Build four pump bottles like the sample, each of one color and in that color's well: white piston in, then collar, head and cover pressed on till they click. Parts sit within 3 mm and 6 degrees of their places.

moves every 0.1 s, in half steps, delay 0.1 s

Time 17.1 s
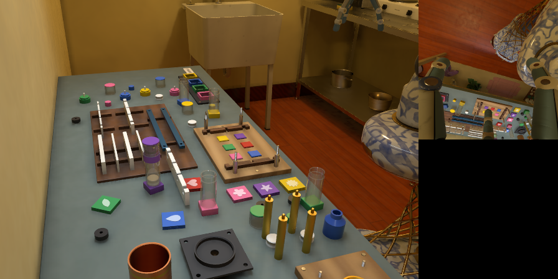C528 R616568568500600501510501400142t500418647i571541647m429541647e681502519

hold
R500496500500502500500t500506500i495497500m505497500
R500490500500506500500t500512500i490494500m510494500
R500490500500520500500t500511500i490494500m510494500
R500494500500538500500t500509499i491495499m509495499
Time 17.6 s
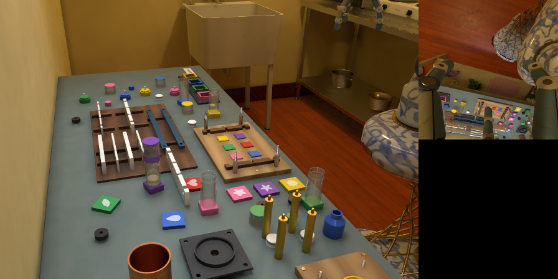C528 R616567568500600501506501400129t500427647i563536647m437536647e681502519

R500498500500556500500t500506500i491495500m509495500
R500500500500572500500t500505500i490495500m510495500
R498500499500578500500t500506500i490494500m510494500
R500500500500580500500t500507500i490494500m510494500
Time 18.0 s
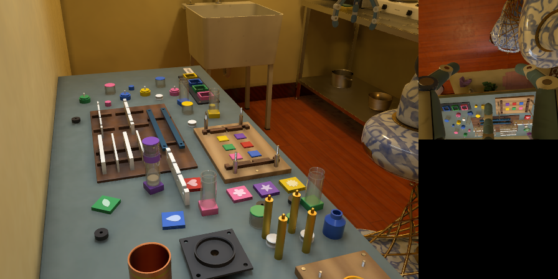C528 R616566568500600501463501407106t500436647i552530647m448530647e678500515

R500500500497574500500t500508500i490494500m510494500
R500500500497562500500t500508500i490494500m510494500
R500500500500544500500t500508500i490494500m510494500
R500498500501526498500t500508500i490494500m510494500
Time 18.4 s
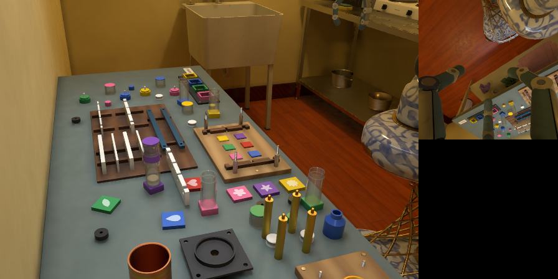C528 R616567568500600500423500436081t500446647i540523647m460523647e675499512

Rt500508500i490495500m510495500
R498500499500502500500t500511500i495497500m505497500
R500500500t500512500i496498500m504498500
Rt500512500
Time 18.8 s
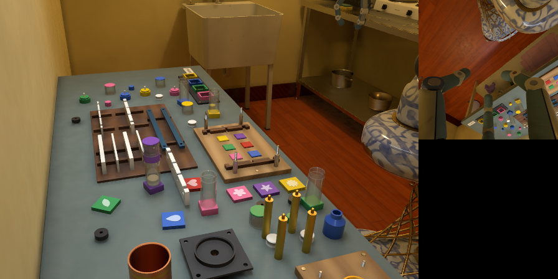C528 R616566568500600500419500442059t500457647i530518647m470518647e674499511

Rt500513496i482489493m518489493
Rt500502500i500499500m500499500
Rt500500501m496502501 B502498501
B509493505
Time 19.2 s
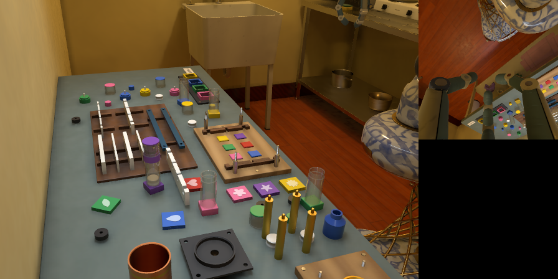C528 R616566568500600500419500442040t500468646i523513645m477513645e674499511

B518486510
Ri501501500m499501500 B526478514
B533472518
B540467522
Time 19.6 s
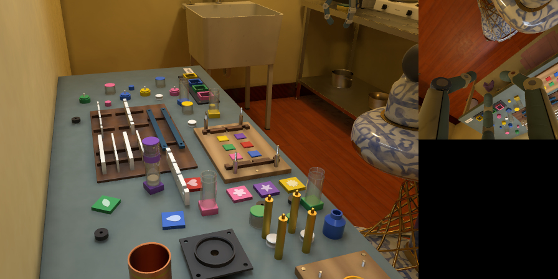C528 R605566572500600500421500439049t500467647i528516647m471516647e667499516

B546463525
B549461526
B551459527
B550460527
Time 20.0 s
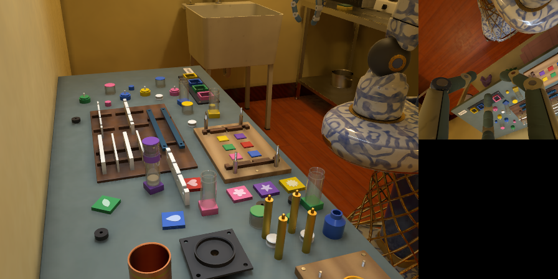C528 R579566581500600500425500433049t500467647i528516647m472516647e647499529

B548461527
B545464525
B539468521
B533474518
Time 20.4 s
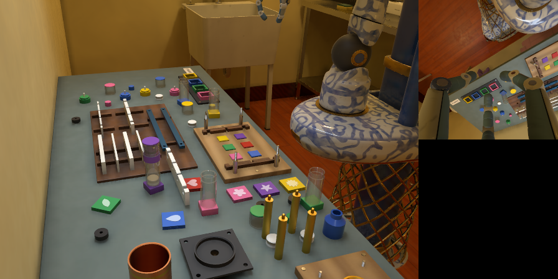C528 R553567588500600500431500428049t500467647i528516647m472516647e623499541

B525479514
B517486509
hold
hold
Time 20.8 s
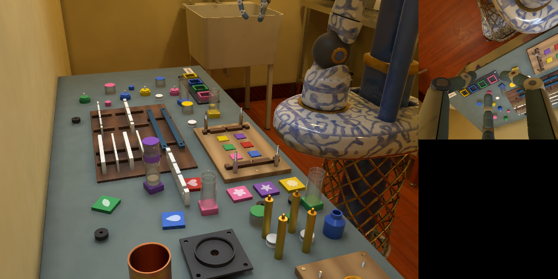C528 R540567591500600500433500426049t500467647i528516647m472516647e610499547

hold
hold
hold
hold
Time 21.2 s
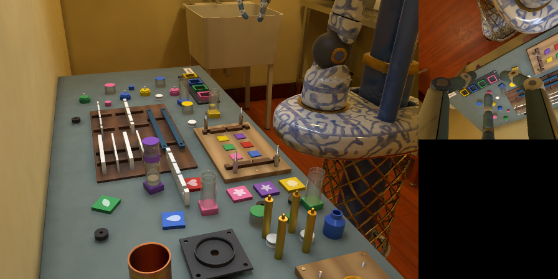C528 R540566590500600500433500426049t500467647i528516647m472516647e609499547

R500492500
R498488499
R493498492
R483516483
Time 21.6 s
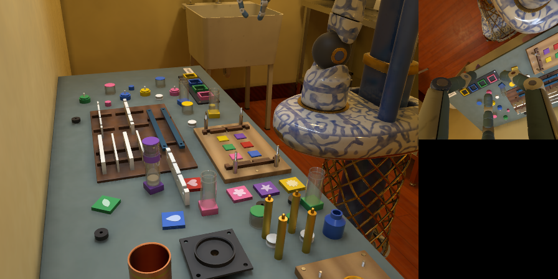C528 R540565590500600500433500426049t500467647i528516647m472516647e609499547

R463538463
R445556443500498500500
R429568425
R421574416499498502500
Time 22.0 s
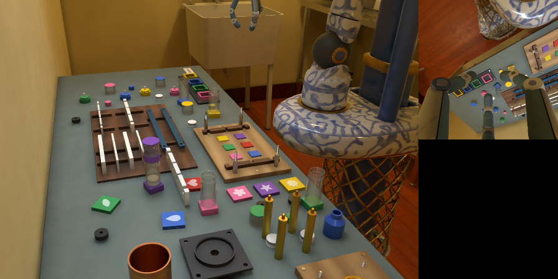C528 R531574581500600501434501425049t500467647i528516647m472516647e605498546

R415578411499498502500
R415580411499496502500
R424578419
R437578432499498502500
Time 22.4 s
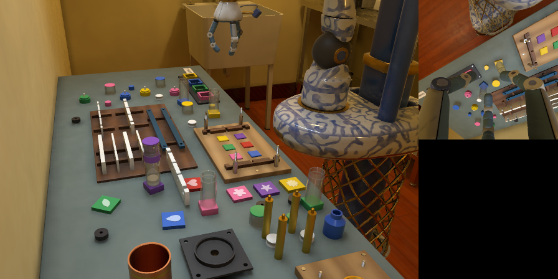C528 R514591563501600500435501424049t500467647i528516647m472516647e589497542

R455578454
R473576473
R487566487
R495554496
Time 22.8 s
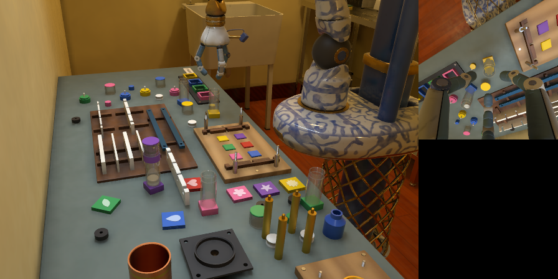C528 R506607554501600500436501423049t500467647i528516647m472516647e573499536

R499534502
R502516501
R500506500
hold
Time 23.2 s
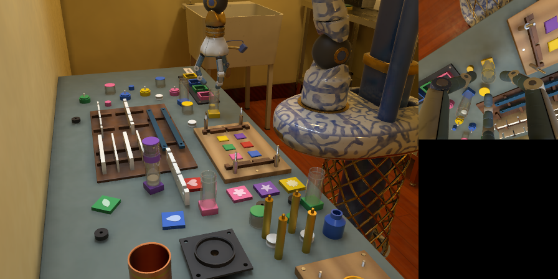C528 R506613554500600500436500423049t500467647i528516647m472516647e568501535

hold
hold
hold
R500510500
R500522500
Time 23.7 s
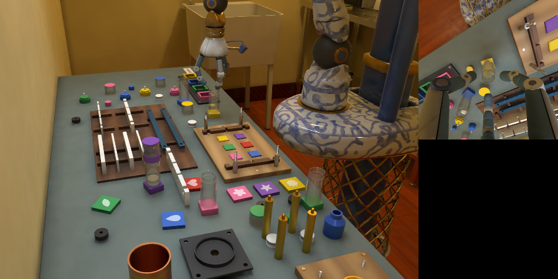C528 R506614554500600500436500423049t500467647i528516647m472516647e568501534

R498530499
R500534500
R500534500
R499528502
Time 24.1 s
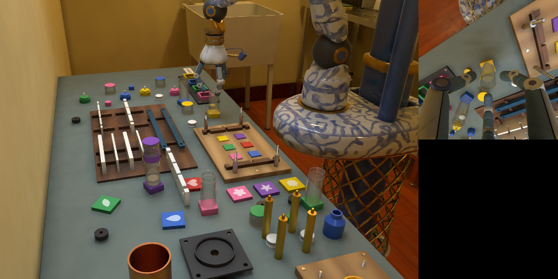C528 R506620554500600500436500423049t500467647i528516647m472516647e563502534

R500518500
R500512500
R500506500
hold
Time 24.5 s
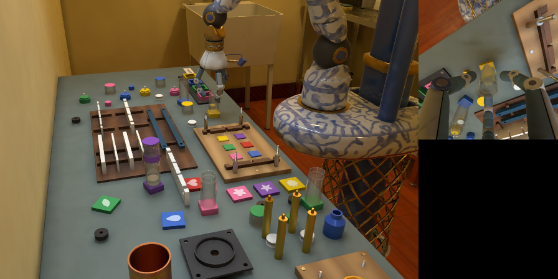C528 R506624554500600500436500423049t500467647i528516647m472516647e560504533

hold
Rt500503500i497499500m502499500
Rt500506500i495498500m504498500
hold
Rt500506500i496497500m504498500
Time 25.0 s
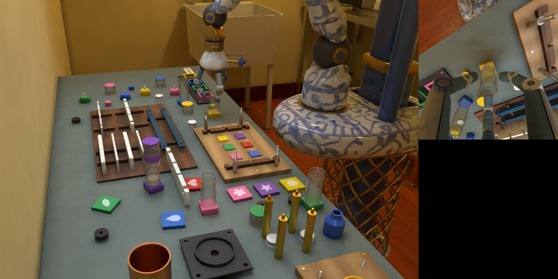C528 R506624554500600500436500423043t500472647i525515647m474515647e560504533

Rt500506500i496497500m504498500
Rt500506500i496497500m504498500
Rt500506500i495497500m504497500
Rt500500499i500500499m504497500
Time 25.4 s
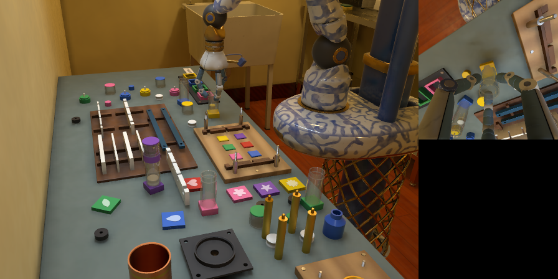C528 R506624554500600500436500423032t500478647i521513647m478513647e560504533

Rt500503499i498498499m501499500
Rt500507497i492495497m506497497
Rt500511496i488493495m509495495
Rt500509496
hold
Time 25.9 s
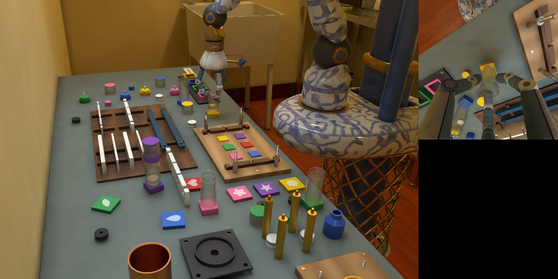C528 R506624554500600500436500423030t500479647i521512647m479512646e560504533

Rt500508497
hold
hold
R500494500
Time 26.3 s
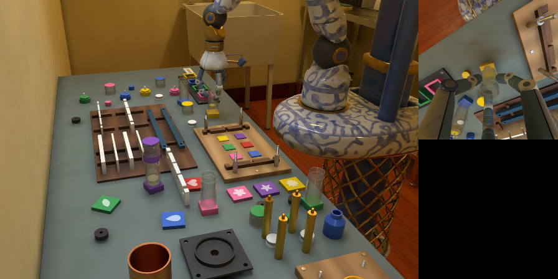C528 R506624554500600500436500423030t500479647i520512647m479512646e560504533

R499484502
R499464507
R496446517500498500500
R490436538
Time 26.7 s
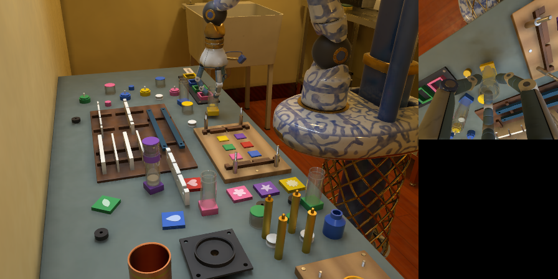C528 R506621555500600500436500423030t500479647i520512647m479512646e562503534

R484440562500496500500t500509496i489492495m510495496
R478458585500494500500t500510496i488491494m511494495
R473478601500494500500t500511496i487491494m513493495
R468492613500494500500t500512495i486490493m513492494
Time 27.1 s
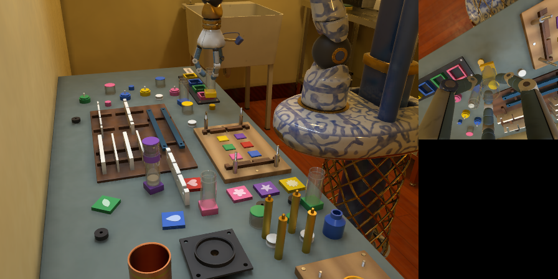C528 R502609566500600500438500421030t500479646i521512647m480512646e565502537

R470498617502494501500
R470500617502494501500t500510496i487491494m511493495
R470500617502494501500t500511495i485491493m513493494e437540544
R469500616502494501500
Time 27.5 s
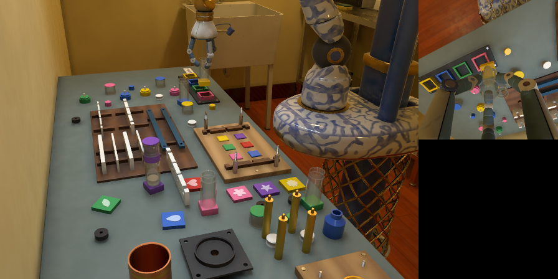C528 R496608590500600499442500419029t500479647i521512647m480512646e552507545

R469498616502494501500
R470498617502494501500
R470500617502492501500
R470500614502492501500
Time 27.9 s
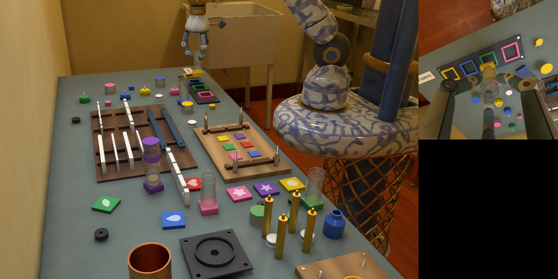C528 R490608615501600499445500416029t500480646i521512646m480512646e541518558

R471500613502494501500
R473506601503496502500
R477512584503496502500
R483524556
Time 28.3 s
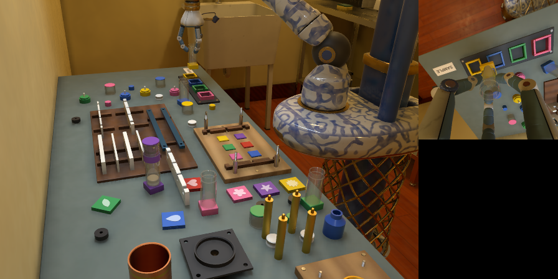C528 R484608638501600499449500414029t500480646i521512646m480512646e534534576

R490532535502498501500
R495528516t500509496i488492494m510493495
R498516506t500508497i490493495m508494496
R498508499
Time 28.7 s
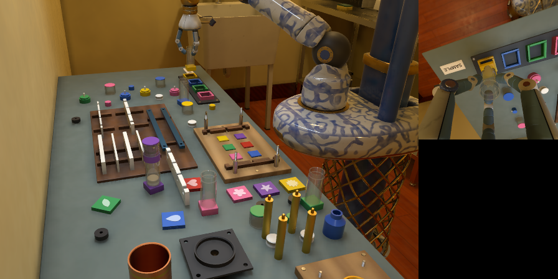C528 R481614647500600500451500413029t500479646i521512646m480512646e533544584

R498502499m509495497
Ri490493496
hold
hold
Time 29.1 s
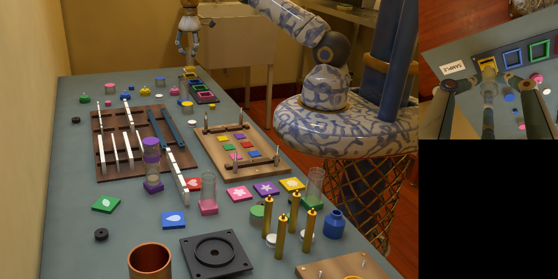C528 R481615647500600500451500413030t500479647i520512646m479512646e533544584

R498506499
R498514499
R497518500
R499518502
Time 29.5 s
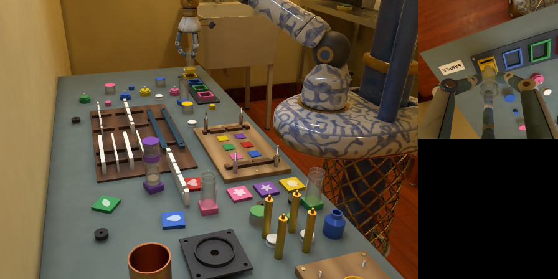C528 R481616646500600500451500413030t500479647i521512647m480512646e532544584

R499516502
R500514500
R500514500
R500514500
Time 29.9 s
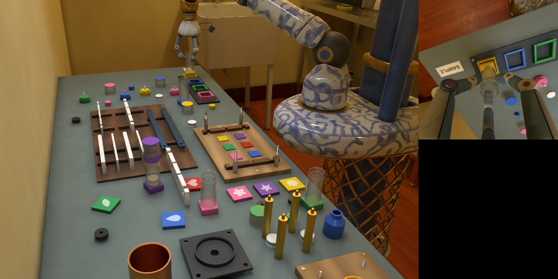C528 R481620647500600500451500413030t500479647i521512647m480512646e532546584

R500514500
R500512500
hold
hold
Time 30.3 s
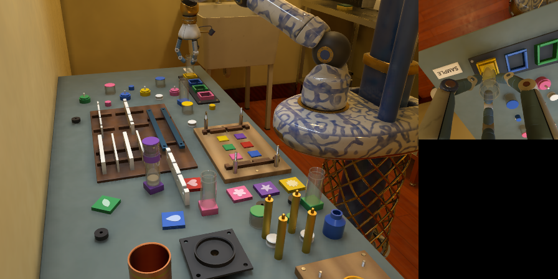C528 R481623647500600500451500413030t500479647i521512647m480512646e532546584

Rt500509496i488492494m510494495
Ri489492495
Rt500507497i491494496m508496496
Rt500503499i497498499m503499499
Rt500499500i500501500m499500500
Rt500499500i501501500m499501500
Rt500498500i502501500m498501500
Rt500498500i502501500m498501500
Rt500493500i505503500m495503501
R500500500t500491500i506504500m493504501
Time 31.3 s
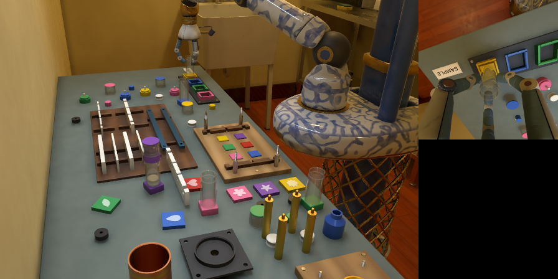C528 R481623647500600500451500413035t500476647i523513647m478513646e532547584

Rm495503501
Rm497501500
hold
hold
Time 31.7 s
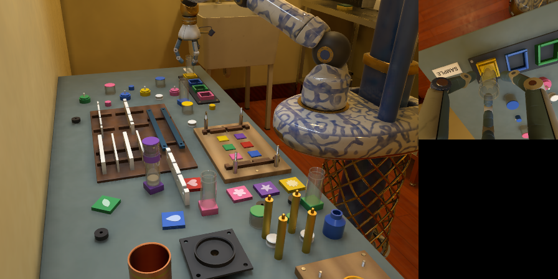C528 R481623647500600500451500413050t500467647i529517647m471516647e532547584

hold
R500492500
R500484500
R500464497500498500500
R501448493
R500446477500496500500
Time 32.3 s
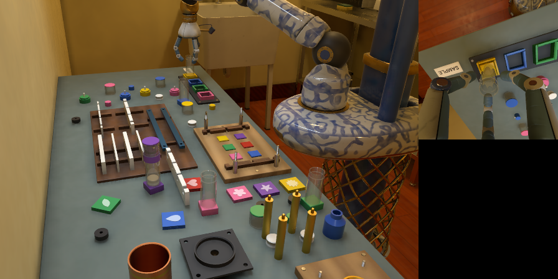C528 R481620647500600500451500413050t500467647i529517647m471516647e532545584

R500458459500494500500e500458462
R497474431500490500500e499444440
R495488407498488499500e503436426
R495496388498484499500e508434419
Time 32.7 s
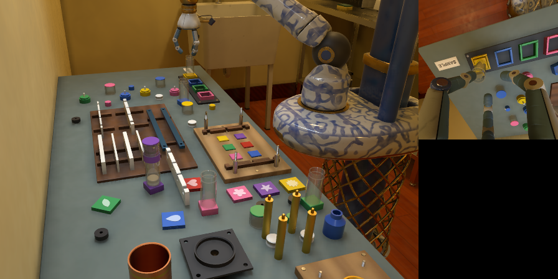C528 R480611638500600501455500411050t500467647i529517647m471516647e533536576

R495500381500482500500
R495500378500482500500
R496500377498484499500
R495500378498484499500
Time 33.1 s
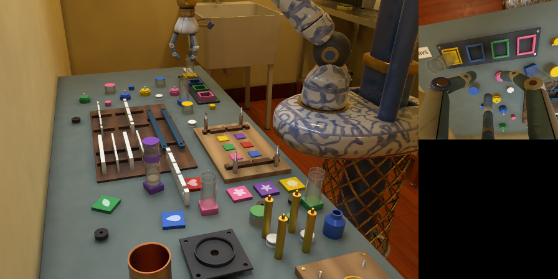C528 R479611614499600501466501406050t500467647i529517647m471516647e536523560

R495500381498484499500
R496500389498484499500
R497500405498486499500
R498506429498490499500
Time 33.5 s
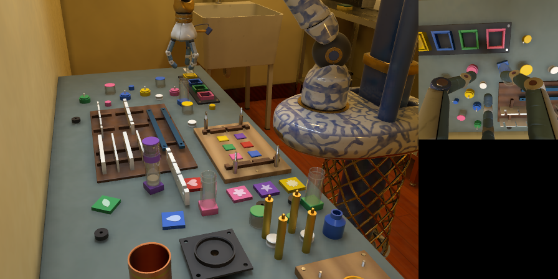C528 R479611590499600500477500403050t500467647i529517647m471516647e541515547

R498512455498494499500e500498477
R497516478498496499500
R499514492
hold
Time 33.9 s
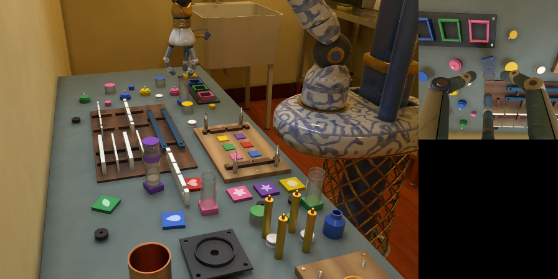C528 R478613578500600500483500401050t500467647i529517647m471516647e542514542

hold
hold
hold
hold
R502512501
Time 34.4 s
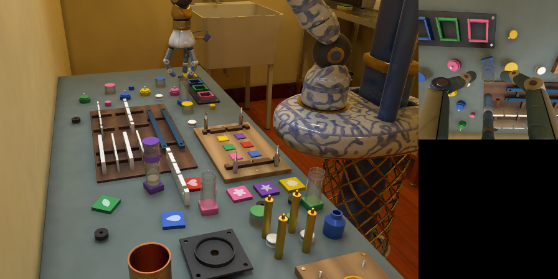C528 R478614578500600500483500401050t500467647i529517647m471516647e542514542

R502522501
R502530501
R502534501
R502534501
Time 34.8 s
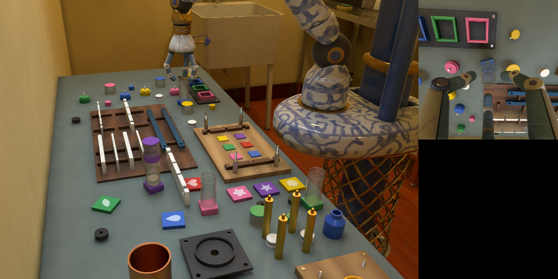C528 R479618578500600500483500401050t500467647i529517647m471516647e540515543

R500528500
R500518500
R500510500
R500506500
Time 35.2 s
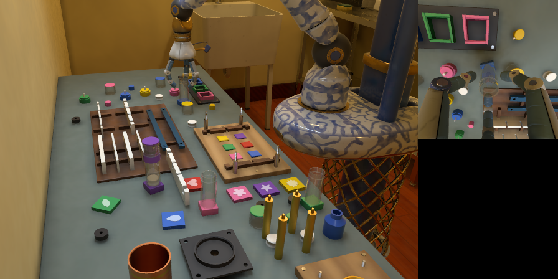C528 R479624579500600500483500401050t500467647i529517647m471516647e538517544

hold
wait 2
Rt500506500i495497500m505498500
hold
Rt500506500m505498500
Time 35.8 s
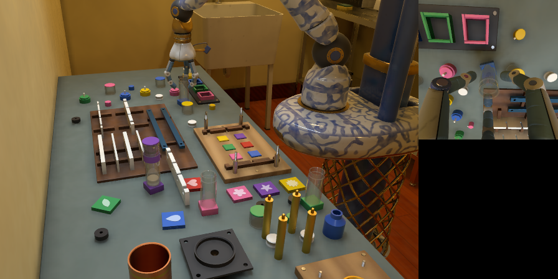C528 R479624579500600500483500401048t500468647i528516647m472516647e538517544

Rt500506500i495497500m505497500
Rt500506500i495497500m505497500
Rt500506500i495497500m505497500
Rt500501500i499499500m505497500
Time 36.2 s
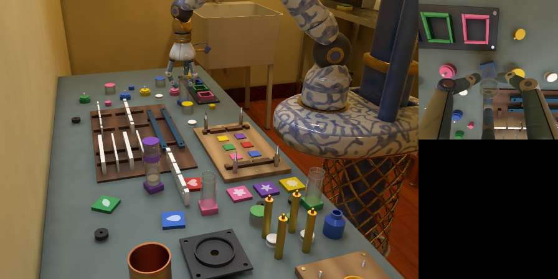C528 R479624579500600500483500401034t500476647i522513647m478513647e538517544

Rt500503499i497498499m503498499
Rt500508497i491495496m507496496
Rt500510496i488493495m510494495
hold
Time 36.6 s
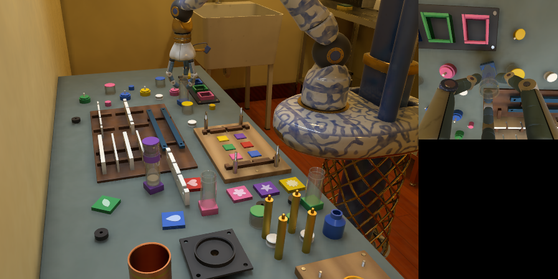C528 R479624579500600500483500401030t500478647i521513647m480511647e538517544

hold
R500492500
R499482502
R501460508500502500500
R504442521500504500500
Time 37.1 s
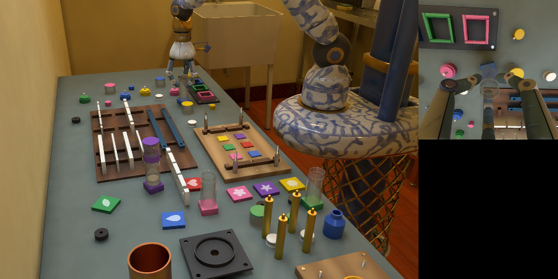C528 R479623579500600500483500401030t500478647i521513647m481511647e538517544

R508438547500508500500
R513446574500512500500
R517466601500516500500
R518484615500518500500t500510496i488492494m512493495
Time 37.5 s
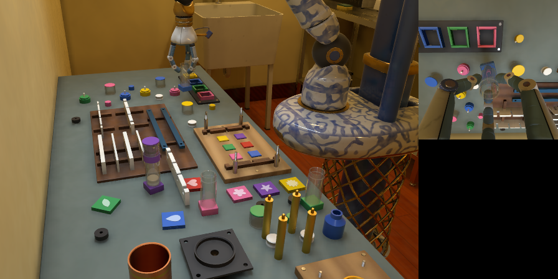C528 R480611588500600500478500403030t500478647i521513647m481511647e542514547

R519496620500520500500t500511495i486491493m513493494e479530552
R519500620500520500500t500510496i488492494m511493495
R519504610502518501500t500508497i490493496m509495496
R516510595502514501500t500509496i489492495m511494495
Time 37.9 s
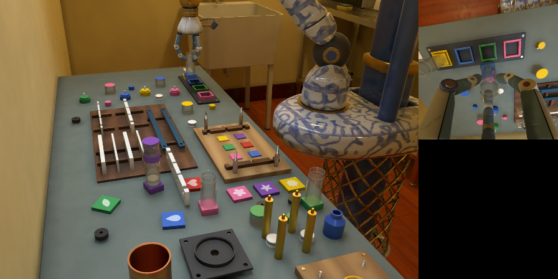C528 R484609612500600499464499407029t500479647i521512647m481511647e538520558

R510522567503510500500t500511495i487491494m512493494
R506534541501508498500t500510496i488492495m511494495
R502530520t500508497i490493495m509494496
R502518507
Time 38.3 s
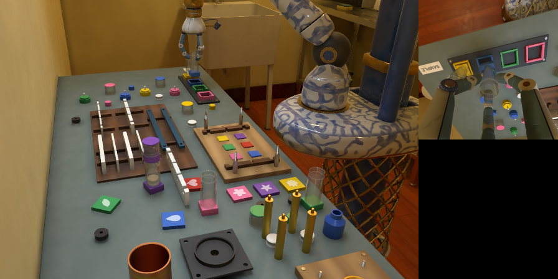C528 R486614627501600500457500410029t500479647i521512647m481512646e536527567

R500506500
hold
R498500499
hold
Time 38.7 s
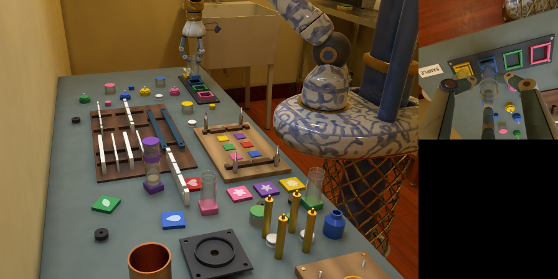C528 R486616628500600500456500410030t500478647i521512647m481511646e535528568

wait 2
R500502503
R501506506
R499510504
R500514500
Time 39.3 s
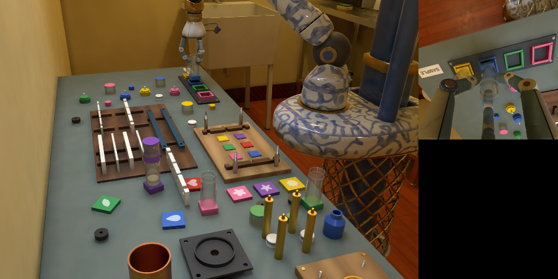C528 R486617629500600500456500410030t500478647i521512647m481511646e535528569

R500514500
R500512500
R500514500
R500516500
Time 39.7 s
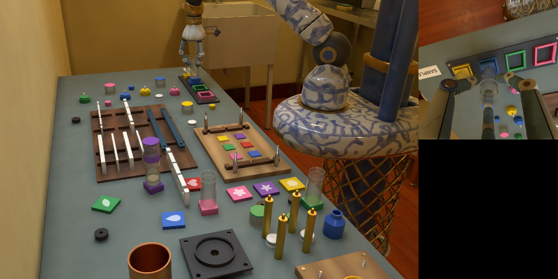C528 R486620629500600500456500410030t500478647i521512646m481511646e534529569

R502514501
R502512501
hold
R500502500
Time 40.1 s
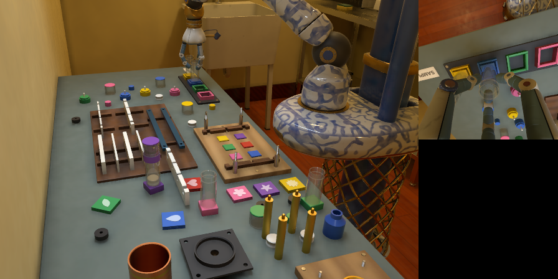C528 R486623629500600500456500410029t500478647i521512646m481511646e534530570

Rt500510496i488493495m510494495
R500502500t500511495i487492494m512493494
Rt500509497i490493496m509494496
Rt500503499i496498499m503498499
Rt500499500i501500500m499500500
Rt500498500i501500500m499501500
Rt500498500i502501500m498501500
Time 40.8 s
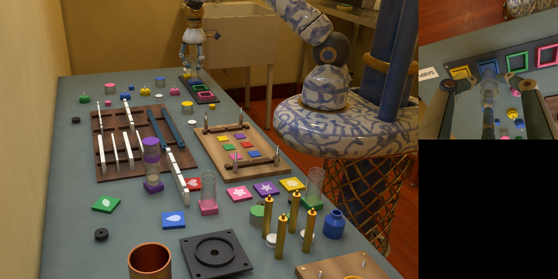C528 R486623629500600500456500410031t500478647i522513647m480512647e534530570

Rt500498500m498501500
Rt500494500i505503500m495502500
Rt500491500i507504500m493504500
Ri505503500
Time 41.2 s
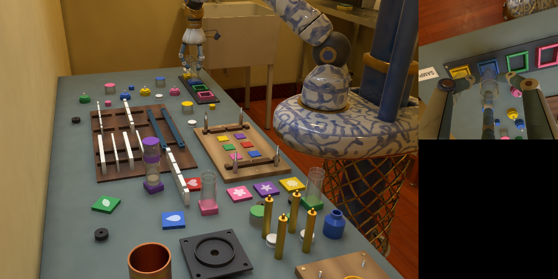C528 R486623629500600500456500410038t500474647i524514647m477513647e534530570

Ri502501500
R500500500
hold
hold
R500494500
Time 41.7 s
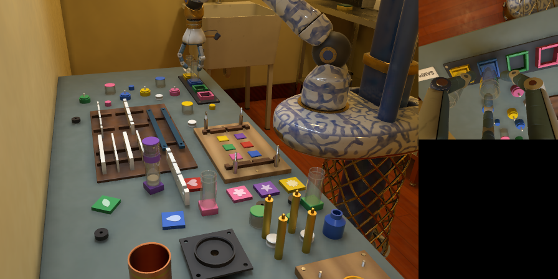C528 R486623629500600500456500410050t500467647i529517647m472517647e534530570

R500482500
R501458498
R502438497
R507422485
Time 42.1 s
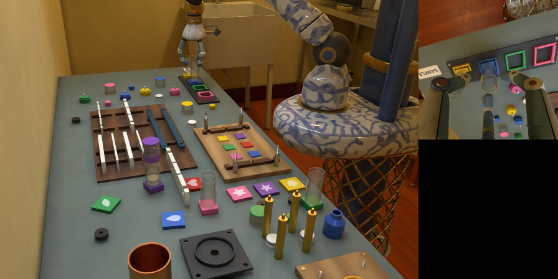C528 R486617629500600500456500410050t500467647i529517647m472517647e535529569

R511418470e525458466
R521434442e531448448
R529456418500498500500e543440437
R538478398
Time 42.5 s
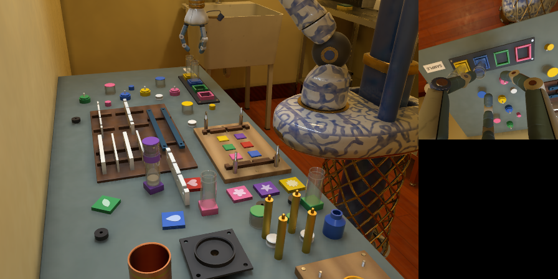C528 R489603620500600500456500410050t500467647i529517647m472517647e540520562

R543492386498498499500
R545500380498496499500
R545502377
R546500375498498499500
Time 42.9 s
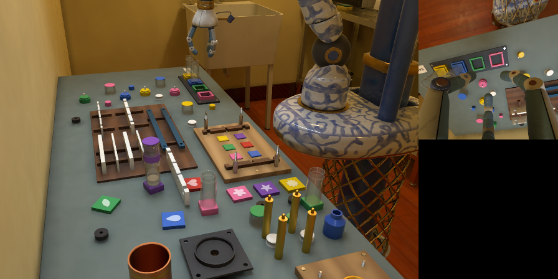C528 R498601597499600501458500409050t500467647i529517647m472517647e553507548

R545500380498498499500
R545502380498496499500
R545502377
R545502377498498496500
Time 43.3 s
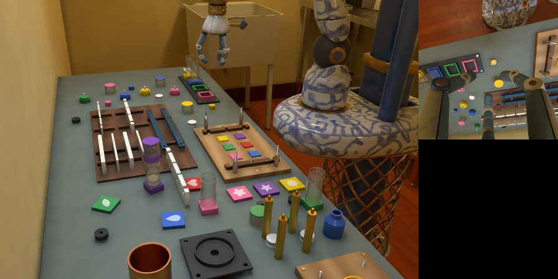C528 R508601572499600501460500408050t500467647i529517647m472517647e571500541

R545500380498496496500
R545500380498496499500
R546500378
R546500378498498499500
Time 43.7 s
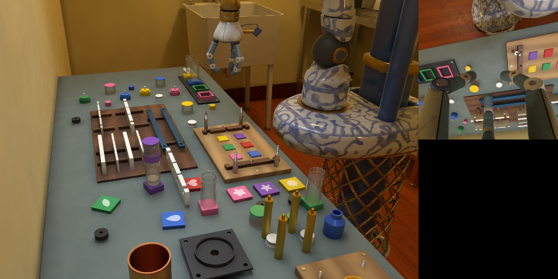C528 R517601547499600501462500408050t500467647i529517647m472517647e587497540

R543500378
R543500378498496499500
R545500380
R546502378498496499500
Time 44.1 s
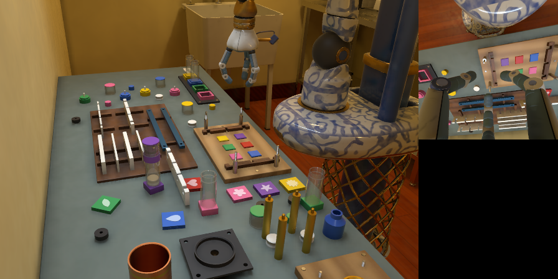C528 R527600522499600501464501407050t500467647i529517647m472517647e595497540

R545500377
R545500377
R543500378497498498500
R543500378498496499500
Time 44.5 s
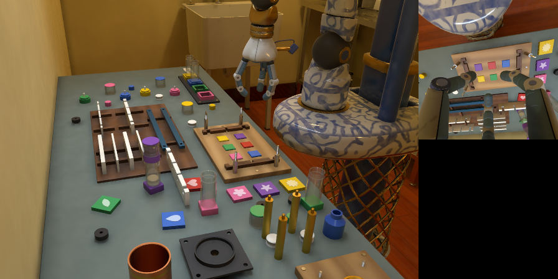C528 R536600496499600501465501406050t500467647i529517647m472517647e594497538

R545500377497496500500
R546500375
R545500377497498498500
R543500376497496498500
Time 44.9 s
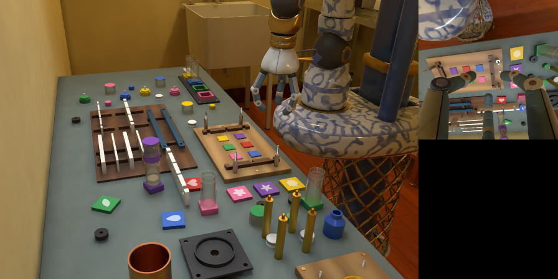C528 R546600472499600501467501406050t500467647i529517647m472517647e588497531

R543502376
R545504377497498500500
R542510383497498500500e473526422
R538526395
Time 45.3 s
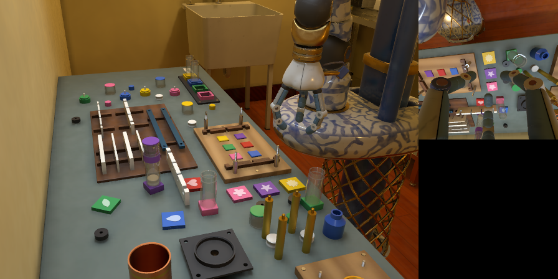C528 R555601446500600501469501405050t500467647i529517647m472517647e579500517

R532542413498498499500
R522552441
R513552464
R507538485
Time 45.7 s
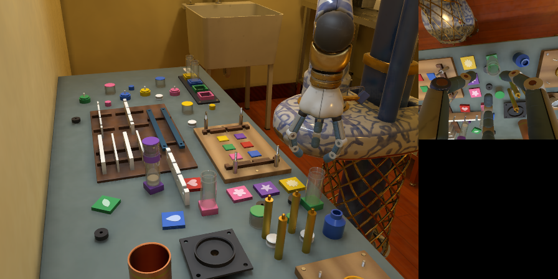C528 R561610431500600501470501405050t500467647i529517647m472517647e575507502

R501522496
hold
R500502500
hold
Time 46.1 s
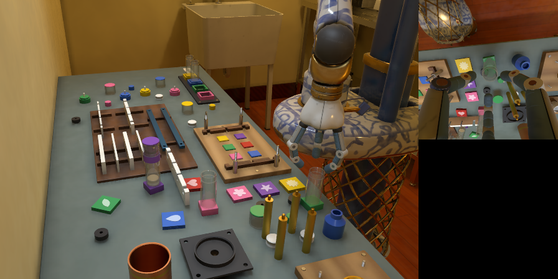C528 R561614430500600500470500405050t500467647i529517647m472517647e573509499

R500500500
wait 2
R507510498
R512522497
R510530497
R506532499
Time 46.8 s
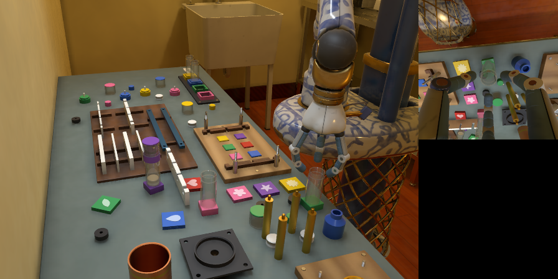C528 R563617429500600500470500405050t500467647i529517647m472517647e573509498

R500532500
R500528500
R500520500
R500512500
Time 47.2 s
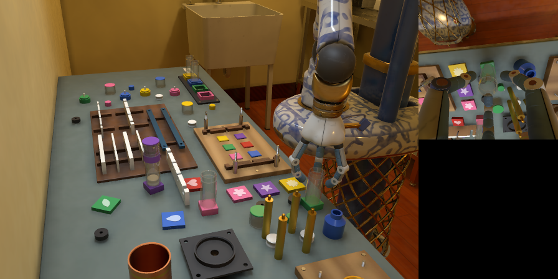C528 R563623429500600500470500405050t500467647i529517647m472517647e572511495

hold
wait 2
Rt500506500i495497500m504497500
hold
Rt500506500i495497500m504497500
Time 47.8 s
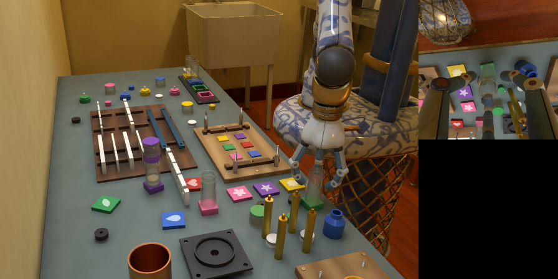C528 R563624429500600500470500405048t500468647i528516647m472516647e572512494

Rt500506500i495497500m504498500
Rt500506500i495497500m504498500
Rt500506500i495497500m504498500
Rt500501500i495497500m504498500
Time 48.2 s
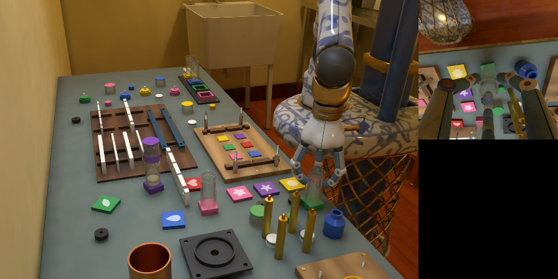C528 R563624429500600500470500405034t500476647i522513647m477513647e572512494

Rt500502499i498499499m501499500
Rt500507497i493496496m506497497
Rt500511496i488493494m511494495
Rt500513494i485491492m514492493
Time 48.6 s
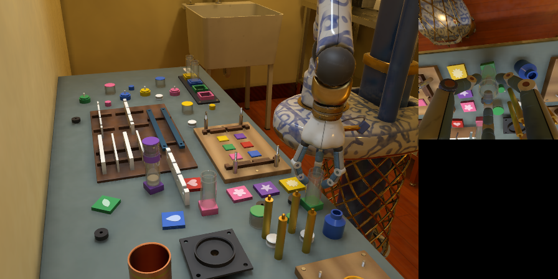C528 R563624429500600500470500405030t500478647i520512647m479512647e572512494

Rt500510496i488492494m512493495
Rt500508497i490493496m509494496
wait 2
R500494500
R499484502
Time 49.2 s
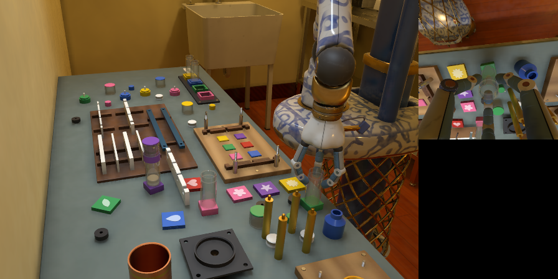C528 R563624429500600500470500405030t500479647i520512647m479512646e572512494

R499460502
R500438503
R500420503
R498410509
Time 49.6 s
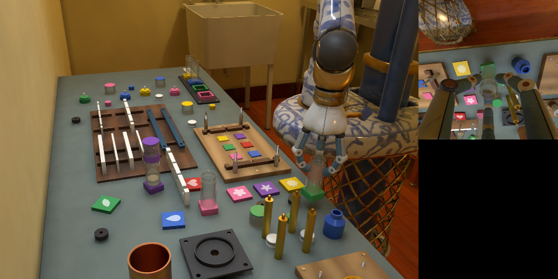C528 R563615430500600500470500405030t500479647i520512647m479512646e573509498

R493408525t500509496i488492494m511494495
R483408547t500511496i487492494m512493495
R473412573t500512495i485491493m513492494
R464420597500502500500
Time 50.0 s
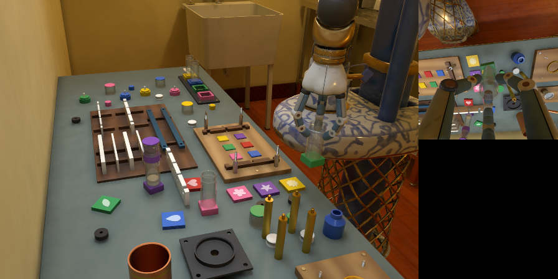C528 R560595436500600500470500405029t500479647i520512647m480512646e578503509

R460442611
R456464619503504500500
R455486617
R453496619503502500500
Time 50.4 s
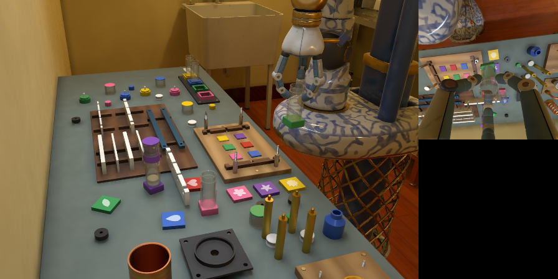C528 R551584459500600499468499405029t500479647i520512647m479512646e587498527

R455500620503502500500
R456502619503504500500
R455502620
R453502619503504500500
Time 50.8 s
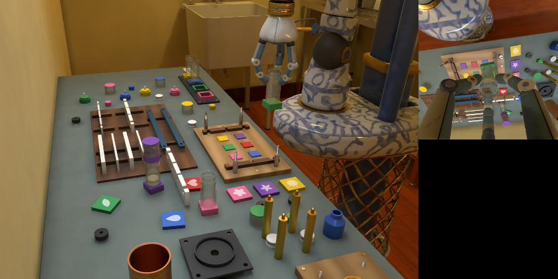C528 R542584484500600499466499406029t500479647i520512647m479512646e596497539

R453502619
R455502620
R455500620502502501500
R455502620502504501500
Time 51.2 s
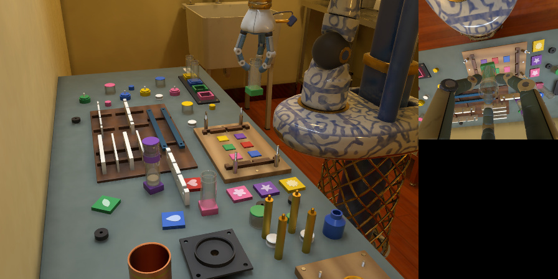C528 R532584508500600499465499406029t500479647i520512647m479512646e602498544

R452502621
R452500621504504501500
R453500619
R453502619502502501500
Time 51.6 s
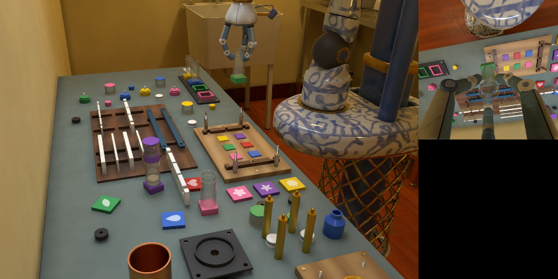C528 R523584533500600499462500407029t500479647i520512647m479512646e601498545

R452502621502502501500t500511495i486490493m514492494
R452502621503504500500
R453502619
R454502622503504502500
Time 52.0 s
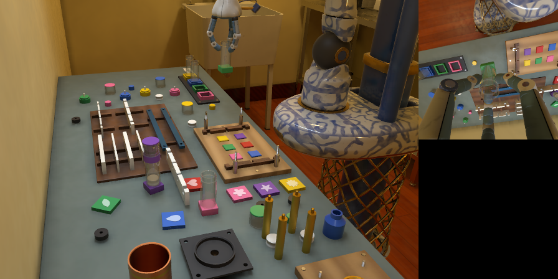C528 R513584557501600499461499408029t500479647i520511647m480512646e591497542

R454508622503504502500
R454520622
R452540621503502500500
R452558621
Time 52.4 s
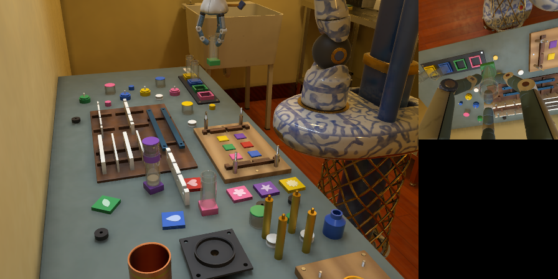C528 R504587582500600499459499409029t500479647i520511647m480512646e572499540

R454570615503504502500
R459578606
R469580583
R477580561
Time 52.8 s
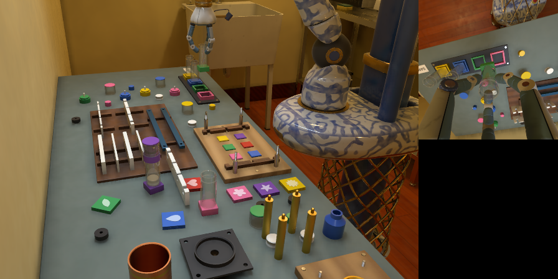C528 R495601605500600499457500410029t500479647i520511647m480512646e550509547

R487570533
R495558516
R499538504502502501500e483514499
R502520501
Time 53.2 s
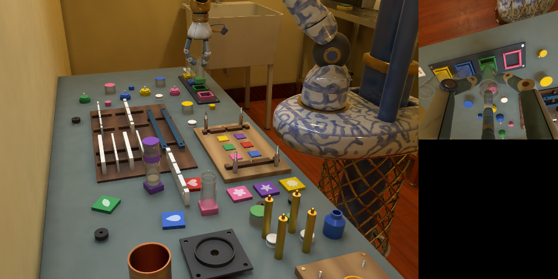C528 R493615611500600500457500410029t500479647i520511647m480512646e541517554

R500508500t500508497i490493495m509494496
hold
R500500500
hold
hold
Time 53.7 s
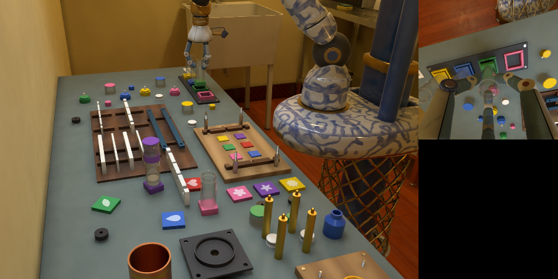C528 R493616611500600500457500410030t500478647i520511647m480512646e539518553

R500506500500498500500
R501514498
R503516500
R500514500
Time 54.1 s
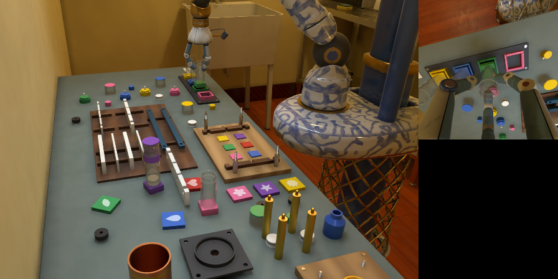C528 R493618611500600500457500410030t500478647i520511647m480512646e539518554

R500514500
R500516500
R500514500
R500512500
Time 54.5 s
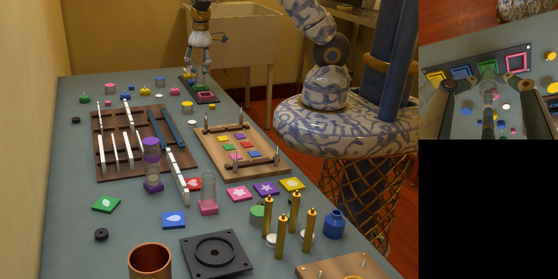C528 R493621611500600500457500410030t500478647i520511647m480512646e538519554

hold
R500502500
Rt500510496i488493495m510493495
Rt500511496i487493494m511492495
Rt500508497i489494496m509494496
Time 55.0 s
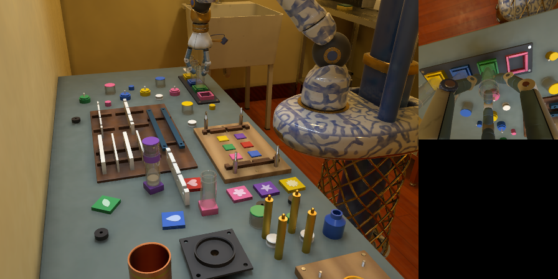C528 R493622611500600500457500410029t500479647i520511647m480512646e537520555

Rt500503499i496498499m503498499
Rt500499500i501500500m499500500
Rt500498500i501500500m499501500
Rt500498500i502501500m499501500
Rt500498500i502501500m498501500
Rt500494500i505503500m495503500
Rt500491500i506504500m493504500
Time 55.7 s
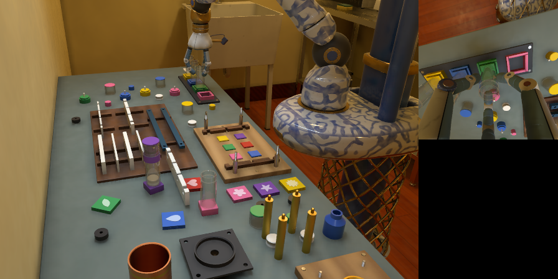C528 R493623611500600500457500410035t500476647i522513647m478513646e537520555

Rm495503500
hold
hold
hold
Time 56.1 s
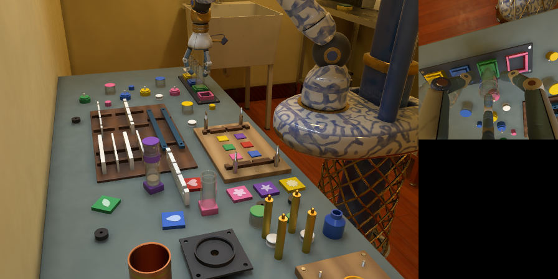C528 R493623611500600500457500410050t500467647i528517647m471517647e537520555

hold
R500494500
R500482500
R501460498
R501438496
R502422484
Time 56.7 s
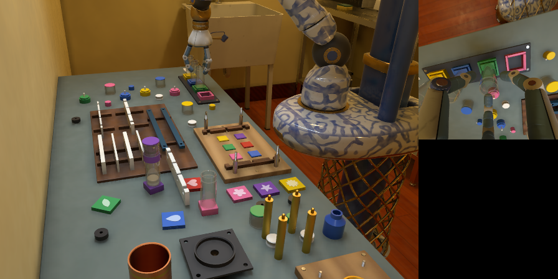C528 R493619611500600500457500410050t500467647i528517647m471517647e539518554

R502418468
R503434438
R504458411
R505482391e544468445
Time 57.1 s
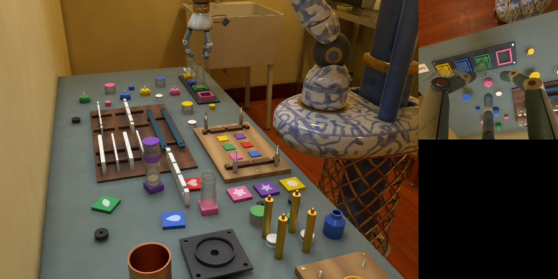C528 R493603604499600501457500410050t500467647i528517647m471517647e547511548

R508494378
R506500374
R507500373
R507500373
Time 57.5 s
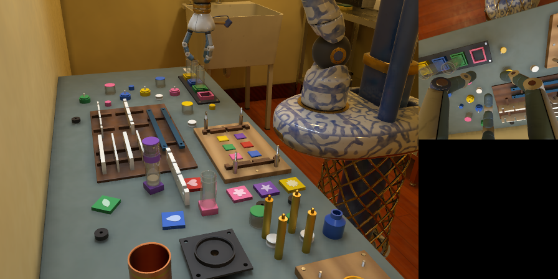C528 R494601579499600501457501410050t500467647i528517647m471517647e557505538

R506500371
R506500374
R506500374
R507500373498498499500
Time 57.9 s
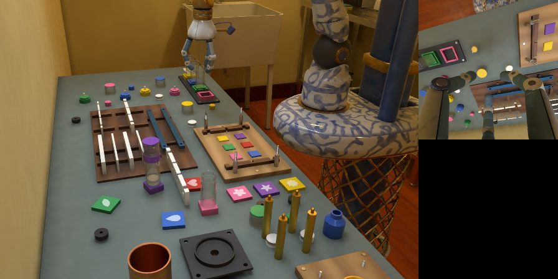C528 R496601553499600501457501410050t500467647i528517647m471517647e567501532

R507500373
R506500371
R506498371498500499500
R506498371e498506460
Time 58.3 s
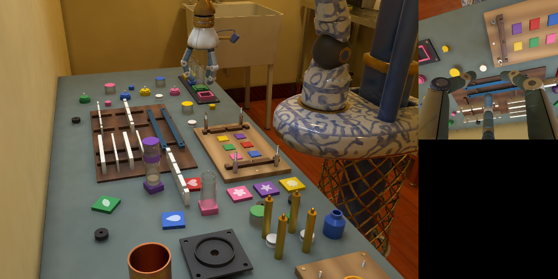C528 R498601526499600501458501409050t500467647i528517647m471517647e571500528

R506500374
R507500373
R506500374
R506498371
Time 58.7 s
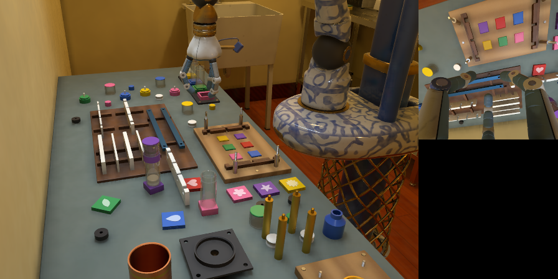C528 R499601499500600501458501409050t500467647i528517647m471517647e570502519

R506500374
R506500374
R506500374
R506498371e487536433
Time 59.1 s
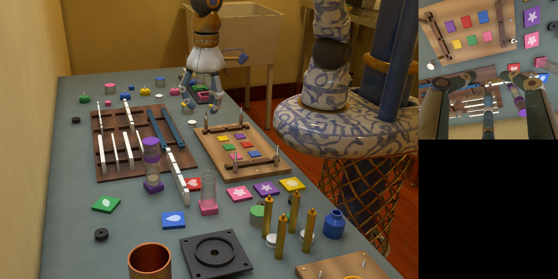C528 R501601472500600501458501409050t500467647i528517647m471517647e567506508

R506500374
R506504374
R505510378
R504526393
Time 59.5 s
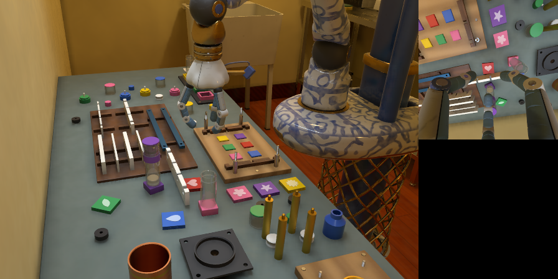C528 R502601445500600501458501409050t500467647i528517647m471517647e563515494

R502540414
R501550442
R501550467
R499536489
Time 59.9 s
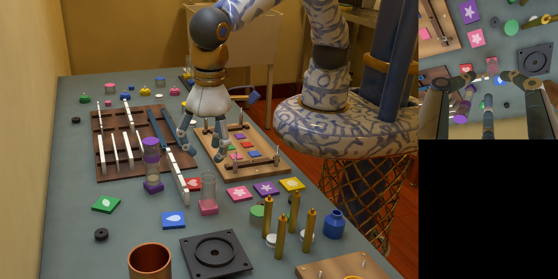C528 R503609426500600501458501409050t500467647i528517647m471517647e559527483

R498520496
R499508502
hold
hold
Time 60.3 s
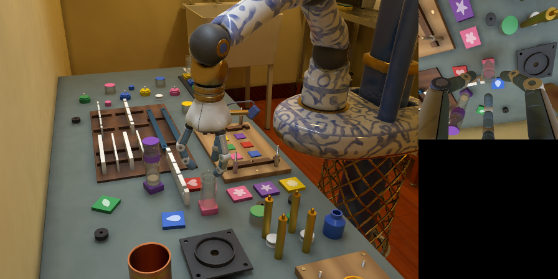C528 R503614425500600500458500409050t500467647i528517647m471517647e558529481

hold
hold
R498510499
R500522497
R500532497
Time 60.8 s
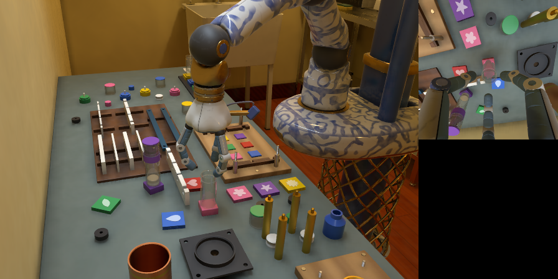C528 R503615425500600500458500409050t500467647i528517647m471517647e558529481

R501534498
R500532500
R500528500
R500520500
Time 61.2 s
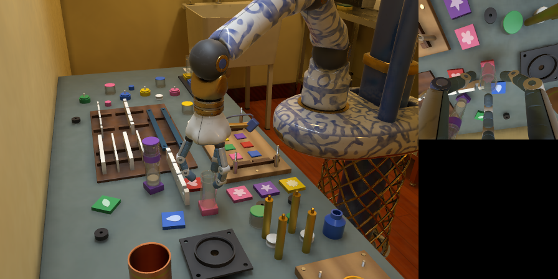C528 R503622424500600500458500409050t500467647i528517647m471517647e557531479

R500512500
hold
hold
hold
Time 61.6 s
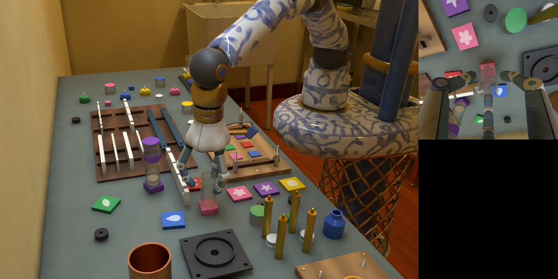C528 R503625424500600500458500409050t500467647i528517647m471517647e557533479

hold
Rt500504500i497498500m502499500
Rt500506500i495497500m504497500
Rt500506500i495497500
Rt500506500i495497500m504497500
Rt500506500i495497500m504498500
Rt500506500i495497500m504498500
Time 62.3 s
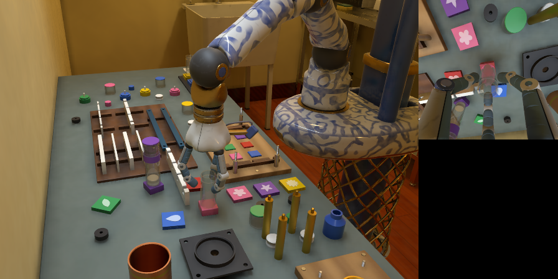C528 R503625424500600500458500409038t500474647i523514647m475514647e557533479

Rt500501499i497498499m504498500
Ri500499499m504498500
Rt500505498i494496497m504498498
Rt500510497i489494495m508496496
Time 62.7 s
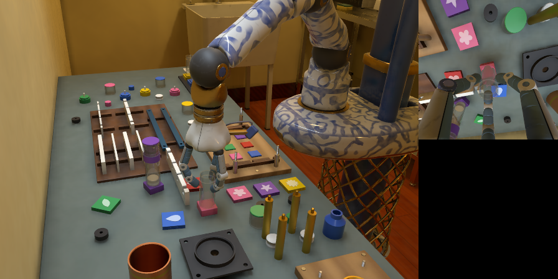C528 R503625424500600500458500409032t500476647i521512647m479512647e557532479

Rt500511497i488494495m508495496
Rt500509497m509495496
Rm509494496
Ri489493496
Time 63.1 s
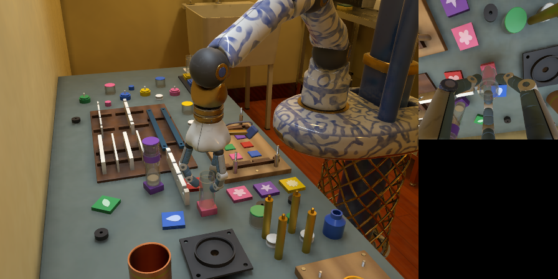C528 R503625424500600500458500409030t500479647i520512646m479512646e557533479

hold
hold
R500494500
R502484501
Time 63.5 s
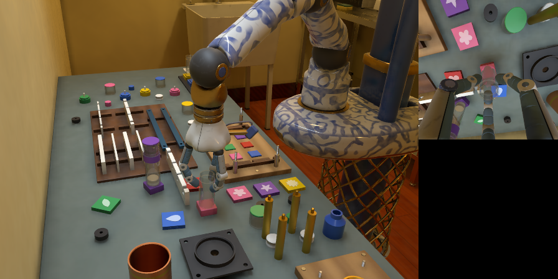C528 R503625424500600500458500409030t500479647i519512647m479512646e557533479

R500460503e509486505
R500436503e511482509
R500418503e512478514
R500410510
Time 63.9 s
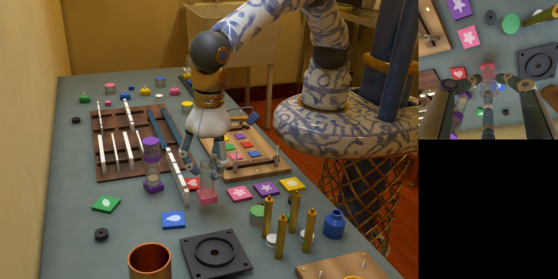C528 R503615424500600500458500409030t500479647i519512647m479512646e558530480

R500408526t500509496i488491494m511494495
R500406548t500510496i487491493m512493494
R499410578t500511496i485490493m513492494
R499418604
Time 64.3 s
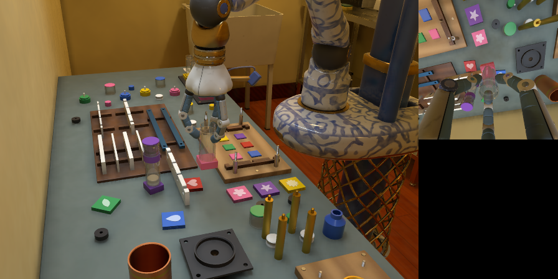C528 R503595431499600500458499409029t500479647i519512647m479512646e561522486

R499440620t500512495
R497464626i486491493m513493494
R497484626
R497494628
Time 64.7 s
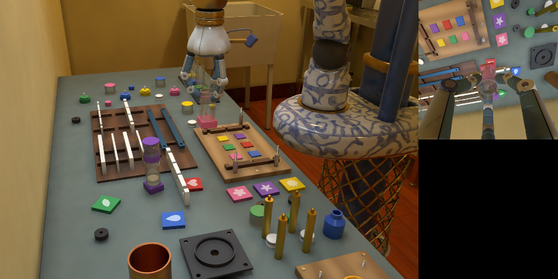C528 R502584456499600499458499409029t500479647i519511647m479512646e567509502

R499500630
R497500628
R498500627
R497500626
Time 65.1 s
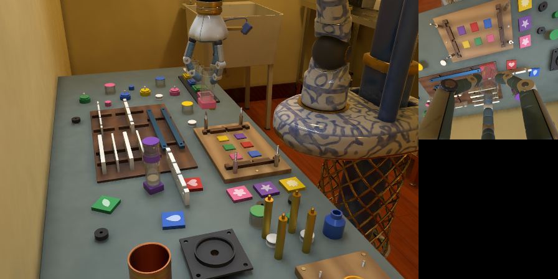C528 R502584483500600499458499409029t500479647i519511647m479512646e572502517

R497502626
R497502628
R497500628
R498500627
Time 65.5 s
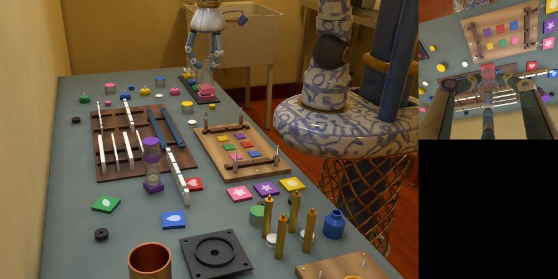C528 R501584509500600499458499409029t500479647i519511647m479512646e577499528

R497500626
R497500626500500500500
R497500626
R497500626
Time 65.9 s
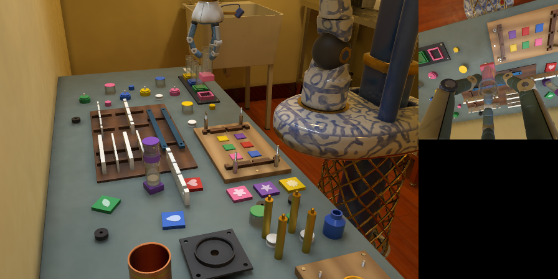C528 R500584536500600499458499409029t500479647i519511647m479512646e579498534

R495508624
R495518624e460508496
R496538627
R495554624
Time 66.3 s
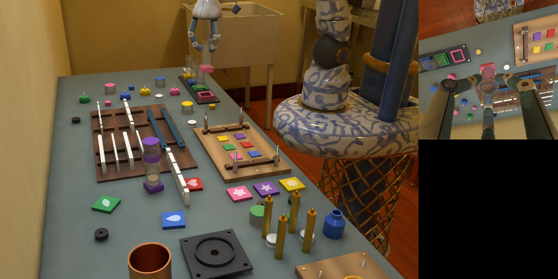C528 R500587562500600499458499409029t500479647i519511647m479512646e574499536

R496568620
R495576609
R497580587
R497578562
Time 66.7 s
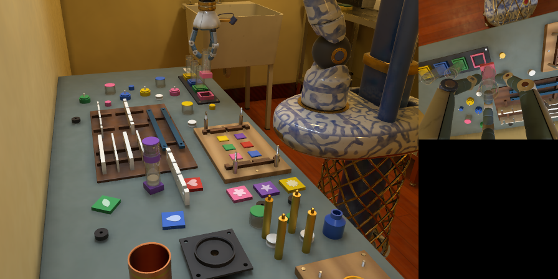C528 R499601586501600499458499409029t500479647i519511647m479512646e558504538

R498568532
R498556512
R499536502
R500518500
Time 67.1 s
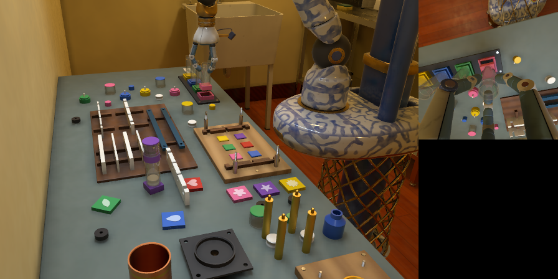C528 R499615593501600499458500409029t500479647i519511647m479512646e548510542

Rt500508497i490492495m508495497
hold
hold
hold
hold
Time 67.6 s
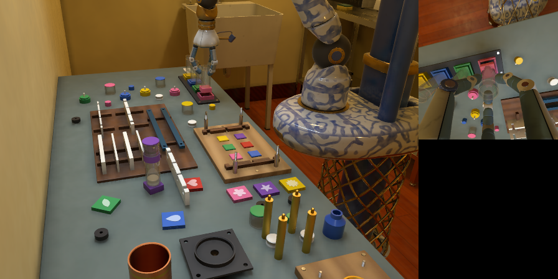C528 R499616593500600500458500409030t500478647i519511647m479512646e547511542

R498506499500502500500
R498514499501504498500
R498516499
R500514500
R500514500
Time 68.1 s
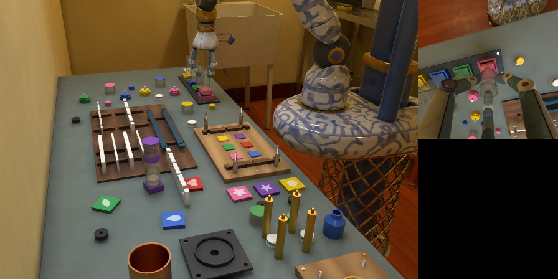C528 R499618593501600500457501410030t500478647i519511647m479512646e545512542

R500514500
R500514500
R500512500
Rt500509496m509494496
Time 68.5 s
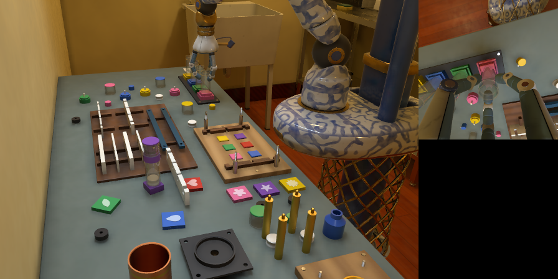C528 R499621593501600500456501410030t500478647i519511647m479512646e544513543

hold
Ri489492494
Rm510494495
Rt500507497i492494496m508495497
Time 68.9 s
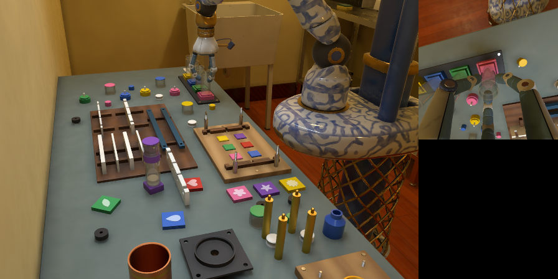C528 R499622593501600500457501410029t500478647i519511647m479512646e543513543

Rt500503499i497498499m503499499
Rt500499500i500501500m499500500
Rt500499500i501501500m499501500
Rt500498500i501501500m498501500
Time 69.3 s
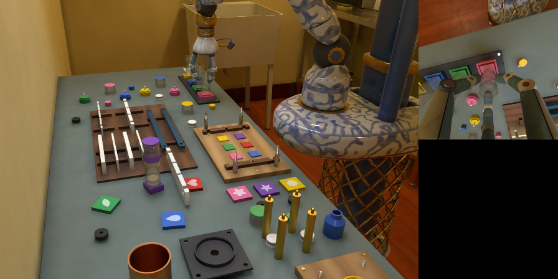C528 R499622593501600500457501410032t500477647i521512647m478512646e544513543

Rt500498500i502501500m498501500
Rt500494500i505503500m495503500
Rm496502500
Rm499501500
hold
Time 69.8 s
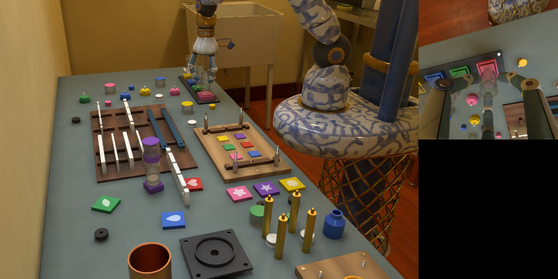C528 R499622593501600500457501410043t500471647i525515647m473515646e544513543

hold
R500494500
R500484500
R501462498500502500500e514490488
R501444496i500500499e524484483
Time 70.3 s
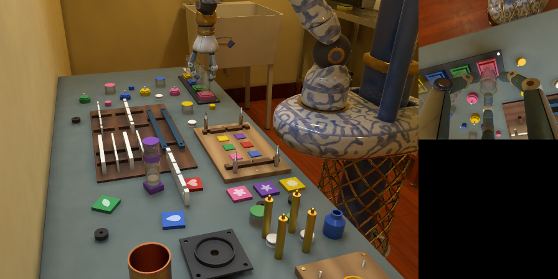C528 R499620592501600500456501410044t500470647i526515647m474515646e544512543

R498440480500508500500
R493448461500516500500
R488466432500524500500
R484486408500532500500
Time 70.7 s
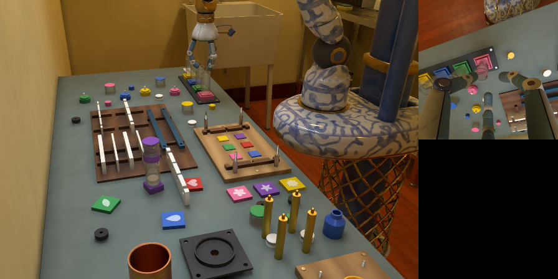C528 R498608587500600501449501414044t500470647i526515646m474515646e550508538

R481498393498540499500
R478506383498544499500
R477520379498546499500e505504443
R479536379498546499500e495512439
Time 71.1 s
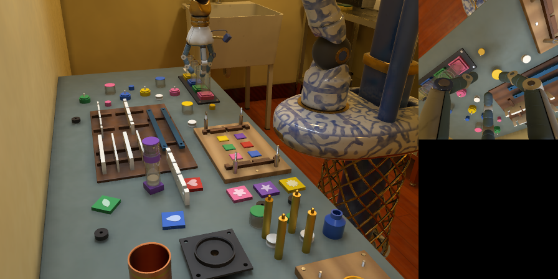C528 R493608564500600501427501432044t500470647i526515646m474515646e555506529

R480554384499544502500e485520439
R481566395499540502500
R483574415499532502500
R487574439497524500500
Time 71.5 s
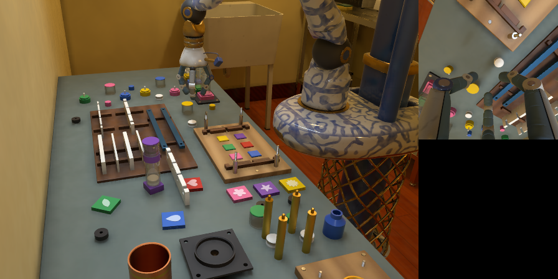C528 R490620540500600501410500457044t500470647i526515646m474515646e552510516

R495566465497514500500
R497552488
R498532499
R500516500
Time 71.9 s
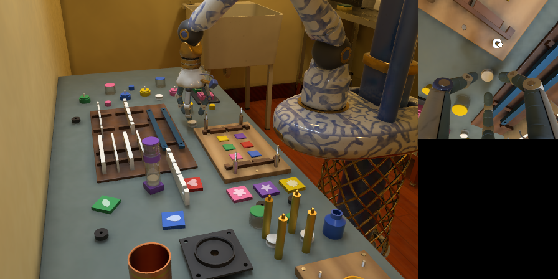C528 R488633534500600500406500465044t500470647i526515646m474515646e546516511

R500506500
R500502500
hold
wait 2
R500510503
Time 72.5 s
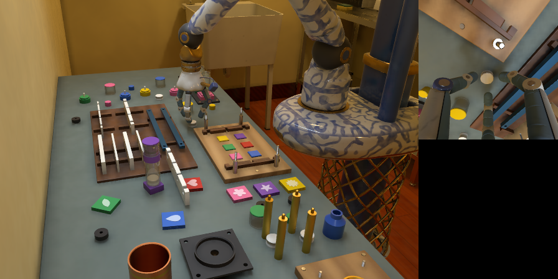C528 R488634534500600500406500465044t500470647i526515646m474515646e545517511

R499520504
R499524504
R500522503
R500518500
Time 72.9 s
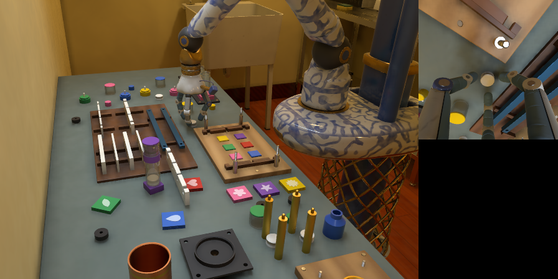C528 R488638534500600500406500465044t500470647i526515646m474515646e543519511

R498512499
R500506500
hold
hold
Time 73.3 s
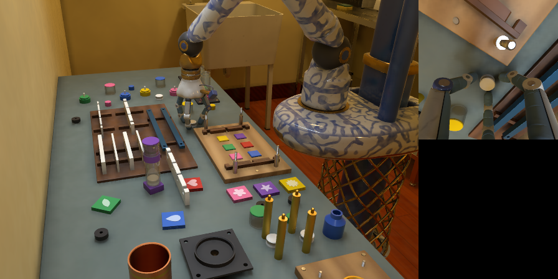C528 R488641534500600500406500465044t500470647i526515646m474515646e541520511

hold
Rt500506499i496498500m504498500
hold
Rt500505500i496498500m504498500
Rt500504500i496498500m504498500
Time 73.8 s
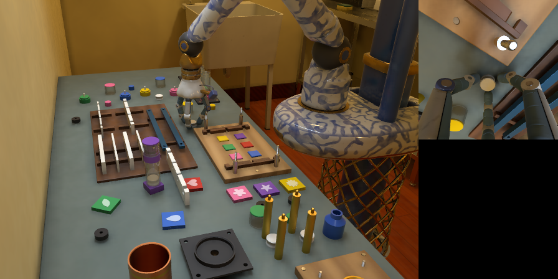C528 R488641534500600500406500465036t500475646i523514646m477513646e541520511

Rt500504500i497498500m504498500
Rt500505500i497498500m504498500
Rt500504500i496498500m504498500
Rt500504500i496498500m504498500
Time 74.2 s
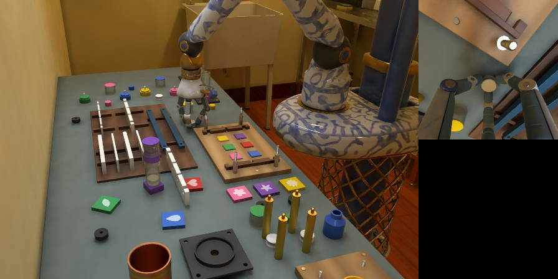C528 R488641534500600500406500465027t500480646i520512646m482511647e541520511

Rt500501499i499499499m501499499
Rt500504498i495497497m505497497
Rt500506497i492495496m508495496
hold
hold
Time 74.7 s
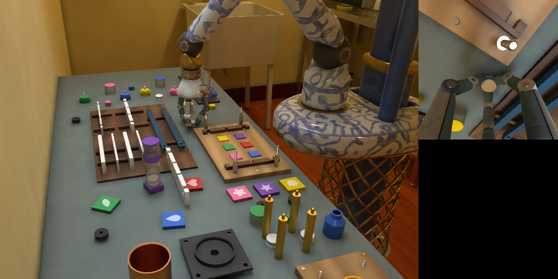C528 R488641534500600500406500465024t500481646i518511646m483510646e541520511

Ri493496497
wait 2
R500494500
R500484500
R500462503
R501440511500498500500e532476502
R501422531500494500500
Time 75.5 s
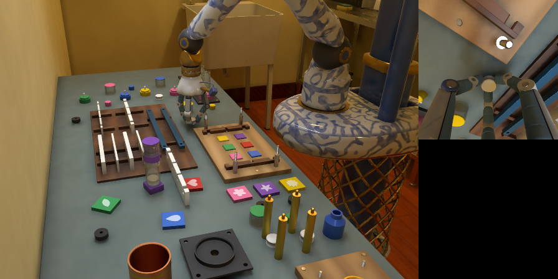C528 R488637535500600500406500465024t500481646i518511646m483510646e543518511

R499412553500488500500
R499410581500480500500
R500416602501476498500
R500436618501472498500
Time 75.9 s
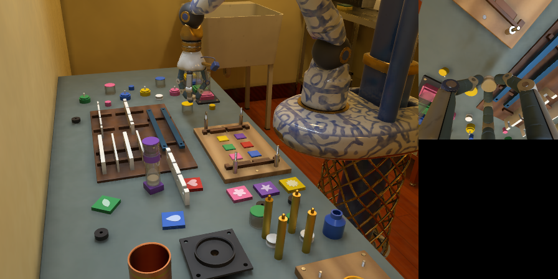C528 R488619545499600499410499457024t500481646i518511646m483510646e550511518

R498456624500470500500e483498550
R497478626502470501500
R498492624502472501500
R500500625502470501500
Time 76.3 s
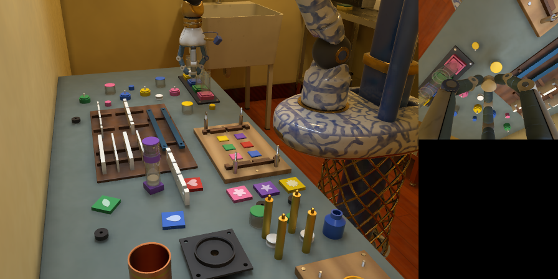C528 R488609570500600499421499439024t500481646i518511646m483510646e548510529

R500500625502470501500
R498500624502470501500
R498500624502470501500
R499498622502472501500e468540572
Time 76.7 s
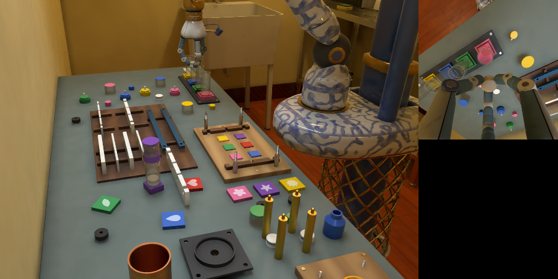C528 R487609597500600499435499424024t500481646i518511646m483510646e540515543

R499498620502472501500
R499500604503476500500
R499500584502480501500
R499502553502486501500
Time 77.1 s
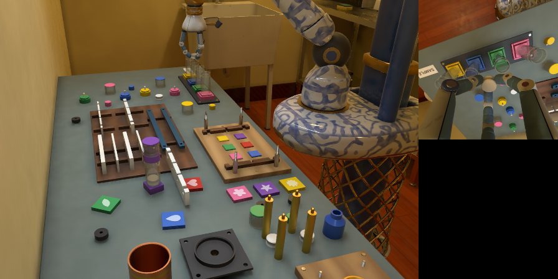C528 R487609621501600499452500412024t500481646i518511646m483510646e535524559

R499504530502492501500
R498508512
R499510504
R500508500
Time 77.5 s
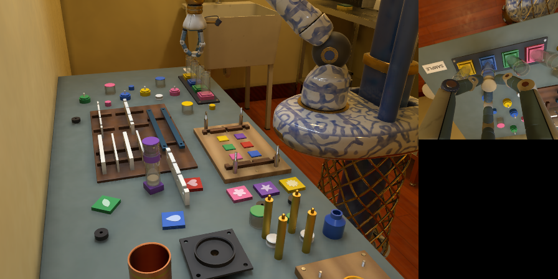C528 R487610629500600500458500409024t500481646i518511646m483510646e534528566

hold
hold
hold
hold
R500506500
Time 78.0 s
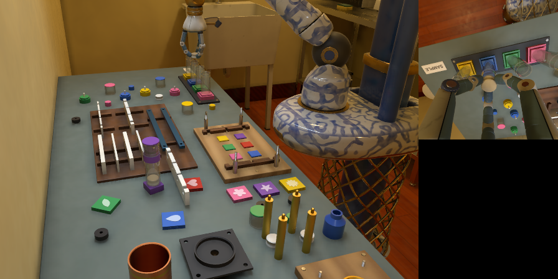C528 R487611629500600500458500409024t500481646i518511646m483510646e534528565

R498512499
R498514499
R498514499
R500512500
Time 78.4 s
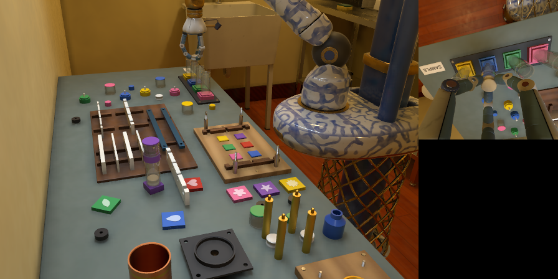C528 R487614629500600500458500409024t500481646i518511646m483510646e533528566

R500510500
R500508500
R500508500
hold
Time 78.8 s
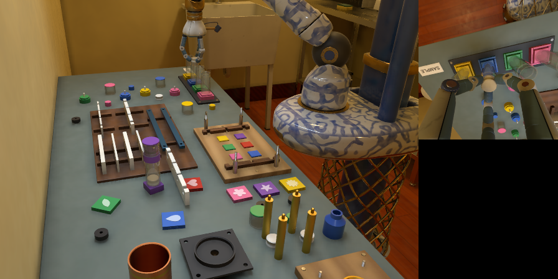C528 R487616629500600500458500409024t500481646i518511646m483510646e533529566

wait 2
Rt500503499i497498499m504498499
Rt500500501i499500500m501500500
Rt500499500i501500500m499500500
Rt500498500i501501500m498501500
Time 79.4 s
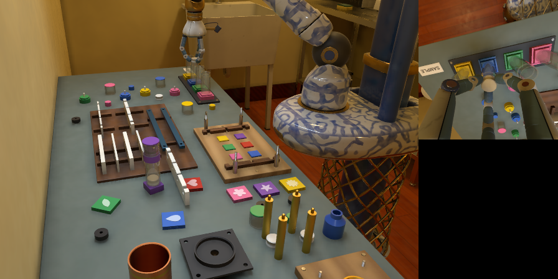C528 R487616629500600500458500409025t500481647i519511646m482510646e533529566

Ri502501500m498501500
Rt500497500i502502500m497501500
Rt500494500i504503500m495503500
Rt500494500i503502500m495503500
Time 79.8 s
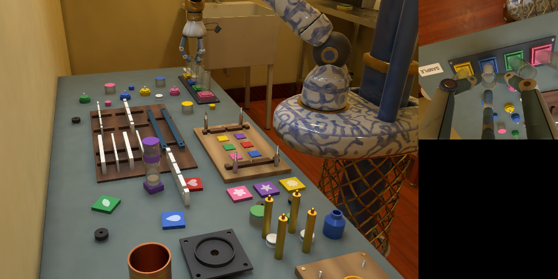C528 R487616629500600500458500409031t500478647i521513646m480511646e533529566

Ri501500500m497502500
R500500500t500499500m499501500
R500498500
R500494500
R500492500i501500500
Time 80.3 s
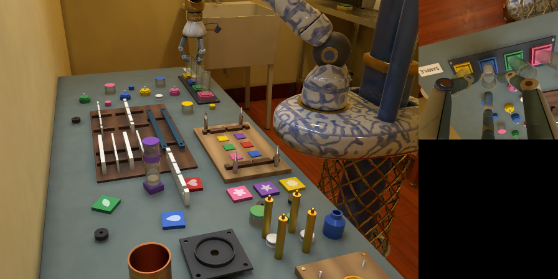C528 R487616629500600500458500409038t500473647i523513646m476514646e533529566

hold
hold
hold
R500490500t500497500i502502500m498501500
R498480496
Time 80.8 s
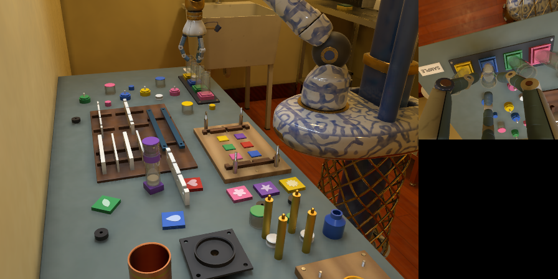C528 R487615629500600500458500409039t500473647i524513646m476514646e533529566

R488470486
R477468471500498500500
R459478449500494500500
R443492431500492500500e482504462
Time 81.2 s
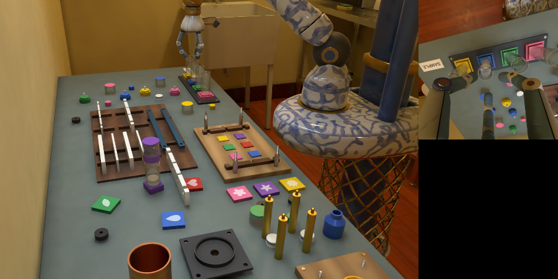C528 R484610626500600500459500409043t500470647i525515646m474515646e533527564

R427508416500492500500e474514456
R420524405500490500500e468520457
R418544404500490500500e466530460
R423560410500490500500e462538464
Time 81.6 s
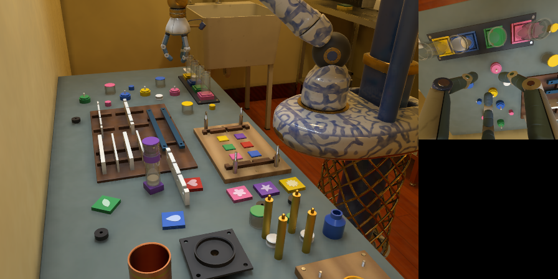C528 R470611609500600500464500407044t500470647i526515646m474515646e529529555

R436574426e464544474
R453576444499494502500e469542481
R472570465
R487556484
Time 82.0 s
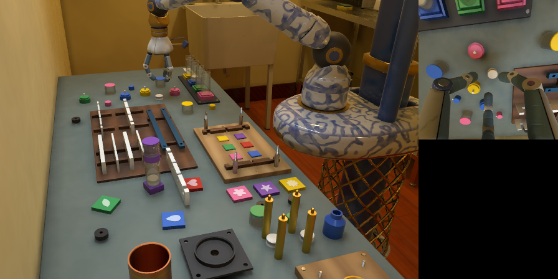C528 R457626593501600500470500405044t500470647i526515646m474515646e521538549

R495538496
R500520500
hold
hold
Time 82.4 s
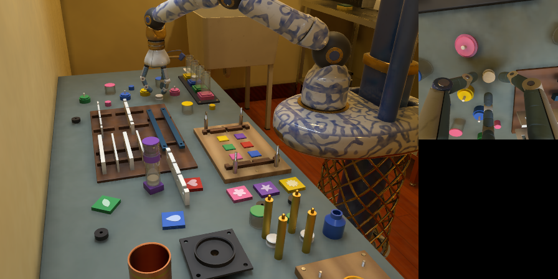C528 R455634591500600500470500405044t500470647i526515646m474515646e519542549

hold
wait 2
R498510499
R497520498
R498526499
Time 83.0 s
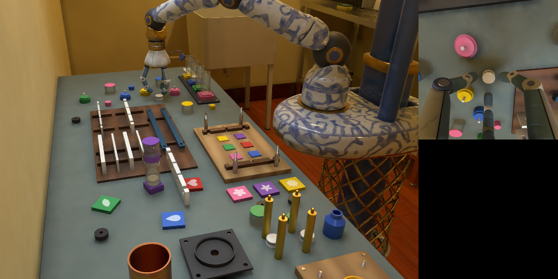C528 R455635591500600500470500405044t500470647i526515646m474515646e518543549

R500524500
R500518500
R500512500
hold
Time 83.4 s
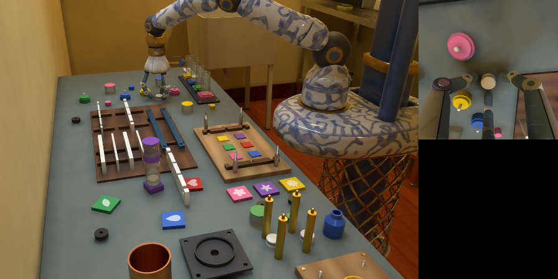C528 R455640591500600500470500405044t500470647i526515646m474515646e517545549

hold
hold
Rt500505500i496497500m504498500
hold
Rt500505500
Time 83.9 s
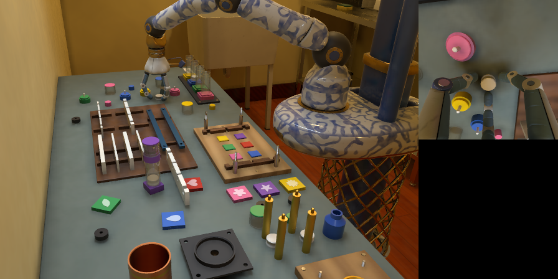C528 R455641591500600500470500405042t500471647i525515646m475515646e517545549

Rt500505500i496498500m504498500
Rt500505500i496498500m503498500
Rt500505500i496498500m504498500
Rt500505500i496498500m504498500
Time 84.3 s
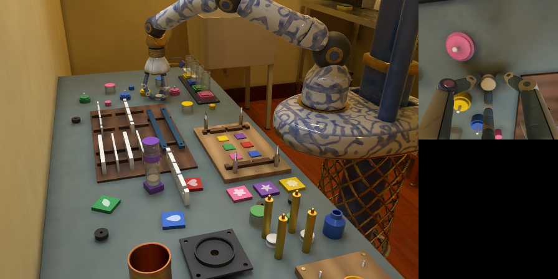C528 R455641591500600500470500405030t500478647i520512646m480512646e517545549

Rt500505500i496498500m504498500
Rt500502499i498498499m502499499
Rt500504498i494496497m506496497
Rt500506497i492495496m508495496
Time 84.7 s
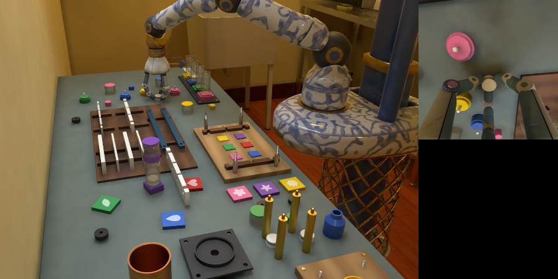C528 R455640591500600500470500405025t500481647i518511647m482511647e517545549

Rt500506497
hold
hold
R500494500
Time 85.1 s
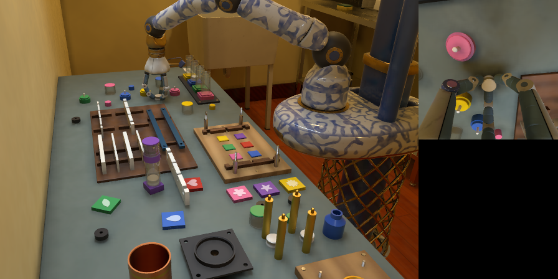C528 R455641591500600500470500405024t500482646i518510646m482511646e517545549

R499486502
R500466503
R504446508
R514426521
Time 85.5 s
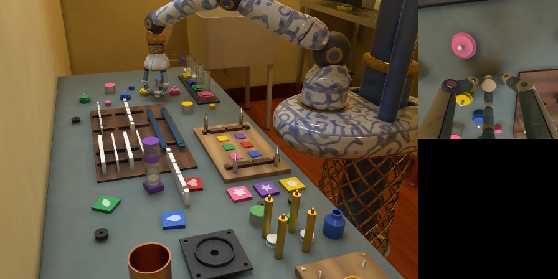C528 R455636591500600500470500405024t500482646i518510646m482511646e518544550

R520416539
R531414563
R541418584e523478539
R548430597
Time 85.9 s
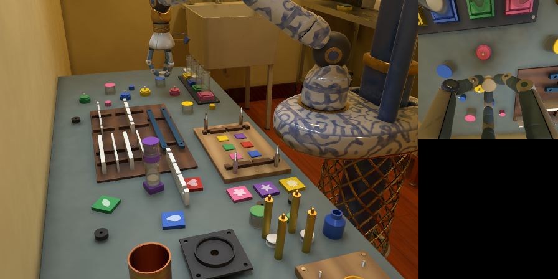C528 R460619601500600500470500405024t500482646i518510646m482511646e523536553

R548448603
R550470607
R550488607
R550498604
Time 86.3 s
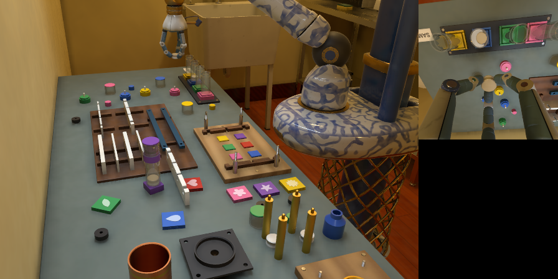C528 R470609623500600500470500405024t500482646i518510646m482511646e527535565

R548500600
R541500587
R532500566
R520502542
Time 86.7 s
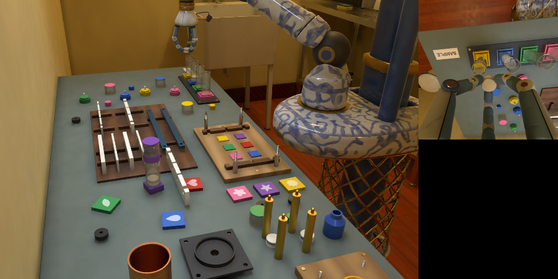C528 R479609642500600499470499405024t500482646i518510646m482511646e531542579

R511504524
R504508508i492496496
R502512501
R500508500
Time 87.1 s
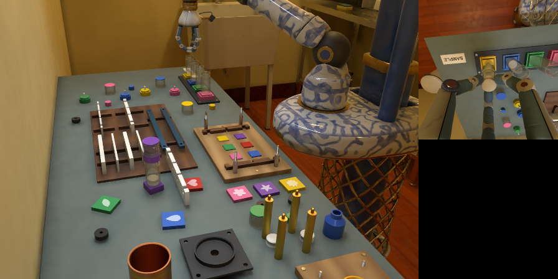C528 R481610647500600499470499405024t500482646i517510646m482511646e532545584

hold
hold
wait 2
R498510499500500503500
R498518499501500506500
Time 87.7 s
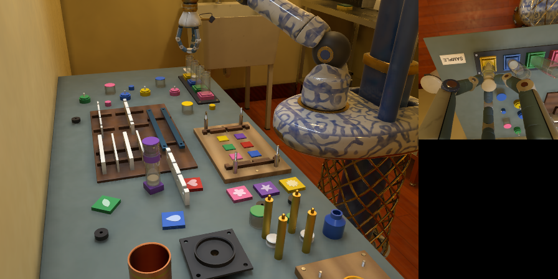C528 R481611647500600500470500405024t500482646i517510646m482511646e532545584

R498518499
R500514500
R500512500
R500510500
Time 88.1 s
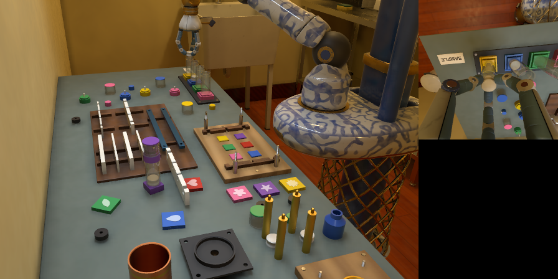C528 R481615647497600500470499405024t500482646i517510646m482511646e532544583

hold
R500502500
hold
hold
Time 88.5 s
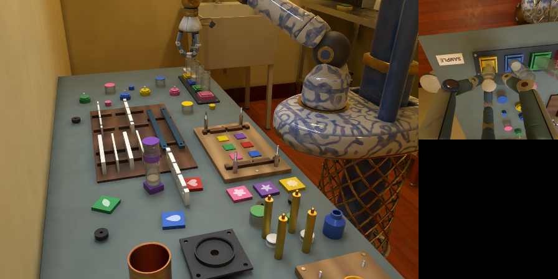C528 R481616647498600500470499405024t500481646i517510646m482510646e532544583

Rt500503499i496498499m504498498
Rt500501500i500500501m501500500
R500502500499500502500t500499500i501500500m499500500
Rt500498500i501501500m499501500
R500500500500500500500t500498500i502501500m498501500
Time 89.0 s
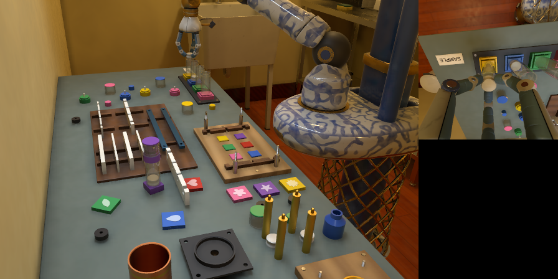C528 R481616647497600499470499405026t500480647i518511646m481511647e532544583

R500500500t500497500i502502500m498501500
Rt500494500i505503500m496502500
Rm497502500
Ri502501500m498501500
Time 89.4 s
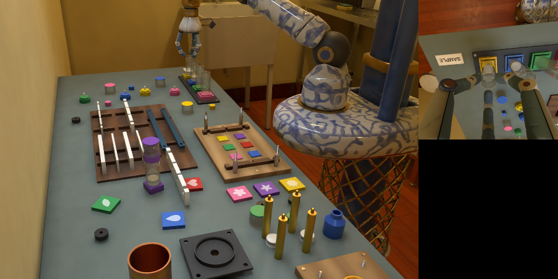C528 R481616647497600499470499405032t500476647i521512646m479512647e532544583

hold
R500498500
R500494500
R500492500
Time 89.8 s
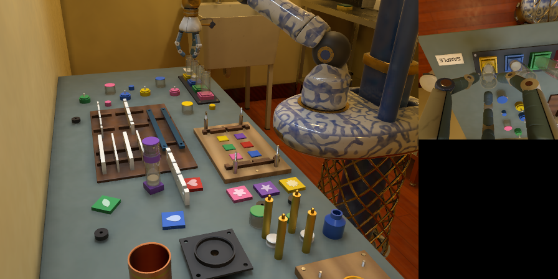C528 R481616647497600499470499405038t500473647i523514646m477513647e532544583

Ri501500500
hold
hold
R500492500t500494500i505503500m495503500
R501482498
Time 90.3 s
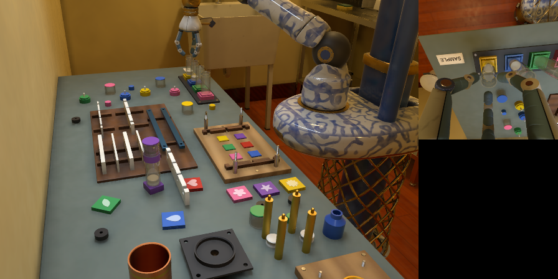C528 R481615647497600499470499405038t500473647i524514646m477513647e532544583

R503462490500498500500t500496500
R507444478499494502500e506466474
R514440450500488503500e511434448
R522452425500482503500e522414428
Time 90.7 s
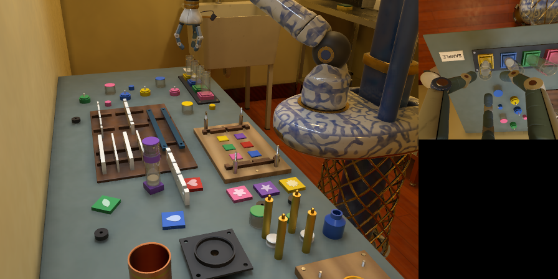C528 R482606644496600499473498404049t500468647i528516646m472516647e533540581

R529470400500476503500e533406414
R533488388499472504500e543410411
R535498379499470504500
R537500376499470504500
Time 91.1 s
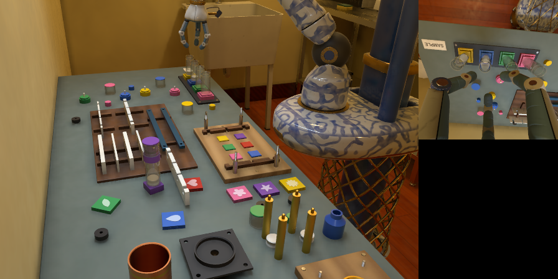C528 R488601623493600499490498400049t500468647i528516646m472516647e540521563

R536500378500470503500
R536500378500468503500
R535500379500468503500
R536500378502470504500
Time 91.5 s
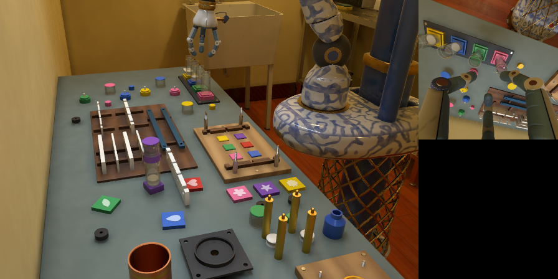C528 R496601597490599498513499401049t500468647i528516646m472516647e555507549

R536500378501470506500
R535500379501470506500
R535500379502470504500
R535500379502470504500
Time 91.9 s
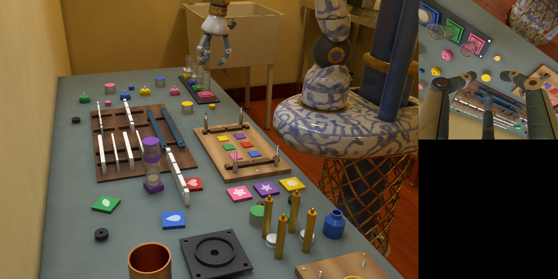C528 R503601572486599497534503406049t500468647i528516646m472516647e573499542

R535500379502470504500
R535500379502470504500
R535500379502470504500
R536500378502470504500
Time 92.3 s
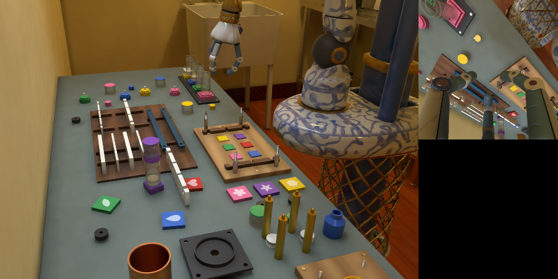C528 R510601546483598497554506416049t500468647i528516646m472516647e589497540

R535498379503472505500
R533498378503470505500
R533500378503470505500
R533500378503470505500
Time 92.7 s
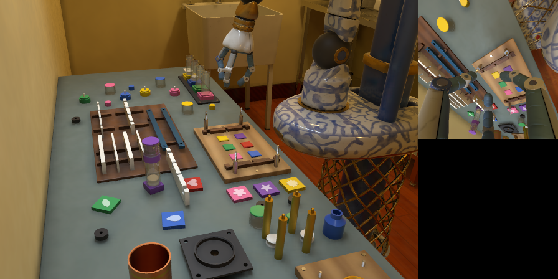C528 R518601521479598496570512430049t500468647i528516646m472516647e598497540

R533498378503470505500
R535498377503470505500
R533500378503472505500
R533500375503472505500
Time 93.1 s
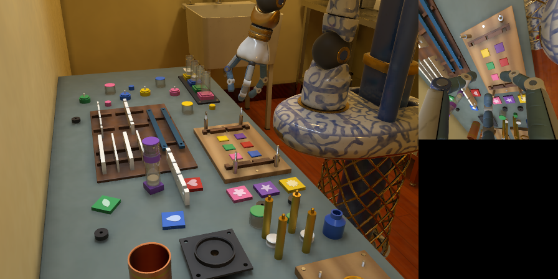C528 R526601496476597495583518447049t500468647i528516646m472516647e598497539

R533500375503472505500
R533500375503470505500
R533498375505470507500
R533498375505470507500
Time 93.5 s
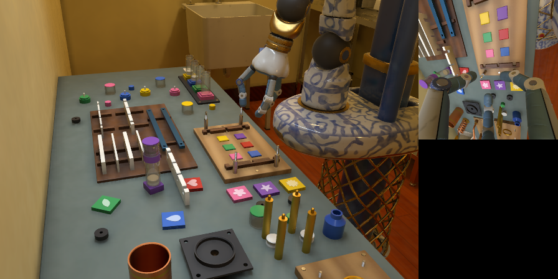C528 R533601470473596494591524466049t500468647i528516646m472516647e591497532

R534500374505470507500
R535500377505472507500
R532500377505472507500
R533500375506472505500
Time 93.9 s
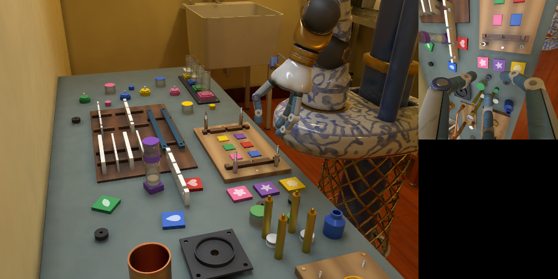C528 R541601444469595493595530487049t500468647i528516646m472516647e580500520

R533506378508472506500e472540411
R533516378507472508500
R532534383507472508500
R529550393505474507500
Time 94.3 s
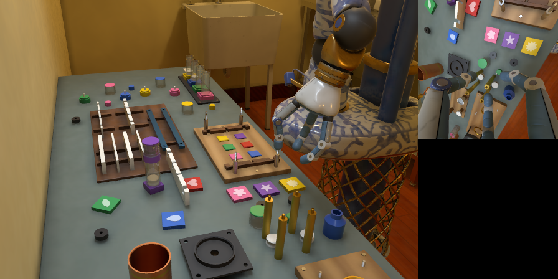C528 R548603419466594492594534508049t500468647i528516646m472516647e573508501

R524568412505480507500
R516576436503486505500
R507580462500492503500
R501578486499496502500
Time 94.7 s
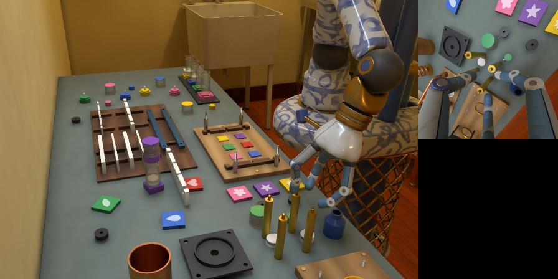C528 R553617402464593492590537522049t500468647i528516646m472516647e571521482

R498568496
R498554499
R499534502
R499518502
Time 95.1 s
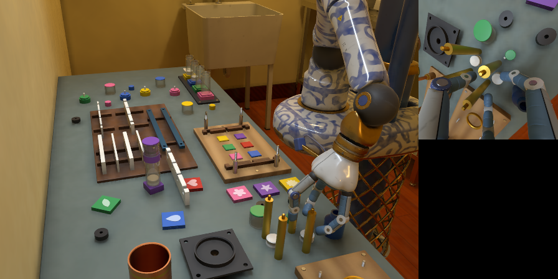C528 R553631401464593491590538523049t500468647i528516646m472516647e570528476

R499506502
hold
hold
hold
hold
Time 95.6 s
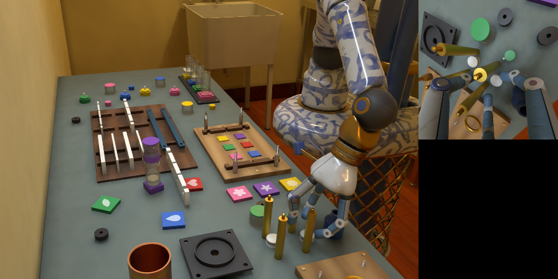C528 R553632401464593491590538523049t500468647i528516646m472516647e570529475

R497512500
R493524502
R495532503
R499528502
R500520500
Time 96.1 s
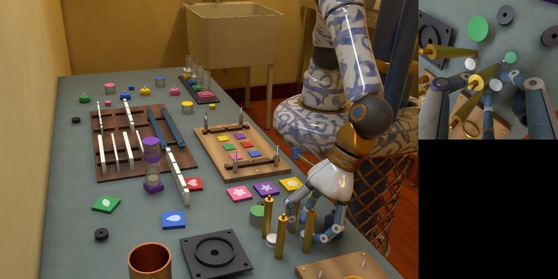C528 R552636401464593491590538523049t500468647i528516646m472516647e570531474

R500512500
R500506500
hold
hold
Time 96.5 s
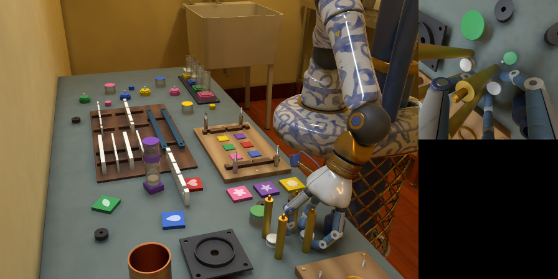C528 R552640401464593491590538523049t500468647i528516646m472516647e570532473

hold
Rt500505500i496498500m505497500
Ri491495500m509495500
Rt500505500m504498500
Rt500505500i496498500m504498500
Rt500505500i497498500m503498500
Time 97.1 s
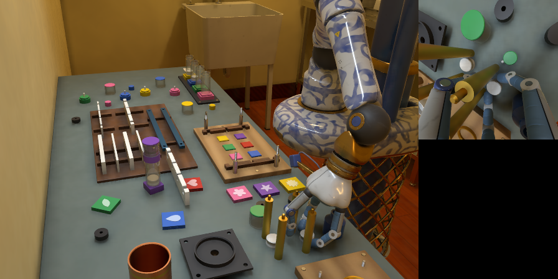C528 R552640401464593491590538523036t500473647i522513646m478513647e570532473

Rt500502499i497498499m504498499
Rt500503498i494496497m507496497
Ri494497497
Rt500504499i492497497m508496497
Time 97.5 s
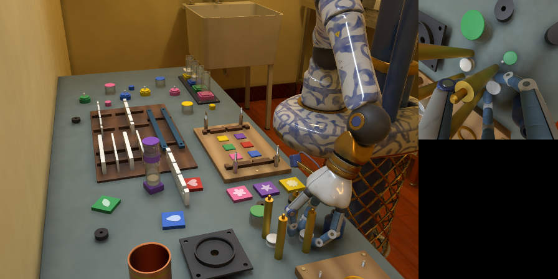C528 R552640401464593491590538523030t500477646i520511646m479511646e570532473

hold
hold
hold
hold
R500494500i493499498
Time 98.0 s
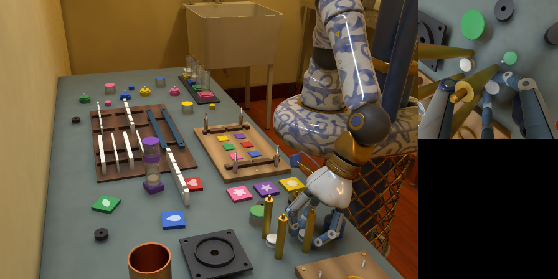C528 R552640401464593491590538523026t500481645i520509645m480509646e570532473

R500484500
R499460502
R499438502
R502422501
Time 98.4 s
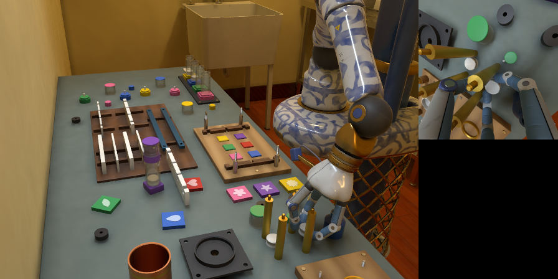C528 R552634401463593491590538523026t500481645i520509646m480509646e570530474

R502414501
R499406504
R497406510501502498500
R493414528500508497500
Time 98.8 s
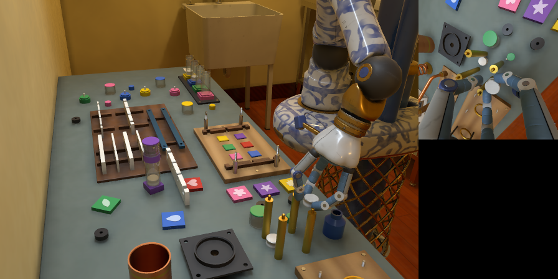C528 R552616402464593491590538523026t500481645i520509646m480509646e571523481

R487422548498514496500
R479440578498520493500
R473462598497526490500
R468484613497532490500
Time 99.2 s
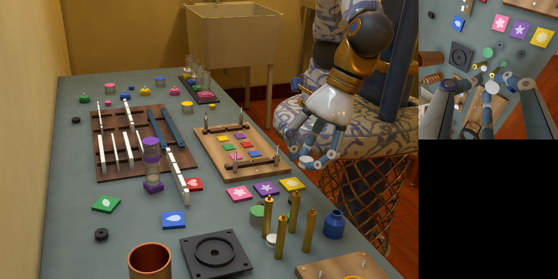C528 R549601414466594493593534512026t500481645i520509646m480509646e571513493

R466496619499534492500
R467502622499534492500
R467502622499536492500
R467502622499536492500
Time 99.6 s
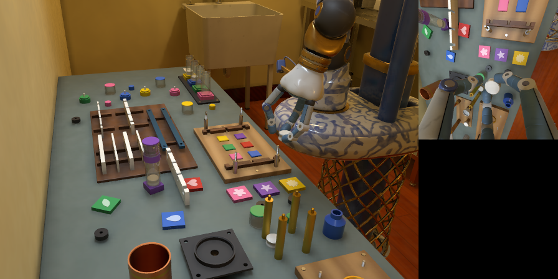C528 R542600439471596498595529489026t500481645i520509646m480509646e575504510

R465502621502536491500
R465500621502536491500
R467500622501536493500
R467502622502536494500
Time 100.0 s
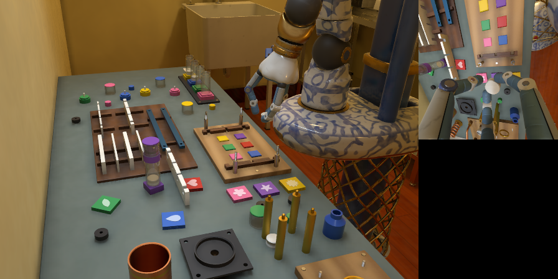C528 R535600464477597504591523465026t500481645i520509646m480509646e581499523

R467502622504536495500
R465500621504534495500
R467500622502536497500
R468502620502536497500
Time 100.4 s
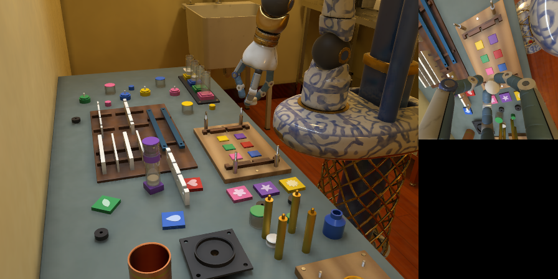C528 R528600489482598510580521443026t500481645i520509646m480509646e589497532

R465502621504536495500
R465500621505536497500
R465500621506536499500
R465500623506536499500
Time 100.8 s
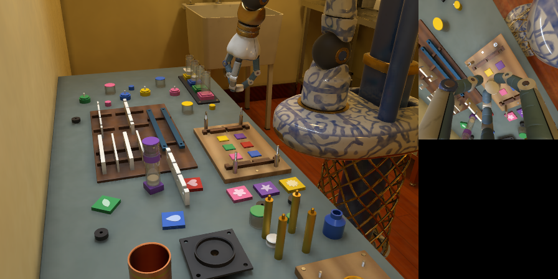C528 R521600514487598515563520425026t500481645i520509646m480509646e592497536

R465500623507536498500
R467500622508536499500
R465500621507534501500
R464500622509534502500
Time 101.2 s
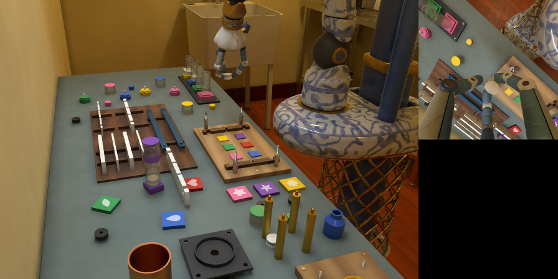C528 R514600539493598521542522412026t500481645i520509646m480509646e589497537

R464502622509536502500
R465502623509536502500
R465500623509534502500
R465500621510534503500
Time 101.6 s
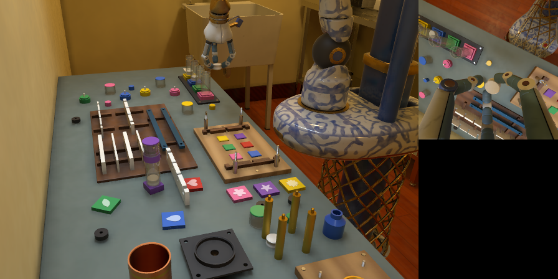C528 R507600565498597526519526405026t500481645i520509646m480509646e580498538

R466506616510534503500
R470518604510530503500
R474532587509524505500
R483542560507516503500
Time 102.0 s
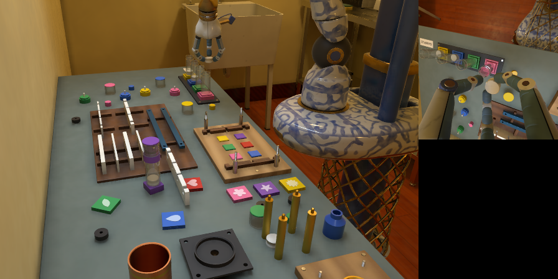C528 R500602587503595531497531405026t500481645i520509646m480508646e566501541

R490544535506508502500
R495534516
R498520506502502501500
R500510500
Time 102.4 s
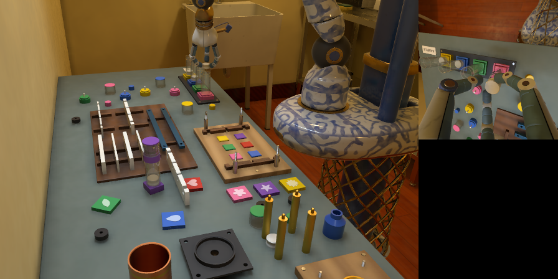C528 R498610594504594534492534406026t500481645i520509646m480508646e557505543

R500504500
hold
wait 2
R500506500501500506500
R503512500501500508500
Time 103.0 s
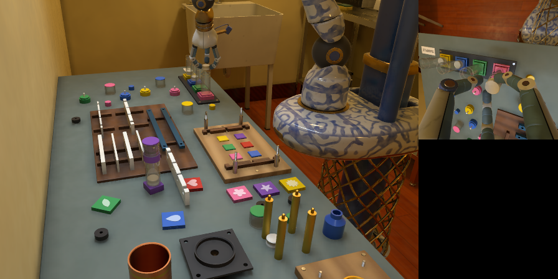C528 R498611594504594534491534406026t500481645i520509646m480508646e557505543

R503512500
R501510498500500503500
R500510500
R500510500
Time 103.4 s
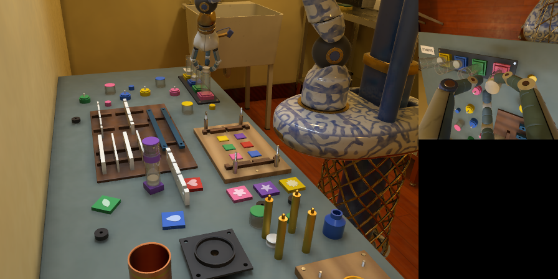C528 R499613594500594534490534406026t500481645i520509646m480508646e557505543

R500510500
R500508500
hold
hold
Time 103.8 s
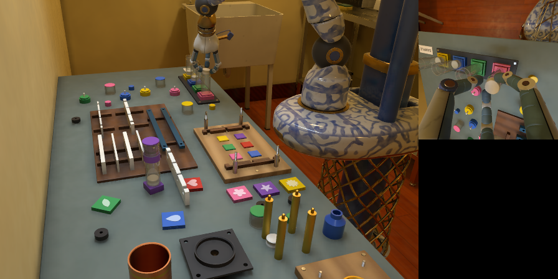C528 R499615594500594534489534407025t500481645i520509646m481506645e556505543

hold
hold
Rt500499500i493499498m504501499
Rt500495501i498502499m500504501
Rt500491502i503505501m494507502
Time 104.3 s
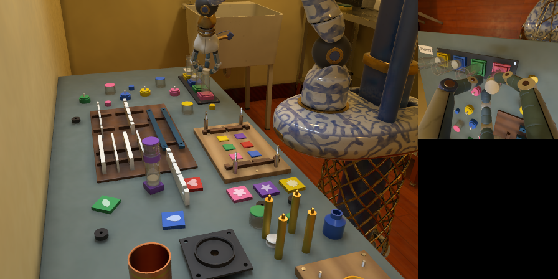C528 R499615594500594534489534406025t500480645i521509646m481506644e556505543

Rt500491501i505506500m493508502
Rt500494501i505505501m492509503
Rm492510503
Ri501501500m492511503
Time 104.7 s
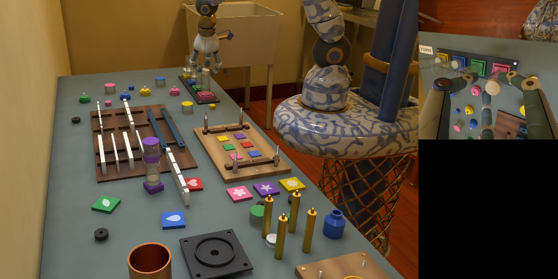C528 R499615594499594534489534407039t500471646i525515647m478509644e557505543

Rm492511503
R500502500m492512504
R500500500m493512504
R500500500m493512504
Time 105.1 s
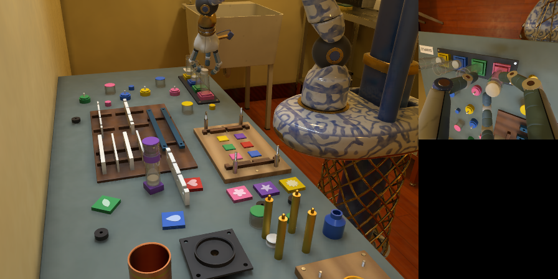C528 R499614594499594534489534407043t500470647i526515646m474512645e557505543

Rm494512503
hold
R501504498m496511503
Rm497510503
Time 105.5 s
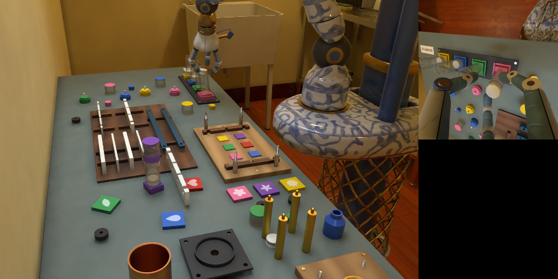C528 R499614594499594534489534407045t500470647i526515646m472515646e557505543

Rm498510502
Rm499510502
Rt500504500i497498500m500504501
Rt500505500i496497500m501501500
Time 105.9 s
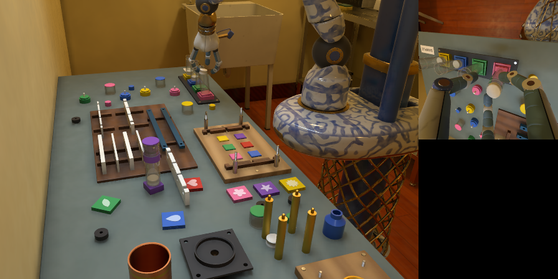C528 R499613594499594534489534407045t500471647i526515646m472515647e557505543

Rt500505500
Rt500505500i496498500m500502500
Rt500502499i498499499m502501500
Rt500504498i495497498m506499499
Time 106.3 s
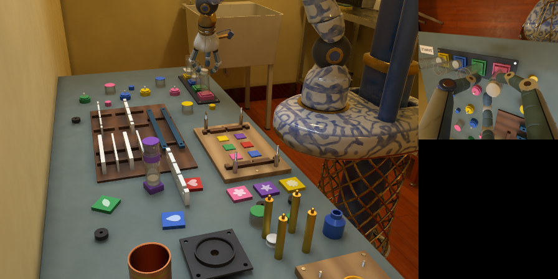C528 R499614594499594534489534406034t500477647i521512646m474513645e557505543

Ri495497498m506499499
Rt500504499i495497498m505499499
Rm505499499
hold
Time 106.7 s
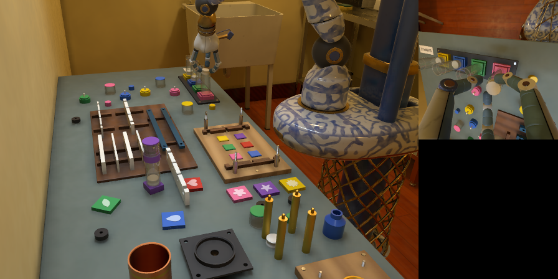C528 R499614594500594534489534406027t500481645i519510645m478511645e557505543

hold
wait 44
R499500502
hold
R500502503
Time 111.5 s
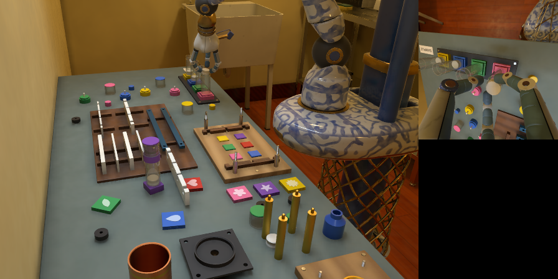C528 R499614594500594534489534406026t500482645i519509645m479511645e557505543

R502504501
R500504500
hold
hold
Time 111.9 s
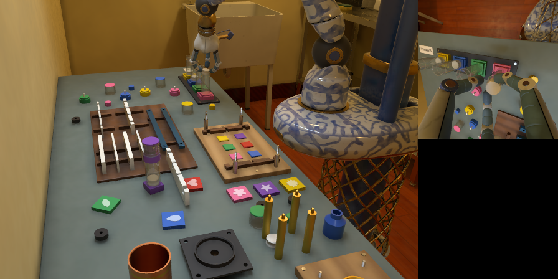C528 R499614594500594534489534406026t500482645i520509645m479509644e557505544

hold
Rt500499500i496500499m502501500
Rt500494501i501503500m499503501
Rt500489502i506506501m495506502
Rt500488501i507507501m494506502
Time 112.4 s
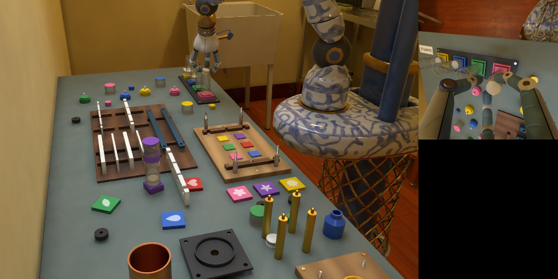C528 R499614594500594534489534406029t500478645i521510645m479510644e557505543

Rt500492501i506505501m492506503
Rm492507503
Rm492507503
Rm492508503
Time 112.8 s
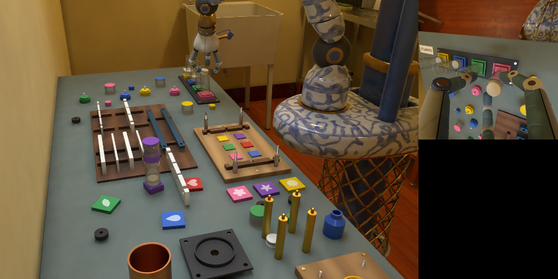C528 R499614594499594534489534406044t500469647i527516646m476512645e557505543

Rm492508503
R500500500m492508504
R500498500m493508504
Rm494508503
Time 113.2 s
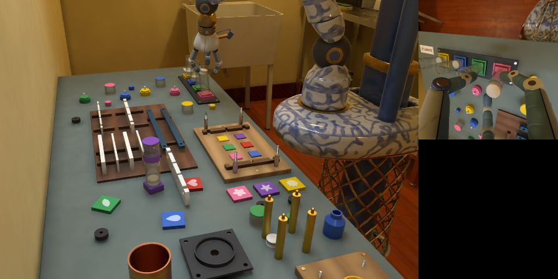C528 R499614594499594534489534406048t500468647i527516646m471515646e557505543

Rm496507502
Rm502499499
Rm505495498
hold
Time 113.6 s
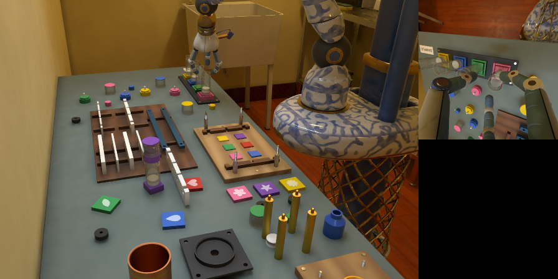C528 R499614594500594534489534406051t500468647i527516646m469520648e557505543

Rm503497499
R500498500t500496500i504502500m498501500
R502492501t500490500i508505500m492504500
R501480498t500485500i513507500m488507500
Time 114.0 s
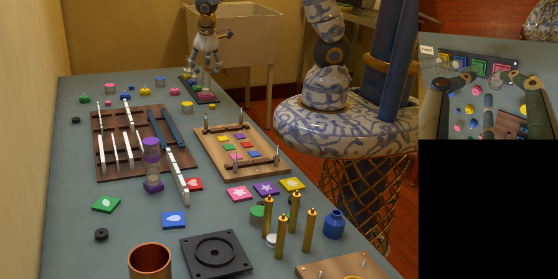C528 R499614594500594534489534406052t500466647i529517647m471517647e557505543

R502458491t500483500i515509500m485508500
R503438477499504502500t500483500i516509500m484509500
R508428455498508506500t500483500i516509500m484509500
R512432430495514509500t500483500i516509500m484509500
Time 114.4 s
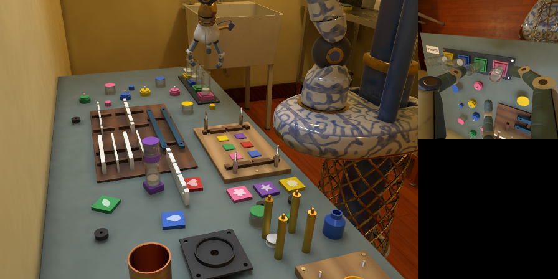C528 R499604591499594534487533407093t500445647i547527647m453527647e562503542

R515452404493518512500t500485500i514508500m486508500
R516472387492522514500m491505499
R518490378492524514500
R519498380492524514500
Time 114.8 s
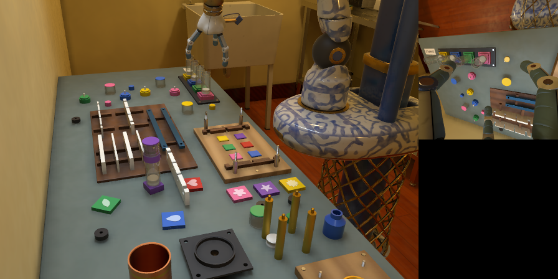C528 R502595571494595530472527408128t500428647i562536647m438536647e576499539

R519502377490524515500
R519502377489522514500
R519502374489524514500
R519502374487524513500
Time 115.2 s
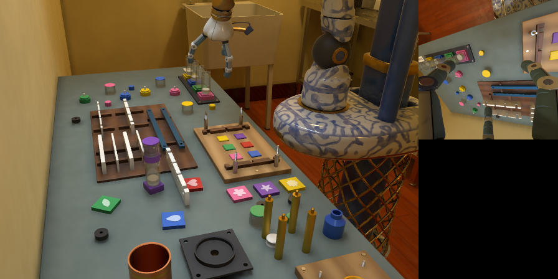C528 R506595545488596526455518413129t500427647i563536647m437536646e585497537

R517502376487524513500
R516502377487524513500
R517502376487524513500
R519500374487524513500
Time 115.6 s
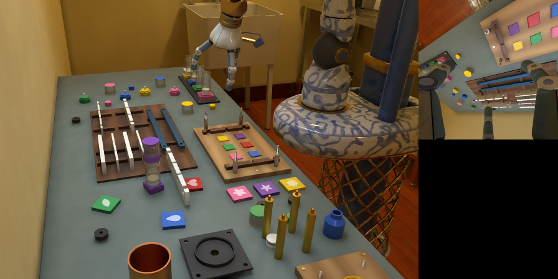C528 R510595519483596521439506421129t500427647i563536647m437536646e588497535

R519500374486524512500
R517502376486522512500
R517502376486522512500
R517502376486522512500
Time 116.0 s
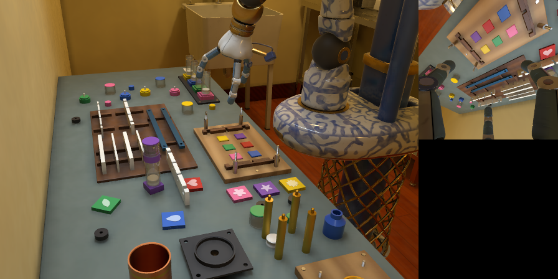C528 R513595493477596516426494433129t500427647i563536647m437536646e584498531

R517502376483524512500
R517500376483524512500
R517500373484524510500
R517502373484522510500
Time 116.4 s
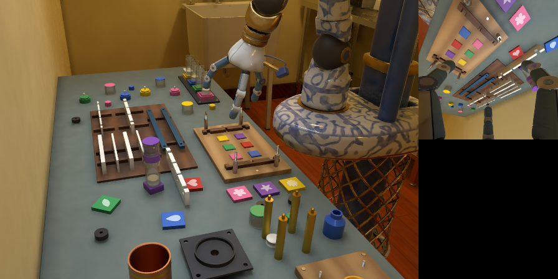C528 R517594467472595511417481448129t500427647i563536647m437536646e578499523

R517502376484522510500
R519500377483522512500
R517502376483522509500
R517506373483522509500
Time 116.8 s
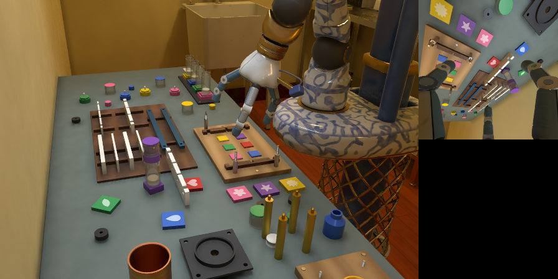C528 R521595441466594506411470465129t500427647i563536647m437536646e572504510

R517518376483522509500
R518532378481522511500
R516552384483520509500
R513568398484518508500
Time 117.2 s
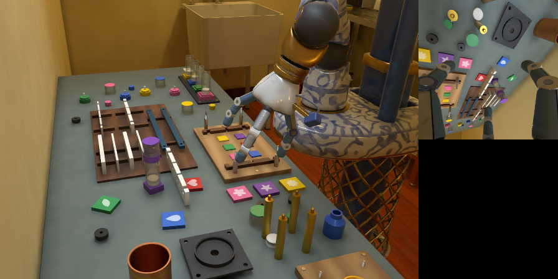C528 R525599416461592501409462484129t500427647i563536647m437536646e569514493

R510576423488512506500
R506580448491508505500
R501580473
R499576489
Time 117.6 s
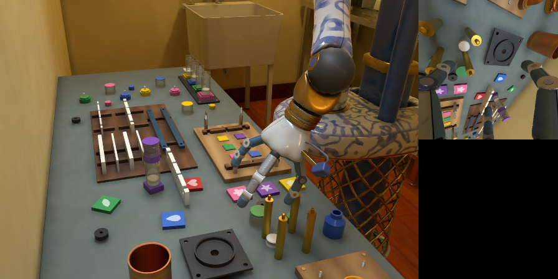C528 R527615401458591499409458495129t500427647i563536647m437536646e569527478

R500566497497500500500
R500552500
R500532500
R499514502
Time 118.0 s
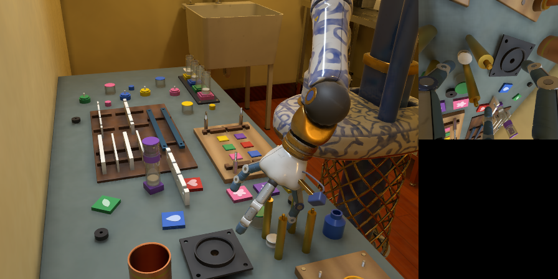C528 R527627400458591498410458495129t500427647i563536647m437536646e568532473

hold
R500500500
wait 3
R497508500
R497516498
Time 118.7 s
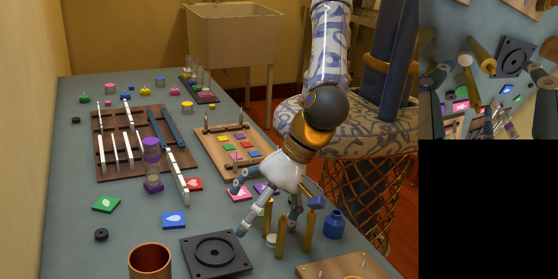C528 R527628400458591498410458495129t500427647i563536647m437536646e568533473

R497522498
R498520499
R497514500
R496508499
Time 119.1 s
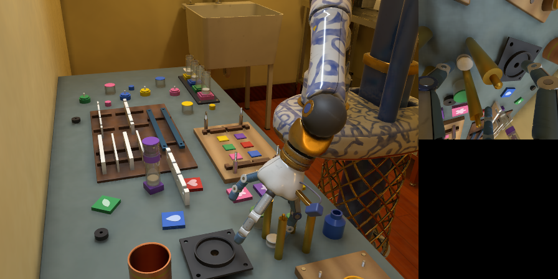C528 R527632400458591498410458495129t500427647i563536647m437536646e568535471

R491504495
R485500493
R482500491
R481500492
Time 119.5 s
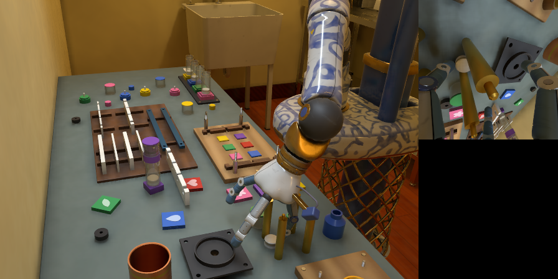C528 R525633399458591498410458495129t500427647i563536647m437536646e567537471

R481500492
R479498491
R479498491
R479498491
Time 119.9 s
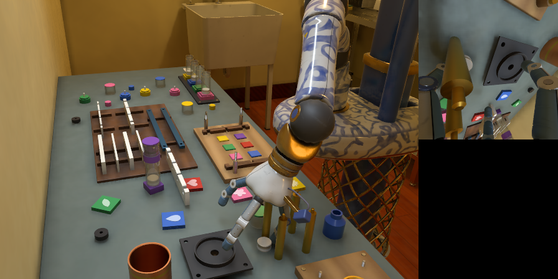C528 R521633397458591498409458495129t500427647i563536647m437536646e565540470

R482500491
R483500492
R489500494
R494500498
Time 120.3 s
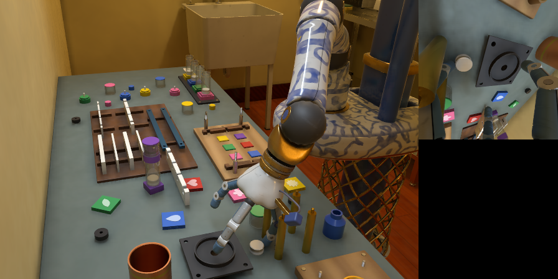C528 R517633395458591498409458495129t500427647i563536647m437536646e563543469

hold
hold
hold
R507494503t500506499i496498499m505497500
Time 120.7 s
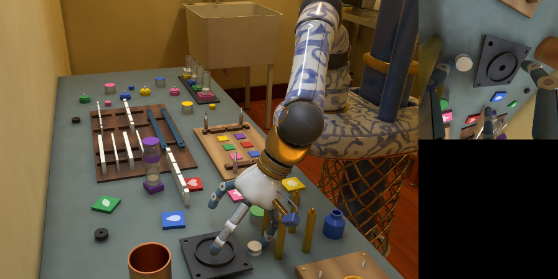C528 R516633395458591498410458495129t500427647i563536647m437536646e563543468

R513488506t500512499i491495499m510494500
R513484506500498497500t500511500i490495500m511494500
R510484503502496494500t500508500i489494500m511494500
R509490502503496493500i489494500m511494500
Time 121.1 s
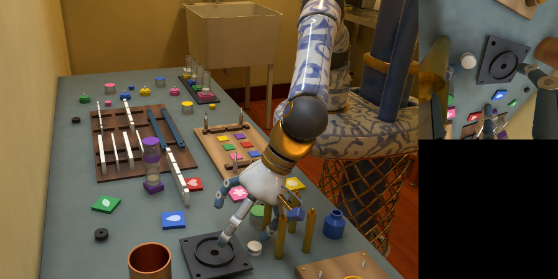C528 R518631396459591497409459494107t500439647i554531647m447530646e563541469

R508494499503496490500t500504500i490494500m511494500
R507498498503494487500t500505500i490494500m511494500
R505502497504492485500t500508500i490494500m510494500
R504506495504492485500t500509500i490494500m510494500
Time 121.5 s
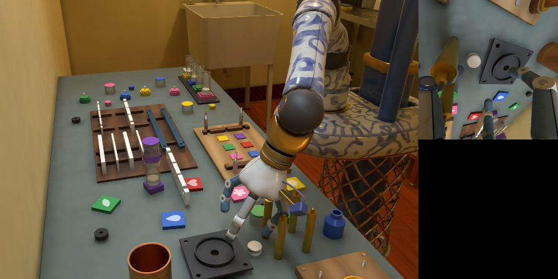C528 R520630395466594498407466490084t500445647i541524647m460523646e561541470

R504508495501494486500t500509500i490494500m510494500
R504508495501494486500t500510500i490494500m510494500
R505508497503494487500t500512500i495497500m504497500
R505508494503492487500t500512500i496497500m504498500
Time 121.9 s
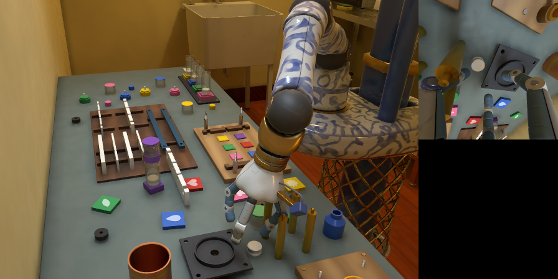C528 R521632395476597499404476485057t500457647i530517647m472516647e557544470

R507508495502492484500t500511500i497498500m502499500
R505506497501492486500t500502500i494497499m506497499
R508508499501492486500t500501500i498499500m501499500
R508506499501494486500t500502500i499499500m501499500
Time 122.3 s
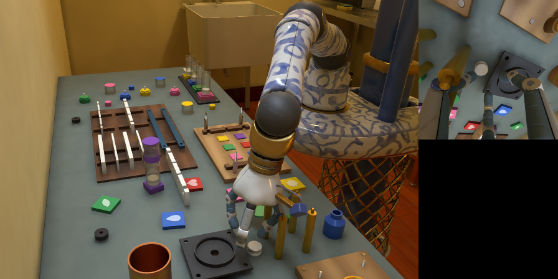C528 R523634394486599499403486479044t500467647i525514646m476514646e554549470

R510506497501494486500t500506499i496498499m504498499
R510504497501492486500t500501500i499500500m499500500
R510502497501492486500t500501500i501501500m498501500
R508502499501494486500m497502501
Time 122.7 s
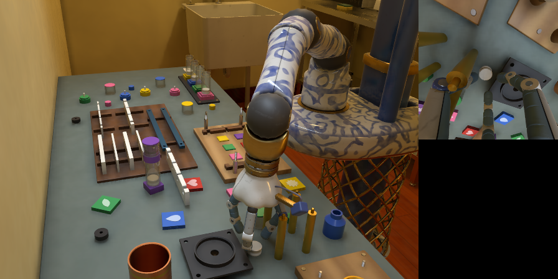C528 R525635393496600500404496474040t500470646i523514646m477513646e552553469

R508500499502494488500
R507500498502496491500
R504498498499496494500
R503500500500498497500
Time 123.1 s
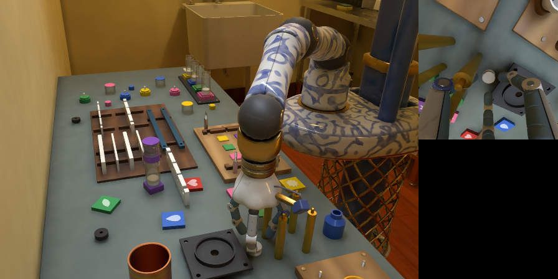C528 R527635393504600501405504470043t500471646i525515646m474515647e551557468

hold
R500500500501500498500
hold
R500500500
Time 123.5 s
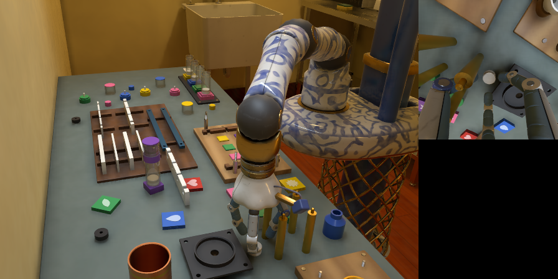C528 R527635393505600501405505469043t500471646i525515646m474515647e550558468

hold
hold
hold
R500518500
R502534501
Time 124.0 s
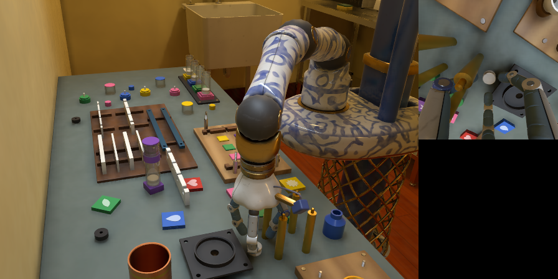C528 R527635393505600501405505469043t500471646i525515646m474515647e550558468

R502532501
R500516500
R500506500
hold
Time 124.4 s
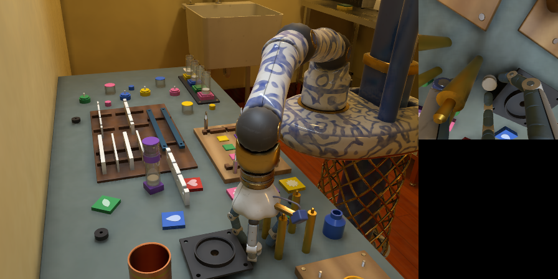C528 R527641393505600501405505469043t500471646i525515646m474515647e550560468

hold
Rt500502500i499499500m503499500
Rt500505500i497498500m505497500
hold
Rt500505500i496498500m505497500
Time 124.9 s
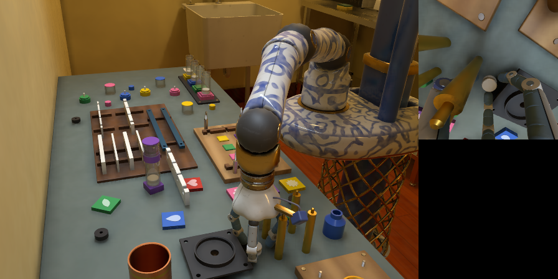C528 R527641393505600501405505469039t500473646i524514646m477514647e550560468

Rt500505500i496498500m505497500
Rt500504500m505497500
Rt500505500i496498500m505497499
Rt500505500i496498500m503499499
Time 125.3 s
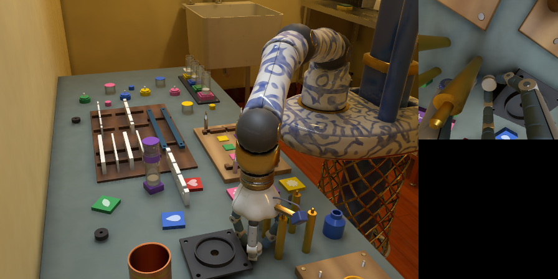C528 R527641393505600501405505469027t500479646i520512646m482510647e550560468

Rt500501499i498499499m503498498
Rt500504498i494497497m507496497
hold
hold
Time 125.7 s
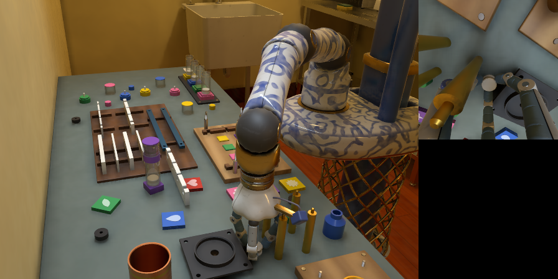C528 R527641393505600501405505469024t500480646i519511646m483509647e550560468

R500492500i495497498
R500482500
R500460500
R500436500
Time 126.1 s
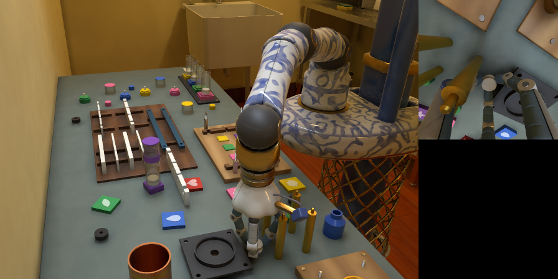C528 R527638393505600501405505469024t500481646i519511646m484509647e550559468

R499416504
R498408512
R496404530500496500500
R493406553500494500500
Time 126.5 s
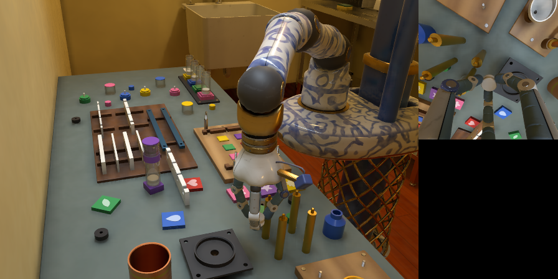C528 R527621394505600501405505469024t500481646i519511646m484509647e551552470

R488410582500492500500
R485418606501490498500t500505498i493497497m507496497e485390598
R482440622501488498500m508495497e489400607
R481466626503486500500t500506497i492496496m508495496e500414605
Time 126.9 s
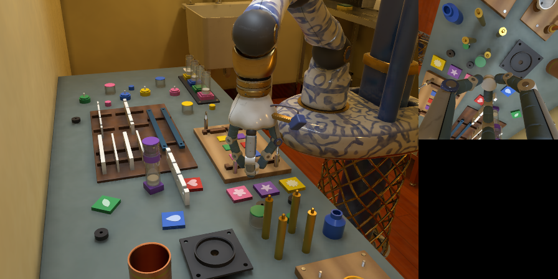C528 R524603412505600500407505463024t500481646i519511646m484509647e549531485

R480486630503486500500i492496497e510428600
R482496629501486498500e515440594
R480500627501486498500
R480500627503486500500
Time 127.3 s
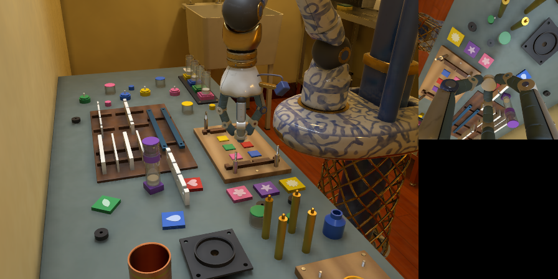C528 R520600439504600501411504454024t500481646i519511646m484509647e551515507

R482500629503488500500
R482502629501488498500
R479502629501486498500
R479502629503486500500
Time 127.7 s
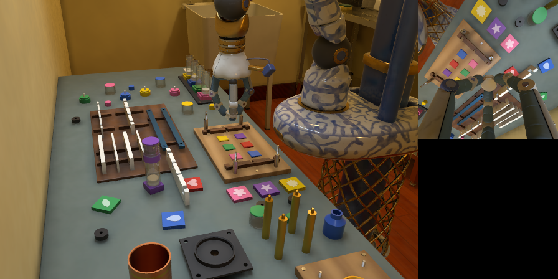C528 R516600465504600501416504446024t500481646i519511646m484509647e559505522

R480500627503488500500
R480500627503488500500
R479500629501486498500
R480500627501486498500
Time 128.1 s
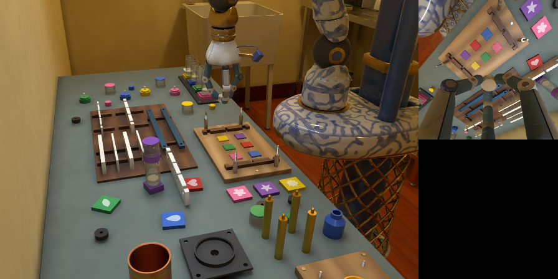C528 R511600492503600502422504438024t500481646i519511646m484509647e568501532

R480500630503486500500
R480500627503486500500
R480500625501486498500
R480500627500488500500
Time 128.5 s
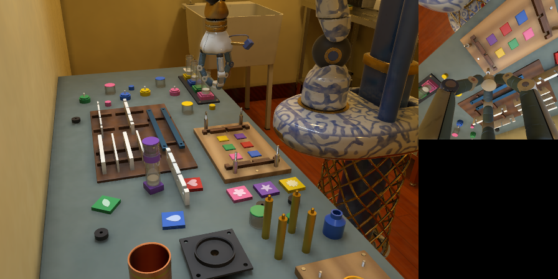C528 R507600519504600502428504430024t500481646i519511646m484509647e574499537

R480500627502488501500
R480500627502488501500
R478500626503486500500
R479500629503486500500
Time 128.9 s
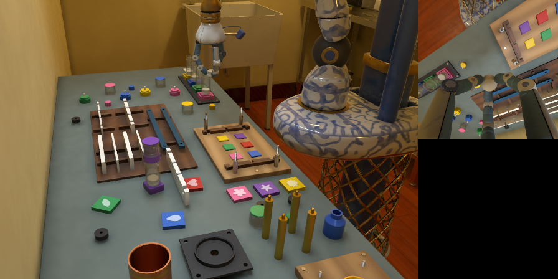C528 R503600546503600502435504424024t500481646i519511646m484509647e574499541

R479498629503486500500e475510544
R477498628502488501500
R477500628502488501500
R478500626502486501500
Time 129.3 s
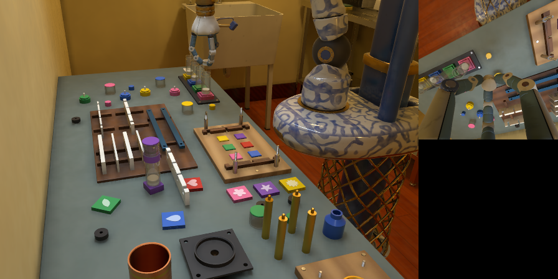C528 R499600572503600503442504418024t500481646i519511646m484509647e569501550

R480500627502486501500
R481504623502488501500
R483516612503490500500
R485530593503490500500
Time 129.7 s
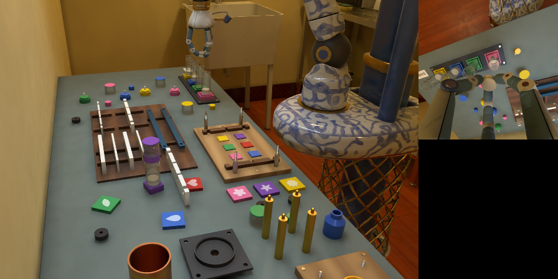C528 R494601598503600503450504413024t500481646i519511646m484509647e562506561

R487542564t500505498m508496496
R491546537502496501500
R495536516
R498520506t500504498i493497497m507497497
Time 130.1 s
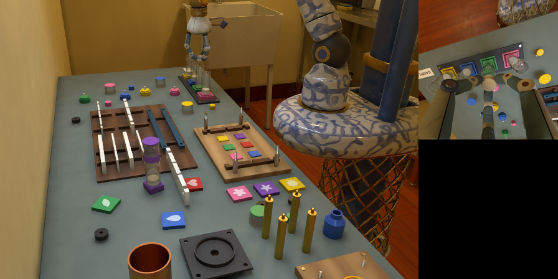C528 R492609610503600503455504411024t500481646i519511646m484509646e556513570

R500508500502500501500t500503499i494498498m506498498
hold
hold
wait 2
R498504499
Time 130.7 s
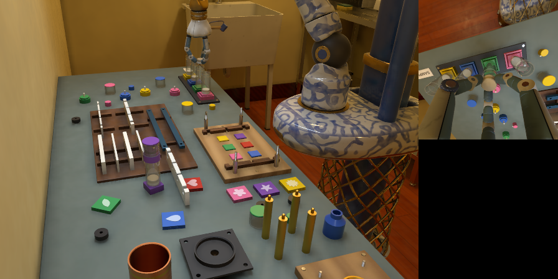C528 R492611611502600504455505411024t500481646i519511646m484510647e555513571

R498510499500500503500
R498514499499500504500
R498514499
R498512499499500502500
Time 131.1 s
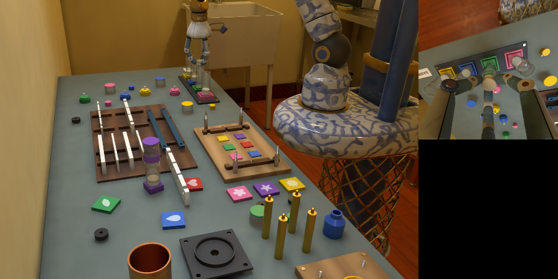C528 R492613611501600504454504411024t500481646i519511646m484510647e555514571

R498510499
R500510500
R500510500
hold
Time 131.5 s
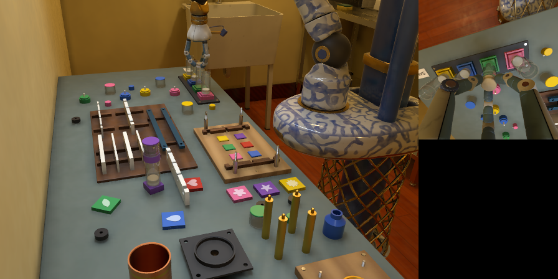C528 R492615610500600504454503411024t500481646i519511646m484510647e554514572

hold
Rt500504498i493497497m506496497
Rt500503499i494498498m506497498
Rt500504498i493498497m507497497
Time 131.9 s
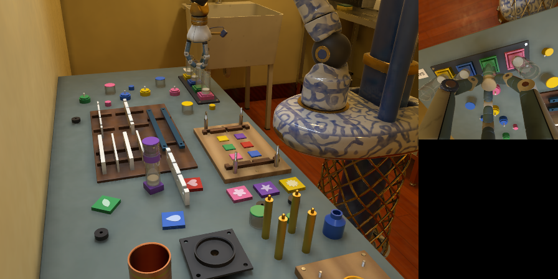C528 R492616610500600503454503411024t500481646i519511646m483509647e554514572

Rt500503499i494498498m506497498
Ri496498498m504498498
Rt500501500i499499500m502499500
Rt500499500i501500500m499500500
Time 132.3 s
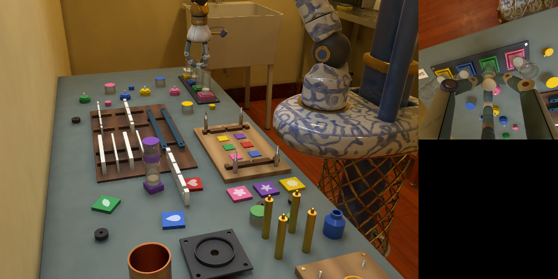C528 R492616610500600503454503411025t500480646i519511646m483509647e554514572

Rt500499500i501501500m499501500
Rt500498500i501501500m498501500
Rt500497500i502501500m498501500
Rt500495500i504503500m495503500
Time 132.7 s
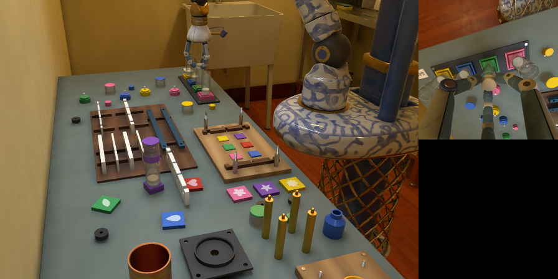C528 R492616610500600503454503411028t500478646i520512646m481510647e554514572

Ri504503500
Rt500497500i502502500
Ri500500501
Ri499499500
R500496500
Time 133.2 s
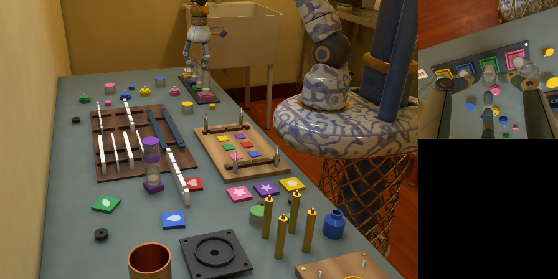C528 R492616610500600503454503411038t500473646i524514647m477513647e554514572

R500492500
hold
hold
hold
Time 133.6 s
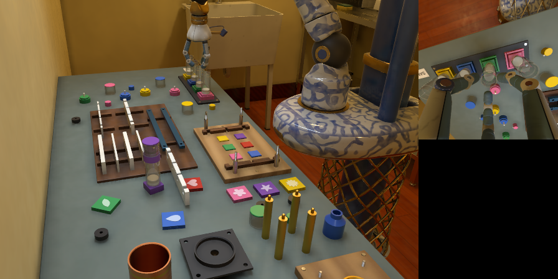C528 R492615610500600504454503411037t500473646i523514646m477513647e555514572

R500494500t500494500i505503500m495503499
R500488500t500492500i507504500m493504499
R500478500m494504500
R500470500
R501474498
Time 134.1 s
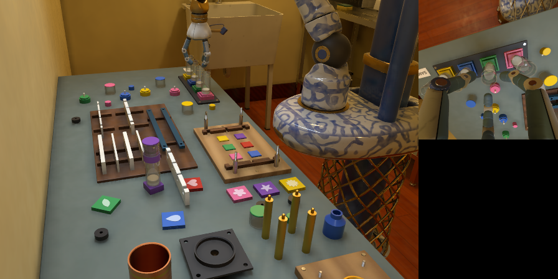C528 R492613611500600504454503411051t500466646i529517646m471516646e555513571

R501484498
R500492500
hold
hold
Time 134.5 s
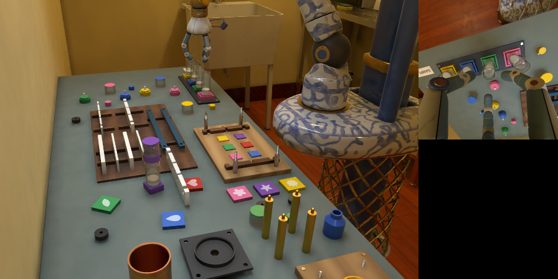C528 R492609610500600504454503411053t500465646i530518646m470517647e556512570

hold
B500498500
B500492500
B500482500
B500472500
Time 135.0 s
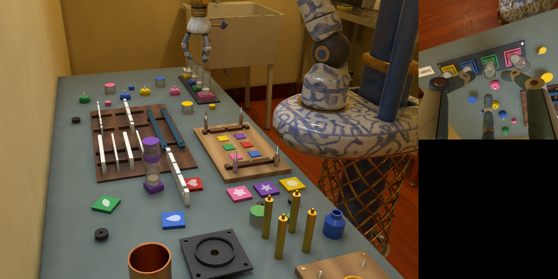C528 R492608611500600504454503411053t500465646i530518646m470517647e556512571

B500464500
B500457500
B500453500
B500449500
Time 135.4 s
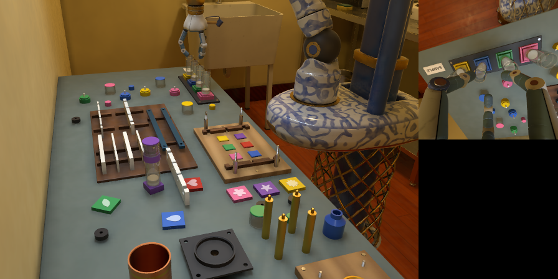C528 R487609625500600504454503411053t500465646i530518646m470517647e552512585

B500448500
B500449500
B500452500
B500456499
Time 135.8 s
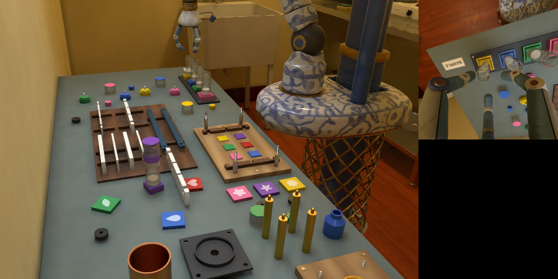C528 R481609645500600503454503411053t500465646i530518646m470517647e545512605

B500462499
B500470500
B501479500
B501489500
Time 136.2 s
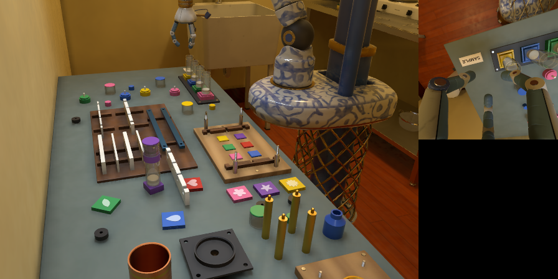C528 R476609661500600503454503411053t500465646i530518646m470517647e540512621

hold
hold
hold
hold
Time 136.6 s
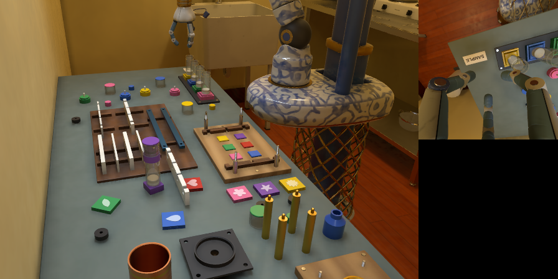C528 R475609664500600503454503411053t500465646i530518646m470517647e539512623

R500490500
R499482494
R498478480
R496480463500502500500
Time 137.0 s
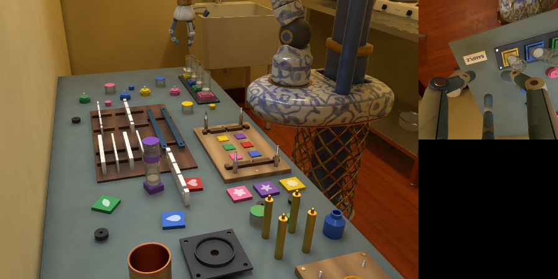C528 R475607663500600503454503411053t500465646i530518646m470517647e540512623

R493488435
R490496410497504500500
R487502392497506500500
R485506381497506500500
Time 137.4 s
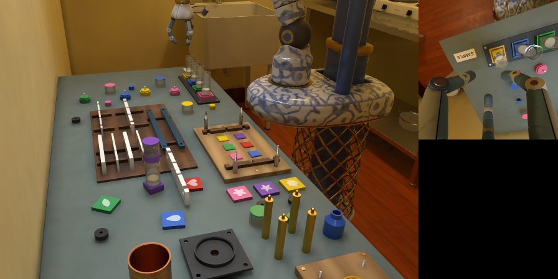C528 R474604651500600503453503412053t500465646i530518646m470517647e542509617

R485522375497504500500
R485538375497504500500
R487556382497506500500
R488570390497506500500
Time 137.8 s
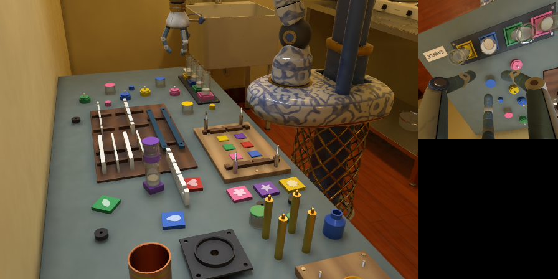C528 R471609625500600502449501414053t500465646i530518646m470517647e541506608

R489576412
R490576436497502500500
R496568463
R497554485
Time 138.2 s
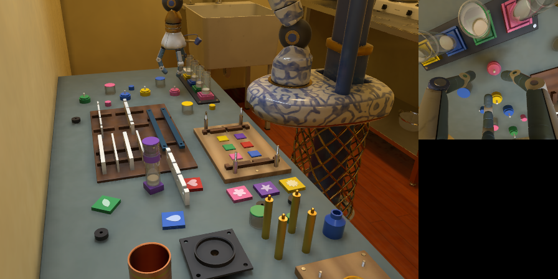C528 R468624606500600501447501415053t500465646i530518646m470517647e533510604

R500534497
R500516500
hold
R500500500
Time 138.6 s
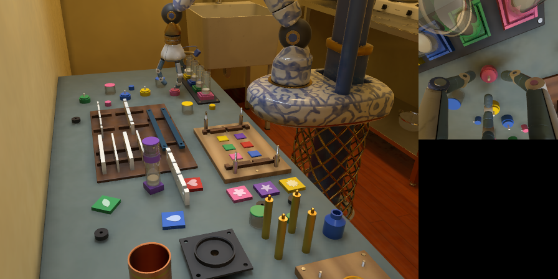C528 R468632604500600500447500415053t500465646i530518646m470517647e528513605

R500500500
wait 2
R500514500
R501528498
R500534500
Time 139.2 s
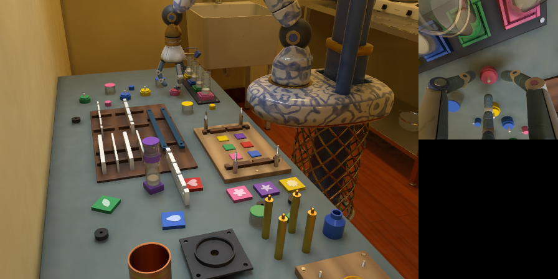C528 R468634604500600500447500415053t500465646i530518646m470517647e527513605

R500532500
R500522500
R500514500
hold
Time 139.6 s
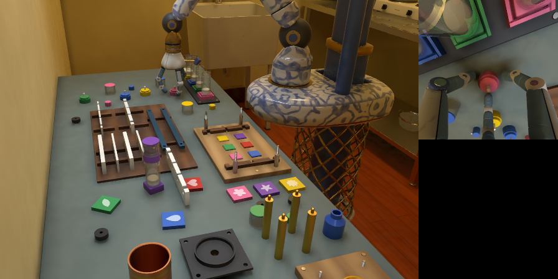C528 R468640604500600500447500415053t500465646i530518646m470517647e524516605

hold
hold
Rt500502500i498499500m503498500
Rt500508500i493496500m508496500
Rt500512500i490494500m511494500
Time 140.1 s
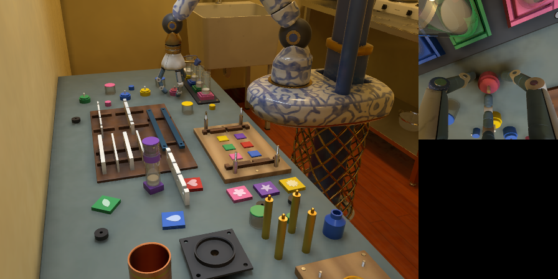C528 R468640604500600500447500415051t500467646i529517646m472516647e523517605

Rt500511500i490494500m509495500
Rt500505500i496497500
Rt500502499i497498498m504497498
Rt500506497i491495496m510494495
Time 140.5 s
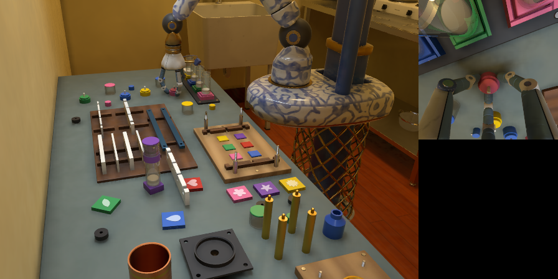C528 R468640604500600500447500415036t500475647i523514647m478513648e524517605

Rt500511495i486492493m515491492
Rm514492493
hold
hold
R500494500
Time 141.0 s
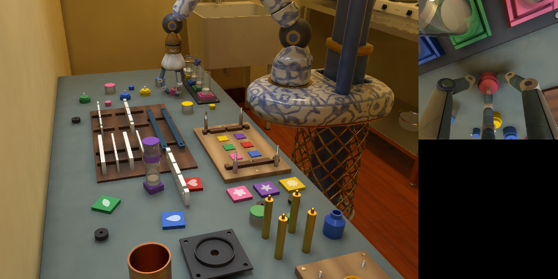C528 R468640604500600500447500415033t500475646i522513646m479512646e523517605

R500484500
R500462500
R501440498
R508422496
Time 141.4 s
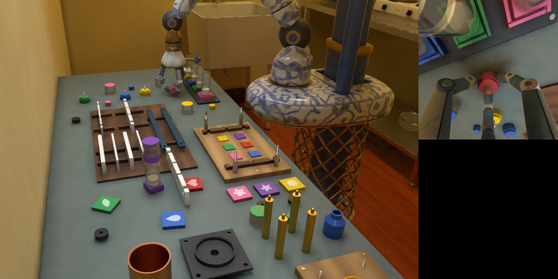C528 R468637604500600500447500415033t500475646i522513646m479512646e526515605

R516414492
R537412486501496498500
R560418476501494498500
R582438468501494498500
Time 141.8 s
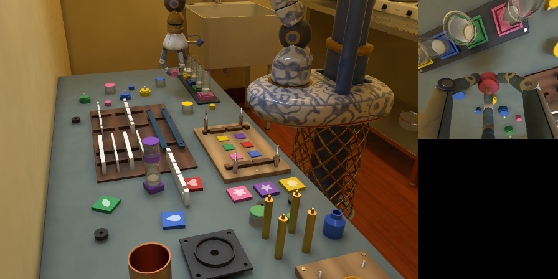C528 R472619602499600501447500415033t500475646i522513646m479512646e538507602

R594460462502492497500
R591480463502492497500
R576494469502494497500
R553502478
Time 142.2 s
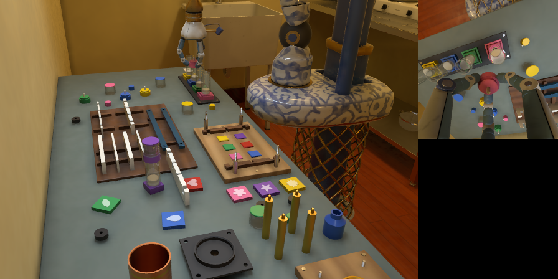C528 R490610595499600502452502412033t500475646i522513646m479512646e557499594

R531504487500496497500
R514508496
R504512498
R500510500
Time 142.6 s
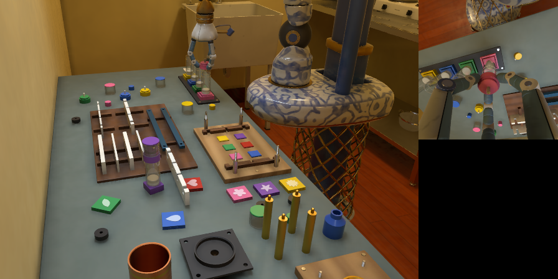C528 R498610592500600503454503411033t500475646i522513646m479512646e563498592

hold
hold
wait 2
R503502500
R504504501499500502500
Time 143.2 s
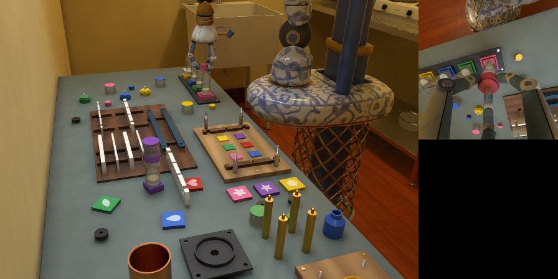C528 R498612592501600503454503411033t500475646i522513646m479512646e562498592

R503508500
R502510501
R500510500
R500510500
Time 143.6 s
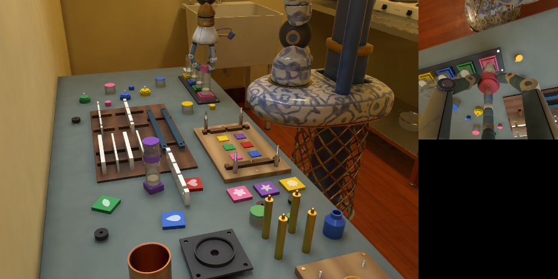C528 R498613592500600502454502411033t500475646i522513646m479512646e561498593

R500510500
R500510500
R500506500
hold
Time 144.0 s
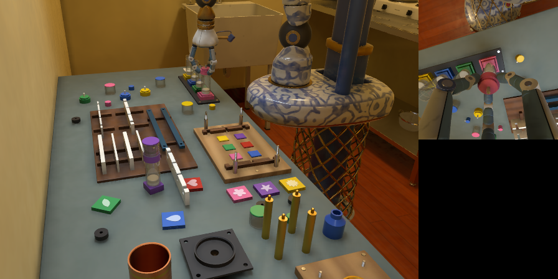C528 R498615592500600502454502411033t500475646i522513646m479512646e560498593

hold
R500504500t500515493i481489491m519490490
R500510500t500529483i465480475m535480474
R500516500t500541469i453473452m547473451
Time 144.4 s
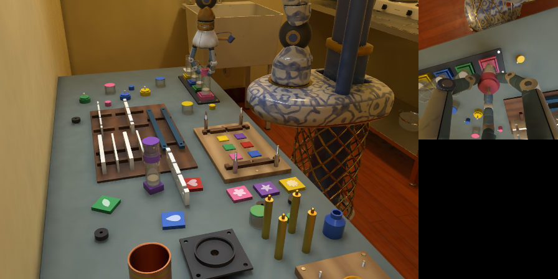C528 R498616592500600502454502411033t500476646i522513646m480512646e559498593

R500520500t500542467i451472448m548472447
R500522500i452472449
R500528500i452472450
R500532500t500541469
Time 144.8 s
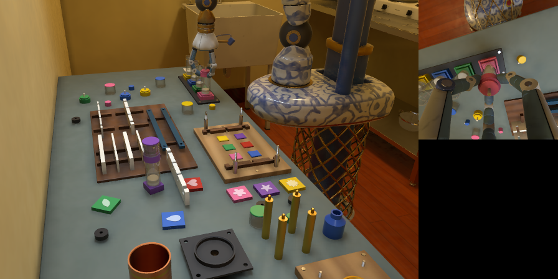C528 R498618592500600502454502411031t500478644i522513644m481512644e557499594

R500534500i452473452m546472450
hold
R502532501
Rt500542470i452474454m546473452
hold
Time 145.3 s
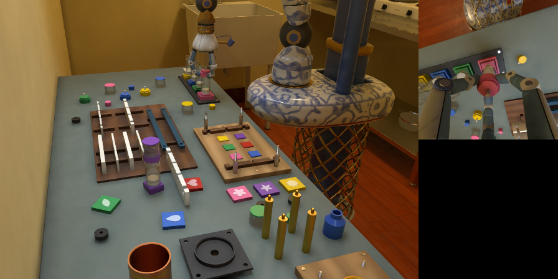C528 R498619592499600502454502411031t500476644i522511643m481511643e556499594

R502528501t500534479i460478469m539477468
R502518501t500513495i483491493m516491493
R502508501t500499500i499500501m501500501
R502504501t500499500i499500500m500499500
R502502501t500498500i500500499m500499500
Rt500498500i500500499m500500499
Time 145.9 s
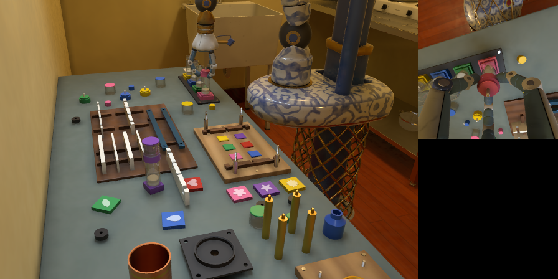C528 R498619592500600502454502411035t500474644i524512644m479512644e557499594

R502500501t500495500i504502500m495503500
Rt500492502i506504502m491505501
Ri506505503m491505502
hold
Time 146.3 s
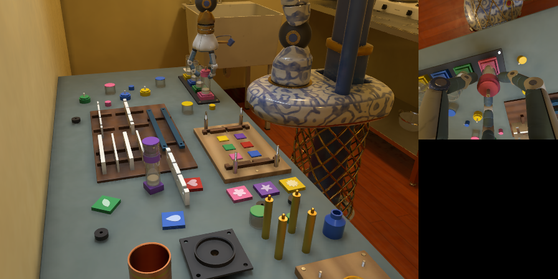C528 R498619592500600502454502411045t500469645i527514644m475515645e557499594

hold
R500494500
R500484500
R497466500t500499501
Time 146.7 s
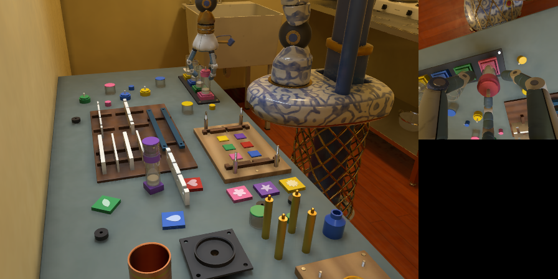C528 R498618592500600502454502411055t500465646i531518647m469518646e557499594

R493454499
R476454504
R458464508
R429480512498498499500
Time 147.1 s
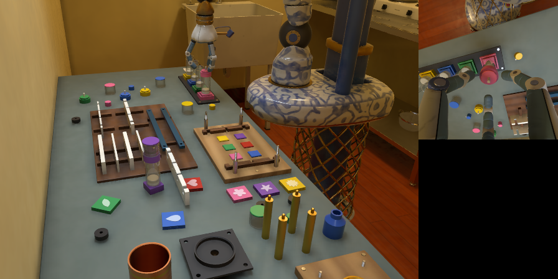C528 R496610593500600502454502411055t500464647i531518647m469518646e562498592

R408494516
R390502519
R384504520499498502500
R383514522e404546536
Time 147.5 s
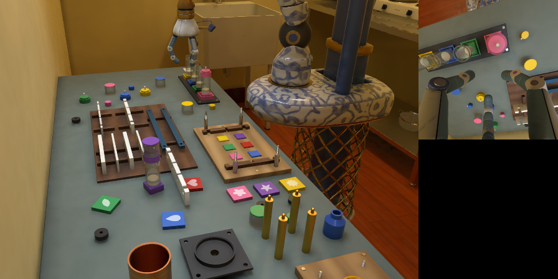C528 R478608595501600501455502411056t500464647i531518647m469518646e548502597

R380528522499498502500e401558534
R384548523499498502500
R397562517499496504500
R418570513
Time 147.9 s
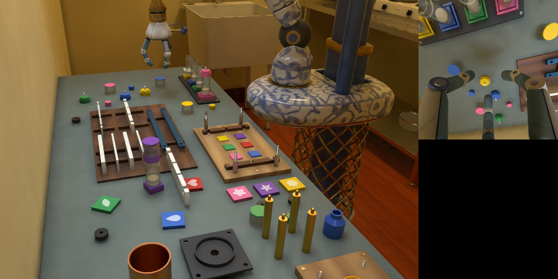C528 R454613600502600500457501410056t500464647i531518647m469518646e526514603

R440572511
R465564505
R485552503
R496532502
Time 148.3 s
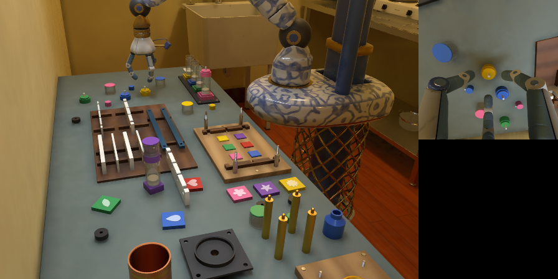C528 R441628602501600500458500409056t500464647i531518647m469518646e513527606

R499516502
R500506500
R500502500500500500500
hold
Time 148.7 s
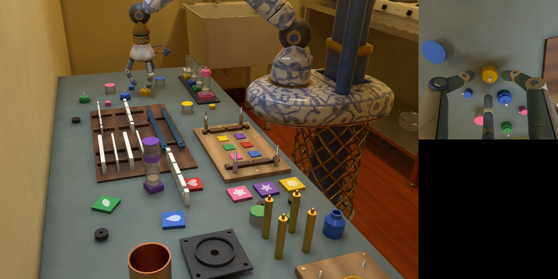C528 R440632602500600500458500409056t500464647i531518647m469518646e512529606

hold
hold
R500514497
R500528497
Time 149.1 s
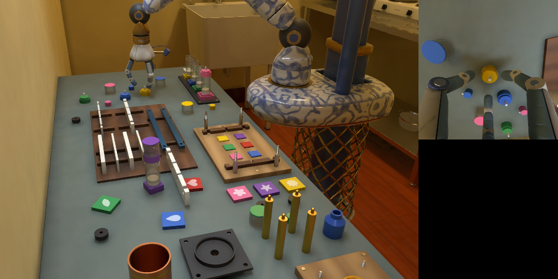C528 R440632602500600500458500409056t500464647i531518647m469518646e511529606

R500536497
R500534500
R500524500
R500514500
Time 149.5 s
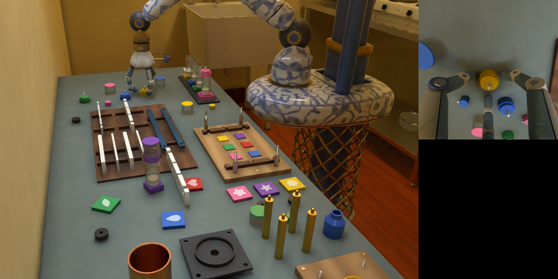C528 R440640602500600500458500409056t500464647i531518647m469518646e509532606

hold
R500502500
hold
hold
Rt500504500i498499500m501499501
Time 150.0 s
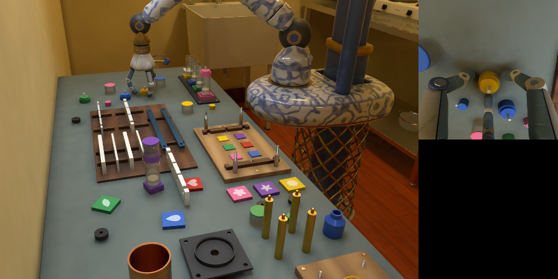C528 R440641602500600500458500409056t500464647i531518647m469518646e508533606

Rt500509500i493496500m506496501
Rt500513500i490494500m510494500
Rt500511500i490494500m511494500
Ri495497500m505497500
Rt500503499i497498499m503499499
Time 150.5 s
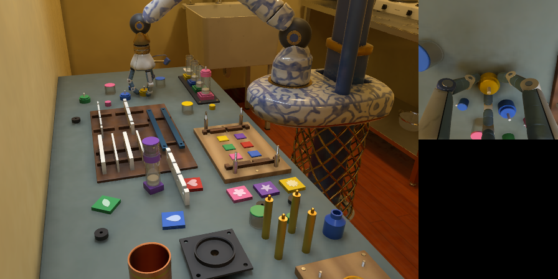C528 R440641602500600500458500409036t500476647i523513647m476513647e508533606

Rt500507497i492495496m508495496
Rt500511495i486492493m513492493
Rt500512495i485492493m514492493
Rt500511495
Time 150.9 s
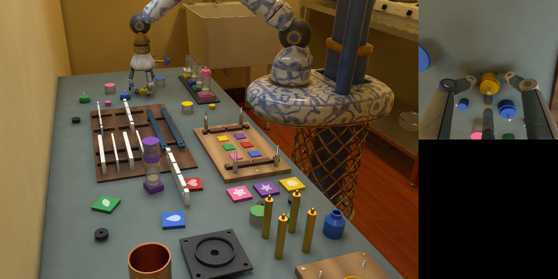C528 R440641602500600500458500409034t500477647i522513646m477513646e508533606

hold
Ri487491494
hold
R500498500
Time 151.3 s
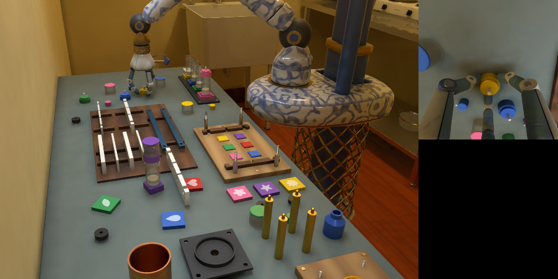C528 R440641602500600500458500409034t500477646i522513646m477513646e508533606

R500492500
R502482501
R505458504
R511434509
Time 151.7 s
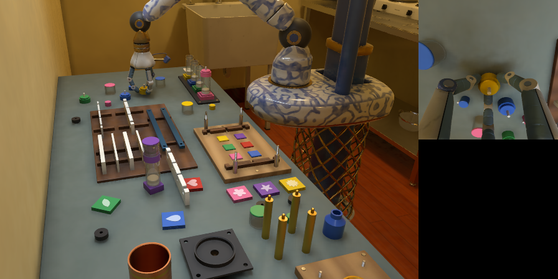C528 R440638602500600500458500409034t500477647i522513646m478513646e509532606

R526416526
R543408545
R563408568501500498500
R577418582
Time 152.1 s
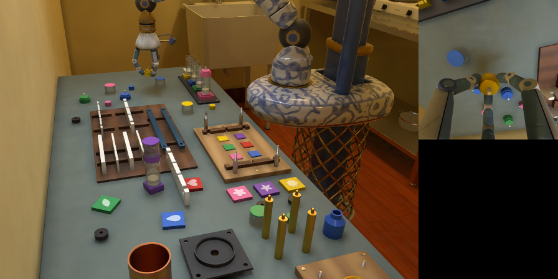C528 R446620609499600500458500409034t500477647i522513646m478513646e518522607

R586440591
R589464594501500496500i486493494
R589484594
R587496593
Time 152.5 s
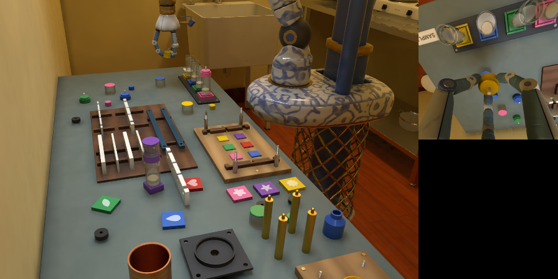C528 R464609628500600501458501409034t500477646i522513646m478513646e534511611

R577500582
R565502570502500497500
R544502548
R524504527
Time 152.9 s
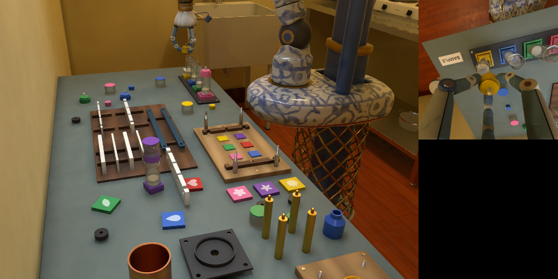C528 R479609644501600502458502409034t500477646i522513646m477513646e544507614

R510508513
R503512505
hold
hold
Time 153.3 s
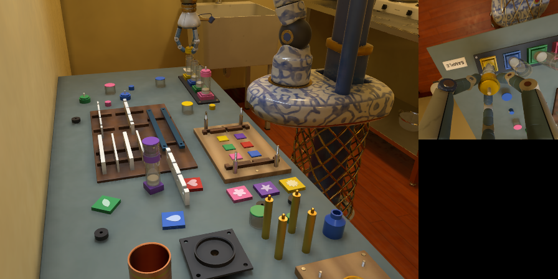C528 R481611647502600502458503409034t500477646i522513646m477513646e545507615

R501500498
hold
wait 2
R499510502i486491494
R499518502497500500500
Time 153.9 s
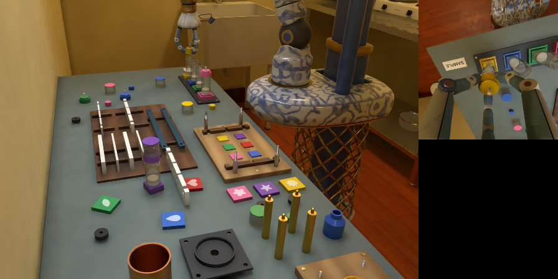C528 R481611647502600502458503409034t500477646i522513646m477513646e544507615

R500518500
R500512500
R500510500
R500510500
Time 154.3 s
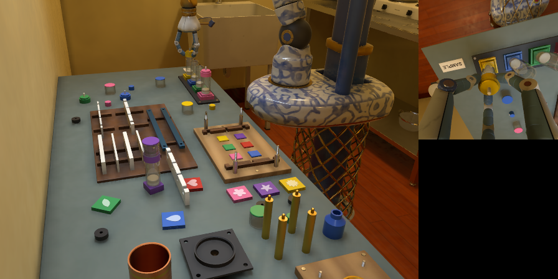C528 R481615647502600501458502409034t500477646i522513646m478513646e543508617

hold
R500502500
hold
hold
R500504500t500515493i480488489m519490491
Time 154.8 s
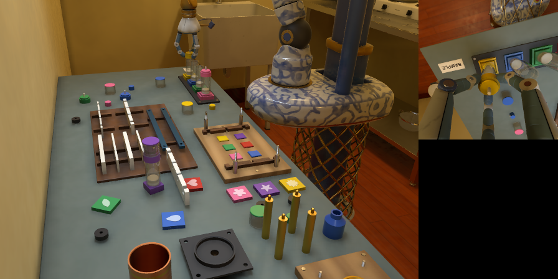C528 R481616647502600501458502409034t500477646i522513646m478513646e543508617

R500510500t500529483i464479473m536480475
R500516500t500542469i453472451m548473453
R500520500t500543465i452472446m549472447
R500524500t500542467i452472448m548472449
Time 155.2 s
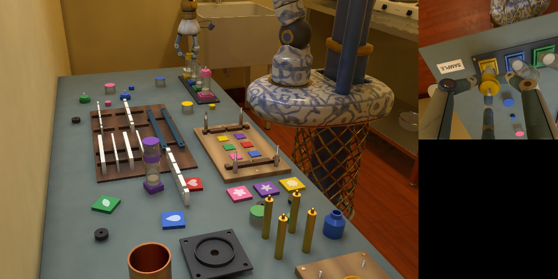C528 R481618647501600501458502409031t500479645i521513645m479513645e542509618

R500530500
R501532498i452472450
R501536498m548472451
hold
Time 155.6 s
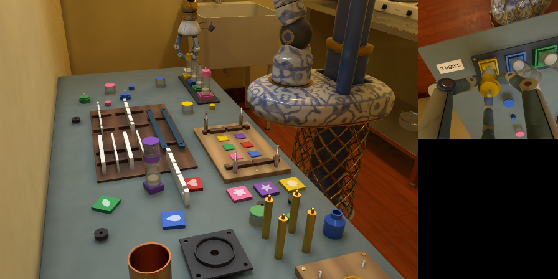C528 R481619647501600501458502409031t500479644i521513644m479513644e541509618

hold
R500520500t500534479i460476468m540476468
R501508498t500513495i483490493m517490493
R501504498t500499500i499500501m501500501
R501504498i500501500m500501500
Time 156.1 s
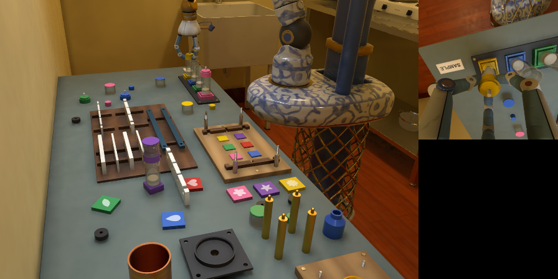C528 R481619647501600501458501409032t500478644i521513644m478513644e542509618

R500504500t500499500i500501500m500501500
Rt500499499i501500499m500500499
Rt500494500i504502500m496502500
Rt500490501i507504501m493503501
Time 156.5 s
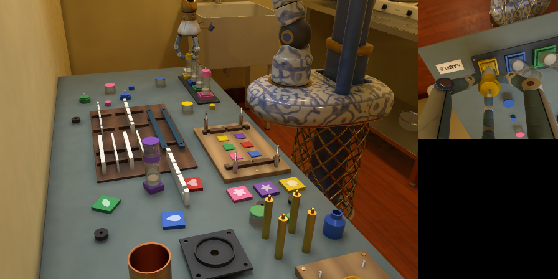C528 R481619647502600501458501409037t500475645i523514645m477514645e541509618

Rt500490502i507504502m492504502
Rm495502501
R500494500t500498501i502501501m498501501
R500486500
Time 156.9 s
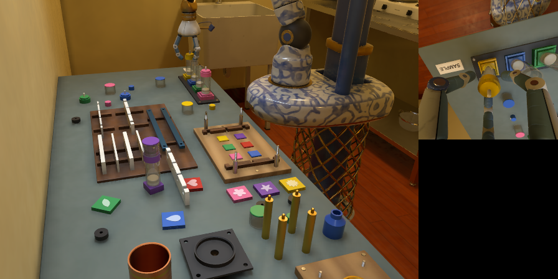C528 R481619647502600501458502409055t500465646i530518646m469518646e541509618

R501464498
R498446496
R487440487
R473446476t500499500
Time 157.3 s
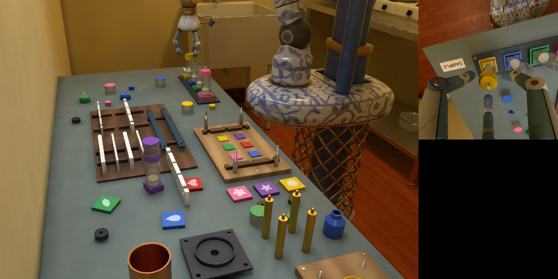C528 R481612646501600501458502409056t500465646i531518647m469518647e544507616

R454464458
R438482440
R423496426
R416500420
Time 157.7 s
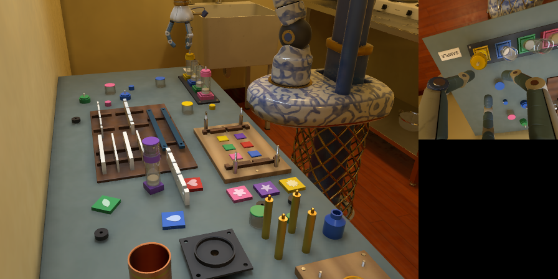C528 R472604638502600501458502409056t500464646i531518647m469518647e542507613

R413500417499500502500
R414502416
R415506417e440536488
R413512417500500503500e436544484
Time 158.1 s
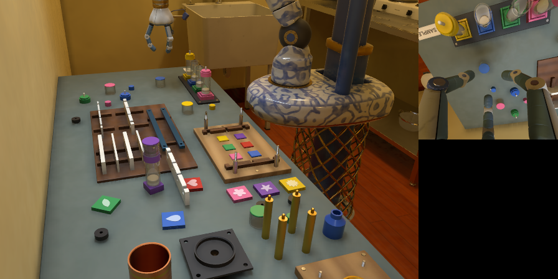C528 R455604621502600501458501409056t500464646i531518647m469518647e530513610

R413528417499500504500
R413544417
R419560422
R427570431
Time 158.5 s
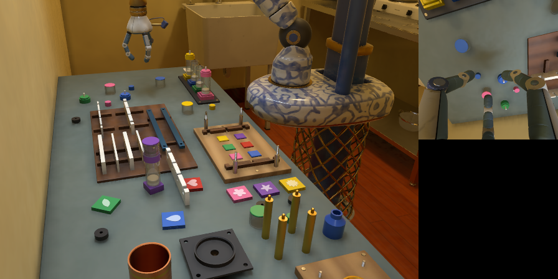C528 R437609603501600501458501409056t500464646i531518647m469518647e515525605

R441576445
R459574462
R477564481
R491550493
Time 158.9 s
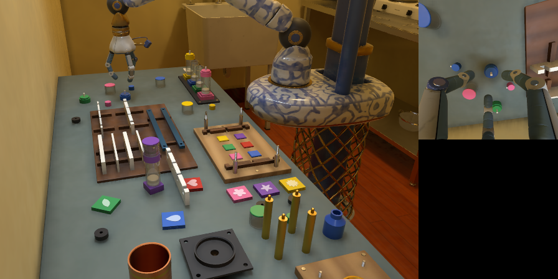C528 R424625591501600501458501409056t500464646i531518647m469518647e502540599

R498532499
R500514500
R499504502499500502500
hold
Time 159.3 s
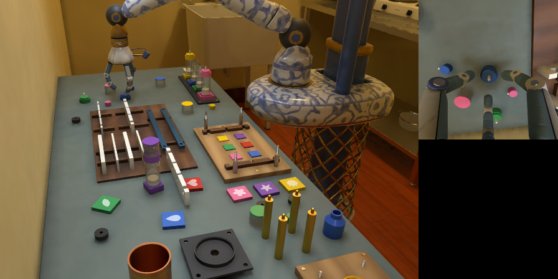C528 R423632590500600500458501409056t500464646i531518647m469518647e500544598

hold
hold
hold
R503514500
R503528500
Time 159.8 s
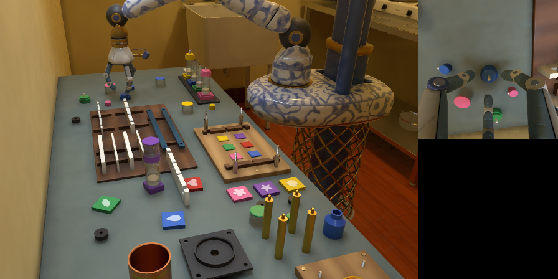C528 R423632590500600500458500409056t500464646i531518647m469518647e500544599

R500536500
R498534499
R500524500
R500514500
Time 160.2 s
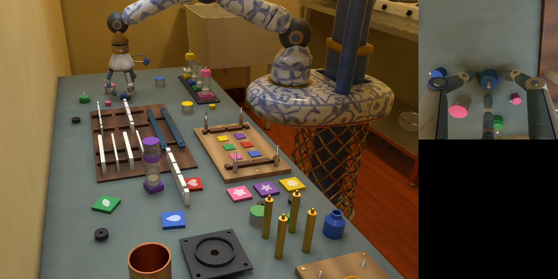C528 R423639590500600500458500409056t500464646i531518647m469518647e499547599

hold
R500502500
hold
hold
Rt500505500i495497500m505497500
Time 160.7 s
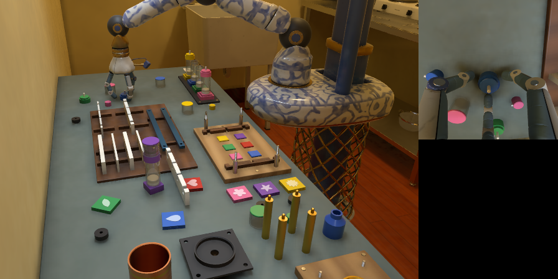C528 R423641590500600500458500409056t500464646i531518647m469518647e499547599

Rt500511500i490494500m510494500
Rt500512500i490494500m511494500
Rm507496500
Rt500503499i495497498m506497498
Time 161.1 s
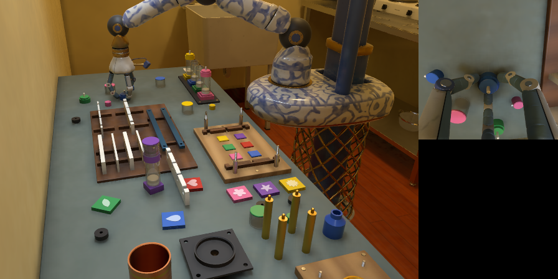C528 R423641590500600500458500409037t500474647i523514647m477513647e499547599

Rt500507497i490494495m510494495
Rt500510495i486492493m514492493
hold
Rm512493494
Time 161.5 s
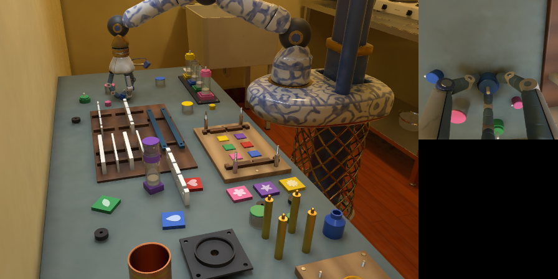C528 R423641590500600500458500409034t500475646i522512646m479512646e499547599

hold
hold
R500492500
R502482501
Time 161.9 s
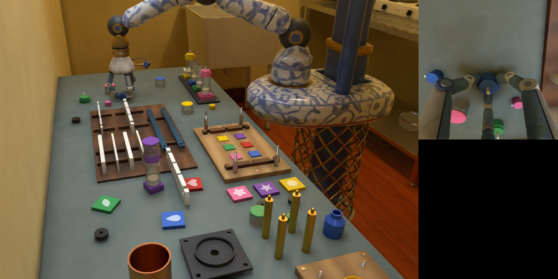C528 R423641590500600500458500409034t500475646i522512646m479512646e499547599

R506458502
R512436507
R532416518500498500500
R553408530
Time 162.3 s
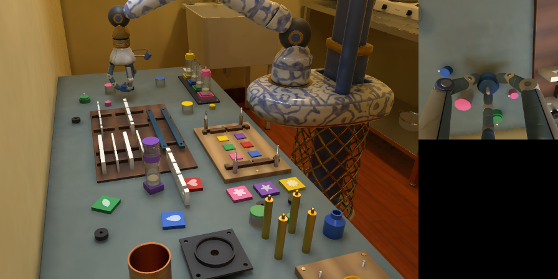C528 R425631591500600500458500409034t500475646i522512646m479512646e501542599

R578408547500496500500
R597418557
R611438566500496497500
R614462568500496497500
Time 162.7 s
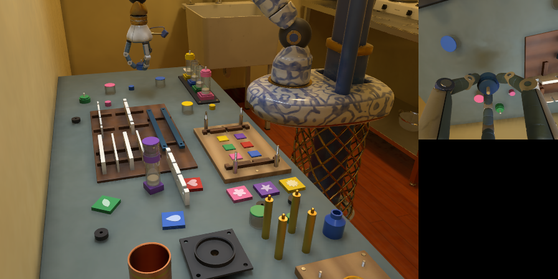C528 R442613601499600500460499408034t500475646i522512646m479512646e516523604

R613486567500494497500
R614496566
R614500566500496497500
R610500565500496497500
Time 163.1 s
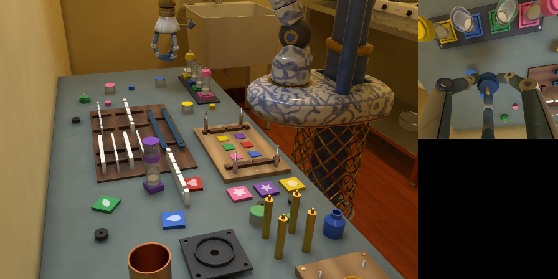C528 R465610615499600500463499407034t500475646i522512646m479512646e536509608

R599502559500496497500
R582502548501496498500
R556502532
R532502521
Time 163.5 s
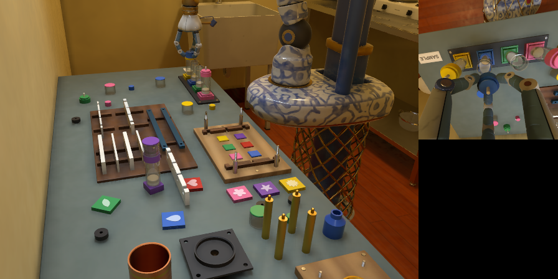C528 R484610626499600500466500406034t500475646i522512646m479512646e550503607

R512508510500500497500
R503512502
hold
R500502500
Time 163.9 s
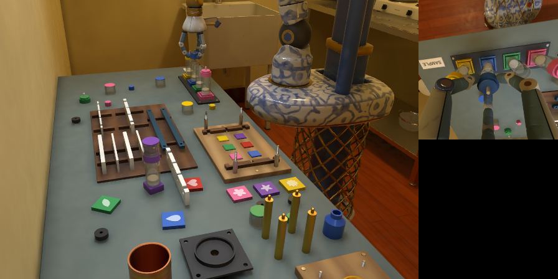C528 R487612628500600500466500406034t500475646i522512646m479512646e551502607

hold
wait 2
R500508500
R500516500
R500518500
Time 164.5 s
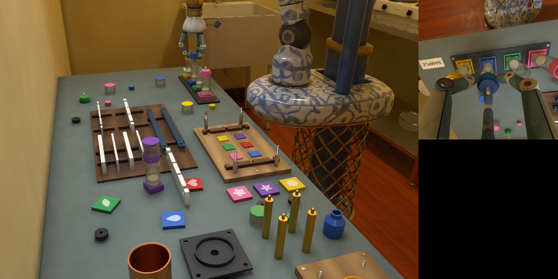C528 R487612628500600500466500406034t500475646i522512646m479512646e551502607

R500514500
R500510500
R500508500
hold
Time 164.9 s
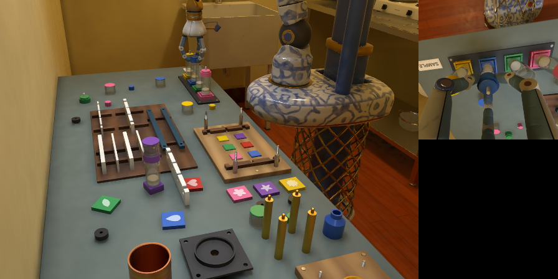C528 R487615628500600500466500406034t500475646i522512646m479512646e549503608

R500502500
Rm511492495
hold
R500500500t500514494i482490491m517489491
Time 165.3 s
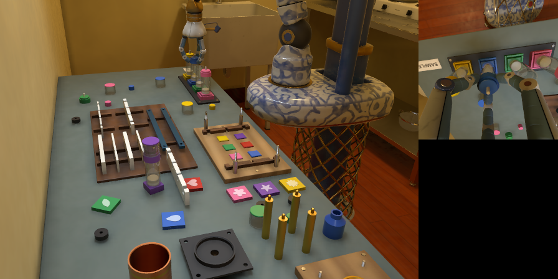C528 R487616628500600500466500406034t500475646i522512646m479512646e549503609

R500504500t500529485i466480476m534481476
R500510500t500541470i454473453m546474453
R500516500t500543467i453473449m548473449
R500520500t500542468
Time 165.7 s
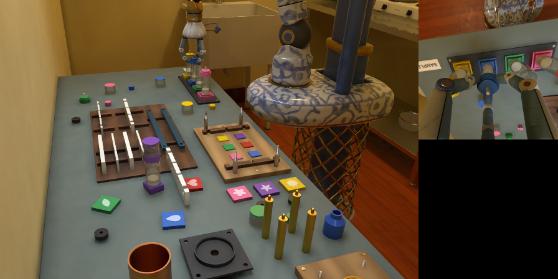C528 R487617628500600500466500406031t500476645i520512645m479511645e548503609

R500522500t500541469i453472450
R500530500
R500532500
R500536500
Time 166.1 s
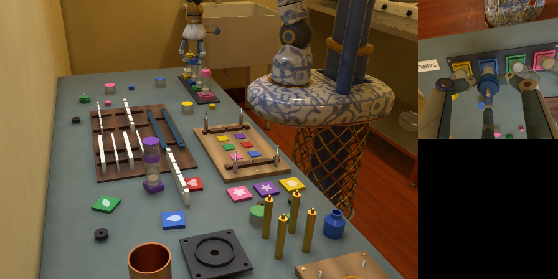C528 R487619628499600500466500406031t500477644i520513644m479512644e547504610

R500536500
Rt500541471i454472453m547473452
hold
hold
R500520500t500523488i471483482m530483482
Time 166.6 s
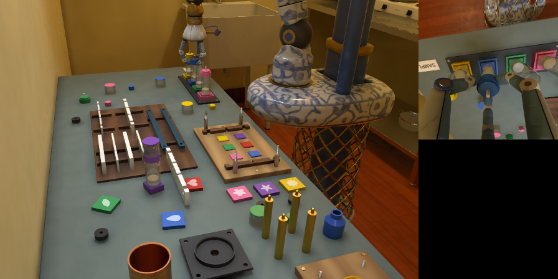C528 R487619628499600500466500406031t500477643i520512643m479511643e547504610

R500508500t500501500i499499501m501499501
R500504500t500499500i500500501m500500501
R500504500t500499500
R500502500t500499499i500500499m500500499
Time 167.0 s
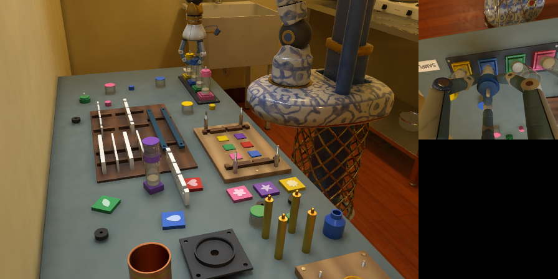C528 R487619628500600500466500406035t500474644i522513645m477512645e547504609

Rt500498500i501500499m499501499
Rt500489501i509505500m491506500
Rt500486502i512507501m488508501
Rt500491502i510505502m491506502
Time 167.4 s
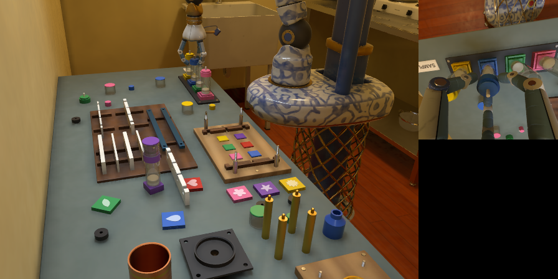C528 R487619628500600500466500406048t500467644i527516645m473515645e547504609

Rt500497502i505502502
R500494500
R500486500
R500464500
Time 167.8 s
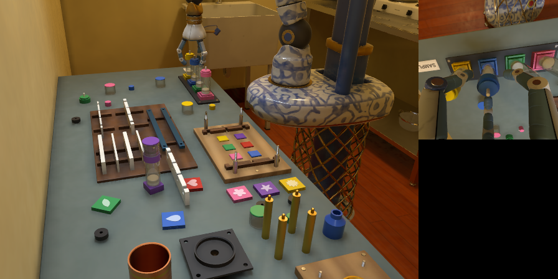C528 R487618628500600500466500406062t500461647i534519647m466520646e547504609

R495446496499502502500
R482440491498508503500
R467448484495514503500
R440466473489524507500
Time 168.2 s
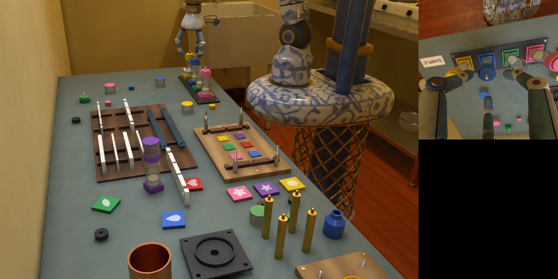C528 R484607627498600499462498407062t500461647i534519647m466520646e551502606

R420484462485534509500
R403496455483540509500
R393500451481544511500e446528523
R389502450478544511500
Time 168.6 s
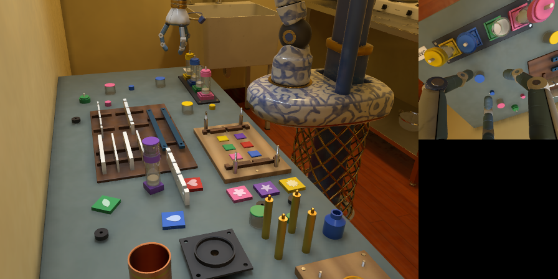C528 R467604619492599490441487420062t500461647i534519647m466520646e545504608

R389500450476544511500
R389500450474544510500
R390500448474544507500
R390502448474544507500
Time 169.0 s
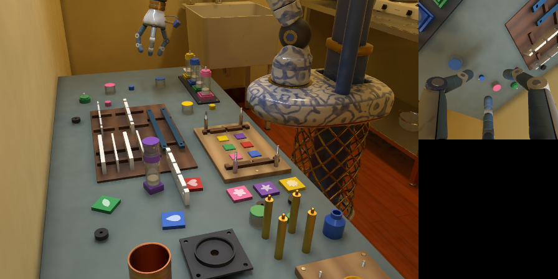C528 R443604607481596478421472446062t500461647i534519647m466520646e532512611

R389502447472544506500
R388502448471542505500
R389504450470542502500
R389512450469542501500
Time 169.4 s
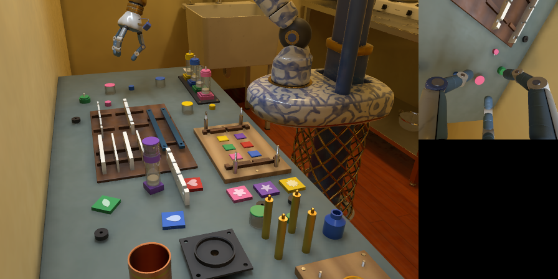C528 R420604596471590467409463479062t500461647i534519647m466520646e519523611

R389524450469540501500
R391544451467538499500
R398562454469534501500
R419572463474528500500
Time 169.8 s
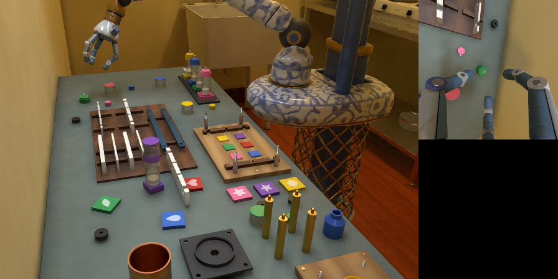C528 R398610585463582457407465513062t500461647i534519647m466520646e503541608

R439576474480522499500
R463566486489512501500
R481554492493506502500
R493534497
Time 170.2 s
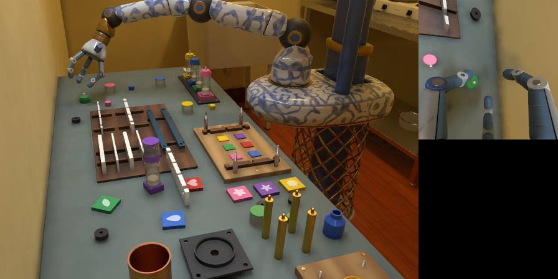C528 R387624580458577452410468529062t500461647i534519647m466520646e494563604

R497518500
R499506502
R500502503
hold
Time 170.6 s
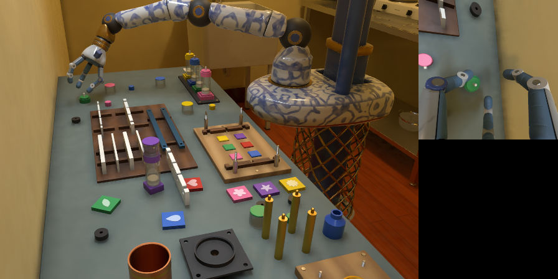C528 R386628580457577452410468530062t500461647i534519647m466520646e494567605

hold
hold
R498510499
R498522499
R498534499
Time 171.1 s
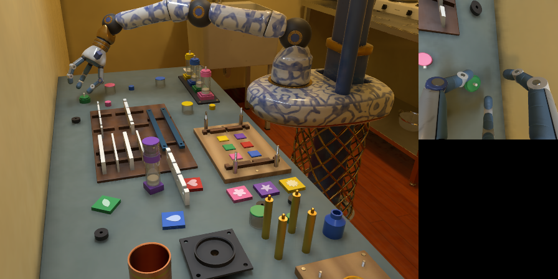C528 R386629580457577452410468530062t500461647i534519647m466520646e494567605

R500536500
R500534500
R499528502
R499518502
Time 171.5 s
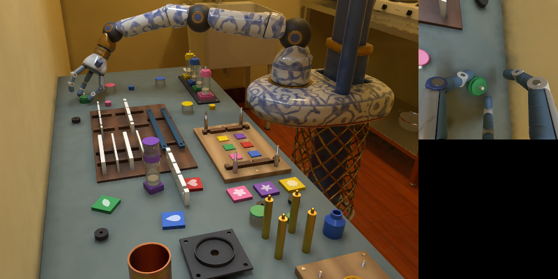C528 R386637580457577452410468529062t500461647i534519647m466520646e493572605

R500512500
hold
R500502500
Rt500499500
hold
Rt500502500i497499500m502499500
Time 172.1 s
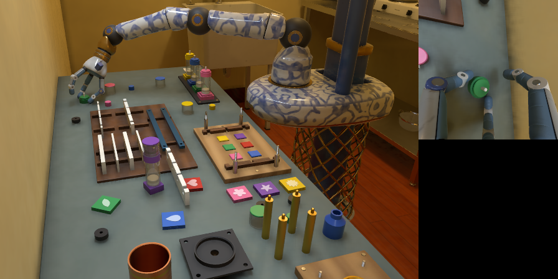C528 R386638580457577452410468530062t500462646i534519647m466520646e493574604

Rt500505500i492496500m507496500
Ri495498500m509495500
Rt500505500i495497500m504498500
Rt500504500i496498500m504498500
Rt500502500i499499500m500499500
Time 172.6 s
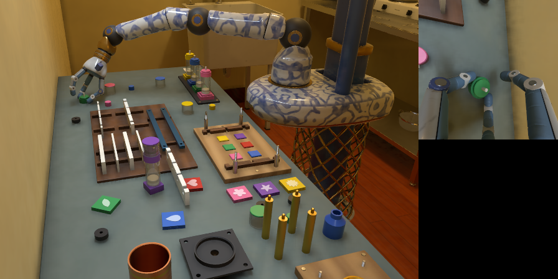C528 R386639580457577452410468530049t500467646i528516647m473516646e493574604

Rt500503499i495497498m505497498
Rt500506498i492495497m509494497
Rt500508497i489494496m512493496
Rt500508498m509493497
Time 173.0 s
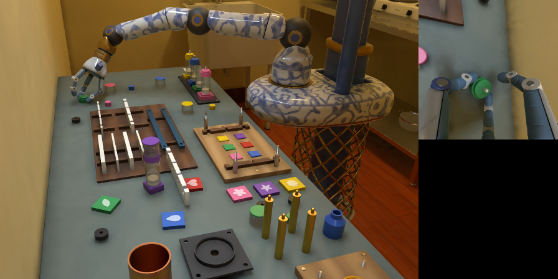C528 R386639580457577452410468530041t500469646i523513645m476515646e493574604

Rt500509498m508492497
Rm506490498
Ri499499500m506490497
Rt500505499i503501502m503491498
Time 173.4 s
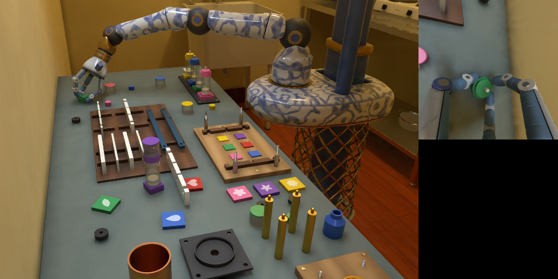C528 R386639580457577452410468530033t500471646i515509643m479516646e493574604

R500494500t500503499i505502502m501492498
R502484501t500502499i505503502m500493499
R504460501t500502499i504503501m500495499
R513436503503496500500i504502501m501497499
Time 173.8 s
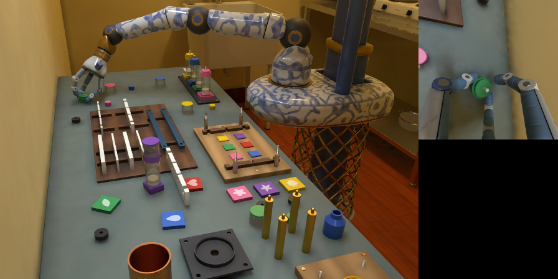C528 R386637580457577452410468530037t500469646i519510644m476515646e493573604

R532418508506490499500t500506498i499500500m505495498
R554410515508482496500t500509497i494497498m509492496
R582408522512472494500m510492496
R604416527513464493500t500509498i495497498m510491496
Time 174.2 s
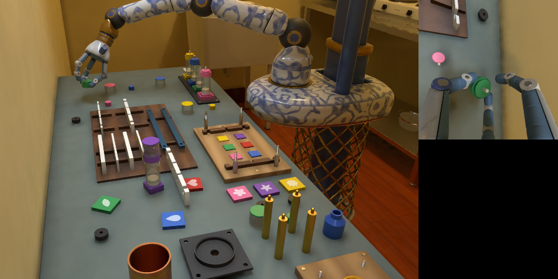C528 R392622582460578452408467523037t500470646i519511645m476515646e497556607

R617438530513460493500t500508498
R622460533512456492500t500507498i501500500m506491497
R622482533509456492500t500505498i503502501m503491498
R625494533508454493500t500504499i505503502m501493499
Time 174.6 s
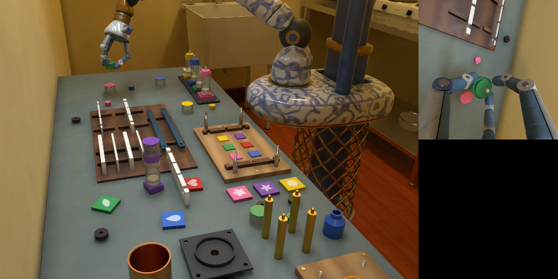C528 R415609588476584452405470494033t500471646i515509643m478515646e509534613

R625500533506454492500t500503499i505503502m501494499
R623500532505454491500m501496499
R622500533502454491500t500503499
R620500532499454492500t500505499i499499500m505494498
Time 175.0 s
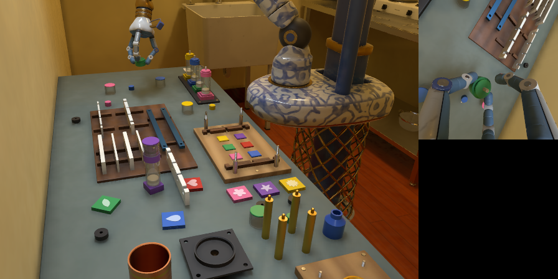C528 R441608595495587451410474464039t500470646i520512645m475514647e521523618

R619500534496454492500t500508498i495497498m509492496
R619500534495454491500t500509498i494496498m510491496
R622502533492454491500t500507498i497498499m508492497
R619502531491456493500t500505499i502501501m504493498
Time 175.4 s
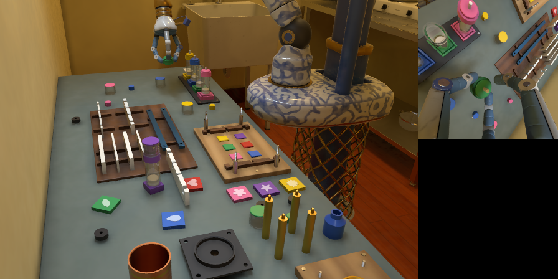C528 R467608602514586451425477438035t500471646i517510644m477515646e530517621

R606500528491460493500t500503499i504503502m502493499
R584500523492468494500i505503502m501495499
R557502515494478495500t500502499
R534504509495486496500i503502501m501497499
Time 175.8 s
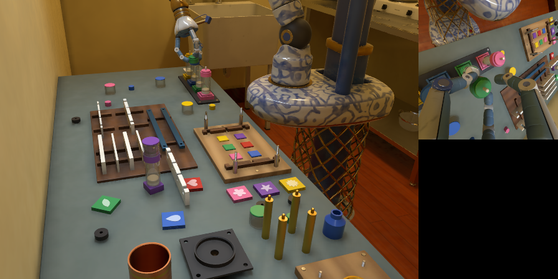C528 R489608608530582452444475421038t500470647i519511645m476514647e538513622

R515508504
R503512502500498497500t500502499i502501500
R500510500t500503499i501500500m503497499
Rt500505499i497498499m506495498
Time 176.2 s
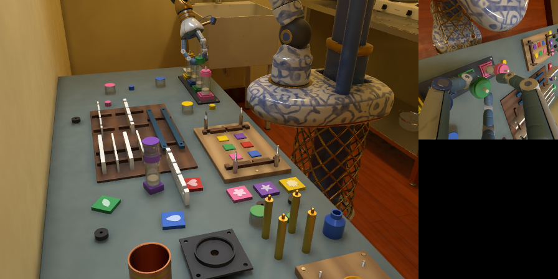C528 R494609609535581452448474419041t500469646i522513646m475515647e538513623

Rt500508498i493496497m509493496
Rt500509497i492496496m511492495
Rt500507498i497498499m507492497
Rt500505499i502501501m503493498
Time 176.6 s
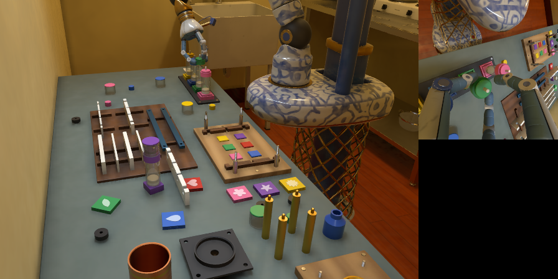C528 R493610609535581452448474418035t500471646i517510643m477515646e538513623

Rt500503499i504502502m501493499
Rt500503499i504503502m500494499
Rt500502500i504503502m501496500
R501500498i504502501m501497499
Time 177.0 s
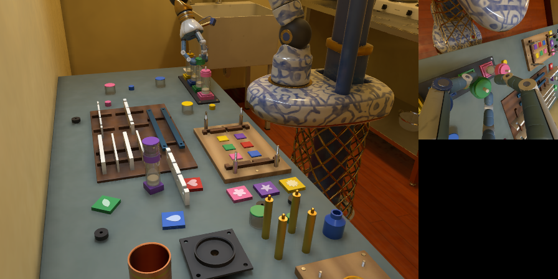C528 R493610609535581452448474418038t500470647i519511645m476515646e538513623

R502504497499500502500m502497499
R501506498t500502499
R500510500
R500514500
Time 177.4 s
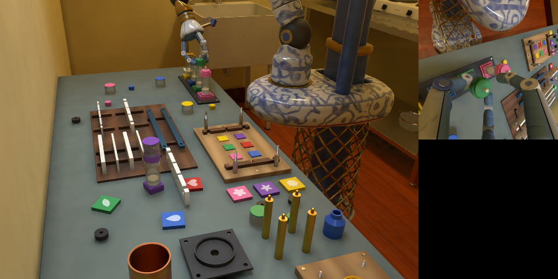C528 R494611608534581452448474419041t500469647i522513646m475515647e538513623

R500516500t500505499i498499500m504496499
R500516500t500508498i493496498m509493497
R500516500t500510497i491495497m510492496
Rt500507498i495497498m507492497
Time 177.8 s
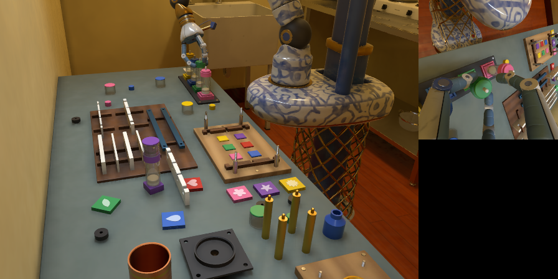C528 R494614609534581452448474419038t500470647i521512645m477515646e537514624

Rt500505498i501501500m504493498
R500500500t500503499i504503502m502493499
Rt500502499i505503502m501494499
Ri503501501m501496499
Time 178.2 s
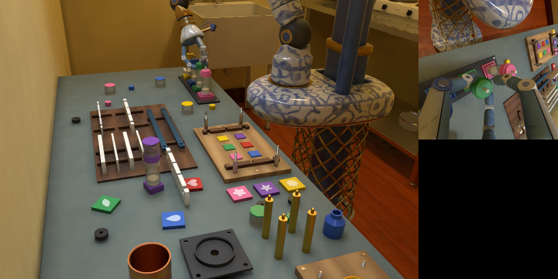C528 R494615608534581452448474419036t500470646i517510644m477515647e536515625

Rt500501499i499499499m501499499
Rt500501500m501501500
Rt500499500m500501500
Rt500498500i500501500m499501500
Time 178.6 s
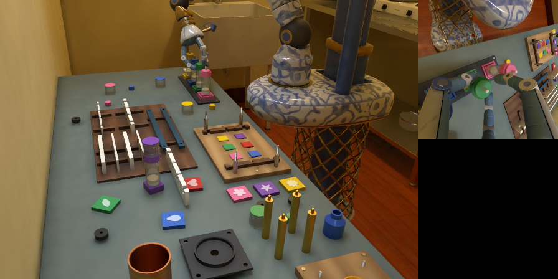C528 R494615608534581452448474419038t500469646i519511644m476516647e536515625

Rt500497500i502501500m498501500
Rt500495500i507504501m495503500
Rt500495500i511506501m494502499
Rt500497500i510506502m495501500
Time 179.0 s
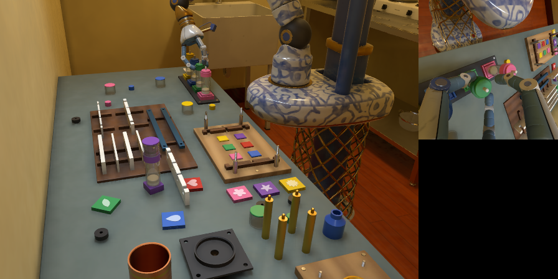C528 R494615608534581452448474419044t500466646i521512644m474518647e536515625

Ri507504501
R500498500i504502501m498500500
R500490500502500501500
R500482500505500504500
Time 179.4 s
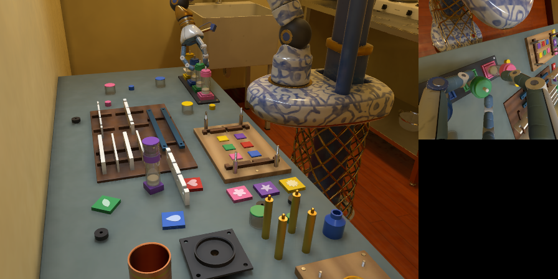C528 R494615608534581452448474419056t500463646i530517646m469519647e536515625

R501474498514500508500i501501500
R500470500522500515500
R500478500531500522500
R502490501537500527500
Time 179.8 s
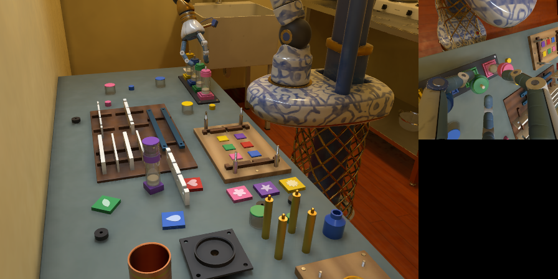C528 R493610609529587460450478416058t500463646i532518646m468519647e541510619

R500496500542500528500
R500498500540500527500
R500502500534500525500
R500506500528500520500
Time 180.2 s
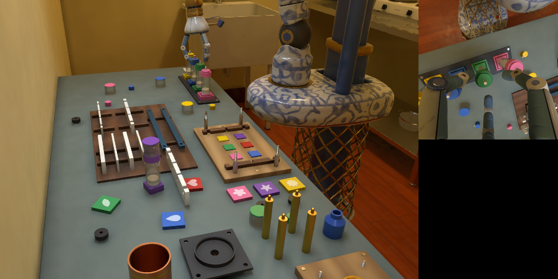C528 R493609610511598485453492412058t500463646i532519646m468519647e553501606

R500510500518500512500
R500512500509500507500
R500510500
hold
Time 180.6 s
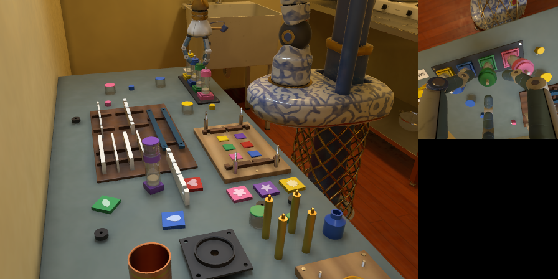C528 R493611610500600500453500412058t500463646i532519646m468519647e557499600

hold
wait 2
Rt500505500i496498500m504497500
hold
Rt500505500i496498500m504497500
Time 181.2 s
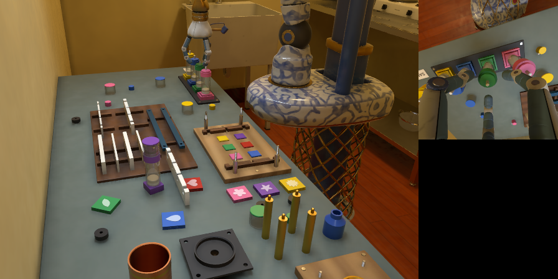C528 R493612610500600500453500412056t500464646i531518646m469518647e557499600

Rt500505500i496498500m504498500
Rt500505500i496498500m504498500
Rt500505500i496498500m504498500
Rt500505500i496497500m504498500
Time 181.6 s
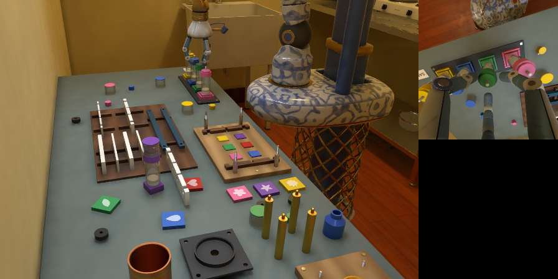C528 R493612610500600500453500412044t500471646i526516646m474515646e557499600

Rt500505500i496497500m504498500
Rt500505500i496497500m504498500
Rt500505500i496498500m504498500
Rt500505500i496498500m504498500
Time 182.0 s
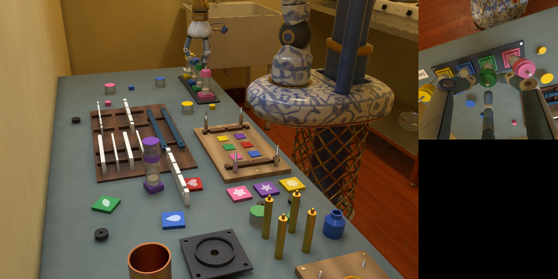C528 R493612610500600500453500412032t500477646i522512646m478513647e557499600

Rt500505500i496498500m504497500
Rt500505500i496498500m504497500
Rt500505500i496498500m504497500
Rt500505500i496498500m504498500
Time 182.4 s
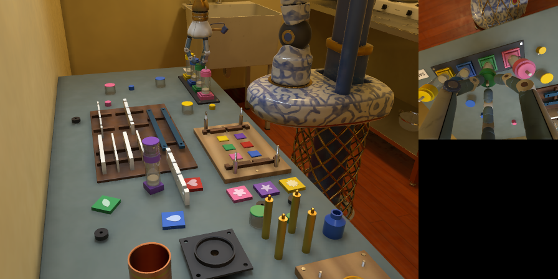C528 R493612610500600500453500412021t500484646i517510646m483510647e557499600

Rt500500501i496497500m505498500
Rt500499500i496497500m500500499
Rt500505497i495497497m506496496
Rt500507497i493497496m508496496
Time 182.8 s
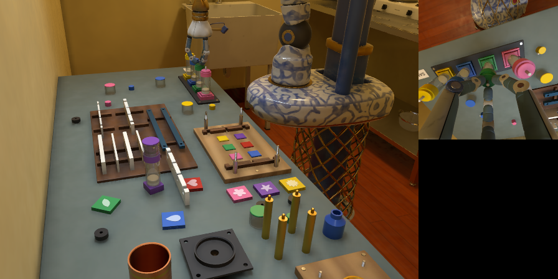C528 R493612610500600500453500412016t500485647i514508647m485508647e557499600

hold
R500502500i497498498
R500504500t500503499i498499499m503497498
R500508500m503496498
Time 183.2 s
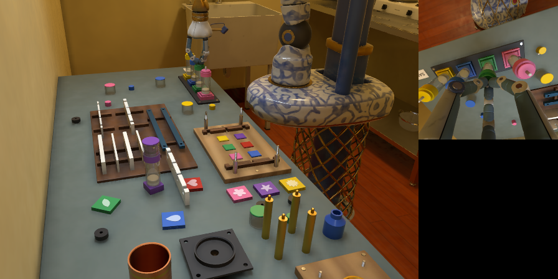C528 R493612610500600500453500412004t500491645i508505643m491507644e557499600

R499514502t500504498i497498499m505495497
R499518502t500505498i496497498m506494497
R498522499t500506498i495497497m508494496
R498526499t500506497i494496496m508493495
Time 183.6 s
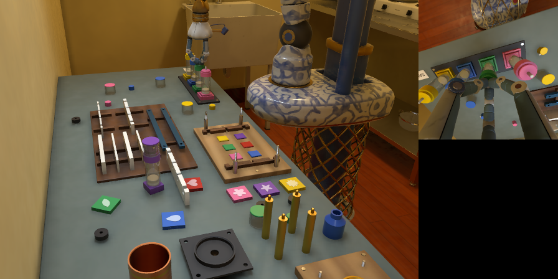C528 R493613610500600500453500412002t500493644i507504643m492507644e556499601

R498528499t500507497i493495495m509492494
R498530499i492495495m510492494
hold
Rt500507498
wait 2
R497530498
R497532498
R498534499498500499500
hold
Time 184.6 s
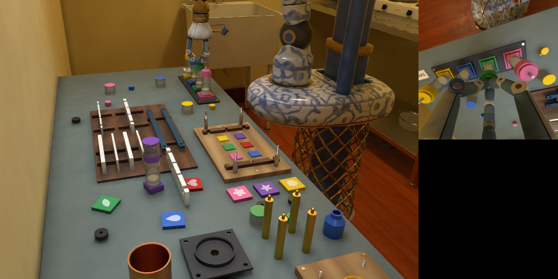C528 R493613610499600501453500412001t500494642i507504643m492508643e556500601

R496502499500500500500
hold
hold
Rt500507496m510491493
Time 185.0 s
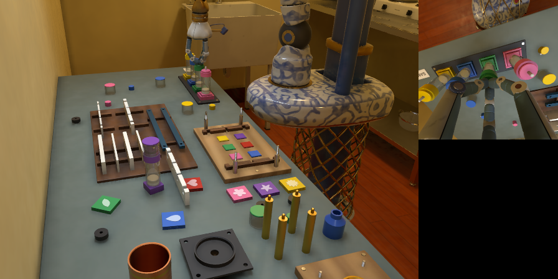C528 R493613610500600501453501412001t500493644i507504643m492508644e557500600

hold
R499504502t500506497i493496496m509492495
R499494502t500503499i497498498m504497498
R499482502t500499500i501500500m499500500
R500480500i501501500m499501500
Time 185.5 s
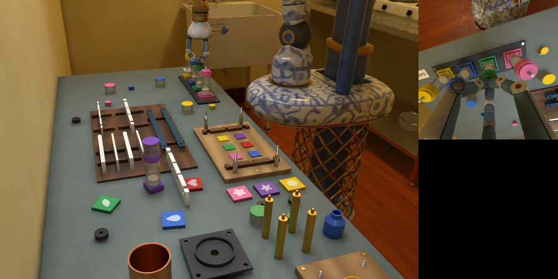C528 R492612610499600501453501412001t500493644i507504643m492508644e557499600

R501486498t500499499i502501500m499501499
R498488499t500498500i502501500m499501500
R497482500t500495500i504503500m496502500
R492478501500496500500t500486501i511506502m489505501
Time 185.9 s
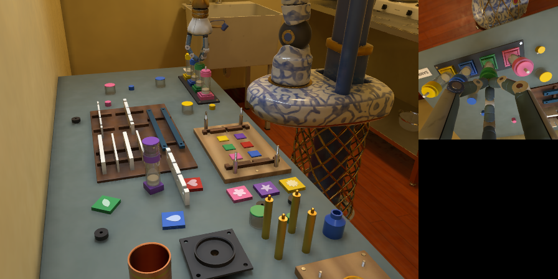C528 R492609610499600501453500412005t500491644i509505643m490509644e559499599

R483476502500490500500t500485502i512507503m488504502
R459484503498478499500i510505503
R432494505500464497500t500494502i506503502
R404500508501448498500m498500501
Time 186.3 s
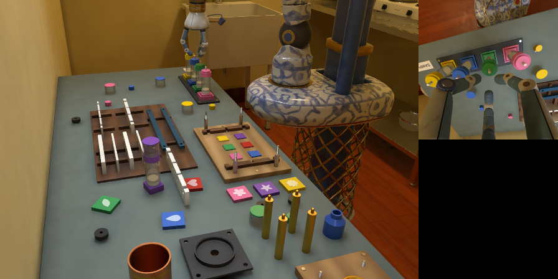C528 R488604611499600501460500408032t500476646i520512646m479513646e558499599

R386500508500438500500
R377504509499434502500m499500500
R374512510499434502500
R373528508499432502500
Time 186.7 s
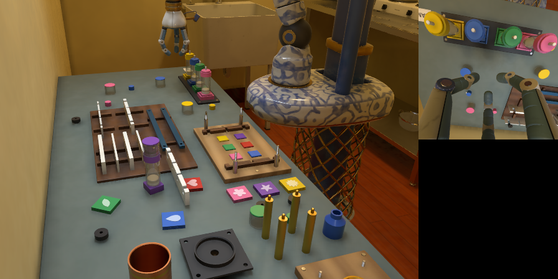C528 R466605612501600500501500400037t500473647i522513647m477513647e540507609

R373548508499432502500
R377564509500434503500
R383574509500438503500
R407578508500450503500
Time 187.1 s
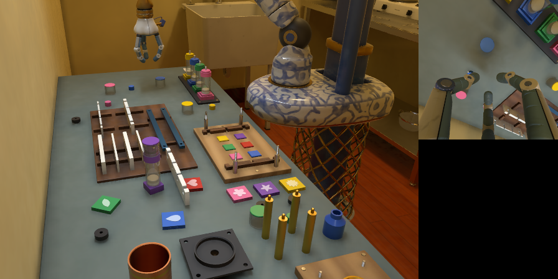C528 R440613614501600499547499412037t500473647i523513647m477513646e517526617

R431580503500464503500
R459572503500478503500
R482560501
R493538502
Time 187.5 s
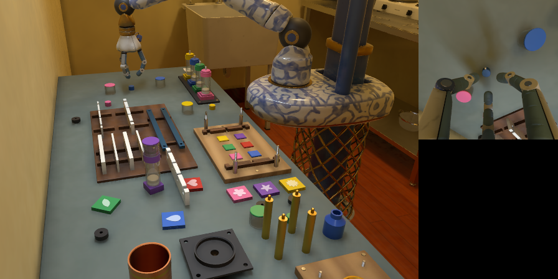C528 R425630615502600499570498429037t500473647i523513647m477513646e503546617

R497520500
R500508500
hold
hold
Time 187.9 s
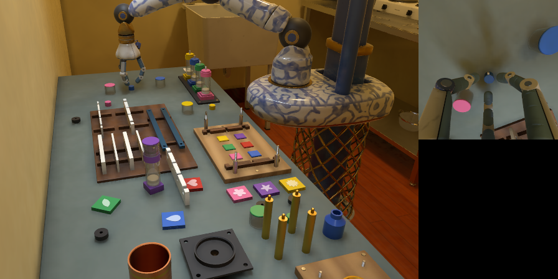C528 R424635615501600500570499429037t500473647i523513647m477513646e502549617

hold
hold
R500510500
R500520500500498500500
R500526500
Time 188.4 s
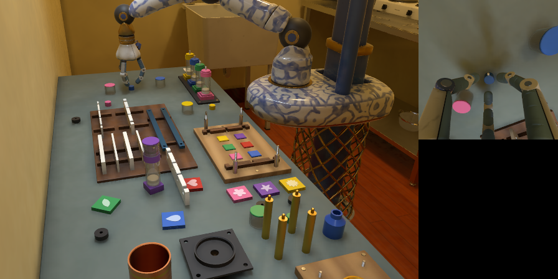C528 R424636615501600500570499429037t500473647i523513647m477513646e502549617

R500524500
R498518499
R500512497
hold
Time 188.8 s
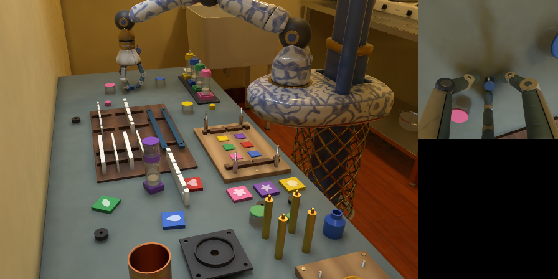C528 R424641615501600500571499430037t500473647i523513647m477513646e501551617

hold
Rt500504500i498499500m502499500
Rt500509500i493496500m507496500
Rt500505500i497499500m503498500
Rt500506497i493496497m507496497
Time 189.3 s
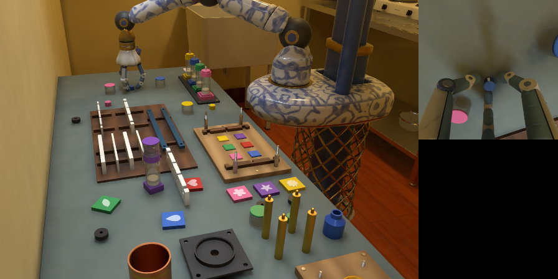C528 R424641615500600500571499430031t500477647i521512647m479512646e501551617

Rt500511495i486492493m514492494
Rt500516493i480488489m519489490
hold
Ri484491491m516491491
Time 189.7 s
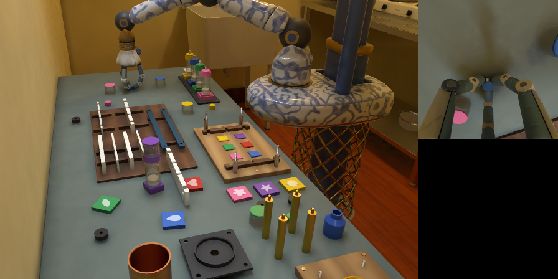C528 R424641615501600500571499430017t500484645i514508644m486508644e501552617

hold
hold
R500494500
R500486500
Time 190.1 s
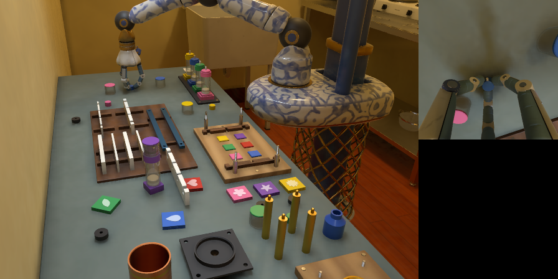C528 R424641615501600500571499430016t500484645i514508644m486508644e501552617

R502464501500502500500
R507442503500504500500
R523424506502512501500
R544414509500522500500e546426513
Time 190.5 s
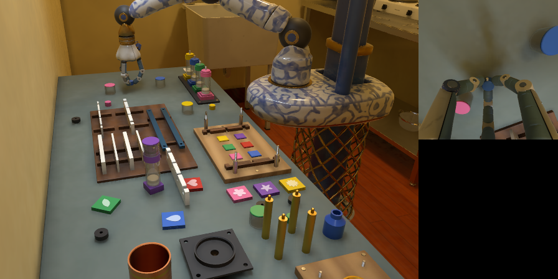C528 R425634615500600500570499429016t500484645i514508644m486508644e503548617

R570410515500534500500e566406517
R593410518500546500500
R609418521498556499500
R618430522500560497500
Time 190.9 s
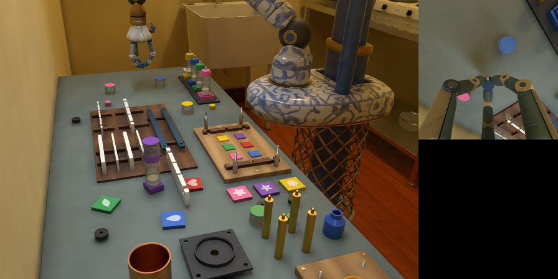C528 R438616618499600500552501414016t500485645i514507644m485507645e516528619

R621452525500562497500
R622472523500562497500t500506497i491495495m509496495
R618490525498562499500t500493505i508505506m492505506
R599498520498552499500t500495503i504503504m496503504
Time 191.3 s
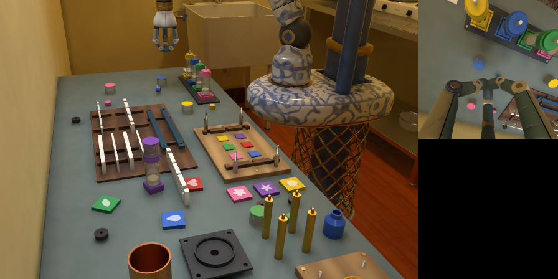C528 R462605623499600500511500401000t500492642i506503640m494503640e538510615

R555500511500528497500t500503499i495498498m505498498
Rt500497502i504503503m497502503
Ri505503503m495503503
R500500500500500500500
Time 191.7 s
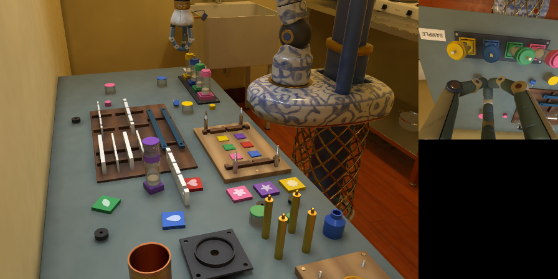C528 R475605625499600500488500401002t500490644i507504643m492504643e547504611

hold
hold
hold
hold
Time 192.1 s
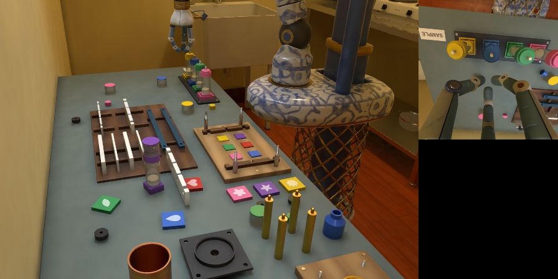C528 R475605625499600500488500401014t500485647i513507646m487507646e547504611

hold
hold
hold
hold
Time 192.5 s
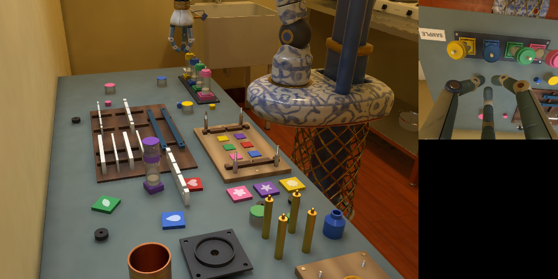C528 R475605625499600500488500401015t500485647i513507646m487508646e547504611

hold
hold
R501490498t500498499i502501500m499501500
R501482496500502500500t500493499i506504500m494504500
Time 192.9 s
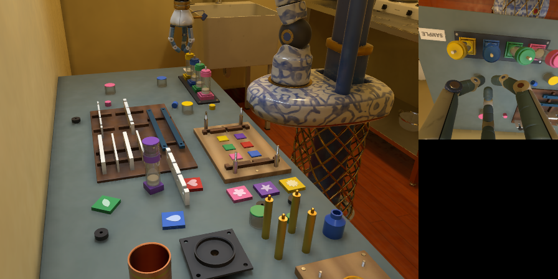C528 R475605625499600500488500401015t500485647i513507646m487508646e547504611

R499478482500510500500t500488500i511506500m489506500
R497480465500518500500t500489500i510506500m490506500
R494486437500532500500
R494496411500546500500t500497500
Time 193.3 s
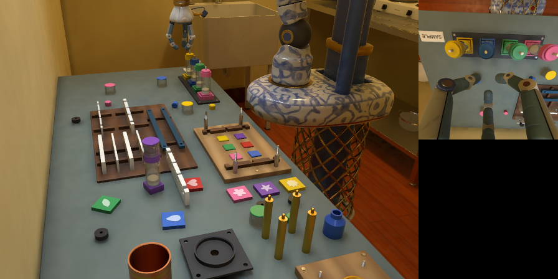C528 R475601622499600500481500402035t500474646i522512646m478513646e548503608

R492506391500556500500
R491514380499562502500
R491532377497564500500
R491548377498564499500
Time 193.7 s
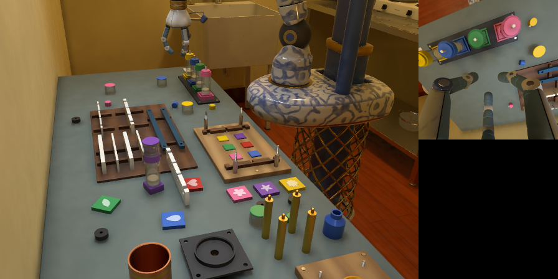C528 R473602600499600501446500416042t500471646i525514646m475514646e547502601

R490564382498562499500
R491574393499556502500
R493578415499544502500
R496576441499532502500
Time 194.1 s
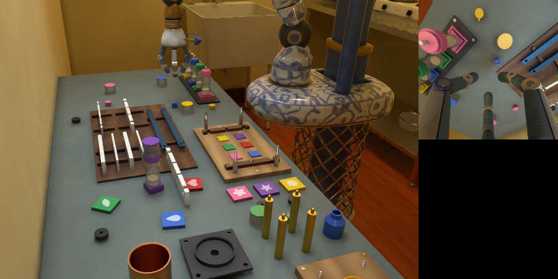C528 R472615575500600501415501447042t500471646i525514646m475515646e537506595

R497566469499518502500
R500552487499508502500
R500532497
R500516500
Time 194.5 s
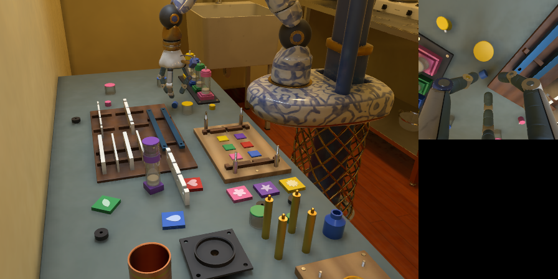C528 R471629567500600501408500461042t500471646i525514646m475515646e528511590

R499506502
hold
hold
hold
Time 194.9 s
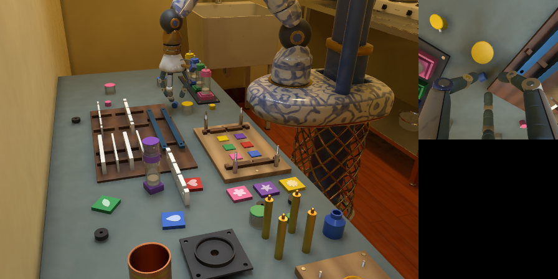C528 R471631567500600500408500461042t500471646i525514646m475515646e527512590

hold
R499516504
R497534507500498500500
R498542506
R499540502
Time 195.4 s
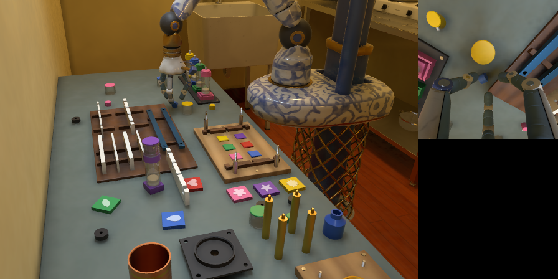C528 R471634568500600500408500460042t500471646i525514646m475515646e525514590

R500528500
R500516500
R500506500
hold
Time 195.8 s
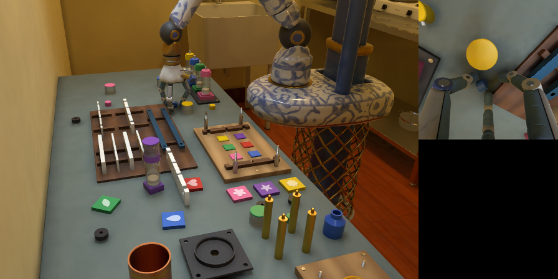C528 R471641568500600500408500460042t500471646i525514646m475515646e521517590

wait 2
Rt500505500i496498500m504497500
Rt500511500i491495500m509495500
Rt500502499i497498499m503498499
Rt500505498i493496497m507496497
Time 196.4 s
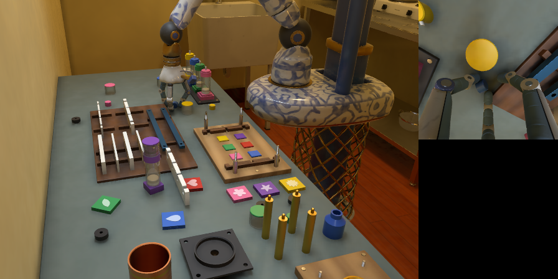C528 R471641568500600500408500460033t500476647i522513646m479512646e521517590

Rt500504500i498498500m503498500
Rt500502501i498499501m502499501
Rt500496501m497502502
Rt500501499m501499499
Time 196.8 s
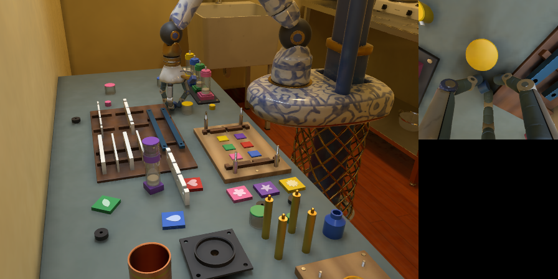C528 R471641568500600500408500460024t500480646i517510646m483510646e521517590

Rt500506498i496497498m506496497
Ri495497497
Ri496498498
Ri498499499m504495498
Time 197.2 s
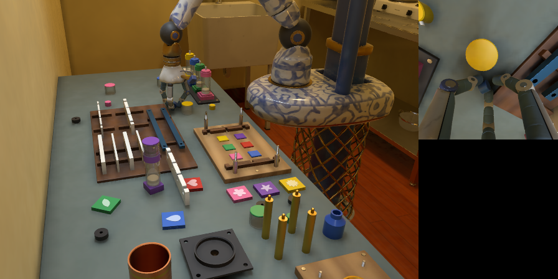C528 R471641568500600500408500460020t500481646i514508645m484511645e521517590

hold
hold
R500492500
R502482501
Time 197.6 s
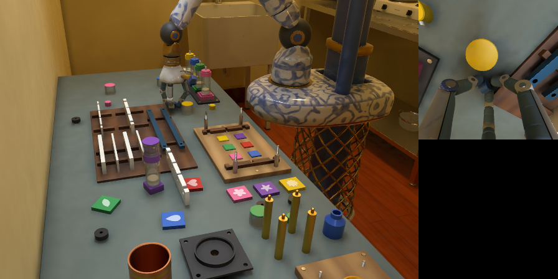C528 R471641568500600500408500460019t500481646i512507644m485511645e521517590

R500472503496498499500
R501468506491496495500
R498478512482492493500
R499492514472488490500
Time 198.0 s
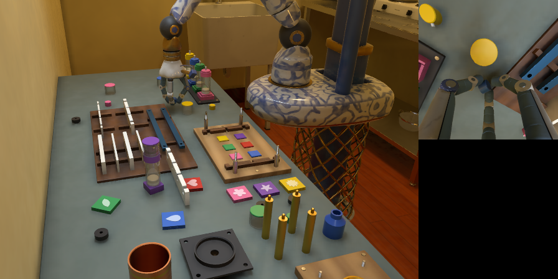C528 R471636569501600497409500459019t500481646i512507644m485511645e524515592

R499500520463482488500
R497502523456480488500e482540609
R497502526452480490500
R497502526451480491500t500505498i499499500m503494498
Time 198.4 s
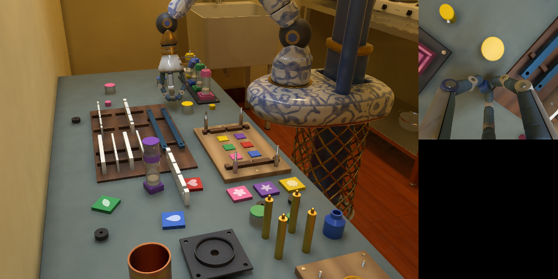C528 R471635571510596474414495449019t500481646i512507644m485511645e521519609

R498502524449482493500
R496502525448482494500
R497504526448484497500
R498504524448484497500
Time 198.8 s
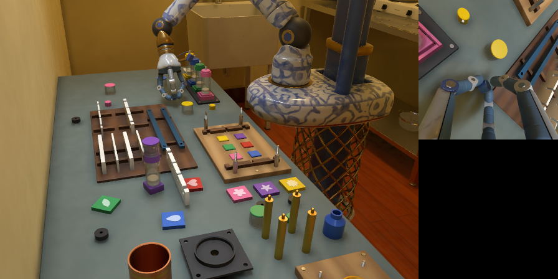C528 R471635576521580444421480442018t500481646i512506644m484510646e519533630

R498504522453486498500
R499504517457488499500
R500504513470492499500
R501504508480496499500
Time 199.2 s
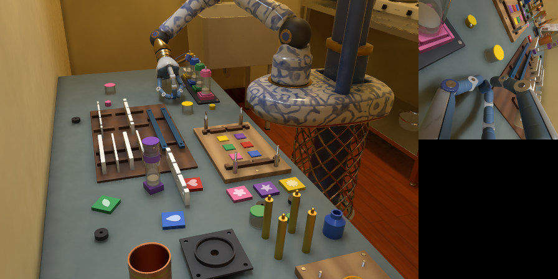C528 R470635580528558423426462444018t500481646i511506644m484510646e518551644

R500506503490498500500
R500508500
R500506500
hold
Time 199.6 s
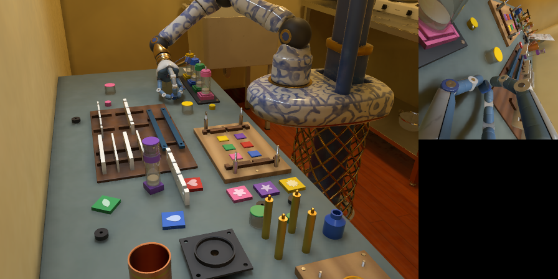C528 R470636581530550419428456447018t500481646i511506644m484510646e517557646

hold
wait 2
R500506500
R500512500
R500516500
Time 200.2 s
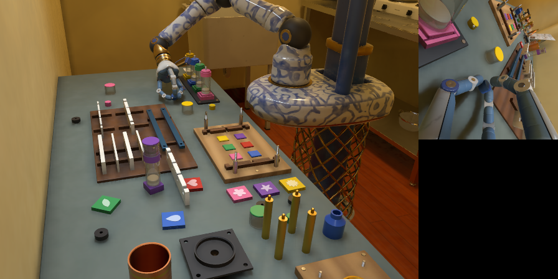C528 R470636581530550419427457446018t500481646i511506644m484510646e517557646

R500514500
hold
hold
hold
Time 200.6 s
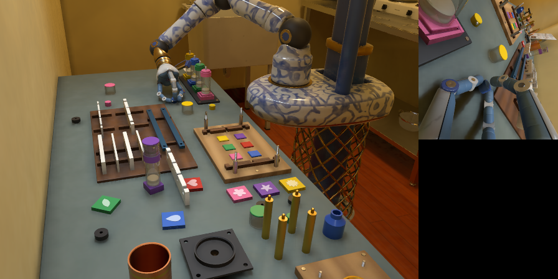C528 R471639581530550419427457447018t500481646i511506644m484510646e516559646

Rt500502499m502497499
Rt500501500m501500500
Rt500499500i501501500m499500500
Rt500498500i502501500m498501500
Rt500497500i503502500m498501500
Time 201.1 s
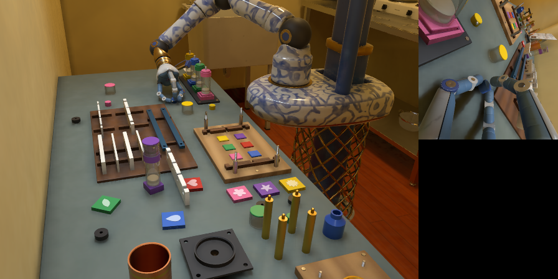C528 R471639581530550419427457446019t500480646i512506644m484511646e516559646

Rt500497500m497501500
Rt500492500i510506502m492504500
Rt500491500i512507502m491504500
Ri511506502
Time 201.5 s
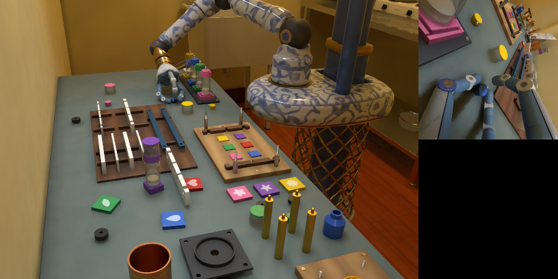C528 R470639581530550419427457446029t500476646i516509644m480513646e516559646

Rt500493501i507504501
R500502500t500493502m496501501
hold
Rt500493502m496500501
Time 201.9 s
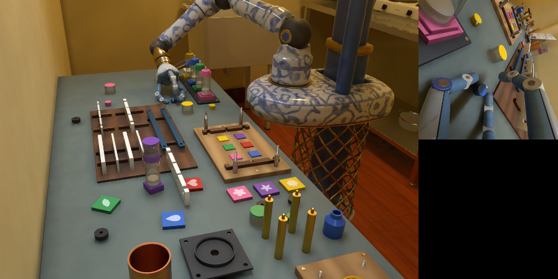C528 R470639581530550419427457447044t500471645i527515646m474516646e516559646

Rt500492502
R499498502m496500501
R499490504t500491502m495500501
R498480509t500492502
R497472510t500496501m500501500
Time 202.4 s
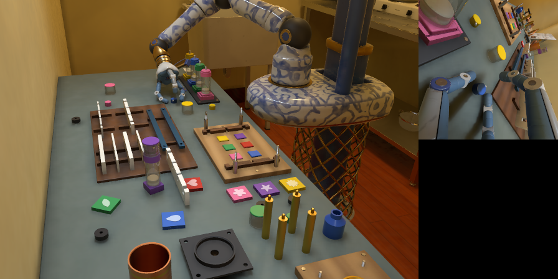C528 R470637581530550419427457446051t500464647i527515646m471516647e517558646

R496466512t500503500m502500500
R496466512t500505499
R497468513t500505499
R497474510
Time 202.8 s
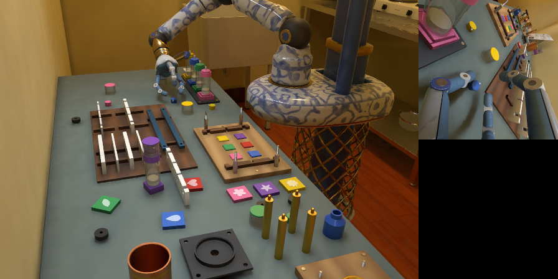C528 R469630584530550419427457447049t500466647i527515646m472516647e518554646

R498482506
hold
hold
hold
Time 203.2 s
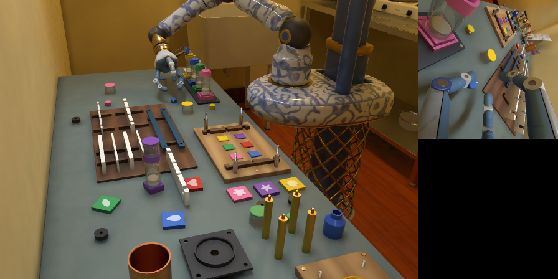C528 R469627585530550419427457446048t500468647i527515646m472516647e519552646

R500500500
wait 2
R500492500501502498500t500505500i497498501m505498500
R500486500505504497500
R501486498515508491500t500502499i499500500m501500499
R501490496524514486500t500505498i495497498m506497498
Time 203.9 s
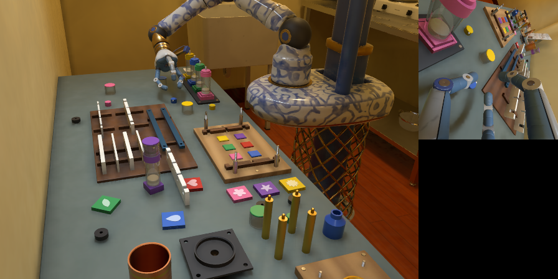C528 R469626585529551419426458447042t500471647i526514647m475514647e520551646

R501494496533522481500t500501500i498499500m501499500
R502494494540528476500
R502496494544532477500
R501496493546536478500
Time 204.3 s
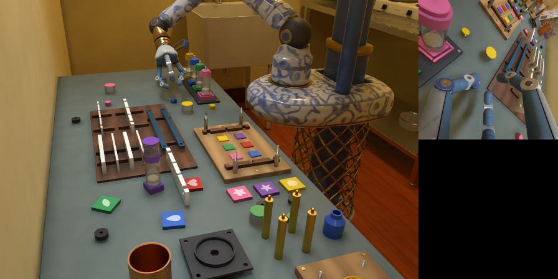C528 R469625584526564428415480452037t500473646i523513646m477513646e521540639

R502496494545540479500
R502498494543542481500
R502498494544542484500
R501496493542544485500
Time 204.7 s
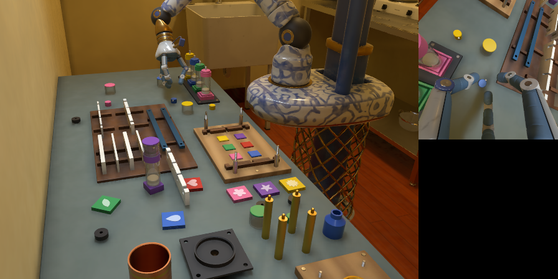C528 R469625584519581445403507476038t500473647i523513647m477513647e523526626

R501496493542546490500
R501498493539548493500
R501498493539548496500
R502502494538550497500
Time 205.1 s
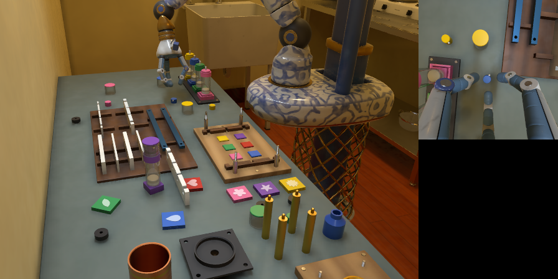C528 R469625583512593466402517513038t500473647i523513647m477513647e526516612

R503512493537550502500
R503524493533548503500
R501534493529542505500
R499538494522532505500
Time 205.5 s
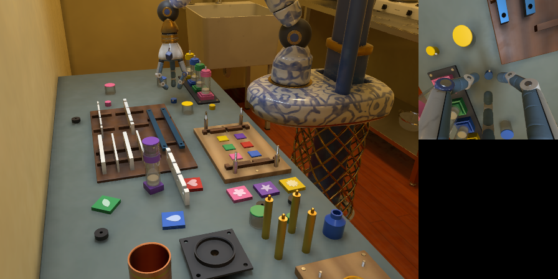C528 R469628582504599489414509549038t500473647i523513647m477513647e528512598

R500530497515520504500
R500518500507510503500
R502508501
R503502500500502500500
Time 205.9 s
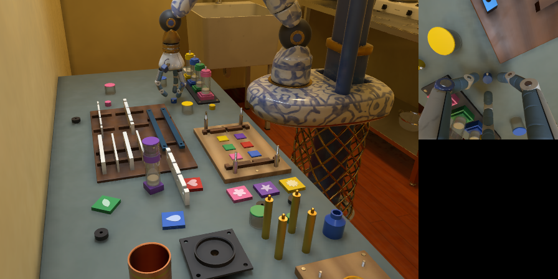C528 R469634582500600500423500564038t500473647i523513647m477513647e526513591

R500500500
R500500500
hold
hold
R499510504
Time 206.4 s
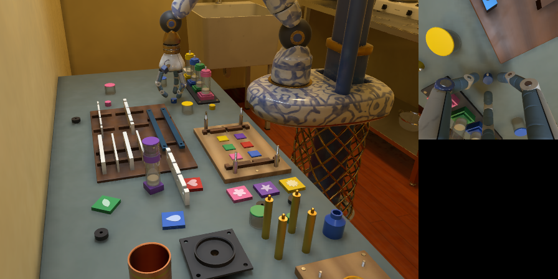C528 R469635582500600500423500564038t500473647i523513647m477513647e526513591

R498520509
R499524507
R500522503
R500518500
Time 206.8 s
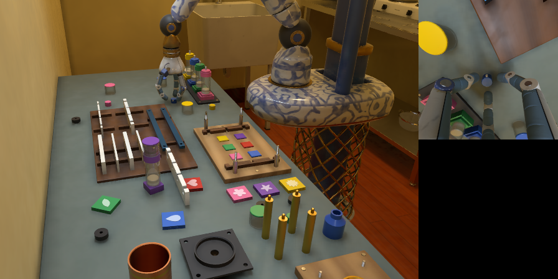C528 R469638583500600500423500564038t500473647i523513647m477513647e524514592

R500512500
hold
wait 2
Rt500506500i495497500m505497500
Rt500511500i490495500m510495500
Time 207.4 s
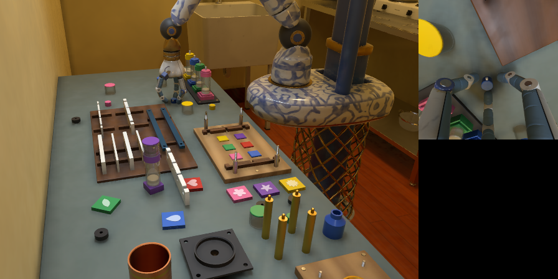C528 R469641583500600500423500564038t500473647i523513647m477513647e522516592

Rt500503499i496498499m504498499
Rt500508497i489494495m511494495
Rt500504500i497498500m503498500
Rt500505499i495497498m505497498
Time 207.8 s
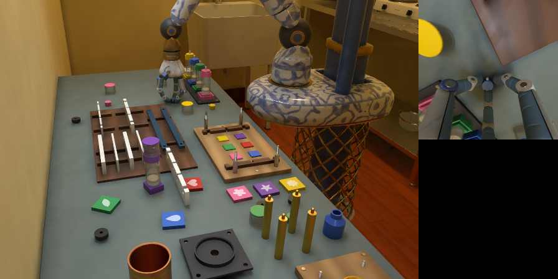C528 R469641583500600500423500564021t500481646i515509645m485509645e522516592

Rt500509496i488493494m512493494
Rt500514492i481489488m519489488
hold
Ri483490489m517490489
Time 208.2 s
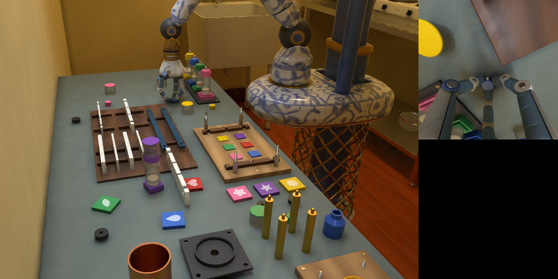C528 R469641583500600500423500564016t500483646i513508645m486508645e522516592

Ri484490490
hold
hold
R500494500
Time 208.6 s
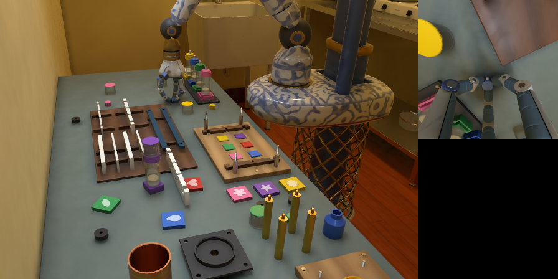C528 R469641583500600500423500564016t500483645i513508645m487508645e522516592

R500486500
R502464501500498500500e519484508
R502444504500496500500e532476511
R504426511500486500500e544470512
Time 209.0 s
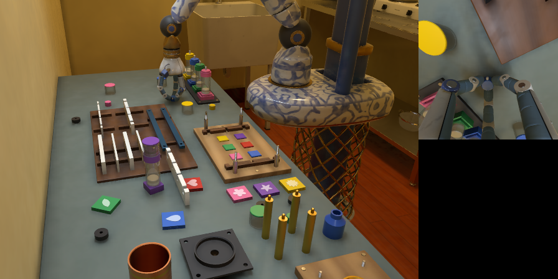C528 R469637583500600500423500564016t500483645i513508645m487508645e524514592

R509416520500472500500
R514410534501456498500
R519412546501440498500
R522418556501428498500
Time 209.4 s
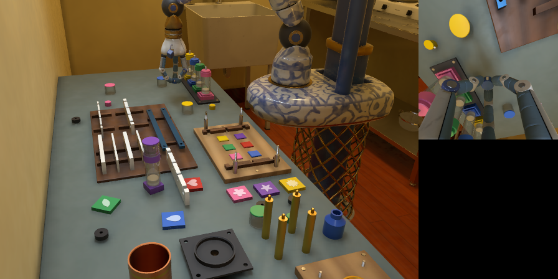C528 R471620587500600500412500548016t500483645i513508645m487508645e535507595

R524428560500424497500
R524450560500422497500m516489490
R523472562501420498500
R523488562501420498500
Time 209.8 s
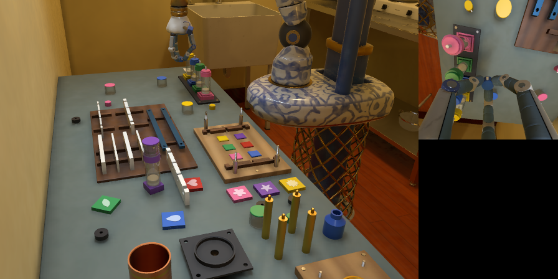C528 R475605600500600500400500496016t500483645i513508645m487508645e547502599

R524496563501420498500
R525500561501420498500
R524500560501420498500
R524500560501422498500
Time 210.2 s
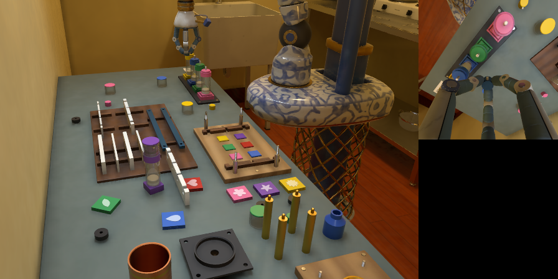C528 R480604613500600500418500442016t500483645i513508645m487508645e551501601

R523500557500424497500
R520500549500434500500
R514500540500448500500
R510502526501466498500
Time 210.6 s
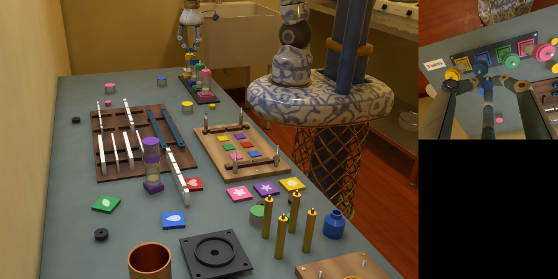C528 R485604624500600500459500409016t500483645i513508645m487508645e554501604

R504504514501482498500
R502508504
R502510501500498500500
R500508500
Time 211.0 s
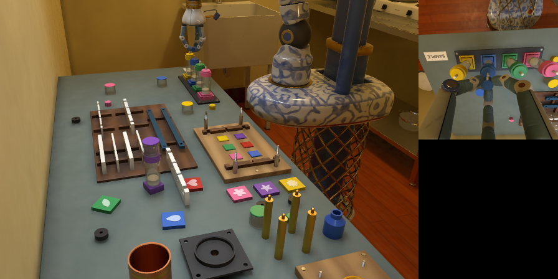C528 R486605628501600501475501403016t500483645i513508645m487508645e554501606

hold
hold
hold
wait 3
R500508500502496497500
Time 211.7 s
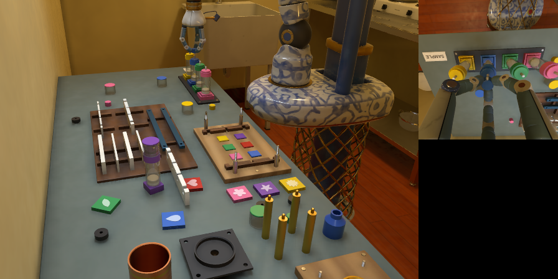C528 R486606628501600500475501403016t500483645i513508645m487508645e553501606

R501516498505494497500e491504511
R498516499
R500510500501498498500
R500506500
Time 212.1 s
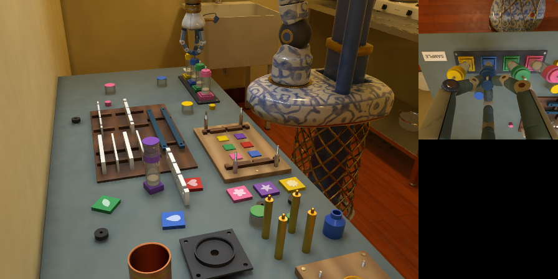C528 R486608628502600503478503403016t500483645i513508645m487508645e552502608

R500506500
R500508500
R500508500
hold
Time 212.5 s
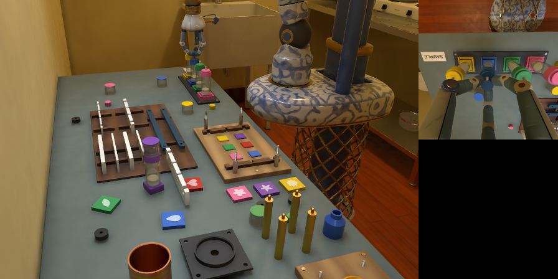C528 R487609628503600503478503402016t500483645i513508645m487508645e551502608

R500506500
hold
hold
hold
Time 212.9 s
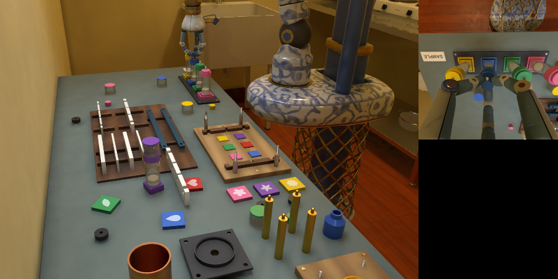C528 R486610628503600503478503402016t500483645i513508645m487508645e551502608

R500510500t500525485i472484479m528483478
R500514500t500537471i460477457m541476456
R500518500t500540465i457475449m543474448
R500524500t500540466
R500526500t500539467i458475450m543474448
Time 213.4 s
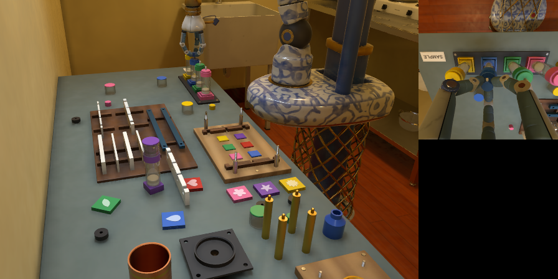C528 R487610628503600503478504402014t500484644i511508643m487508644e551502608

R498526499
hold
hold
R499510502i461474455
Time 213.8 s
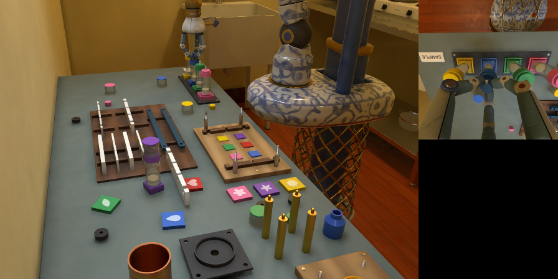C528 R487612628502600503478504402013t500484644i509508641m488509643e550503609

R499504502
R497502500
hold
R500504500
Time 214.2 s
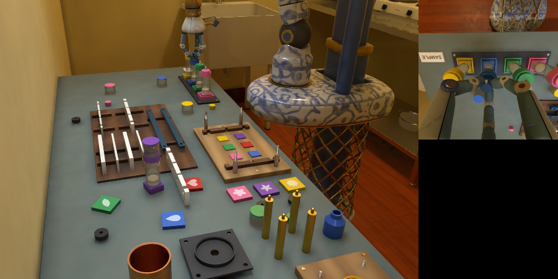C528 R487612628503600503478503402013t500484644i509508641m488509644e550503609

hold
hold
Ri460475454
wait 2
R499510502
R499516502
R499522502
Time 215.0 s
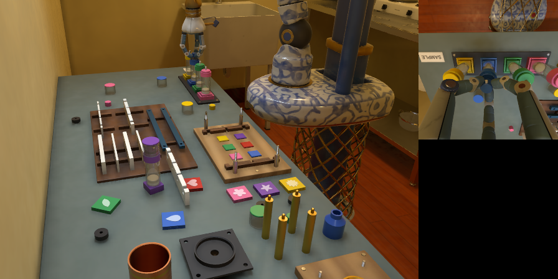C528 R487612628503600503478503402013t500484644i509508641m488509643e550503609

R499530502
R497534500
R496534502
hold
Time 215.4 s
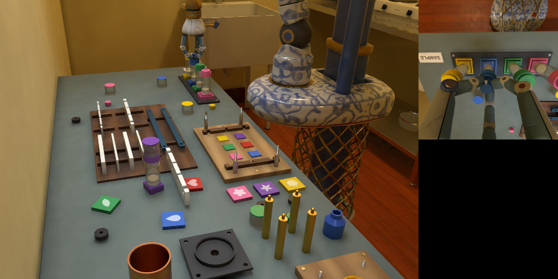C528 R487613628502600503478504402013t500484644i509508640m489510643e549503609

Ri461475455m541473451
R499518502
R499508502
R499506502
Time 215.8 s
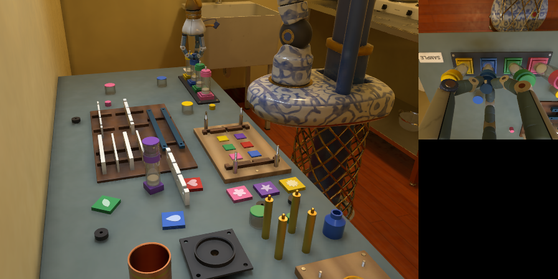C528 R487613628502600503478504402013t500483643i509507641m490510642e550503609

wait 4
Rt500537473i463477462m538474459
R497506500t500533478i467479470m534476467
R497504500t500528483i471482477m529478474
R499504502t500523487i476485483m524481481
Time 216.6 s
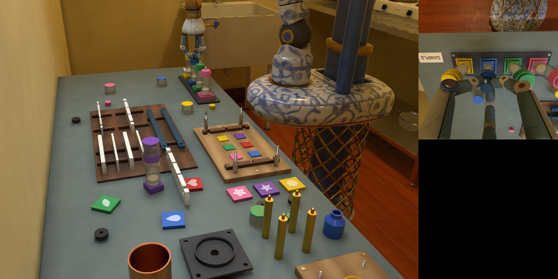C528 R487613628503600503478503402013t500483644i510507642m490510643e550503609

R499504502t500518492i482489489m518485488
R499502502t500513495i488493494m512490493
Rt500512495i490494495m511491494
Rt500511496i491494496m510492495
Rt500510496i491495496m509493495
Ri492495496m508493495
Rt500509496i492495496m508494496
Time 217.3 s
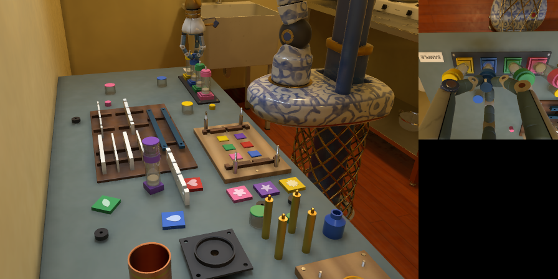C528 R487612628503600503478503402016t500482646i511508643m488510644e550503609

hold
Rt500506497i494497497m506496497
Rt500502499i498499499m502498499
Rt500499500i501500500m499500500
Rt500499500i501500500
Rt500499500m499500500
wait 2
Rt500494500i506503500m492504501
Rt500492500i510505502m488505502
Rt500494501i510505503m486505503
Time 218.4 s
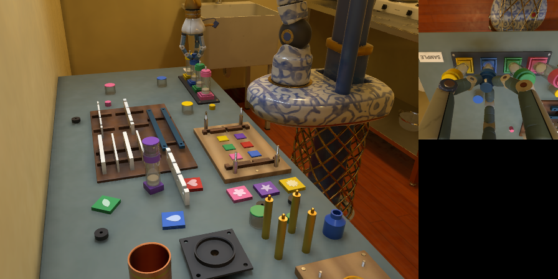C528 R486613628503600503478503402021t500478646i514509644m487511644e550503609

Ri506503502
Rm497500501
R500498500t500501500m501499500
R500496500
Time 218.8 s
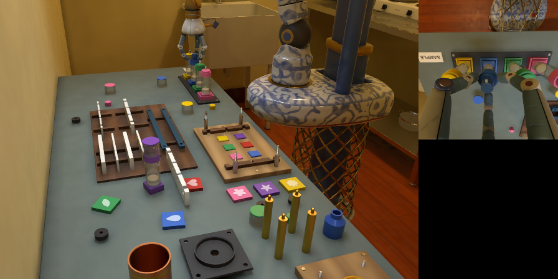C528 R487613628503600503478503402041t500472647i523514646m474515647e550503609

R500496500
R500496500
hold
hold
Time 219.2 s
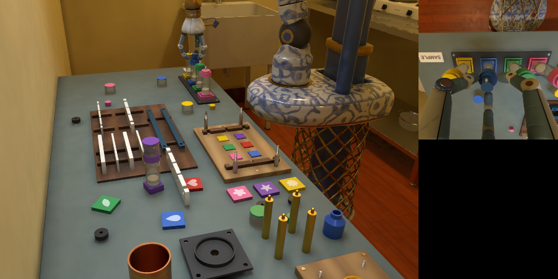C528 R487612628503600503478503402039t500473647i524514646m476514646e550503609

hold
R500496503498500503500
R500492503495500506500
R500492503
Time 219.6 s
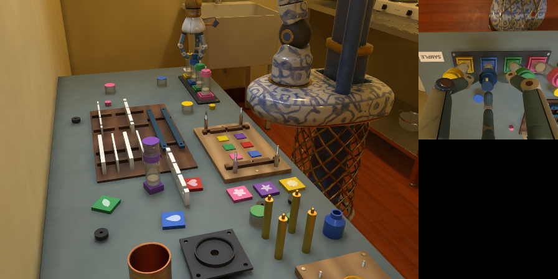C528 R486612628501600502478502402039t500473647i524514646m476514646e550502609

R499494502
R499496502
hold
hold
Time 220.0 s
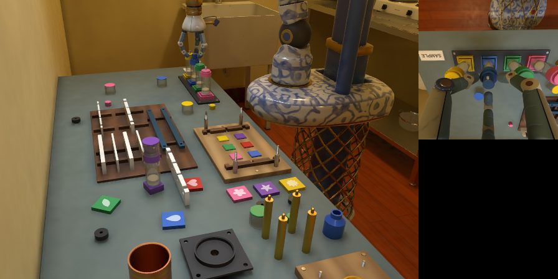C528 R486610628500600501478501402039t500473647i524514646m476514646e552502609

hold
Rt500506500i496497500m504497500
Rt500511500i491495500m509494500
Rt500510500i490494500m510494500
Rt500504498i494497498m506497498
Rt500502500i499499500m501500500
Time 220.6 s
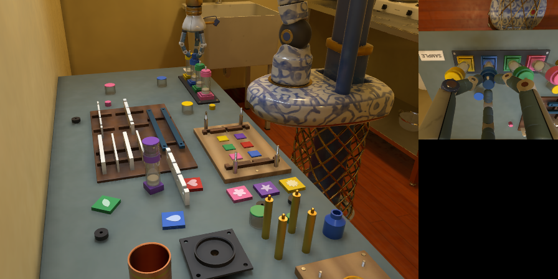C528 R486611629500600501478501402022t500482647i517510647m483510647e552502609

Rt500503499i497498499m503499499
Rt500509496i489494495m511494495
Rt500514493i482489490m518490490
hold
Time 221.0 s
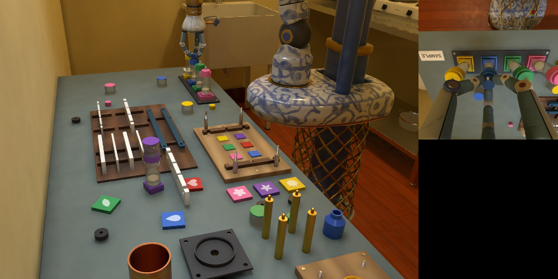C528 R486611629500600501478501402017t500484646i515509646m486508646e552502609

Rt500510496i486492493m513493493
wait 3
R500500500500506500500
R500500500500512500500t500509496i488493493m512494494
R500500500499514502500m511494494
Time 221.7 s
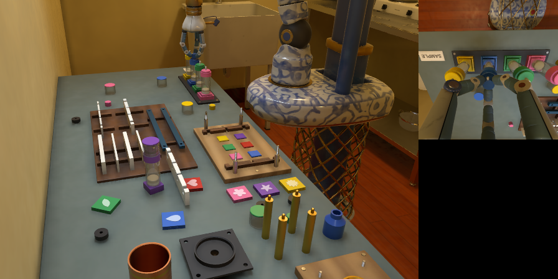C528 R486611629500600501477501403016t500484646i515508646m486508646e552502609

R500498500499512502500i488493494
R500498500500508500500
Rt500508496i488494494
R500500500
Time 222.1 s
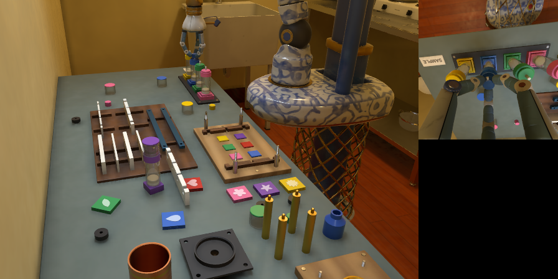C528 R486610629500600500469500405017t500484646i515508646m486508646e552502608

hold
hold
R500500500500504500500m510493495
R500500500500508500500
R500500500500512500500
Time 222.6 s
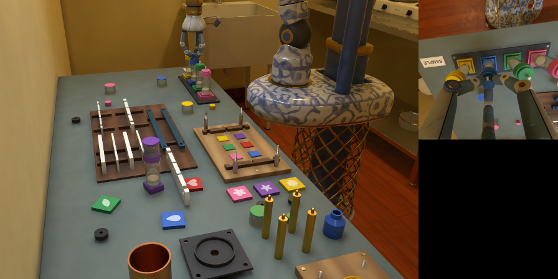C528 R486611629500600500467500406017t500484646i515508646m486509646e552502608

R500500500500512500500
Ri487495494m509493495
Rt500509496m510493494
Rt500510495i485494492m511492493
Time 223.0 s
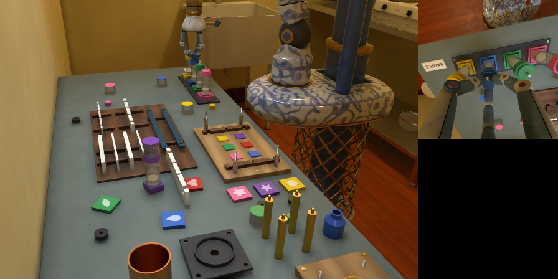C528 R486611629500600500461500408017t500484646i515508646m486508646e551502608

Rt500511495i483493491m513491492
Rt500512495i483492491m514490492
hold
Rt500509496i487494493m510493494
Rt500503498i495498498m504497498
Rt500499500i501500500m499500500
Rt500499500i501501500m499501500
Rt500498500i501501500m498501500
Rt500498500i501501500m498501500
Rt500494500i504503500m495502500
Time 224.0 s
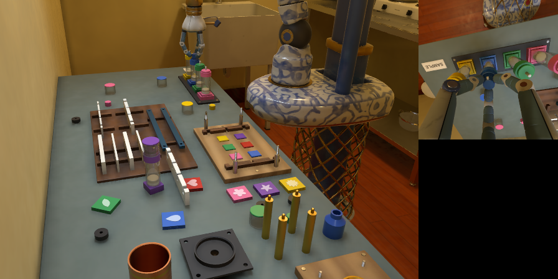C528 R486611629500600500461500408021t500482646i518509647m485510646e551502608

Rt500490500i508505500m491504500
Ri506504500
Ri504503500m495503501
Rt500498500m497502501
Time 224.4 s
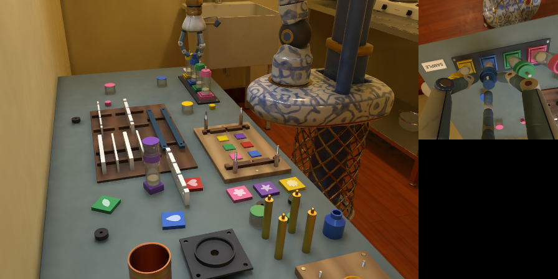C528 R486611629500600500461500408038t500472646i524513647m477513646e551502608

hold
R500498500
R500490500
R497482498
R489468491499506502500
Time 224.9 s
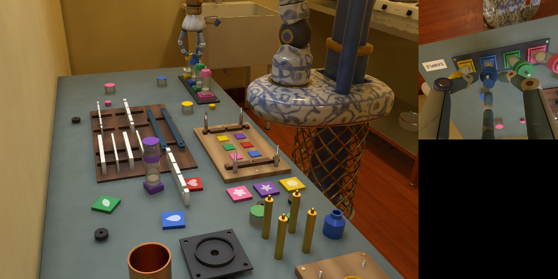C528 R486609629500600500461500408042t500471646i525514647m475514647e552502608

R477462481499512502500
R453470465499522502500
R432486451497532500500
R415496440496542502500
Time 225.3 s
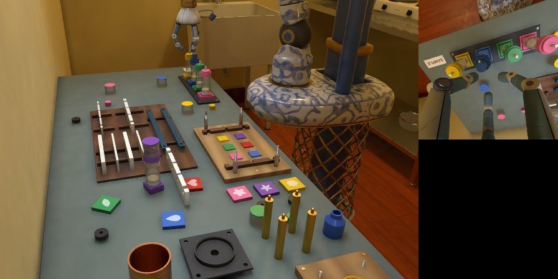C528 R479603623499600499450499413042t500471646i525514647m475514647e551502606

R406500432495548503500
R401500426495550503500
R399500424493550502500
R401500426493548502500
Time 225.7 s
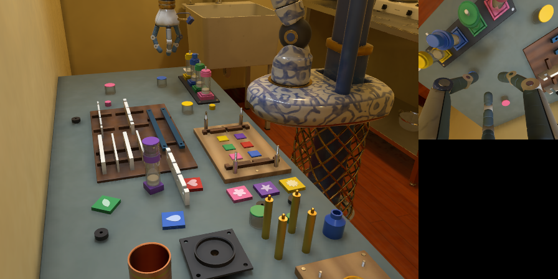C528 R460603608498600497424496435042t500471646i525514647m475514647e538507606

R399500427495548503500
R398506426493550505500
R398516426492550504500
R397534428492550501500
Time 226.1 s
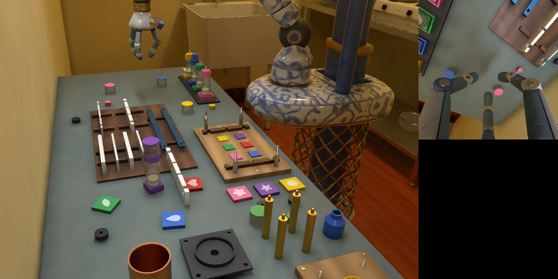C528 R439604593495600494406493466042t500471646i525514647m475514647e522517602

R397552428492550501500
R403566430493546502500
R412574437493542502500
R430580449493534502500
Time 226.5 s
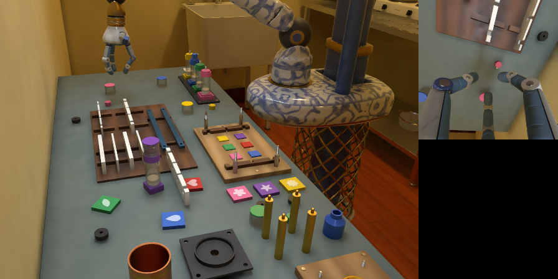C528 R418615578494599491400494500042t500471646i525514647m475514647e505536593

R449578467496524502500
R471566482498514503500
R485554493
R496534499
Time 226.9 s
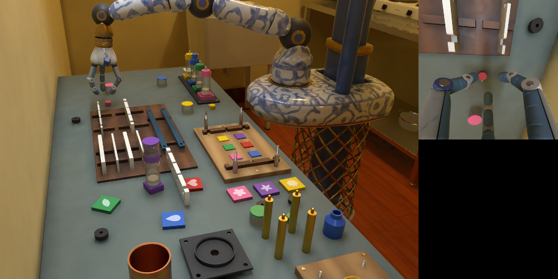C528 R409630571492599489401494516042t500471646i525514647m475514647e495556587

R499518502
hold
hold
hold
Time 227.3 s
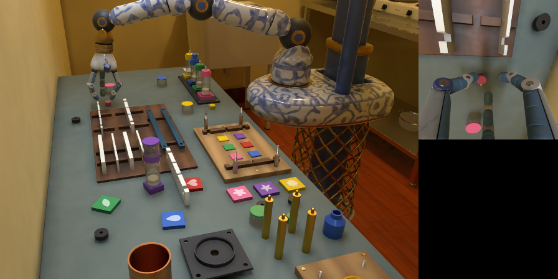C528 R409634571491599489401493516042t500471646i525514647m475514647e495558587

hold
R500500500
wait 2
R501510498
R501522498
R501528498
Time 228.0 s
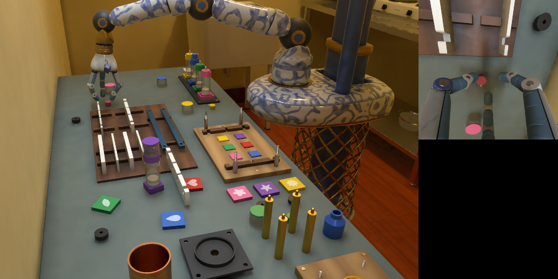C528 R409635571491599489401493516042t500471646i525514647m475514647e495558587

R502526501
R500520500
R500512500
R500504500
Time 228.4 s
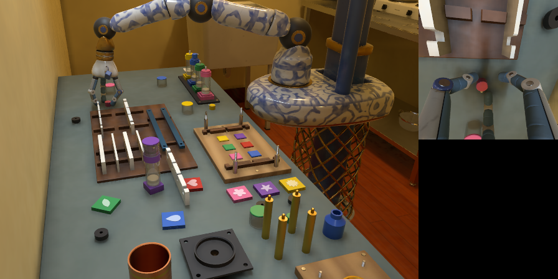C528 R409640571491599489401493516042t500471646i525514647m475514647e494560587

hold
R500500500
hold
R500500500t500502500i497498500m503498500
Rt500508500i492496500m505497500
Rt500510500i495497500
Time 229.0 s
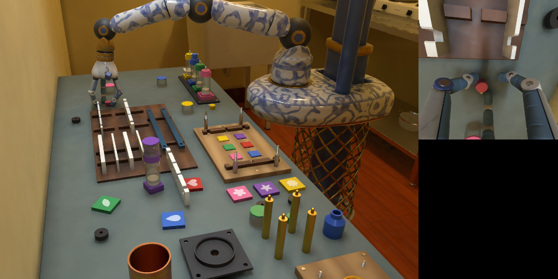C528 R409641571491599489401493516039t500472646i524514647m476514647e494560587

Rt500505500i495497500m505497500
Rt500504500i496498500m505497500
Rt500502499i496498498m504498498
Rt500506498i493496497m507496497
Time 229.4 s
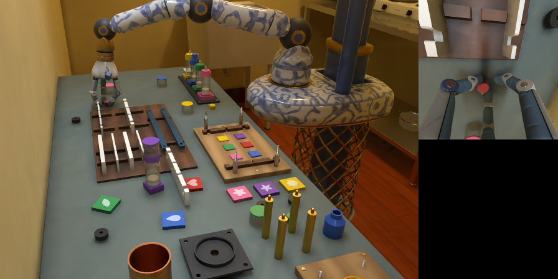C528 R409641571491599489401493516025t500480647i517510647m482511647e494560587

hold
hold
Rt500505498i497498499m504494498
hold
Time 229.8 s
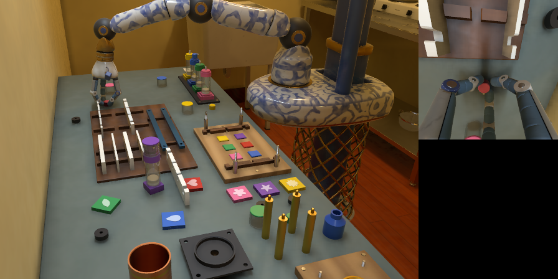C528 R409641571491599489401493516018t500482646i511507644m484512646e494560587

hold
R500492500
R503486502
R511488512
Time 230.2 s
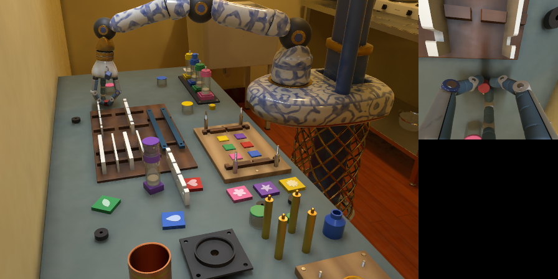C528 R409640571491599489401493516017t500482646i510506644m484511646e494560587

R520494523
R527498534
R531500538m503493497
R524506527
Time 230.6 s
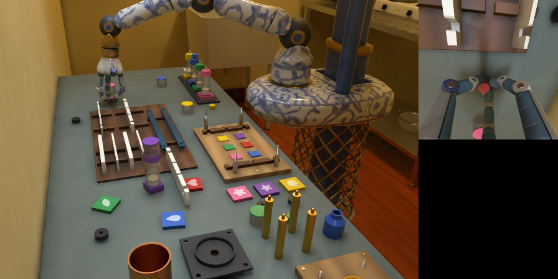C528 R414639576491599489402493516017t500482646i510506644m484511646e496552590

R513510513
R505512504
R502510501
R500508500
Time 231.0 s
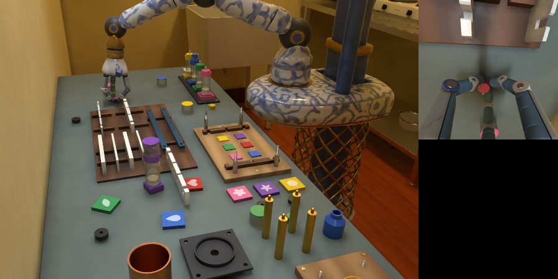C528 R416641579491599489401493516017t500482646i510506644m483511646e498549593

R500506500
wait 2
Rt500502499m502497499
Rt500499500m500500501
Ri501501500m499500500
Rt500498500i502501500m498501500
Rt500498500i503502500m497501500
Rt500497500i503502500m497501500
Rt500490501i510506502m491504501
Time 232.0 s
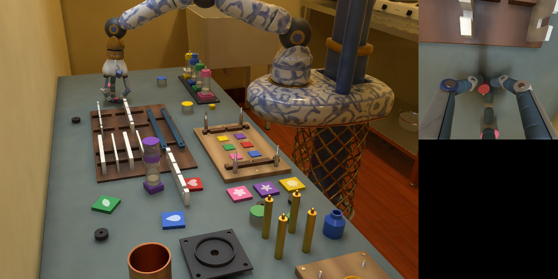C528 R416641579491599489401493516020t500481645i511507644m482512645e498549593

Rt500489501i511506502m489504501
Rt500488502i509505502m489505502
Rt500491502m490504502
R500504500500498500500t500493502i503502501
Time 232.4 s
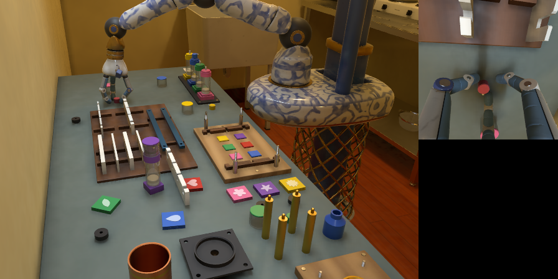C528 R416641579491599489401493516038t500473645i521512645m475515645e498549593

R500506500502492501500t500497501i501500501m498501501
R503506500502480501500t500503500i496497499m505497499
R504504501504464501500t500505499i493496498m508496498
R503504502506452502500
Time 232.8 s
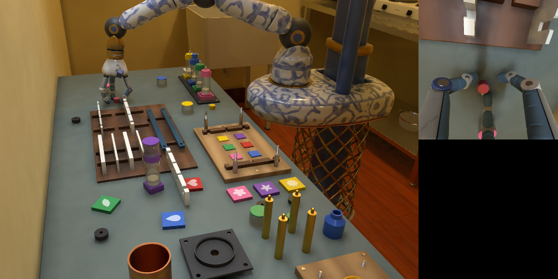C528 R416641579491599489401492509042t500471646i523513646m473515646e498549593

R503502502506444505500t500498501i504503501m499501501e500502516
R505500504506442505500t500496502m497502502
R503498505507442503500
R502500504507442503500t500495502
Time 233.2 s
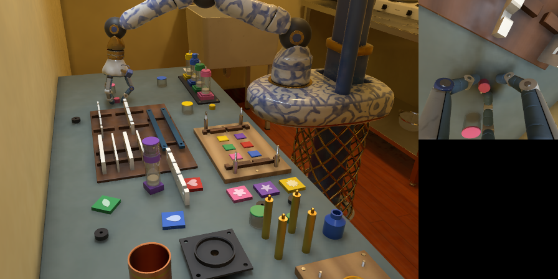C528 R417641579493599490405490472036t500474646i522513646m477513646e498549595

R502500504507442503500
R502500504506442502500
R500500503506442502500
R500498503506442502500
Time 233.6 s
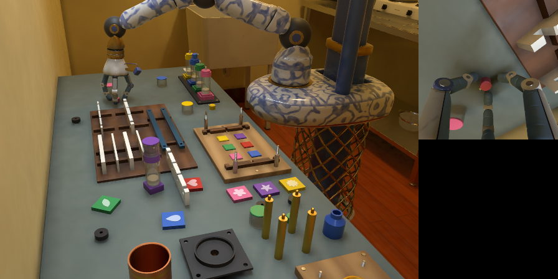C528 R418641580494600493425491435041t500471647i524514646m476514646e498550597

R499498504506442502500
R498498503504444501500t500501500
R498498503504444501500t500502499
R499498502504444501500
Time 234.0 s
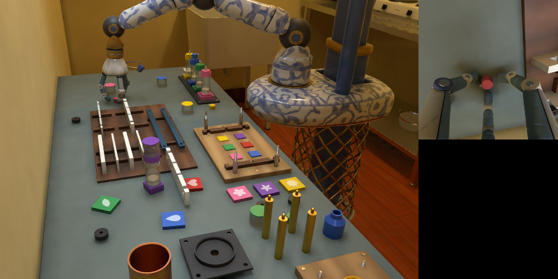C528 R418640581496600494458493409042t500470647i524514646m476514646e497552598

R499498502504442501500
R499498502504442501500
R497498500504444501500
R498500499503442500500
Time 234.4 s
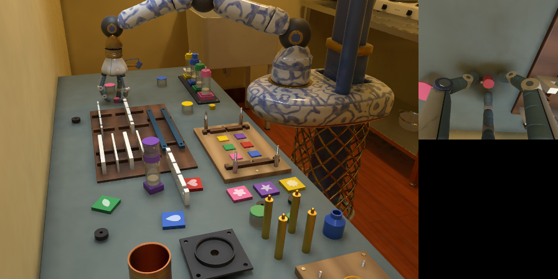C528 R417640581497600496498496400040t500471646i524514646m476514646e496553599

R500502500503442500500
R499502502503444500500
R500500500504444501500
R498502499503444500500
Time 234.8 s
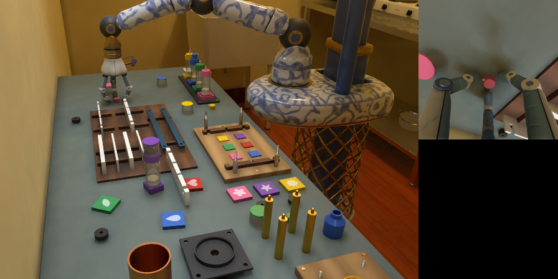C528 R417640581498600497539498408040t500471646i524514646m476514646e496556599

R500500500503442500500
R500502500504444498500
R500500500503446500500
R498502499501456498500
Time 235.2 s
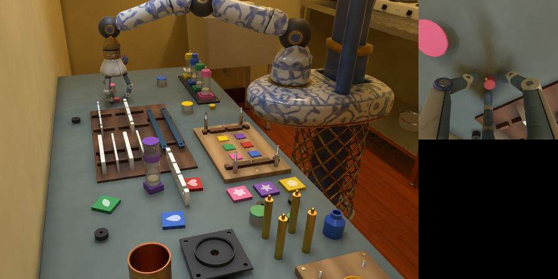C528 R417640581499600499573500432040t500471646i524514646m476514646e495558599

R500500500501472498500
R501500498500486500500
hold
hold
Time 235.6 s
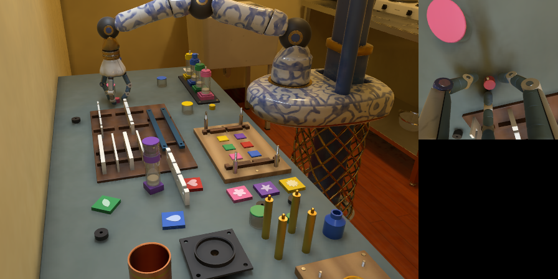C528 R417641581500600500587500450040t500471646i524514646m476514646e495559599

hold
R500500500t500502500i498499500m502499500
Rt500508500i493496500m507496500
Rt500512500i490494500m510494500
Rt500504500i498498500m503499500
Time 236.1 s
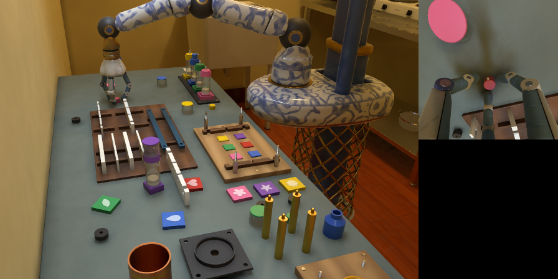C528 R417641581500600500587500451035t500474647i522513646m478513647e495559599

Rt500505498i493496497m507496497
Rt500502500i498499500m502499500
Rt500502499i497499499m503498499
Rt500507497i491495496m509495496
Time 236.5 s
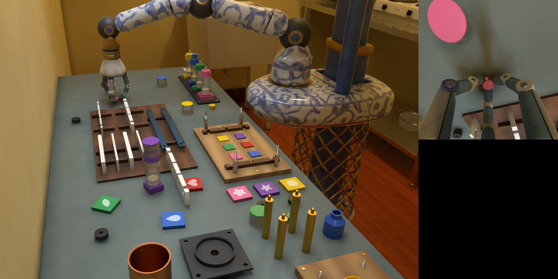C528 R417641581500600500587500450020t500482646i515509646m485509646e495559599

Rt500513493i484490490m517490490
Rt500514493i483490489m518490489
hold
Ri484491491
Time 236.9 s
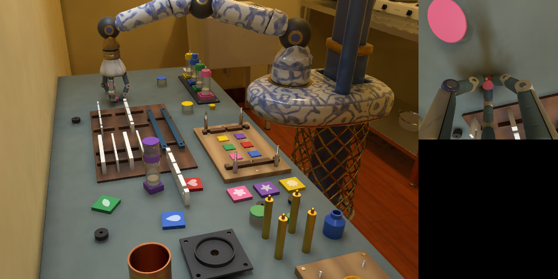C528 R417641581500600500587500450016t500483645i514508645m486508645e495559599

Rm516491490
hold
hold
R500494500
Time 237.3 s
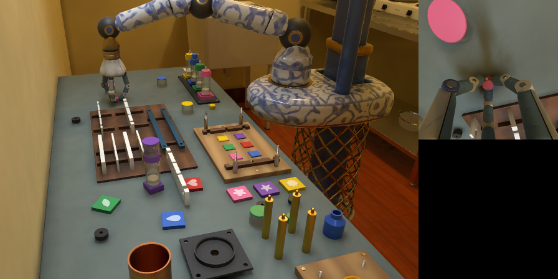C528 R417641581500600500587500450016t500483645i514508645m486508645e495559599

R500484500
R503460500500502500500
R509438502500506500500
R527420504500514500500
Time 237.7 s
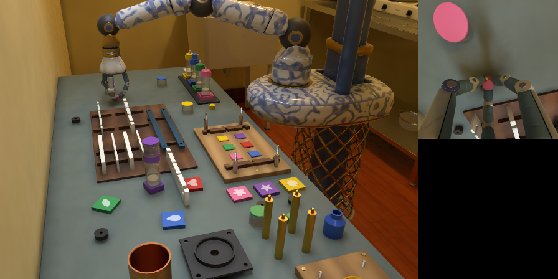C528 R417637581500600500587500450016t500483645i514508645m486508645e495557599

R549410506501526498500e543412529
R577406510501540498500
R601408512500554500500
R620418514500562500500i484490490
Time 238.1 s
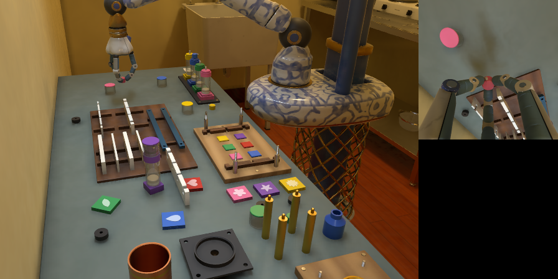C528 R426619582500600500576500435016t500484645i514508645m486508645e504539604

R626430516500566497500
R628454516498570496500
R628478516500570497500
R627494514500568497500
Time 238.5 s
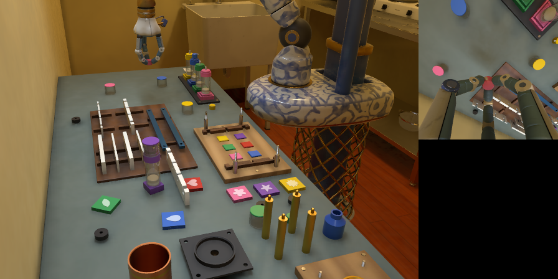C528 R451605586499600500539501408016t500483645i514508645m486508645e527514606

R627498514498570499500
R627500517498570499500
R623500516500566497500
R608500512500558497500
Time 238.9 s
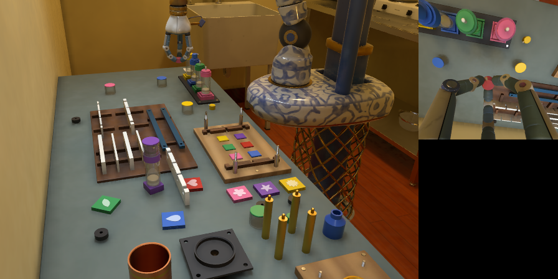C528 R478604589498600500491500400016t500483645i514508645m487508645e550501599

R587500510500548497500
R556502507500532497500
R533506503500518497500
R514510501498508499500
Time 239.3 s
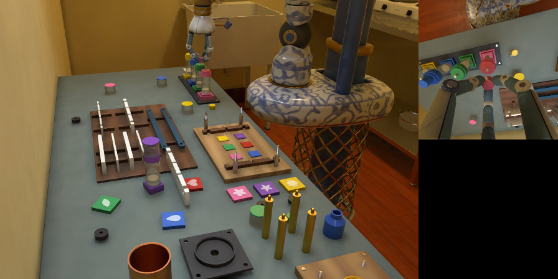C528 R496604591499600500457500410016t500483645i514508645m487508645e566497591

R504510501
R500506500
R500504500
hold
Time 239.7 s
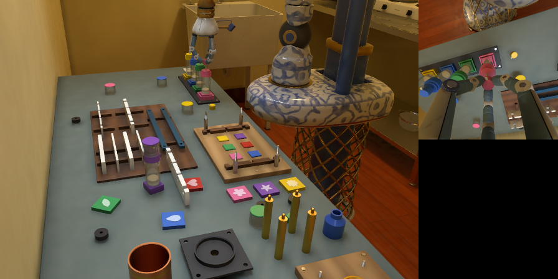C528 R498606592499600500454500411016t500483645i514508645m487508645e566497591

hold
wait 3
R500500503
R502502504498500499500
R502506504
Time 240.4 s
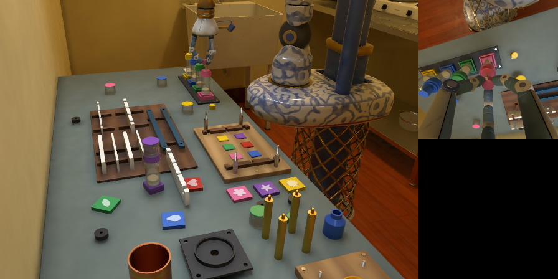C528 R498606592500600500454500411016t500483645i514508645m487508645e566497591

R502510501
R500510500
R500508500
R500506500
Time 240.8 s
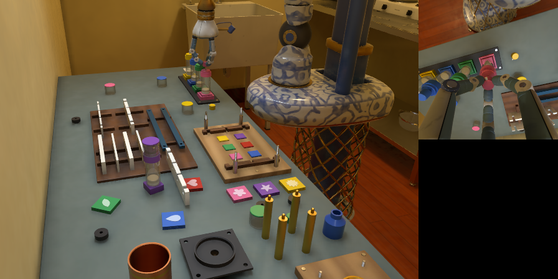C528 R498608592500600499454499411016t500483645i514508645m487508645e565497592

R500506500
R500506500
R500508500
hold
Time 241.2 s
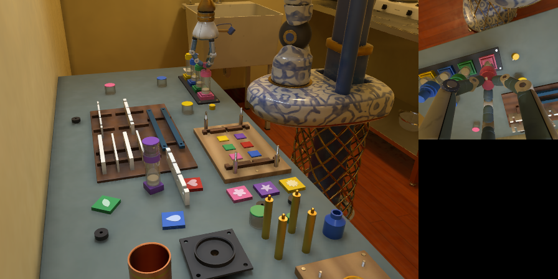C528 R498609592500600499454499411016t500483645i514508645m487508645e564497592

hold
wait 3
R500508500t500524486i472482478m528484478
R500514500t500536472i460476456m540477456
R500518500t500540466i457475448m543475449
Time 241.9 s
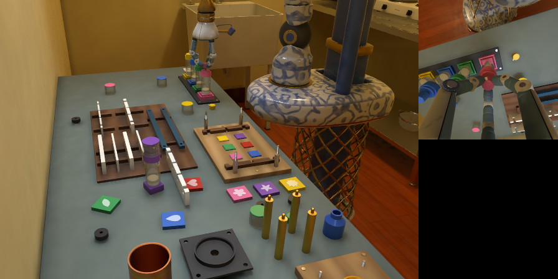C528 R498610592500600499454499411015t500484645i514507644m488507644e564497593

R500522500m542476452
R500524500i456475449m541476452
R500524500t500538468
hold
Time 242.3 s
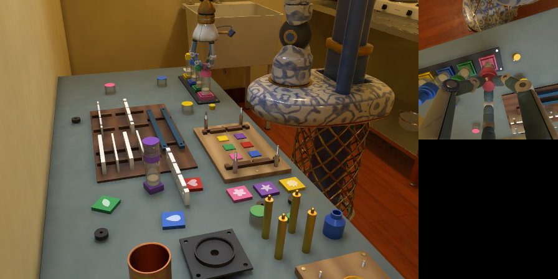C528 R498611592500600499454499411014t500485643i514508644m489508642e563498593

hold
R498508499
R500502497
R501502498
R500502500
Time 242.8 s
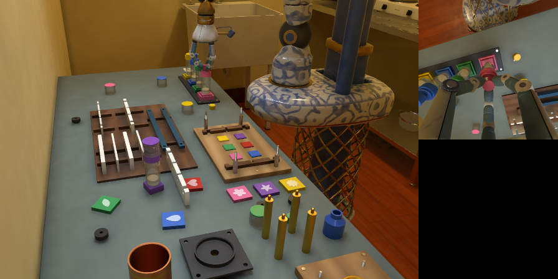C528 R498611592500600499454499411014t500485643i514508644m489508642e562498593

R500502500
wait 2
Rt500531478i463478465m535479467
Rt500512494i484491491m514491491
Rt500499500i500500501m501500500
Rt500499500m500501500
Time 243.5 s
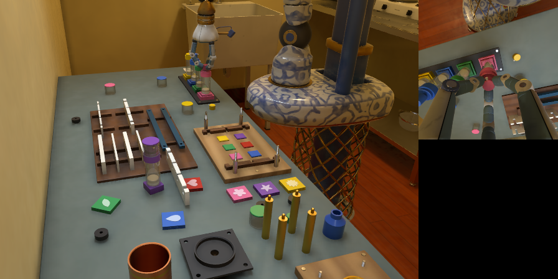C528 R498611592500600499454499411016t500484644i514508644m488508643e562498593

Rt500499500i501501500m500501500
Rt500499499i501501499m499501499
Rt500494500i505503499m495503500
Rt500485501i513507501m486507502
Rt500485502i513507502m485508503
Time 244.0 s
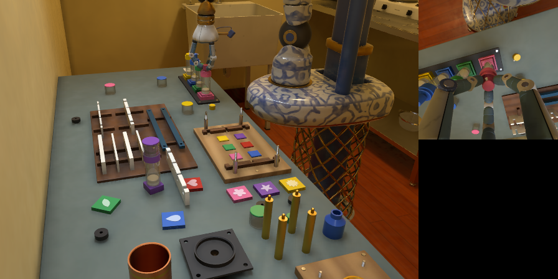C528 R498612592500600499454499411022t500480644i517510644m485510643e562498593

hold
Rt500496501
Rm498501501
R500498500
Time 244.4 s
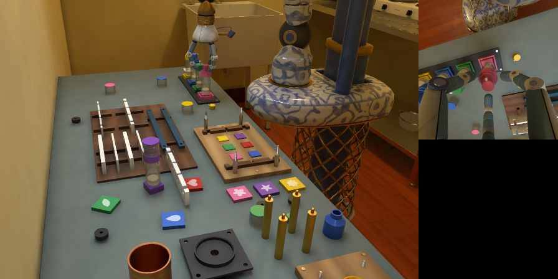C528 R498612592500600499454499411052t500465646i529517646m471517646e562498593

R500492500
R497484500
R489466501
R476450504
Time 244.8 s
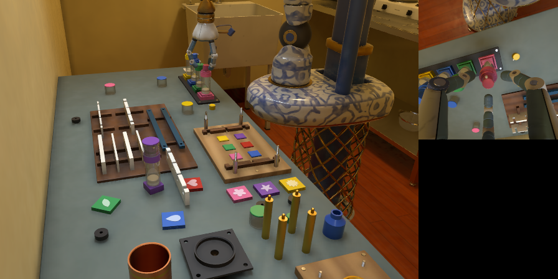C528 R498609592500600499454499411053t500465646i530517646m470518647e563498593

R453452508502500501500
R427466511500500503500
R402484514500498503500
R387494517502498504500
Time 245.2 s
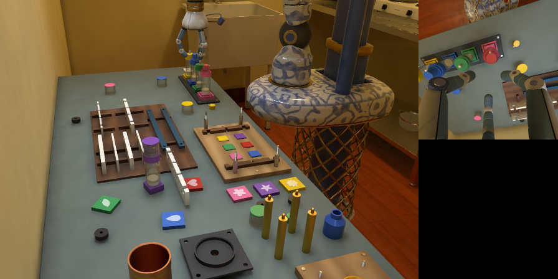C528 R486601594499600499454499411053t500465646i530517646m470518647e561498594

R378500518501498506500
R379500516501498506500e408542542
R378500518501498506500
R377500517501498506500
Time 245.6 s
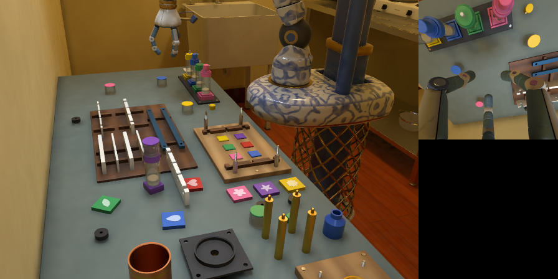C528 R461600597497600500456499410053t500465646i530517646m470518647e541505603

R378506515501498508500
R377514517
R377530519502498507500
R377546519502498507500
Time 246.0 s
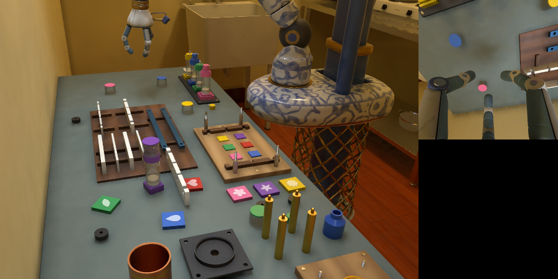C528 R436602601494600500457498410053t500465646i530517646m470518647e522518607

R382562516
R393572515499500507500
R416578509
R440576508501498506500
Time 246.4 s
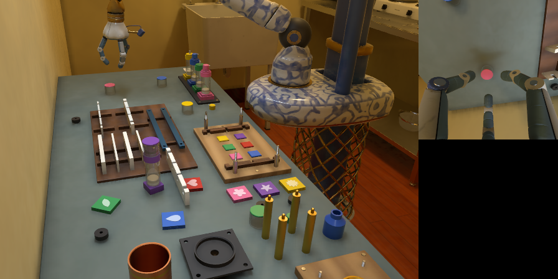C528 R413615604492600500457497410053t500465646i530517646m470518647e501544605

R465568503
R483554502
R494534501
R497516500
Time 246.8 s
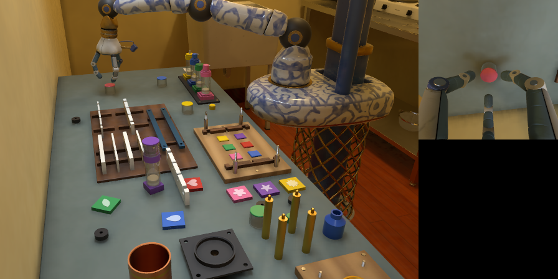C528 R407628605490600500458496409053t500465646i530517646m470518647e494562602

hold
hold
R500500500
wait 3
R498514499
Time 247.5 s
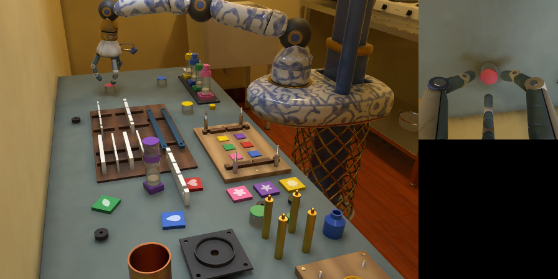C528 R406630605490599501458496409053t500465646i530517646m470518647e494562603

R498528499
R498534499
R500530500
R500524500
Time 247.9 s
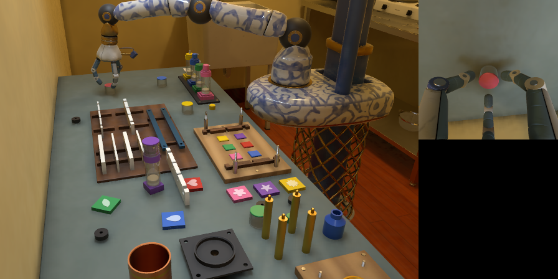C528 R406634605490599501458496409053t500465646i530517646m470518647e494564603

R499516502
hold
hold
hold
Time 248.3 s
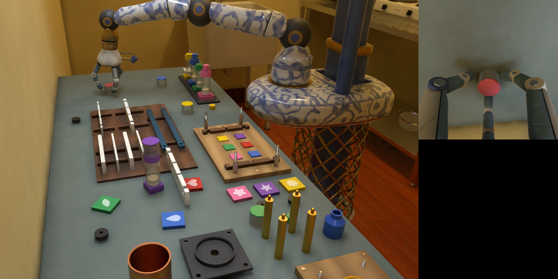C528 R406638605490599501458496409053t500465646i530517646m470518647e494566603

hold
Rt500502500i498499500m502498500
Rt500507500i493496500m507495500
Rt500511500i490494500m510494500
Rt500511500i490494500m510494500
Rt500501500i498499499m503498499
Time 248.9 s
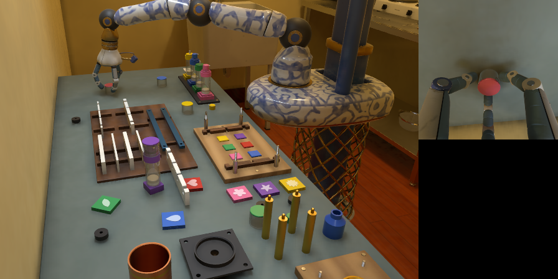C528 R406638605490599501458496409040t500472646i524514646m476514647e494566603

Rt500503498i494497497m506496497
Rt500507497i490494495m510494495
Rt500508497m510495495
hold
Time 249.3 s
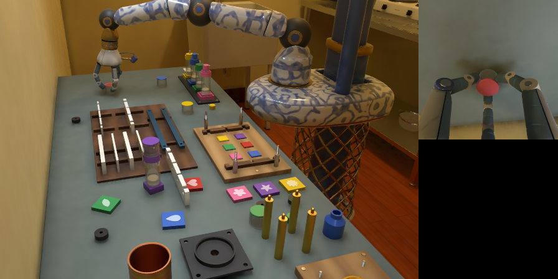C528 R406638605490599501458496409035t500474646i522512646m478512646e494566603

Rm509495496
Ri490496496
hold
hold
R500494500
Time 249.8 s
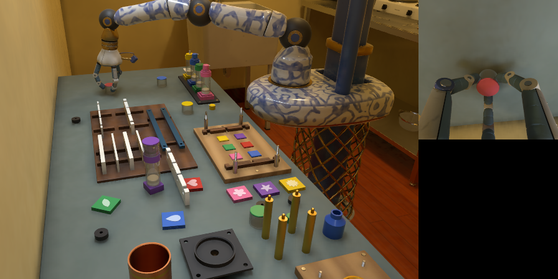C528 R406638605490599501458496409035t500474646i522512646m479512646e494566603

R501484498
R503460500
R508438499
R525422497
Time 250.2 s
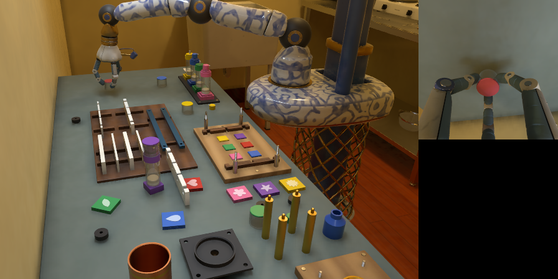C528 R406633605490599501458496409034t500474646i522512646m479512646e494564603

R546412493
R574406490501500498500
R598408486
R617412481m508494497e598364515
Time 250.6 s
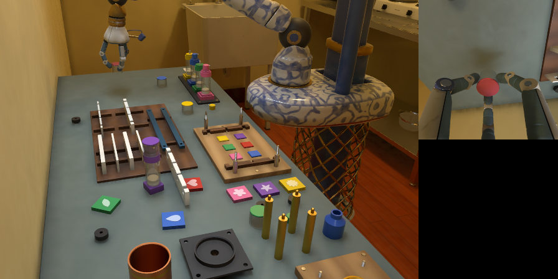C528 R417614603489599501458497409034t500474646i522512646m479512646e502542606

R623424481501500496500e605384507
R626446480
R626470480
R625486482499500494500
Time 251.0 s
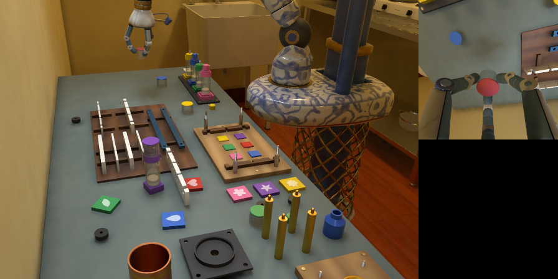C528 R443601599490599502458497409034t500474646i521512646m478512646e525516607

R625496482
R623500481
R623500481501500496500
R623502481
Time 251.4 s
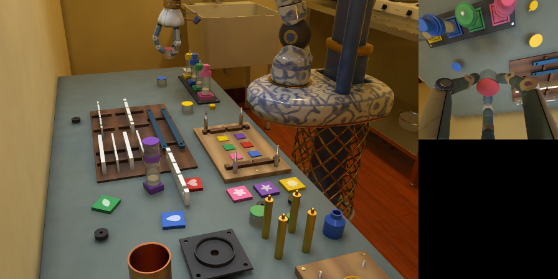C528 R469599596491600502458498409034t500474646i521512646m478512646e546503601

R619502482499500494500
R605500484i492494497
R582500487
R556502491
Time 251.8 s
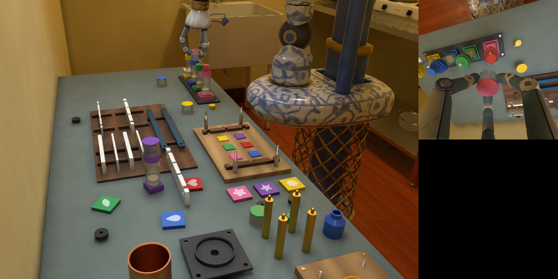C528 R492599592492600503458499409034t500474646i522512646m478512646e567497591

R529504495
R511508499
R503510500
R500508500501500498500
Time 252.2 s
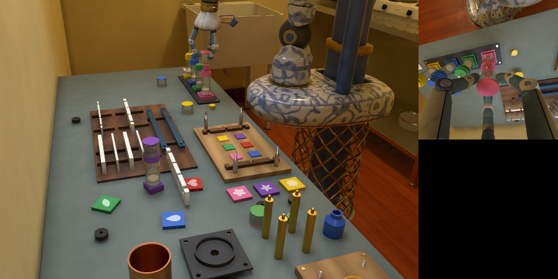C528 R498601592493600502458499409034t500474646i522512646m479512646e573497587

hold
hold
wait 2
R500502500498500499500
R500504503
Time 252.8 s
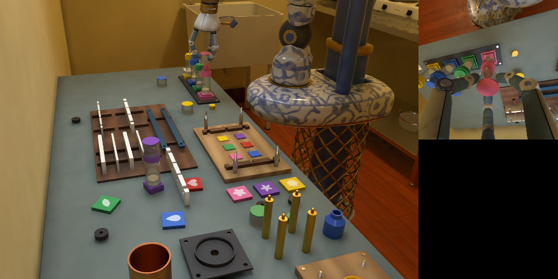C528 R498601592494600503458500409034t500474646i522512646m479512646e572497587

R499506504
R499510502
R500512500
R501514498
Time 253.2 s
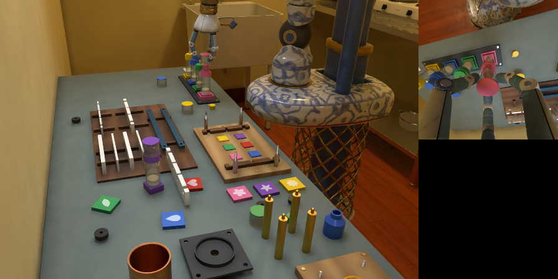C528 R498603592494600502458500409034t500474646i522512646m479512646e571497588

R500516500
R500518500
R500520500
R500520500
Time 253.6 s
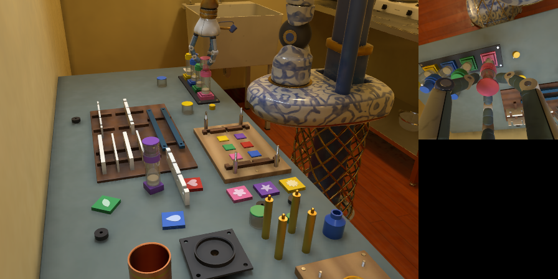C528 R498606592494600502458500409034t500474646i522512646m479512646e569497590

R500518500
R500514500
hold
R500502500
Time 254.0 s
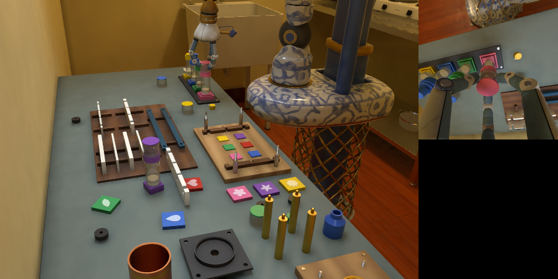C528 R498610592494600502458500409034t500474646i522512646m479512646e566497591

hold
R500502500
Rt500513494i486492493m513492494
R500506500t500527485i469482479m530482480
R500510500t500540472i455475457m544474458
R500514500t500542468i453473451m547473451
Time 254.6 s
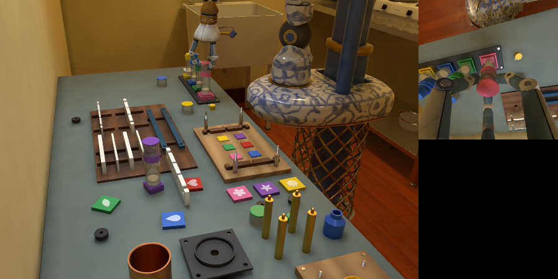C528 R498611592494600502458499409032t500476645i521512645m479511645e566497591

R500518500
R498522499
R498528499t500540471m547473451
R497530500i454473453
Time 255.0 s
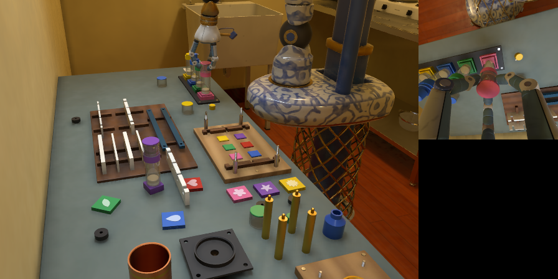C528 R498612592494600502458499409031t500476643i520512643m480511644e565497592

R497532500498500499500
R497532500
hold
hold
R497518500t500523489i472484483m529484482
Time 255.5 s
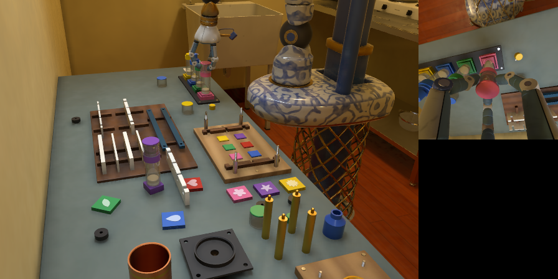C528 R498612592494600502458499409031t500476643i520511642m480510643e565497592

R497508500t500501500i499500501m501500501
R497504500t500499500i500500501m500500501
R499504502t500499500
R500502500t500499500i500500499m500500499
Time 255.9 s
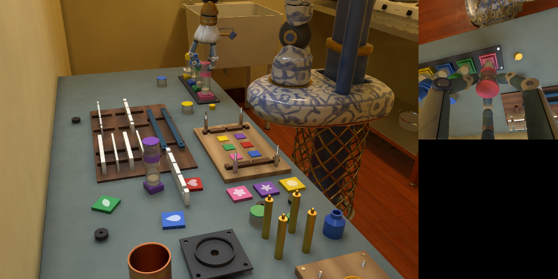C528 R498612592494600502458499409035t500473644i522512644m478511645e565497591

Rt500498499i500500499m499501499
Rt500497499i502501499m498502499
Rt500497500m498502500
Rt500499500i501501500m499501500
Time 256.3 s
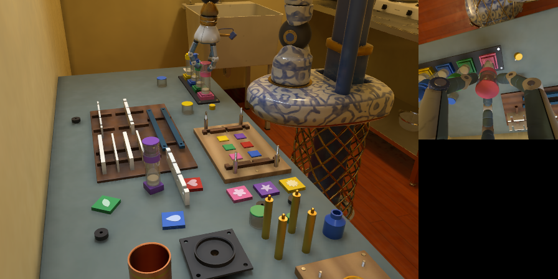C528 R498612592494600502458499409039t500470643i523513643m476513644e565497592

Rt500501501i503502501m497501501
R500496500t500498502i504503502m496503502
R500490500t500496503i505503503m495504502
R500474500t500496502i504503502
R500460500t500497501i503502501m497502501
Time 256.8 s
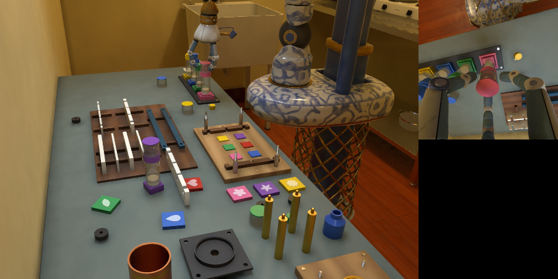C528 R498610592494600502458499409049t500467646i528516646m472516646e566497591

R500454500
R500456500
R500468500t500499500
R500482500
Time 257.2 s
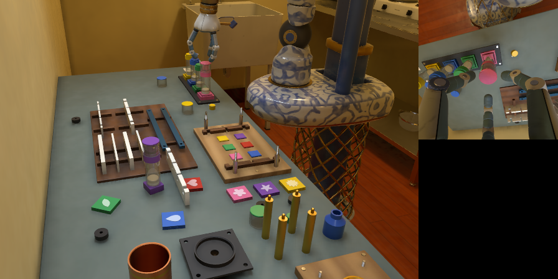C528 R498601592494600502458499409054t500465646i530518646m470517647e572497588

R500494500
R500498500
hold
hold
hold
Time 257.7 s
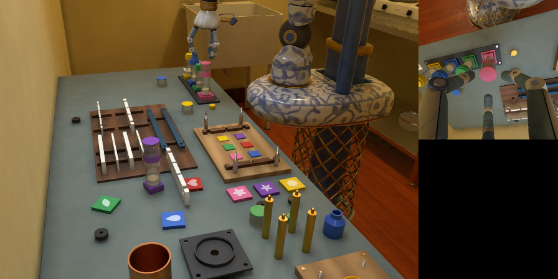C528 R498599592494600502458499409054t500465646i530518646m470517647e573497587

B500506500
B500516500
B499527500
B499536500
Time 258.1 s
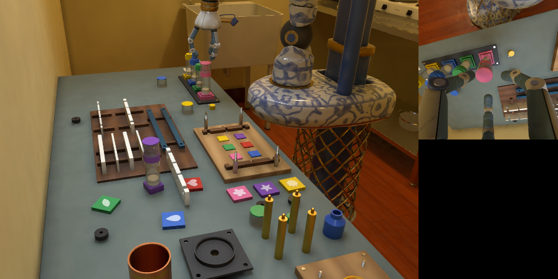C528 R499600588494600501458499409054t500465646i530518646m470517647e574497585

B499542500
B499545500
B499545500
B499542500
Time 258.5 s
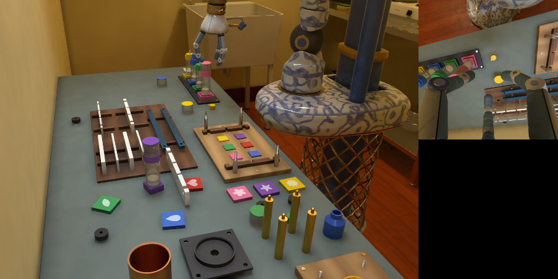C528 R505600571494600502458499409054t500465646i530518646m470517647e579497569

B499537500
B499529500
B500518500
hold
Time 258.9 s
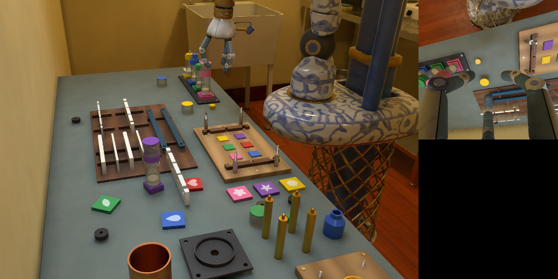C528 R510599557494600502458499409054t500465646i530518646m470517647e584497554

hold
hold
hold
R500492500m501499500
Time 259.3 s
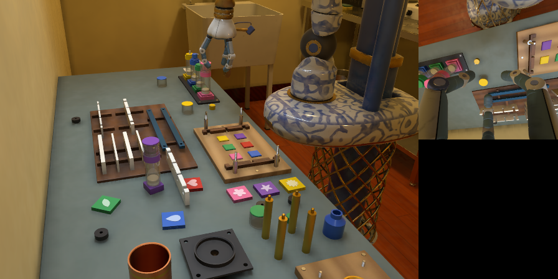C528 R510600557494600502458499409054t500465646i530518646m470517647e585497553

R500482500500504500500t500504500i497498500m504498500
R500478500500514500500
R499478502497526500500t500504500i497498500m505498500
R498486506497544500500t500504500i497498500m504498500
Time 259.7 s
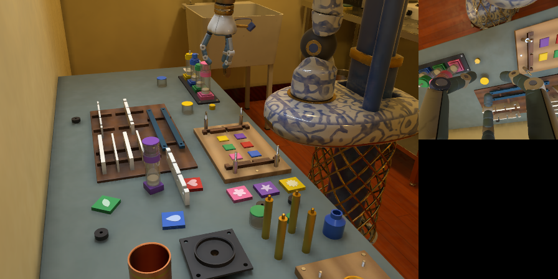C528 R510596557494600502452499412048t500468646i528516646m473516647e586497552

R497496507497560500500t500504500i497498500m503498500
R495500509497572500500t500500501i500500501m501499500
R495500509496576499500t500510497i487493496m514492495
R495500509494578501500t500502500i499499500m501500500
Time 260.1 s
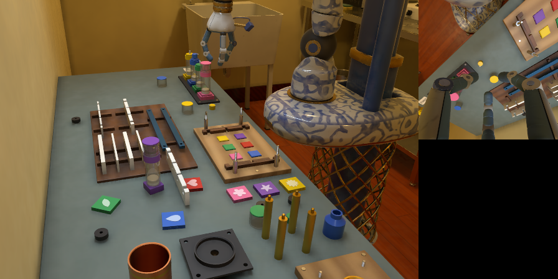C528 R509595559495600502419497442041t500471647i525515647m476514647e586497552

R495500509496578502500t500507498i491495497m508495497
R497500510497580500500t500497502i504502502m494503502
R497500510496578499500t500497501
R495500509496578499500
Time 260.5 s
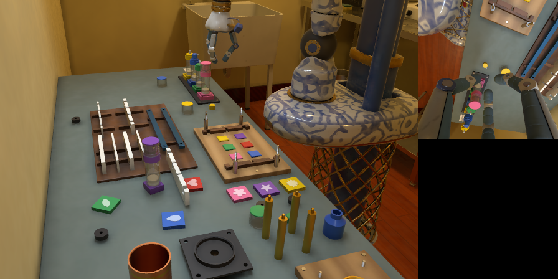C528 R508595561496600501400496495030t500476646i520512645m481511645e585497553

R495500509497580500500
R495500509497578500500
R495498509497578500500
R495498509497578500500
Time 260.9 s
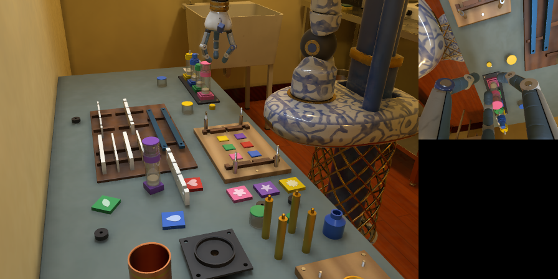C528 R507595562497600501413497550037t500473646i523513647m477513646e583497554

R497500507498580499500
R498502509498580499500
R495502509500578500500
R495506509499578502500
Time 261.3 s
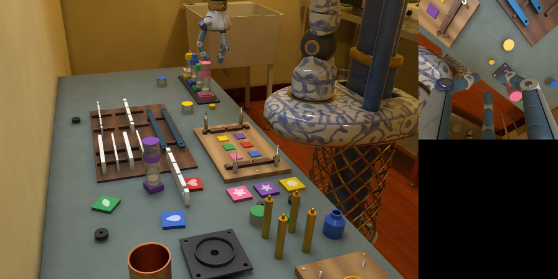C528 R507595564498600501454499589037t500473646i523513647m477513646e581497555

R495516509497580500500
R495536509498580499500
R495554509500578500500
R495568509500578500500
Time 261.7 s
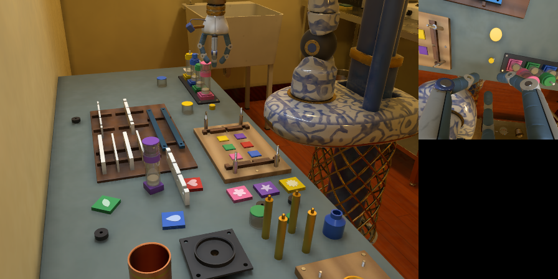C528 R506601566499600500510500599037t500473646i523513647m477513646e578497557

R495572509500578500500
R495576509500574500500e450514537
R497576507500568500500
R499576507500552500500
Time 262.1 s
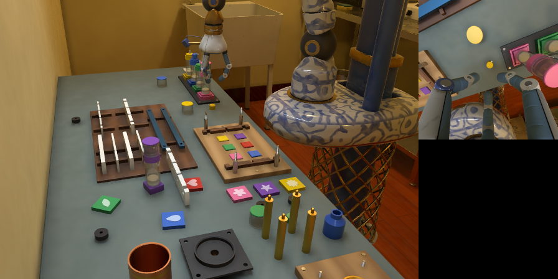C528 R505616568500600500560500580037t500473646i523513647m477513646e568499564

R499574504500534500500
R499564502500518503500
R500552500
R500534500
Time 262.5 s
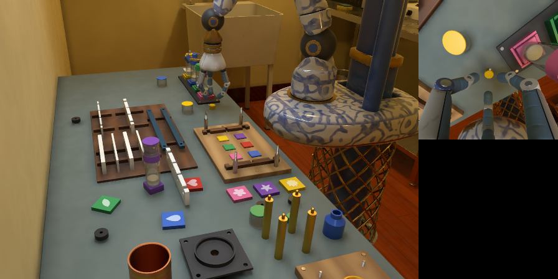C528 R505631569500600500577500564037t500473646i523513647m477513646e557504570

R500518500
hold
hold
hold
hold
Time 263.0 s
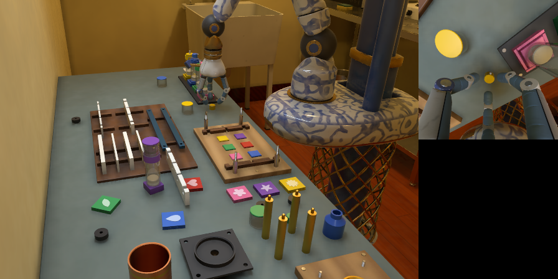C528 R505634569500600500576500565037t500473646i523513647m477513646e553505571

hold
R499516502
R498532503
R498530503
R499516502
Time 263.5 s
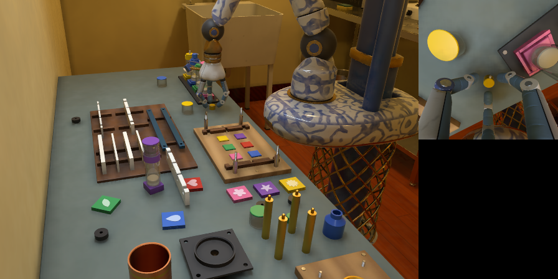C528 R504639569500600500576500565037t500473646i523513647m477513646e550507571

R502506501
hold
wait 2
Rt500505500i495497500m505497500
Rt500511500i490494500m510495500
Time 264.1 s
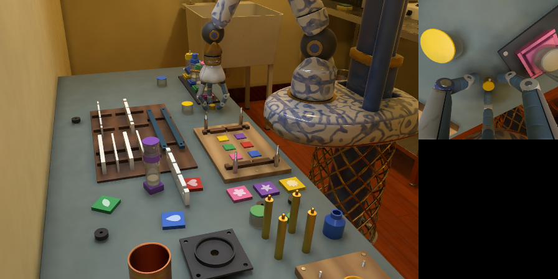C528 R504640569500600500576500565037t500473646i523513647m477513646e549508572

Rt500503499i496498498m504498498
Rt500508497i489494495m510494495
Rt500504500i497498500m503498500
Rt500503499i496498499m503498499
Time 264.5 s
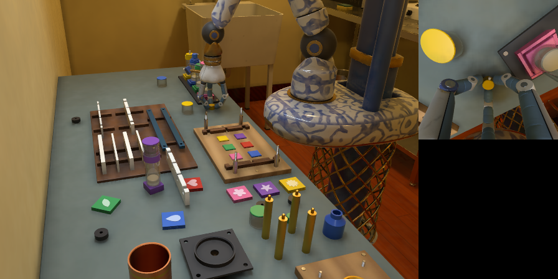C528 R504640569500600500576500565021t500481645i515509645m485509645e549508572

Rt500508496i490494494m510494495
Rt500514493i482489489m518490489
hold
Ri484490490m516491490
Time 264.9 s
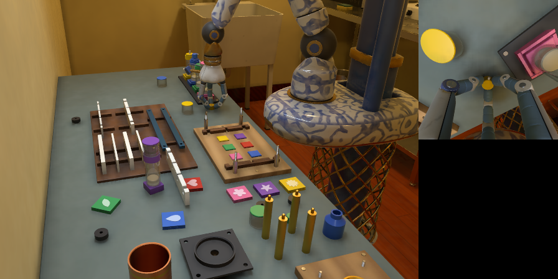C528 R504640569500600500576500565017t500483645i513508645m486508645e549508572

hold
hold
R500492500m515491491
R500482500
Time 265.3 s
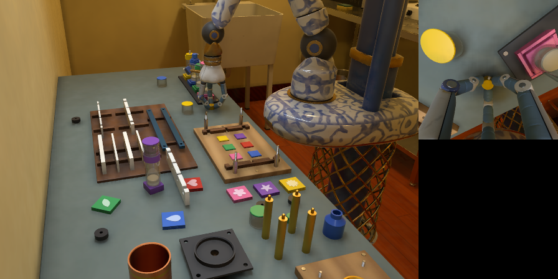C528 R504640569500600500576500565016t500483645i513508645m487508644e549508572

R500460500
R500438500e547476492
R500420500e561472485
R499410504500494500500e564472477
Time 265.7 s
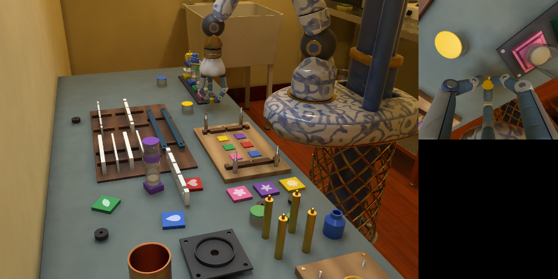C528 R504632569500600500576500565016t500483645i513508645m487507644e555504570

R497406510500482497500e562476473
R495406519500470497500e553482476
R489408532498450499500
R486416543498434499500
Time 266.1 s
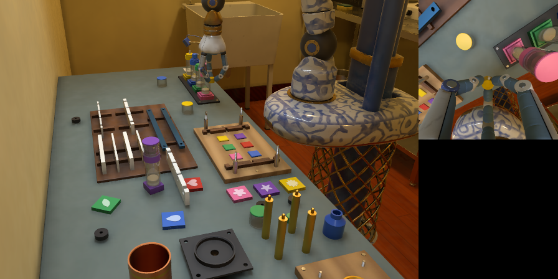C528 R504613571500600500568500573016t500483645i513508645m487507644e568499565

R484436552500424497500
R483458556501418498500
R482480557500416500500
R482492555500416500500
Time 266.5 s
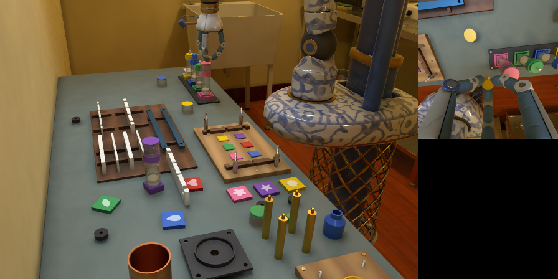C528 R501599581500600500523500597016t500483645i513508645m487507644e572498565

R482498555500416500500
R482500555500418500500e483512540
R483502556500418500500
R483500556501418498500
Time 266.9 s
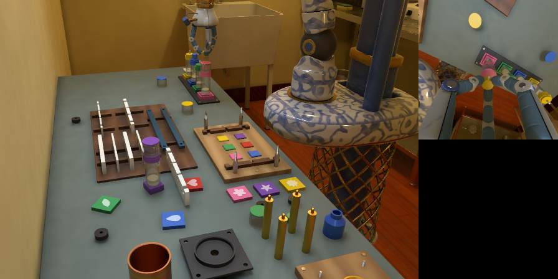C528 R497598592500600500464500593016t500483645i513508645m487507644e568500571

R483500553501416498500
R483500553500418500500
R483500556500416500500
R485500554500418500500e493520548
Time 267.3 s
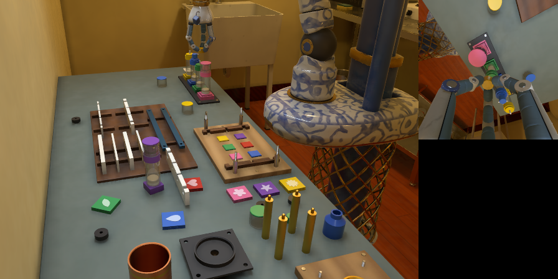C528 R493598604500600500418501557016t500483645i513508645m487507644e565503580

R485500554500418500500
R483500556500416500500
R482500555502416501500t500513493i485490490m516492491
R482500555502418501500
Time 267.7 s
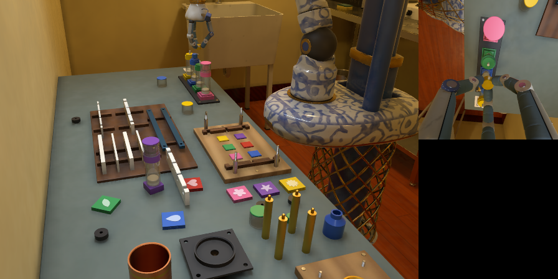C528 R490598616500600499400500500016t500483645i513508645m487507644e562508590

R483498553500418500500
R483500553500416500500e492534552
R483500553500416500500e493536551
R483500556500418500500e491538547
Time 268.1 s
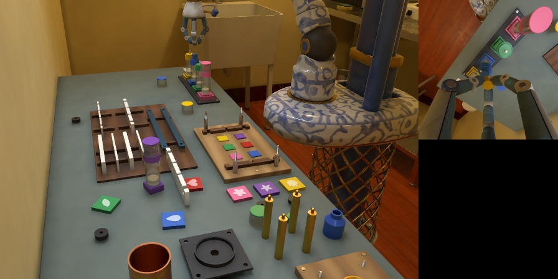C528 R486598627500600500418500443016t500483645i514508645m487508644e560514600

R482500555500418500500e488540544
R485500554500420500500e489540540
R487504548502426501500e488538534
R488510541502434501500
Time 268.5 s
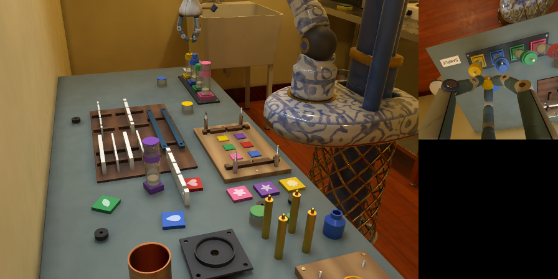C528 R482598639500600499463499407016t500483645i514508645m487508644e558523610

R489522530502454501500
R493532518500472500500
R497530507500486500500
R499520504
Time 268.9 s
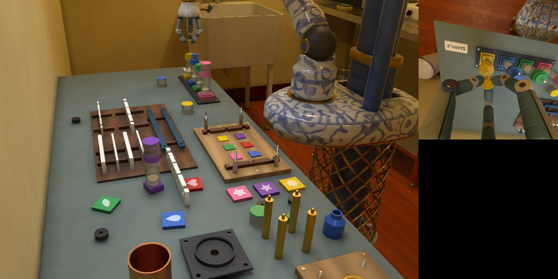C528 R480603645500600499498499400016t500483645i514508645m487508644e556530615

hold
R500502500
hold
hold
hold
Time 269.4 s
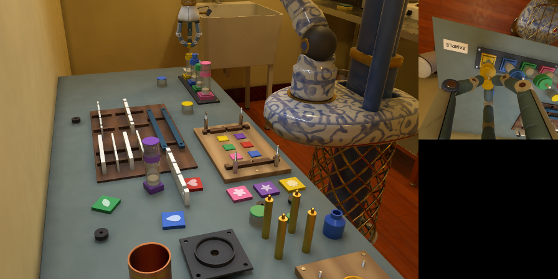C528 R480605646500600499500499400016t500483645i514508645m487508644e555531615

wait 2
R500510500501502498500
R502518501
R502518501500502500500
R500510500
R500508500
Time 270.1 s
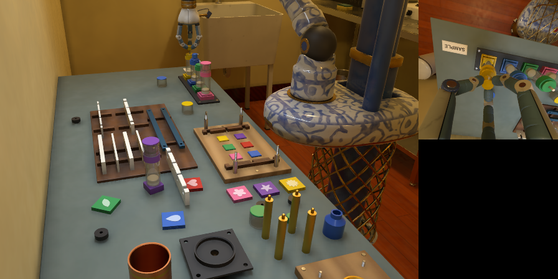C528 R480608646501600500499500400016t500483645i514508645m487508644e555531616

R500508500
R500506500
R500506500
R500506500i484490490m515491491
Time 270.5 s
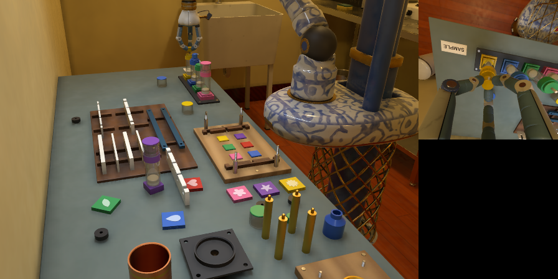C528 R480609646500600500499500400016t500483645i514508645m487508644e555531616

hold
hold
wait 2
R500508500t500524486i472483478m527484479
R500514500t500536472i459476456m540477457
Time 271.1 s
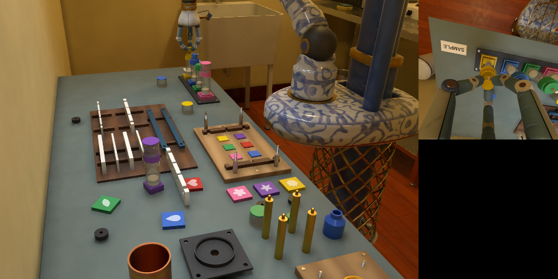C528 R480609646500600500499500400016t500483645i514508644m487508644e555532616

R500518500t500540467i457475448m542475450
R500520500t500539467m541476452
R500524500m541475453
R500526500i457475449m541475452
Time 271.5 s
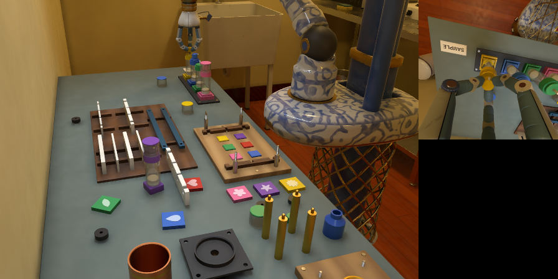C528 R480610646500600500499500400014t500484644i513508643m489507642e555532616

hold
hold
R501514498
R501508498
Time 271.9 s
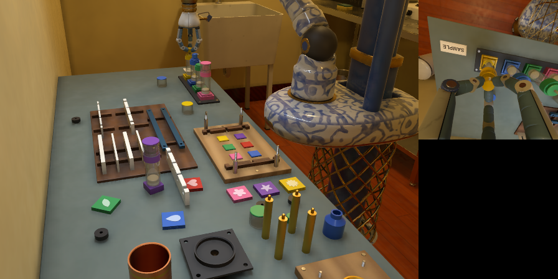C528 R480611646500600500499500400014t500485643i513508643m488508642e555532616

R500506497
hold
hold
R500508500
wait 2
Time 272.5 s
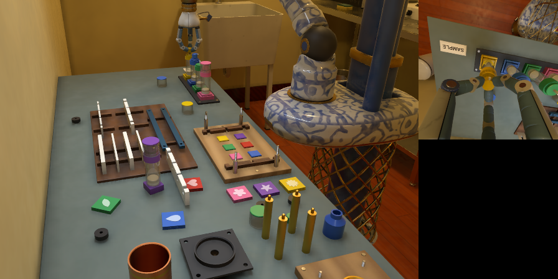C528 R480611646500600500499500400014t500485643i513508643m488508642e555532616

hold
R501512498
R500516500
R500522500
R500526497
R501530498
R500534500
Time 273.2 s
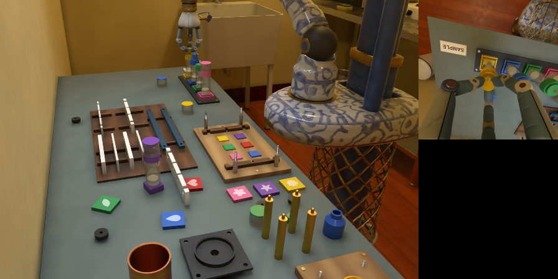C528 R480611646500600500499500400014t500485643i513508643m488508642e555532616

hold
hold
R500516500
R501506498
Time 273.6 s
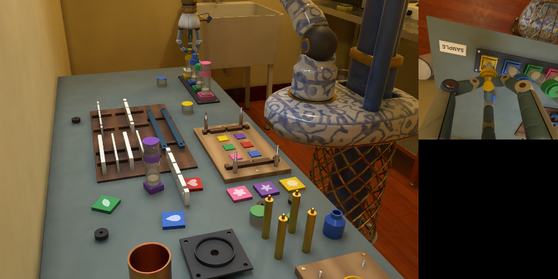C528 R480612646500600500499500400014t500485643i513508643m488508642e555532616

R501504498
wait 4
Rt500522487i473484479m526484480
Rt500500499i499500500m501500500
Rt500499500i500500501m500500501
Rt500499500i500501500m500501500
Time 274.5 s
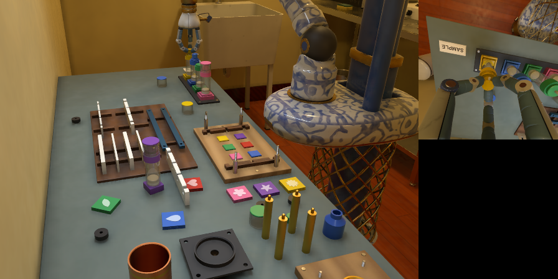C528 R480612646500600500499500400016t500483644i513509644m487508643e555532616

Rt500499500i501501500m500500499
Rt500499499i501501499m499501499
Rt500490501i510505501m490505501
Rt500482502i517509501m483509502
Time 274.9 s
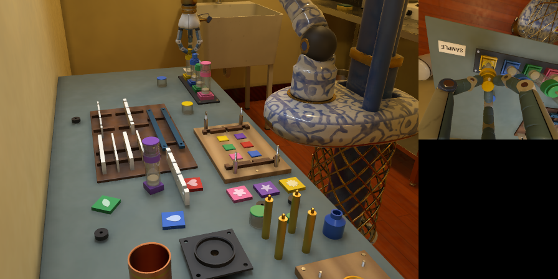C528 R480612646500600500499500400020t500481644i515510644m486509643e555532616

Rt500486503i513507502m486508503
Rt500493501i507503501m492504502
Rt500499501
hold
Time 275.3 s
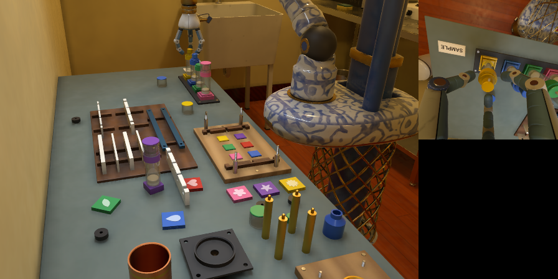C528 R481612646500600500499500400053t500465646i529517646m471517646e555532616

R498496499
R498490499
R495476496
R489456494
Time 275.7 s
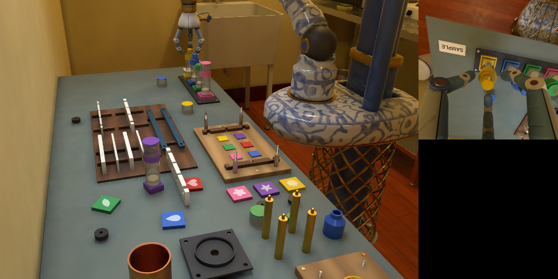C528 R480611646500600500499500400053t500465647i530517646m470517646e555532616

R475454483
R457468471500502500500
R438494458e453520488
R426526451500502500500e442536489
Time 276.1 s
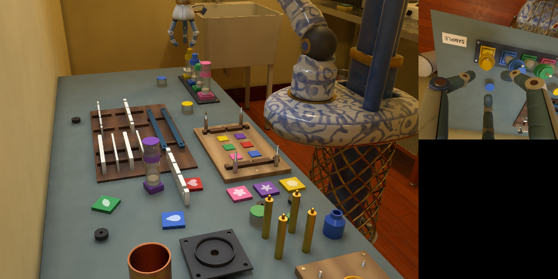C528 R474603641500600500498500400053t500465647i530517646m470517646e551531613

R420552449e434544486
R423568449502502501500e434550483
R434574455
R449574467
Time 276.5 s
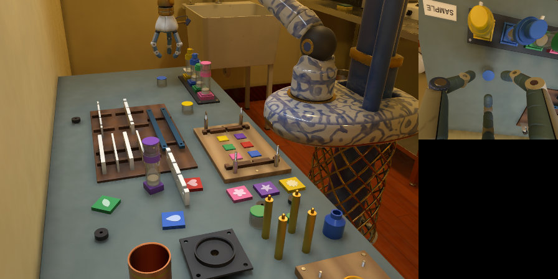C528 R458615630501600500497500400053t500465647i530517646m470517646e538540610

R468566479499502502500
R483558489
R495540496
R500522500
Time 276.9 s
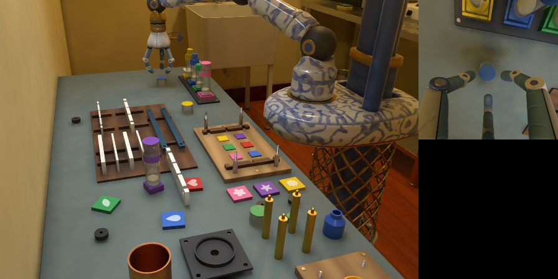C528 R452628626500600499496499400053t500465647i530517646m470517646e530549609

R500508500
hold
R500500500
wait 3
R503512505
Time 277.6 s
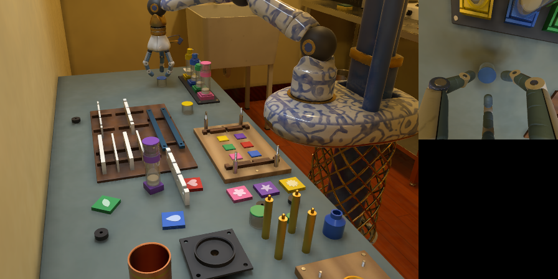C528 R452630626500600499496499400053t500465647i530517646m470517646e530550609

R505526509
R504534508
R502532504
R502522501
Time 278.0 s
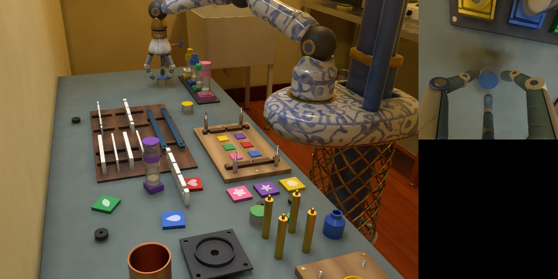C528 R453634628500600499496499400053t500465647i530517646m470517646e530551610

R500514500
hold
hold
hold
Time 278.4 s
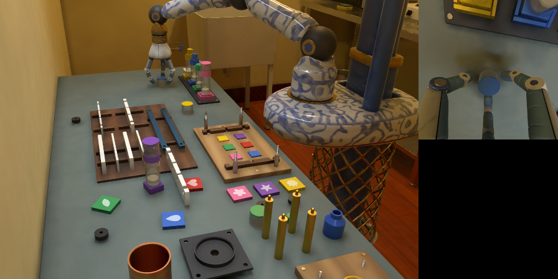C528 R453638628500600499496499400053t500465647i530517646m470517646e530553610

Rt500503500i499499501m502499501
Rt500509500i494496501m507496501
Rt500512500i490494500m511494500
Rt500511500i489494500m511494500
Rt500504499i495497498m506497498
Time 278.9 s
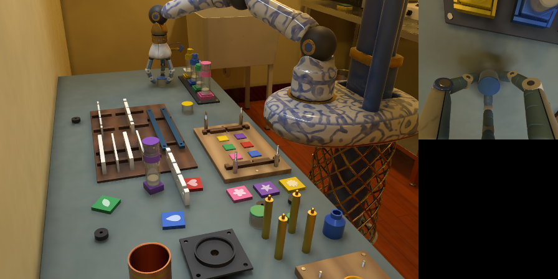C528 R453638628500600499496499400040t500473647i525514647m475514647e530553610

Rt500505497i492496496m508495496
Rt500508496i489493494m512493494
Ri489494495
Rm511495495
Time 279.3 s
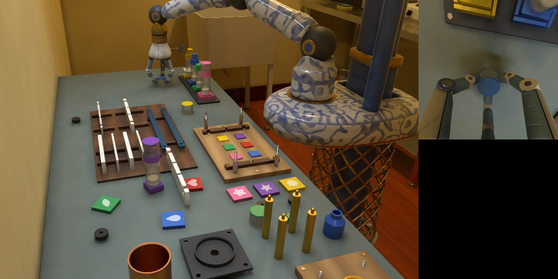C528 R453638628500600499496499400034t500475646i522512646m478512647e530553610

hold
hold
R501494498
R501484498
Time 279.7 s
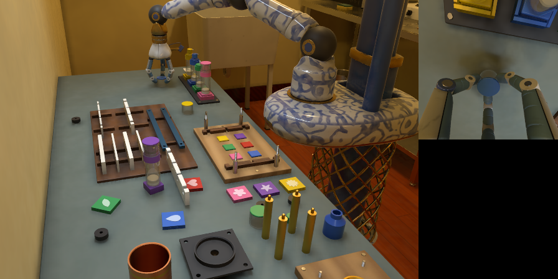C528 R453638628500600499496499400034t500475646i522512646m478512646e530553610

R503460500
R504438501
R518420499
R536410500500502500500e542440502
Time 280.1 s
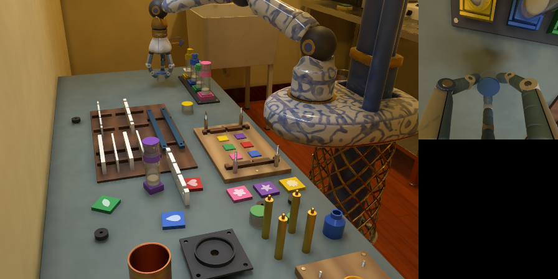C528 R453630628500600500496500400034t500475646i522512646m478512646e531549610

R558406501501504498500e560428505
R574406500501506498500e573420502
R585408499498506499500
R591414498498508499500
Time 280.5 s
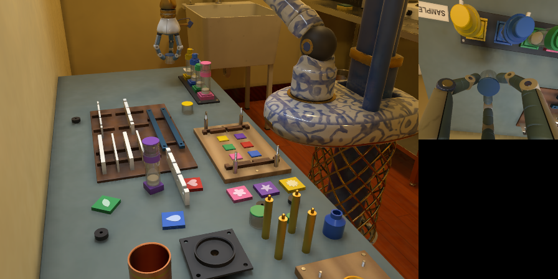C528 R464611628500600501493501400034t500475646i522512646m478512646e543534610

R587434500
R575458499498506499500
R556494501i491494496
R536522500
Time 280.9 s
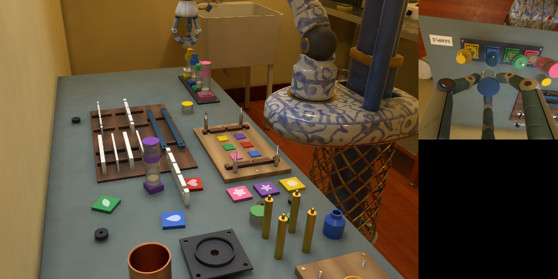C528 R481597628499600501489500401034t500475646i522512646m478512646e560519606

R516528500500502497500
R506518499
R500508500
hold
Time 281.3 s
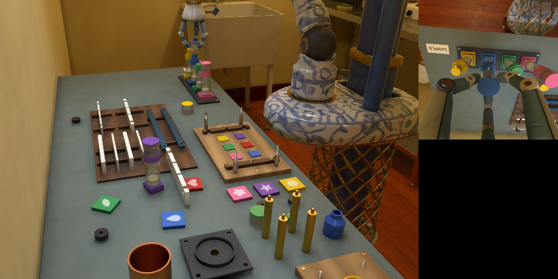C528 R486601628500600500487500401034t500475646i523512646m478512646e563518606

R500500500
hold
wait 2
R502508501
R502516501
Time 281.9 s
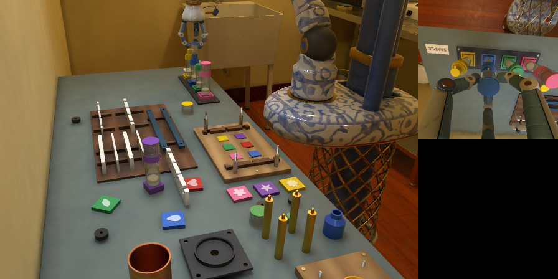C528 R486601628500600500487500401034t500475646i523512646m478512646e562518606

R500518503
R500516500
R500516500
R500518500
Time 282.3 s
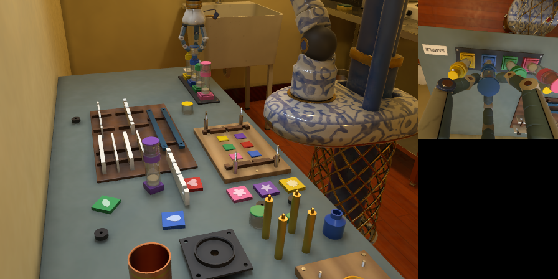C528 R486605628500600500487500401034t500475646i523512646m478512646e562519607

R500520500
R500518500
R500516500
R500514500
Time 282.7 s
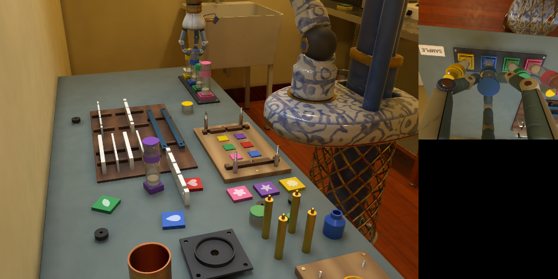C528 R486609628500600500487500401034t500475646i523512646m478512646e561520608

R500508500t500509497i490494496m509494496
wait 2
R500506500t500520491i476486487m523486487
R500512500t500534478i460477468m540477468
R500516500t500543466i451473449m548472449
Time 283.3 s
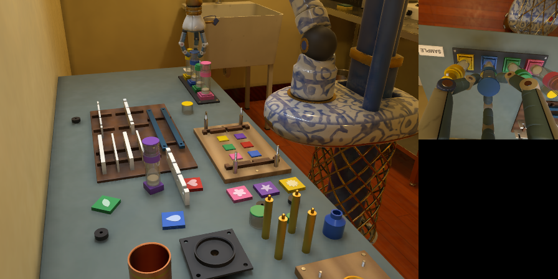C528 R486610628500600500487500401033t500476646i522512646m479512646e561520609

R500520500i452473449
R498524499e500514513
R498530499t500540469m548472449e499514514
R498532499i452473451e497512510
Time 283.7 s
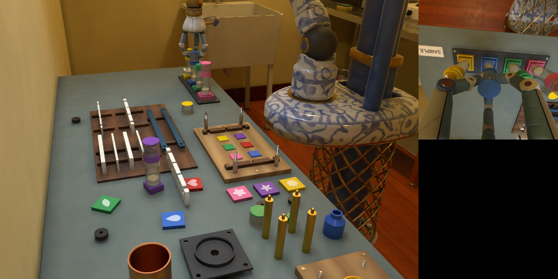C528 R486612628500600501487501401031t500478644i521512644m480512644e561521609

R498534499498500499500e495510506
hold
Ri453473452m547473451
hold
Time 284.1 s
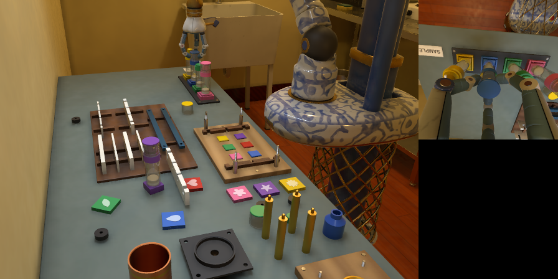C528 R486612628499600501487500401031t500477643i521511643m480511644e561521610

hold
R500518500t500524488i470483482m530483481
R500506500t500501500i499500501m501500501
R498504499t500499500i500500501m500500501
R498502499t500499500i500501500m500501500
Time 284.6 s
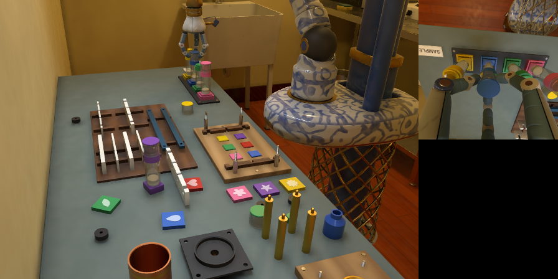C528 R486611628500600500487500401034t500475644i522512645m478512645e561521609

Rt500499499i500500499m500500499
Rt500499499i501501499m499501499
Rt500493501i505504501m493504501
Rt500490503i507505502m491506502
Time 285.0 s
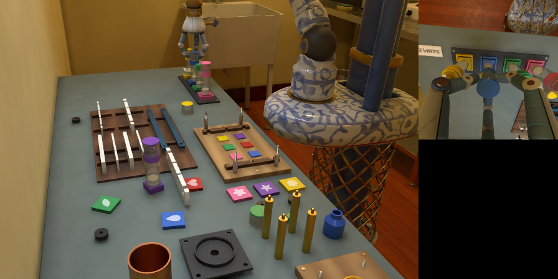C528 R486612628500600500487500401038t500473644i524513644m477513644e561521609

Rt500492503m493505502
R502498501t500497501m497502501
R502494501
R500486500
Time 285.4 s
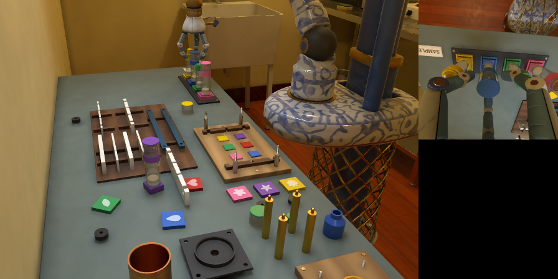C528 R486612628500600500487500401055t500464646i530517646m469518647e561521609

R500466497
R501450493
R499448479
R497454462
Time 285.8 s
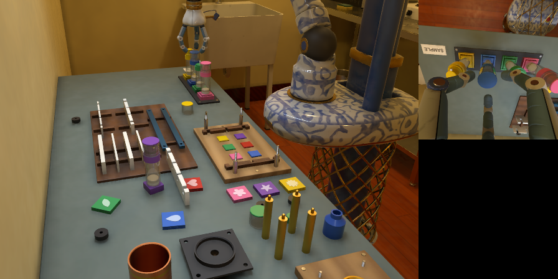C528 R486604627500600500487500401055t500465646i530517646m469517647e562519607

R496472435
R496490412500502500500
R494500395e500476464
R495502388500502500500e496480463
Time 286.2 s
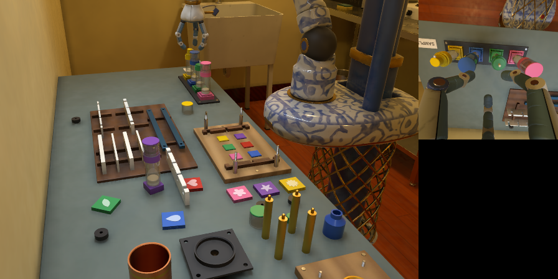C528 R485599612500600500486500401055t500465646i530517646m469517647e563513600

R494512383498502499500
R492524381
R494542383499502502500
R494556385499502502500
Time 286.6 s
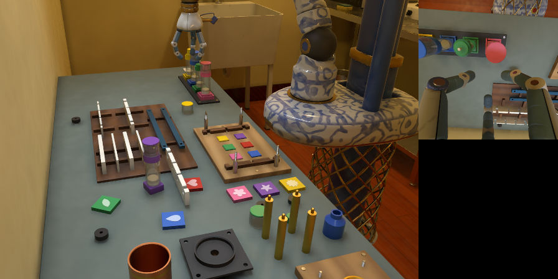C528 R484602588500600500485500401055t500465646i530517646m469517647e561510592

R494568393
R492572407498502499500
R496574428
R499570450499502502500
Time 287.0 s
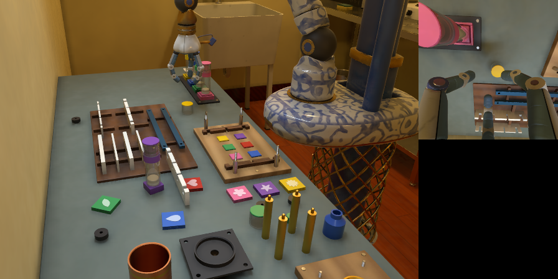C528 R483617566501600500483500401055t500465646i530517646m469517647e552511587

R499560476e465522505
R499548492e474520510
R498530499
R500514500
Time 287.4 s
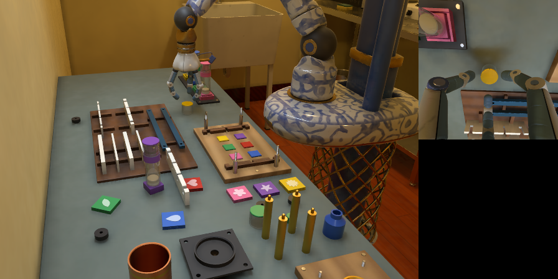C528 R483629561500600500483500401055t500465646i530517646m469517647e544516587

R502504501
hold
R500500500
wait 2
R500512497
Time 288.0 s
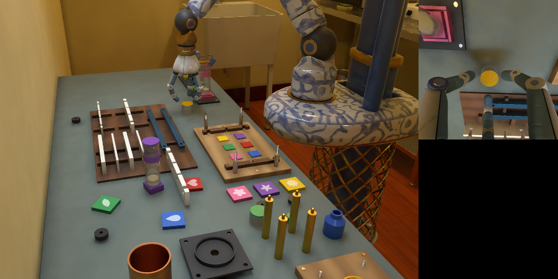C528 R483630561500600500483500401055t500465646i530517646m469517647e543517588

R500524497
R500532497
R500530500
R498522499
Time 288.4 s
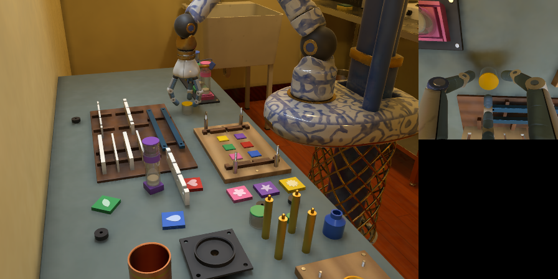C528 R483634561500600500483500401055t500465646i530517646m469517647e540519588

R500514500
hold
hold
hold
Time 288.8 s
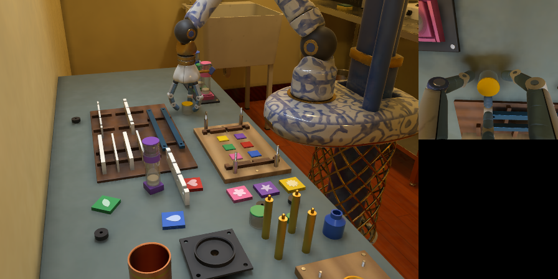C528 R483638561500600500483500401055t500465646i530517646m469517647e538520588

Rt500504500i496498500m505498500
Rt500510500i491495500m510495500
Rt500511500i490495500m510494500
Rt500511500i490494500m510494500
Rt500502500i497498499m504498499
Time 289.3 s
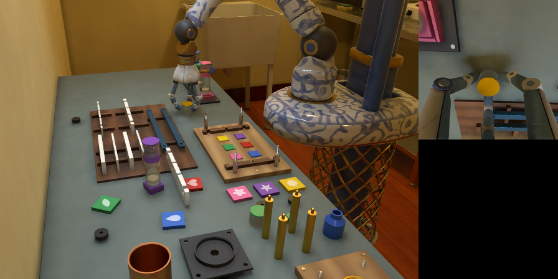C528 R483637561500600500483500401038t500473646i524514646m477514647e538520588

Rt500504498i494496497m508496496
Rt500507496i490494494m511494494
Ri490494495
Ri490495496m509495496
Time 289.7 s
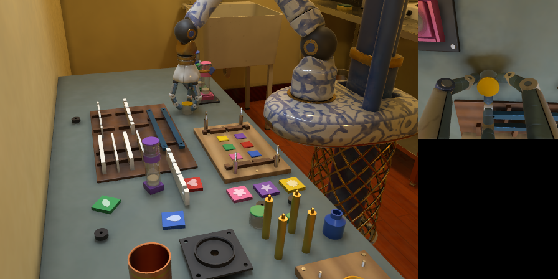C528 R483637561500600500483500401034t500475646i522512646m479512646e538520588

hold
hold
R500494500i491495497
R500482500
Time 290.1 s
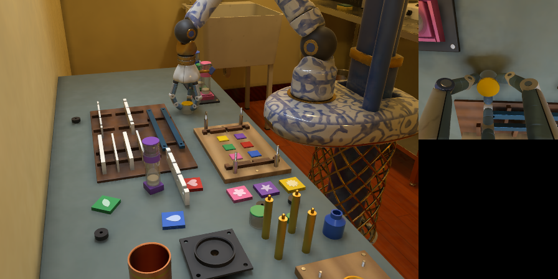C528 R483637561500600500483500401034t500475646i522513646m479512646e538520588

R500460503
R499438507
R500418523
R501410544e555470508
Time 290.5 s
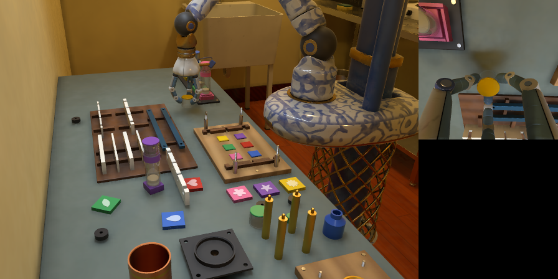C528 R483630561500600500483500401034t500475646i522513646m479512646e543517587

R500406574501500498500e557476515
R498406598e555482518
R497408616e548488520
R497412626e537496524
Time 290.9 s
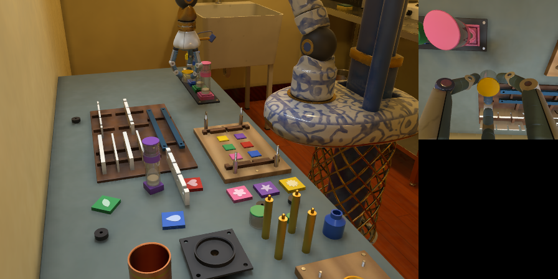C528 R483610575500600500483500401034t500475646i522513646m479512646e555511589

R497432628501500498500e522506530
R497454628e508516537
R496478630e498526544
R496492633e491534549
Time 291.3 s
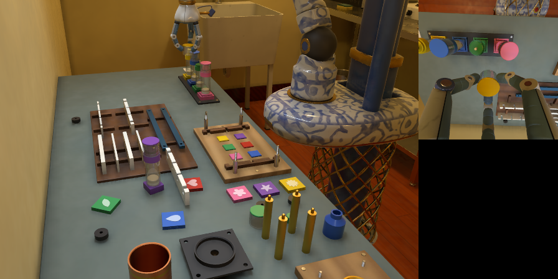C528 R482596601500600500483500401034t500475646i522513646m479512646e561512596

R497500628504500498500e487538548
R497500626
R496504614
R497512600
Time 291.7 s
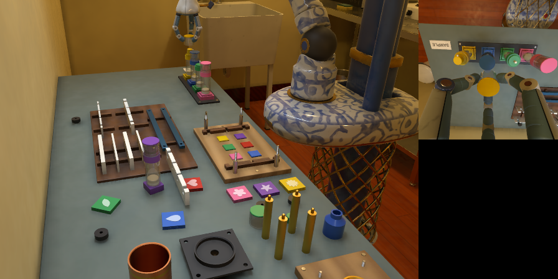C528 R481594628501600501483502401034t500475646i522513646m479512646e558519606

R498524573
R499534546
R498530522
R499520507
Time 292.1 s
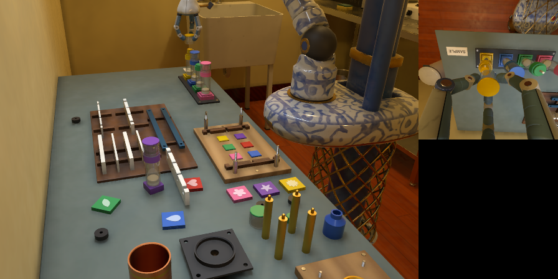C528 R480599644501600502483502401034t500475646i522513646m479512646e555527612

R500510500i491494496
R498502499
hold
hold
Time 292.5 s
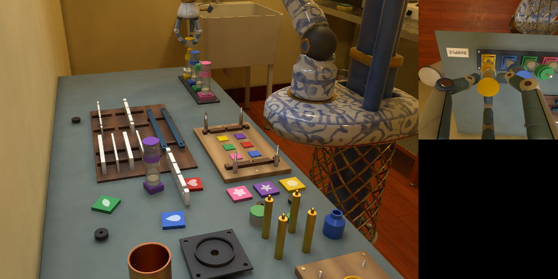C528 R480602645501600502483502401034t500475646i522512646m479512646e555528613

hold
R500502503
R500504503497500500500
R500508503
R499510502
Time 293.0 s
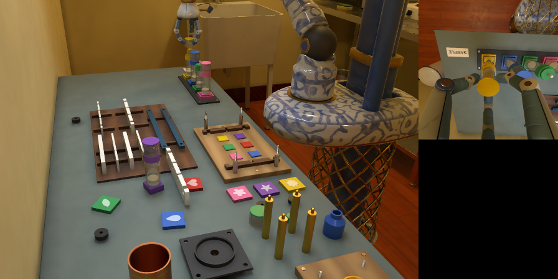C528 R480602646501600501483501401034t500475646i522512646m479512646e555528613

R500514500
R500516500
R500516500
R500518500
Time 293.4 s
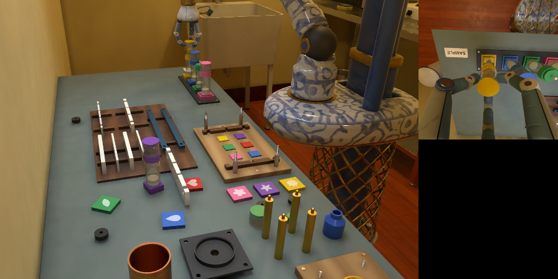C528 R480605646501600501483501401034t500475646i522512646m479512646e554529614

R500520500
R500520500
R500516500
R500514500
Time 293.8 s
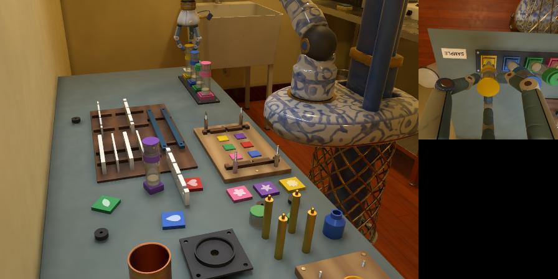C528 R480610646501600501483501401034t500475646i522512646m479512646e554530615

hold
hold
hold
R500506500t500511496i485491493m514492494
R500510500t500526486i468482478m531482479
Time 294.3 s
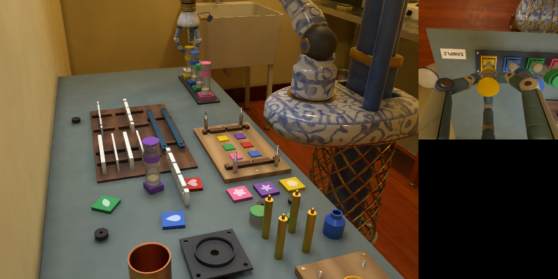C528 R480611646501600501483501401034t500475646i522512646m479512646e554531615

R500514500t500539473i455474457m544474458
R500520500t500542468i453473450m546473451
R500524500
R498528499t500541470
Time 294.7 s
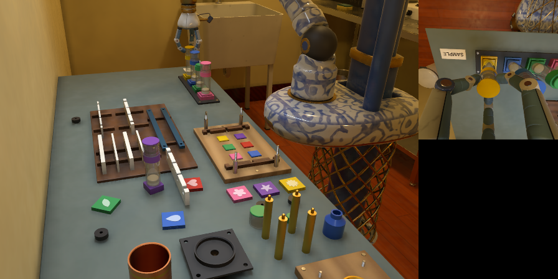C528 R480612646500600502483502401031t500477644i521512644m481512644e554531615

R498530499t500540470i453473452m546473451e501514511
R498532499m546473452
hold
R497532500
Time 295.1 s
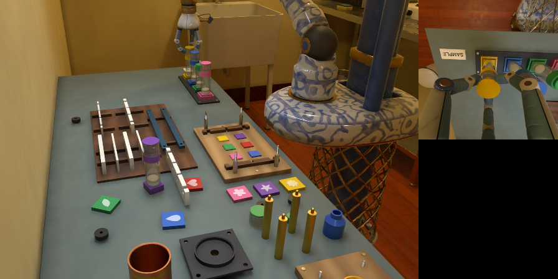C528 R480612646500600502483502401030t500476643i521511643m481511643e554532616

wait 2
R500518500t500523489i470484482m529483482
R500506500t500500501i499499501m501499501
R500504500t500499500i500500501m500500501
R500502500t500499500i500501500m500501500
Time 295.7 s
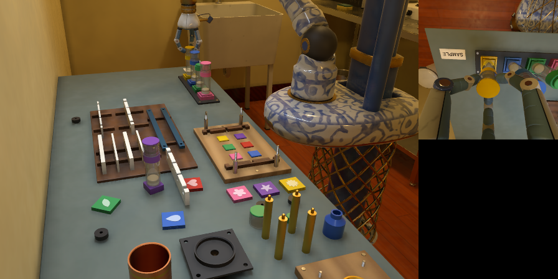C528 R480612646501600501483502401032t500475644i522511644m480512644e554532616

Rt500499499i500500499m500501499
Rt500499499i501501499m499501499
Rt500493501i505504501m493504501
Rt500490502i507505502m490505502
Rt500493502m492504502
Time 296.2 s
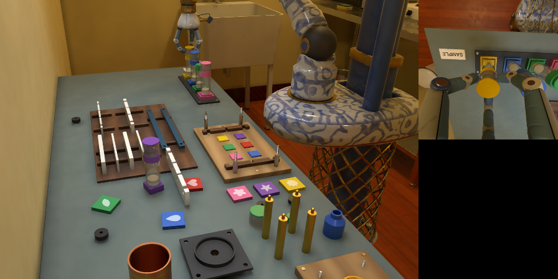C528 R480612646501600501483501401040t500471644i525513645m477514644e554532616

R500498500t500498501m496502501
R500492500t500500501
R500482500
R500462497
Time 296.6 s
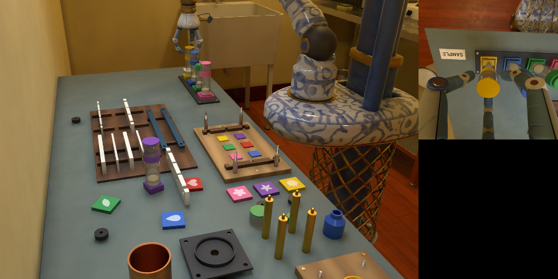C528 R480611646501600501483501401054t500465646i531517646m470518646e554531616

R500446490500502500500
R508446471499508502500
R514458450499512502500
R524476422499518502500
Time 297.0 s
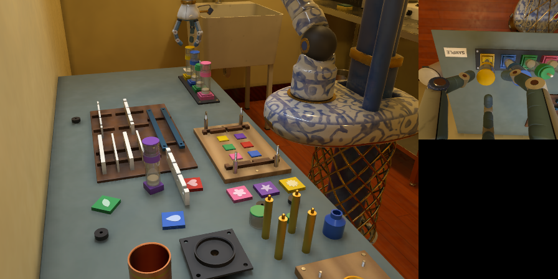C528 R481602643500600501481501402055t500464647i531517646m470518646e556527613

R529492400498524503500
R533500385498528503500e544440445
R535502379496530505500e540446440
R535502377495530503500
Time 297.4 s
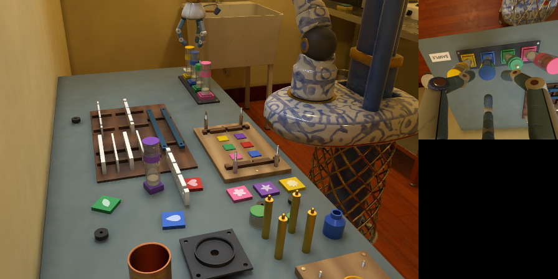C528 R486599624498600501465500406055t500464647i531517646m470518646e564515602

R537500373495530503500
R536500375495530503500
R536502375493530502500
R536502375493530502500
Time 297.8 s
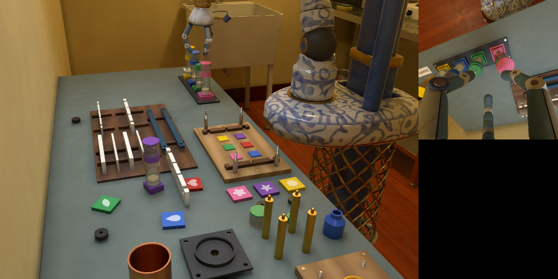C528 R494599598495600499446496416055t500464647i531517646m470518646e571504585

R536500375493530502500
R535500377493530502500
R533500375493528502500
R534500374493528502500e537498368
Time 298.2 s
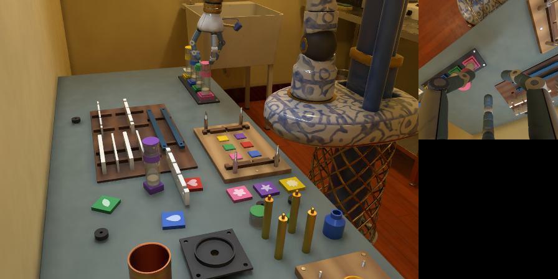C528 R501599573492600497429492430055t500464647i531517646m470518646e577498563

R534500374493530502500e544508368
R534500374493530502500e551518382
R534500374493528502500e557524403
R534500374492528504500e562528416
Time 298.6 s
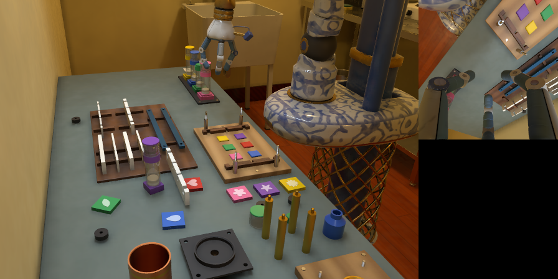C528 R509599547490599496416489447055t500464647i531517646m470518646e586499536

R536500375490530503500e562530429
R536498375490530503500e563534438
R534498374492528501500e561538443
R534500374492528501500e556542450
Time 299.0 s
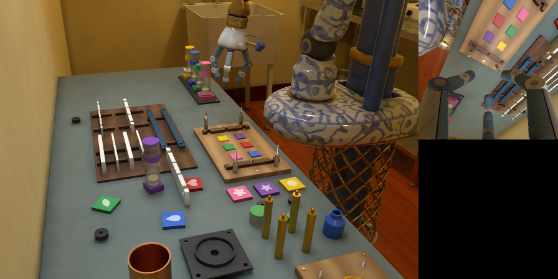C528 R516599521486599494406485468055t500464647i531517646m470518646e600506519

R534500374490528503500e555544454
R536500375490528503500e552544457
R537500373490528500500e545546459
R536500372490528500500e541550461
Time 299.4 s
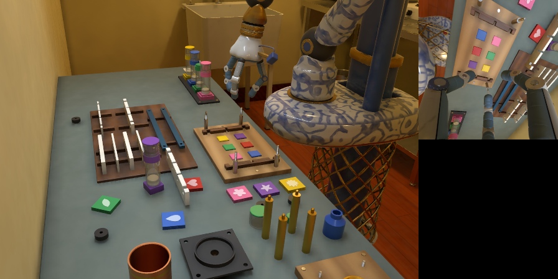C528 R524599495483598493402483489055t500464647i531517646m470518646e612516508

R534498374489528501500e536550465
R536498372489528501500e530550465
R538500372490528500500
R537500373490528500500
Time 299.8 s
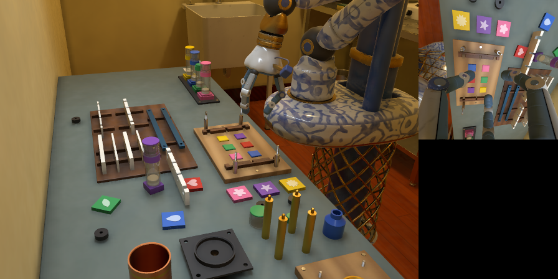C528 R531599469481598491402482511055t500464647i531517646m470518646e619527499

R537502373489528501500
R537510373489528501500
R536522375489526501500
R535542379490526500500e495566458
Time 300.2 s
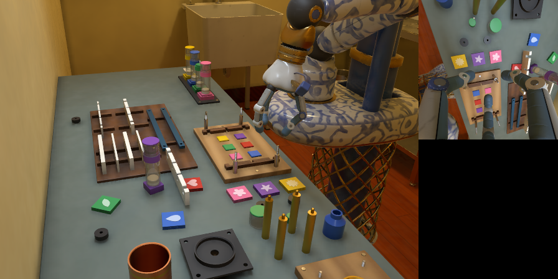C528 R538600444478597489407483532055t500464647i531517646m470518646e621538492

R533560388490524500500
R527574409492520501500
R520578437492512501500e492544478
R510578465493506499500e494526488
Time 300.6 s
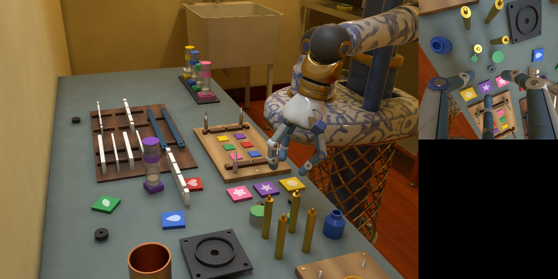C528 R545612421476596489414484549055t500464647i531517646m470518646e619552483

R505576484496502499500e495512493
R503566493e493500497
R502554497e495504496
R503534500e500508497
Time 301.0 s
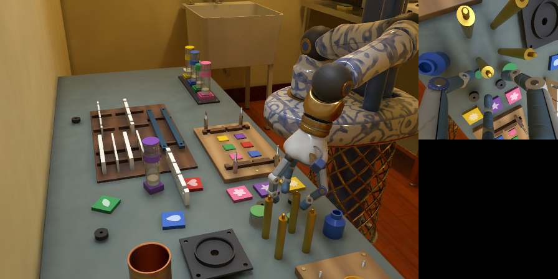C528 R546628416476596487416486553055t500464647i531517646m470518646e618556481

R502518501
hold
hold
R500500500
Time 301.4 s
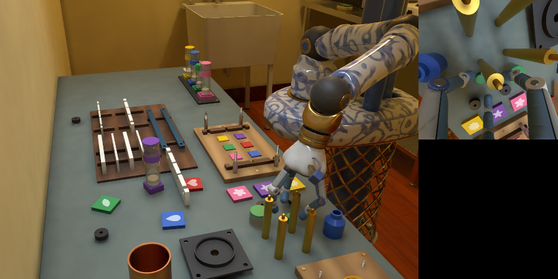C528 R546633416476596487416486552055t500464647i531517646m470518646e618557480

hold
R500500500
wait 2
R500504497t500505500i496498500m504498500
R499508494
R499512492t500505500i496498500m504498500
R499514492t500504499i495497499m505497499e488500496
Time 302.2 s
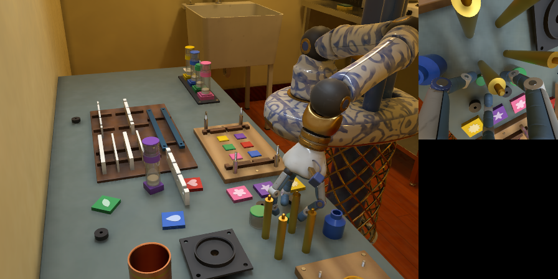C528 R546634415476596487416486552047t500469647i528516646m473516646e617558480

R498514493t500517494i479488491m521488491e487494497
R498510496t500504499i496498499m504497499e490490500
R500510500t500496502i504503502m495502502
R500508500
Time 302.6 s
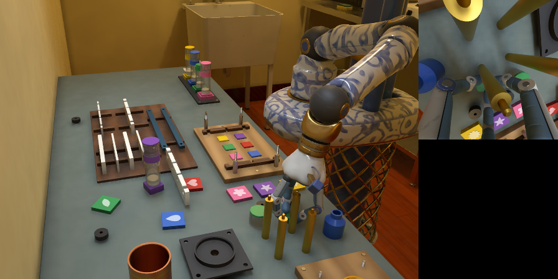C528 R546637414476596487416486552024t500478644i517510643m483510643e615557479

Rm494504502
hold
hold
R500500500t500505500i496497501m504497501
Ri492495501m509495501
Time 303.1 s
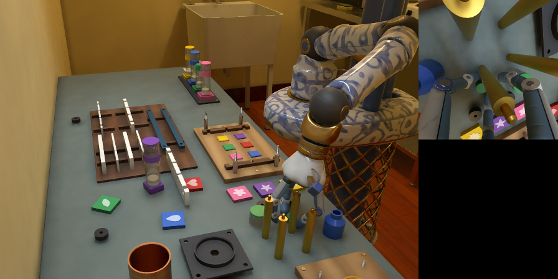C528 R546638414476596487416486552041t500472647i524514646m475514646e615557479

Rt500505500i496497500m506497500
Rt500505500i495497500m506497500
Rt500501500i498499499m502499499
Rt500504498i493496497m506496497
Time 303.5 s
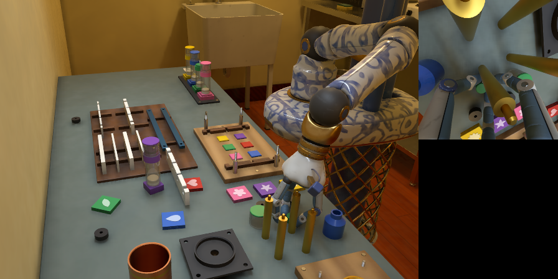C528 R546638414476596487416486552026t500479647i518510647m483510647e615557479

Rt500506497i491495496m508495496
Rt500506498
hold
Rt500504499m504495498
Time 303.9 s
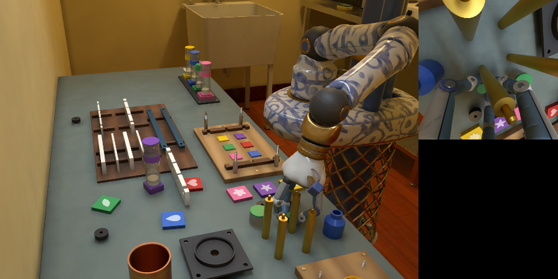C528 R546638414476596487416486552016t500480646i510506643m487510645e615557479

Rm503494498
hold
hold
R501494506
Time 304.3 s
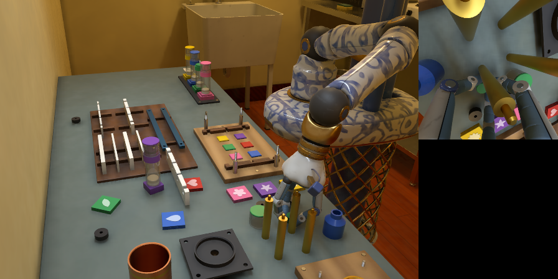C528 R546638414476596487416486552015t500480646i509505643m486510646e615557479

R501482508
R501458511
R503436512
R501420511
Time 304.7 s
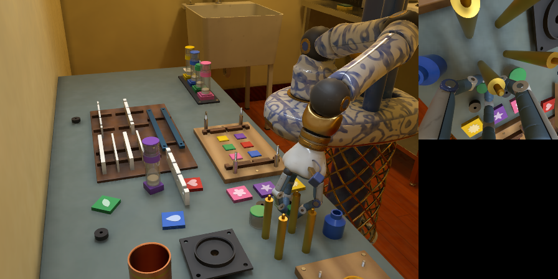C528 R546632416476596486416486552015t500480646i509505643m486510646e616555481

R494416508
R476426504
R455446502
R425476501500500503500
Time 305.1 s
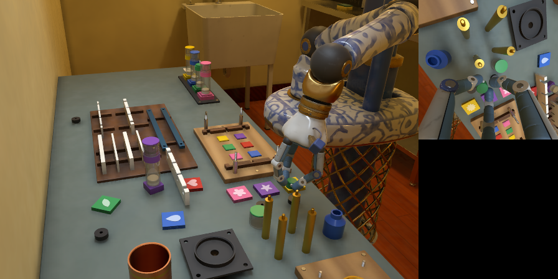C528 R543616417476596486416486552015t500480646i509505643m486510646e615547484

R402504501m503493498
R388532503498500503500
R385552506
R403570507498500503500
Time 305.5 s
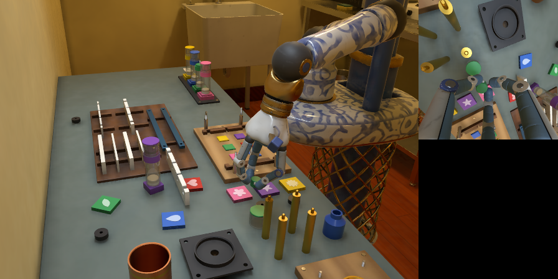C528 R523618418474596486416485552016t500480646i509505643m485509646e602548479

R425576504
R455570502
R478558503
R493538502
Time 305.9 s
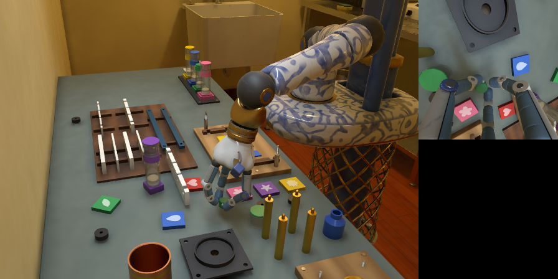C528 R509633418473595486416484552016t500480646i509505643m485509646e590557475

R499520502
R500510500
R500510500
R500508500
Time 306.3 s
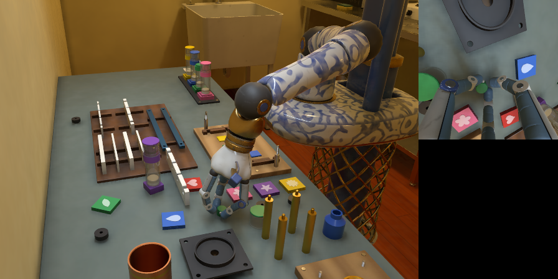C528 R508637418473595485416484553016t500480646i509505643m485509646e589559474

hold
R500502500
hold
hold
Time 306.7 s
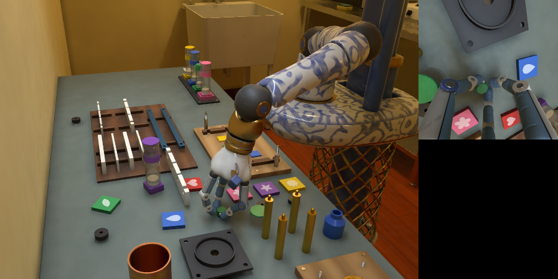C528 R508638418473595485416484553016t500480646i509505643m485509646e589560474

Rt500503498m503496498
Rt500501499m501499499
Rt500499500i501500500m499500500
Rt500499500i501501500m499500500
Rt500498500i502501500m498500500
Rt500497500i503502500m498501500
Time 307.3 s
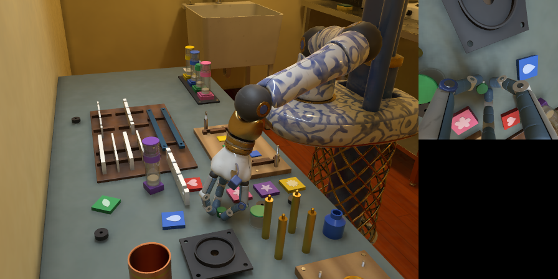C528 R508638418473595485416484553017t500480646i509505643m484510646e589560474

Rt500493501i508505501m493503500
Rt500490501i511506502m492504500
Rt500489502i510506503
Rt500490502i507504503
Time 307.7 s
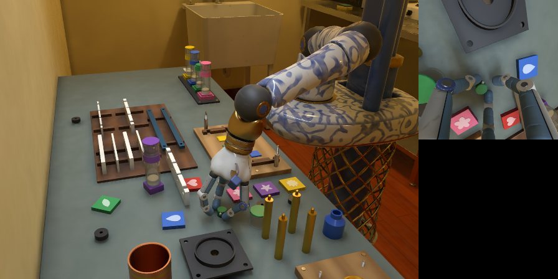C528 R508638418473595485416484553029t500475645i516509644m479512646e589560474

Rt500491502i504503502
R503502500501502498500i503502501
R503502500501504496500t500492502
R503500502503508490500
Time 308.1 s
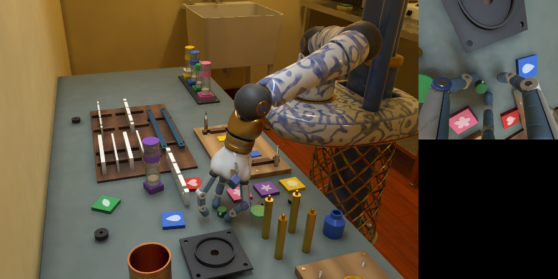C528 R508638418473595486417485553041t500470646i523514647m475514646e588560474

R506500502504514485500
R506498502507518482500
R506498502506520479500t500499501
R503498502508520481500t500504500
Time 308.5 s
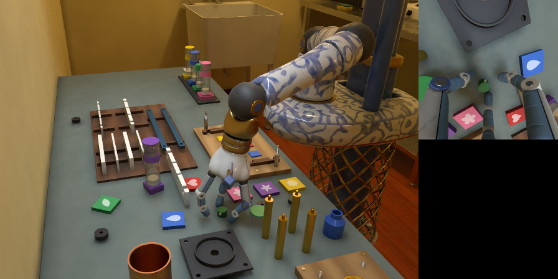C528 R510637419481598490420491560046t500464647i524514647m475514646e584561474

R504500501508520481500t500507499
R503502500507518482500t500506499
R498504499505518484500
R498502499504512488500
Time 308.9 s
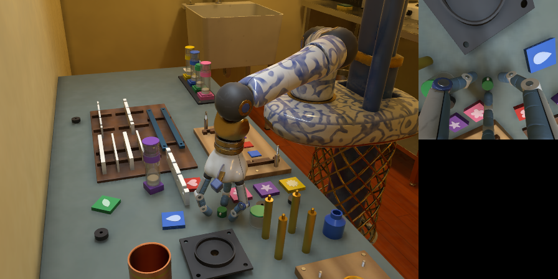C528 R511638419494600497429497570042t500470647i525514647m475514646e575564474

R500502500503508493500
hold
hold
hold
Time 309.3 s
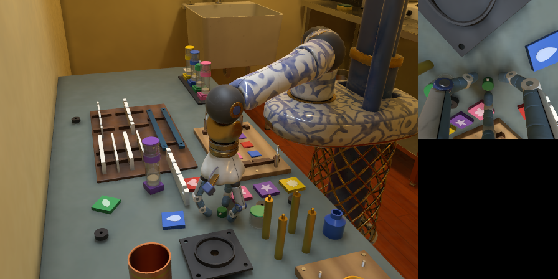C528 R511638419500600500434500575041t500471647i525514647m475514646e569566475

Rt500506500i495497500m504498501
Rt500512500i490494500m509495501
Rt500512500i490494500m510494500
Rt500503499i496497498m504497498
Rt500508497i489493495m511493495
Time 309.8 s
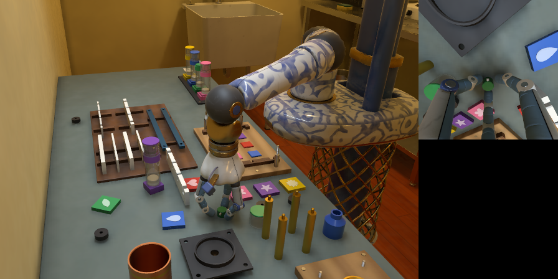C528 R511638419500600500434500575024t500481647i517510647m482511647e569566475

Rt500502499i498499499m502499499
Rt500508498i491495497m509495497
Rt500513494i484491491m516491491
Rt500516492i480489488m520489488
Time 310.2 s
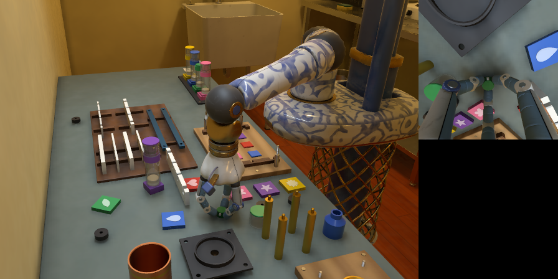C528 R511638419500600500434500575018t500483646i515508646m485509646e569566475

hold
hold
hold
R500492500
R499482502
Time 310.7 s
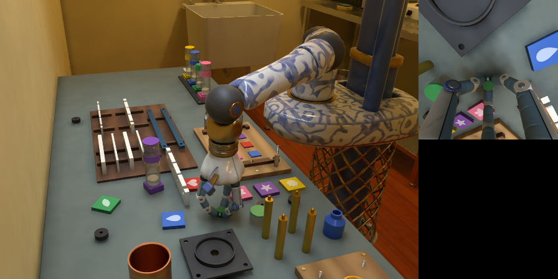C528 R511638419500600500434500575016t500485646i514507646m486508646e569566475

R499460502
R499438507500496500500
R497418526500490500500
R497408549501484498500
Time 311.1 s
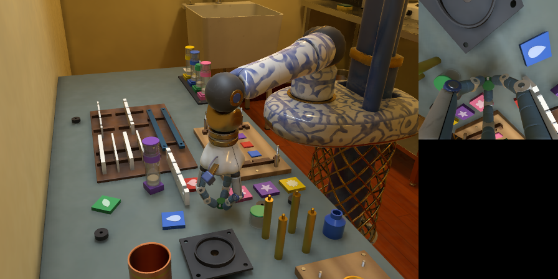C528 R510630420499600500433500574016t500485646i514507646m486508646e569562475

R496402579501476498500
R495402606501468498500
R497404626501462498500
R500412638501458498500t500514493i480490488
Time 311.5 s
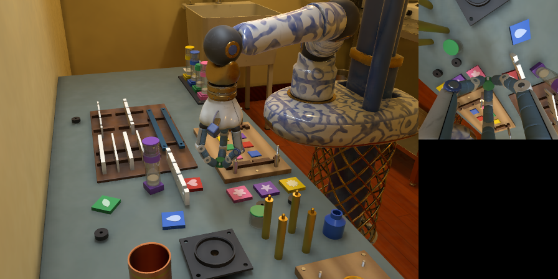C528 R509611435500600499422500562016t500485646i514507646m486508646e577546480

R503434643501458498500e535408559
R505456645504458498500e528414564
R509472646504458498500e524424566
R512482645504458498500
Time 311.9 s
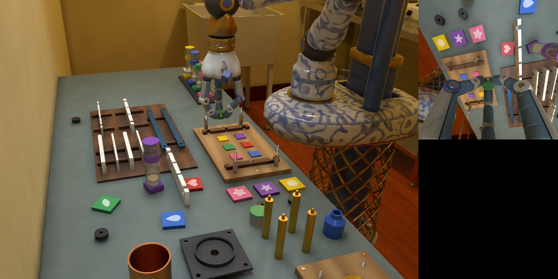C528 R510597464500600499407501537016t500485646i514508646m486508646e585526492

R516486643501458498500
R517486639501458498500
R520486639504458498500
R519486633504458498500
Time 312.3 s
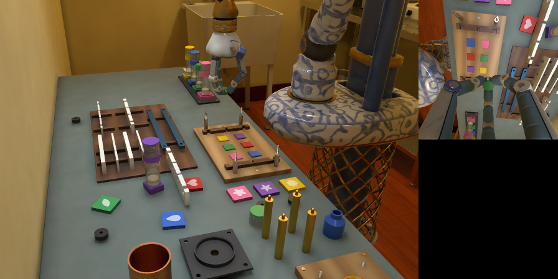C528 R512594494501600499400501507016t500485646i514508646m486508646e589511509

R518486627501458498500
R517488623501458498500e513468580
R513490618503458500500e513480557
R510492613503458500500i479491488e510488539
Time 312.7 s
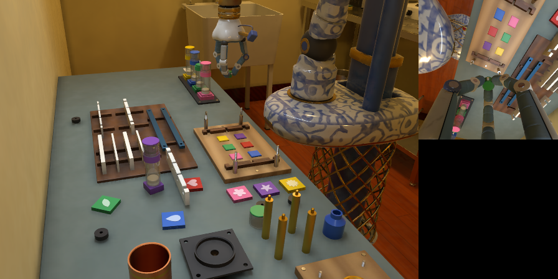C528 R516592521502600499403502478016t500485646i514508646m486508646e591501528

R505494609501458498500e502490532
R499496604501458498500e491492534
R489500604502456497500e477488545
R476504604503458500500
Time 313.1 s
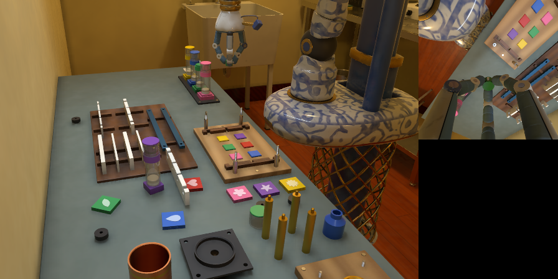C528 R517591543502600500414502449016t500485646i513508646m485508646e591499536

R458510607503458500500
R446514613501458498500
R434518621501458498500
R430520629502458501500
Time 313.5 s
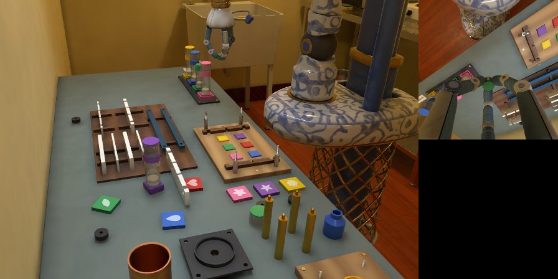C528 R510593565504600500433503426016t500485646i513508646m485508646e581497553

R434518634502458501500
R440518636502460501500e449536615
R454518627502462501500
R468518610502468501500
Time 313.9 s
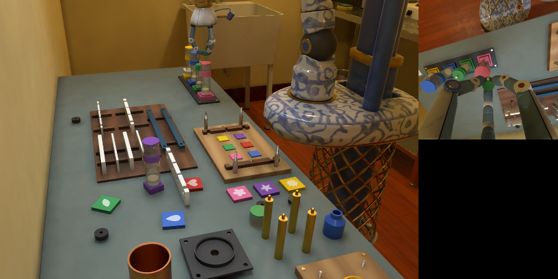C528 R496597592504600501458502409016t500485646i513508646m485508646e568502578

R483524576502478501500
R490532548502486501500
R496528525502492501500
R498518509
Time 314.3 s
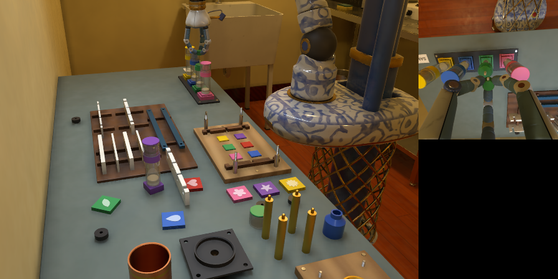C528 R492603609504600501474502403016t500485646i513508646m485508646e563509591

R499508502
Ri480490487m520491488
hold
hold
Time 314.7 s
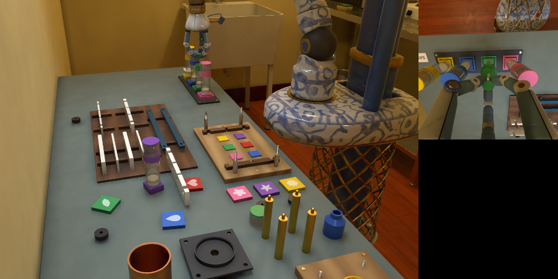C528 R491606610504600501476502403016t500485646i513508646m485508646e562509593

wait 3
R503502500500502500500
R506506499500506500500
R506510499
R502514501
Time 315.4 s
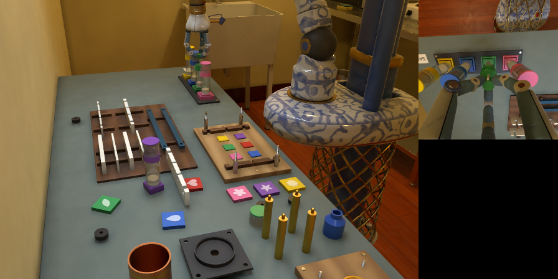C528 R492606610504600501474502403016t500485646i513508646m486509646e562509592

R500512500
R500508500
R500506500
R500508500
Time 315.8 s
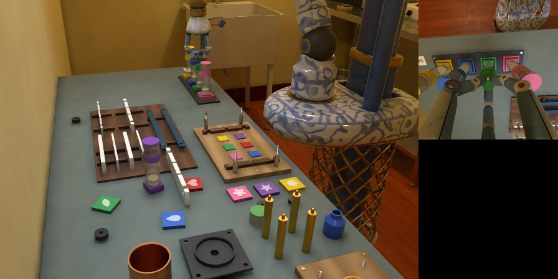C528 R492609610504600501473502404016t500485646i513508646m486509646e562510593

R500508500
R500508500
hold
R500506500
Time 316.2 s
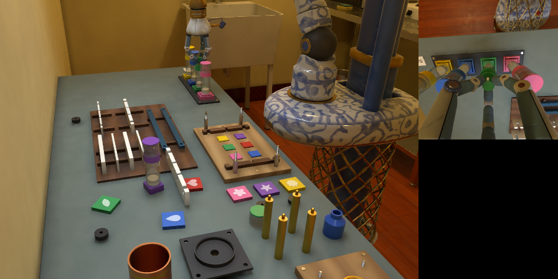C528 R492610610504600501473502404016t500485646i513508645m486509645e561510593

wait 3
R500510500t500521488i471486479m528486481
R500514500t500525484i467483473m532483475
R500518500t500525484m533482474
R500522500t500526484i465482471m534481473
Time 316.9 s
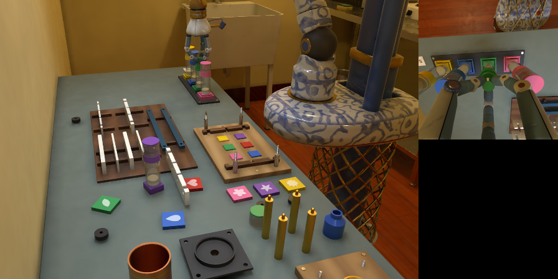C528 R492610610504600502473503404015t500486645i513508645m486509645e561510593

R500524500t500528482i463481467m536480469
R500524500t500530479i463479467m537478467
R500522500
R500514500
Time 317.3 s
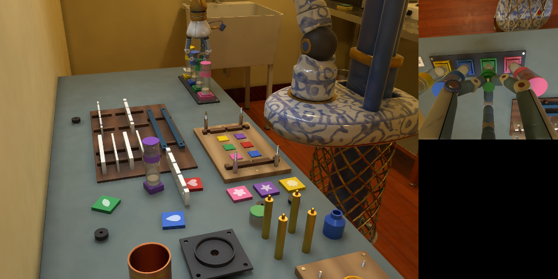C528 R492612610504600502473503404014t500486645i514506645m486508645e561511594

R500506500t500530478i462479465m538478465
R500500500t500531478i461479464m538478464
Rt500531477i461479463m539477463
R500502500
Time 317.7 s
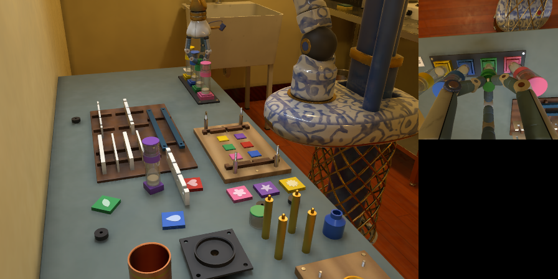C528 R492612610504600501473502404014t500486644i514506645m486509645e561511594

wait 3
Rt500517490i477488485m523487485
Rt500499500i499500500m501500500
Ri501500500m499500500
Rt500499500i501501500m499500500
Rt500499500i501501500m499501500
Rt500498500i501501500m499501500
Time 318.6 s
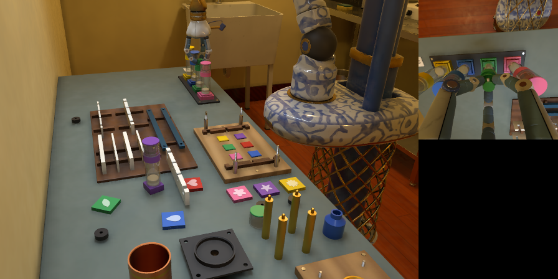C528 R492612610504600501473502404019t500484645i516508646m484510646e561511594

Rt500490500i508505500m492505500
Rt500484501i513509500m486508500
Rt500485501i512508501m488507501
Rm493504501
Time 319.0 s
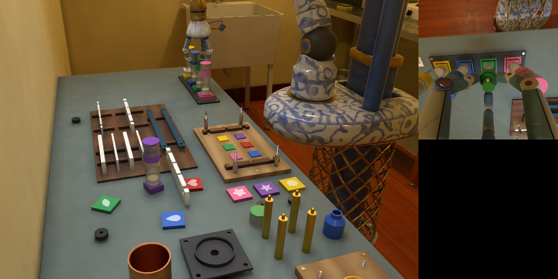C528 R492612610504600501473502404042t500471646i525514646m474515646e561511594

hold
hold
R500496500i501501500
R500488497
R501474493
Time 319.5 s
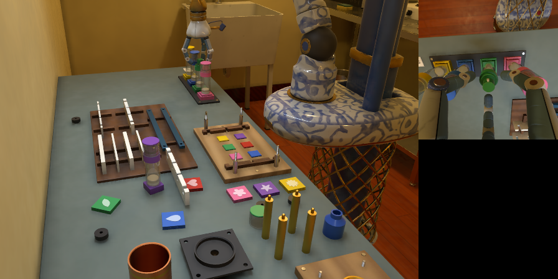C528 R492612610504600501473502404053t500465646i530517647m470518647e561510594

R504456483500498500500
R507450462500494500500
R513458436500492500500
R516476413500488500500
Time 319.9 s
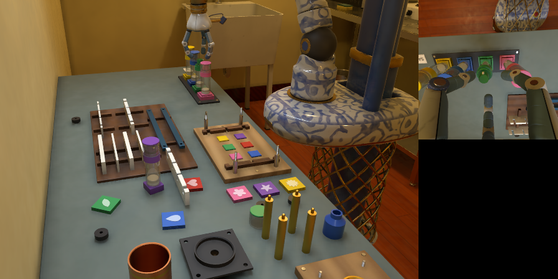C528 R493604606504600502475503403054t500465646i531517647m470518647e564507589

R519490393498486499500e522476451
R522498382498484499500e520480449
R523502378497484500500
R523502378497484500500
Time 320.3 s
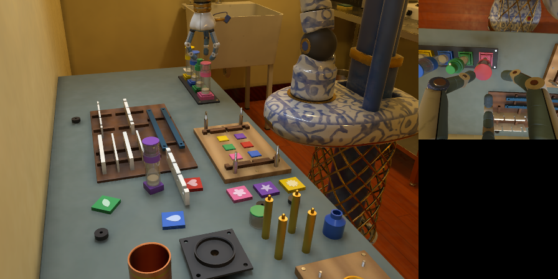C528 R497600585503600502484503401054t500465646i531517647m470518647e568502578

R522500377498484499500
R522500379498484499500
R523502378497484500500
R523500378497484500500
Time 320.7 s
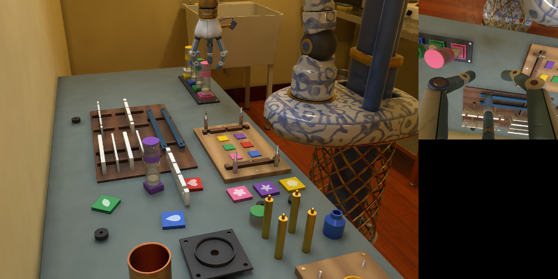C528 R502601560503600502496503400054t500465646i531517647m470518647e572499566

R522500377497484500500
R522500377497484500500e484502495
R520500375497484500500
R520500375497484500500
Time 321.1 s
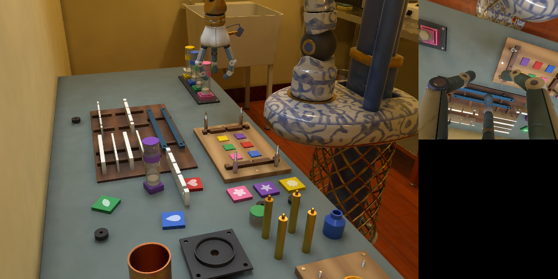C528 R507601534502600502507502400054t500465646i531517647m470518647e572498561

R522500377497484500500
R522500377497484500500
R519498377497484500500
R519500377497484500500
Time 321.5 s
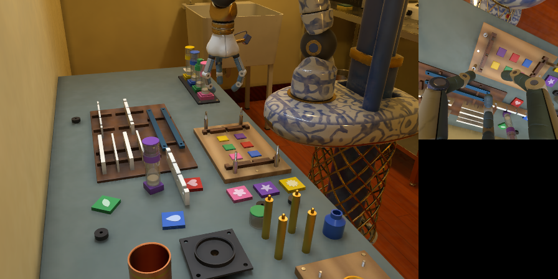C528 R512601508502600502519502402054t500465646i531517647m470518647e561501560

R522500377496484502500
R523500375496484502500
R522498377497484500500
R520498375497484500500
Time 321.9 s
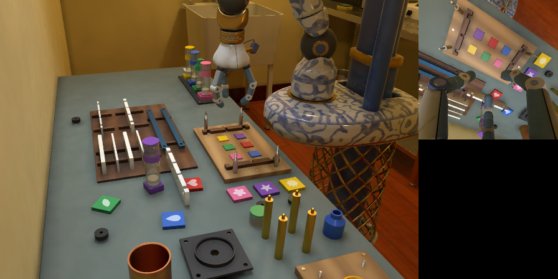C528 R517601482501600501530501405054t500465646i531517647m470518647e548507550

R521498378497486500500
R523500378496484502500
R523504375496484502500e471556408
R522514377497484500500
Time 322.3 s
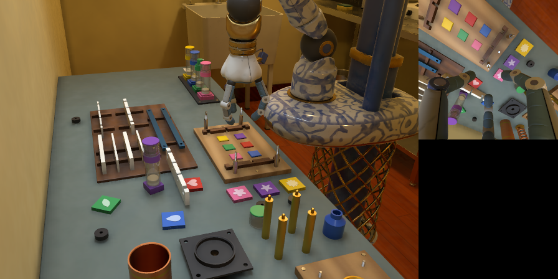C528 R522601456501600501541500409054t500465646i531517647m470518647e539516533

R520530375499484502500
R519548380498484503500
R520564385496486502500
R516574403497488500500
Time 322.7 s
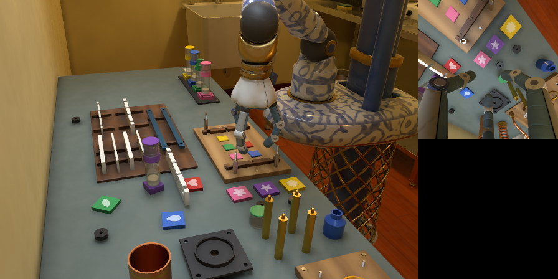C528 R527607431501600501551501414054t500465646i531517647m470518647e537531511

R512576425497490500500
R506570451
R502560476498496503500
R498544493
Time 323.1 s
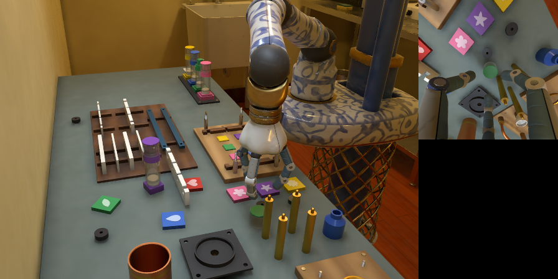C528 R531622415501600501557500418054t500465646i531517647m470518647e540547495

R498524499
R497512500
hold
hold
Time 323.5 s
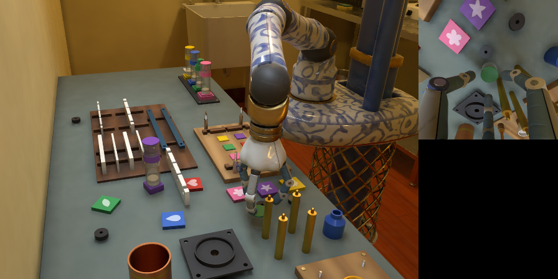C528 R530629413500600500558500418054t500465646i531517647m470518647e540550493

R500498500
hold
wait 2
R503514502
R506530505
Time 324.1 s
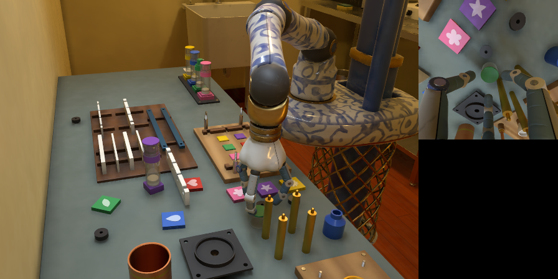C528 R530629413500600500558500418054t500465646i531517647m470518647e540550493

R505538504
R502536501e489520501
R500526500e490518500
R499514502e496506502
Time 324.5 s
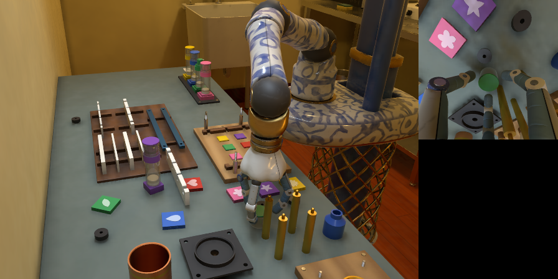C528 R531636414500600500558500418054t500465646i531517647m470518647e538552493

hold
R500500500
R500500500
hold
Rt500502500i498499500m502498500
Rt500507500i493496500m507496500
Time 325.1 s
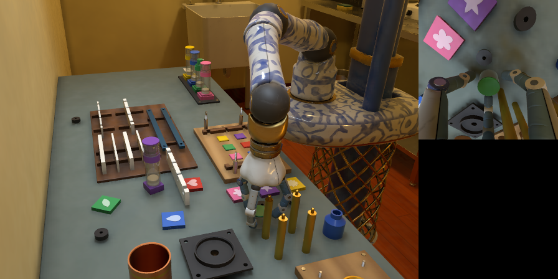C528 R531638414500600500558500418054t500465646i531517647m470518647e538553493

Rt500511500i490494500m510494500
Rt500511500i490494500m510494500
Rt500501500i497499499m503498499
Rt500503498i494497497m506496497
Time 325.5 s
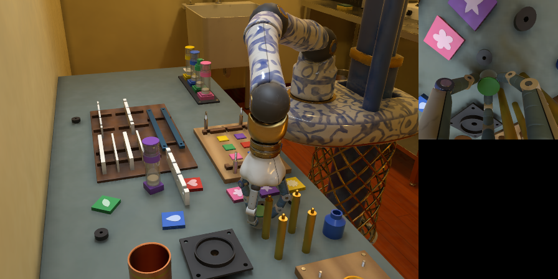C528 R531638414500600500558500418035t500475646i523513647m478513647e538553493

Rt500507497i490494495m510494495
Rt500508497i490494496m511495495
Ri490495496
Rm510495496
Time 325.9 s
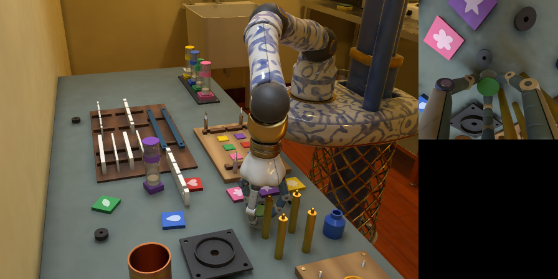C528 R531638414500600500558500418034t500475646i522512646m479512646e538553493

Rm509495496
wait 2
R500494500
R500484500
R500460503
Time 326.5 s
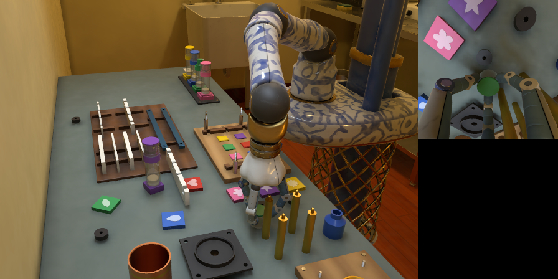C528 R531637414500600500558500418034t500475646i522512646m479512646e538553493

R499438507
R497422520500502500500
R493412541500506500500
R488408567500508500500
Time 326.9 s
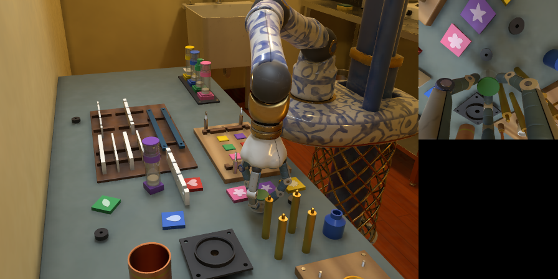C528 R531626416500600500557500418034t500475646i522512646m479512646e539547496

R482406593501510498500
R478408613501512498500e489410607
R477412622501514498500e498414614
R477428625503516500500i491494496e513422612
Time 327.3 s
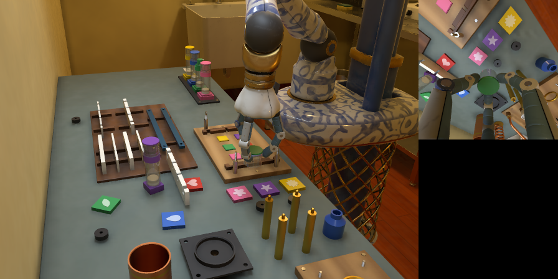C528 R527607433500600499551499414034t500475646i522513646m479512646e537528514

R478448623504514498500
R477470625504514498500
R475488624502514497500
R476498627502516497500
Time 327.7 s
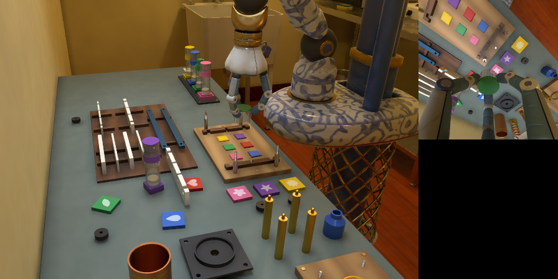C528 R522595459499600500542500409034t500475646i522512646m479512646e541513537

R476500627503516500500
R475500624503514500500e557466566
R477502622503514500500
R475502624501514498500
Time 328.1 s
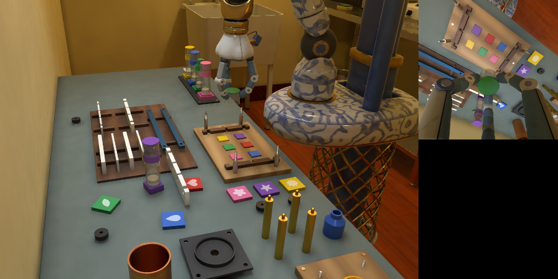C528 R517594485500600500532500405034t500475646i522512646m479512646e553504553

R478500623501514498500
R477500625504514498500
R477500622504514498500
R477500622501514498500i491493496m508494497
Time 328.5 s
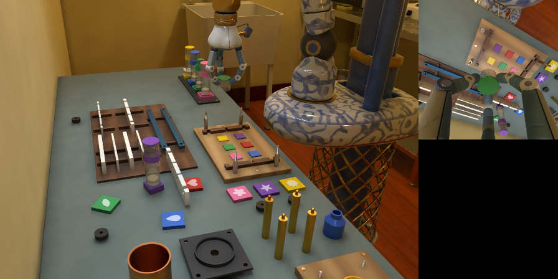C528 R512595511500600500522500403034t500475646i522512646m479512646e569499558

R477498622500514500500
R477498622503514500500
R477498622503514500500
R477500622503514500500
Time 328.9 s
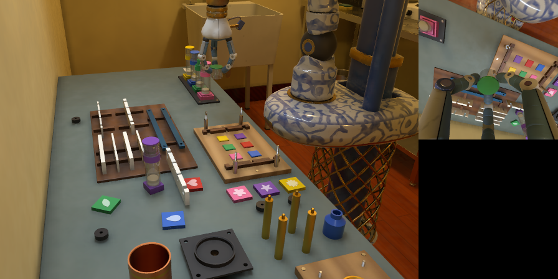C528 R506594536500600500512500401034t500475646i522512646m479512646e578497555

R477500622503514500500
R475500624503514500500e481506549
R475498624502514501500e481508559
R475498621502514501500
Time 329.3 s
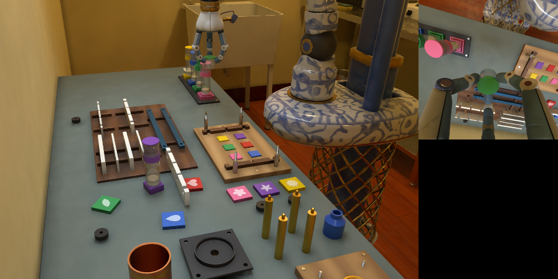C528 R501595562501600501502501400034t500475646i522512646m479512646e575498562

R475498621502514501500
R475500621503514500500
R475500621503514500500
R477504609502514501500
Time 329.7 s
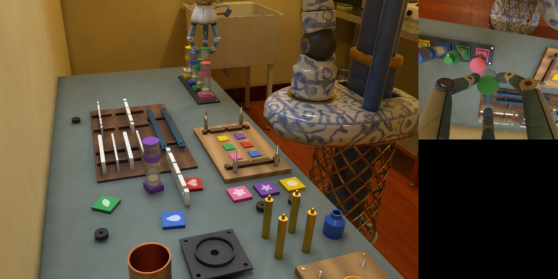C528 R496594587501600501492501400034t500475646i522512646m479512646e571501575

R479512593502512501500
R484524564504508501500
R490534541
R495528516502502501500
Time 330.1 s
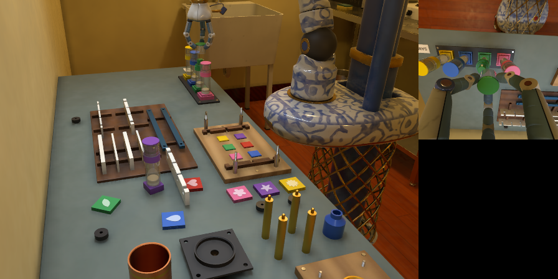C528 R492597607501600501484501401034t500475646i522512646m479512646e566505587

R498518506
R499508502
hold
hold
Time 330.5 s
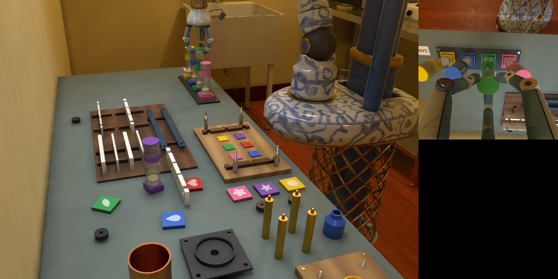C528 R492601609501600501483502401034t500475646i522512646m479512646e565507589

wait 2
R500500500
R499502502
R499506502t500508497i492494497m507494497
R499508502
R500510500
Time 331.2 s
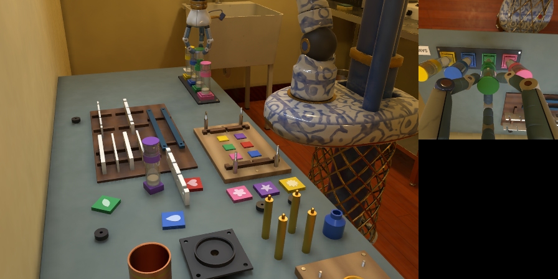C528 R491602610500600502483502401034t500475646i522512646m479512646e564507590

R500514500
R500516500
R500518500
R501520498
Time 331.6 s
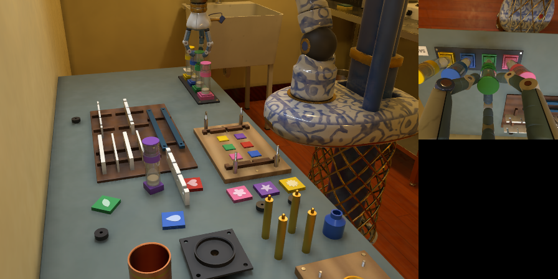C528 R491605610501600502483502401034t500475646i522512646m479512646e563508591

R501520498
R500516500
R500514500
R500508500
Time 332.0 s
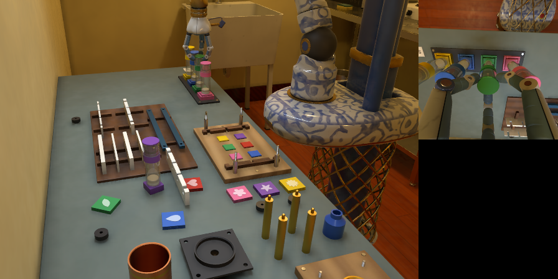C528 R492609610500600502483502401034t500475646i522512646m479512646e562509592

R500504500
Re501504508
hold
hold
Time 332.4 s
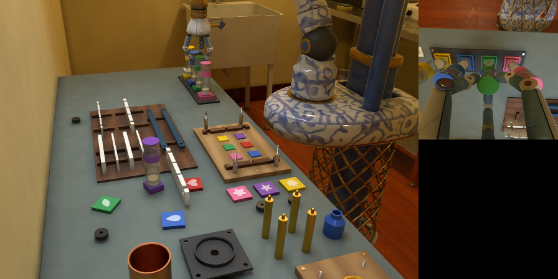C528 R491610610500600502483502401034t500475646i522512646m479511646e562509593

R500508500t500513494i486490493m512491494
R500512500t500527485i469481479m530481480
R500516500t500540471i455474458m543474458
R500520500t500543467i453473451m546473452
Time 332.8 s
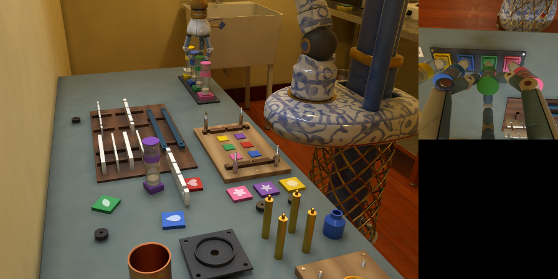C528 R492610610500600502483502401032t500475645i522511645m480511645e562509593

R500524500
R498528499t500541470i452474451m546473451
R498530499
R498532499
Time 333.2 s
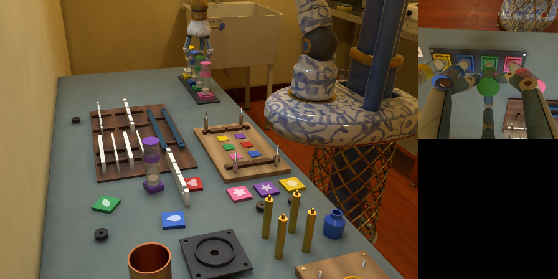C528 R492611610500600502483502401030t500477644i521511644m481511644e562510593

R498532499
hold
Ri453474453m546474453
hold
Rt500533480i460478469m539478468
R498518499t500512495i483491493m516491493
R498508499t500499500i499500501m500500501
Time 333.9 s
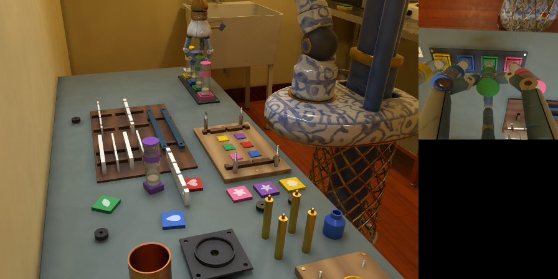C528 R492611610500600502483502402031t500476644i522511643m481511643e562510593

R500504500t500499500i500501500
R500502500t500499500i500501500m499501500
Rt500499500i500501500
Rt500495500i504503500m495503500
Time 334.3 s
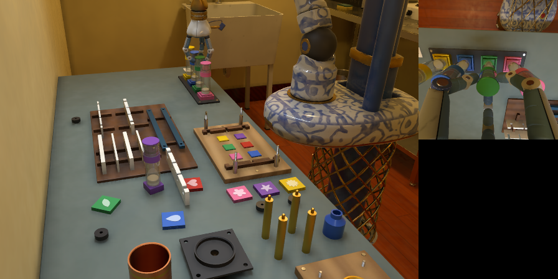C528 R492611610500600502483502401036t500473644i524512644m479512645e562510593

Rt500492501i506505501m491505501
Rt500492502i506505502m491505502
Rt500497502
R500498500
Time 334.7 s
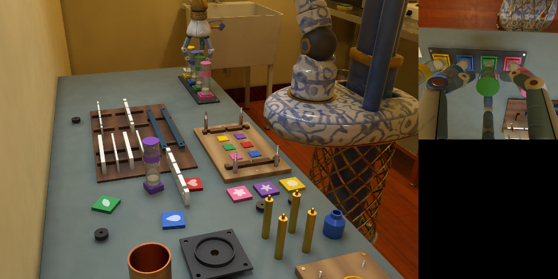C528 R492611610500600502483502401053t500464646i529517646m471517646e562510593

R500494500
R500484500
R508462496
R519440489t500499500
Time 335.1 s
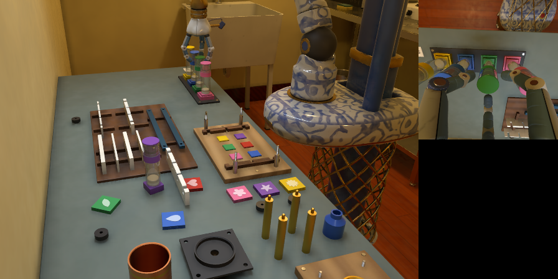C528 R492609610500600502483502401054t500465646i530517646m469517646e563509593

R537424479
R553416468
R560428463
R553448466
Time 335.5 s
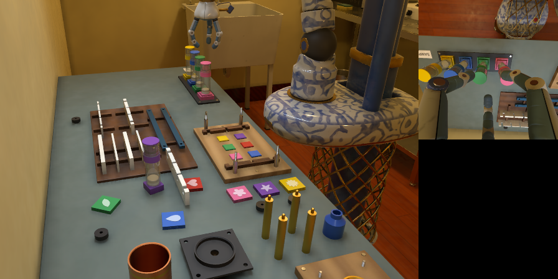C528 R500593605500600502483502401055t500464646i530517646m469517646e571502581

R536474478
R519492489
hold
hold
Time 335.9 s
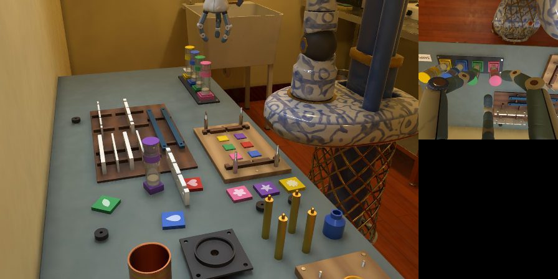C528 R507588601500600502483502401055t500464646i530517646m469517646e577498568

hold
hold
hold
hold
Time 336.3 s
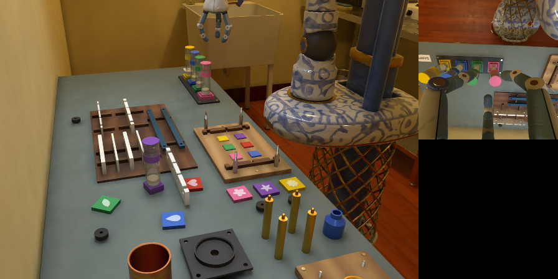C528 R507588601500600502483502401055t500464646i530517646m469517646e577498568

hold
hold
hold
hold
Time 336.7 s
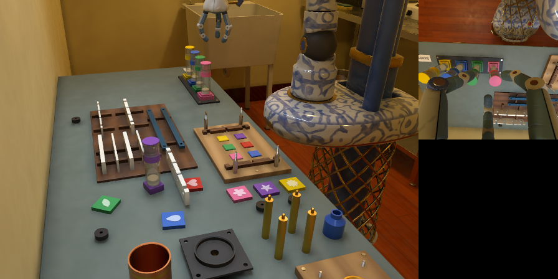C528 R507588601500600502483502401055t500464646i530517646m469517646e577498568

done
